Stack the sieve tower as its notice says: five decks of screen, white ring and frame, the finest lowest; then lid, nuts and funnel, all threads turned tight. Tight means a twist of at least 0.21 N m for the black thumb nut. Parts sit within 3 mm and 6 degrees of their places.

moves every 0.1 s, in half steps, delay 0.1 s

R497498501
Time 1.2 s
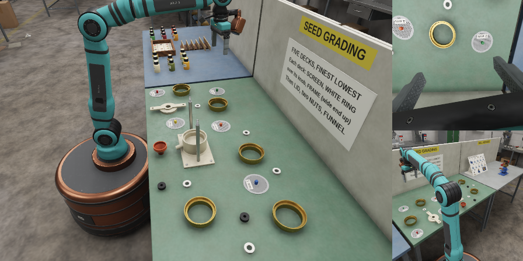C538 R526607538500600500462500592110

E510498
E531494
E555490
E565488
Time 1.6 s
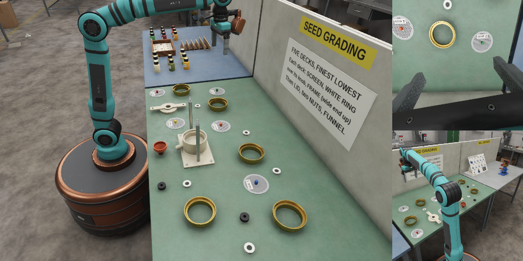C538 R526607538500600500462500592110

E553490
hold
hold
hold
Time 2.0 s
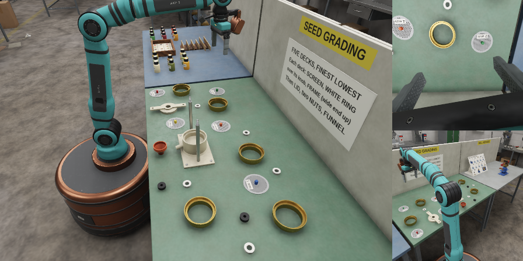C538 R526607538500600500462500592110

hold
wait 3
B499495500
B497484500
B494470500
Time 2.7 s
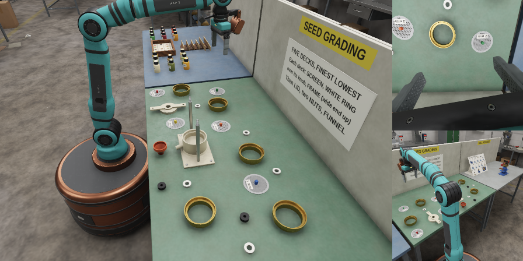C538 R526607537500600500462500592110

B491456500
B489447501
B488441501
B488440500
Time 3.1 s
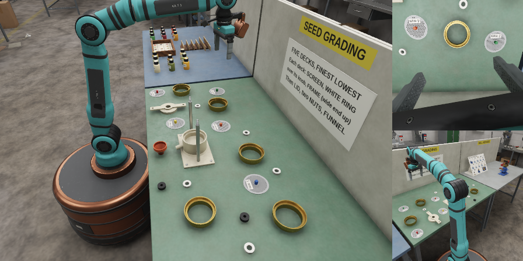C538 R530607518500600500461500592110

B488442500
B489449500
B491459500
B495472500
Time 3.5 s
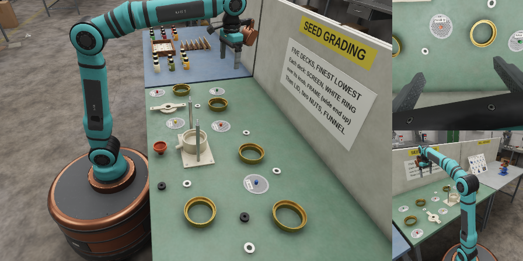C538 R535607494500600500461500592110

B498487500
hold
hold
hold
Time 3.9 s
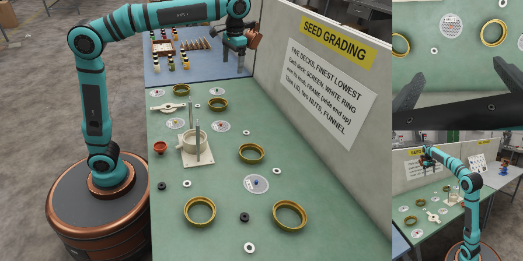C538 R536607490500600500461500592110

hold
hold
hold
R501492481500500500460
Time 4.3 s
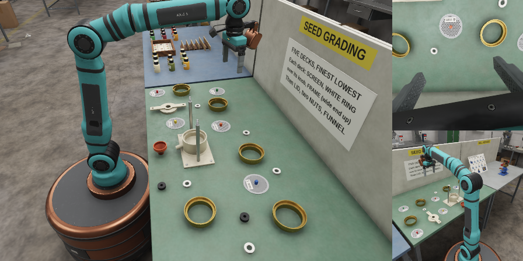C538 R536607490500600500462500592110

R504490458500498500460
R511504422500496500460
R516526394500494500460
R519546373500490500467
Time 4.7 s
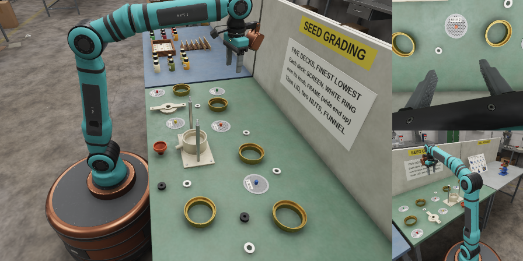C538 R537607480500600500460500592048

R522560365500486500500
R520566364498482499500
R520570365498480499500
R520572369498480499500
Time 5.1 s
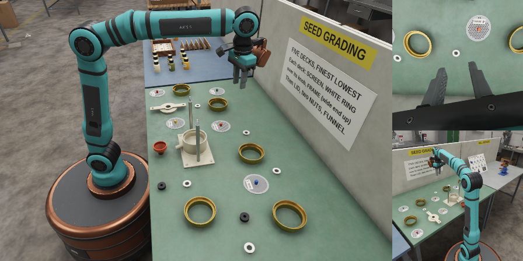C538 R541618459500600501452499588035

R519576369498480499500
R520578370498480499500
R519578371498478499500
R519582373500478500500
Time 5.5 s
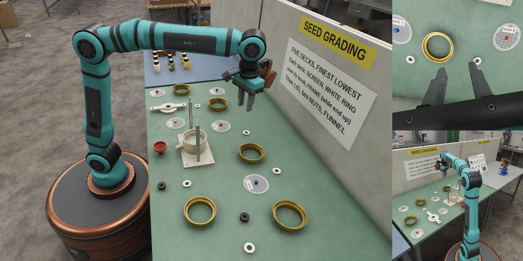C538 R545630438500600500443500582035

R519584374500480500500
R518584376498480499500
R519586377498480499500
R518588379498480499500
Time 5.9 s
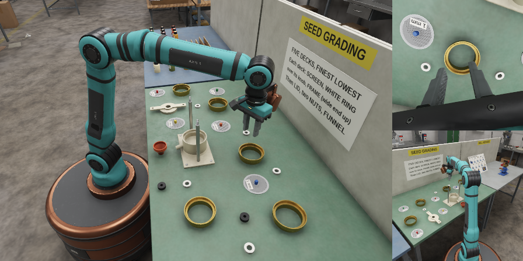C538 R548644418500600501434499575035

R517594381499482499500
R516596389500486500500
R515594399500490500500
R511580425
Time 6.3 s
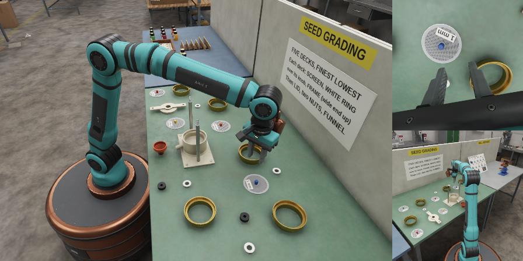C538 R551659400500600501427499569035

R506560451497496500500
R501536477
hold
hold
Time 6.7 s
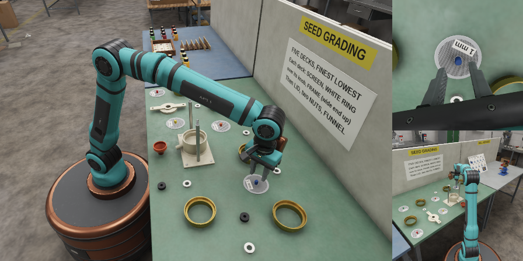C538 R552667394500600500426500568035

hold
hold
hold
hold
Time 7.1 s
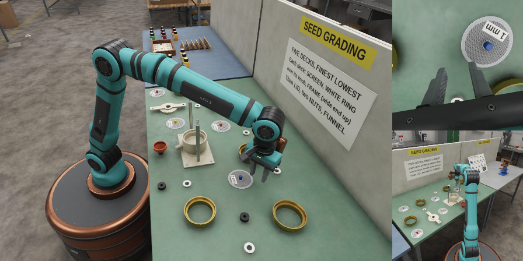C538 R552668394500600500426500568035

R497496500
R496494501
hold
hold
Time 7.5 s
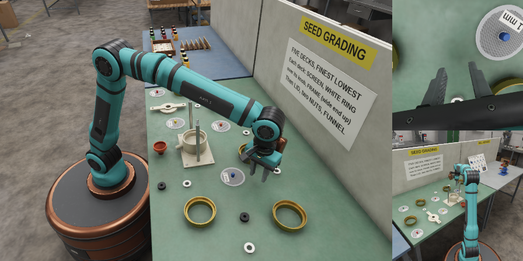C538 R552667394500600500426500568035

hold
hold
R488478505
R475460512
R444452524
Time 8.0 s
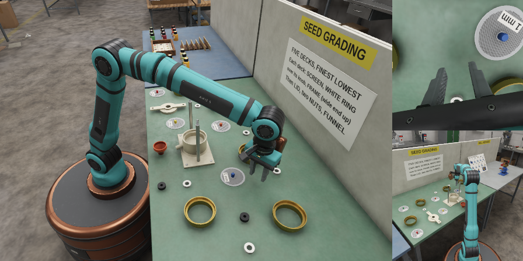C538 R551665394500600500426500568035

R416460539
R400486545
R400510545
R425530534
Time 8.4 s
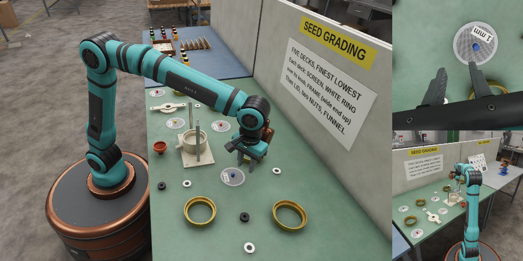C538 R537662401500600500426500568035

R450538522
R475528512
hold
hold
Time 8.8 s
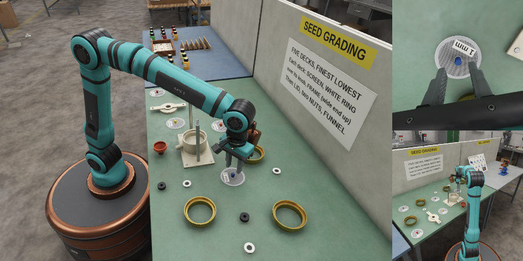C538 R532667403500600500426500568035

hold
hold
R497512500
R497528500
R499538501
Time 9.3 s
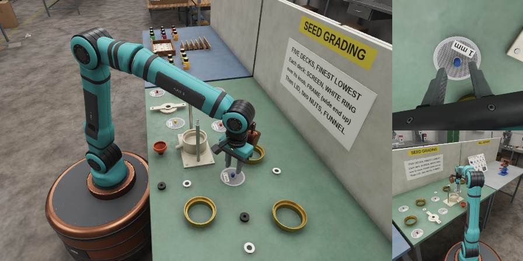C538 R531669403500600500426500568035

R499540501
R499532501
R499524501
R497514500
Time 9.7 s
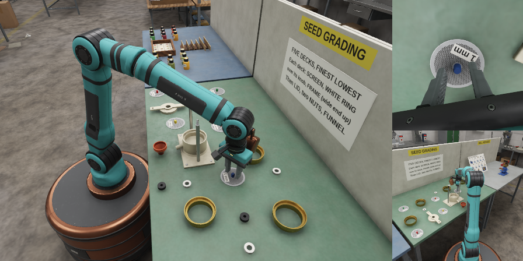C538 R532675403500600500426500568035

R497506500
R497502500
hold
R499498501500500500464
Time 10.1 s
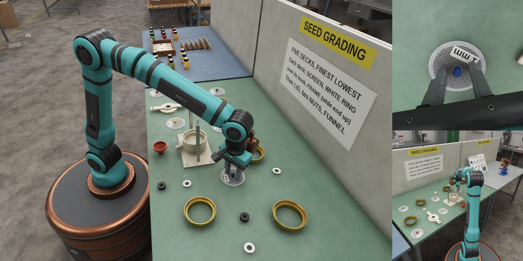C538 R531676403500600500426500568035

hold
hold
hold
hold
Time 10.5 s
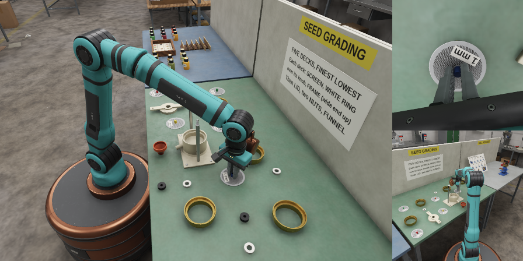C538 R532676403500600500426500568011

hold
R499476501
R497450503
R494410505
R490380509
R484362515500498500500
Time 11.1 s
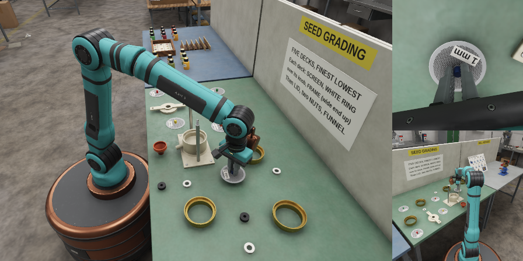C538 R531668404500600500426500568011

R476354522
R469354531500496500500
R461356541
R453362550500496500500
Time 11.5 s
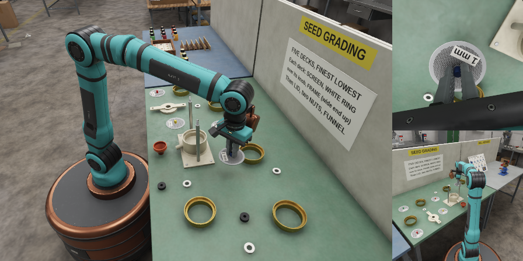C538 R528646407500600500425500567011

R444368558
R436376567500496500500
R428386573
R419402583502496499500
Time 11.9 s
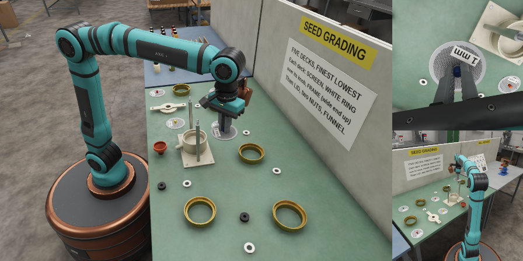C538 R520626416500600500424500565011

R413418593
R407446597500496500500
R406476600
R417522588501498502500
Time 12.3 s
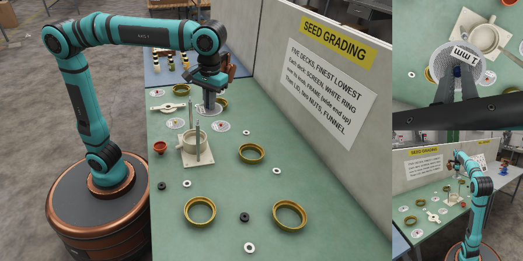C538 R506614430500600500423501564011

R430562573
R453602546
R473628527
R488642510
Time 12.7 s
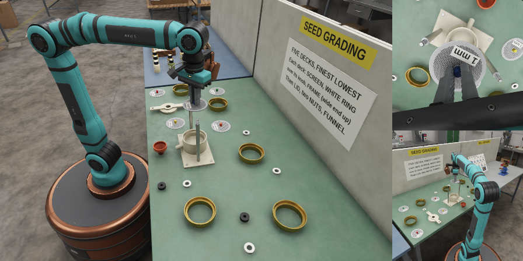C538 R496624441500600500422500563011

R495644504
R496632501
R496614501
R496584501
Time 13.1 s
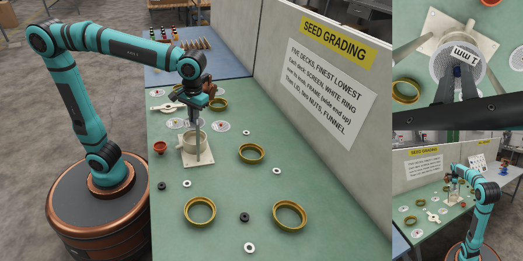C538 R496647442499600500423499563011

R497554500
R498526501
hold
hold
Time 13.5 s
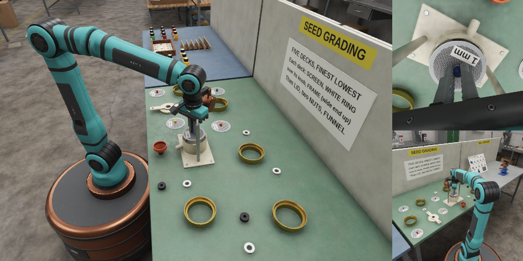C538 R496656442500600500423499563011

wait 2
R498500501
R498504501
R498510501
R498514501
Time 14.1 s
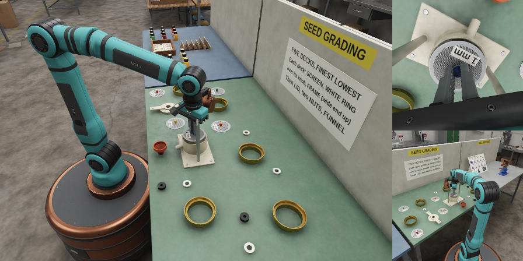C538 R496656442500600500423500563011

R498518501
R498520501
R498516501
R498512501
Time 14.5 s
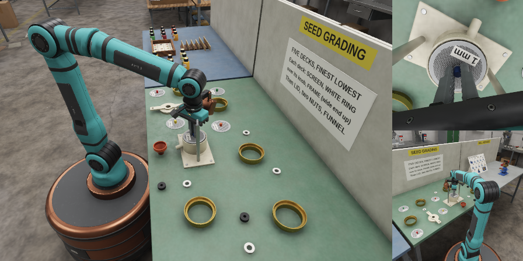C538 R496660442500600500423499563011

hold
hold
R497500500
hold
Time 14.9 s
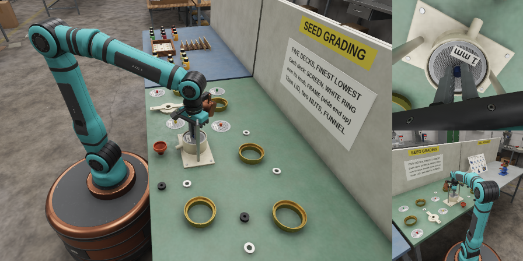C538 R496661442500600500423500563011

hold
hold
R498498501500498500512
hold
hold
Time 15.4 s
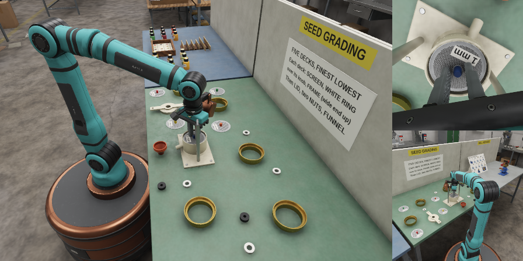C538 R496661442500600500422499563023

hold
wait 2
R497478500
R497456500
R497422500
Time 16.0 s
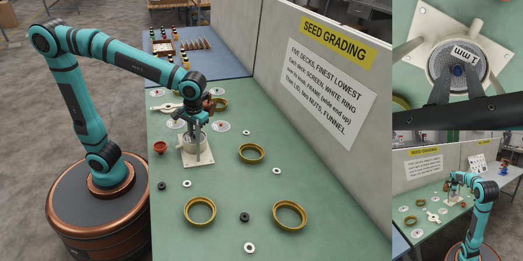C538 R496659442499600500422499563023

R501398502
R515392509
R534402517500500500528
R568430530
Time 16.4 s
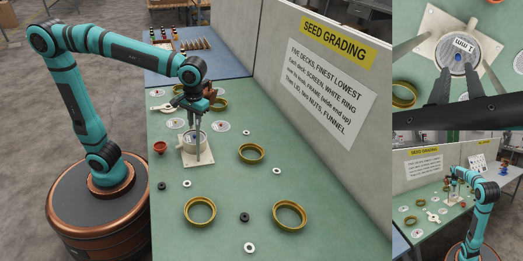C538 R498644443500600500422500563036

R596458543
R618486551500502500500
R628508557
R629526555
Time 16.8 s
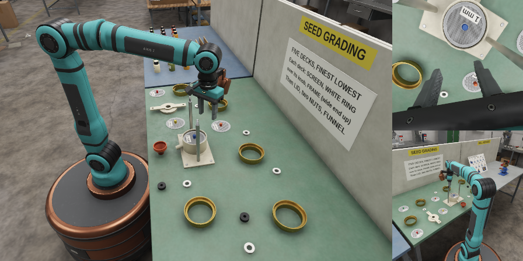C538 R515639450499600500422499563051

R628538556
R625550555
R621560553
R616570550
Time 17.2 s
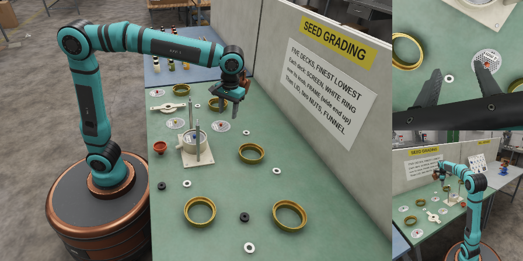C538 R535647458499600500423499563051

R607580549
R590586540
R571588533
R543574521
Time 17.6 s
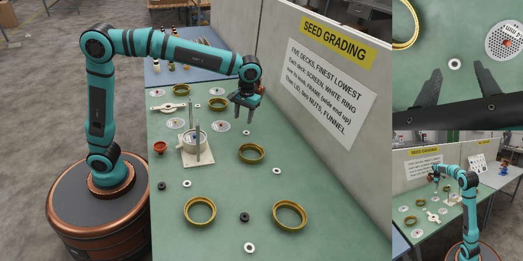C538 R551660465499600500423499563051

R523554512
R507528505
R501512502
hold
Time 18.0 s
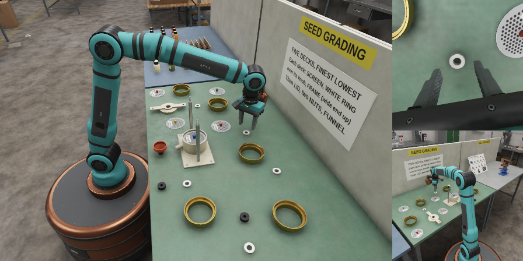C538 R554667467500600500423499563051

hold
hold
R498514501
R498530501
R498542501
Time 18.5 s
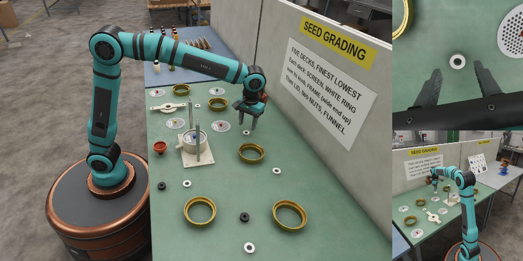C538 R554668467500600500423499563051

R498542501
R497534500
R497526500
R497516500
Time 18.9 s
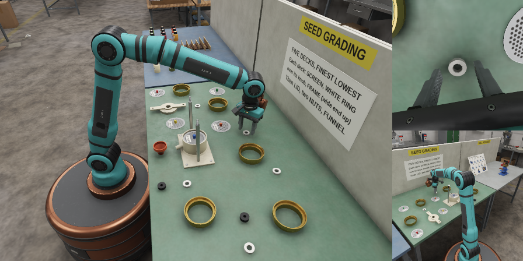C538 R554675467500600500423499563051

hold
R497504503
R498500501
R498500501500500500460
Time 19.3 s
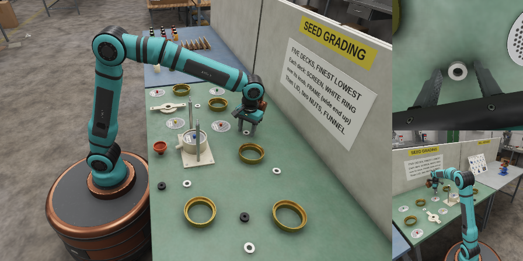C538 R554677466500600500423499563051

R498498501500500500460
R498498501500500500461
hold
hold
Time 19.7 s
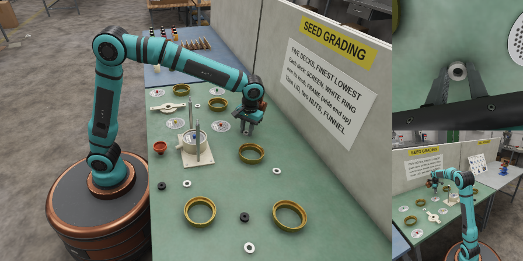C538 R554677467500600500423499563028

hold
R497480500
R494460499
R483428495
R471404490
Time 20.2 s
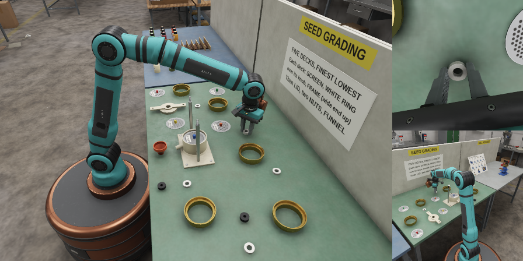C538 R553673466499600500423499563028

R452388482
R434386473
R418392466
R404402462
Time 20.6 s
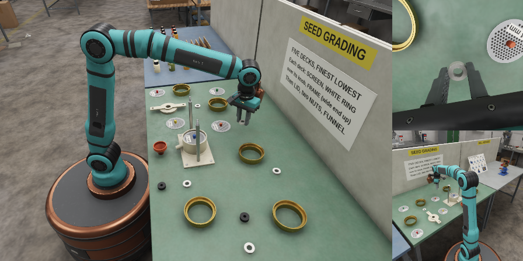C538 R545656463500600501423500563028

R396412458
R389422456
R382434454
R378442452
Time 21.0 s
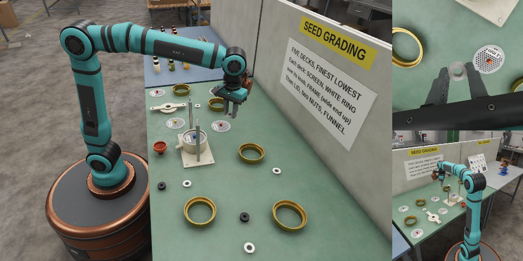C538 R528643456500600501423500563028

R373454449
R373466449
R374486450
R382508454
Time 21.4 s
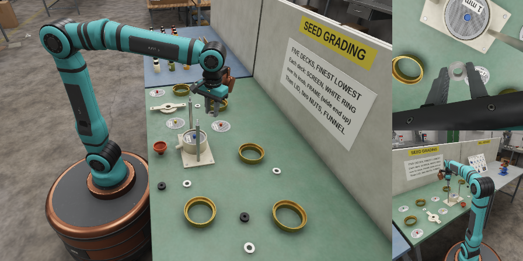C538 R509638448500600501423499563028

R406536464
R434562474
R462578485
R482580494
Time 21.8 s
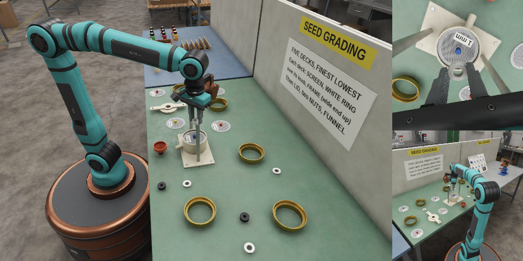C538 R497645443500600501423499563028

R492564499
R496544501
R497522500
hold
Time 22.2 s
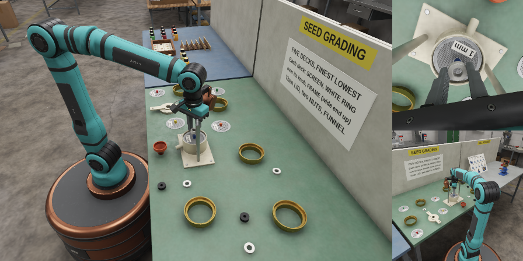C538 R496654442499600500423499563028

hold
hold
R498502501
R497508500
R497514500
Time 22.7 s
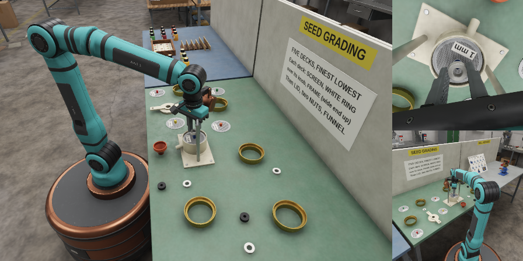C538 R496655442499600500423499563028

R497518500
R498522501
R498524501
R498522501
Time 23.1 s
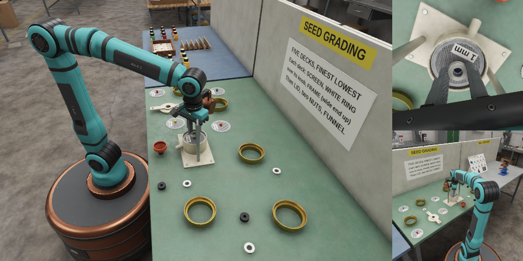C538 R496659442499600500423499563028

R497518500
hold
hold
hold
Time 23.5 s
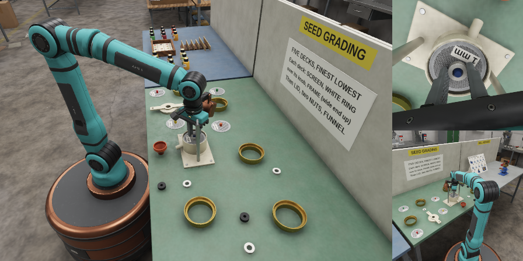C538 R496661442500600500423499563028

hold
R498498501499500498514
hold
hold
hold
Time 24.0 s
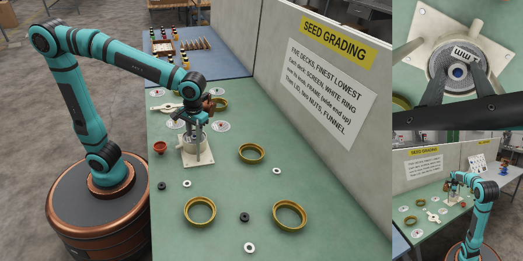C538 R496661442500600500423500563042

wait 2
R497480500
R498458501
R500430500
R507412499
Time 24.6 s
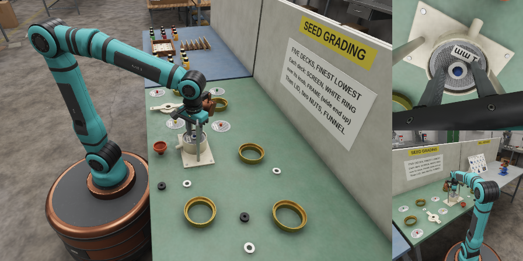C538 R496658442500600500423500563042

R529412494
R558424489500500500540
R590450481501500502540
R615476476501500502540
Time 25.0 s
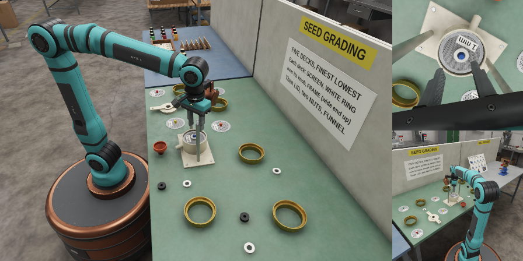C538 R501645441500600500423500563054

R628500473500500500540
R632516472500500500526
R629530472
R628540473
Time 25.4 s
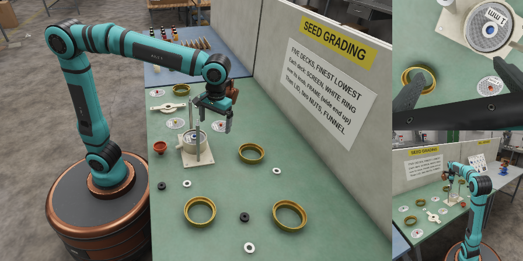C538 R521645437499600500423499563109

R626550474
R622558475
R610566477
R594570480
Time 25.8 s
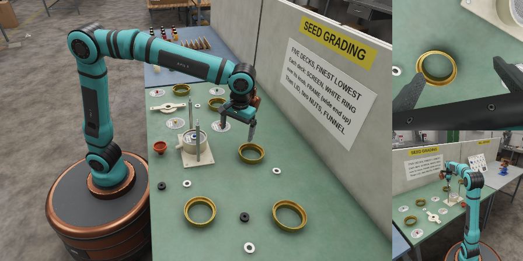C538 R541653432499600500423499563109

R568562485
R542550491
R517530496
hold
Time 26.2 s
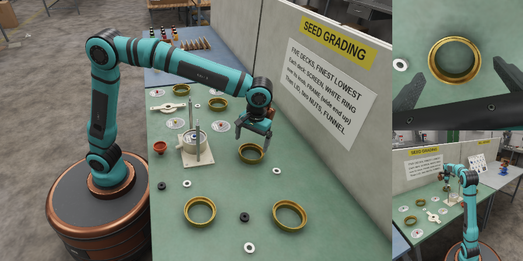C538 R552663430499600500423499563109

hold
hold
hold
R498510501
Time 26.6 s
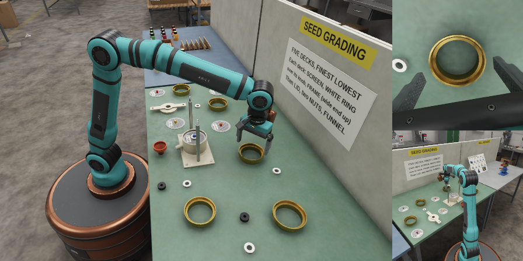C538 R553665430500600500423499563109

R498524501
R498534501
R498538501
R497532500
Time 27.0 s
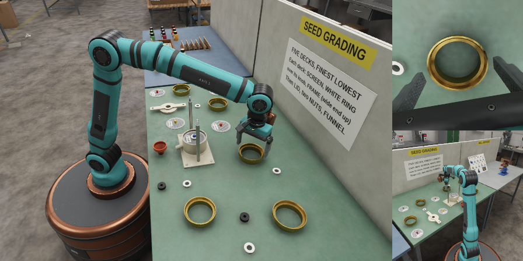C538 R553669430500600500423499563109

R497526500
R497516500
R498512501
hold
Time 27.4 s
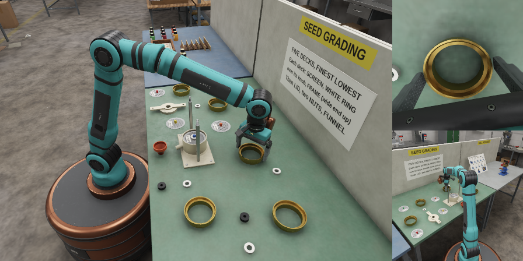C538 R553673430500600500423500563109

hold
hold
R497498500500500500460
R497498500500500500460
R497498500500500500460
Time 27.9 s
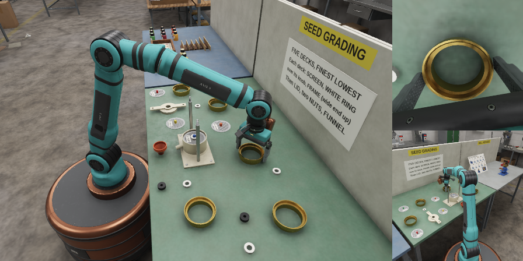C538 R553674430500600500423499563101

R498498501499500498490
R498498501499500498490
R498498501500500500490
hold
hold
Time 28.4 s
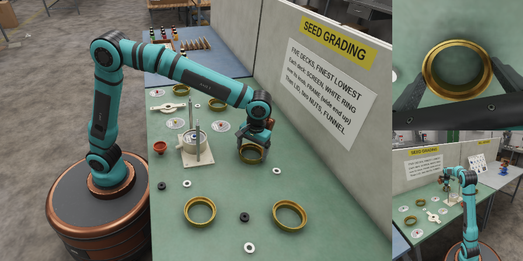C538 R553674430500600500423499563100

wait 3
R496480501
R491460502
R475426505
R458398509
R440380513
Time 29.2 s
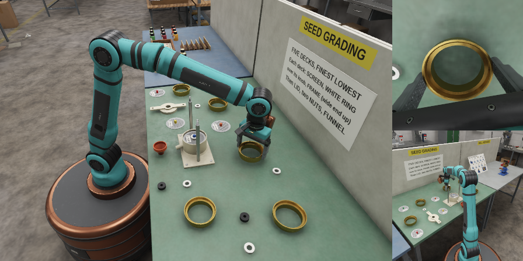C538 R551668430499600500423499563100

R429372517
R418372520
R411374521
R407378522
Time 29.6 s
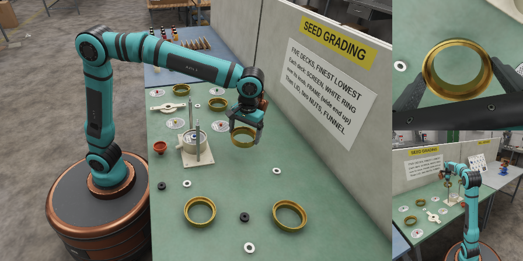C538 R540648433500600500423500563100

R404382522
R397386522
R392392523
R384404525
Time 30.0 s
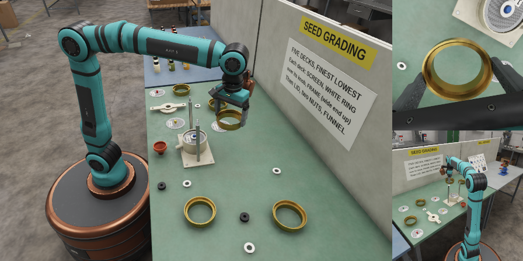C538 R525630436500600500423500563100

R378420528
R381454528
R389492526
R410544519
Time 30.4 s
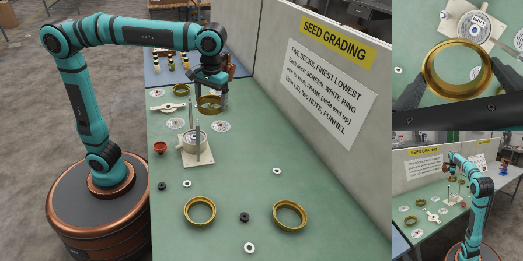C538 R507619440500600500423500563100

R432588514
R456620510
R474636506
R487630503
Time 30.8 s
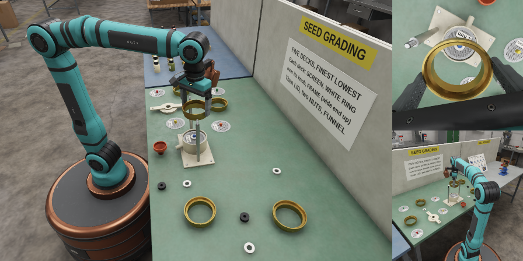C538 R497633442499600500423499563100

R491616502
R496584501
R496554501
hold
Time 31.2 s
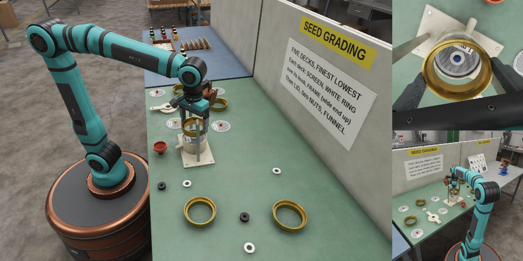C538 R496651442499600500423499563100

hold
R498500501
hold
hold
hold
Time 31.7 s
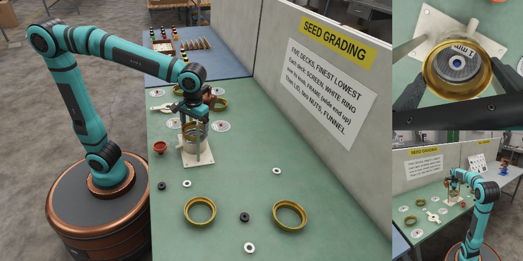C538 R496653442499600500423499563100

R497502500
R497508500
R497514500
R498518501
R498518501
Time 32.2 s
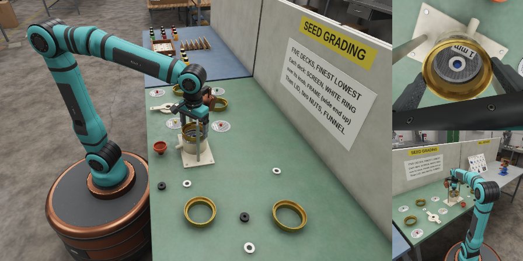C538 R496655442499600500423499563100

R498516501
hold
hold
hold
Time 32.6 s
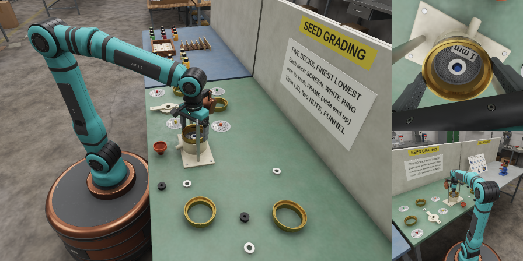C538 R496658442499600500423499563100

hold
R497498500499500498510
hold
hold
R498498501
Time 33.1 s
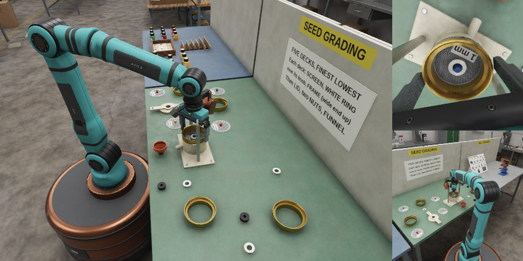C538 R496658442500600500423500563110

hold
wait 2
R497480500
R497456500
R497420500
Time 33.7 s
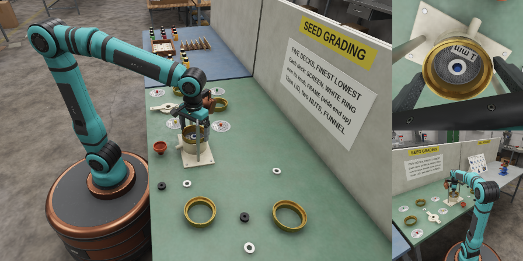C538 R496656442500600500423500563110

R498392501
R498370501
R498360501500500500460
R499366508501500502460
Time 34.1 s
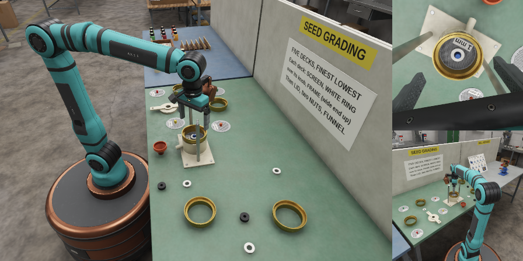C538 R496638442500600500423500563095

R502378519501500502460
R511402551500500500462
R520426584
R527456615
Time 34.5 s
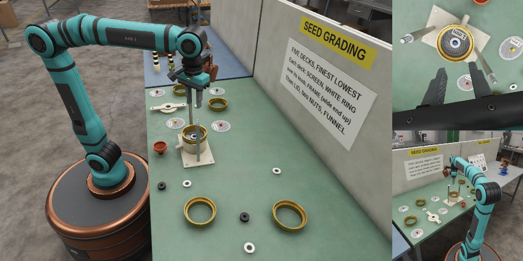C538 R497621448500600500423500563036

R531478632
R531500640
R531512642
R531522642503498500500
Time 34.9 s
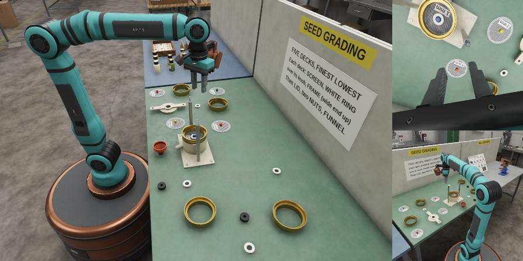C538 R503619469500600499423500563036

R533530641
R533536641
R533540640
R532544639
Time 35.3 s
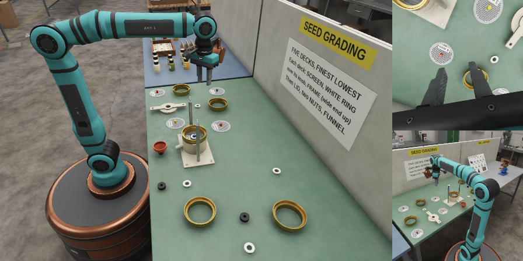C538 R508624491500600500422500563036

R532546639502498499500
R532550639
R532552636
R533556635
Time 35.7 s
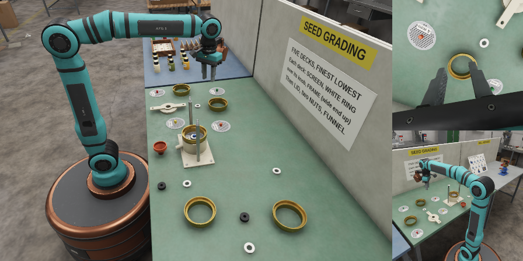C538 R514632513500600500421500562036

R531560633
R530564632
R529566630502498499500
R530568629
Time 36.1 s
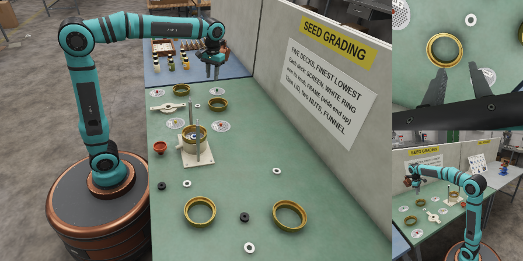C538 R519642534500600500421500562036

R530572626
R529576622
R528582618
R524586603
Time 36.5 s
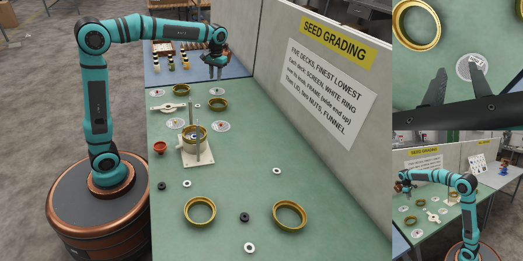C538 R524653553500600500421500561036

R521584585
R513570556
R506550534
R501528514
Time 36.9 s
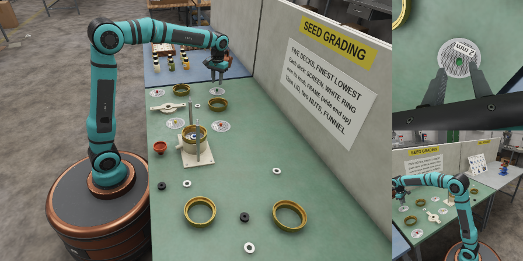C538 R527666564500600500421500561036

hold
hold
hold
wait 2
R500498497
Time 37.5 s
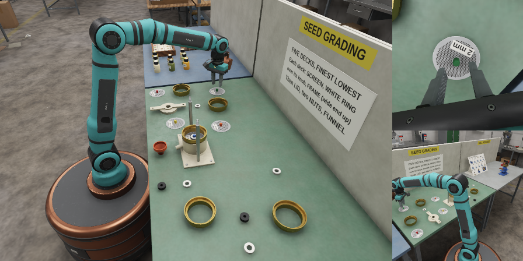C538 R527667565500600500421500561036

R502498496
hold
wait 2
R499512498
R499528498
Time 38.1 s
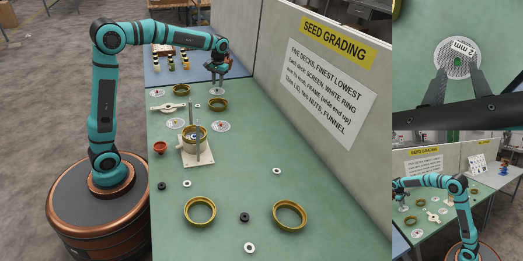C538 R527667565500600500421500561036

R499538498
R499538498
R498532497
R498526497
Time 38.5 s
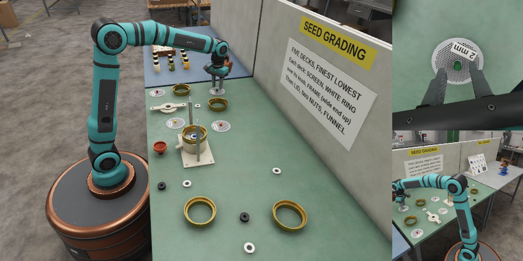C538 R527673565500600500421500561036

R499516498
R499508498
hold
R499500498
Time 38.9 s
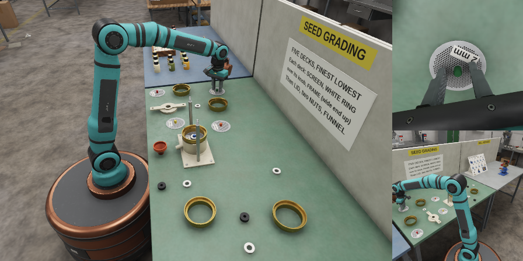C538 R527676565500600500421500561036

R499498498500500500464
hold
hold
hold
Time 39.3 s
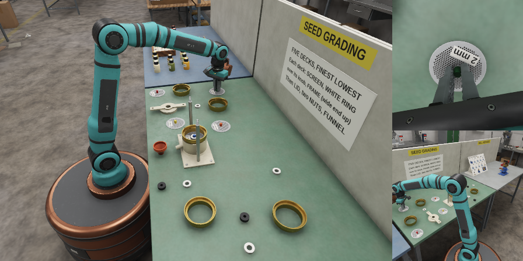C538 R527676565500600500421500561011

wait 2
R499480496
R497458490
R492428471
R484406447
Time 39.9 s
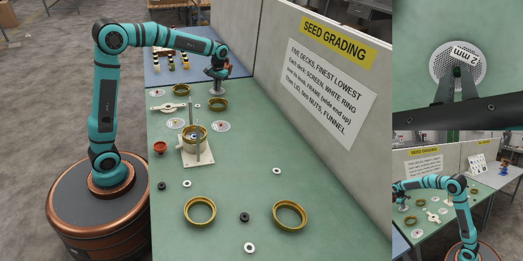C538 R527673564500600500421500561011

R480392422
R474390404
R471394394
R470400386
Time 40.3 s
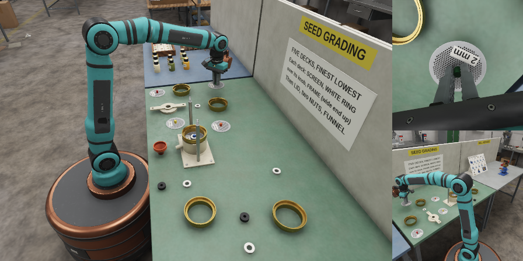C538 R524657552500600501421500561011

R469402385
R469406382
R467410379498502501500
R467414376
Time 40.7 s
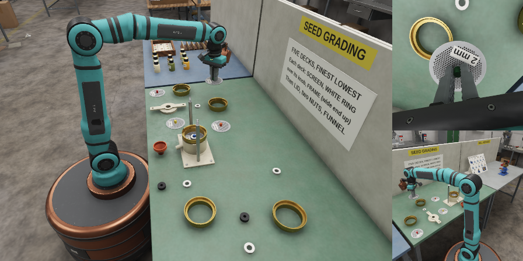C538 R519642534500600501421500561011

R466416375
R466418372
R464422370
R466426369
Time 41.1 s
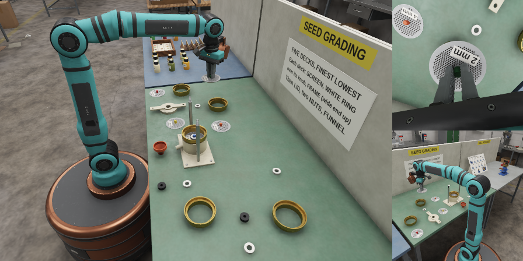C538 R514629514500600501421499562011

R464430368
R465434365498502501500
R464440363
R464444360
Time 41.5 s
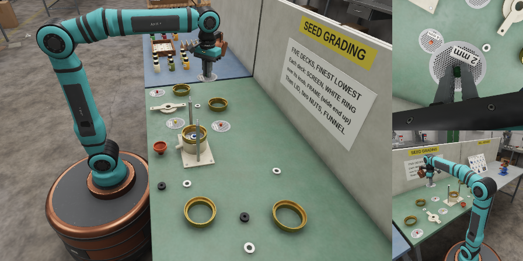C538 R509619493500600501422499562011

R463452358499502498500
R462460356
R460474355
R461492354
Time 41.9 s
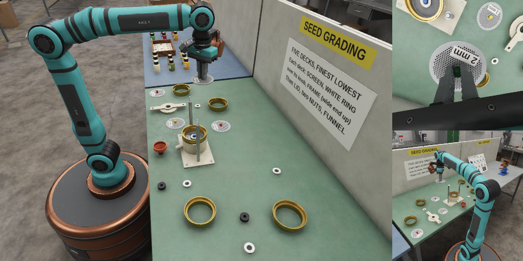C538 R503611471500600501422499563011

R463518360
R467548370
R472584396
R479614424498502501500
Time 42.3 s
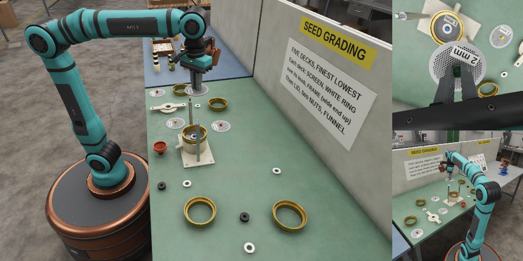C538 R498615450500600501422500563011

R486634455
R492644478
R495634491
R496616498
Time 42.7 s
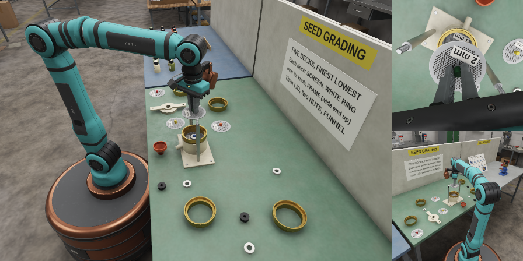C538 R496636442500600501423499564011

R497584500
R497554500
R498528501
hold
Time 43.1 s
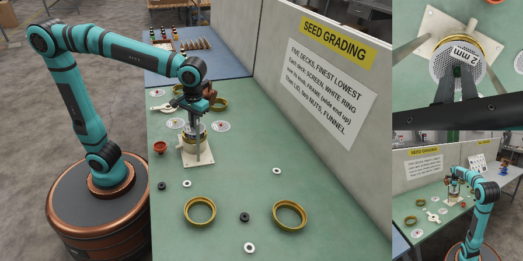C538 R496649442500600501423499564011

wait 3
R497496500
hold
R496496501
hold
hold
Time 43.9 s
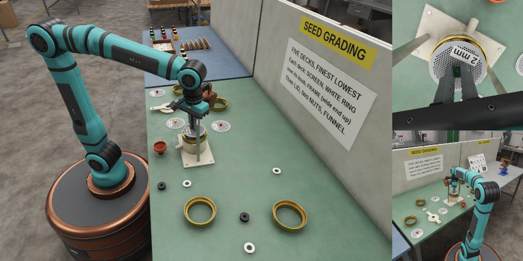C538 R496650442500600501423500564011

R497500503
R496504501
R496510501
R497514500
R498518501
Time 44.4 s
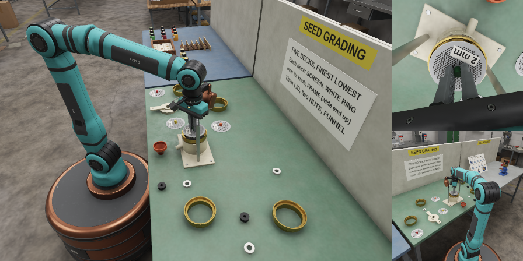C538 R496651442500600501423500564011

R498520501
R498516501
R497512500
R497506500
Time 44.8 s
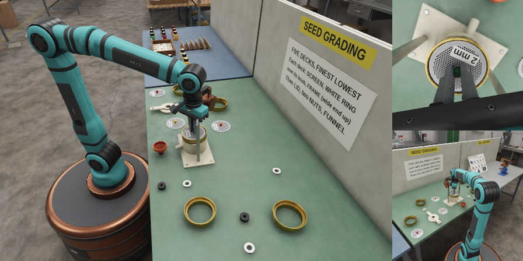C538 R496655442500600501423499564011

hold
hold
R498498501
hold
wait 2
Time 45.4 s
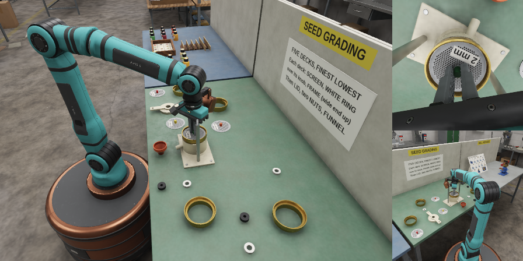C538 R496656442500600500423500564011

hold
R498500501
hold
hold
R498500501500500500512
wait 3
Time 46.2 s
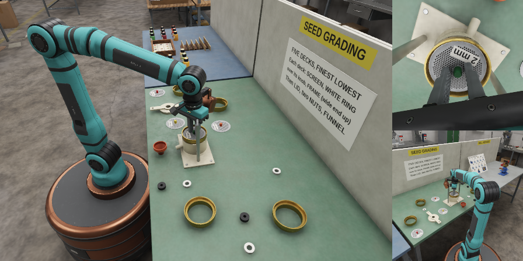C538 R496656442500600500423500564023

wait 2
R497478500
R497456500
R497422500
R498394501
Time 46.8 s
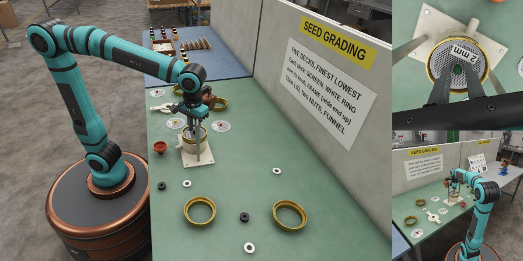C538 R496651442500600500423500564023

R498374507
R497364515500500500528
R500364534
R499372555
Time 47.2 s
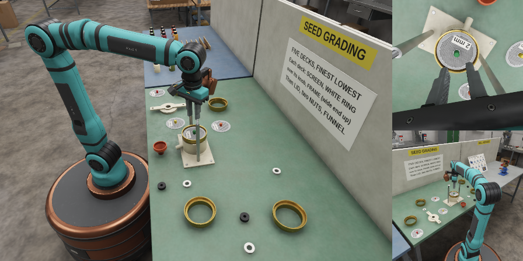C538 R496631444500600500423500564049

R500394585
R500422609
R501456629
R503486638
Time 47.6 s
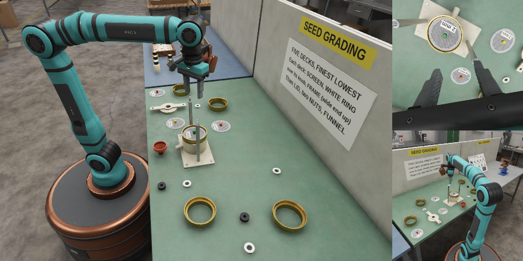C538 R496617459500600500423500564051

R502514641
R503534638
R501550636
R500562632
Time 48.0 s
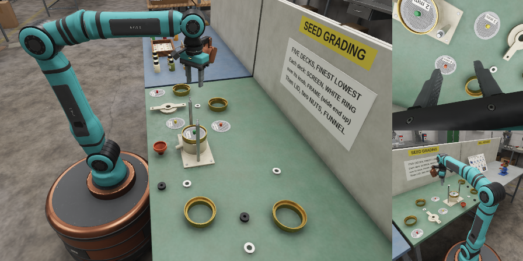C538 R497620481500600500423500564051

R502572628
R501582624
R502588618
R501594611
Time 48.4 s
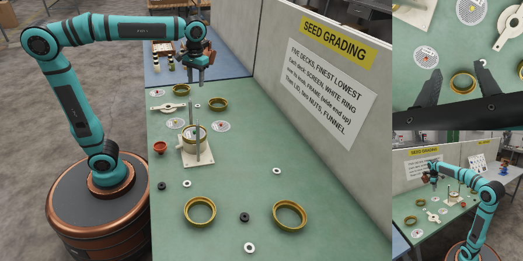C538 R498632500500600500423500564051

R500602604
R501608598
R500616588
R500618578
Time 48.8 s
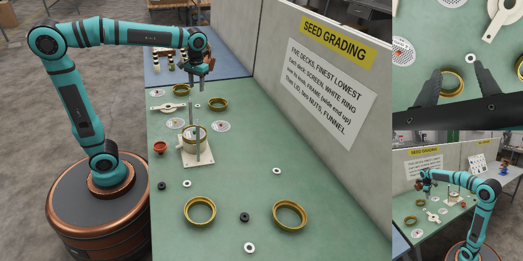C538 R498649516500600500423500564051

R499610558
R498592538
R497566521
R498544510
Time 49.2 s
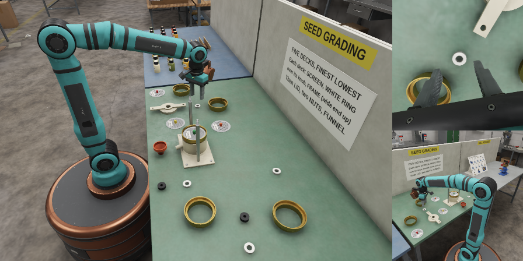C538 R498664524500600500423500564051

hold
hold
R500502500
hold
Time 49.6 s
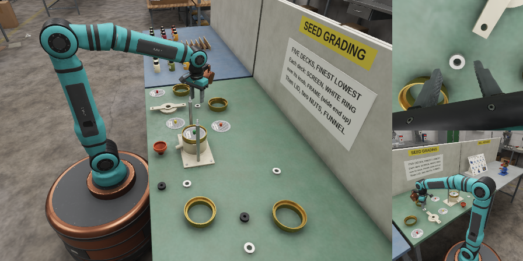C538 R498668524500600500423500564051

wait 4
R499496498
hold
hold
R499514498
R499530498
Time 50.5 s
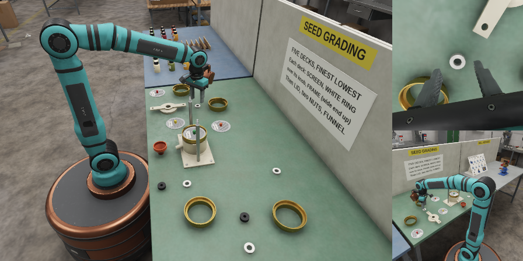C538 R499668524500600500423500564051

R500542500
R500544500
R500536500
R497528500
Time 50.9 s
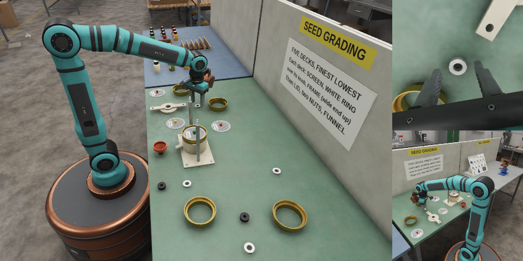C538 R499675524500600500423500564051

R497516500
R497510500
hold
hold
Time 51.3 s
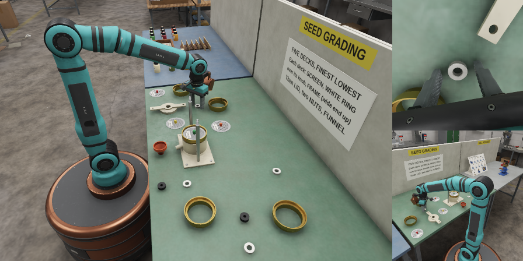C538 R499677524500600500423500564051

hold
R499498498500500500460
R499498498500500500460
R499498498500500500460
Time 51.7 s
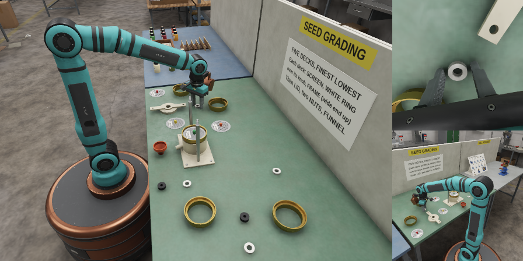C538 R499677524500600500423500564029

hold
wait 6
R499480498
R497460497
R499426486
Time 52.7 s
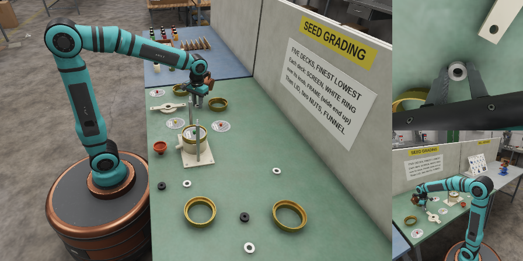C538 R499675524500600500423500564028

R497400471
R497384453
R495378437
R494380424
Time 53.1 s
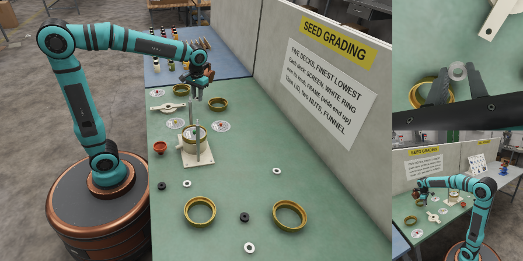C538 R498659518500600501423500564028

R495384413
R495388406
R495394400
R494398396
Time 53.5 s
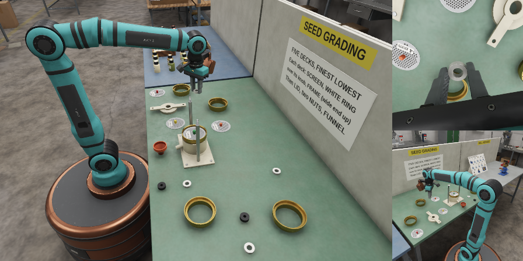C538 R498641504500600501423499564028

R495404390
R495410387
R494416383
R493424376
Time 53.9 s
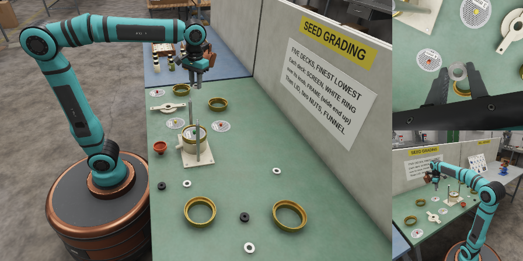C538 R497627487500600501423499564028

R492432371
R493446366
R493462363
R495488362
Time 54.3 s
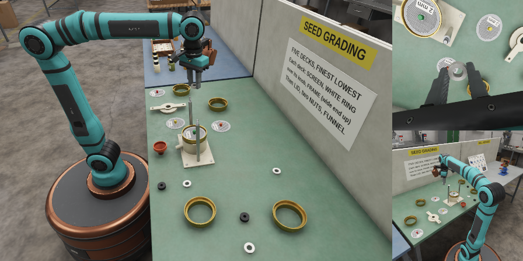C538 R497618466500600501423499564028

R494516367
R495554384
R495588406
R496616436
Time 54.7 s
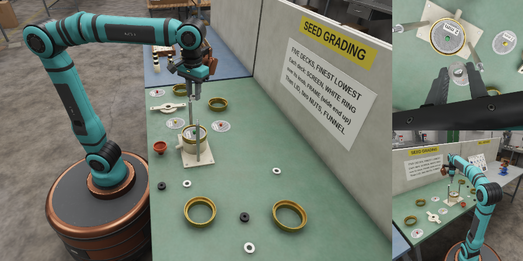C538 R496623447500600501423499564028

R497628461
R496622480
R496606493
R496576498
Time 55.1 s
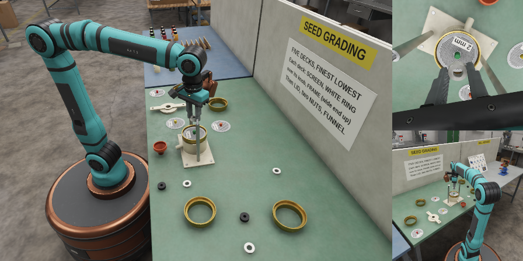C538 R496643442500600500423499564028

R497550500
hold
R498510501
hold
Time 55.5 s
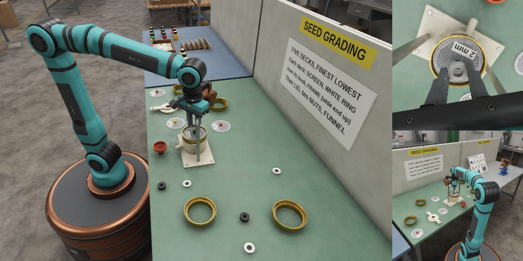C538 R496649442500600500423500564028

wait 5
R497498503
hold
hold
hold
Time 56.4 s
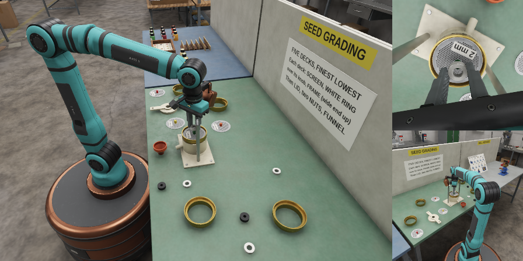C538 R496649442500600500423500564028

R497502500
R497506500
R497512500
R497518500
R497522500
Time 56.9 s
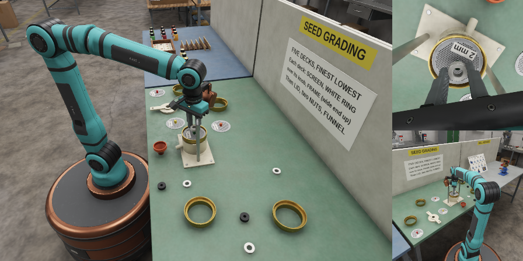C538 R496651442500600500423500564028

R497524500
R498522501
R498518501
hold
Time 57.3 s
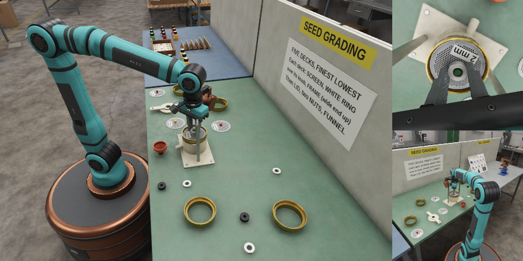C538 R496655442500600500423500564028

hold
hold
hold
R496498501500500500513
hold
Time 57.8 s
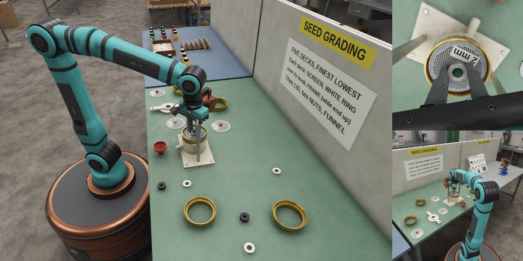C538 R496656442500600500423500564028

hold
hold
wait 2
R498480501
R498458501
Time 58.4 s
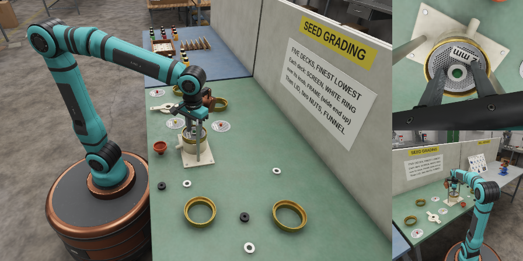C538 R496656442500600500423500564041

R498422501
R499392498
R498372494
R499362486500500500540
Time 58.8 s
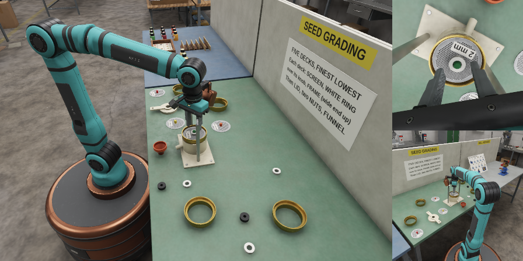C538 R496644442500600500423500564041

R500364466500500500540
R503374443500500500540
R504400414500500500534
R506432388
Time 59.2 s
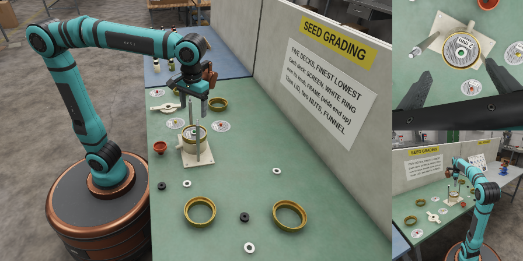C538 R496623437500600500423500564104

R507470370
R506502360
R505528361
R503546363
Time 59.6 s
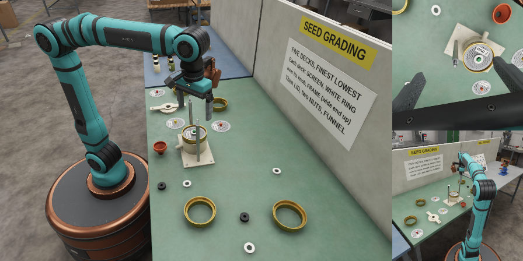C538 R498618417500600501423500564109

R504560367
R505570371
R505578377
R504586380
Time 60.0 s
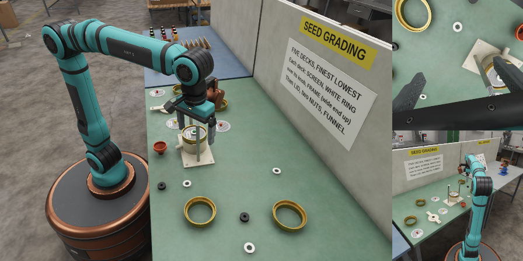C538 R499628396500600501423499564109

R504592385
R503596391
R504602398
R502604405
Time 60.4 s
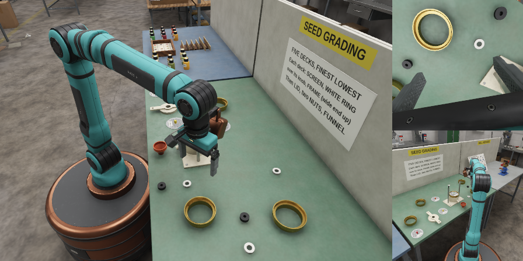C538 R500642378500600501423499564109

R502606421
R502600436
R501578460
R499554477
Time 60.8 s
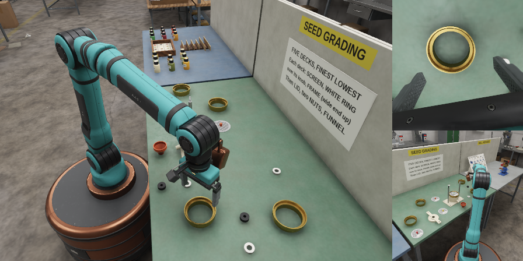C538 R501659365500600501423499564109

R498528491
hold
hold
hold
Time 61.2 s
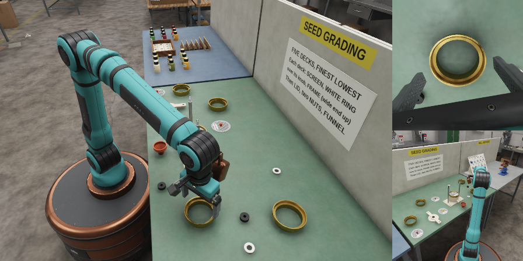C538 R501665363500600500423500564109

hold
R498510501
R497524503
R497536503
R497538503
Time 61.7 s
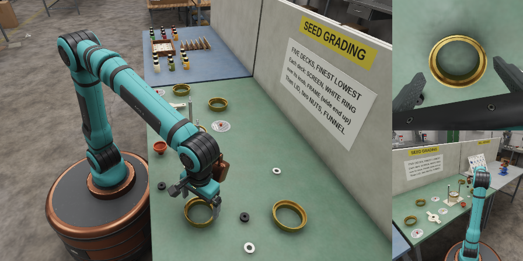C538 R501667363500600500423500564109

R497532500
R497526500
R497516500
R498512501
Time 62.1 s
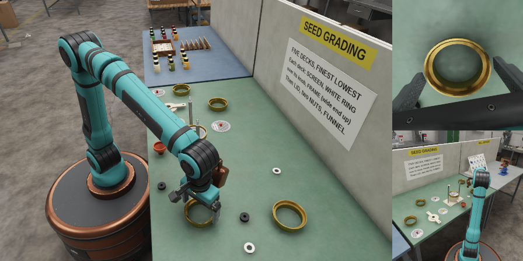C538 R501673363500600500423500564109

hold
R498504501
hold
R497498503500500500460
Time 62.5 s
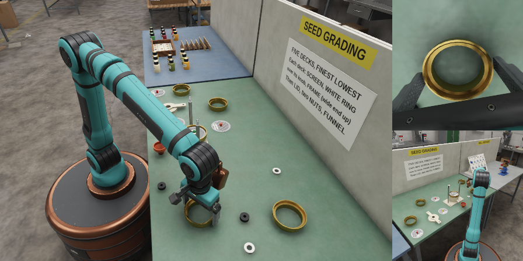C538 R501674363500600500423500564109

R498498501500500500460
R498498501500500500460
R497498500500500500490
R497498500500500500490
R497498500500500500490
hold
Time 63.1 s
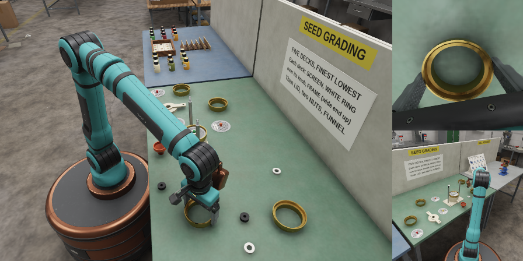C538 R501674363500600500423500564101

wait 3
R497478503
R498456504
R497420513
R497392521
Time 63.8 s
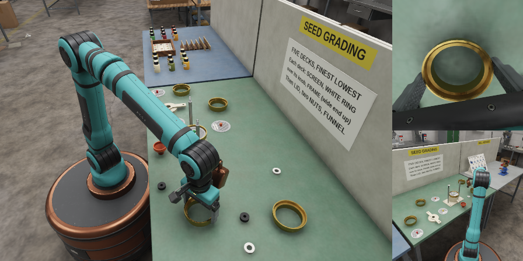C538 R501669364500600501423499564101

R495372535
R494366549
R494366562
R493372573
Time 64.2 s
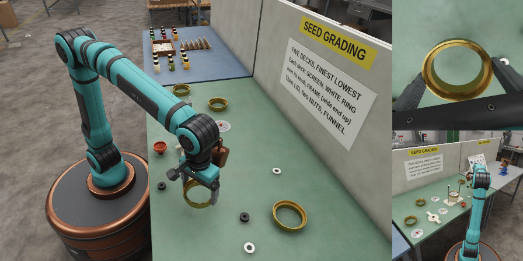C538 R500650370500600500423500564101

R492378584
R493384592
R491390599
R490396604
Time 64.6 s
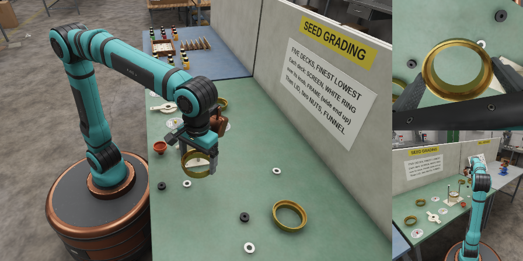C538 R500631384500600500423500564101

R489402610
R489408615
R491416621
R489424625
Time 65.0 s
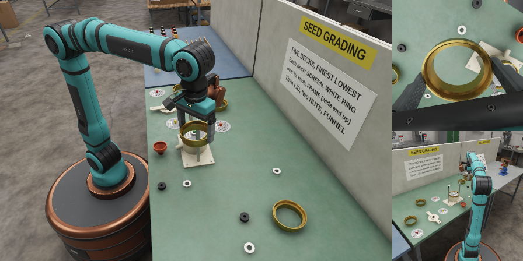C538 R498617402500600500423500564101

R489434631
R489446634
R490468638
R488492637
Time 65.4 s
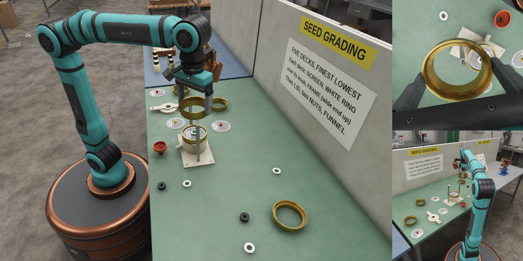C538 R497608422500600500423500564101

R489528625
R490562604
R493596573
R494620544
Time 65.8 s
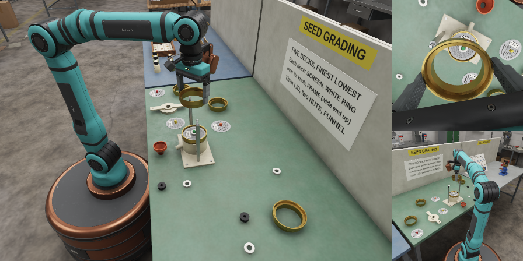C538 R496615440500600500423500564101

R497634521
R496638508
R497628503
R497608503
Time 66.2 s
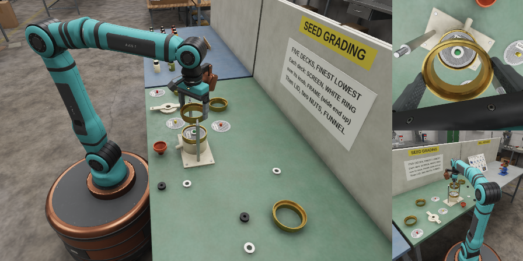C538 R496637442500600500423499564101

R498578501
R498550501
R497524500
hold
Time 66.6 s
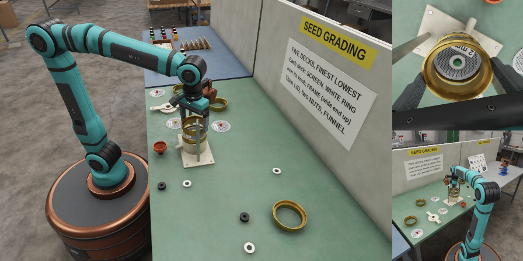C538 R496648442500600500423499564101

hold
hold
R498502501
R498506501
R498514501
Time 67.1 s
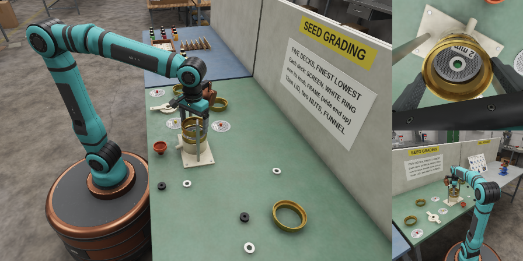C538 R496649442500600500423500564101

R497518500
R497518500
R497516500
hold
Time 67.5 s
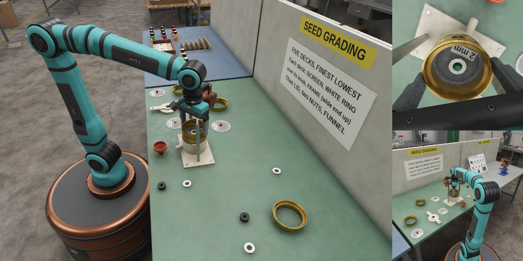C538 R496652442500600500423500564101

hold
hold
hold
R498498501500500500510
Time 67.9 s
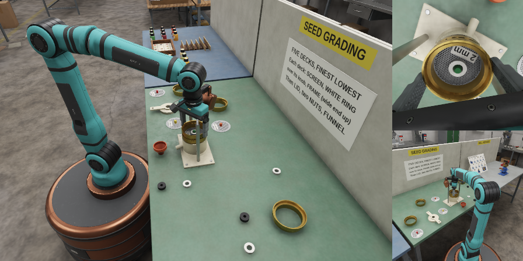C538 R496653442500600500423500564101

hold
hold
hold
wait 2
R497480500
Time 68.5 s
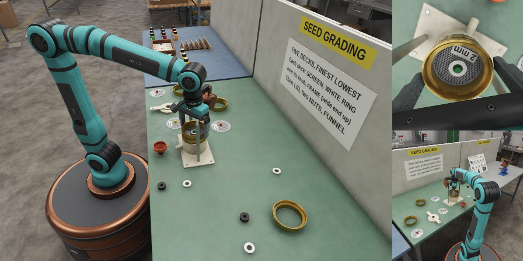C538 R496653442500600500423500564110

R497458500
R497422500
R495394504
R490374516
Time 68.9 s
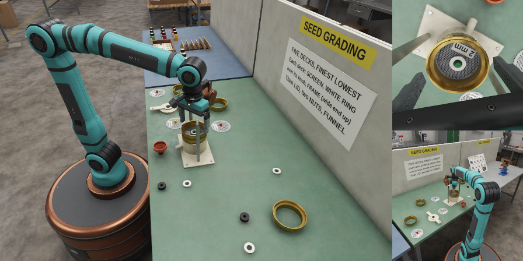C538 R496643442500600500423500564110

R483370532500500500460
R469378557500500500460
R457392580500500500460
R445412600500500500462
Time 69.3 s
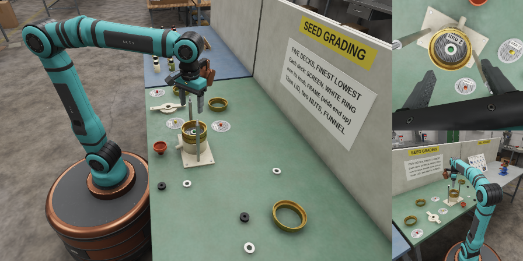C538 R492624449500600500423500564057

R438434613
R434462622
R432490626
R436526620
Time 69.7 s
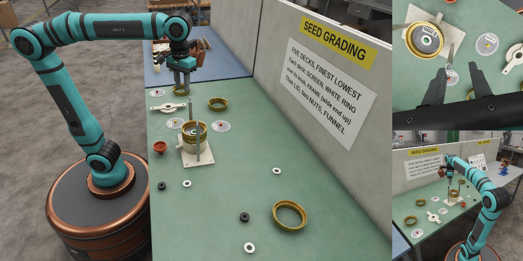C538 R483616468500600500423500564036

R439558612
R448590594
R459612576502502499500
R468630555
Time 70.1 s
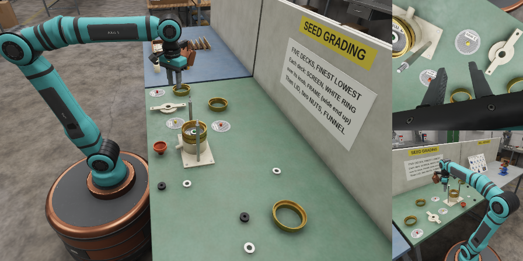C538 R474628484500600500423500564036

R478638539
R485644523
R492642512
R494632505
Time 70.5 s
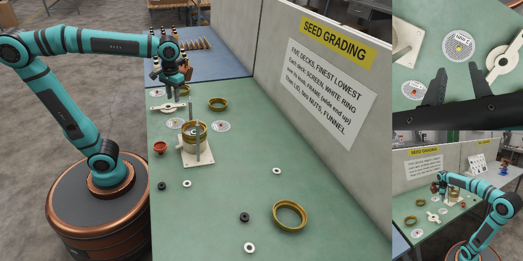C538 R472650489500600500423500564036

R496614501
R497584500500500500500
R497554500
hold
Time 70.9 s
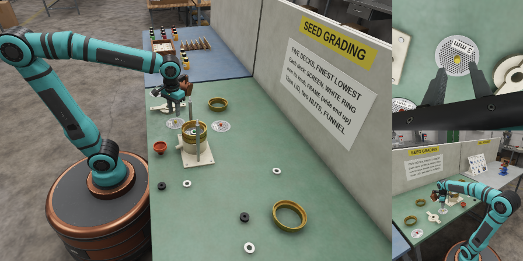C538 R472666489500600500423500564036

R497510500
hold
hold
hold
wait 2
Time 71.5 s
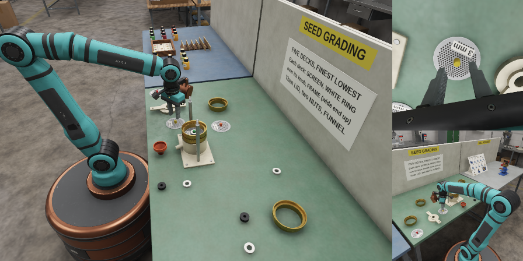C538 R472667489500600500423500564036

R499500498
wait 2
R500514500
R502528499
R502538499
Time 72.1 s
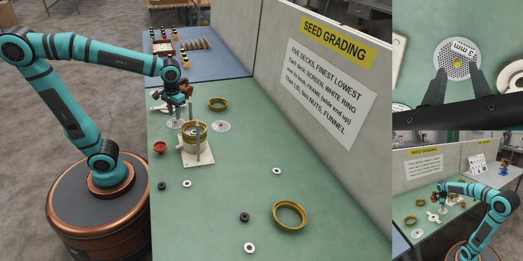C538 R472669489500600500423500564036

R499538498
R499532498
R497524500
R499516498
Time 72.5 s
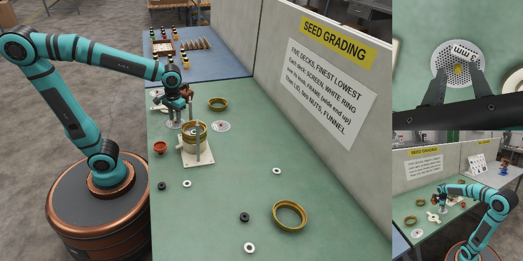C538 R472675489500600500423500564036

hold
R497504500
hold
R497500500500500500464
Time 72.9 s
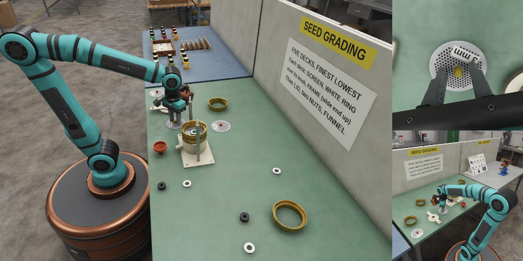C538 R472676489500600500423500564036

hold
hold
hold
hold
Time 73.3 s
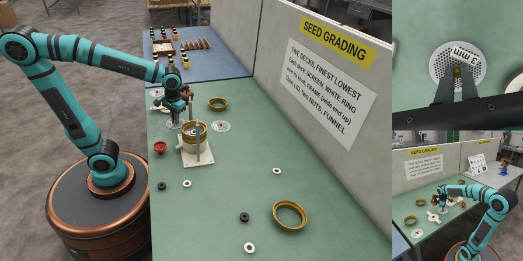C538 R472677489500600500423500564011

hold
R500480500
R500458500
R499422498
R500394497
R502374490
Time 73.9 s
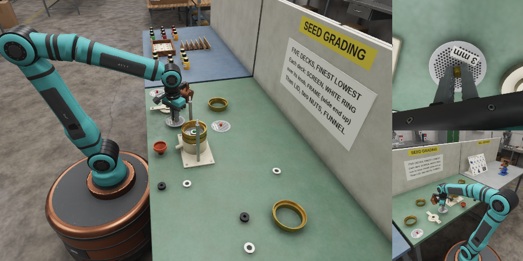C538 R472670489500600500423500564011

R506364485
R510360478
R514360470
R519362461
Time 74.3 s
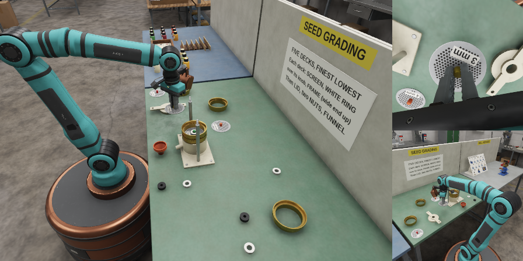C538 R473649486500600500423500564011

R523366452
R526370441
R530376433
R537386422
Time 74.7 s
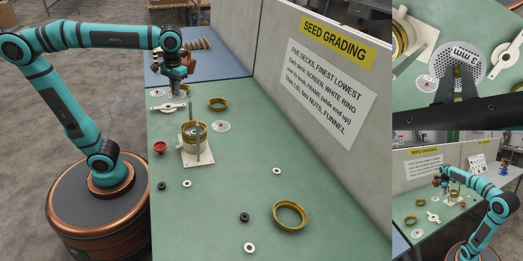C538 R477628479500600500423500564011

R543398412
R550418401500498500500
R554440390
R554478387
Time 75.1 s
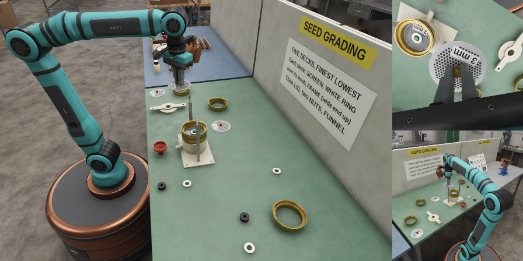C538 R484612465500600501423500564011

R553516389
R546560405
R537594423
R525618446
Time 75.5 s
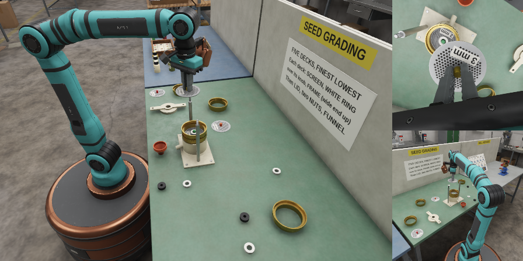C538 R493615448500600501423499564011

R516630463
R508626478
R502614490
R499586496
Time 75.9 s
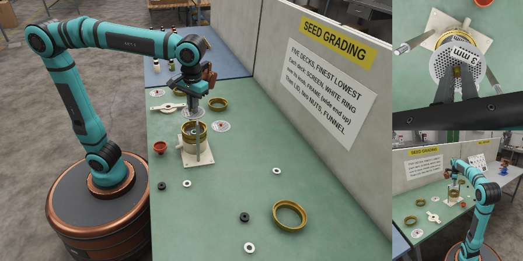C538 R496635442500600501423499564011

R497558500
R497530500
hold
hold
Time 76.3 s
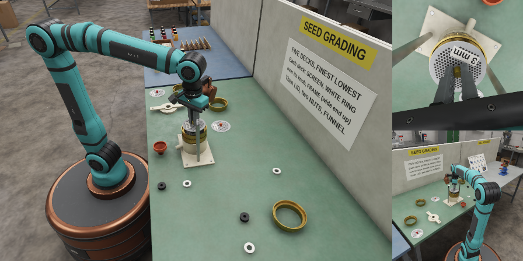C538 R496645442500600500423500564011

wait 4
R497496503
hold
hold
hold
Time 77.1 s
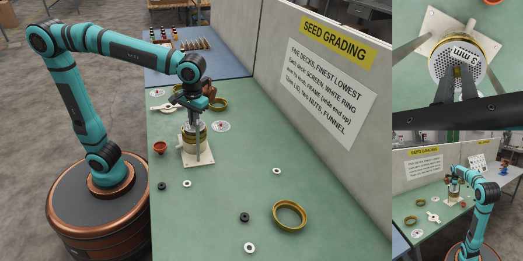C538 R496645442500600500423500564011

R498502501
R498506501
R498510501
R497514500
R497516500
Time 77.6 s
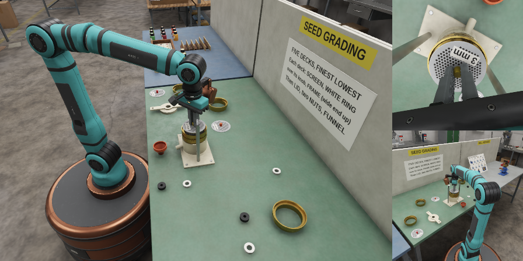C538 R496646442500600500423500564011

R497520500
R498518501
R498514501
hold
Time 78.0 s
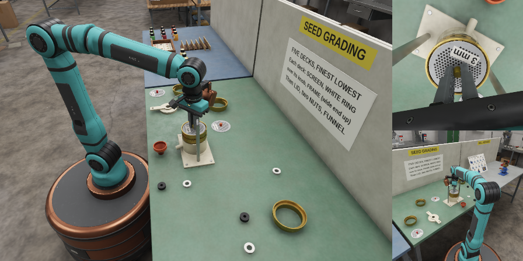C538 R496649442500600500423500564011

hold
hold
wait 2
R497498500500500500512
hold
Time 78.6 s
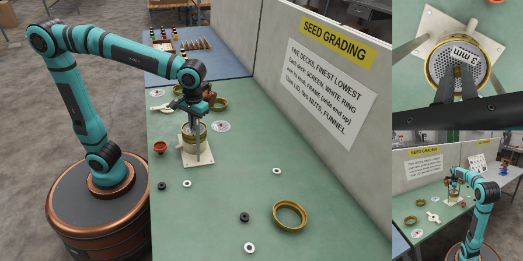C538 R496650442500600500423500564011

hold
hold
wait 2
R498480501
R500460500
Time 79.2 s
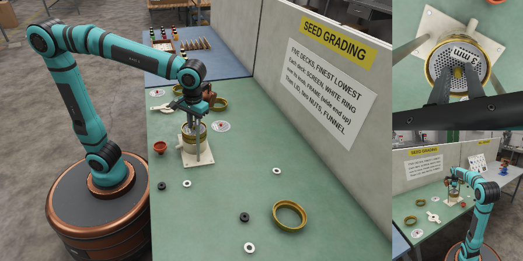C538 R496650442500600500423500564023

R512440495
R530432486
R562440472
R593456459500500500528
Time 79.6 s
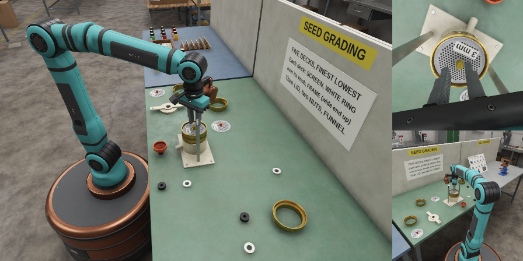C538 R498642441500600500423500563023

R616476449
R626494446
R629508443
R628518444
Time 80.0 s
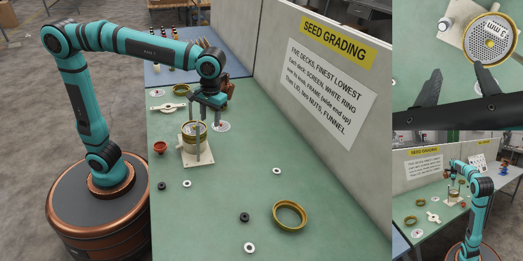C538 R516638433500600500423499564051

R628526444
R626532445
R625536447
R623542448
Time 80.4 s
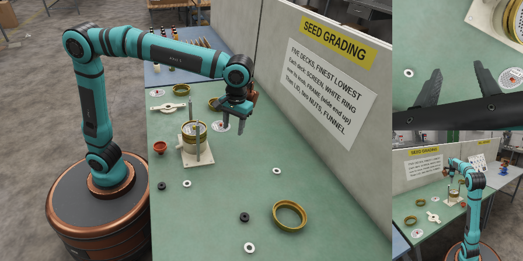C538 R537642424500600500423499563051

R620548448
R620556448
R616564449
R608570452
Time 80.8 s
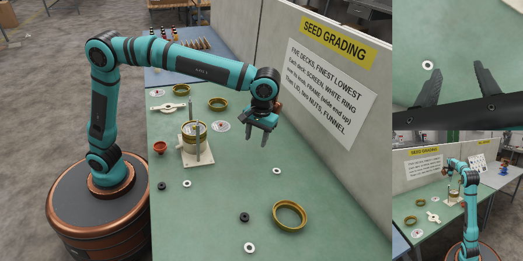C538 R557650416500600500423499564051

R593576459
R574578467
R547566479
R525548490
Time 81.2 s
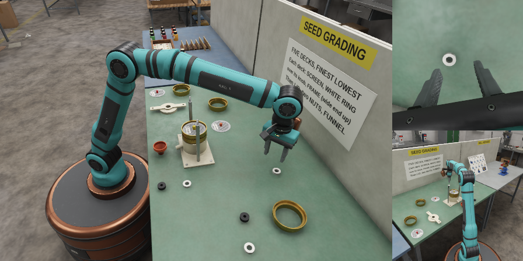C538 R571663409499600500423499564051

R510526497
hold
hold
hold
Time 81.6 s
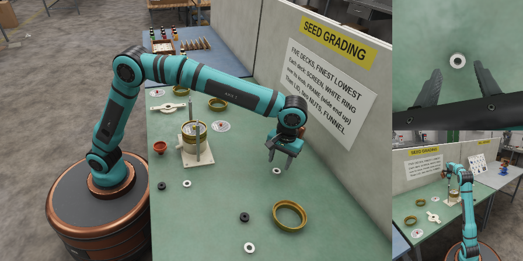C538 R574668408500600500423500564051

hold
R496514501
R496530501
R496540501
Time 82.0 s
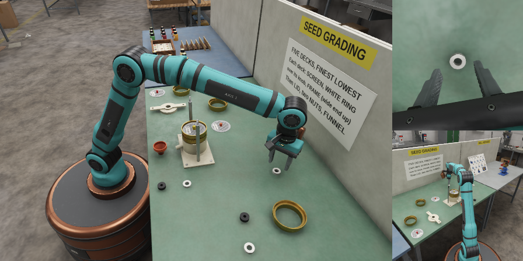C538 R574670408500600500423500563051

R497540500
R497534500
R498526501
R498516501
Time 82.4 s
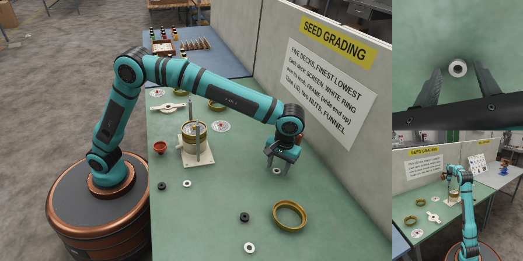C538 R574676408500600500423500563051

R498508501
hold
hold
hold
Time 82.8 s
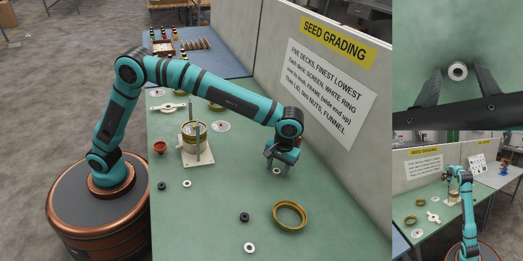C538 R574677408500600500423500563051

R498498501500500500460
R498498501500500500460
R498498501500500500460
R497496500500500500472
hold
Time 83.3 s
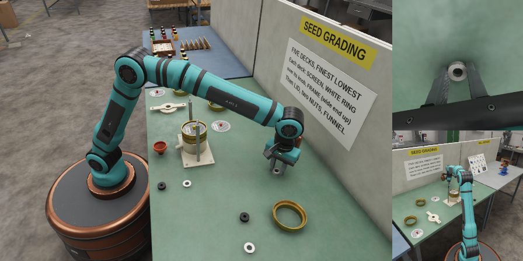C538 R574678408500600500423500563027

hold
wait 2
R497480503
R493462504
R476434512
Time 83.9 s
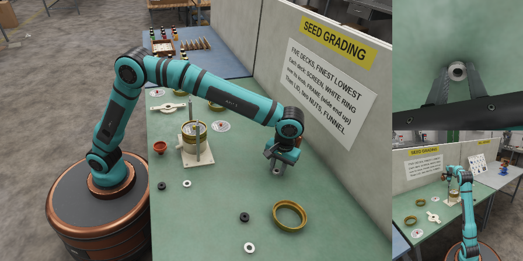C538 R573676408500600500423500563027

R454416520
R430406532
R411404540
R398412545
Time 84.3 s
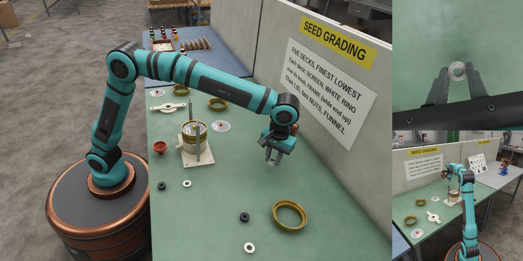C538 R565663412500600500423500563027

R392420548
R386426550
R381432551
R380436552
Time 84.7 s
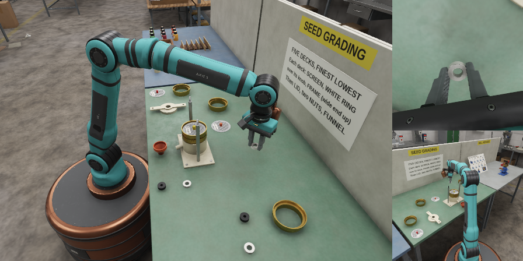C538 R548651420500600500423500563027

R377442552
R375446553
R374452554
R372458556
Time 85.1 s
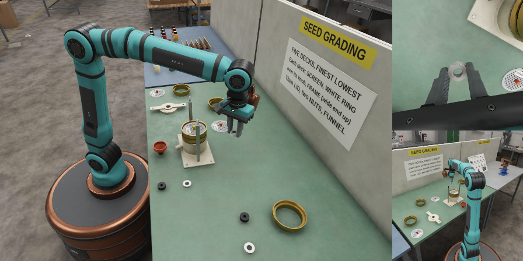C538 R528642428500600500423500563027

R372464556
R371474557
R372486556
R386506550
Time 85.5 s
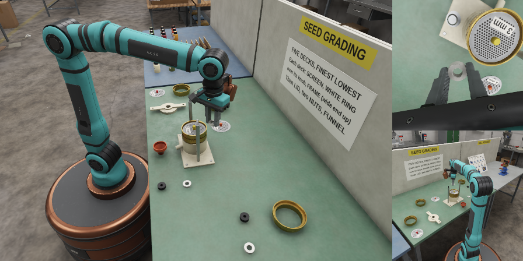C538 R509638437500600500423500563027

R405524542
R438532528
R464530516
R482520507
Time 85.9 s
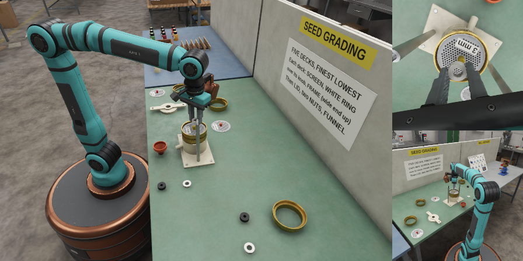C538 R497642442500600500423500564027

hold
hold
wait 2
R498502501
R500508500
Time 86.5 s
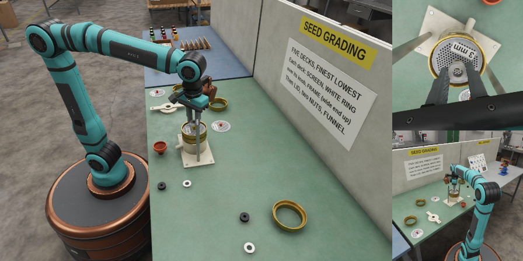C538 R496644442500600500423500563027

R500514500
R498518501
R497522500
R497524500
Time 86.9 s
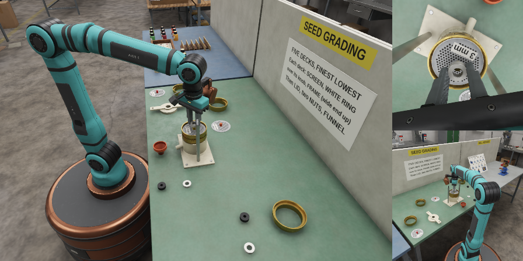C538 R496646442500600500423500563027

R497522500
R498518501
hold
R498504501
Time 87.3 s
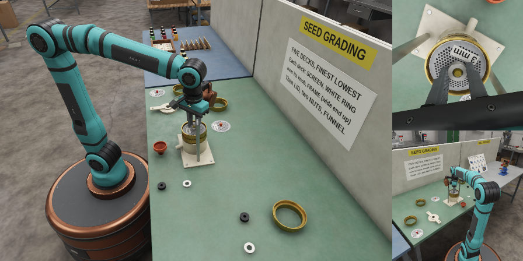C538 R496650442500600500423500563027

hold
hold
hold
R497498500500500500515
hold
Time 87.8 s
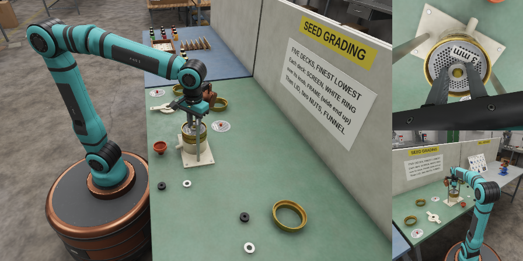C538 R496650442500600500423500563033

hold
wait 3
R498480501
R498456501
R498420501
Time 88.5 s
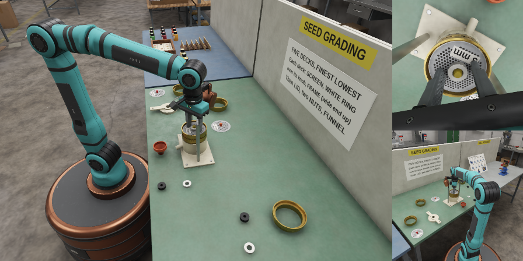C538 R496649442500600500423500563042

R497392503
R499372506
R503368516500500500540
R513380544500500500540
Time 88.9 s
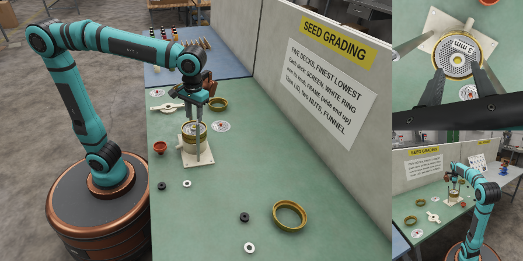C538 R496633443500600500423500563042

R524400573500500500540
R535430603500500500540
R542456623
R546482635
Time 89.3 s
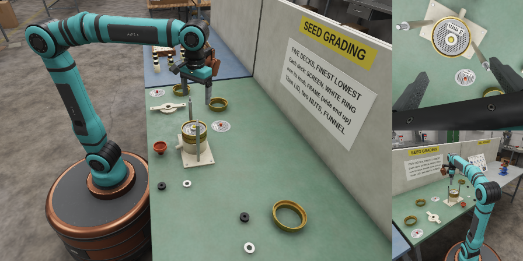C538 R500618454500600500423500563110

R547500640
R547518640
R546532638
R545544637
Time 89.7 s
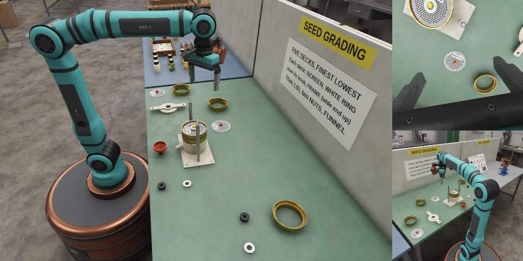C538 R508618475500600499423500563110

R544552632
R544562629
R542570623
R541582619
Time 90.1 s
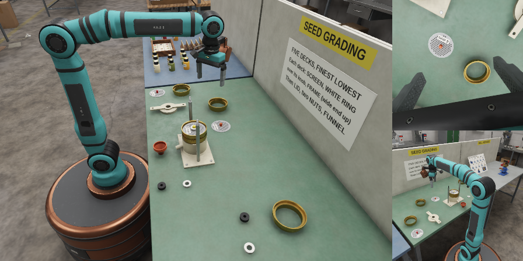C538 R516626496500600499423500563110

R537590612
R535602603
R531610591
R525620575
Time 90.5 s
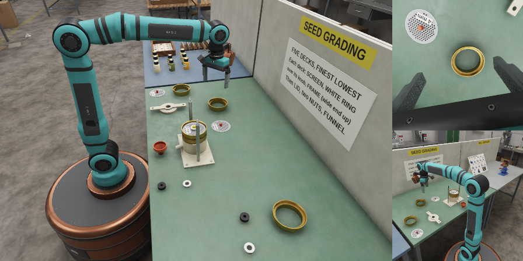C538 R522641513500600500423500563110

R519620557
R510602538
R505576522
R500550510
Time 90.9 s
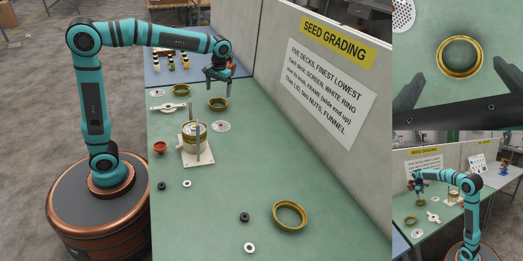C538 R525659522500600500423500563110

R500532503
R498518501
hold
hold
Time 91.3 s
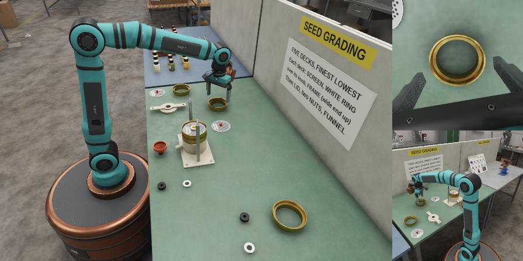C538 R525665523500600500423500563110

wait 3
R499498498
hold
hold
R499512498
R499524498
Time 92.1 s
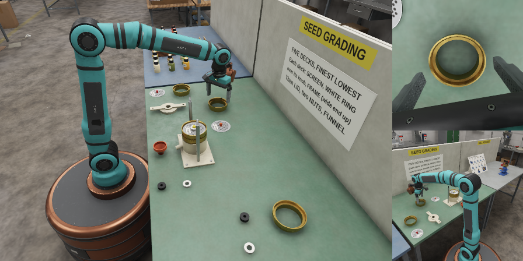C538 R525665523500600500423500563110

R499536498
R499538498
R499534498
R497526500
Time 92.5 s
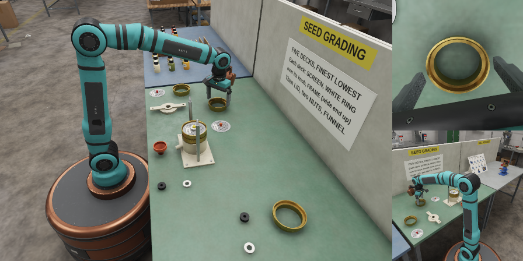C538 R525671523500600500423500563110

R497518500
R497512500
hold
R499504498
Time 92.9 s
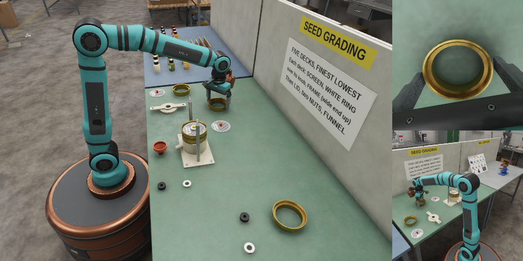C538 R525674523500600500423500563110

hold
R499500498500500500460
R498498501500500500460
R498498501500500500460
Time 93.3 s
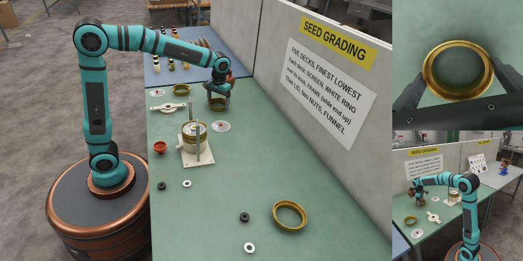C538 R525674523500600500423500563100

R498498501500500500490
R497498500500500500490
R497498500500500500490
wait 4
R499478498
R497454497
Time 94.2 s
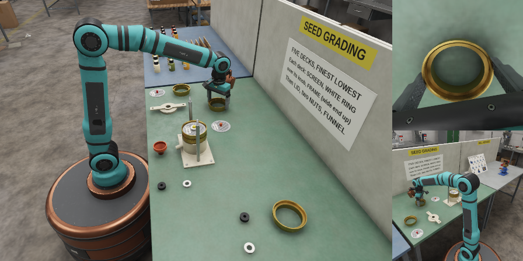C538 R525674523500600500423500563100

R495416488
R491386476
R484370459
R477366444
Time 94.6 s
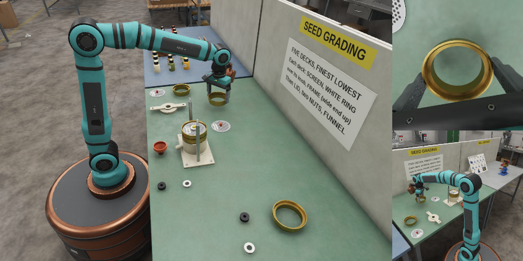C538 R524659520500600500423500563100

R472370428
R467378416
R464386406
R460392398
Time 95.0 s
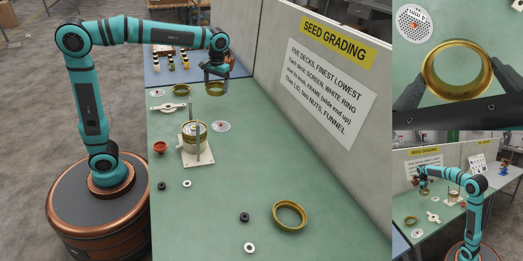C538 R520640508500600501423499563100

R460400391
R457406388
R455416382
R454422378
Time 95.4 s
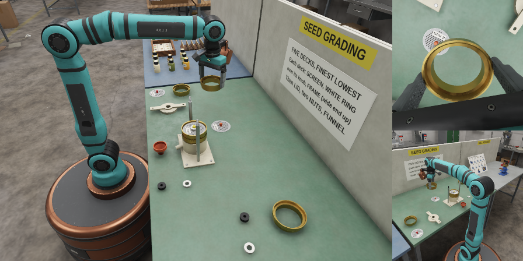C538 R514625490500600501423499563100

R451430374
R450438370
R449448366
R448460364
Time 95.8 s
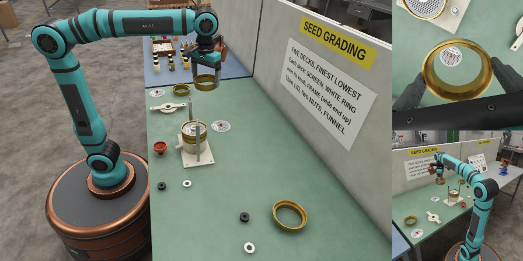C538 R506615470500600501423499563100

R447478363
R449498366
R456532383
R465562410
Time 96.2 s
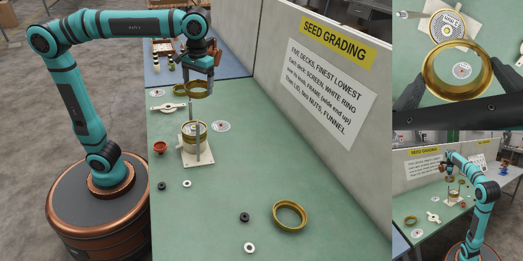C538 R499614449500600501423499563100

R477598444
R486622470
R493626488
R496614495
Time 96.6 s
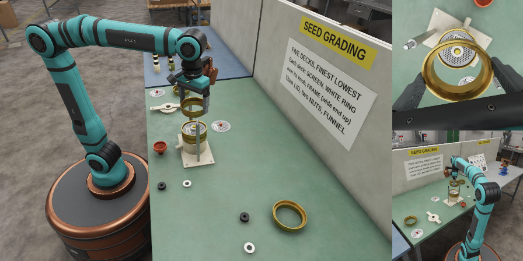C538 R496631442499600500423499563100

R497582500
R497552500
R497526503
hold
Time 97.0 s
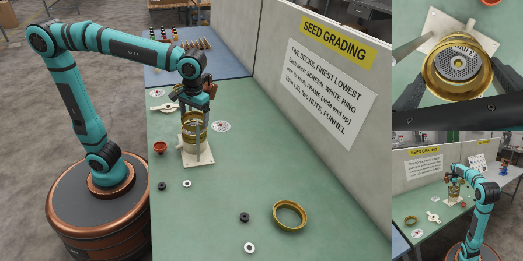C538 R496642442499600500423499563100

hold
hold
hold
R497496500
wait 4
R497502500
R497506500
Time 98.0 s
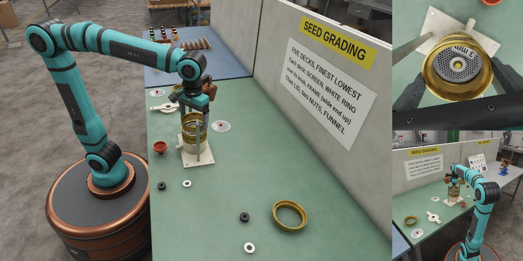C538 R496643442500600500423500563100

R497514500
R498518501
R498518501
R498516501
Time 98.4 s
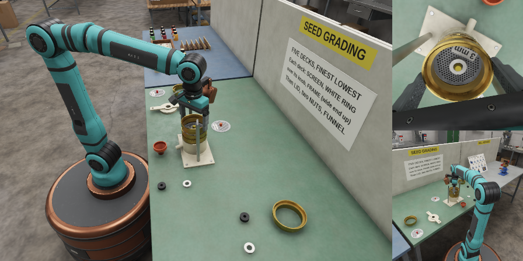C538 R496646442499600500423499563100

hold
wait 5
R497500503
hold
hold
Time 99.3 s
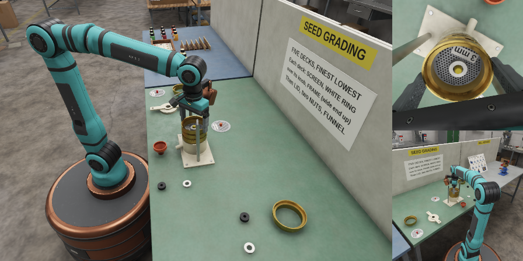C538 R496647442500600500423500563100

hold
R498496501
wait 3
R497498500500500500510
hold
hold
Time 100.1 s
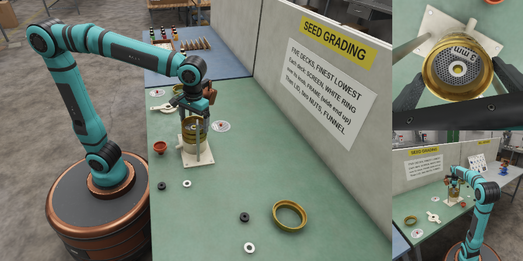C538 R496647442499600500423499563110

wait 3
R498478501
R498456501
R500418503
R501388507
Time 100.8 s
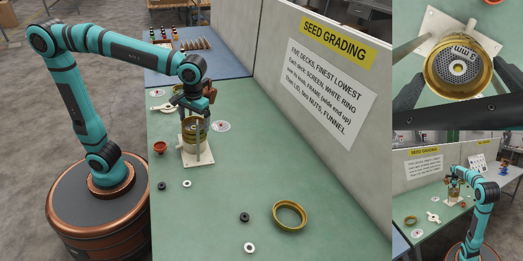C538 R496644442499600500423499563110

R510368518
R520366530499500498460
R534388547500500500460
R548420564500500500460
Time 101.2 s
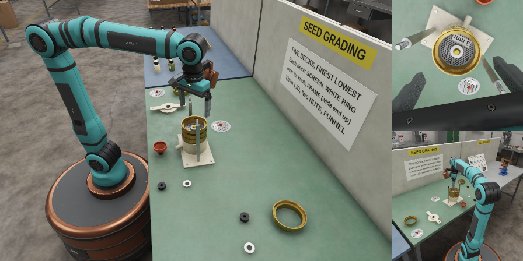C538 R498624445500600500423500563091

R562468581500500500460
R572512594500500500472
R571552597
R569578593
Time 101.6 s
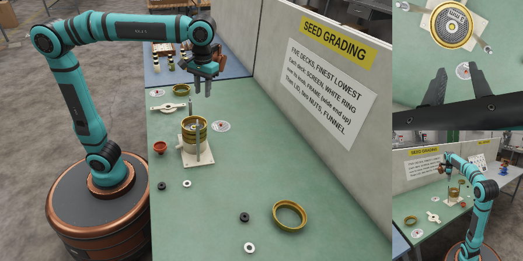C538 R508619457500600500423500563036

R563596586
R556608578
R550618570
R546624563
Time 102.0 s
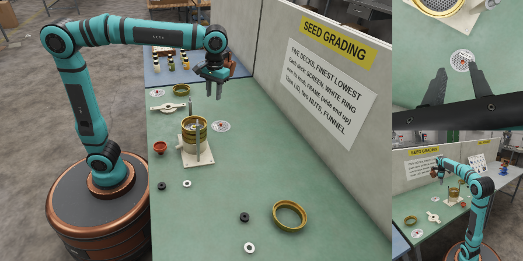C538 R518634471499600499423500563036

R539630554
R532630546
R522618533
R515600524
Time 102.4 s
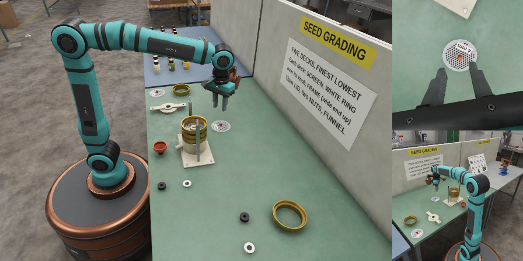C538 R525655479499600500423500563036

R507570512
R502546506
R500522503
hold
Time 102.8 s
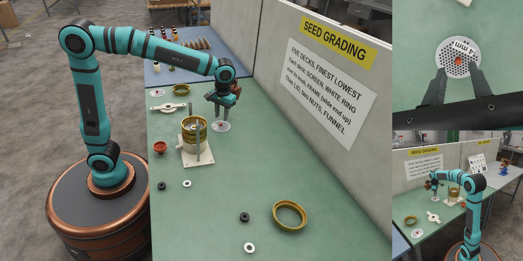C538 R526667481499600500423500563036

hold
hold
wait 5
R497512500
R498526501
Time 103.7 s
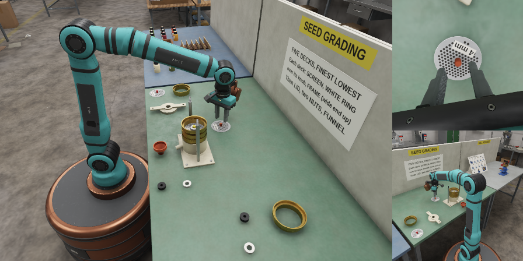C538 R526668481500600500423500563036

R498538501
R498538501
R497532500
R497524500
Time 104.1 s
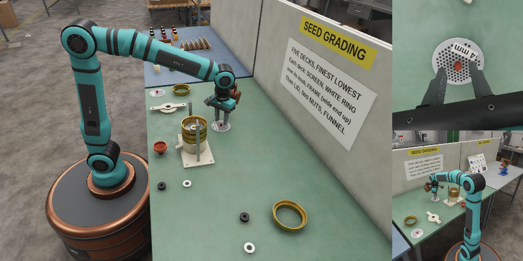C538 R527673481500600500423500563036

R497516500
hold
hold
R498500501
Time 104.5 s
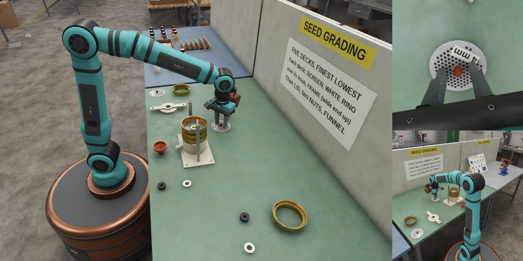C538 R526676481500600500423500563036

R498498501500500500464
hold
R498498501
hold
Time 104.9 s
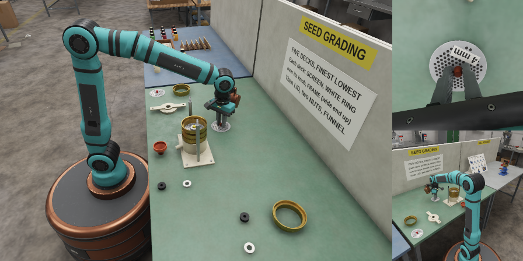C538 R526676481499600500423500563012

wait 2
R497480500
R496458498
R491422492
R486394486
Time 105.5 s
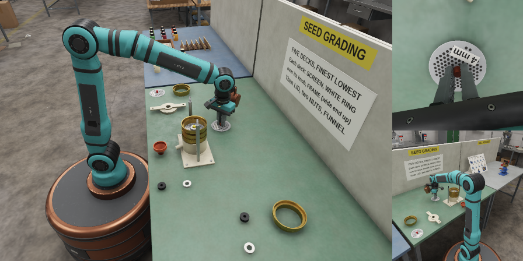C538 R526673481500600500423500563011

R478374477
R472364466
R465364457
R459366451
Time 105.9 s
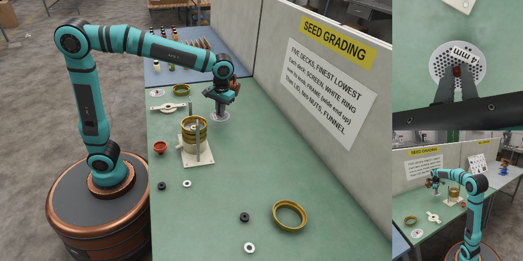C538 R523654477500600500423500563011

R454370444
R448374439500500500500
R443380433
R439386426
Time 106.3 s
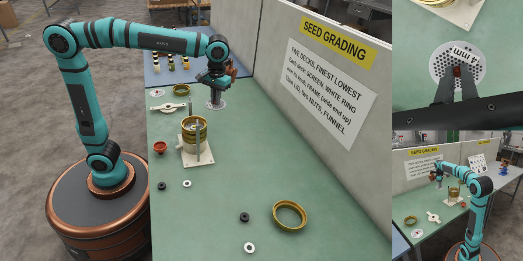C538 R516634468500600501423500563011

R434398420
R429412413
R429444413
R432482416
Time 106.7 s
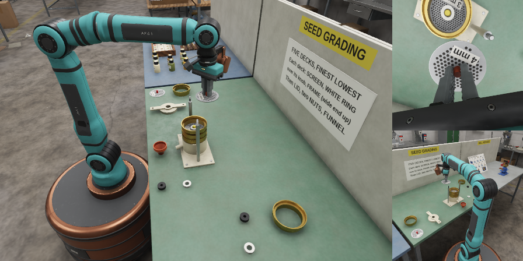C538 R506619456500600501423500563011

R442534429
R453578443
R467598463
R479598478
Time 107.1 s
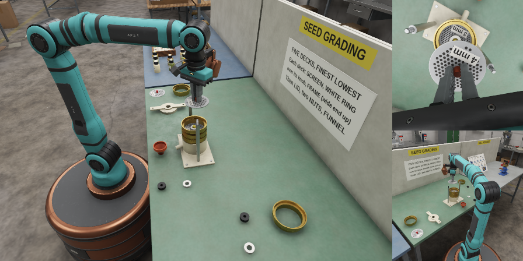C538 R498624444500600501423499563011

R488576489
R493552495
R496532498
R497522500
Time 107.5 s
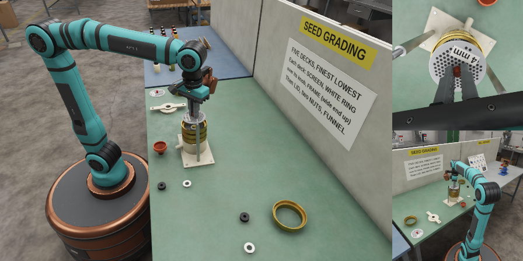C538 R496636442500600500423500563011

R498514501
hold
hold
hold
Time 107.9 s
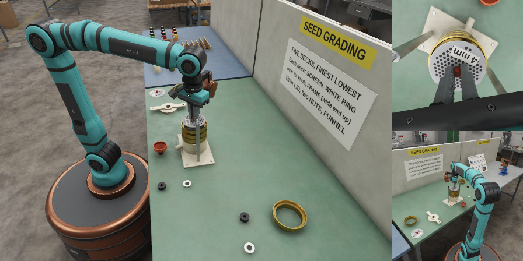C538 R496639442500600500423500563011

hold
R497502500
R497506500
R497510500
R497514500
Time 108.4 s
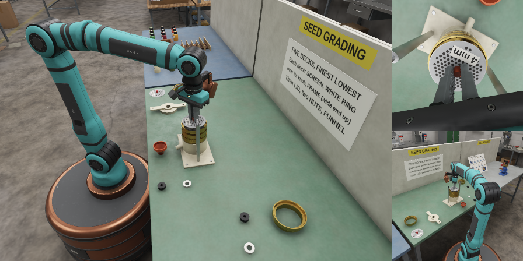C538 R496640442500600500423500563011

R498516501
R498518501
R498516501
R497514500
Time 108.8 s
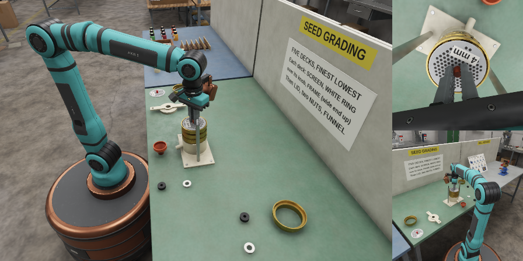C538 R496643442500600500423500563011

hold
hold
hold
R497498503500500500512
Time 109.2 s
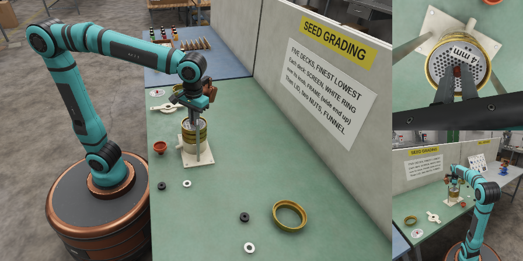C538 R496644442500600500423500563011

hold
hold
hold
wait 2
R497478500
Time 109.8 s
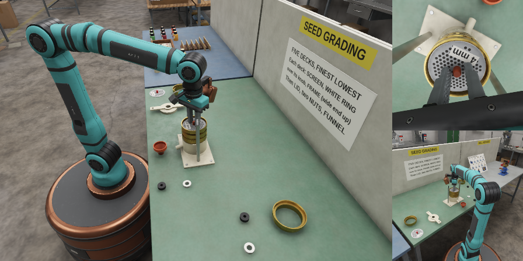C538 R496644442500600500423500563023

R499454498
R499416496
R503390487500500500528
R512382464
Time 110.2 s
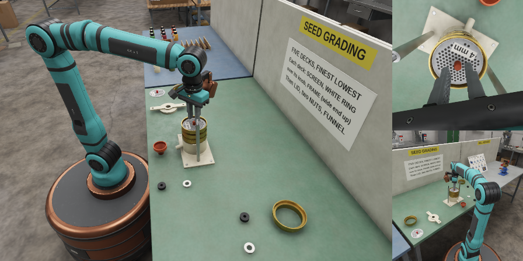C538 R496634442500600500423500563023

R522392435
R535420404
R542450380
R548480365
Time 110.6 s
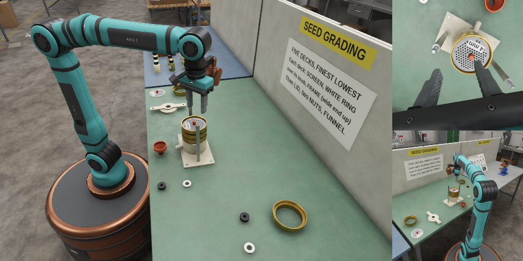C538 R501620429500600501423499563051

R550500359
R550516359
R550528359
R549536361
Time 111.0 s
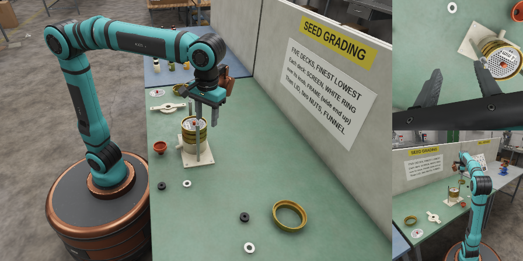C538 R509621407499600501423499563051

R548544363
R547548365
R547554368
R546558369
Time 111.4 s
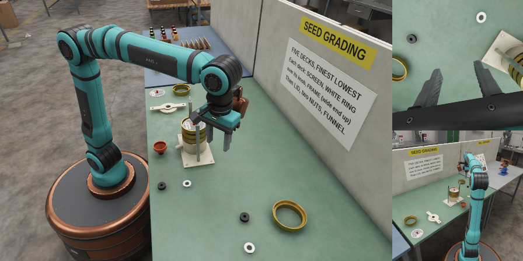C538 R517629386499600501423499563051

R545562372
R544566374499500498500
R544570376
R544574376
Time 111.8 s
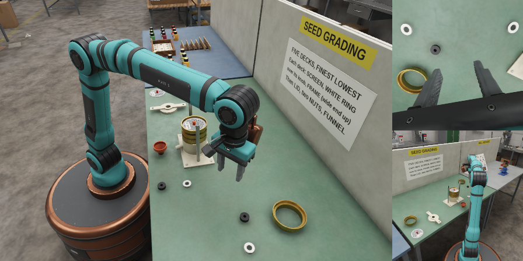C538 R525639365500600501423499563051

R542578380
R541584383
R539588390
R534592402
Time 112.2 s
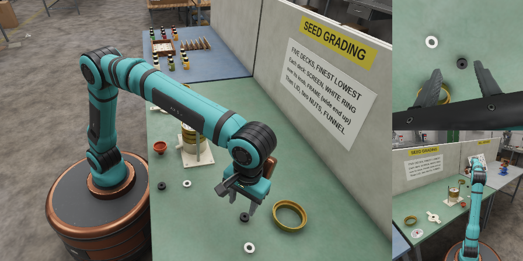C538 R532653347500600501423499563051

R527590419
R518574446
R509552470
R503528487
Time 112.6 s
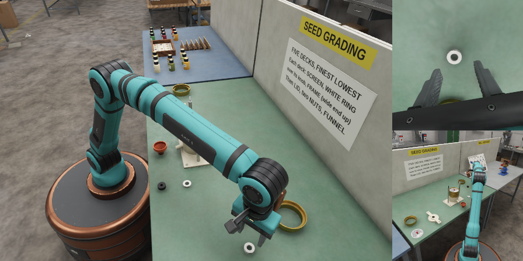C538 R536666336500600501423499563051

hold
R499502498
hold
hold
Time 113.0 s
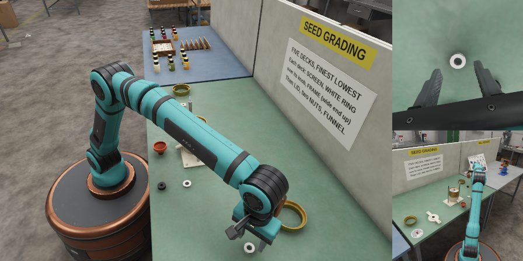C538 R536668335500600500423500563051

hold
R498514501
R498530501
R498540501
R498542501
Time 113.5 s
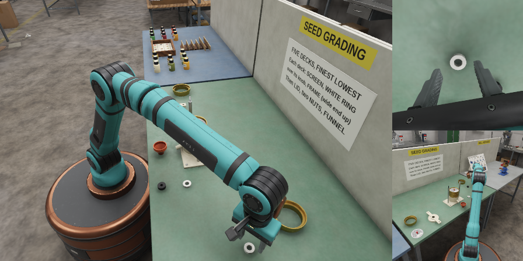C538 R536670335500600500423500563051

R496534501
R496526501
R497516500
R498508501
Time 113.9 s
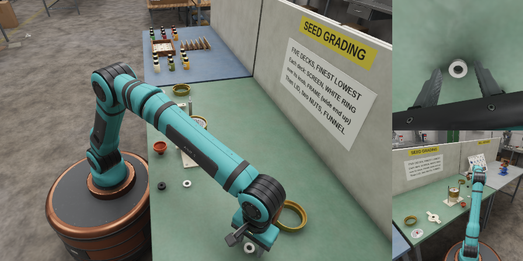C538 R536676335500600500423500563051

hold
hold
R498498501500500500460
R497498500500500500460
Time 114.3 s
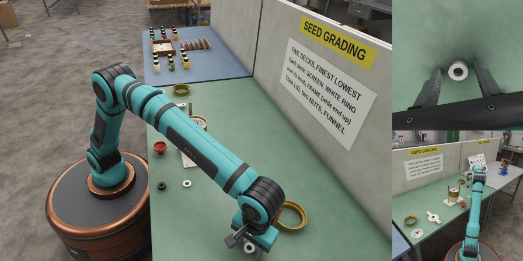C538 R536677335500600500423500563051

R497498500500500500460
R497498500500500500490
R498498501500500500490
R498498501500500500490
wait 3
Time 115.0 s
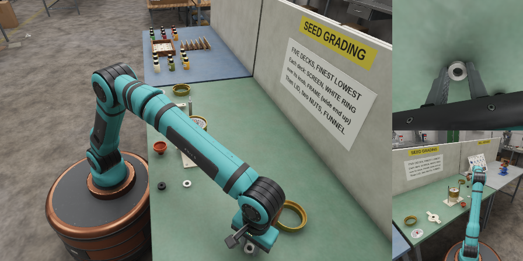C538 R536677335500600500423500563028

hold
R495478504
R495458509
R486426530
R479404553
R468394578
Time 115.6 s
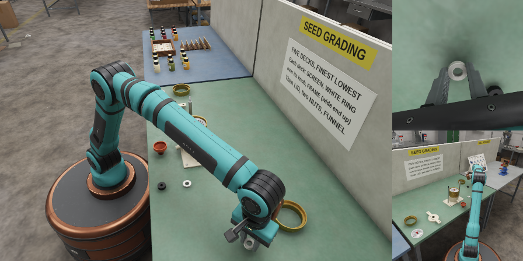C538 R535669339500600500423499563028

R462390596
R458398607
R456402614
R454408618
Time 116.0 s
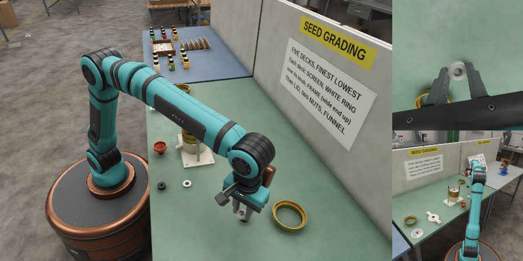C538 R529653354500600500423500563028

R454410621
R452414622
R451418623
R451424626
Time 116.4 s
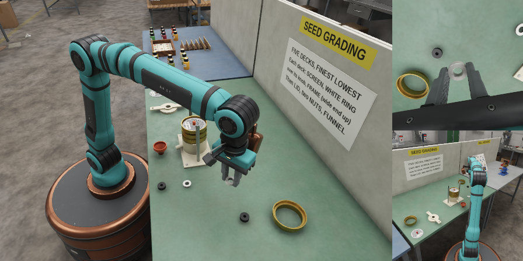C538 R522639373500600500423500563028

R450426629
R449430630
R449434633
R447438634
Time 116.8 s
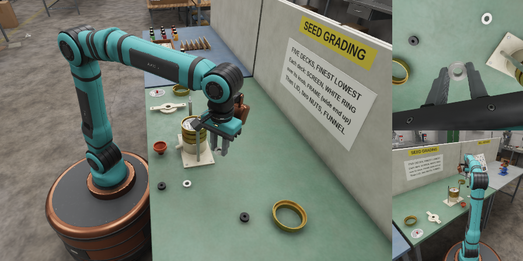C538 R514628394500600500423500563028

R447444637
R445452638
R445460638
R445474641
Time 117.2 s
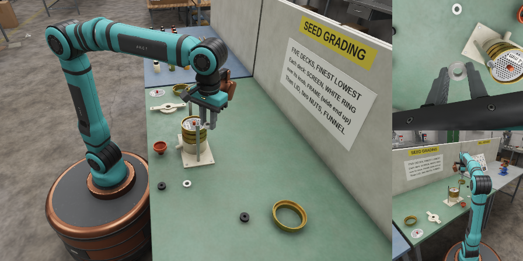C538 R506621415500600500423500563028

R444492639
R449520630
R455550612
R468578581
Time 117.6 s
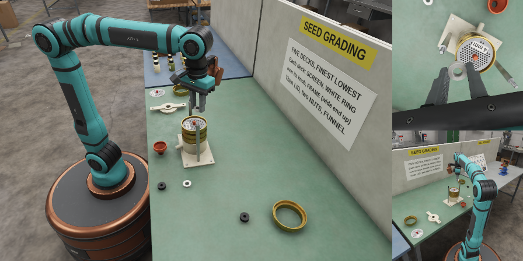C538 R498622436500600500423500563028

R479594551
R489582524
R493560511
R495534504
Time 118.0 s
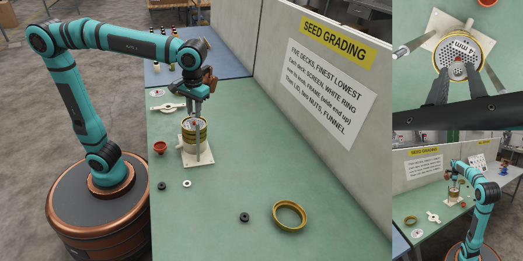C538 R496636442500600500423499563028

hold
hold
hold
hold
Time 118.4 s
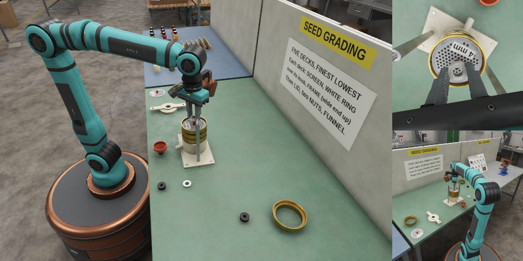C538 R496638442500600500423499563028

R500502500
R500506500
R500512500
R499518498
R499522498
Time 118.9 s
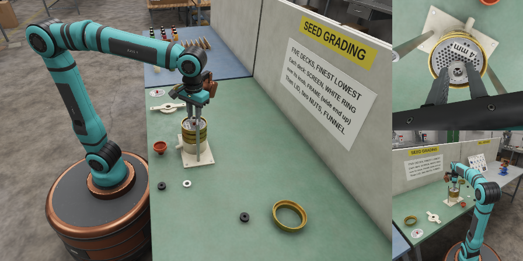C538 R496640442500600500423499563028

R497524500
R497522500
R497518500
hold
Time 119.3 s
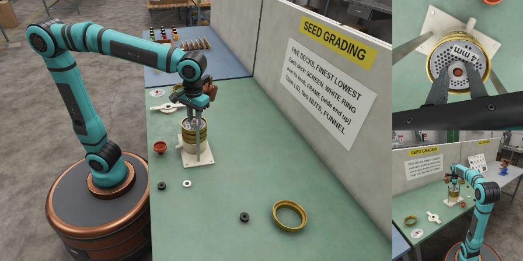C538 R496644442500600500423499563028

R498504501
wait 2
R497498503
R497498503500500500514
hold
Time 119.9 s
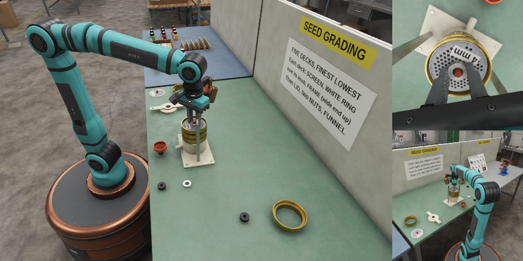C538 R496644442500600500423500563028

R497498503
hold
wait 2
R497478500
R499454498
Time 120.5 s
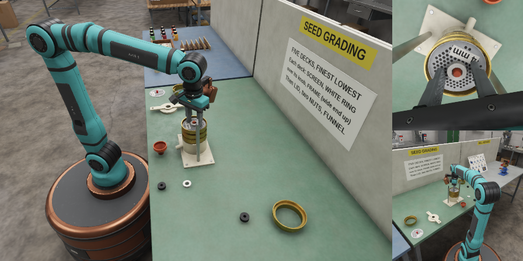C538 R496644442500600500423499563042

R505420491
R516396479
R539392455
R559402433500500500540
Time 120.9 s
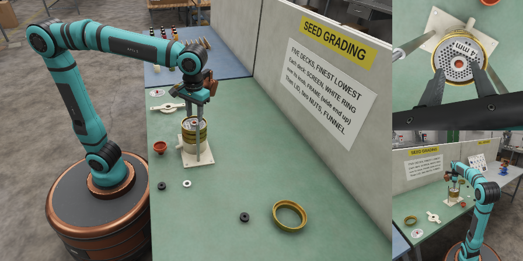C538 R498632441500600500423500563042

R576428412500500500540
R588452399500500500540
R593474390500500500539
R596492387
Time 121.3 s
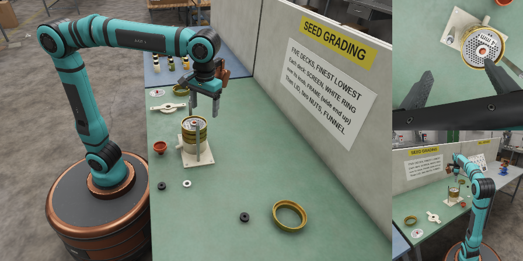C538 R510621427500600501423499563100

R596506387
R595516389
R595524391
R595530392
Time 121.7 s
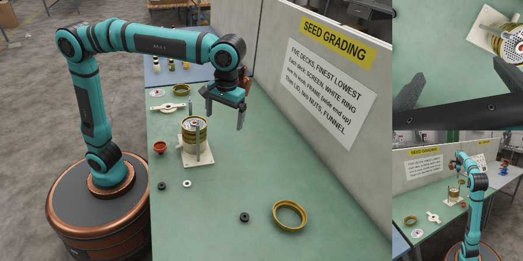C538 R525622410499600501423499563110

R594538394
R592544394
R590550395
R589556397
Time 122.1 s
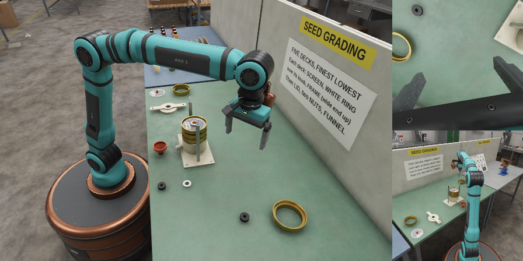C538 R541628393499600501423499563110

R588562399
R586568403
R583574406
R577580408
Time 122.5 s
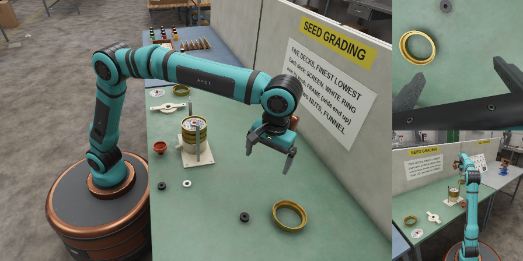C538 R555639377499600501423499563110

R572590415
R566598423
R552596440
R535586458
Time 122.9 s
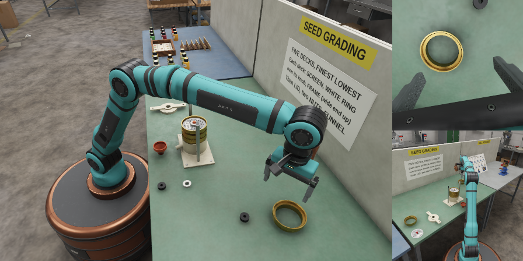C538 R567653363499600501423499563110

R518564478
R507542489
R502522496499500498500
hold
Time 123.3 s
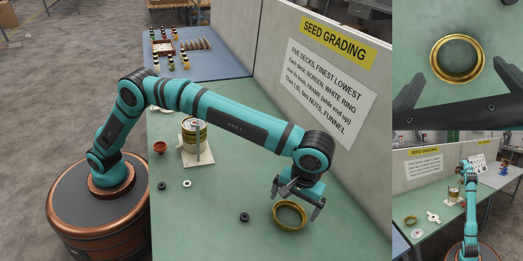C538 R570664359500600501423499563110

hold
hold
hold
R497510503
R497524503
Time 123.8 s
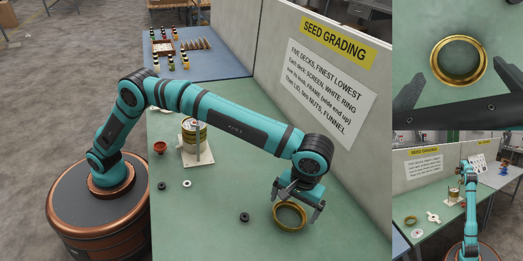C538 R571665359500600500423500563110

R497534503
R497538503
R497532503
R496524501
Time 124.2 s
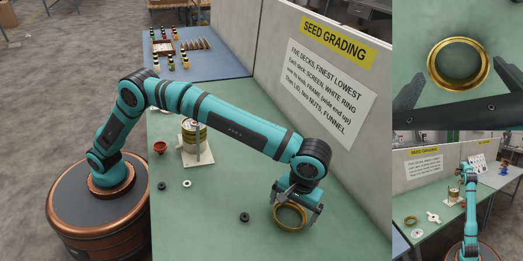C538 R570670359500600500423500563110

R497518500
R497512500
hold
hold
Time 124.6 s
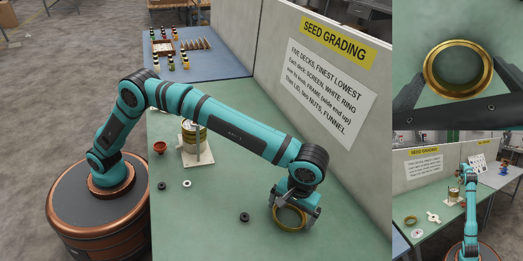C538 R570674359500600500423500563110

R498498501
R498498501500500500460
R498498501500500500460
R498498501500500500460
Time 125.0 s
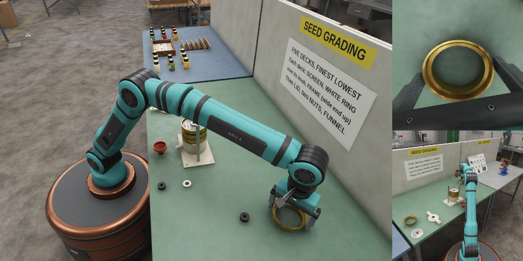C538 R570674359500600500423500563100

R498496501500500500490
R498496501500500500490
R498496501500500500490
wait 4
R495478504
R491456508
R478424523
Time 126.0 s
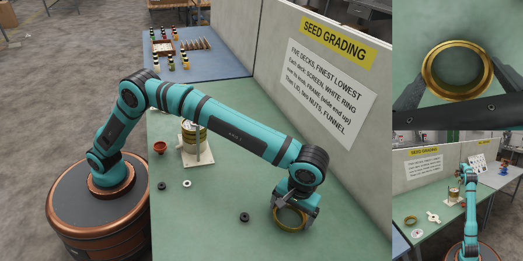C538 R570673359500600501423499563100

R460400540
R444388558
R433384573
R427388581
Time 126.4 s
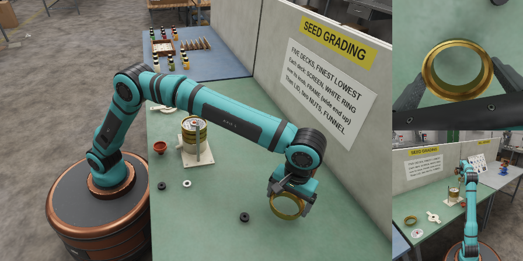C538 R565659365500600500423500563100

R420394586
R419400590
R415404592
R414406594
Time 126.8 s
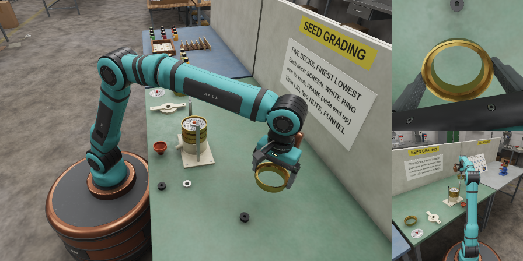C538 R553643379500600500423500563100

R414408594
R411412596
R411416599
R409420600
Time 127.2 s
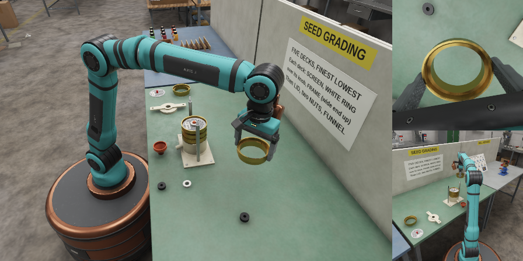C538 R539629394500600500423500563100

R407422602
R406428603
R404432604
R401438607
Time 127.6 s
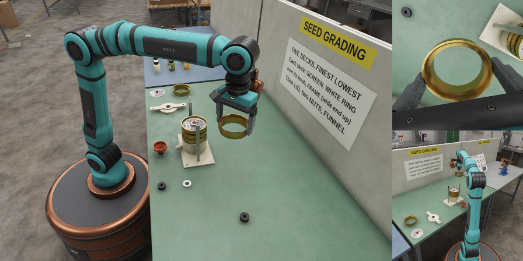C538 R525618410500600500423500563100

R401446609
R399458611
R399476611
R404504604
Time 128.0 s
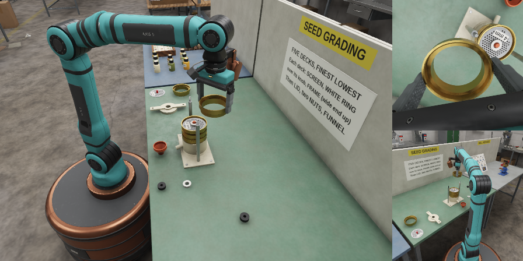C538 R510610427500600500423500563100

R415534592
R436576568
R460608543
R478620523
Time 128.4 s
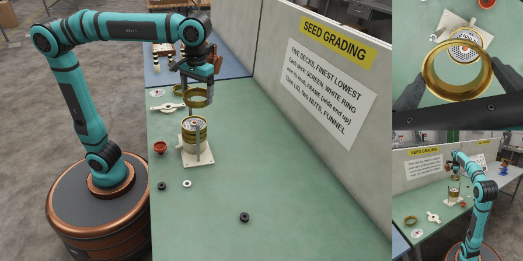C538 R498617440500600500423500563100

R488614510
R493586504
R496556501
R497528500
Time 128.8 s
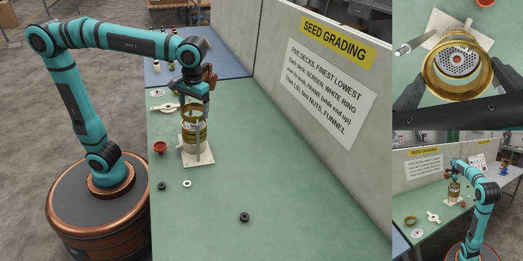C538 R496634442499600501423499563100

hold
hold
R498498501
hold
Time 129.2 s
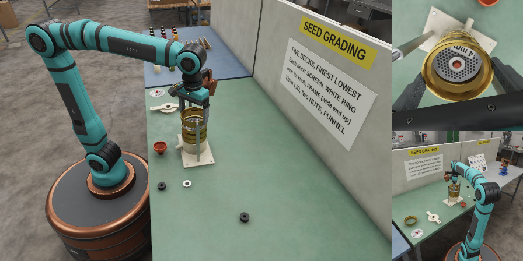C538 R496637442500600501423499563100

hold
R498502501
R497506500
R497514500
R497518500
R498518501
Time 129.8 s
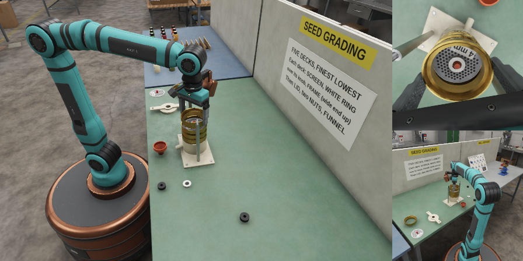C538 R496638442500600501423499563100

R498516501
hold
hold
hold
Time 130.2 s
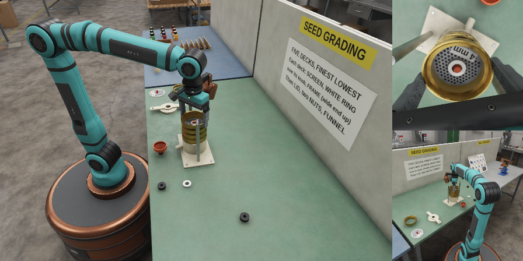C538 R496641442500600501423499563100

hold
R497498500499500498510
hold
hold
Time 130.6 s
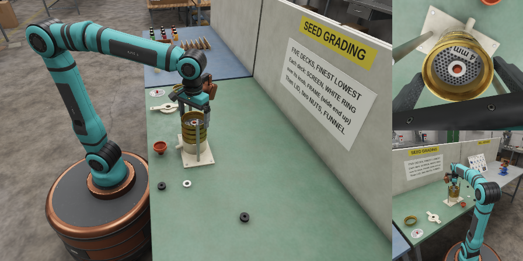C538 R496641442500600500423500563110

hold
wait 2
R498478501
R497454503
R492420512
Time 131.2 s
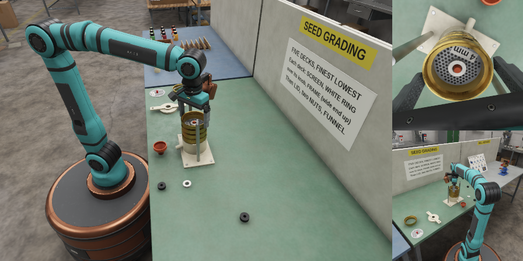C538 R496639442500600500423500563110

R486396527
R473394556
R459406583500498500460
R448430607500498500460
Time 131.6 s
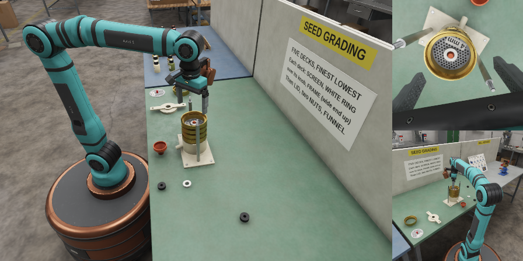C538 R493624449500600500423500563102

R439454622501496502460
R438474630501496502460
R435490634501496502474
R435502633502496499500
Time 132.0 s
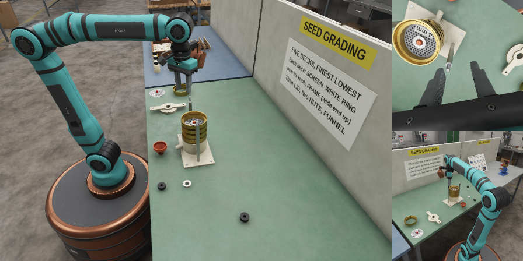C538 R484618469500600499421500562035

R435512635502496499500
R434520634502494499500
R435526633
R436532631503494500500
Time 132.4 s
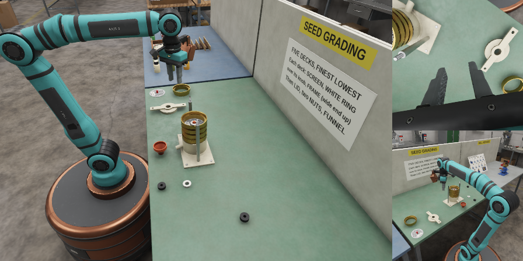C538 R474621490500600499420501559035

R438536631
R438540629503496500500
R437544629501496502500
R439548627501494502500
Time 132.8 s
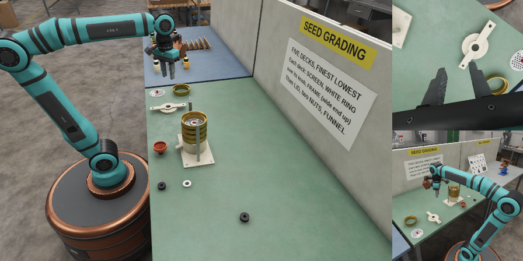C538 R465627510500600499418501558035

R438552627
R438556625503494501500
R439560624
R442566621503496501500
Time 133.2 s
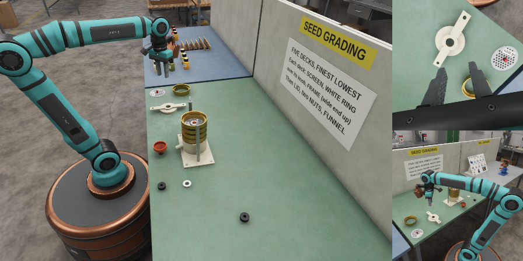C538 R455635530500600499417501555035

R442570620503496501500
R444576615503496501500
R444582612503496501500
R449590606503496501500
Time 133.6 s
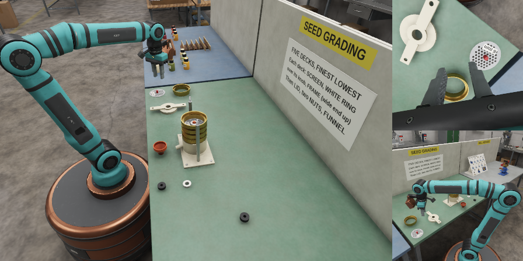C538 R447646548500600500415500553035

R452598596
R462596575
R472588554
R484566531
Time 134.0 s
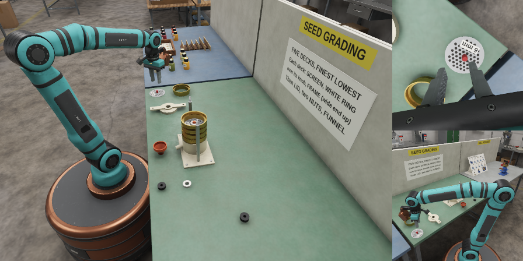C538 R441661561500600500415500552035

R491546515
R496524505500500500500
hold
hold
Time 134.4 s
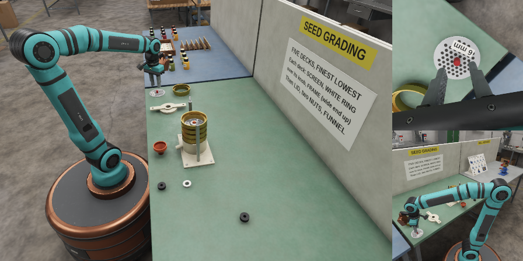C538 R440667563500600500415500552035

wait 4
R499500498
hold
hold
hold
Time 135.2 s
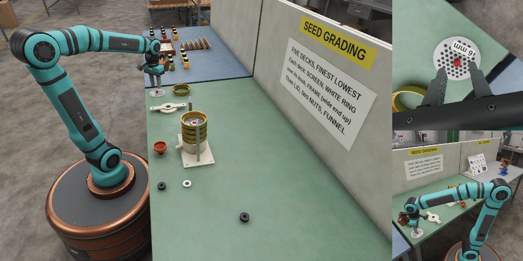C538 R440668563500600500415500552035

R501512497
R501528497
R502538499
R500540500
R500532500
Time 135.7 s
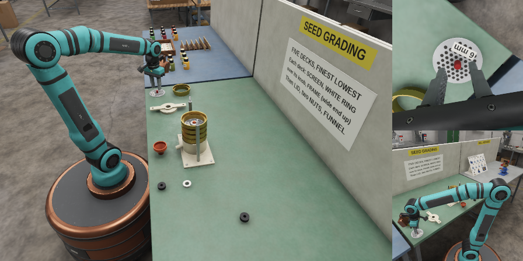C538 R440672563500600500415500552035

R499526498
R499516498
R499508498
hold
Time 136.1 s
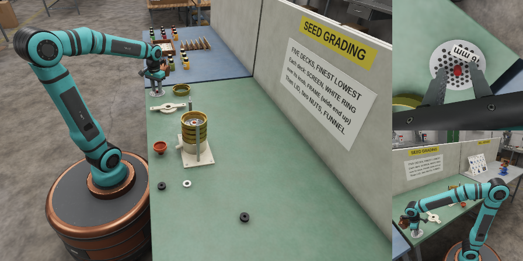C538 R440676563500600500415500552035

R499500498
R499498498502500499464
hold
R499498498
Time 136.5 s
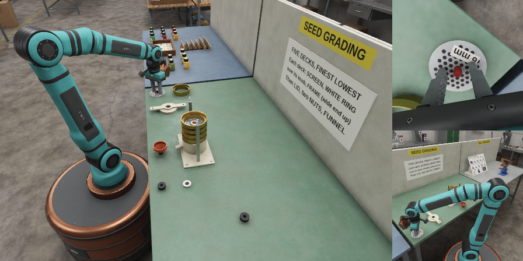C538 R440676563500600500415500552023

R499500498500500500500
hold
hold
R501480497
R502456492
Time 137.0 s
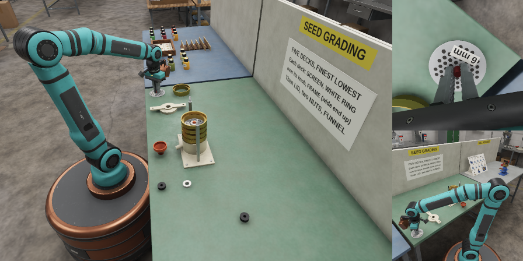C538 R440676563500600500415500552011

R510422475
R519400454
R530390430500502500500
R539390410
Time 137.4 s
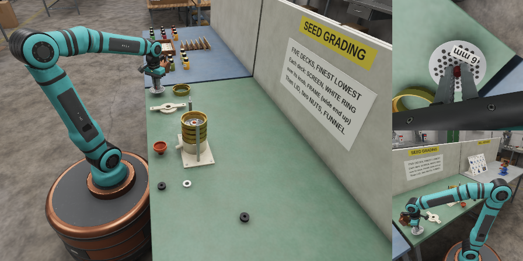C538 R442665559500600501415500552011

R545396397500504500500
R549402390
R552410383497504499500
R553416379497504499500
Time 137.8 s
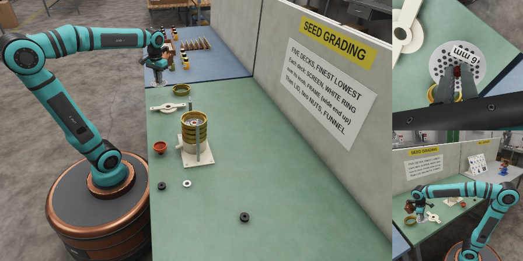C538 R449649544500600501416499554011

R554422377497506499500
R554426374
R555430373497506499500
R557432370
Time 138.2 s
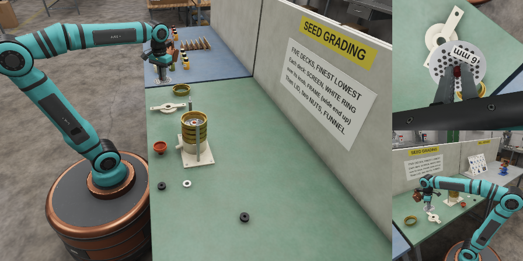C538 R458637525499600501417499556011

R558436369497506499500
R560438369
R559442368499506498500
R560446367
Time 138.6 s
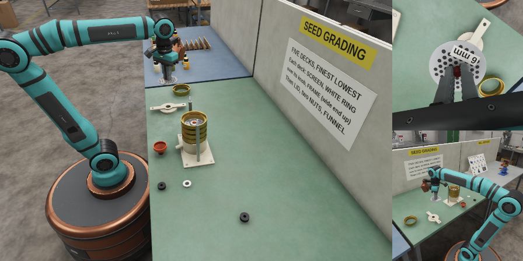C538 R467627504499600501419499558011

R559450363499504498500
R561454363497504500500
R561458360497506500500
R563462360
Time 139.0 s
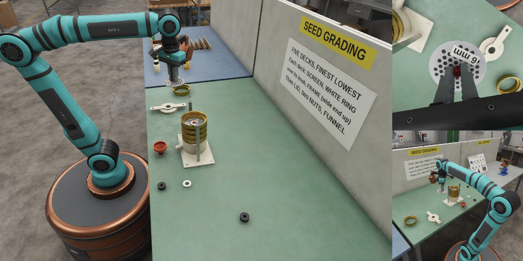C538 R477619484500600501420499560011

R563470359497506500500
R562478358
R563492359497504500500
R561508365
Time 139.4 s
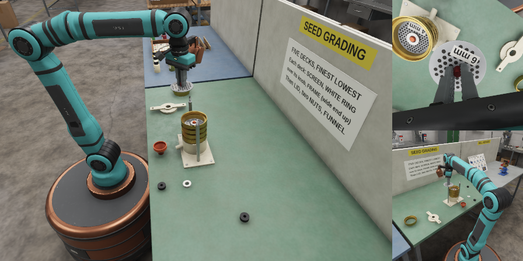C538 R487614462500600501422499562011

R551536385
R539562409
R524584444
R510592471
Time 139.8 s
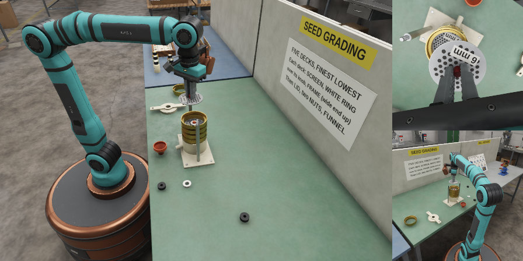C538 R495620444500600501422499563011

R502576490
R499554498
hold
R498512501
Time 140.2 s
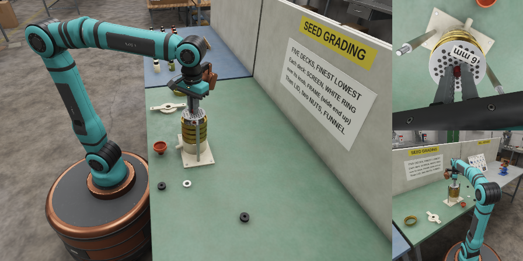C538 R496632442500600500422500563011

hold
hold
hold
hold
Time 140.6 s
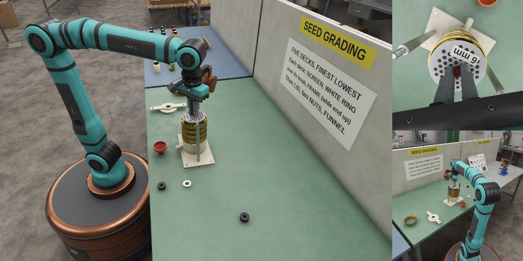C538 R496633442500600500422500563011

hold
hold
hold
R497496503
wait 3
R497500500
R497506500
R497510500
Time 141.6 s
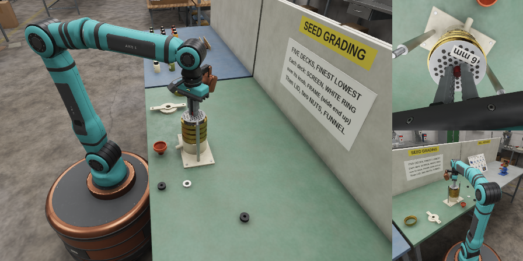C538 R496633442500600500422500563011

R498514501
R498518501
R498518501
R497518500
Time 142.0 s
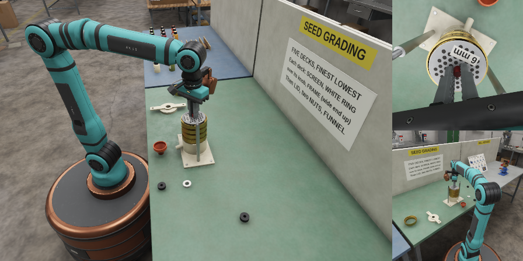C538 R496636442500600500422500563011

R497512500
R497508500
hold
hold
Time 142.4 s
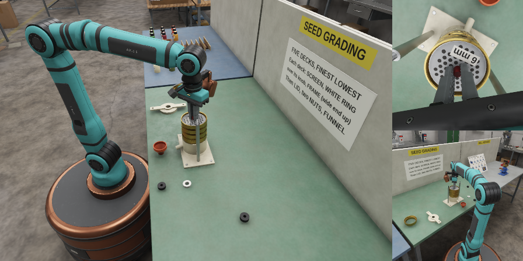C538 R496638442500600500422500563011

R498498501
hold
hold
R498498501500502500512
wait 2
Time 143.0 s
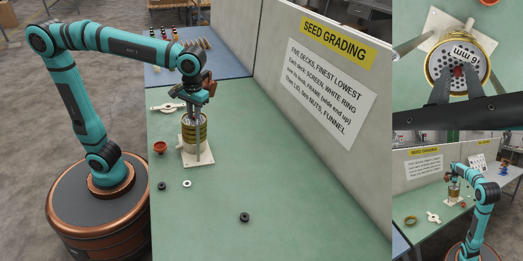C538 R496639442500600500423500564023

hold
R497498500
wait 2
R497480500
R497458500
R497428497
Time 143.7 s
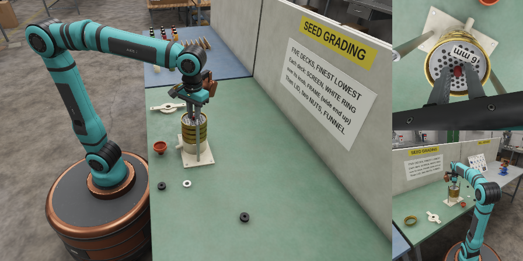C538 R496636442500600500423500564023

R496408493
R493406467500506500500
R489418439500510500528
R484444406500516500500
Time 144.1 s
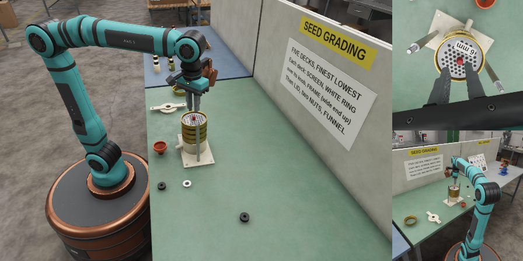C538 R495623438500600500424500565027

R482472384500520500500
R480500370500524500500
R479520365500524500500
R479540367499522501500
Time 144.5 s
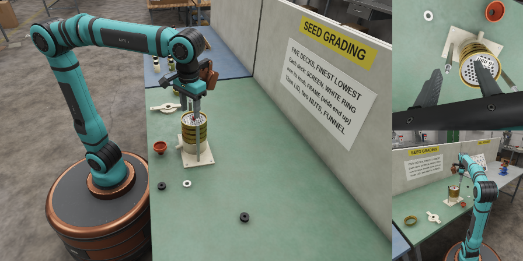C538 R493621419500600501432499574051

R479558372499518501500
R480576385497512500500
R481592400
R487608426
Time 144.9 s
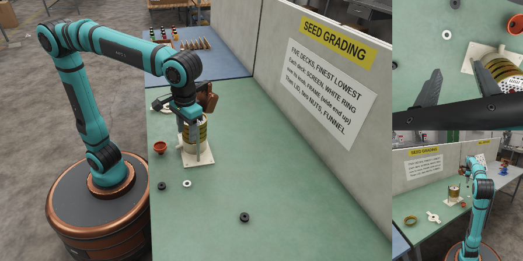C538 R490631400500600501439499579051

R488622453
R493632477
R495634491
R497622498
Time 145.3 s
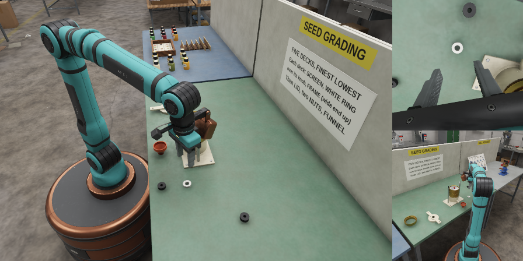C538 R489652394500600500439500579051

R497604500
R497576500
R497548500
R497524500
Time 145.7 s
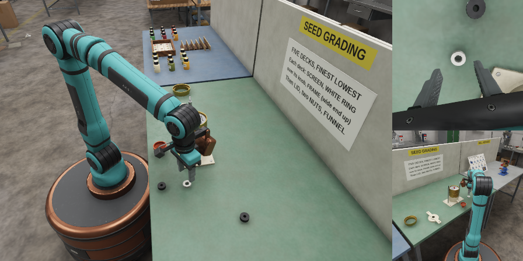C538 R489666394500600500439500579051

R499508502
hold
hold
hold
R496514502
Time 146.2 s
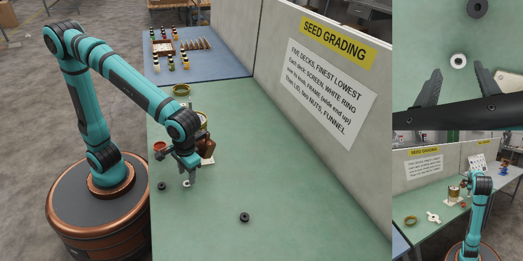C538 R489668394500600500439500579051

R496530502
R496542502
R498542503
R499534502
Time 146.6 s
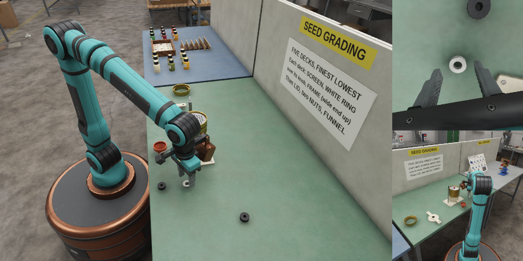C538 R489673394500600500439500579051

R498526503
R497518500
R497510500
hold
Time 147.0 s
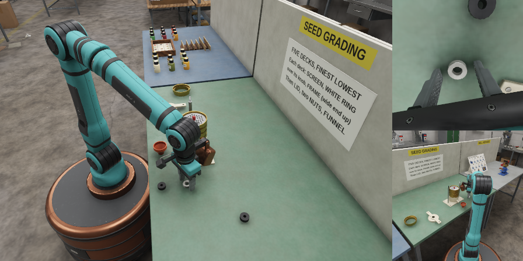C538 R489677394500600500439500579051

hold
R499498502500500500460
R499498502500500500460
R499498502500500500460
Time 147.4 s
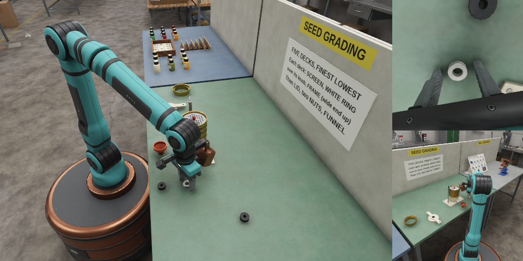C538 R489677394500600500439500579029

R497498500500500500471
hold
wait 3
R499480502
R499456502
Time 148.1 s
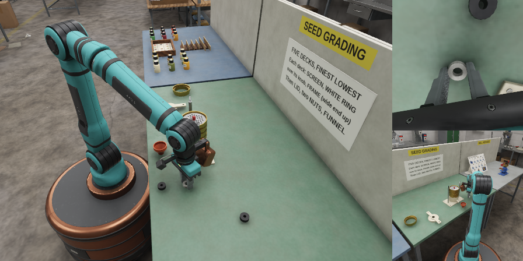C538 R489677394500600500439500579028

R499420502
R497390500
R497368500
R497358500
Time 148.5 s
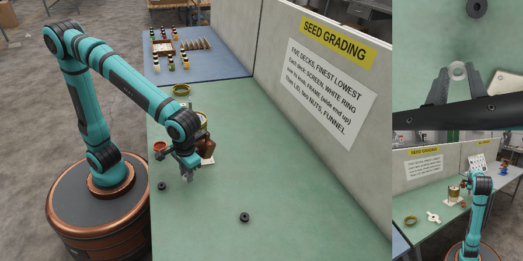C538 R489663394500600500439500579028

R497356500
R498362506
R500370526
R504380551
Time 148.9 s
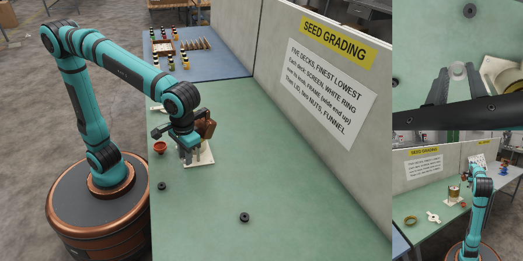C538 R489641395500600500439500579028

R509392580
R512402603500496500500
R514416619500490500500
R515430631501484498500
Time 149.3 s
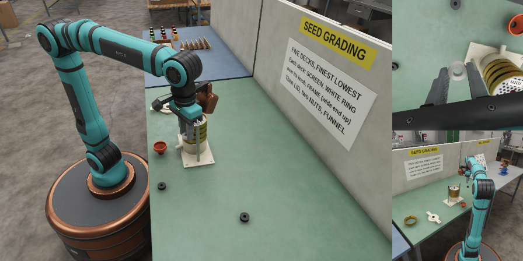C538 R491625409500600499437500578028

R516450636503480500500
R516470639503478500500
R516502632503476500500
R515532618501478499500
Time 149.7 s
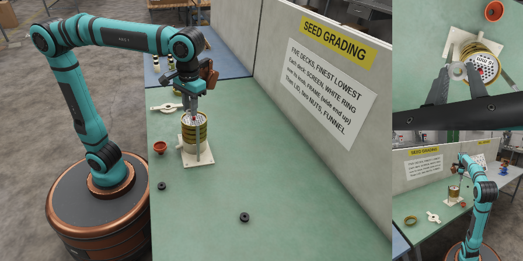C538 R494619430500600500429500570028

R508558588501482499500
R505570558501486499500
R501562531
R500546516
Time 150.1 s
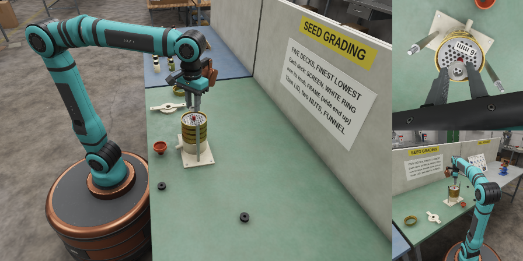C538 R496629442500600500423500564028

hold
R498510501
hold
hold
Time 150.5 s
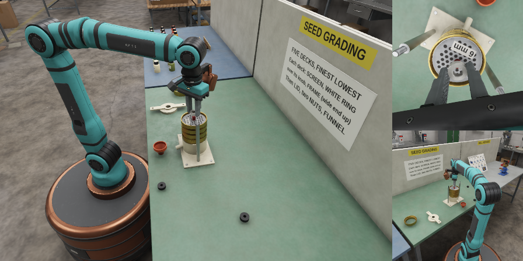C538 R496632442500600500423500563028

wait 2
R497502500
R498508501
R498514501
R498518501
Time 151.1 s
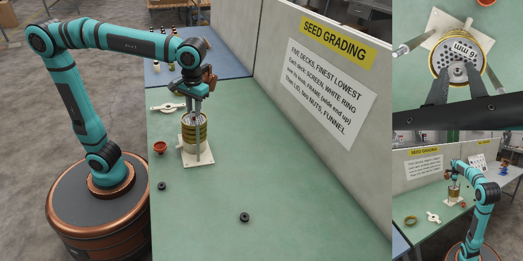C538 R496633442500600500423500564028

R497522500
R496524501
R496522501
R498518501
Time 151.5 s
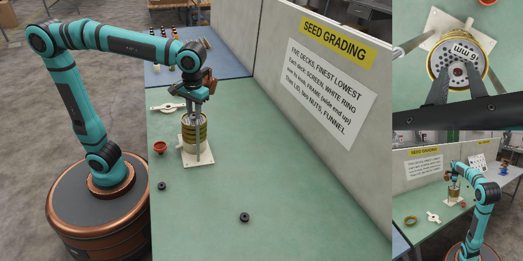C538 R496637442500600500423500564028

R498510501
hold
hold
hold
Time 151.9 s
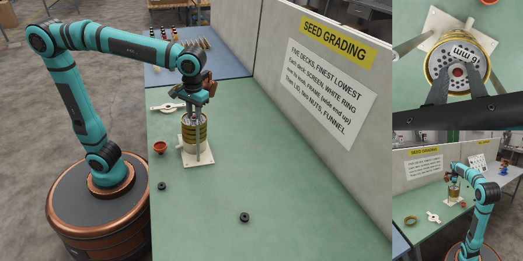C538 R496639443500600500423500563028

R497498500500500500514
hold
hold
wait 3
R498478501
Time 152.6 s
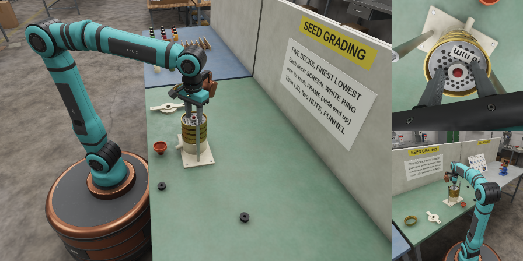C538 R496639442500600500423500564042

R497454503
R496420517
R492398535500500500540
R486398568500500500540
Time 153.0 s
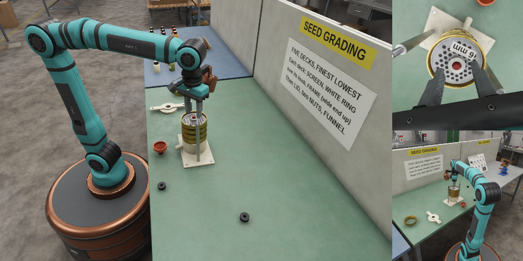C538 R496629444500600500423500563054

R480414602500500500540
R475442627500500500534
R472468642
R473492649
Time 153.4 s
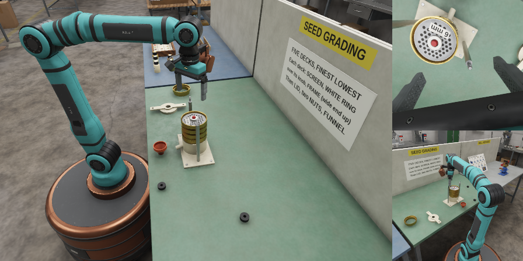C538 R493618462500600500423500563110

R471508653
R471520653
R471530651
R471536648
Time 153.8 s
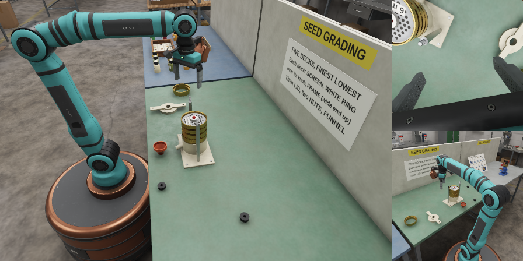C538 R489620485500600499423500564110

R471542648
R473546647
R473552647
R473556644
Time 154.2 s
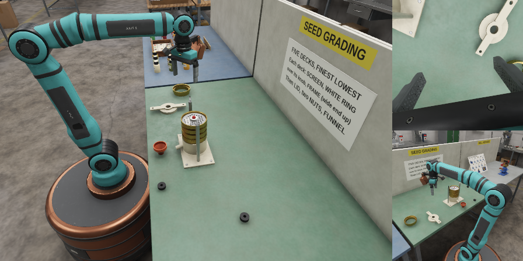C538 R485627508500600499423500564110

R474560641
R473564641
R474568638
R475572637
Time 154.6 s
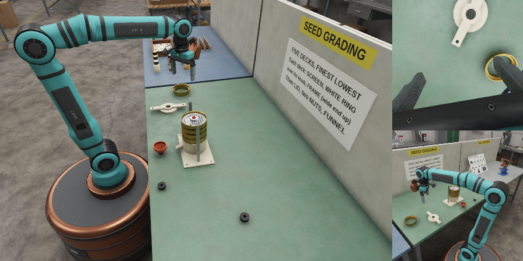C538 R481637531500600499423500564110

R474578632
R476584631
R476588626
R479594610
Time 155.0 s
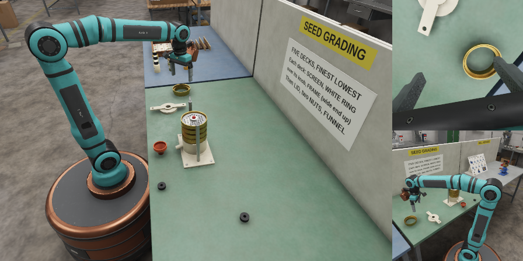C538 R478649551500600500423500563110

R481592593
R488578564
R492558538
R496534517
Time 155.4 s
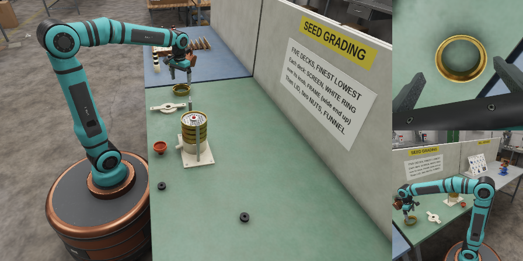C538 R476663564500600500423500564110

hold
hold
R499500498
hold
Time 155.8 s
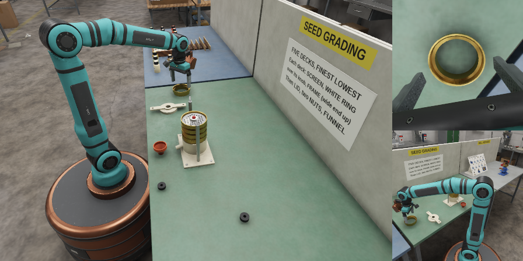C538 R475665564500600500423500564110

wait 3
R500498497
hold
hold
R499512496
R497524497
R497536497
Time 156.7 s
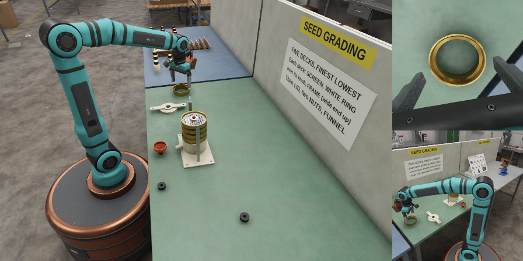C538 R476666564500600500423500564110

R499538498
R499534498
R499526498
R499518498
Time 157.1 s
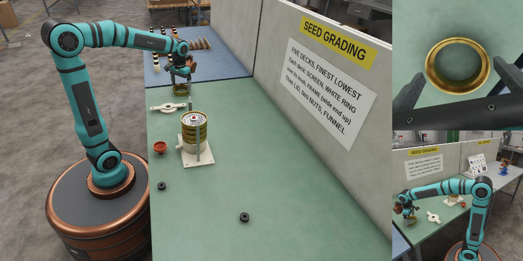C538 R475672564500600500423500564110

R499512498
R499506498
R499504498
hold
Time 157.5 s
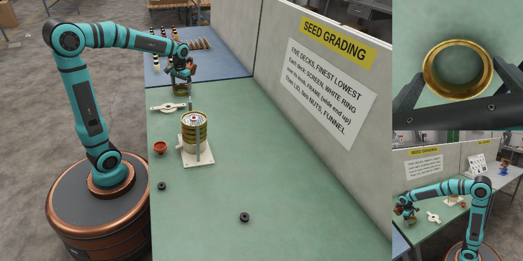C538 R475674564500600500423500564110

R499498498500500500460
R499498498500500500460
R499498498500500500460
R499498498500500500490
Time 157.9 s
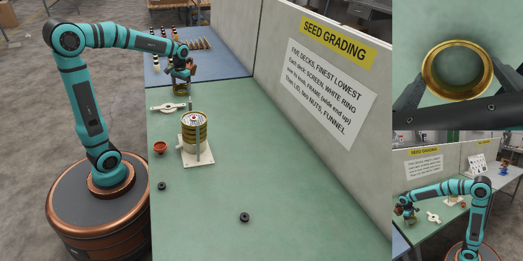C538 R475674564500600500423500564100

R499498498500500500490
R499498498500500500490
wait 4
R500480497
R499458493
R504426476
R506402457
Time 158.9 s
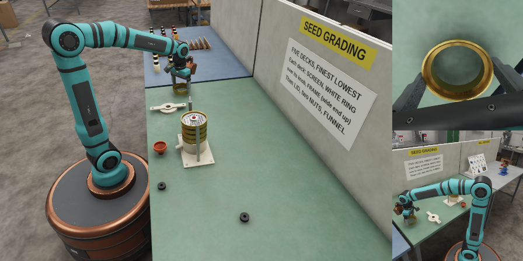C538 R476669563500600500423500563100

R511390431
R514388413
R514396398
R516402391
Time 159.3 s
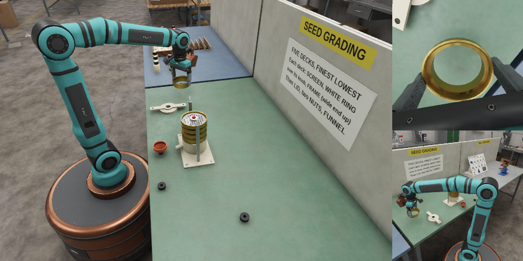C538 R478653551500600501423499564100

R517410382
R519414378
R519420375
R519424373
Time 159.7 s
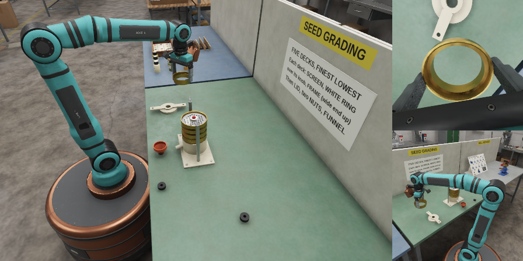C538 R481639533500600501423499564100

R521426371
R521430369
R520434367
R522438366
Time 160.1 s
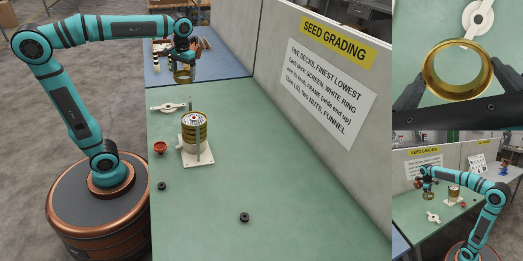C538 R484628513500600501423499563100

R520442364
R522444363
R521448361
R522450360
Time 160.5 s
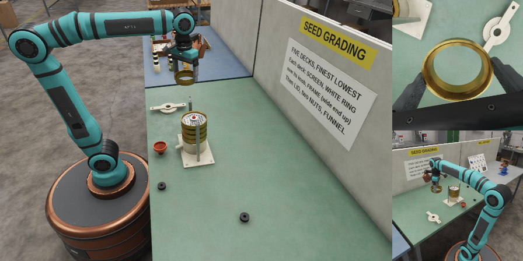C538 R488620492500600501423499563100

R521456359
R522462357
R523470354
R523478354
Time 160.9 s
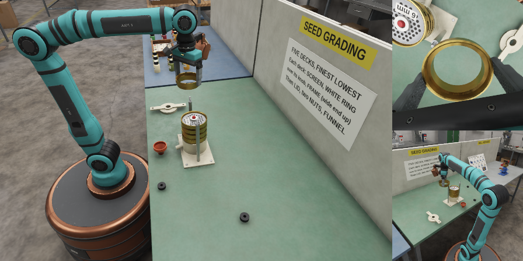C538 R491613470500600501423499564100

R523494357
R520512364
R517540388
R514566416
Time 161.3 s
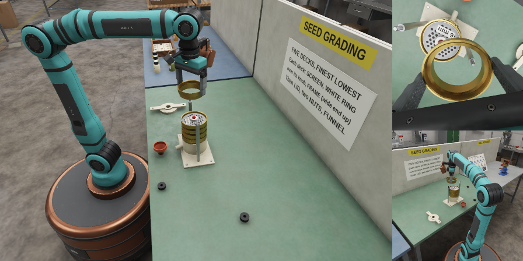C538 R495614448500600501423499563100

R506584451
R502588475
R499572493
R499548498
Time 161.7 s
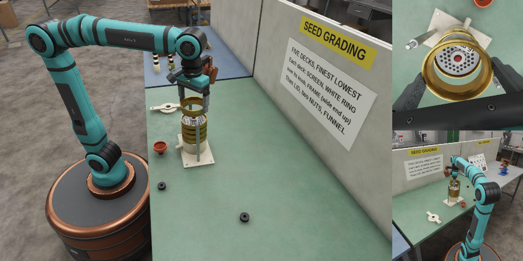C538 R496628442500600500423500564100

R498524501
hold
hold
R497498500
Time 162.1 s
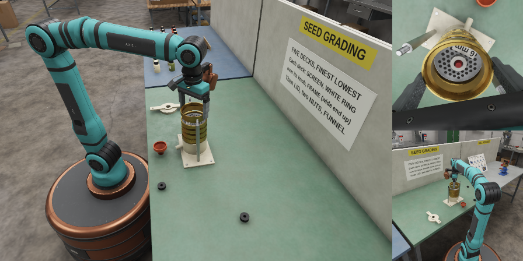C538 R496631442500600500423500564100

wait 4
R497496503
R495496504
hold
hold
hold
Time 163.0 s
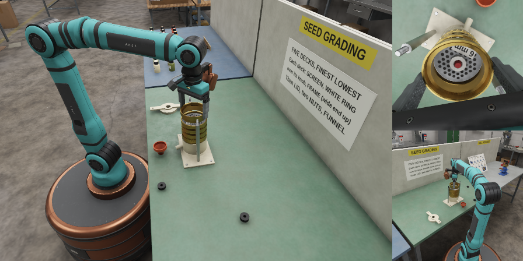C538 R496631442500600500423500564100

R498502501
R497508500
R497514500
R497518500
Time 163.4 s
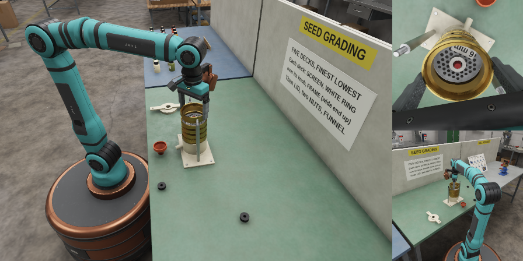C538 R496632442500600500423500564100

R498518501
R498516501
R498510501
hold
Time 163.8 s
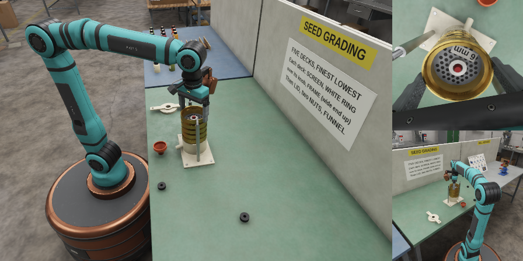C538 R496635442500600500423500564100

hold
hold
R497498500500500500510
hold
hold
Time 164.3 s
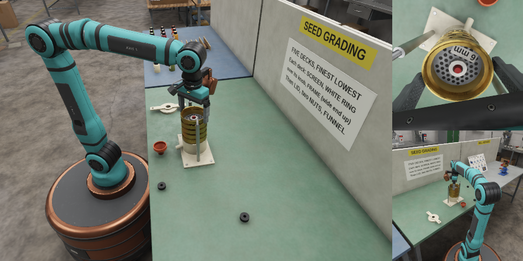C538 R496636442500600500423500564110

hold
hold
R498498501
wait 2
R497478500
R497456503
R492424512500502500500
R484404531500504500500
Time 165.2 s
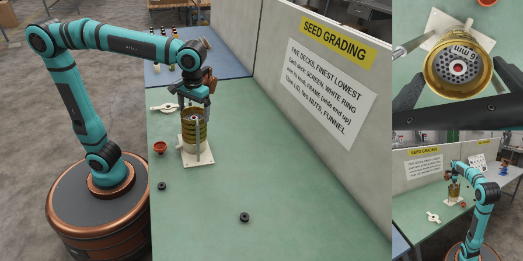C538 R496632442500600500423500564110

R470402561500510500500
R455416593500516500460
R443444618500524500460
R436470633500528500466
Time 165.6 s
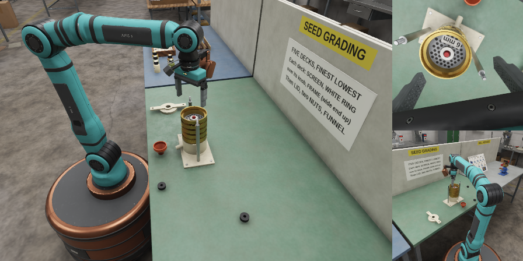C538 R492618452500600500427500568091

R435494637501532499500
R433512638501532499500
R433526636501534499500
R435540635502534501500
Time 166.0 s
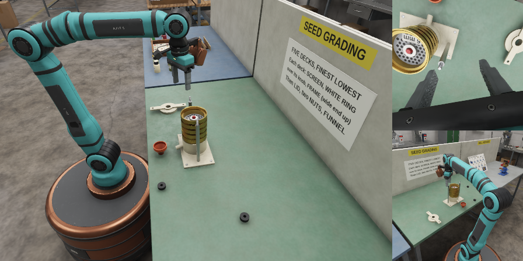C538 R482617473500600499439501579068

R436552631502534501500
R438562629502534501500
R440574623503532499500
R444584617503532499500
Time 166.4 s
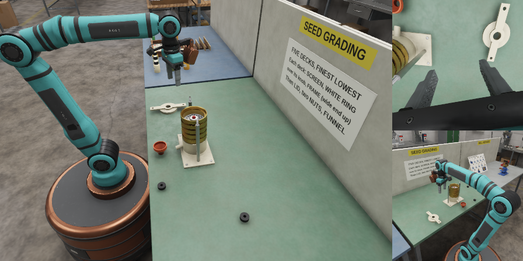C538 R472625494500600499455501589068

R448596608503532499500
R453608599502532501500
R457622584502530501500
R465630568502526501500
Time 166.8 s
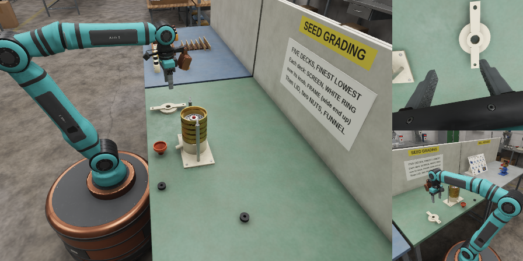C538 R464640511500600499471501596068

R474632547
R483626529502510500500
R491598514
R495566505
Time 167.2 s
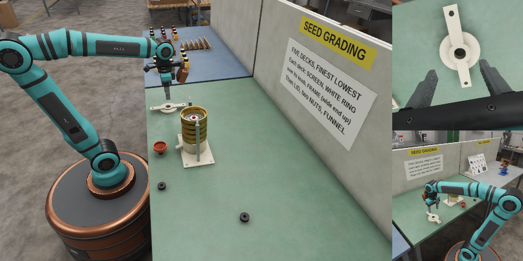C538 R461660519500600500480500598068

R498534502500502498500
hold
R498504500
R498500500
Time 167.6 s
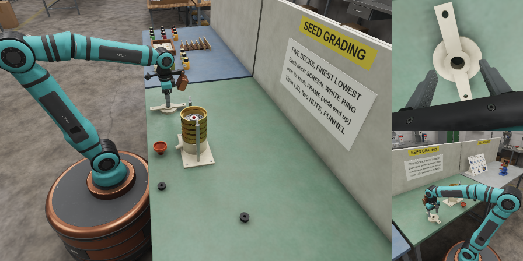C538 R461667519500600500481500598068

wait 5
R500498498
hold
hold
hold
R498510500
R498522500
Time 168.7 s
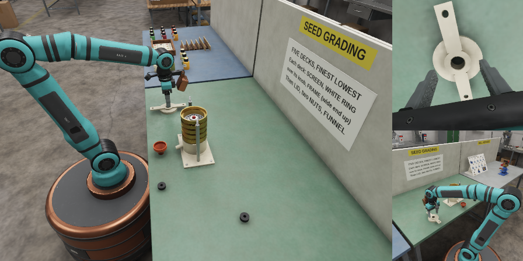C538 R461667519500600500481500598068

R496530499
R496532499
R496526499
R498520500
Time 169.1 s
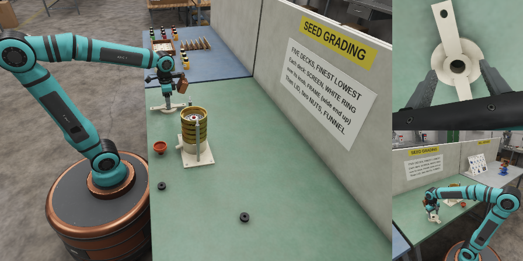C538 R460672519500600500481500598068

R500512500
hold
hold
R498500500
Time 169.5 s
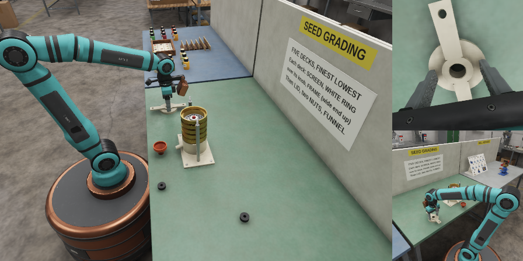C538 R461674519500600500481500598068

R498500500500500500460
R498500500500500500460
R498500500500500500460
R498498500500500500460
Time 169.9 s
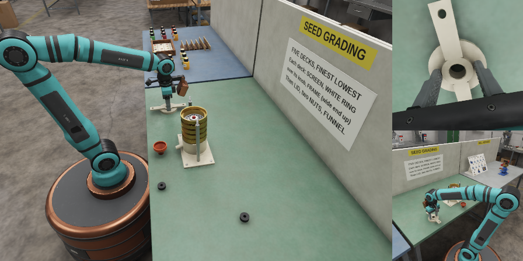C538 R461674519500600500481500598047

R498498500500500500490
R498498500500500500490
R498498500500500500490
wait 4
R498476498
R501450496500498500500
R504412491500492500500
R507382485500482500500
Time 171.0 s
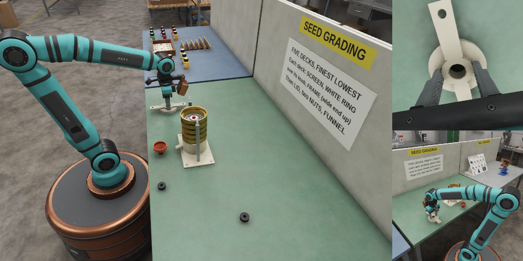C538 R461670519500600500480500598047

R510370473500470500500
R515370462500458500500
R519380453500452500500
R522392448500450500500
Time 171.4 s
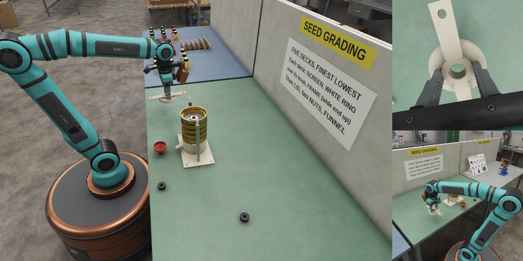C538 R463651515500600500464500593047

R525402441500448500500
R526410435500448500500
R529416429500448500500
R532422424500448500500
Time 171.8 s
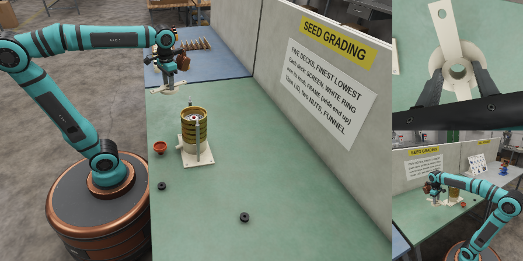C538 R467636506500600501439499580047

R535428420498448499500
R537434414499448499500
R539440413499448499500
R541444409498446501500
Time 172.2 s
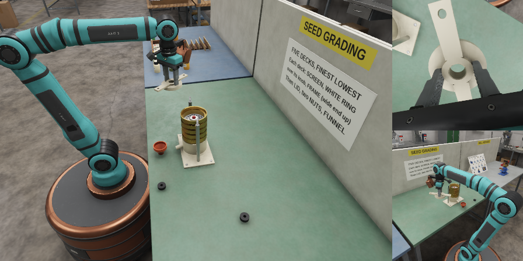C538 R472625493500600501419500559047

R543450406498446501500
R542456404498448501500
R544464401499448498500
R544468399499448498500
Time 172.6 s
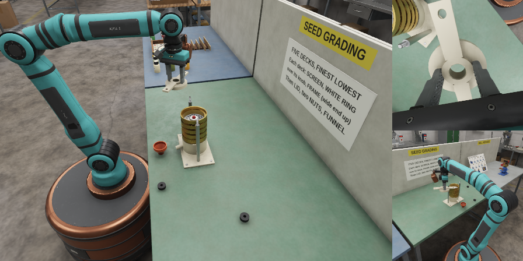C538 R479617479500600501406499533047

R544476398497448499500
R546482397498448500500
R549492389498448500500
R552504383500452500500
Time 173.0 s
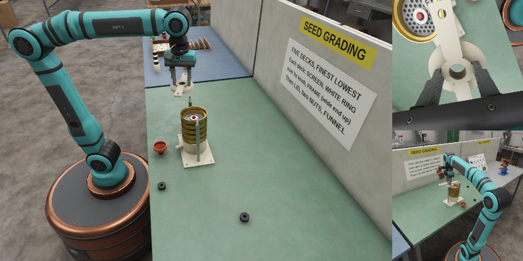C538 R486613463500600501400500505047

R550524387498460500500
R545540400498472500500
R530546431498482500500
R516540460
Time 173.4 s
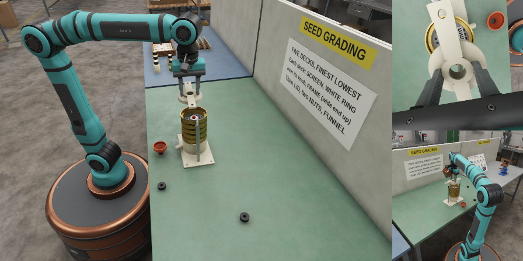C538 R494617446500600500401500484047

R505526483
hold
hold
hold
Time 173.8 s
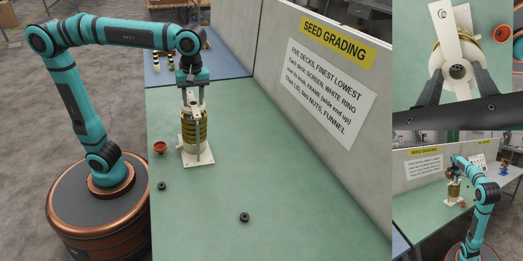C538 R496622442500600500402500481047

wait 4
R497496504
hold
hold
hold
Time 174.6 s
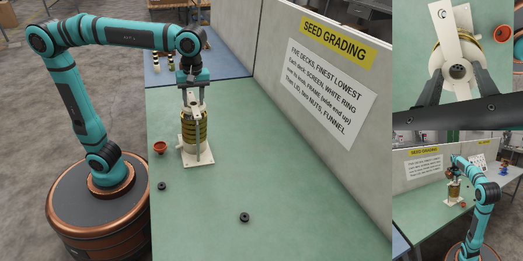C538 R496622443500600500402500481047

hold
R498500500
R498506500
R498510500
R496514501
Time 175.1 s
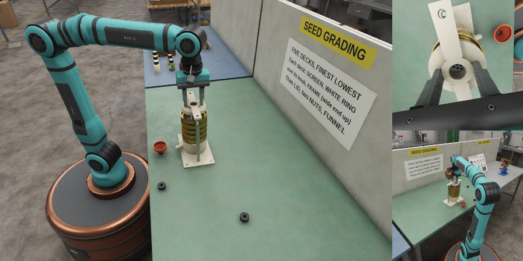C538 R496623442500600500402500481047

R496518501
R496522501
R498524500
R498522500
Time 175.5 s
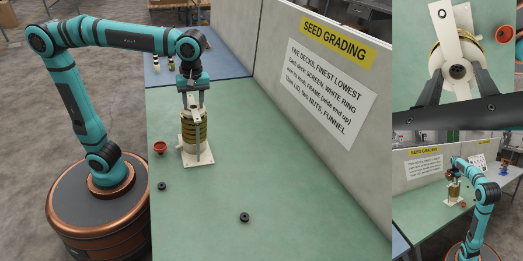C538 R496627443500600500402500481047

R498518500
R498514502
R498508502
hold
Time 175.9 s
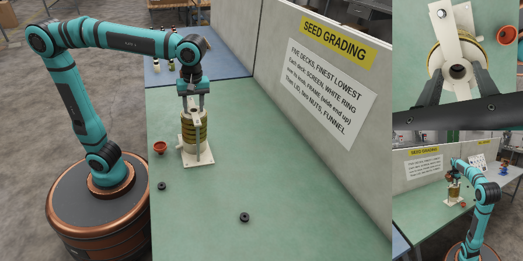C538 R496630442500600500402500481047

hold
R498500502500500500512
hold
hold
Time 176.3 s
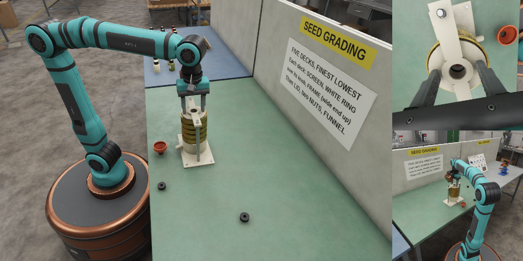C538 R496630443500600500402500481059

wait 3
R498476500
R499454496
R508430477
R519422455500500500493
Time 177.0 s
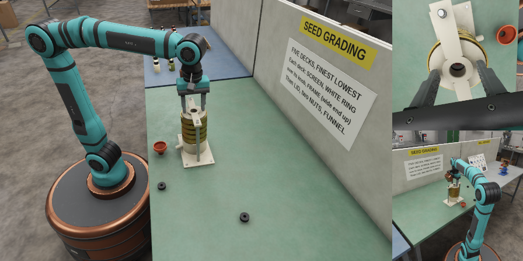C538 R496627442500600500402500481059

R537436422
R549458393
R558486375
R562508367
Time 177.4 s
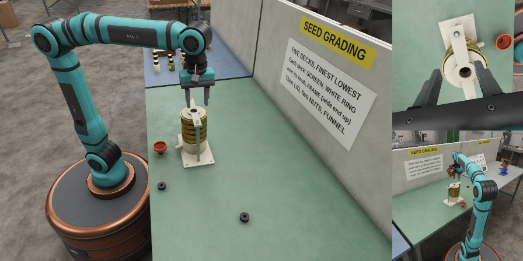C538 R502617430500600500402500481052

R562526365
R562538367
R560548369
R559556371
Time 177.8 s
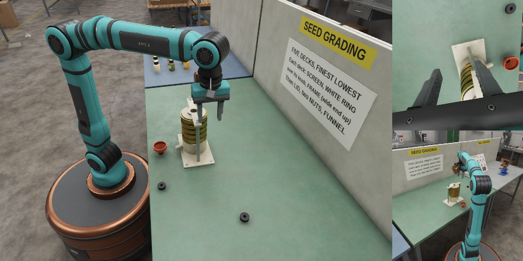C538 R512621409499600501402500481052

R558564375
R556570378
R555576380
R553580384
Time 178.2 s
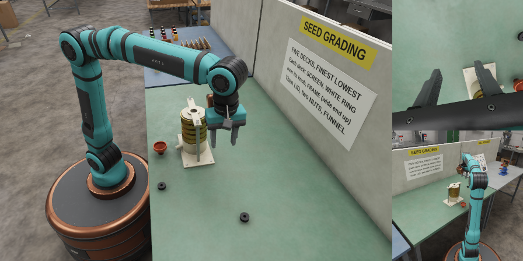C538 R522632389499600501402500481052

R552588388
R549594393
R545604403
R539610414
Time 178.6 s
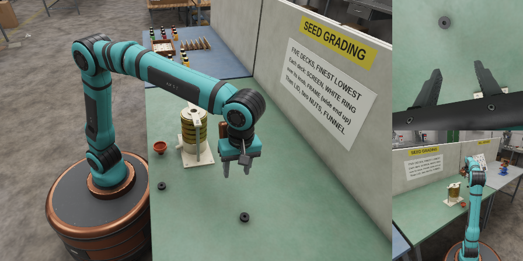C538 R531646371499600501402500481052

R529606432
R521594453
R511570474
R504546489
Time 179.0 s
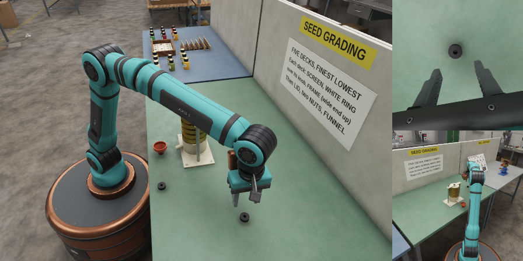C538 R536663361499600500402500481052

R501524496
hold
hold
hold
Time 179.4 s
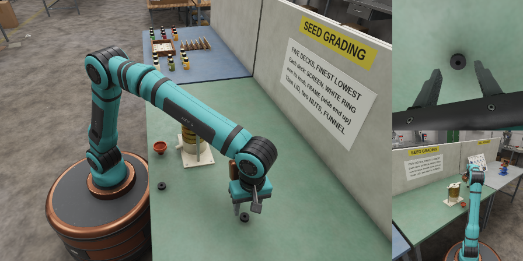C538 R536668360500600500402500481052

hold
R496512501
R496528501
R496540501
R496540501
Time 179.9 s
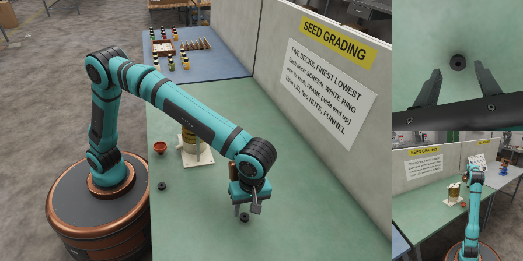C538 R536670360500600500402500481052

R496534501
R498524500
R498516500
R498510502
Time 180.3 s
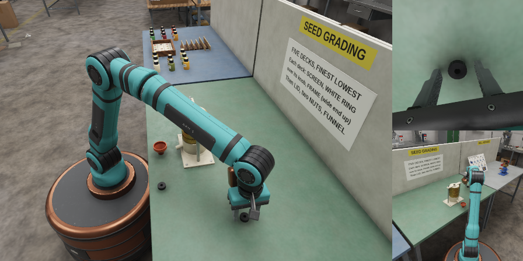C538 R536676359500600500402500481052

R498504502
hold
hold
R498498500500500500460
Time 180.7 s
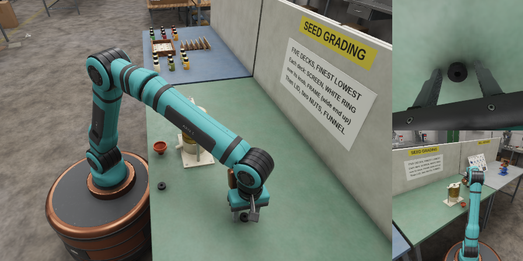C538 R536677360500600500402500481052

R498498500500500500460
R498498500500500500460
R498496502500500500471
hold
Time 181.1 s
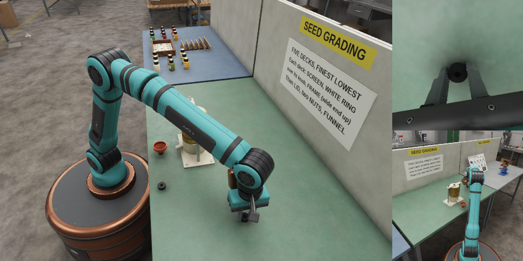C538 R536677360499600500402499481028

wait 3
R498480502
R495458505
R486428520500494498500
R476404538500490500500
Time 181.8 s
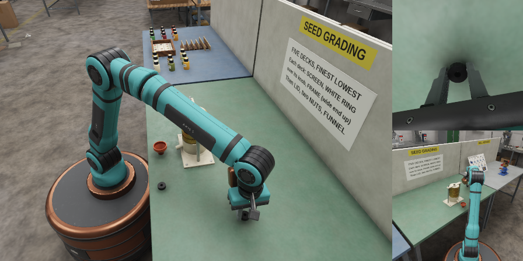C538 R536673360499600500402500481028

R464390558500480500500
R455386574500474500500
R448390586500468500500
R445394593500464500500
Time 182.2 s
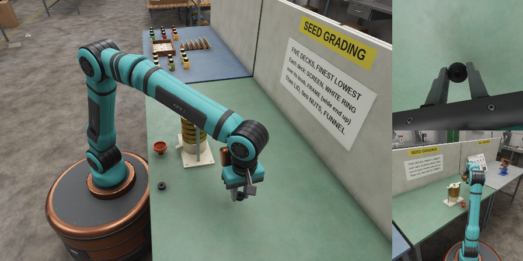C538 R530656370500600500405500469028

R442400599500462500500
R440404601500462500500
R438408604500462500500
R437410605502462501500
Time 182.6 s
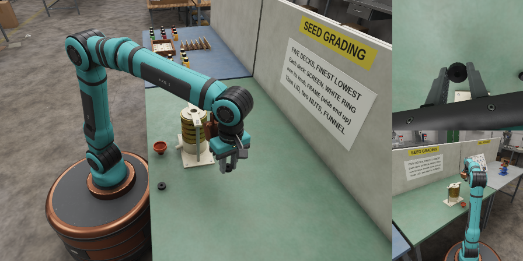C538 R521641386500600499414500450028

R436416606502462501500
R435418610502462501500
R433424612500462500500
R432428615500464500500
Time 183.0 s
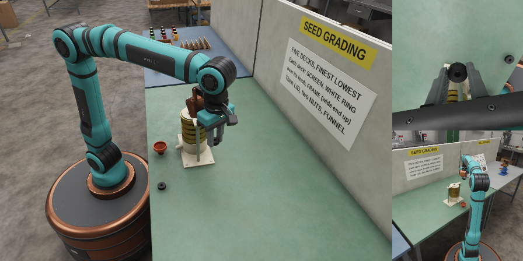C538 R511628403500600500426500433028

R435442611500470500500
R439458603501478501500
R453482579
R468500551
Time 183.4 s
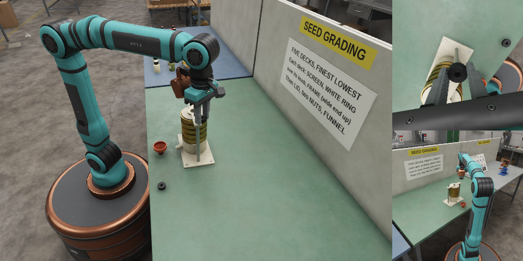C538 R502621419500600499436499423028

R483508527502498499500
hold
R494500505
hold
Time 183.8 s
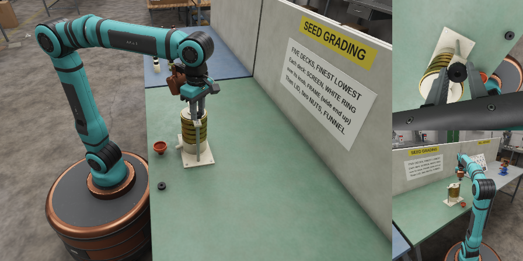C538 R500622423500600500437500423028

hold
hold
R497502500
R498504501
R498510501
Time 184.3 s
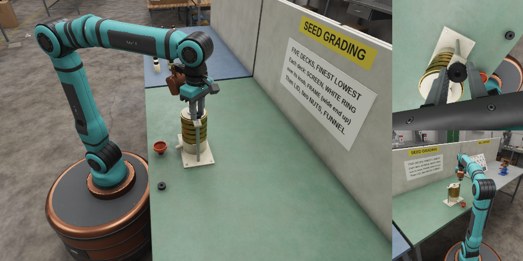C538 R500622423500600500437500423028

R497514503
R496516501
R496518501
R497516500
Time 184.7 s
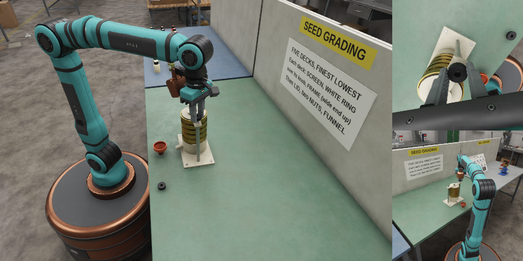C538 R500625423500600500437500423028

R498514501
hold
hold
hold
R497502503500546500500
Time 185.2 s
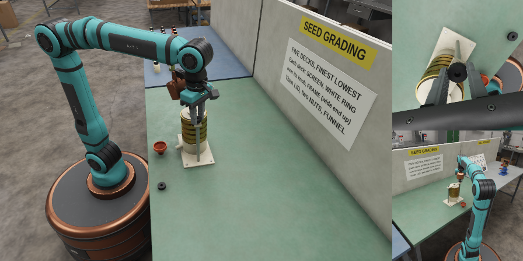C538 R500626423500600500437500423028

R497502503500592500500
R497502503500630500500
R497502500500644500500
R497502501500650500500
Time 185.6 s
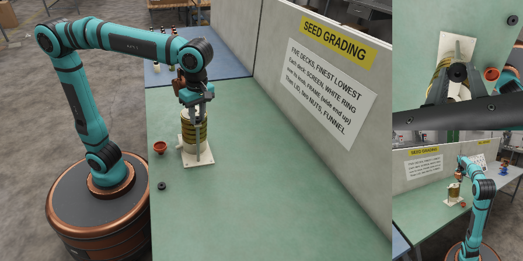C538 R500626423500600500409500459028

R497502501500652500500
R498502502500652500500
R498502502500652500500
R498502501500652500500
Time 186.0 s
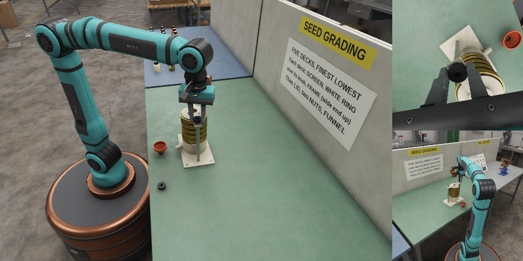C538 R500627423500600500408500539028

R498502501500654500500
R498502501500654500500
R499502502500654500500
R497502501500652500500
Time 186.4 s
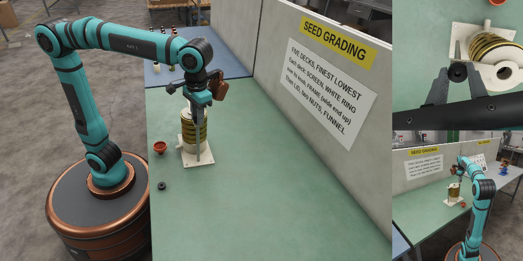C538 R500627423500600500466500594028

R498502501500652500500
R498502502500652500500
R498502500500652500500
R498502501500652500500
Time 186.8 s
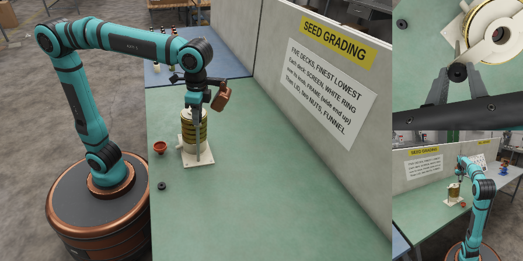C538 R500627423500600500546500589028

R498502501500652500500
R499502501500654500500
R497502501500654500500
R497502501500654500500
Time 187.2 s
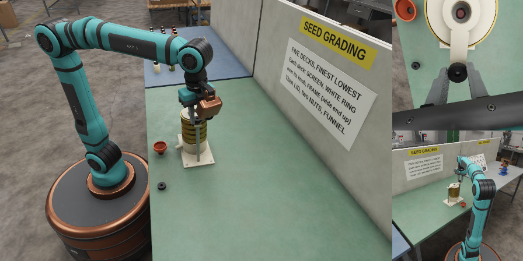C538 R500627423500600500597500526028

R498502502500652500500
R498502500500652500500
R498502501500652500500
R498502501500652500500
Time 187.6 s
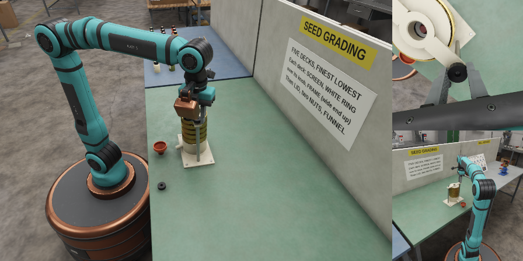C538 R500627423500600500585500447028

R498502501500652500500
R497502500500654500500
R497502501500646500500
R498502501500608500500
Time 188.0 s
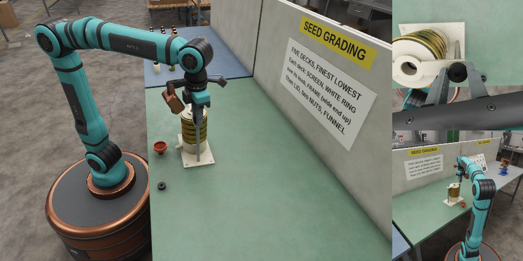C538 R500627423500600500518500402028

R498502502500554500510
R498502500500480500500
R498502500500418500500
R496498500500376500500
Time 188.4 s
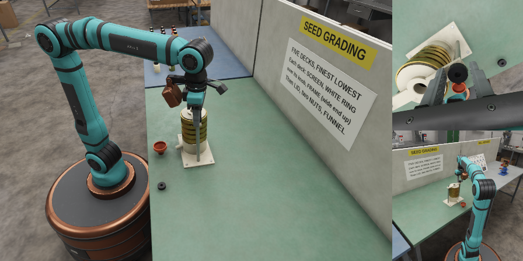C538 R500627423500600500493500400038

R496496502500356500500
R498496502500350500500
R497496501500348500500
R497496501500348500500
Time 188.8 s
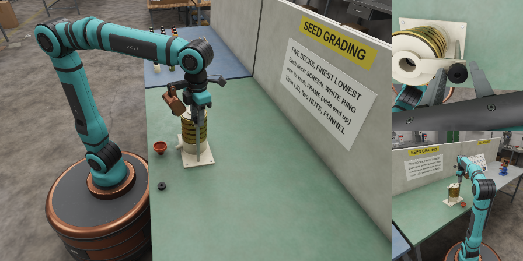C538 R500627423500600500564500423038

R496498501500348500500
R497498502499348498500
R496498501499348498500
R498496500500348498500
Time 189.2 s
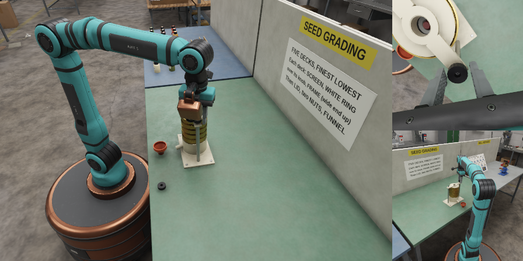C538 R500627423500600500600500496038

R498496500500348500500
R498496501500346500500
R497498501500346500500
R496498502500346500500
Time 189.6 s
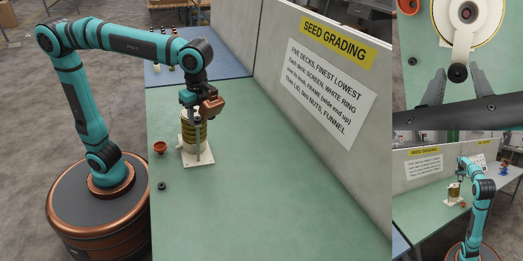C538 R500627423500600500570500571038

R498498501502348499500
R498496501502348499500
R498496501502348499500
R498496500500348500500
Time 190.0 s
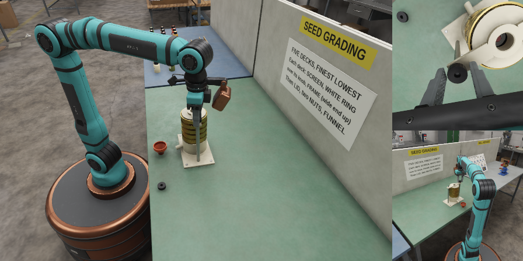C538 R500627423500600500495500600038

R498498502500348500500
R497498501500348500500
R497498501500348500500
R497496500500348500500
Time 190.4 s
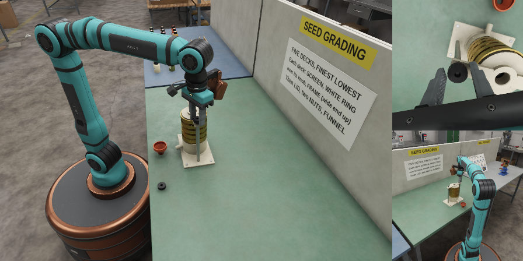C538 R500627423500600500423500563038

R497496502500348500500
R496496501500346500500
R496498501500346500500
R498498500500346500500
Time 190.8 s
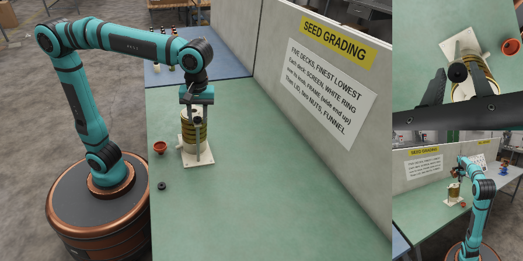C538 R500627423500600500401500485038

R498498501500356500500
R499496502500394500500
hold
R499496501500474500500
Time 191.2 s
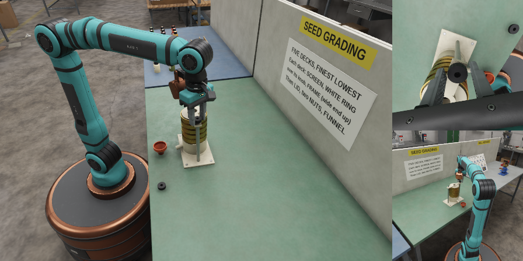C538 R500627423500600500436500424038

hold
R496498501
hold
hold
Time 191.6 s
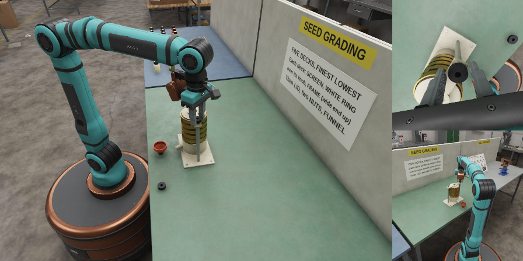C538 R500627423500600500441500419038

R498498501500548500462
R498498501500594500500
R498498501500632500500
R497498500500646500500
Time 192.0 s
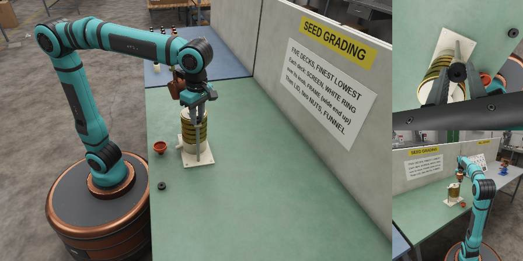C538 R500627423500600500421500439027

R497498501500650500500
R497498501500652500500
R498498502500652500500
R498498500500652500500
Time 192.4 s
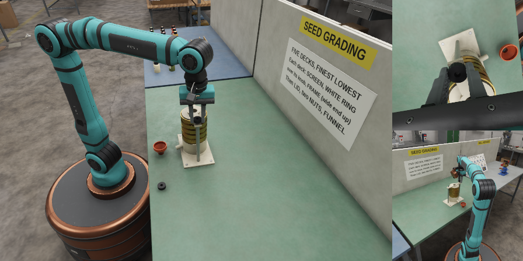C538 R500627423500600500401500516027

R498498501500652500500
R498498501500652500500
R497498500500654500500
R497498500500654500500
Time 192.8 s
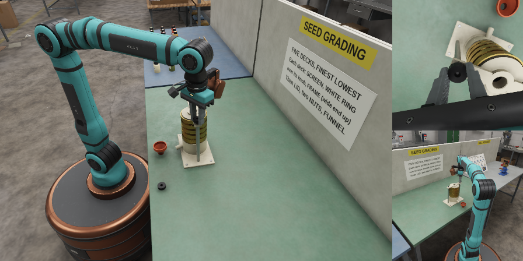C538 R500627423500600500445500583027

R497498501500654500500
R498498501500652500500
R496498502500652500500
R496498501500652500500
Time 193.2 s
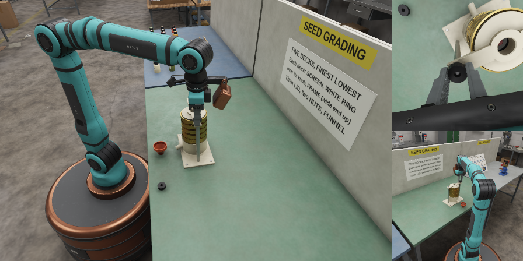C538 R500627423500600500525500597027

R496498501500652500500
R497498502500652500500
R497498503500652500500
R496498502500654500500
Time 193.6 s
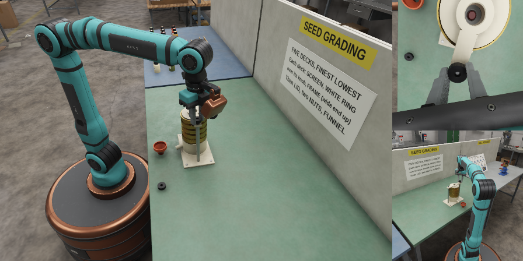C538 R500627423500600500588500547027

R497498501500654500500
R498498502500654500500
R498498502500652500500
R499498502500652500500
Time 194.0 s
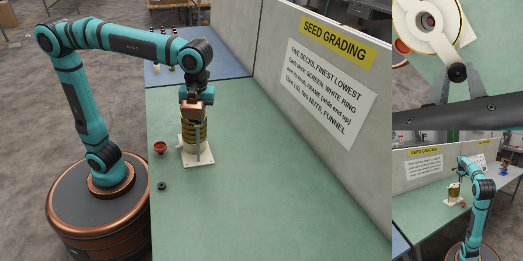C538 R500627423500600500594500465027

R498498501500652500500
R498498501500652500500
R499498502500652500500
R497498501500646500500
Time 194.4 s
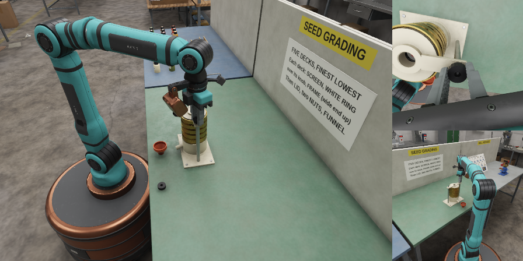C538 R500627423500600500538500407027

R498498501500608500500
R498498502500554500511
R498498502500480500500
R498498500500416500500
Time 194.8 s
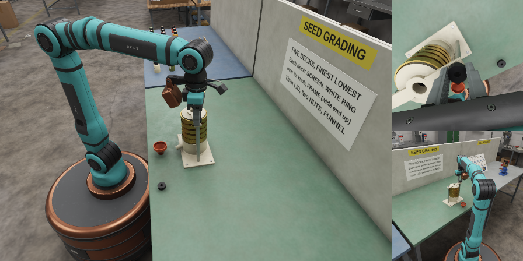C538 R500627423500600500485500401038

R498498500500374500500
R498496500500356500500
R498496502500350500500
R497496501500348500500
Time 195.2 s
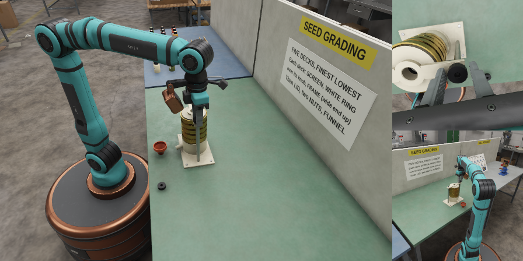C538 R500627423500600500547500412038

R496498502500348500500
R496498501500348500500
R497498502499348498500
R498496501499348498500
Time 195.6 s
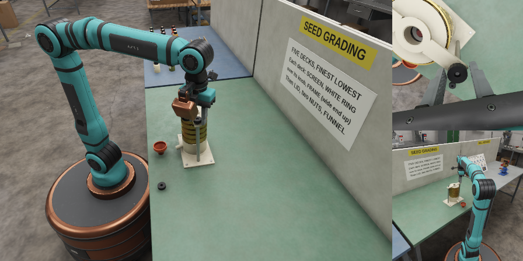C538 R500627423499600500597501475038

R498496500500348498500
R498496500500348500500
R498498501500348500500
R497498501500348500500
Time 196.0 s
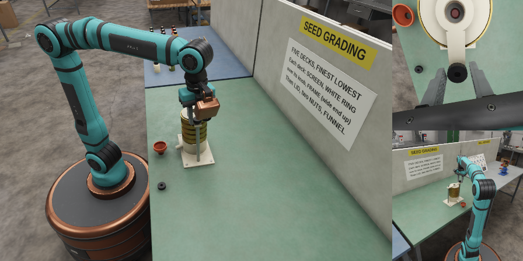C538 R500627423500600500584500555038

R496498502500346500500
R496498501502346499500
R496498502502348499500
R498498501502348499500
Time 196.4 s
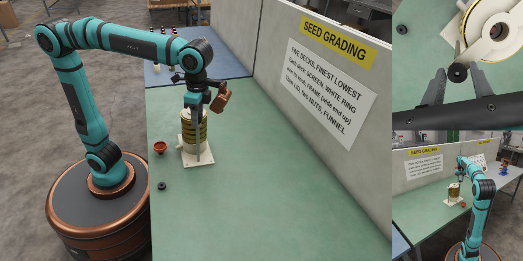C538 R500627423500600500515500599038

R498496500500348500500
R498496500500348500500
R497496501500348500500
R497498501500348500500
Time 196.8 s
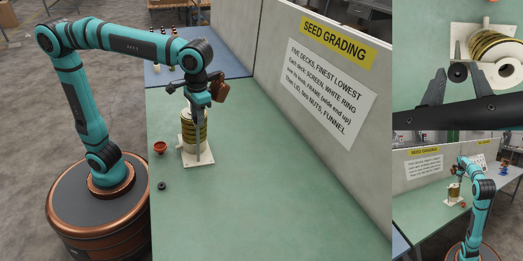C538 R500627423500600500437500578038

R499498501500348500500
R498498501500346500500
R496498501500346500500
R496498501500348500500
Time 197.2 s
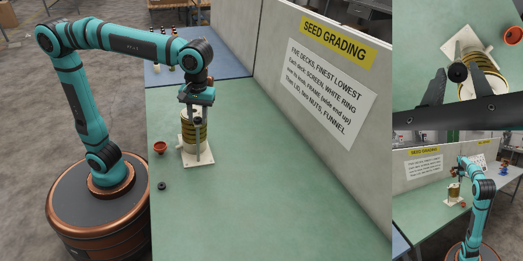C538 R500627423500600500400500506038

R496498502500348500500
R498496501500356500500
R497496501500394500500
R497496500500438500500
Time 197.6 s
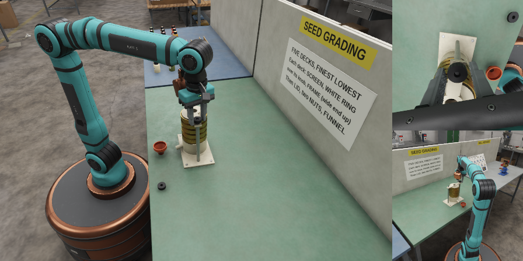C538 R500627423500600500427500432038

R499498501
R498498501
hold
hold
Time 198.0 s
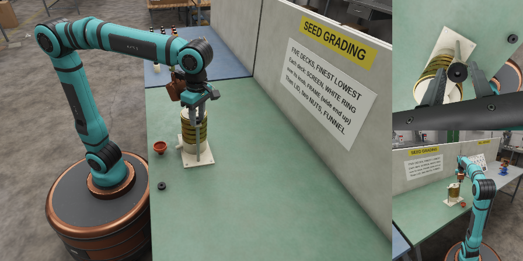C538 R500627423500600500441500420038

R497498500500546500462
R497498500500594500500
R497498500500632500500
R497498500500646500500
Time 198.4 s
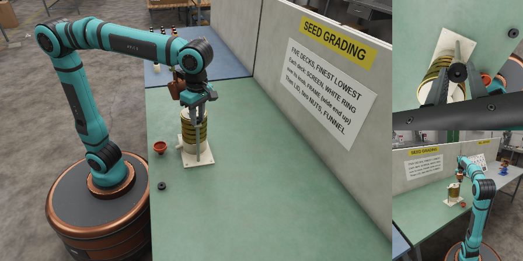C538 R500627423500600500421500439028

R497498501500650500500
R497498501500652500500
R498498502500652500500
R498498502500652500500
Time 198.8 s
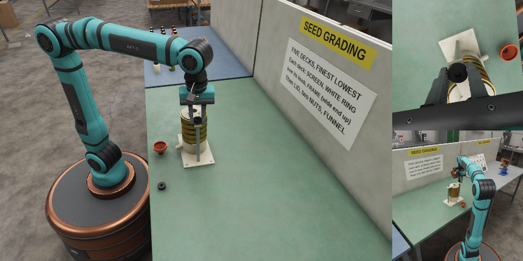C538 R500627423500600500401500516028

R498498501500652500500
R498498501500652500500
R498498501500654500500
R497498500500654500500
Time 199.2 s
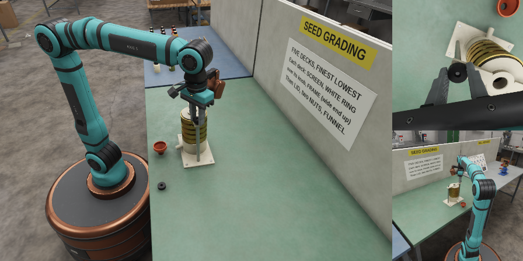C538 R500627423500600500445500584028

R497498501500654500500
R498498501500652500500
R498498502500652500500
R498498500500652500500
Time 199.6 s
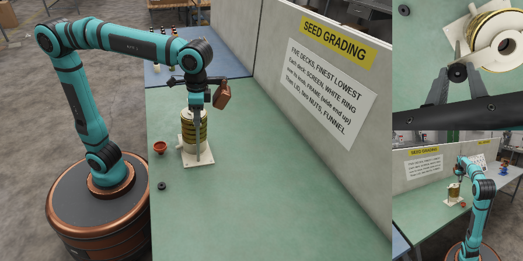C538 R500627423500600500525500597028

R498498501500652500500
R498498501502652499500
R499498501501652499500
R497498501501654498500
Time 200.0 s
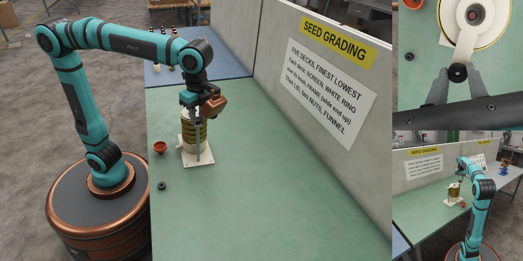C538 R500627423500600500588500547028

R497498501500654500500
R498498502500654500500
R498498500500652500500
R498498500500652500500
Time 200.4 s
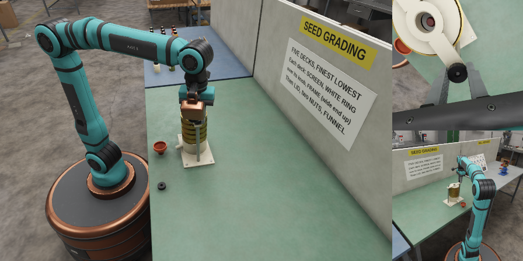C538 R500627423500600500594500465028

R498498501500652500500
R498498501500652500500
R497498500500652500500
R497498501500646500500
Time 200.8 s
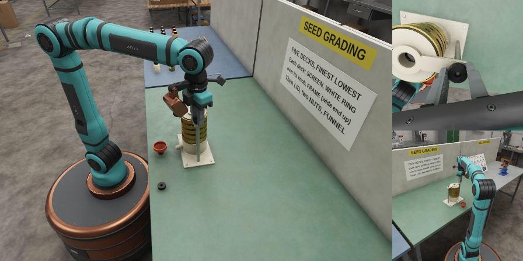C538 R500628423500600500538500407028

R498498501498608499500
R498498502498554500510
R498498500500480500500
R498498500500416500500
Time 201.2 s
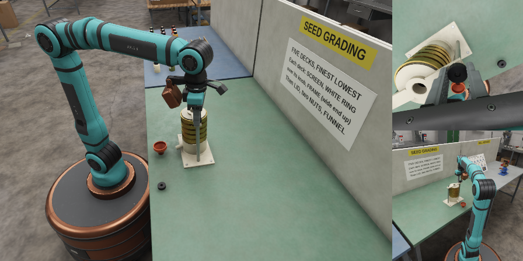C538 R500628423500600500485500401038

R496498501500374500500
R496498502500356500500
R496496501500350500500
R497496501500348500500
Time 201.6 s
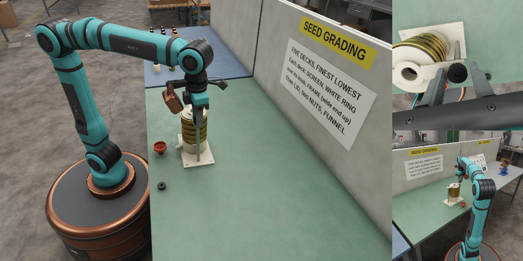C538 R500628423500600500547500412038

R497496501498348499500
R499498501499348499500
R497498502499348498500
R498498501500348500500
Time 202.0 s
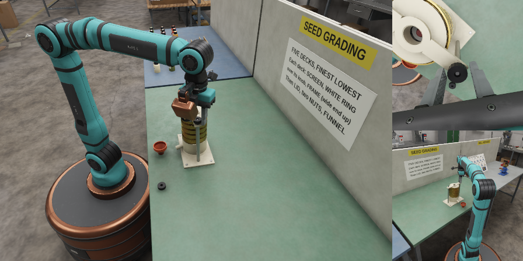C538 R500628423500600500597500475038

R498498500500348500500
R498498502500346500500
R498498501501346498500
R497496501501346498500
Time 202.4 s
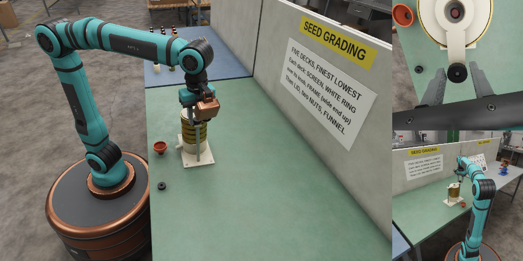C538 R500628423500600500583500555038

R497496500500348500500
R497496500500348500500
R496498502500348500500
R496498501500348500500
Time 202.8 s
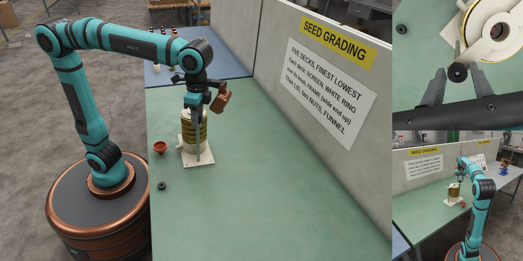C538 R500628423500600500515500599038

R496498502500348500500
R498498502500348500500
R497498501502348501500
R497498501502348501500
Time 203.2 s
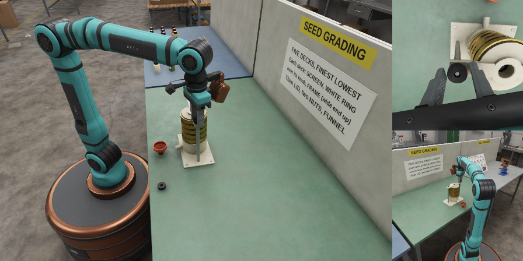C538 R500628423500600500437500578038

R497498500500348500500
R498496501500346500500
R498496501500346500500
R498496500500348500500
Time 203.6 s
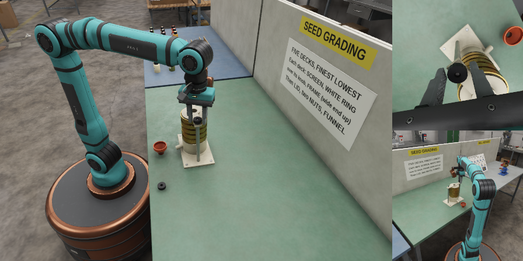C538 R500628423500600500400500506038

R498498500500348500500
R498498501500356500500
R497498501500394500500
R497498500500438500500
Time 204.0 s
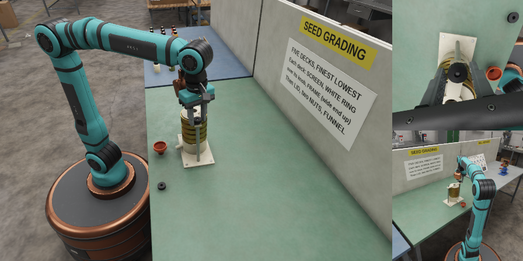C538 R500628423500600500427500432038

hold
hold
hold
hold
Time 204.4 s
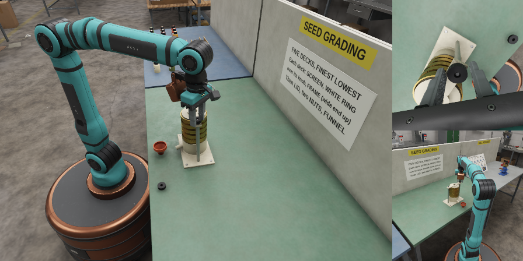C538 R500628423500600500441500419038

R497498502500546500462
R497498502500592500500
R497498502500632500500
R499498501500646500500
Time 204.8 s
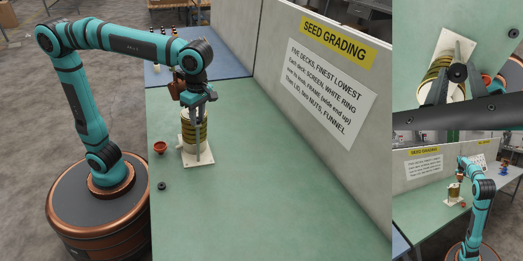C538 R500628423500600500421500438029

R497498501500652500500
R497498501500652500500
R498498502500652500500
R498498502500652500500
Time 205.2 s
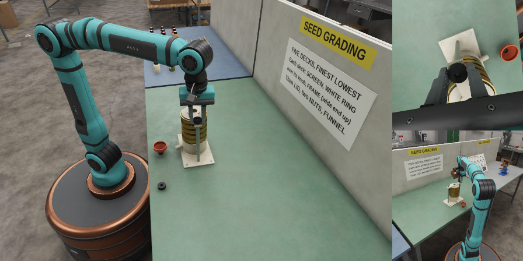C538 R500628423500600500401500516028

R498498501500652500500
R498498501500654500500
R498498501500654500500
R497498500500654500500
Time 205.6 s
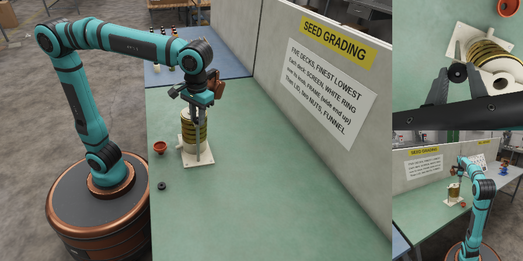C538 R500628423500600500445500584028

R497498501500652500500
R498498501500652500500
R498498502500652500500
R498498500500652500500
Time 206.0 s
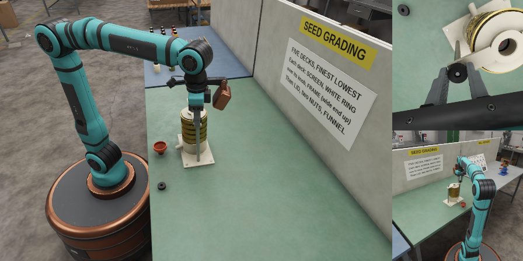C538 R500628423500600500525500597028

R498498501500652500500
R498498501500652500500
R499498501500654500500
R497498501500654500500
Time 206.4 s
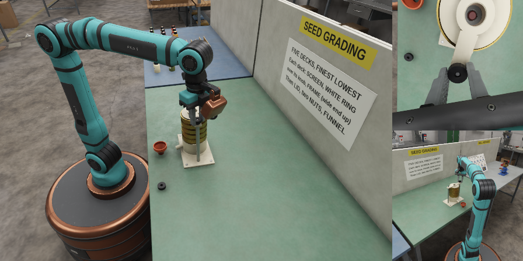C538 R500628423500600500588500547028

R497498501500654500500
R498498502500652500500
R498498502500652500500
R498498500500652500500
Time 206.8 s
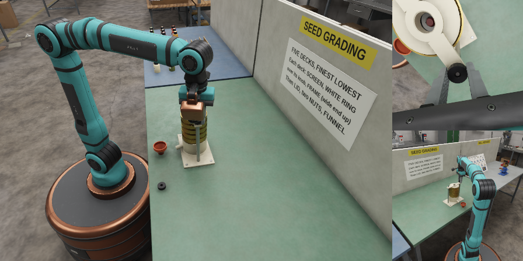C538 R500628423500600500594500466028

R498498501500652500500
R498498501500652500500
R497498500500652500500
R497498501500646500500
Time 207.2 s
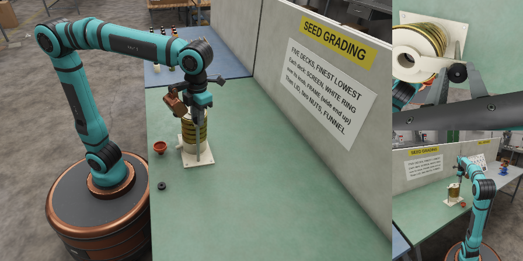C538 R500628423500600500538500407028

R498498501500608500500
R498498502500554500510
R498498500500480500509
R498498500500416500500
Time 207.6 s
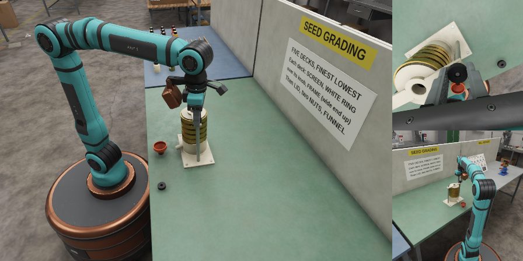C538 R500628423500600500485500401038

R496496500500374500500
R496496502500356500500
R498496502500350500500
R497498501500348500500
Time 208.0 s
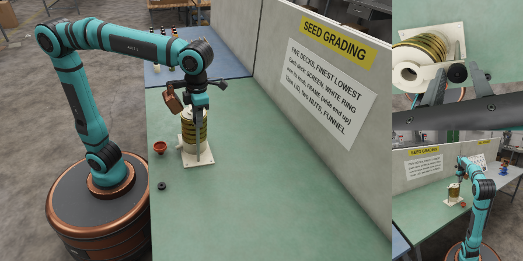C538 R500628423500600500547500412037

R497498501500348500500
R496498501499348499500
R497496502499348498500
R496496501499346498500
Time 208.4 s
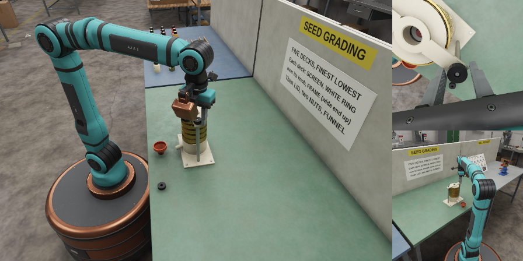C538 R500628423500600500597500475037

R498498500500346500500
R498498500500346500500
R498498501500348500500
R497498501500348500500
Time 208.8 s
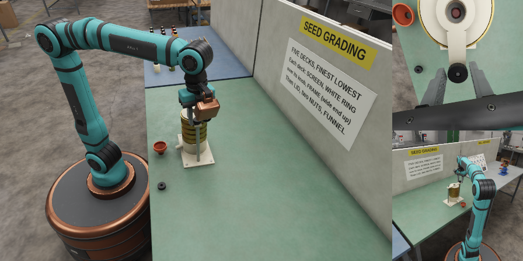C538 R500628423500600500583500556037

R497498503501348498500
R498498501502354499500
R498496501502394499500
R498496501500438500500
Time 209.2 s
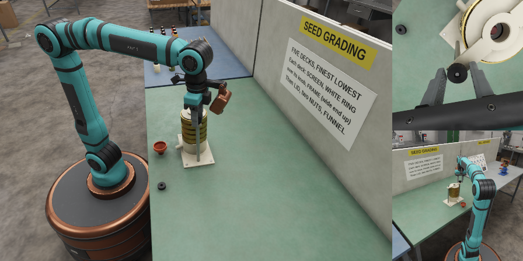C538 R500628423500600500517500599037

hold
hold
hold
hold
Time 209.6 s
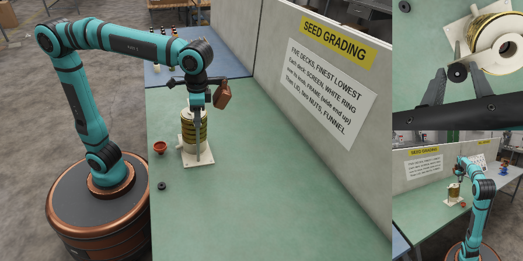C538 R500628423500600500499500600037

R496498500500540500462
R496498500500580500500
R496498502500612500500
R496498501500626500500
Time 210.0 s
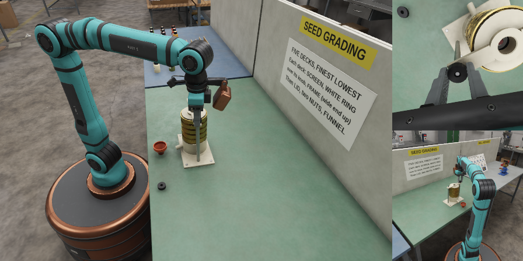C538 R500628423500600500522500597028

R496498501500630500500
R496498502500630500500
R497498502500630500500
R496498502500630500500
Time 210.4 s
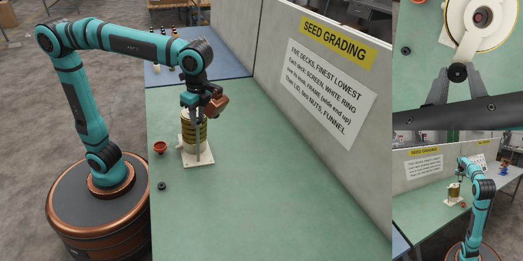C538 R500628423500600500580500560028

R496498502500630500500
R497498501500630500500
R498498502500630500500
R498498502500628500500
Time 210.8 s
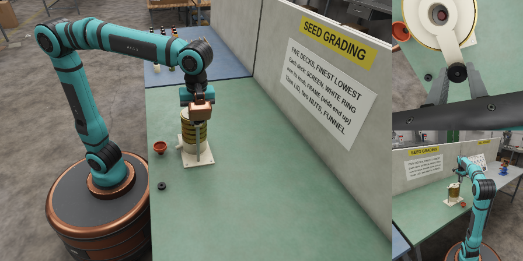C538 R500628423500600500600500493028

R498498502500608500500
R498498501500586500500
R498498501500568500500
R498498501500560500500
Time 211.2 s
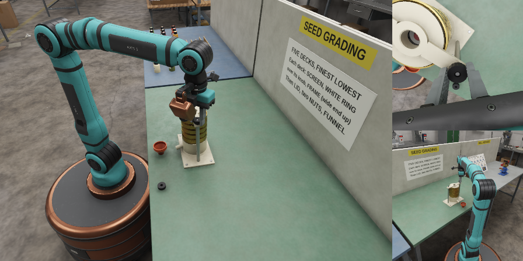C538 R500628423500600500580500440028

R498498501500558500500
R497498500500496500500
R497498500
hold
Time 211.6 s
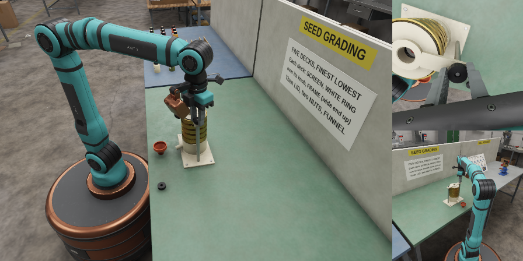C538 R500628423500600500568500427028

hold
hold
R497498500500518500500
R497498500500534500500
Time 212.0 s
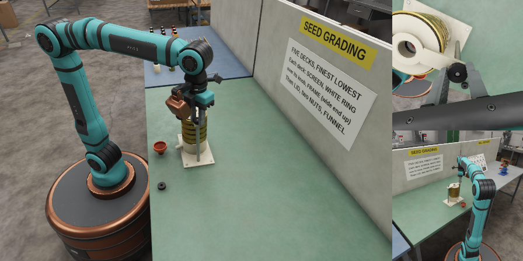C538 R500628423500600500574500432028

R497498500500536500500
R499498501500526500500
hold
hold
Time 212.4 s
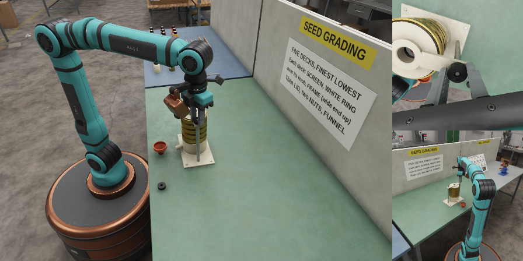C538 R499628423500600500563500422028

hold
hold
R499498502498504499513
hold
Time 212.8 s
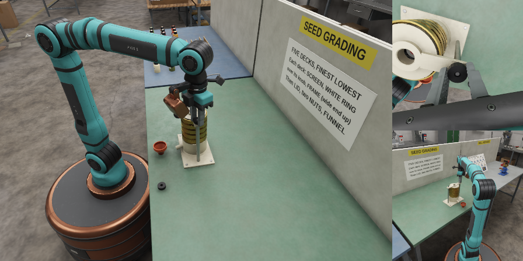C538 R500628423500600500562500421041

hold
hold
hold
hold
R497476500
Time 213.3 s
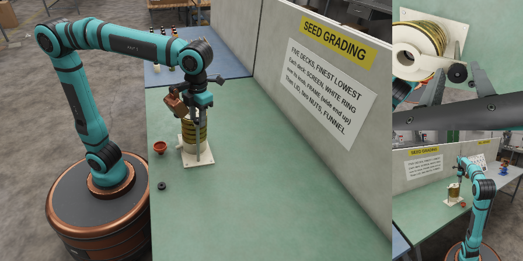C538 R500628423500600500561500421041

R496458499
R486450489500498500500
R473458479500494500500
R453488459500482500500
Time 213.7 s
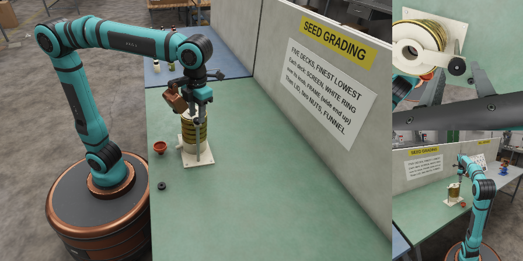C538 R498622421500600500562500421041

R436518445500470500510
R428542436500458500500
R430556437500452500500
R434562442500448500500
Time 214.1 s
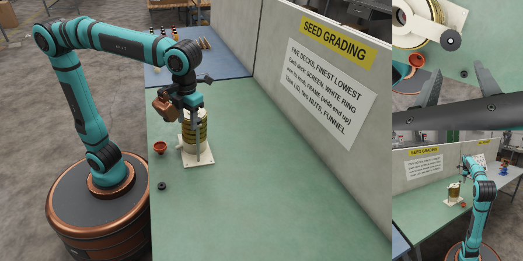C538 R489627412500600500576500435051

R436568444500448500500
R439570445500446500500
R441574448497446499500
R444576451497446499500
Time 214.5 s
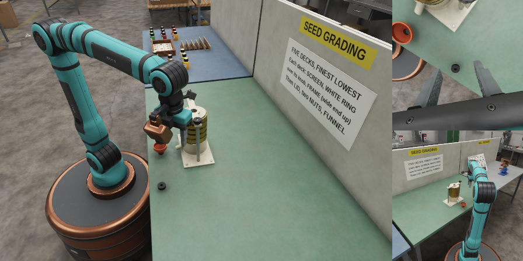C538 R479638403500600501591500459051

R446578452497448499500
R448582455500448500500
R451588458500448500500
R456594464500454500500
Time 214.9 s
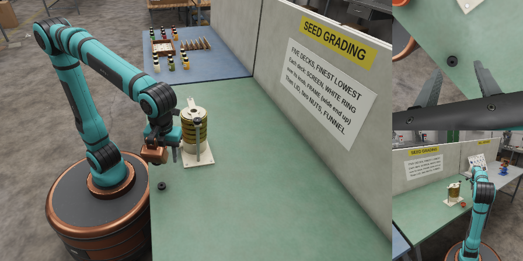C538 R471652396500600501599500487051

R464596468498462500500
R473582478498474500500
R484560488
R490534496
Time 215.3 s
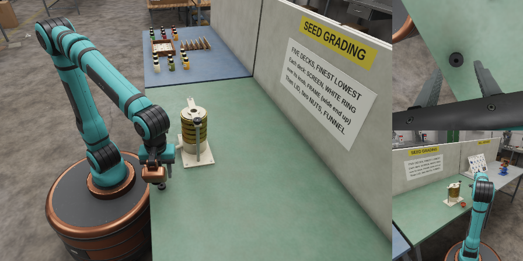C538 R467665391500600500600500505051

hold
hold
hold
hold
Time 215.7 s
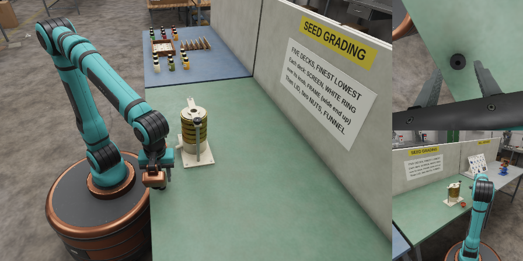C538 R466667391500600500600500505051

R498514500
R500528502
R500540502
R500540502
R498534502
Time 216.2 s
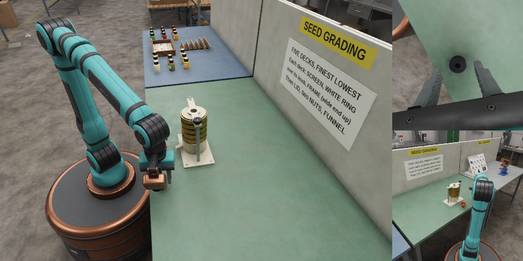C538 R467672391500600500600500505051

R496526502
R498516500
R498508500
hold
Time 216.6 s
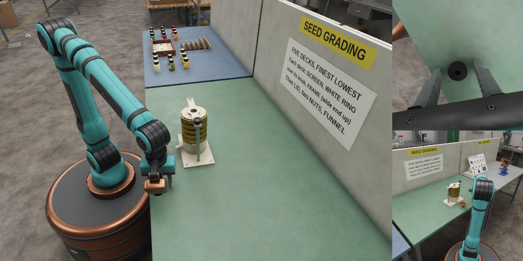C538 R467676391500600500600500505051

hold
R498498502500500500460
R498498502500500500460
R498498500500500500460
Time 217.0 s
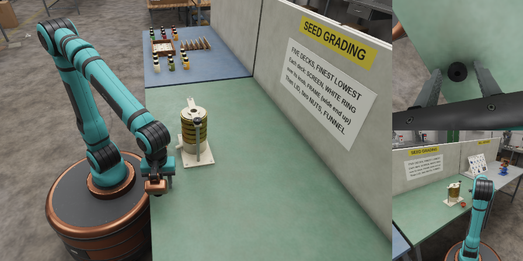C538 R467677391500600500600500505033

R498498500500500500473
hold
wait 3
R498480502
R498456504500496500500
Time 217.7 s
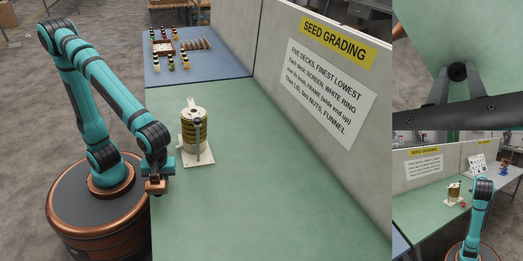C538 R467677391500600500600500505027

R501420512500488500500
R505396520500476498500
R508390529500464500500
R510398535500456500500
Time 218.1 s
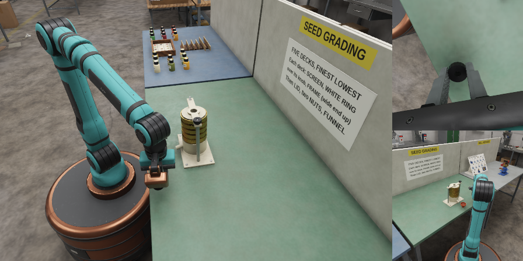C538 R467665393500600500599500513027

R512412538500452500500
R513424542500450500500
R514432544501448498500
R514436548501448498500
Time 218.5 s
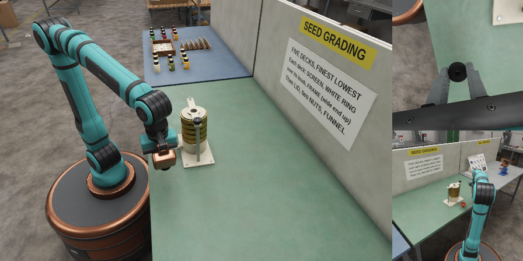C538 R470651399500600500592500538027

R514438550501448498500
R514442553502448501500
R518446554502448501500
R518446556502448501500
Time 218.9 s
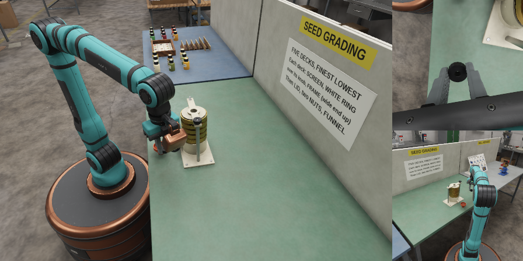C538 R472642407500600500578500563027

R518448558501450498500
R518450561501450499500
R520452562502450499500
R520456563500448500500
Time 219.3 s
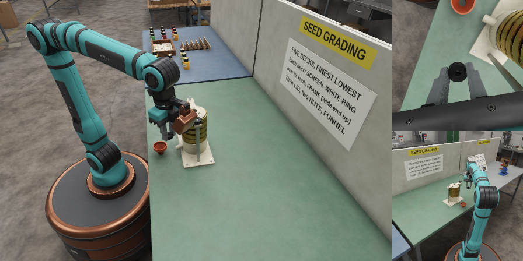C538 R475634416500600500557500582027

R523458564500448500500
R522460565500448500500
R521462565502448499500
R521464567502450499500
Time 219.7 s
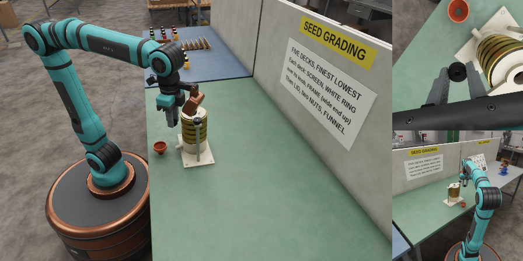C538 R479628426500600500532500595027

R520464569502450499500
R521466569502450500500
R523470569500448500500
R524472570500448500500
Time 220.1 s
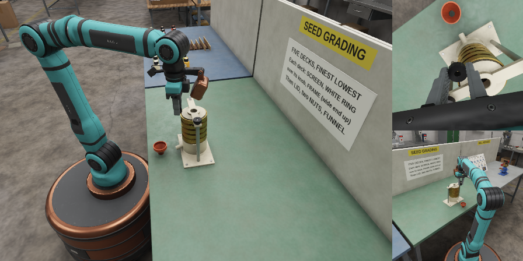C538 R483623437500600500504500600027

R527474576500448500500
R529476584502450500500
R532484593502454500500
R532492599502462498500
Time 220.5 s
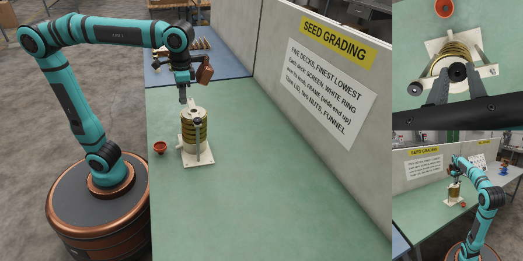C538 R488619449499600500476500597027

R527506582502474499500
R518516559
R508516531
R501510513500498500500
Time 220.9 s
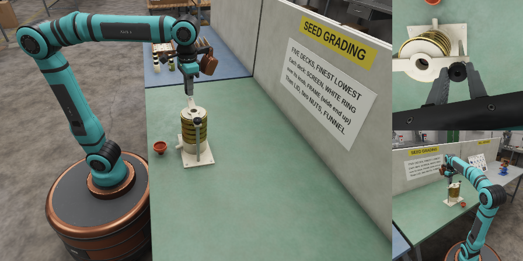C538 R492620461500600500462500593027

hold
hold
hold
R500502500
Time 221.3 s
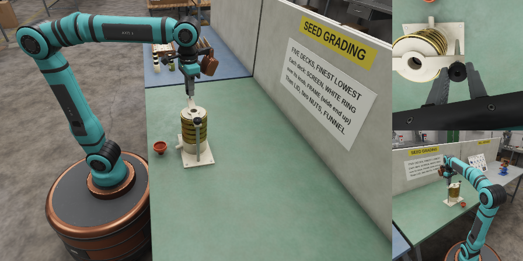C538 R492621462500600500462500592027

R500506500
R498510499
R497514501
R496518500
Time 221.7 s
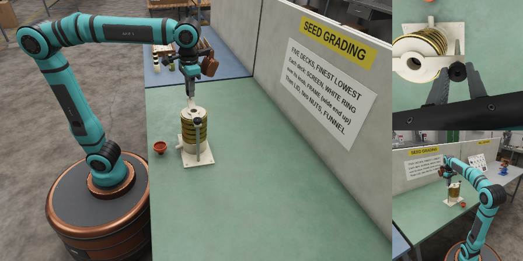C538 R492623462500600500462500592027

R497520501
R498518499
R498514499
hold
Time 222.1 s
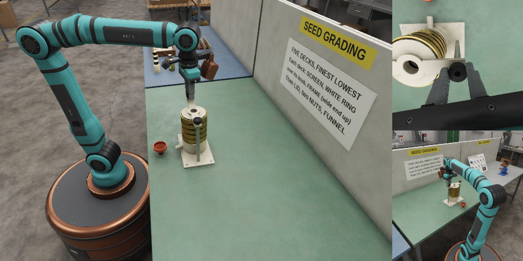C538 R492626462499600500462500592027

hold
hold
R499502502501542498500
R499502502501584498500
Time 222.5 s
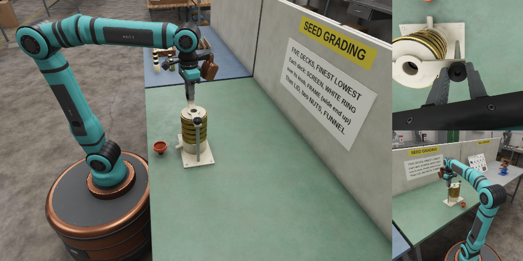C538 R492626462499600500465500594027

R500502500501620498500
R500502500500634500500
R500502500500640500500
R500502500500640500500
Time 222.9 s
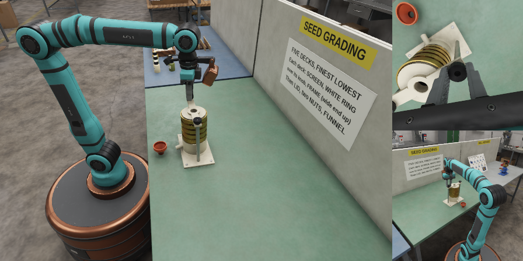C538 R492626462500600501531499595027

R498502501499640498500
R498502501499640498500
R498502501500640500500
R499502502500642500500
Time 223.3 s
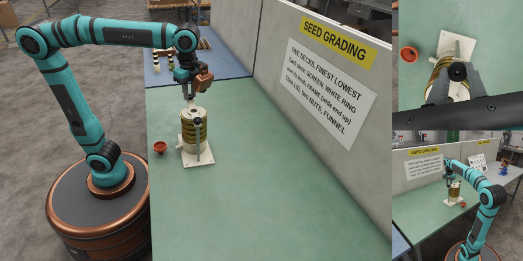C538 R492626462500600500588499547027

R499502502500642500500
R499502502500642500500
R500502502500640500500
R500502500500640500500
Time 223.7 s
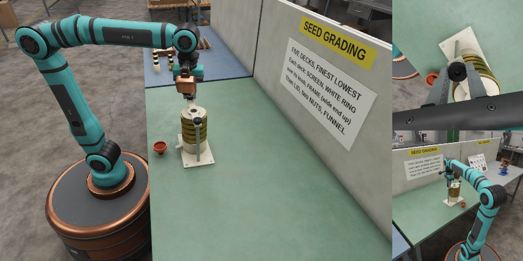C538 R492626462501600500596499473027

R500502500500640500500
R500502500500640500500
R500502500501642502500
R500502500501634501500
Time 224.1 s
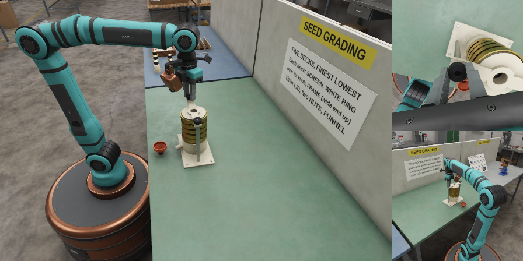C538 R492626462501600499551499414027

R500502500502598501500
R500502500502550501511
R500502500502478500500
R498500500500418500500
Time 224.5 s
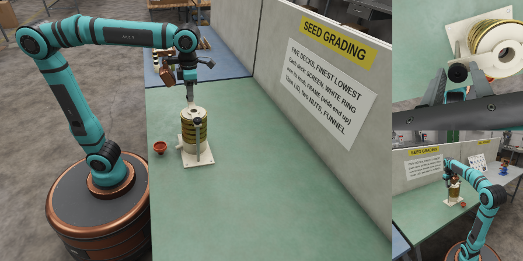C538 R493627462500600500517500401038

R496496501500376500500
R498496501500356500500
R497498501500350500500
R497498500500348500500
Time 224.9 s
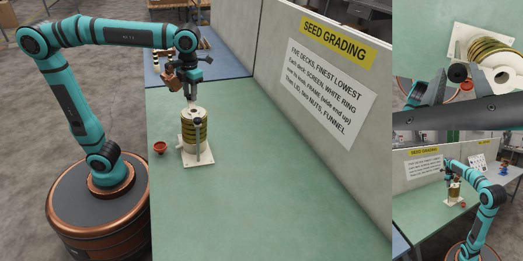C538 R492627462500600500577500436038

R497498500500348500500
R498496501500348500500
R498498501500348500500
R498498500500348498500
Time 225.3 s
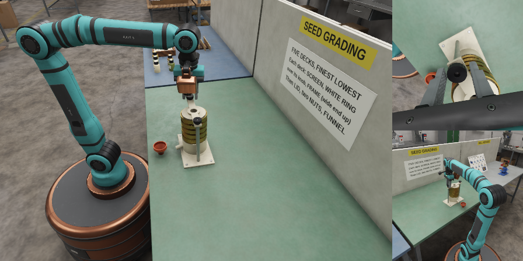C538 R492627462500600500599500514038

R498498500500346498500
R497496501501346498500
R497496501500348500500
R497498500500348500500
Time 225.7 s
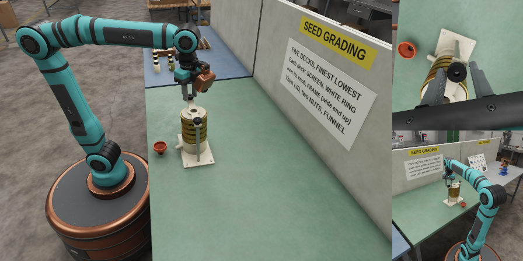C538 R492627462500600500556500583038

R497498499500348500500
R497498499500348500500
R498498500500348500500
R498498500502348500500
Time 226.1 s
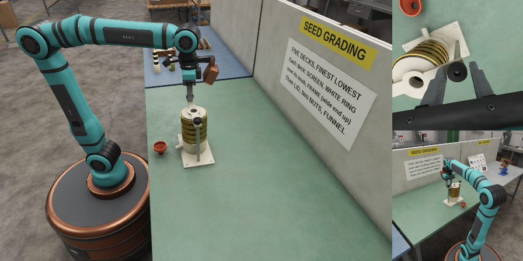C538 R492627462500600500476500597038

R498498500502346500500
R498496499500346500500
R497496500500348500500
R497496500500348500500
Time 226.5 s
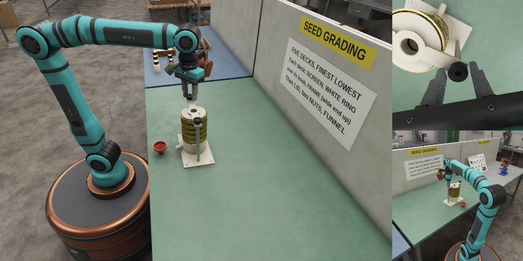C538 R492626462500600500412500548038

R498498501500348500500
R498498501500348500500
R498498500500348500500
R498498500500348500500
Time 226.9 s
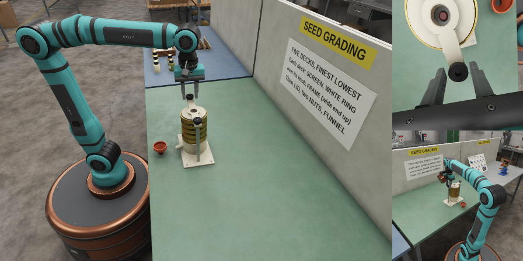C538 R492626462500600500406500467038

R498498499500346500500
R498498499500354500500
R497498500500394500500
R497498500500438500500
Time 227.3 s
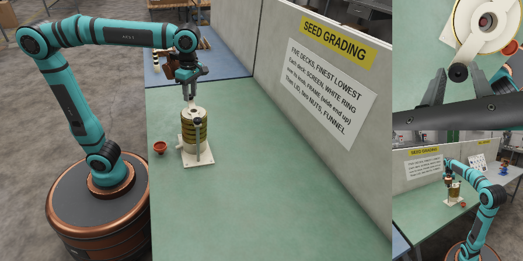C538 R492626462500600500456500410038

hold
hold
hold
hold
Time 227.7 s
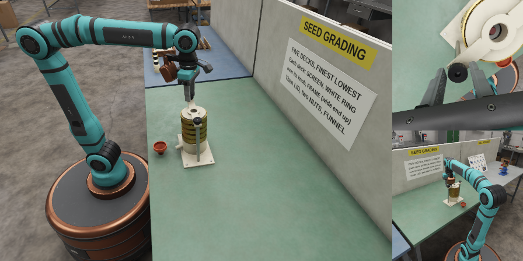C538 R492626462500600500467500406038

R498498501500548500462
R498498501500594500500
R498498501500632500500
R498498501500646500500
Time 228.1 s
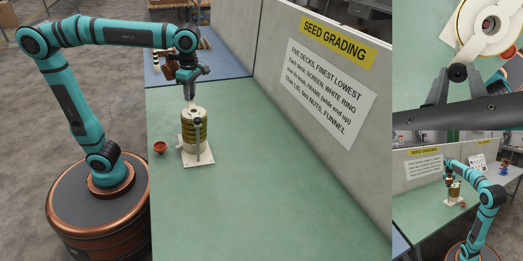C538 R492626462500600500434500425028

R498498501500650500500
R499498502500652500500
R499498502500652500500
R500498502500652500500
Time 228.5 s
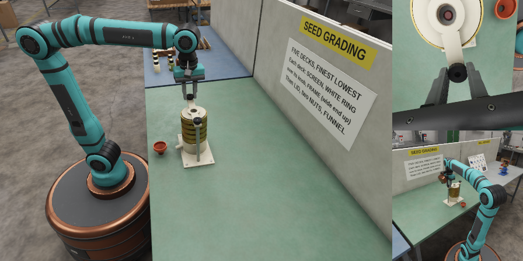C538 R492627462500600500400500497028

R500498502500654500500
R500498502500654500500
R499498503500654500500
R499498503500652500500
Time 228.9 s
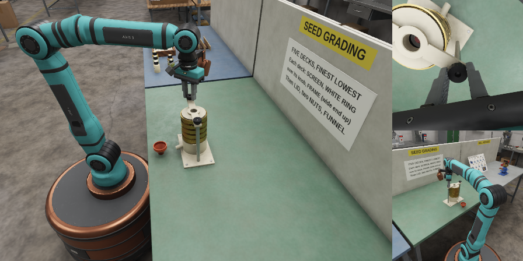C538 R492627462499600500431500572028

R500498503501652499500
R501498503501652498500
R502498501501652498500
R502498500500654498500
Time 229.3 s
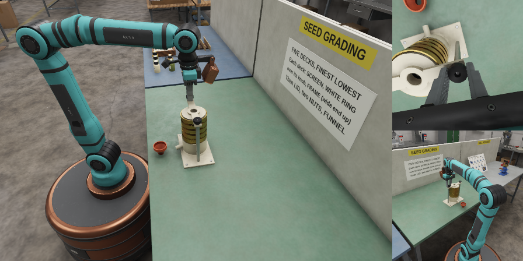C538 R492627462499600500507500600028

R502498500500654498500
R500498500499654498500
R500498500499652498500
R498498501500652500500
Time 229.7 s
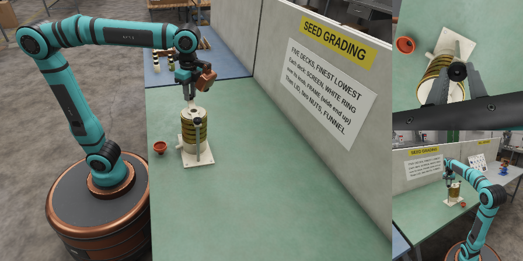C538 R492627462500600500579500562027

R499498502500652500500
R499498502500652500500
R499498502500654500500
R500498502500654500500
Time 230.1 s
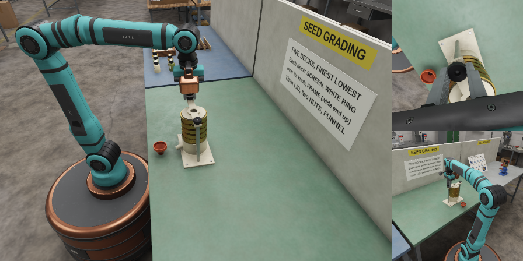C538 R492627462500600500599500484027

R500498502500654500500
R501498502500652500500
R501498502500652500500
R501498501500644500500
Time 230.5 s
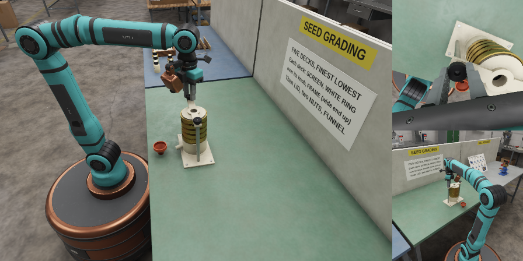C538 R492627462500600500554500416027

R502498501500606500500
R502498501500554500511
R502498500500480500500
R502498500500418498500
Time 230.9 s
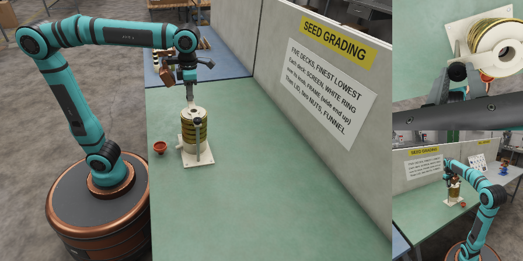C538 R492627462500600499517499401038

R498498500500376500500
R496496501500356500500
R497496501500350500500
R497498500500348500500
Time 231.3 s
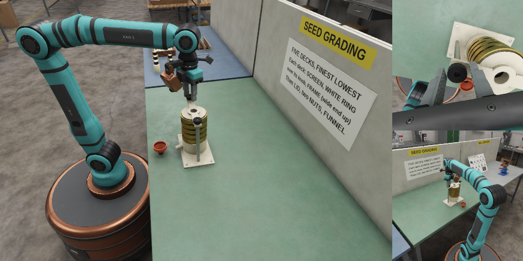C538 R492627462500600500577500436038

R497498500502348499500
R498498501500348500500
R498498501500348500500
R498498500500346500500
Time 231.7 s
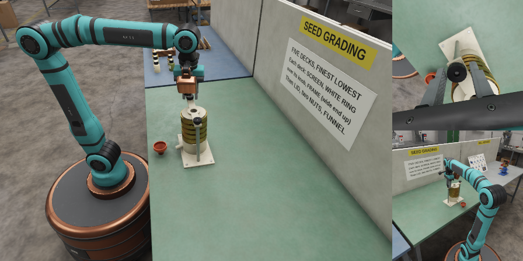C538 R492627462500600500599500514038

R496498499500346500500
R496498501501346498500
R497498501501348498500
R497498500501348499500
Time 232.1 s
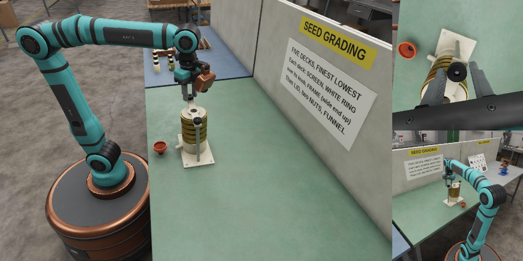C538 R492627462500600500556500583038

R498498501500348500500
R498498501500348500500
R498498500500348500500
R498498500500348500500
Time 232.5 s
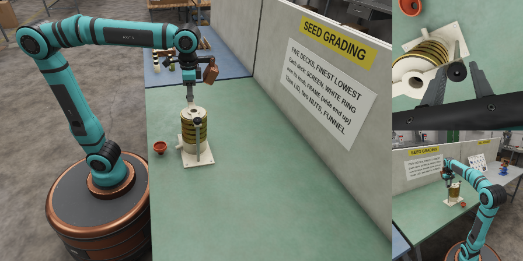C538 R492627462500600500476500597038

R498498500500348500500
R498498499500348500500
R497498500500346500500
R497496500500346500500
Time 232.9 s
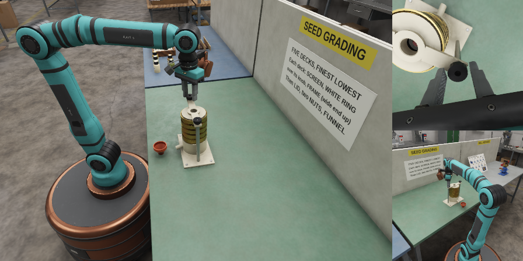C538 R492627462500600500412500548038

R497496499500348500500
R498498499501348502500
R498498500500348502500
R498498500500348500500
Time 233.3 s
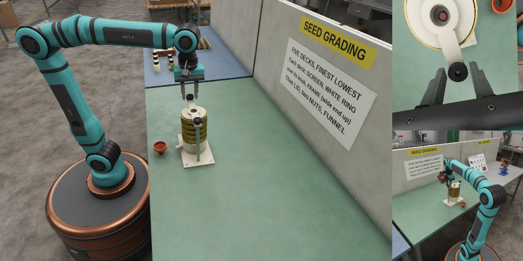C538 R492627462500600500406500467038

R498498499500348500500
R497498501500354500500
R497498500500394500500
R498498501500438500500
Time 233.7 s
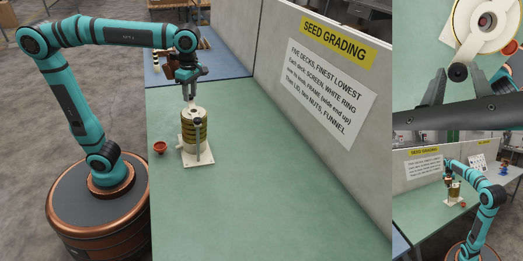C538 R492627462500600500456500410038

hold
hold
hold
hold
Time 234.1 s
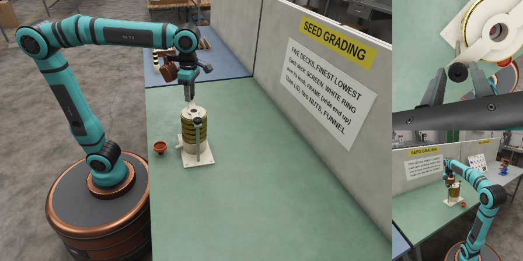C538 R492627462500600500466500406038

R497498499500546500462
R497498499500592500500
R498498501500632500500
R498498501500646500500
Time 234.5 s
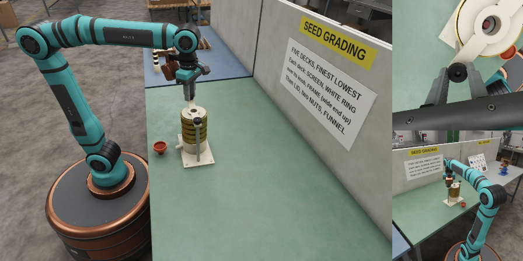C538 R492627462500600500434500425028

R498498501500650500500
R499498502500652500500
R499498502500652500500
R500498502500654500500
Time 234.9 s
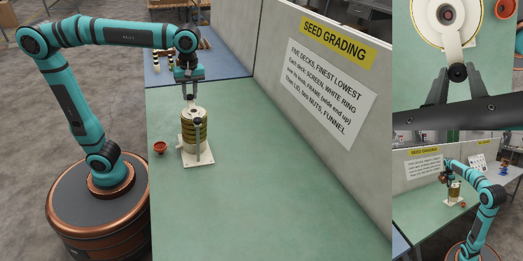C538 R492627462500600500400500497028

R500498502500654500500
R500498502500652500500
R501498502500652500500
R499498503500652500500
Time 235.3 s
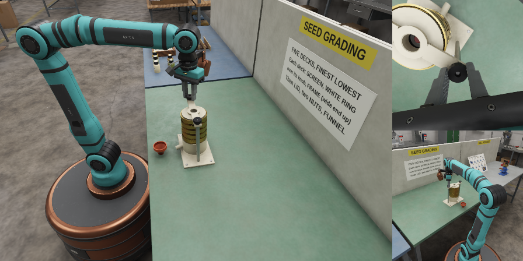C538 R492627462499600500431500572028

R500498503500652500500
R501498503501652498500
R502498501501654498500
R502498500500654498500
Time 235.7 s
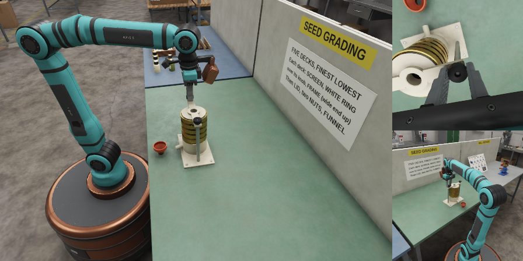C538 R492627462499600500506500600028

R500498500500654498500
R500498500499652498500
R500498500499652498500
R500498500499652498500
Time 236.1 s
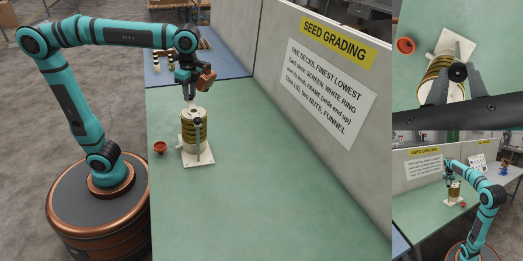C538 R492627462500600501578500562028

R500498500498652499500
R500498500498652499500
R500498500500652500500
R500498500500654500500
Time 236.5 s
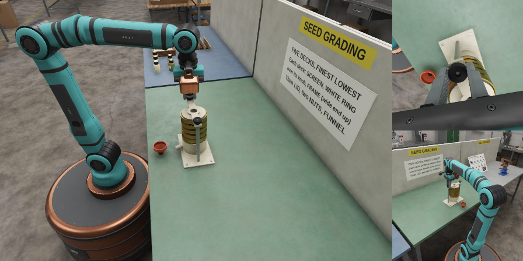C538 R492627462500600500599500484028

R500498500500654500500
R500498500500654500500
R499498498500652500500
R499498499500644500500
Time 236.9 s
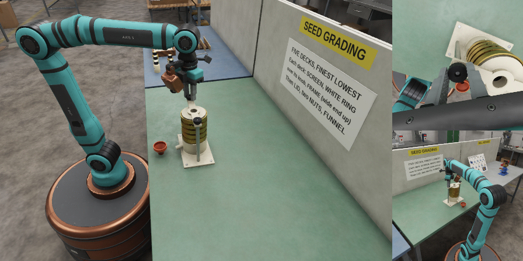C538 R492627462500600500554500416028

R498498499500606500500
R498498499500554500510
R498498500500480500500
R498498500500418500500
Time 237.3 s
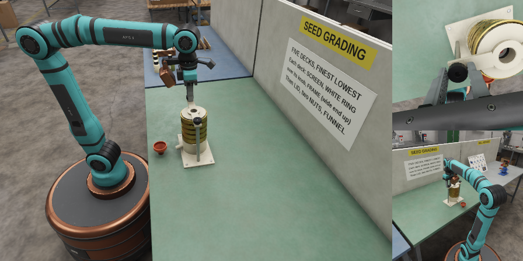C538 R492627462500600500517500401038

R498498502500374500500
R498498501500356500500
R497498501500350500500
R497498500500348500500
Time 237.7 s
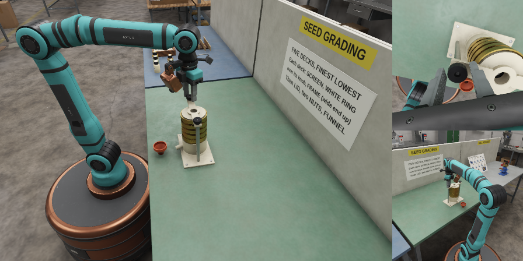C538 R492627462500600500577500436038

R497498500500348500500
R498498501500348500500
R498498501500348500500
R498498500500348498500
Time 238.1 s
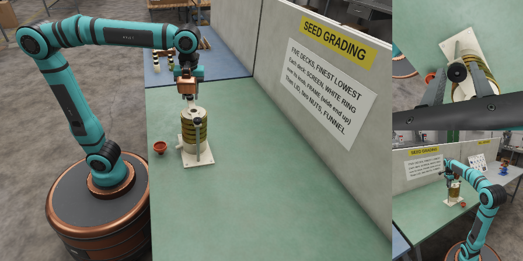C538 R492627462500600500599500514038

R498498500500346498500
R498498499501346498500
R497498501500348500500
R497498500500348500500
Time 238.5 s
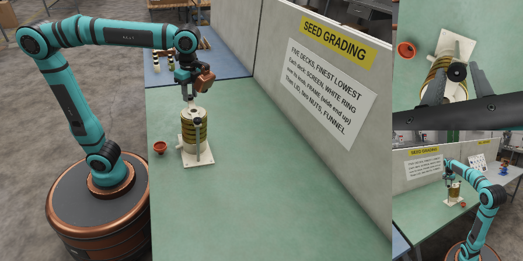C538 R492627462500600500556500583038

R497498499500348500500
R497498499500348500500
R498498500500348500500
R498498500502348500500
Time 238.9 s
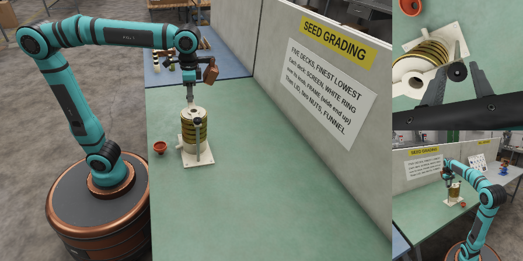C538 R492627462500600500476500597038

R498498501502346500500
R498498499500346500500
R497498500500348500500
R497496500500348500500
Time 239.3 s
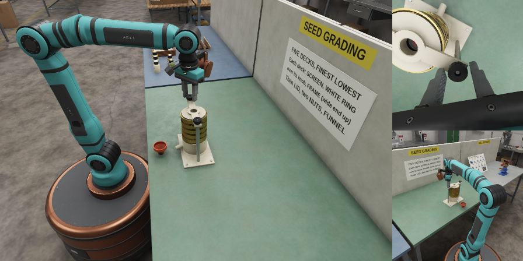C538 R492627462500600500412500547038

R497496499500348500500
R498498501500348500500
R498498500500348500500
R498498500500348500500
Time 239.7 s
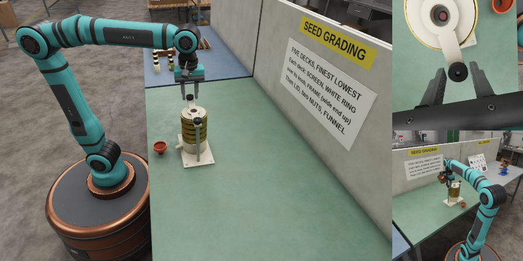C538 R492627462500600500406500467038

R498498499500346500500
R498498499500354500500
R497498500500394500500
R498498501500438500500
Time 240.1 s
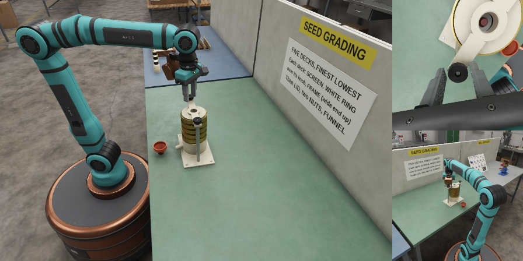C538 R492627462500600500456500410038

hold
R498498501
hold
hold
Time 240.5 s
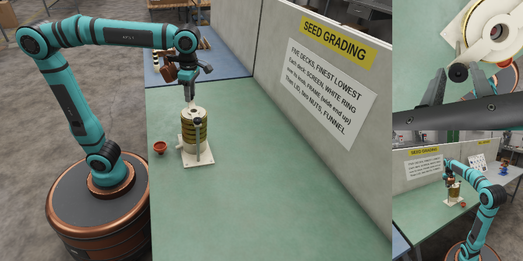C538 R492627462500600500467500406038

R497498499500500500461
hold
hold
hold
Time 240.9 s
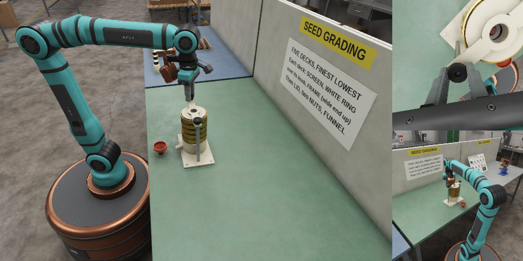C538 R492627462500600500467500406028

R496498501500508500500
R496498501500548500500
R496498501500592500500
R496498502500628500500
R496498500500644500500
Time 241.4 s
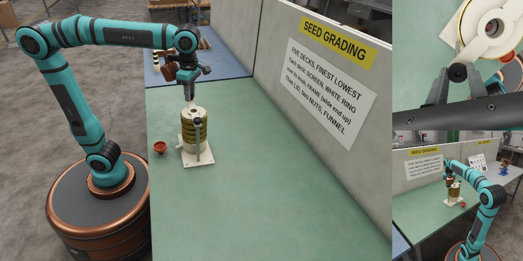C538 R492627462500600500442500419028

R497498500500650500500
R497498500500652500500
R497498501500654500500
R498498501500654500500
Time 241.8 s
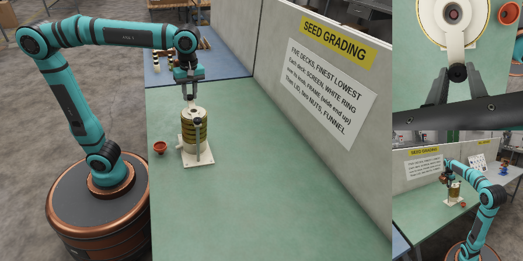C538 R492627462500600500401500486028

R498498502500654500500
R498498502502652500500
R498498501502652499500
R498498501502652499500
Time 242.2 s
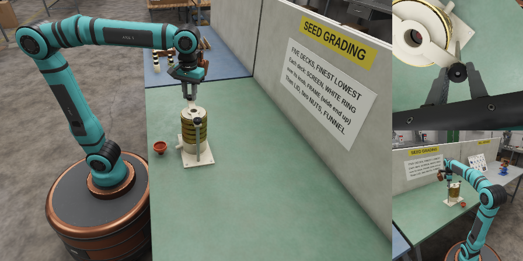C538 R492627462500600500423500564028

R499498501500652500500
R499498502500654500500
R500498500500654500500
R500498500500654500500
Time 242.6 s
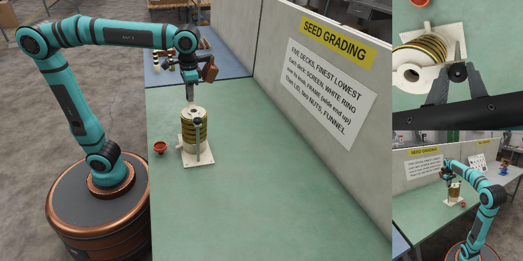C538 R492627462500600500496500600028

R500498500500652498500
R500498500499652498500
R500498500499652498500
R500498500499652498500
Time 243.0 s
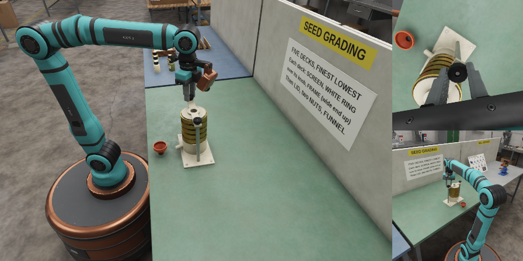C538 R492627462500600500571500570028

R498498499498652499500
R498498499500654500500
R499498498500654500500
R498498498500654500500
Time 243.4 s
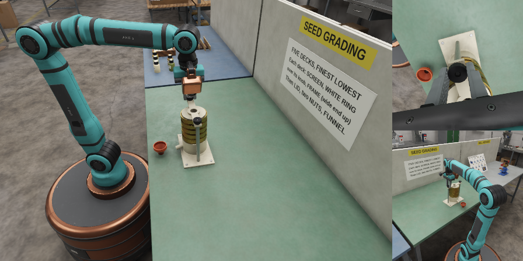C538 R492627462500600500600500494028

R498498498500652500500
R497498499500652500500
R497498499500652500500
R497498500500646500500
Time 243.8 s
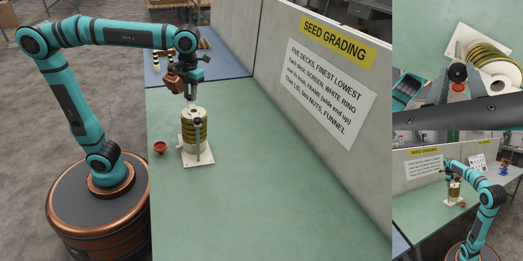C538 R492627462500600500563500422028

R498498499500606500500
R498498499500554500510
R498498500500480500500
R498498500498420500500
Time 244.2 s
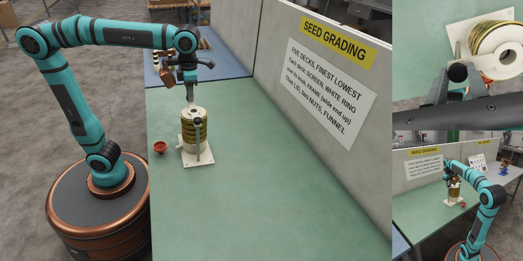C538 R492627462500600500514500401038

R498498500498378500500
R498498501500360500500
R497498501500354500500
R497498500500352500500
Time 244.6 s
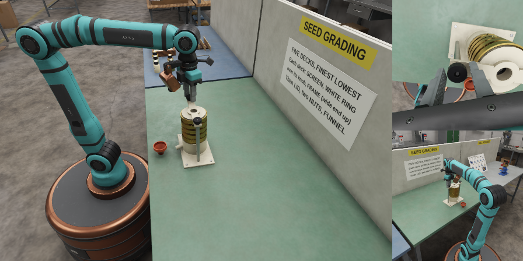C538 R492627462500600500569500428038

R497498500500350500500
R497498499500350500500
R498498501500350500500
R498498500500352498500
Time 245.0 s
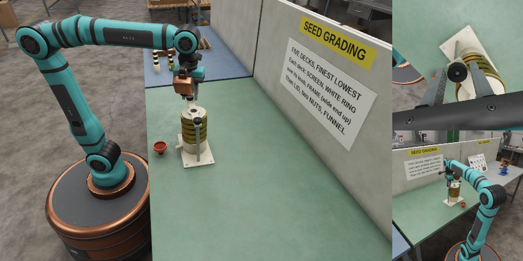C538 R492627462500600500600500501038

R498498500500352498500
R496498501501352498500
R497498501500350500500
R497498500500350500500
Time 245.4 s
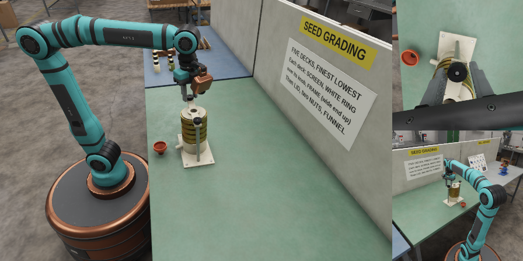C538 R492627462500600500568500573038

R497498500500350500500
R497498499500352500500
R498498500500352500500
R498498500500352500500
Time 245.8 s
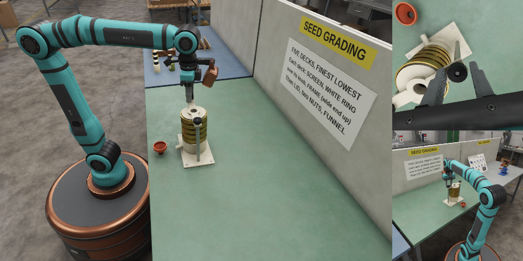C538 R492627462500600500494500600038

R498498500502352500500
R498496499502350501500
R497496501502350501500
R497498500500350500500
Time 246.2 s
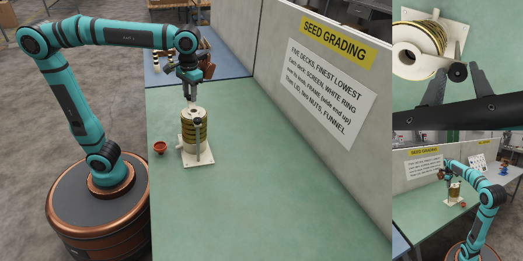C538 R492627462499600500423499564038

R497498499500352500500
R497498499500352500500
R498498500500352500500
R498498500500350500500
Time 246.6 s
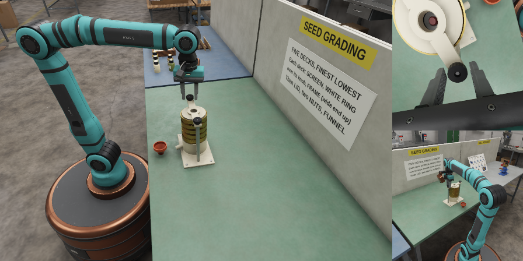C538 R492627462500600500401500488038

R498498500500350500500
R498498499500358500500
R497498500500396500500
R499498501
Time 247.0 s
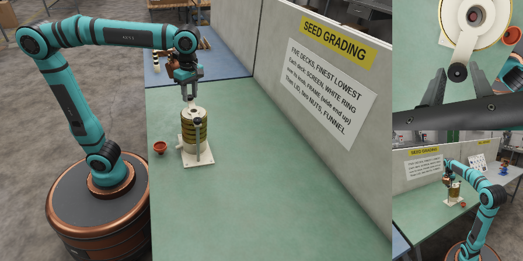C538 R492627462500600500439500421038

hold
hold
hold
hold
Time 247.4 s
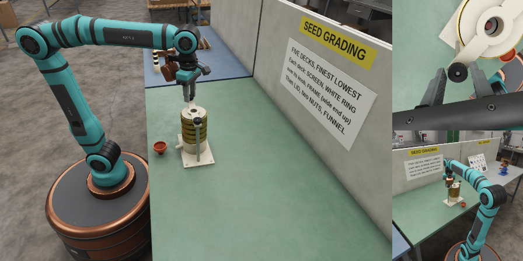C538 R492627462500600500454500411038

R497498499500546500462
R497498499500590500500
R497498499500628500500
R497498500500642500500
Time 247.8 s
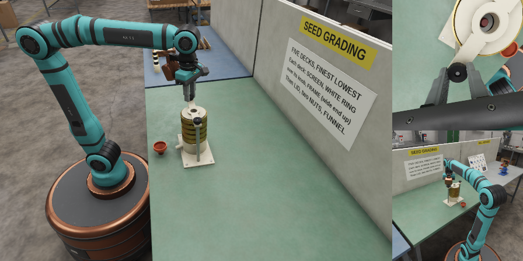C538 R492627462500600499432500427028

R497498500500648500500
R497498501500650500500
R497498501500650500500
R498498500500650500500
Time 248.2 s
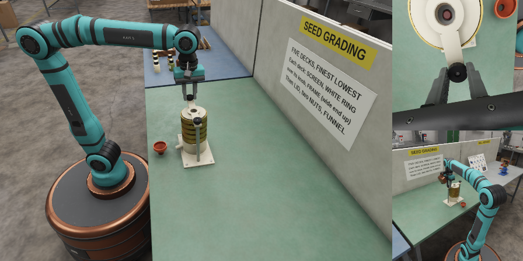C538 R492627462500600500400500498027

R498498500500650500500
R498498501500650500500
R498498501500650500500
R498498501500650500500
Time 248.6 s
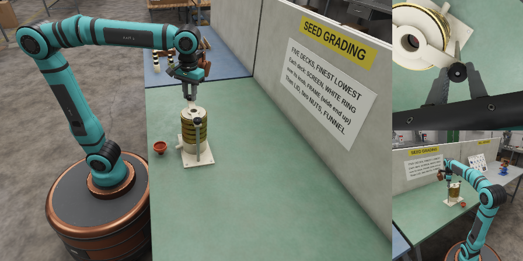C538 R492627462499600500430499572027

R499498502500650500500
R498498499500650500500
R498498499500650500500
R498498500498650500500
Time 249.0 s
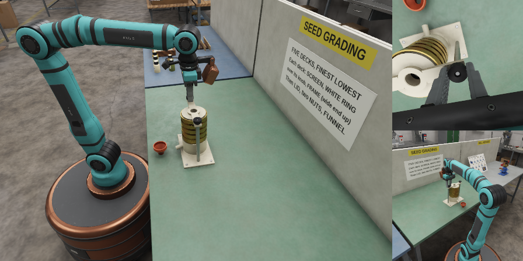C538 R492628462499600501505499600027

R498498500498650500500
R498498501498650501500
R500498500498650501500
R499498499499650501500
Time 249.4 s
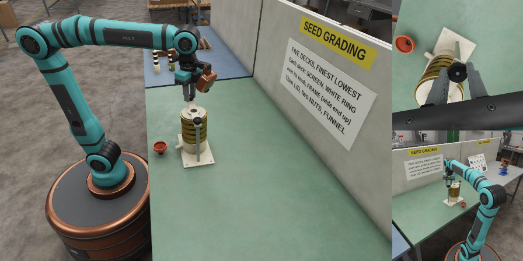C538 R492628462500600501576499565027

R498498499500650500500
R498498499500644500500
R498498500500620500500
R498498500500592500500
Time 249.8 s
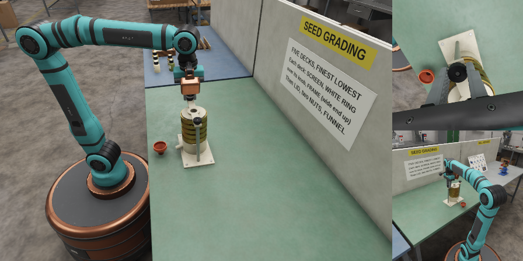C538 R492628462501600500599499490027

R498498500498570500500
R498498501498560501500
R498498501500556500500
R497498499500556500500
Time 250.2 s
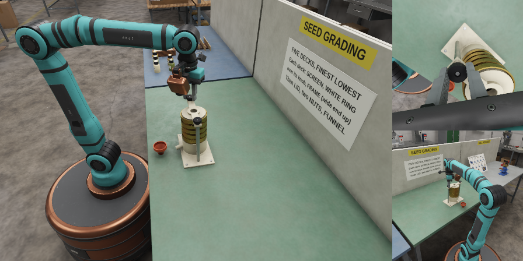C538 R492628462500600500587500451027

R497498499500556500500
R497498500500554500500
R497498500500544500500
R497498500500500500500
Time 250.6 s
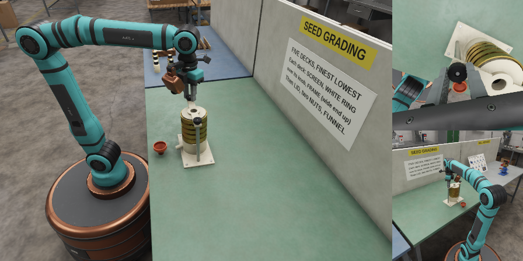C538 R492628462500600500570500429027

hold
hold
hold
hold
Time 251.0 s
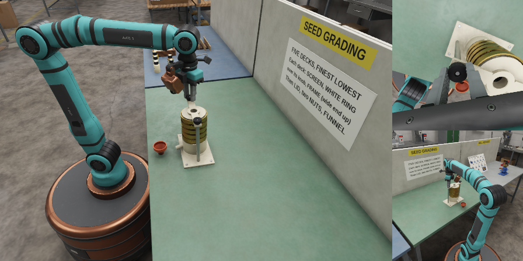C538 R492628462500600500572500430027

R499498501500502500500
R499498501500518500500
R499498501500534500500
R499498501500536500500
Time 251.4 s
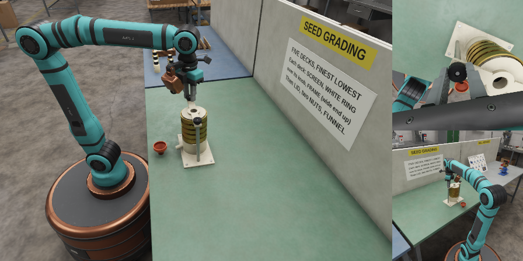C538 R492628462500600500568500427027

hold
hold
hold
hold
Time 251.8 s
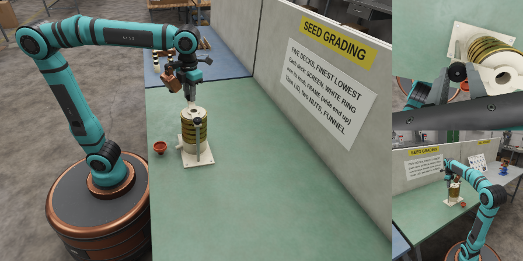C538 R492628462500600500562500421027

hold
R497498500501506498515
hold
hold
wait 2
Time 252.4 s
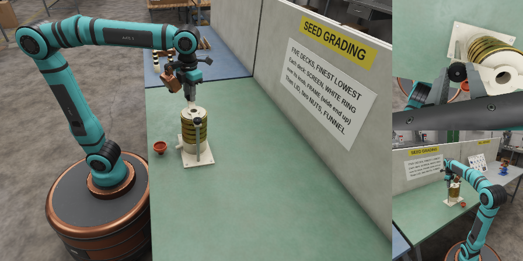C538 R492628462500600500561500421027

hold
hold
hold
hold
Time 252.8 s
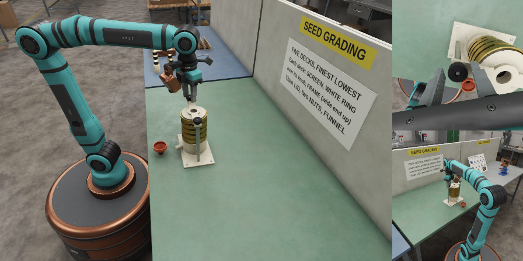C538 R492628462500600500560500420042

hold
R498478499
R497460498
R487444490500498500500
R471444479500496500500
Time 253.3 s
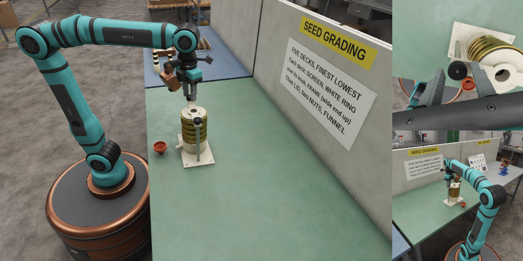C538 R492624462500600500560500420042

R442460457500486500500
R418484439500478500536
R402514427500470500500
R398540423500466500500
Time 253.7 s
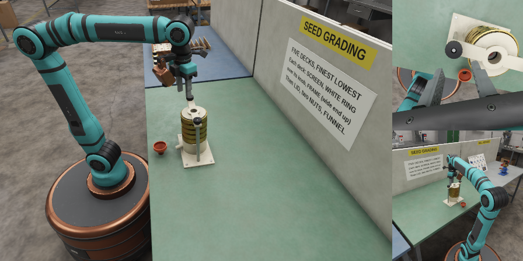C538 R483619455500600501566500424065

R401564424499464501500
R409582429499462501500
R421598440497462500500
R433612449497462500500
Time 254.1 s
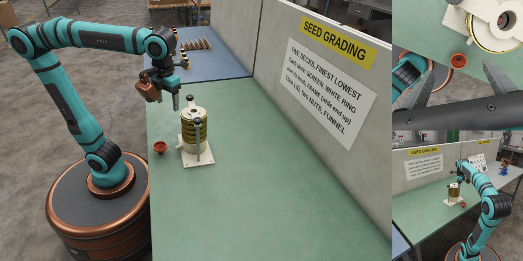C538 R469629443500600501579500439078

R450624462497470500500
R465630473498478501500
R479620484500486500500
R489604492
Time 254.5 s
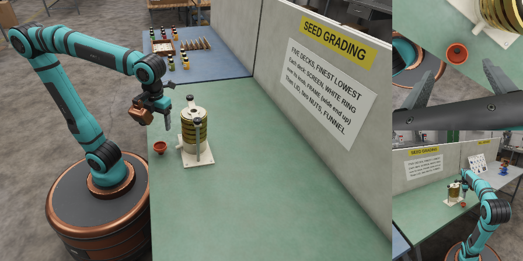C538 R461648437500600500588500452078

R495574498
R497548499
R497524499
hold
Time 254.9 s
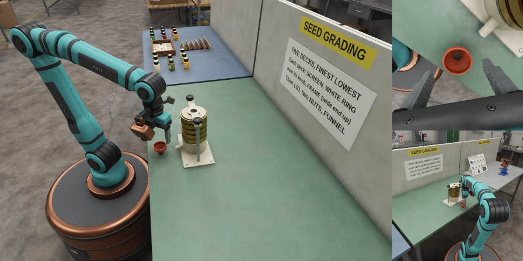C538 R460660437500600501589500454078

hold
hold
hold
R498514501
R498530501
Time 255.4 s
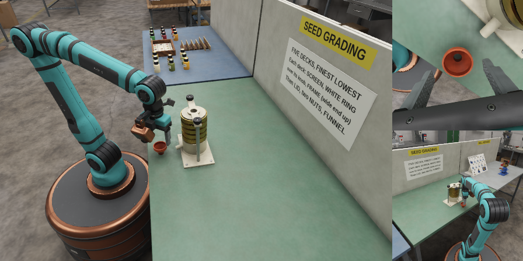C538 R460661437500600500589500454078

R498540501
R497540499
R499532498
R497524499
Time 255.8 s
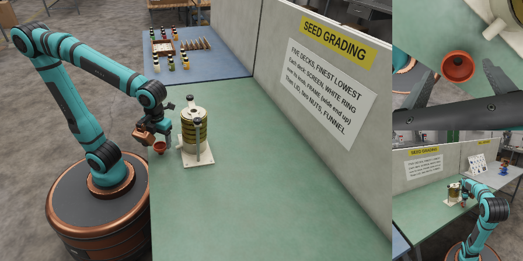C538 R460667437500600501589500454078

R497516499
R497510499
hold
hold
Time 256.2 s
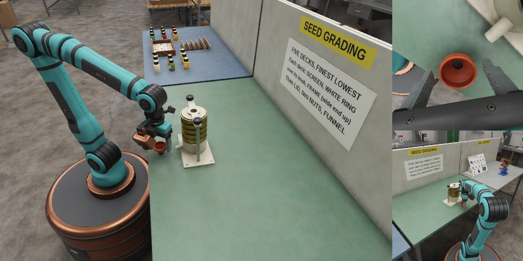C538 R460670437500600501589500454078

hold
R498498501500500500460
R498498501500500500460
R500498500500500500460
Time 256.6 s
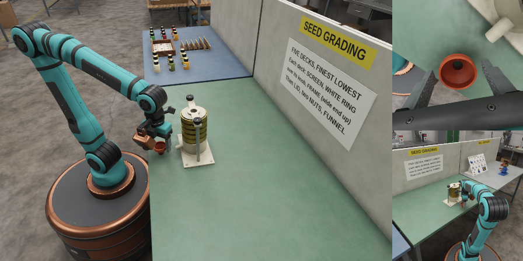C538 R460670437500600500589500454055

R499500498500500500460
R499498498500500500490
R497498499500500500490
R498498501500500500490
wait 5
R497480499
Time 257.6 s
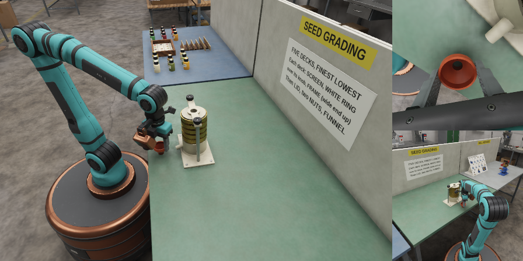C538 R460670437500600500589500454054

R497458499
R499424498
R500396500
R505376502
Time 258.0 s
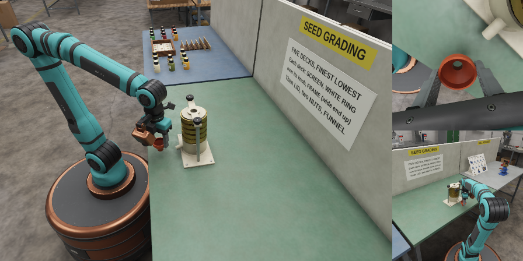C538 R461661437500600500589500454054

R510364502
R520362503
R527360504
R539364507500500500500
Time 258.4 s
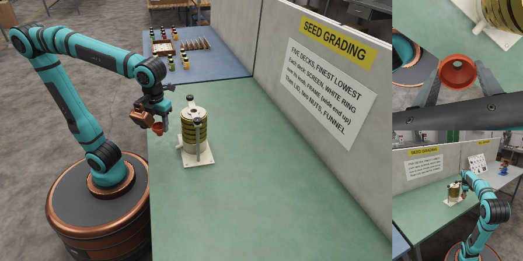C538 R463640437500600500589500454054

R551368507
R568378510
R583390513
R600412516
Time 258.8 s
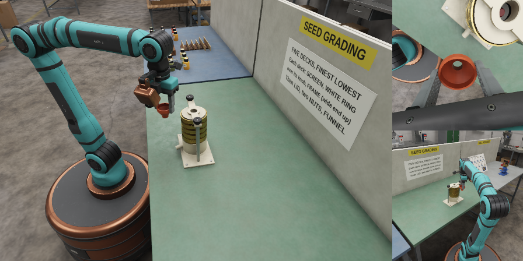C538 R473620439500600500589500454054

R613436518
R613474518
R603506517
R573528512
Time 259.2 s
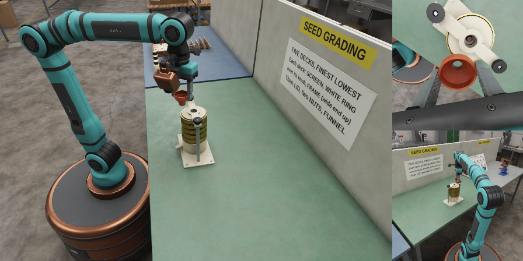C538 R490614441499600500589500454054

R545534508
R518526504
hold
hold
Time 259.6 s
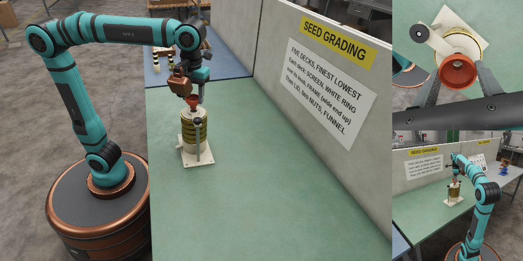C538 R496618442500600500589500454054

hold
hold
R498502501
R498506501
R498512501
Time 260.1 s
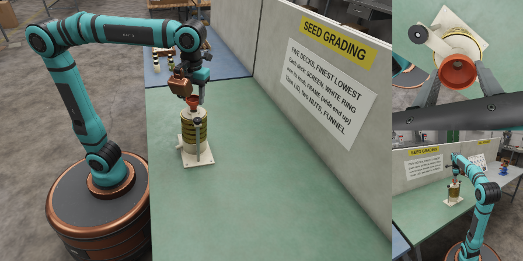C538 R496619442500600500589500454054

R498516501
R498522501
R498524501
R496520502
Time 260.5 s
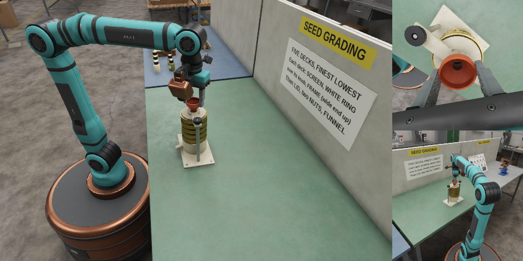C538 R496622442500600500589500454054

R496514502
R496508502
hold
hold
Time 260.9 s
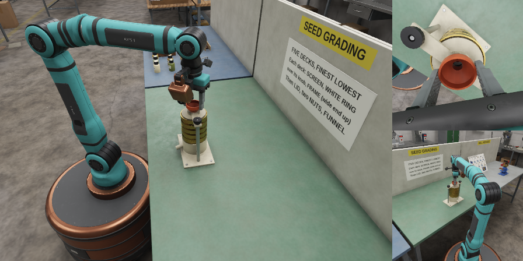C538 R496624442500600500589500454054

hold
R497500499500500500513
hold
hold
hold
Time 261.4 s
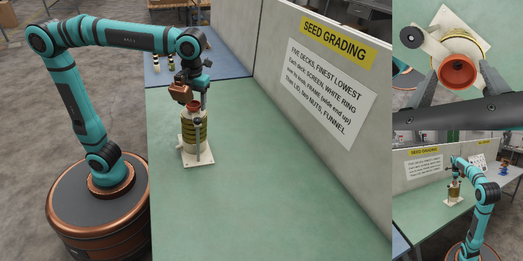C538 R496625442500600500589500454067

R498496501
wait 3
R498486501
R496472502
R494448501
R490426503
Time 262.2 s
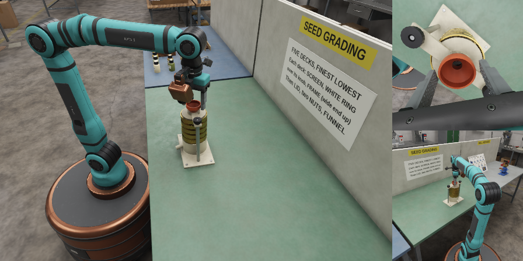C538 R496622442500600500589500454067

R480410506
R469404509
R456410511
R451422514
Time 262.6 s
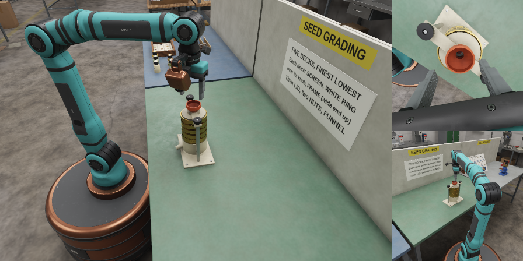C538 R493609443500600500589500454067

R456442511
R467460510
R480478506
hold
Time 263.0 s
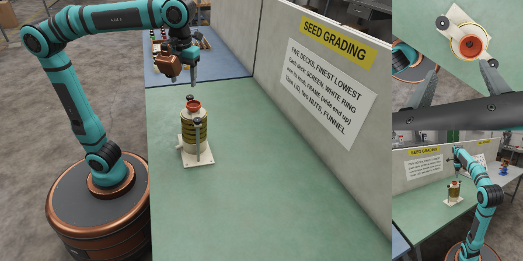C538 R487600445500600500589500454067

hold
hold
hold
hold
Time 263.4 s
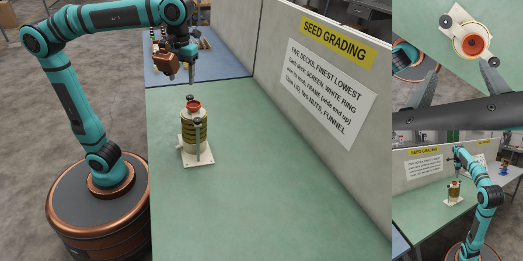C538 R486600445500600500589500454067

hold
hold
hold
hold
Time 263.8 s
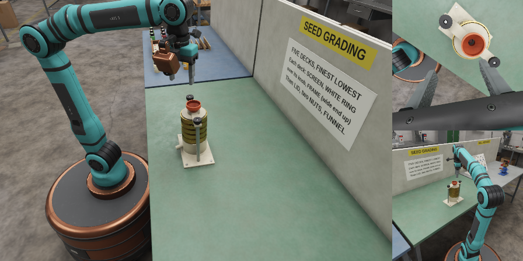C538 R486600445500600500589500454067

hold
hold
hold
hold
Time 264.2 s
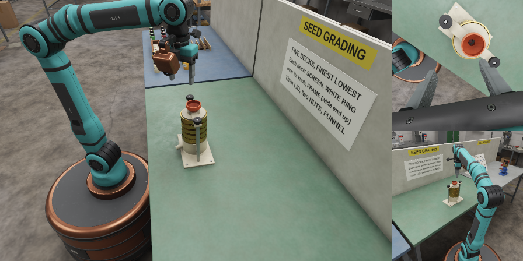C538 R486600445500600500589500454067

done
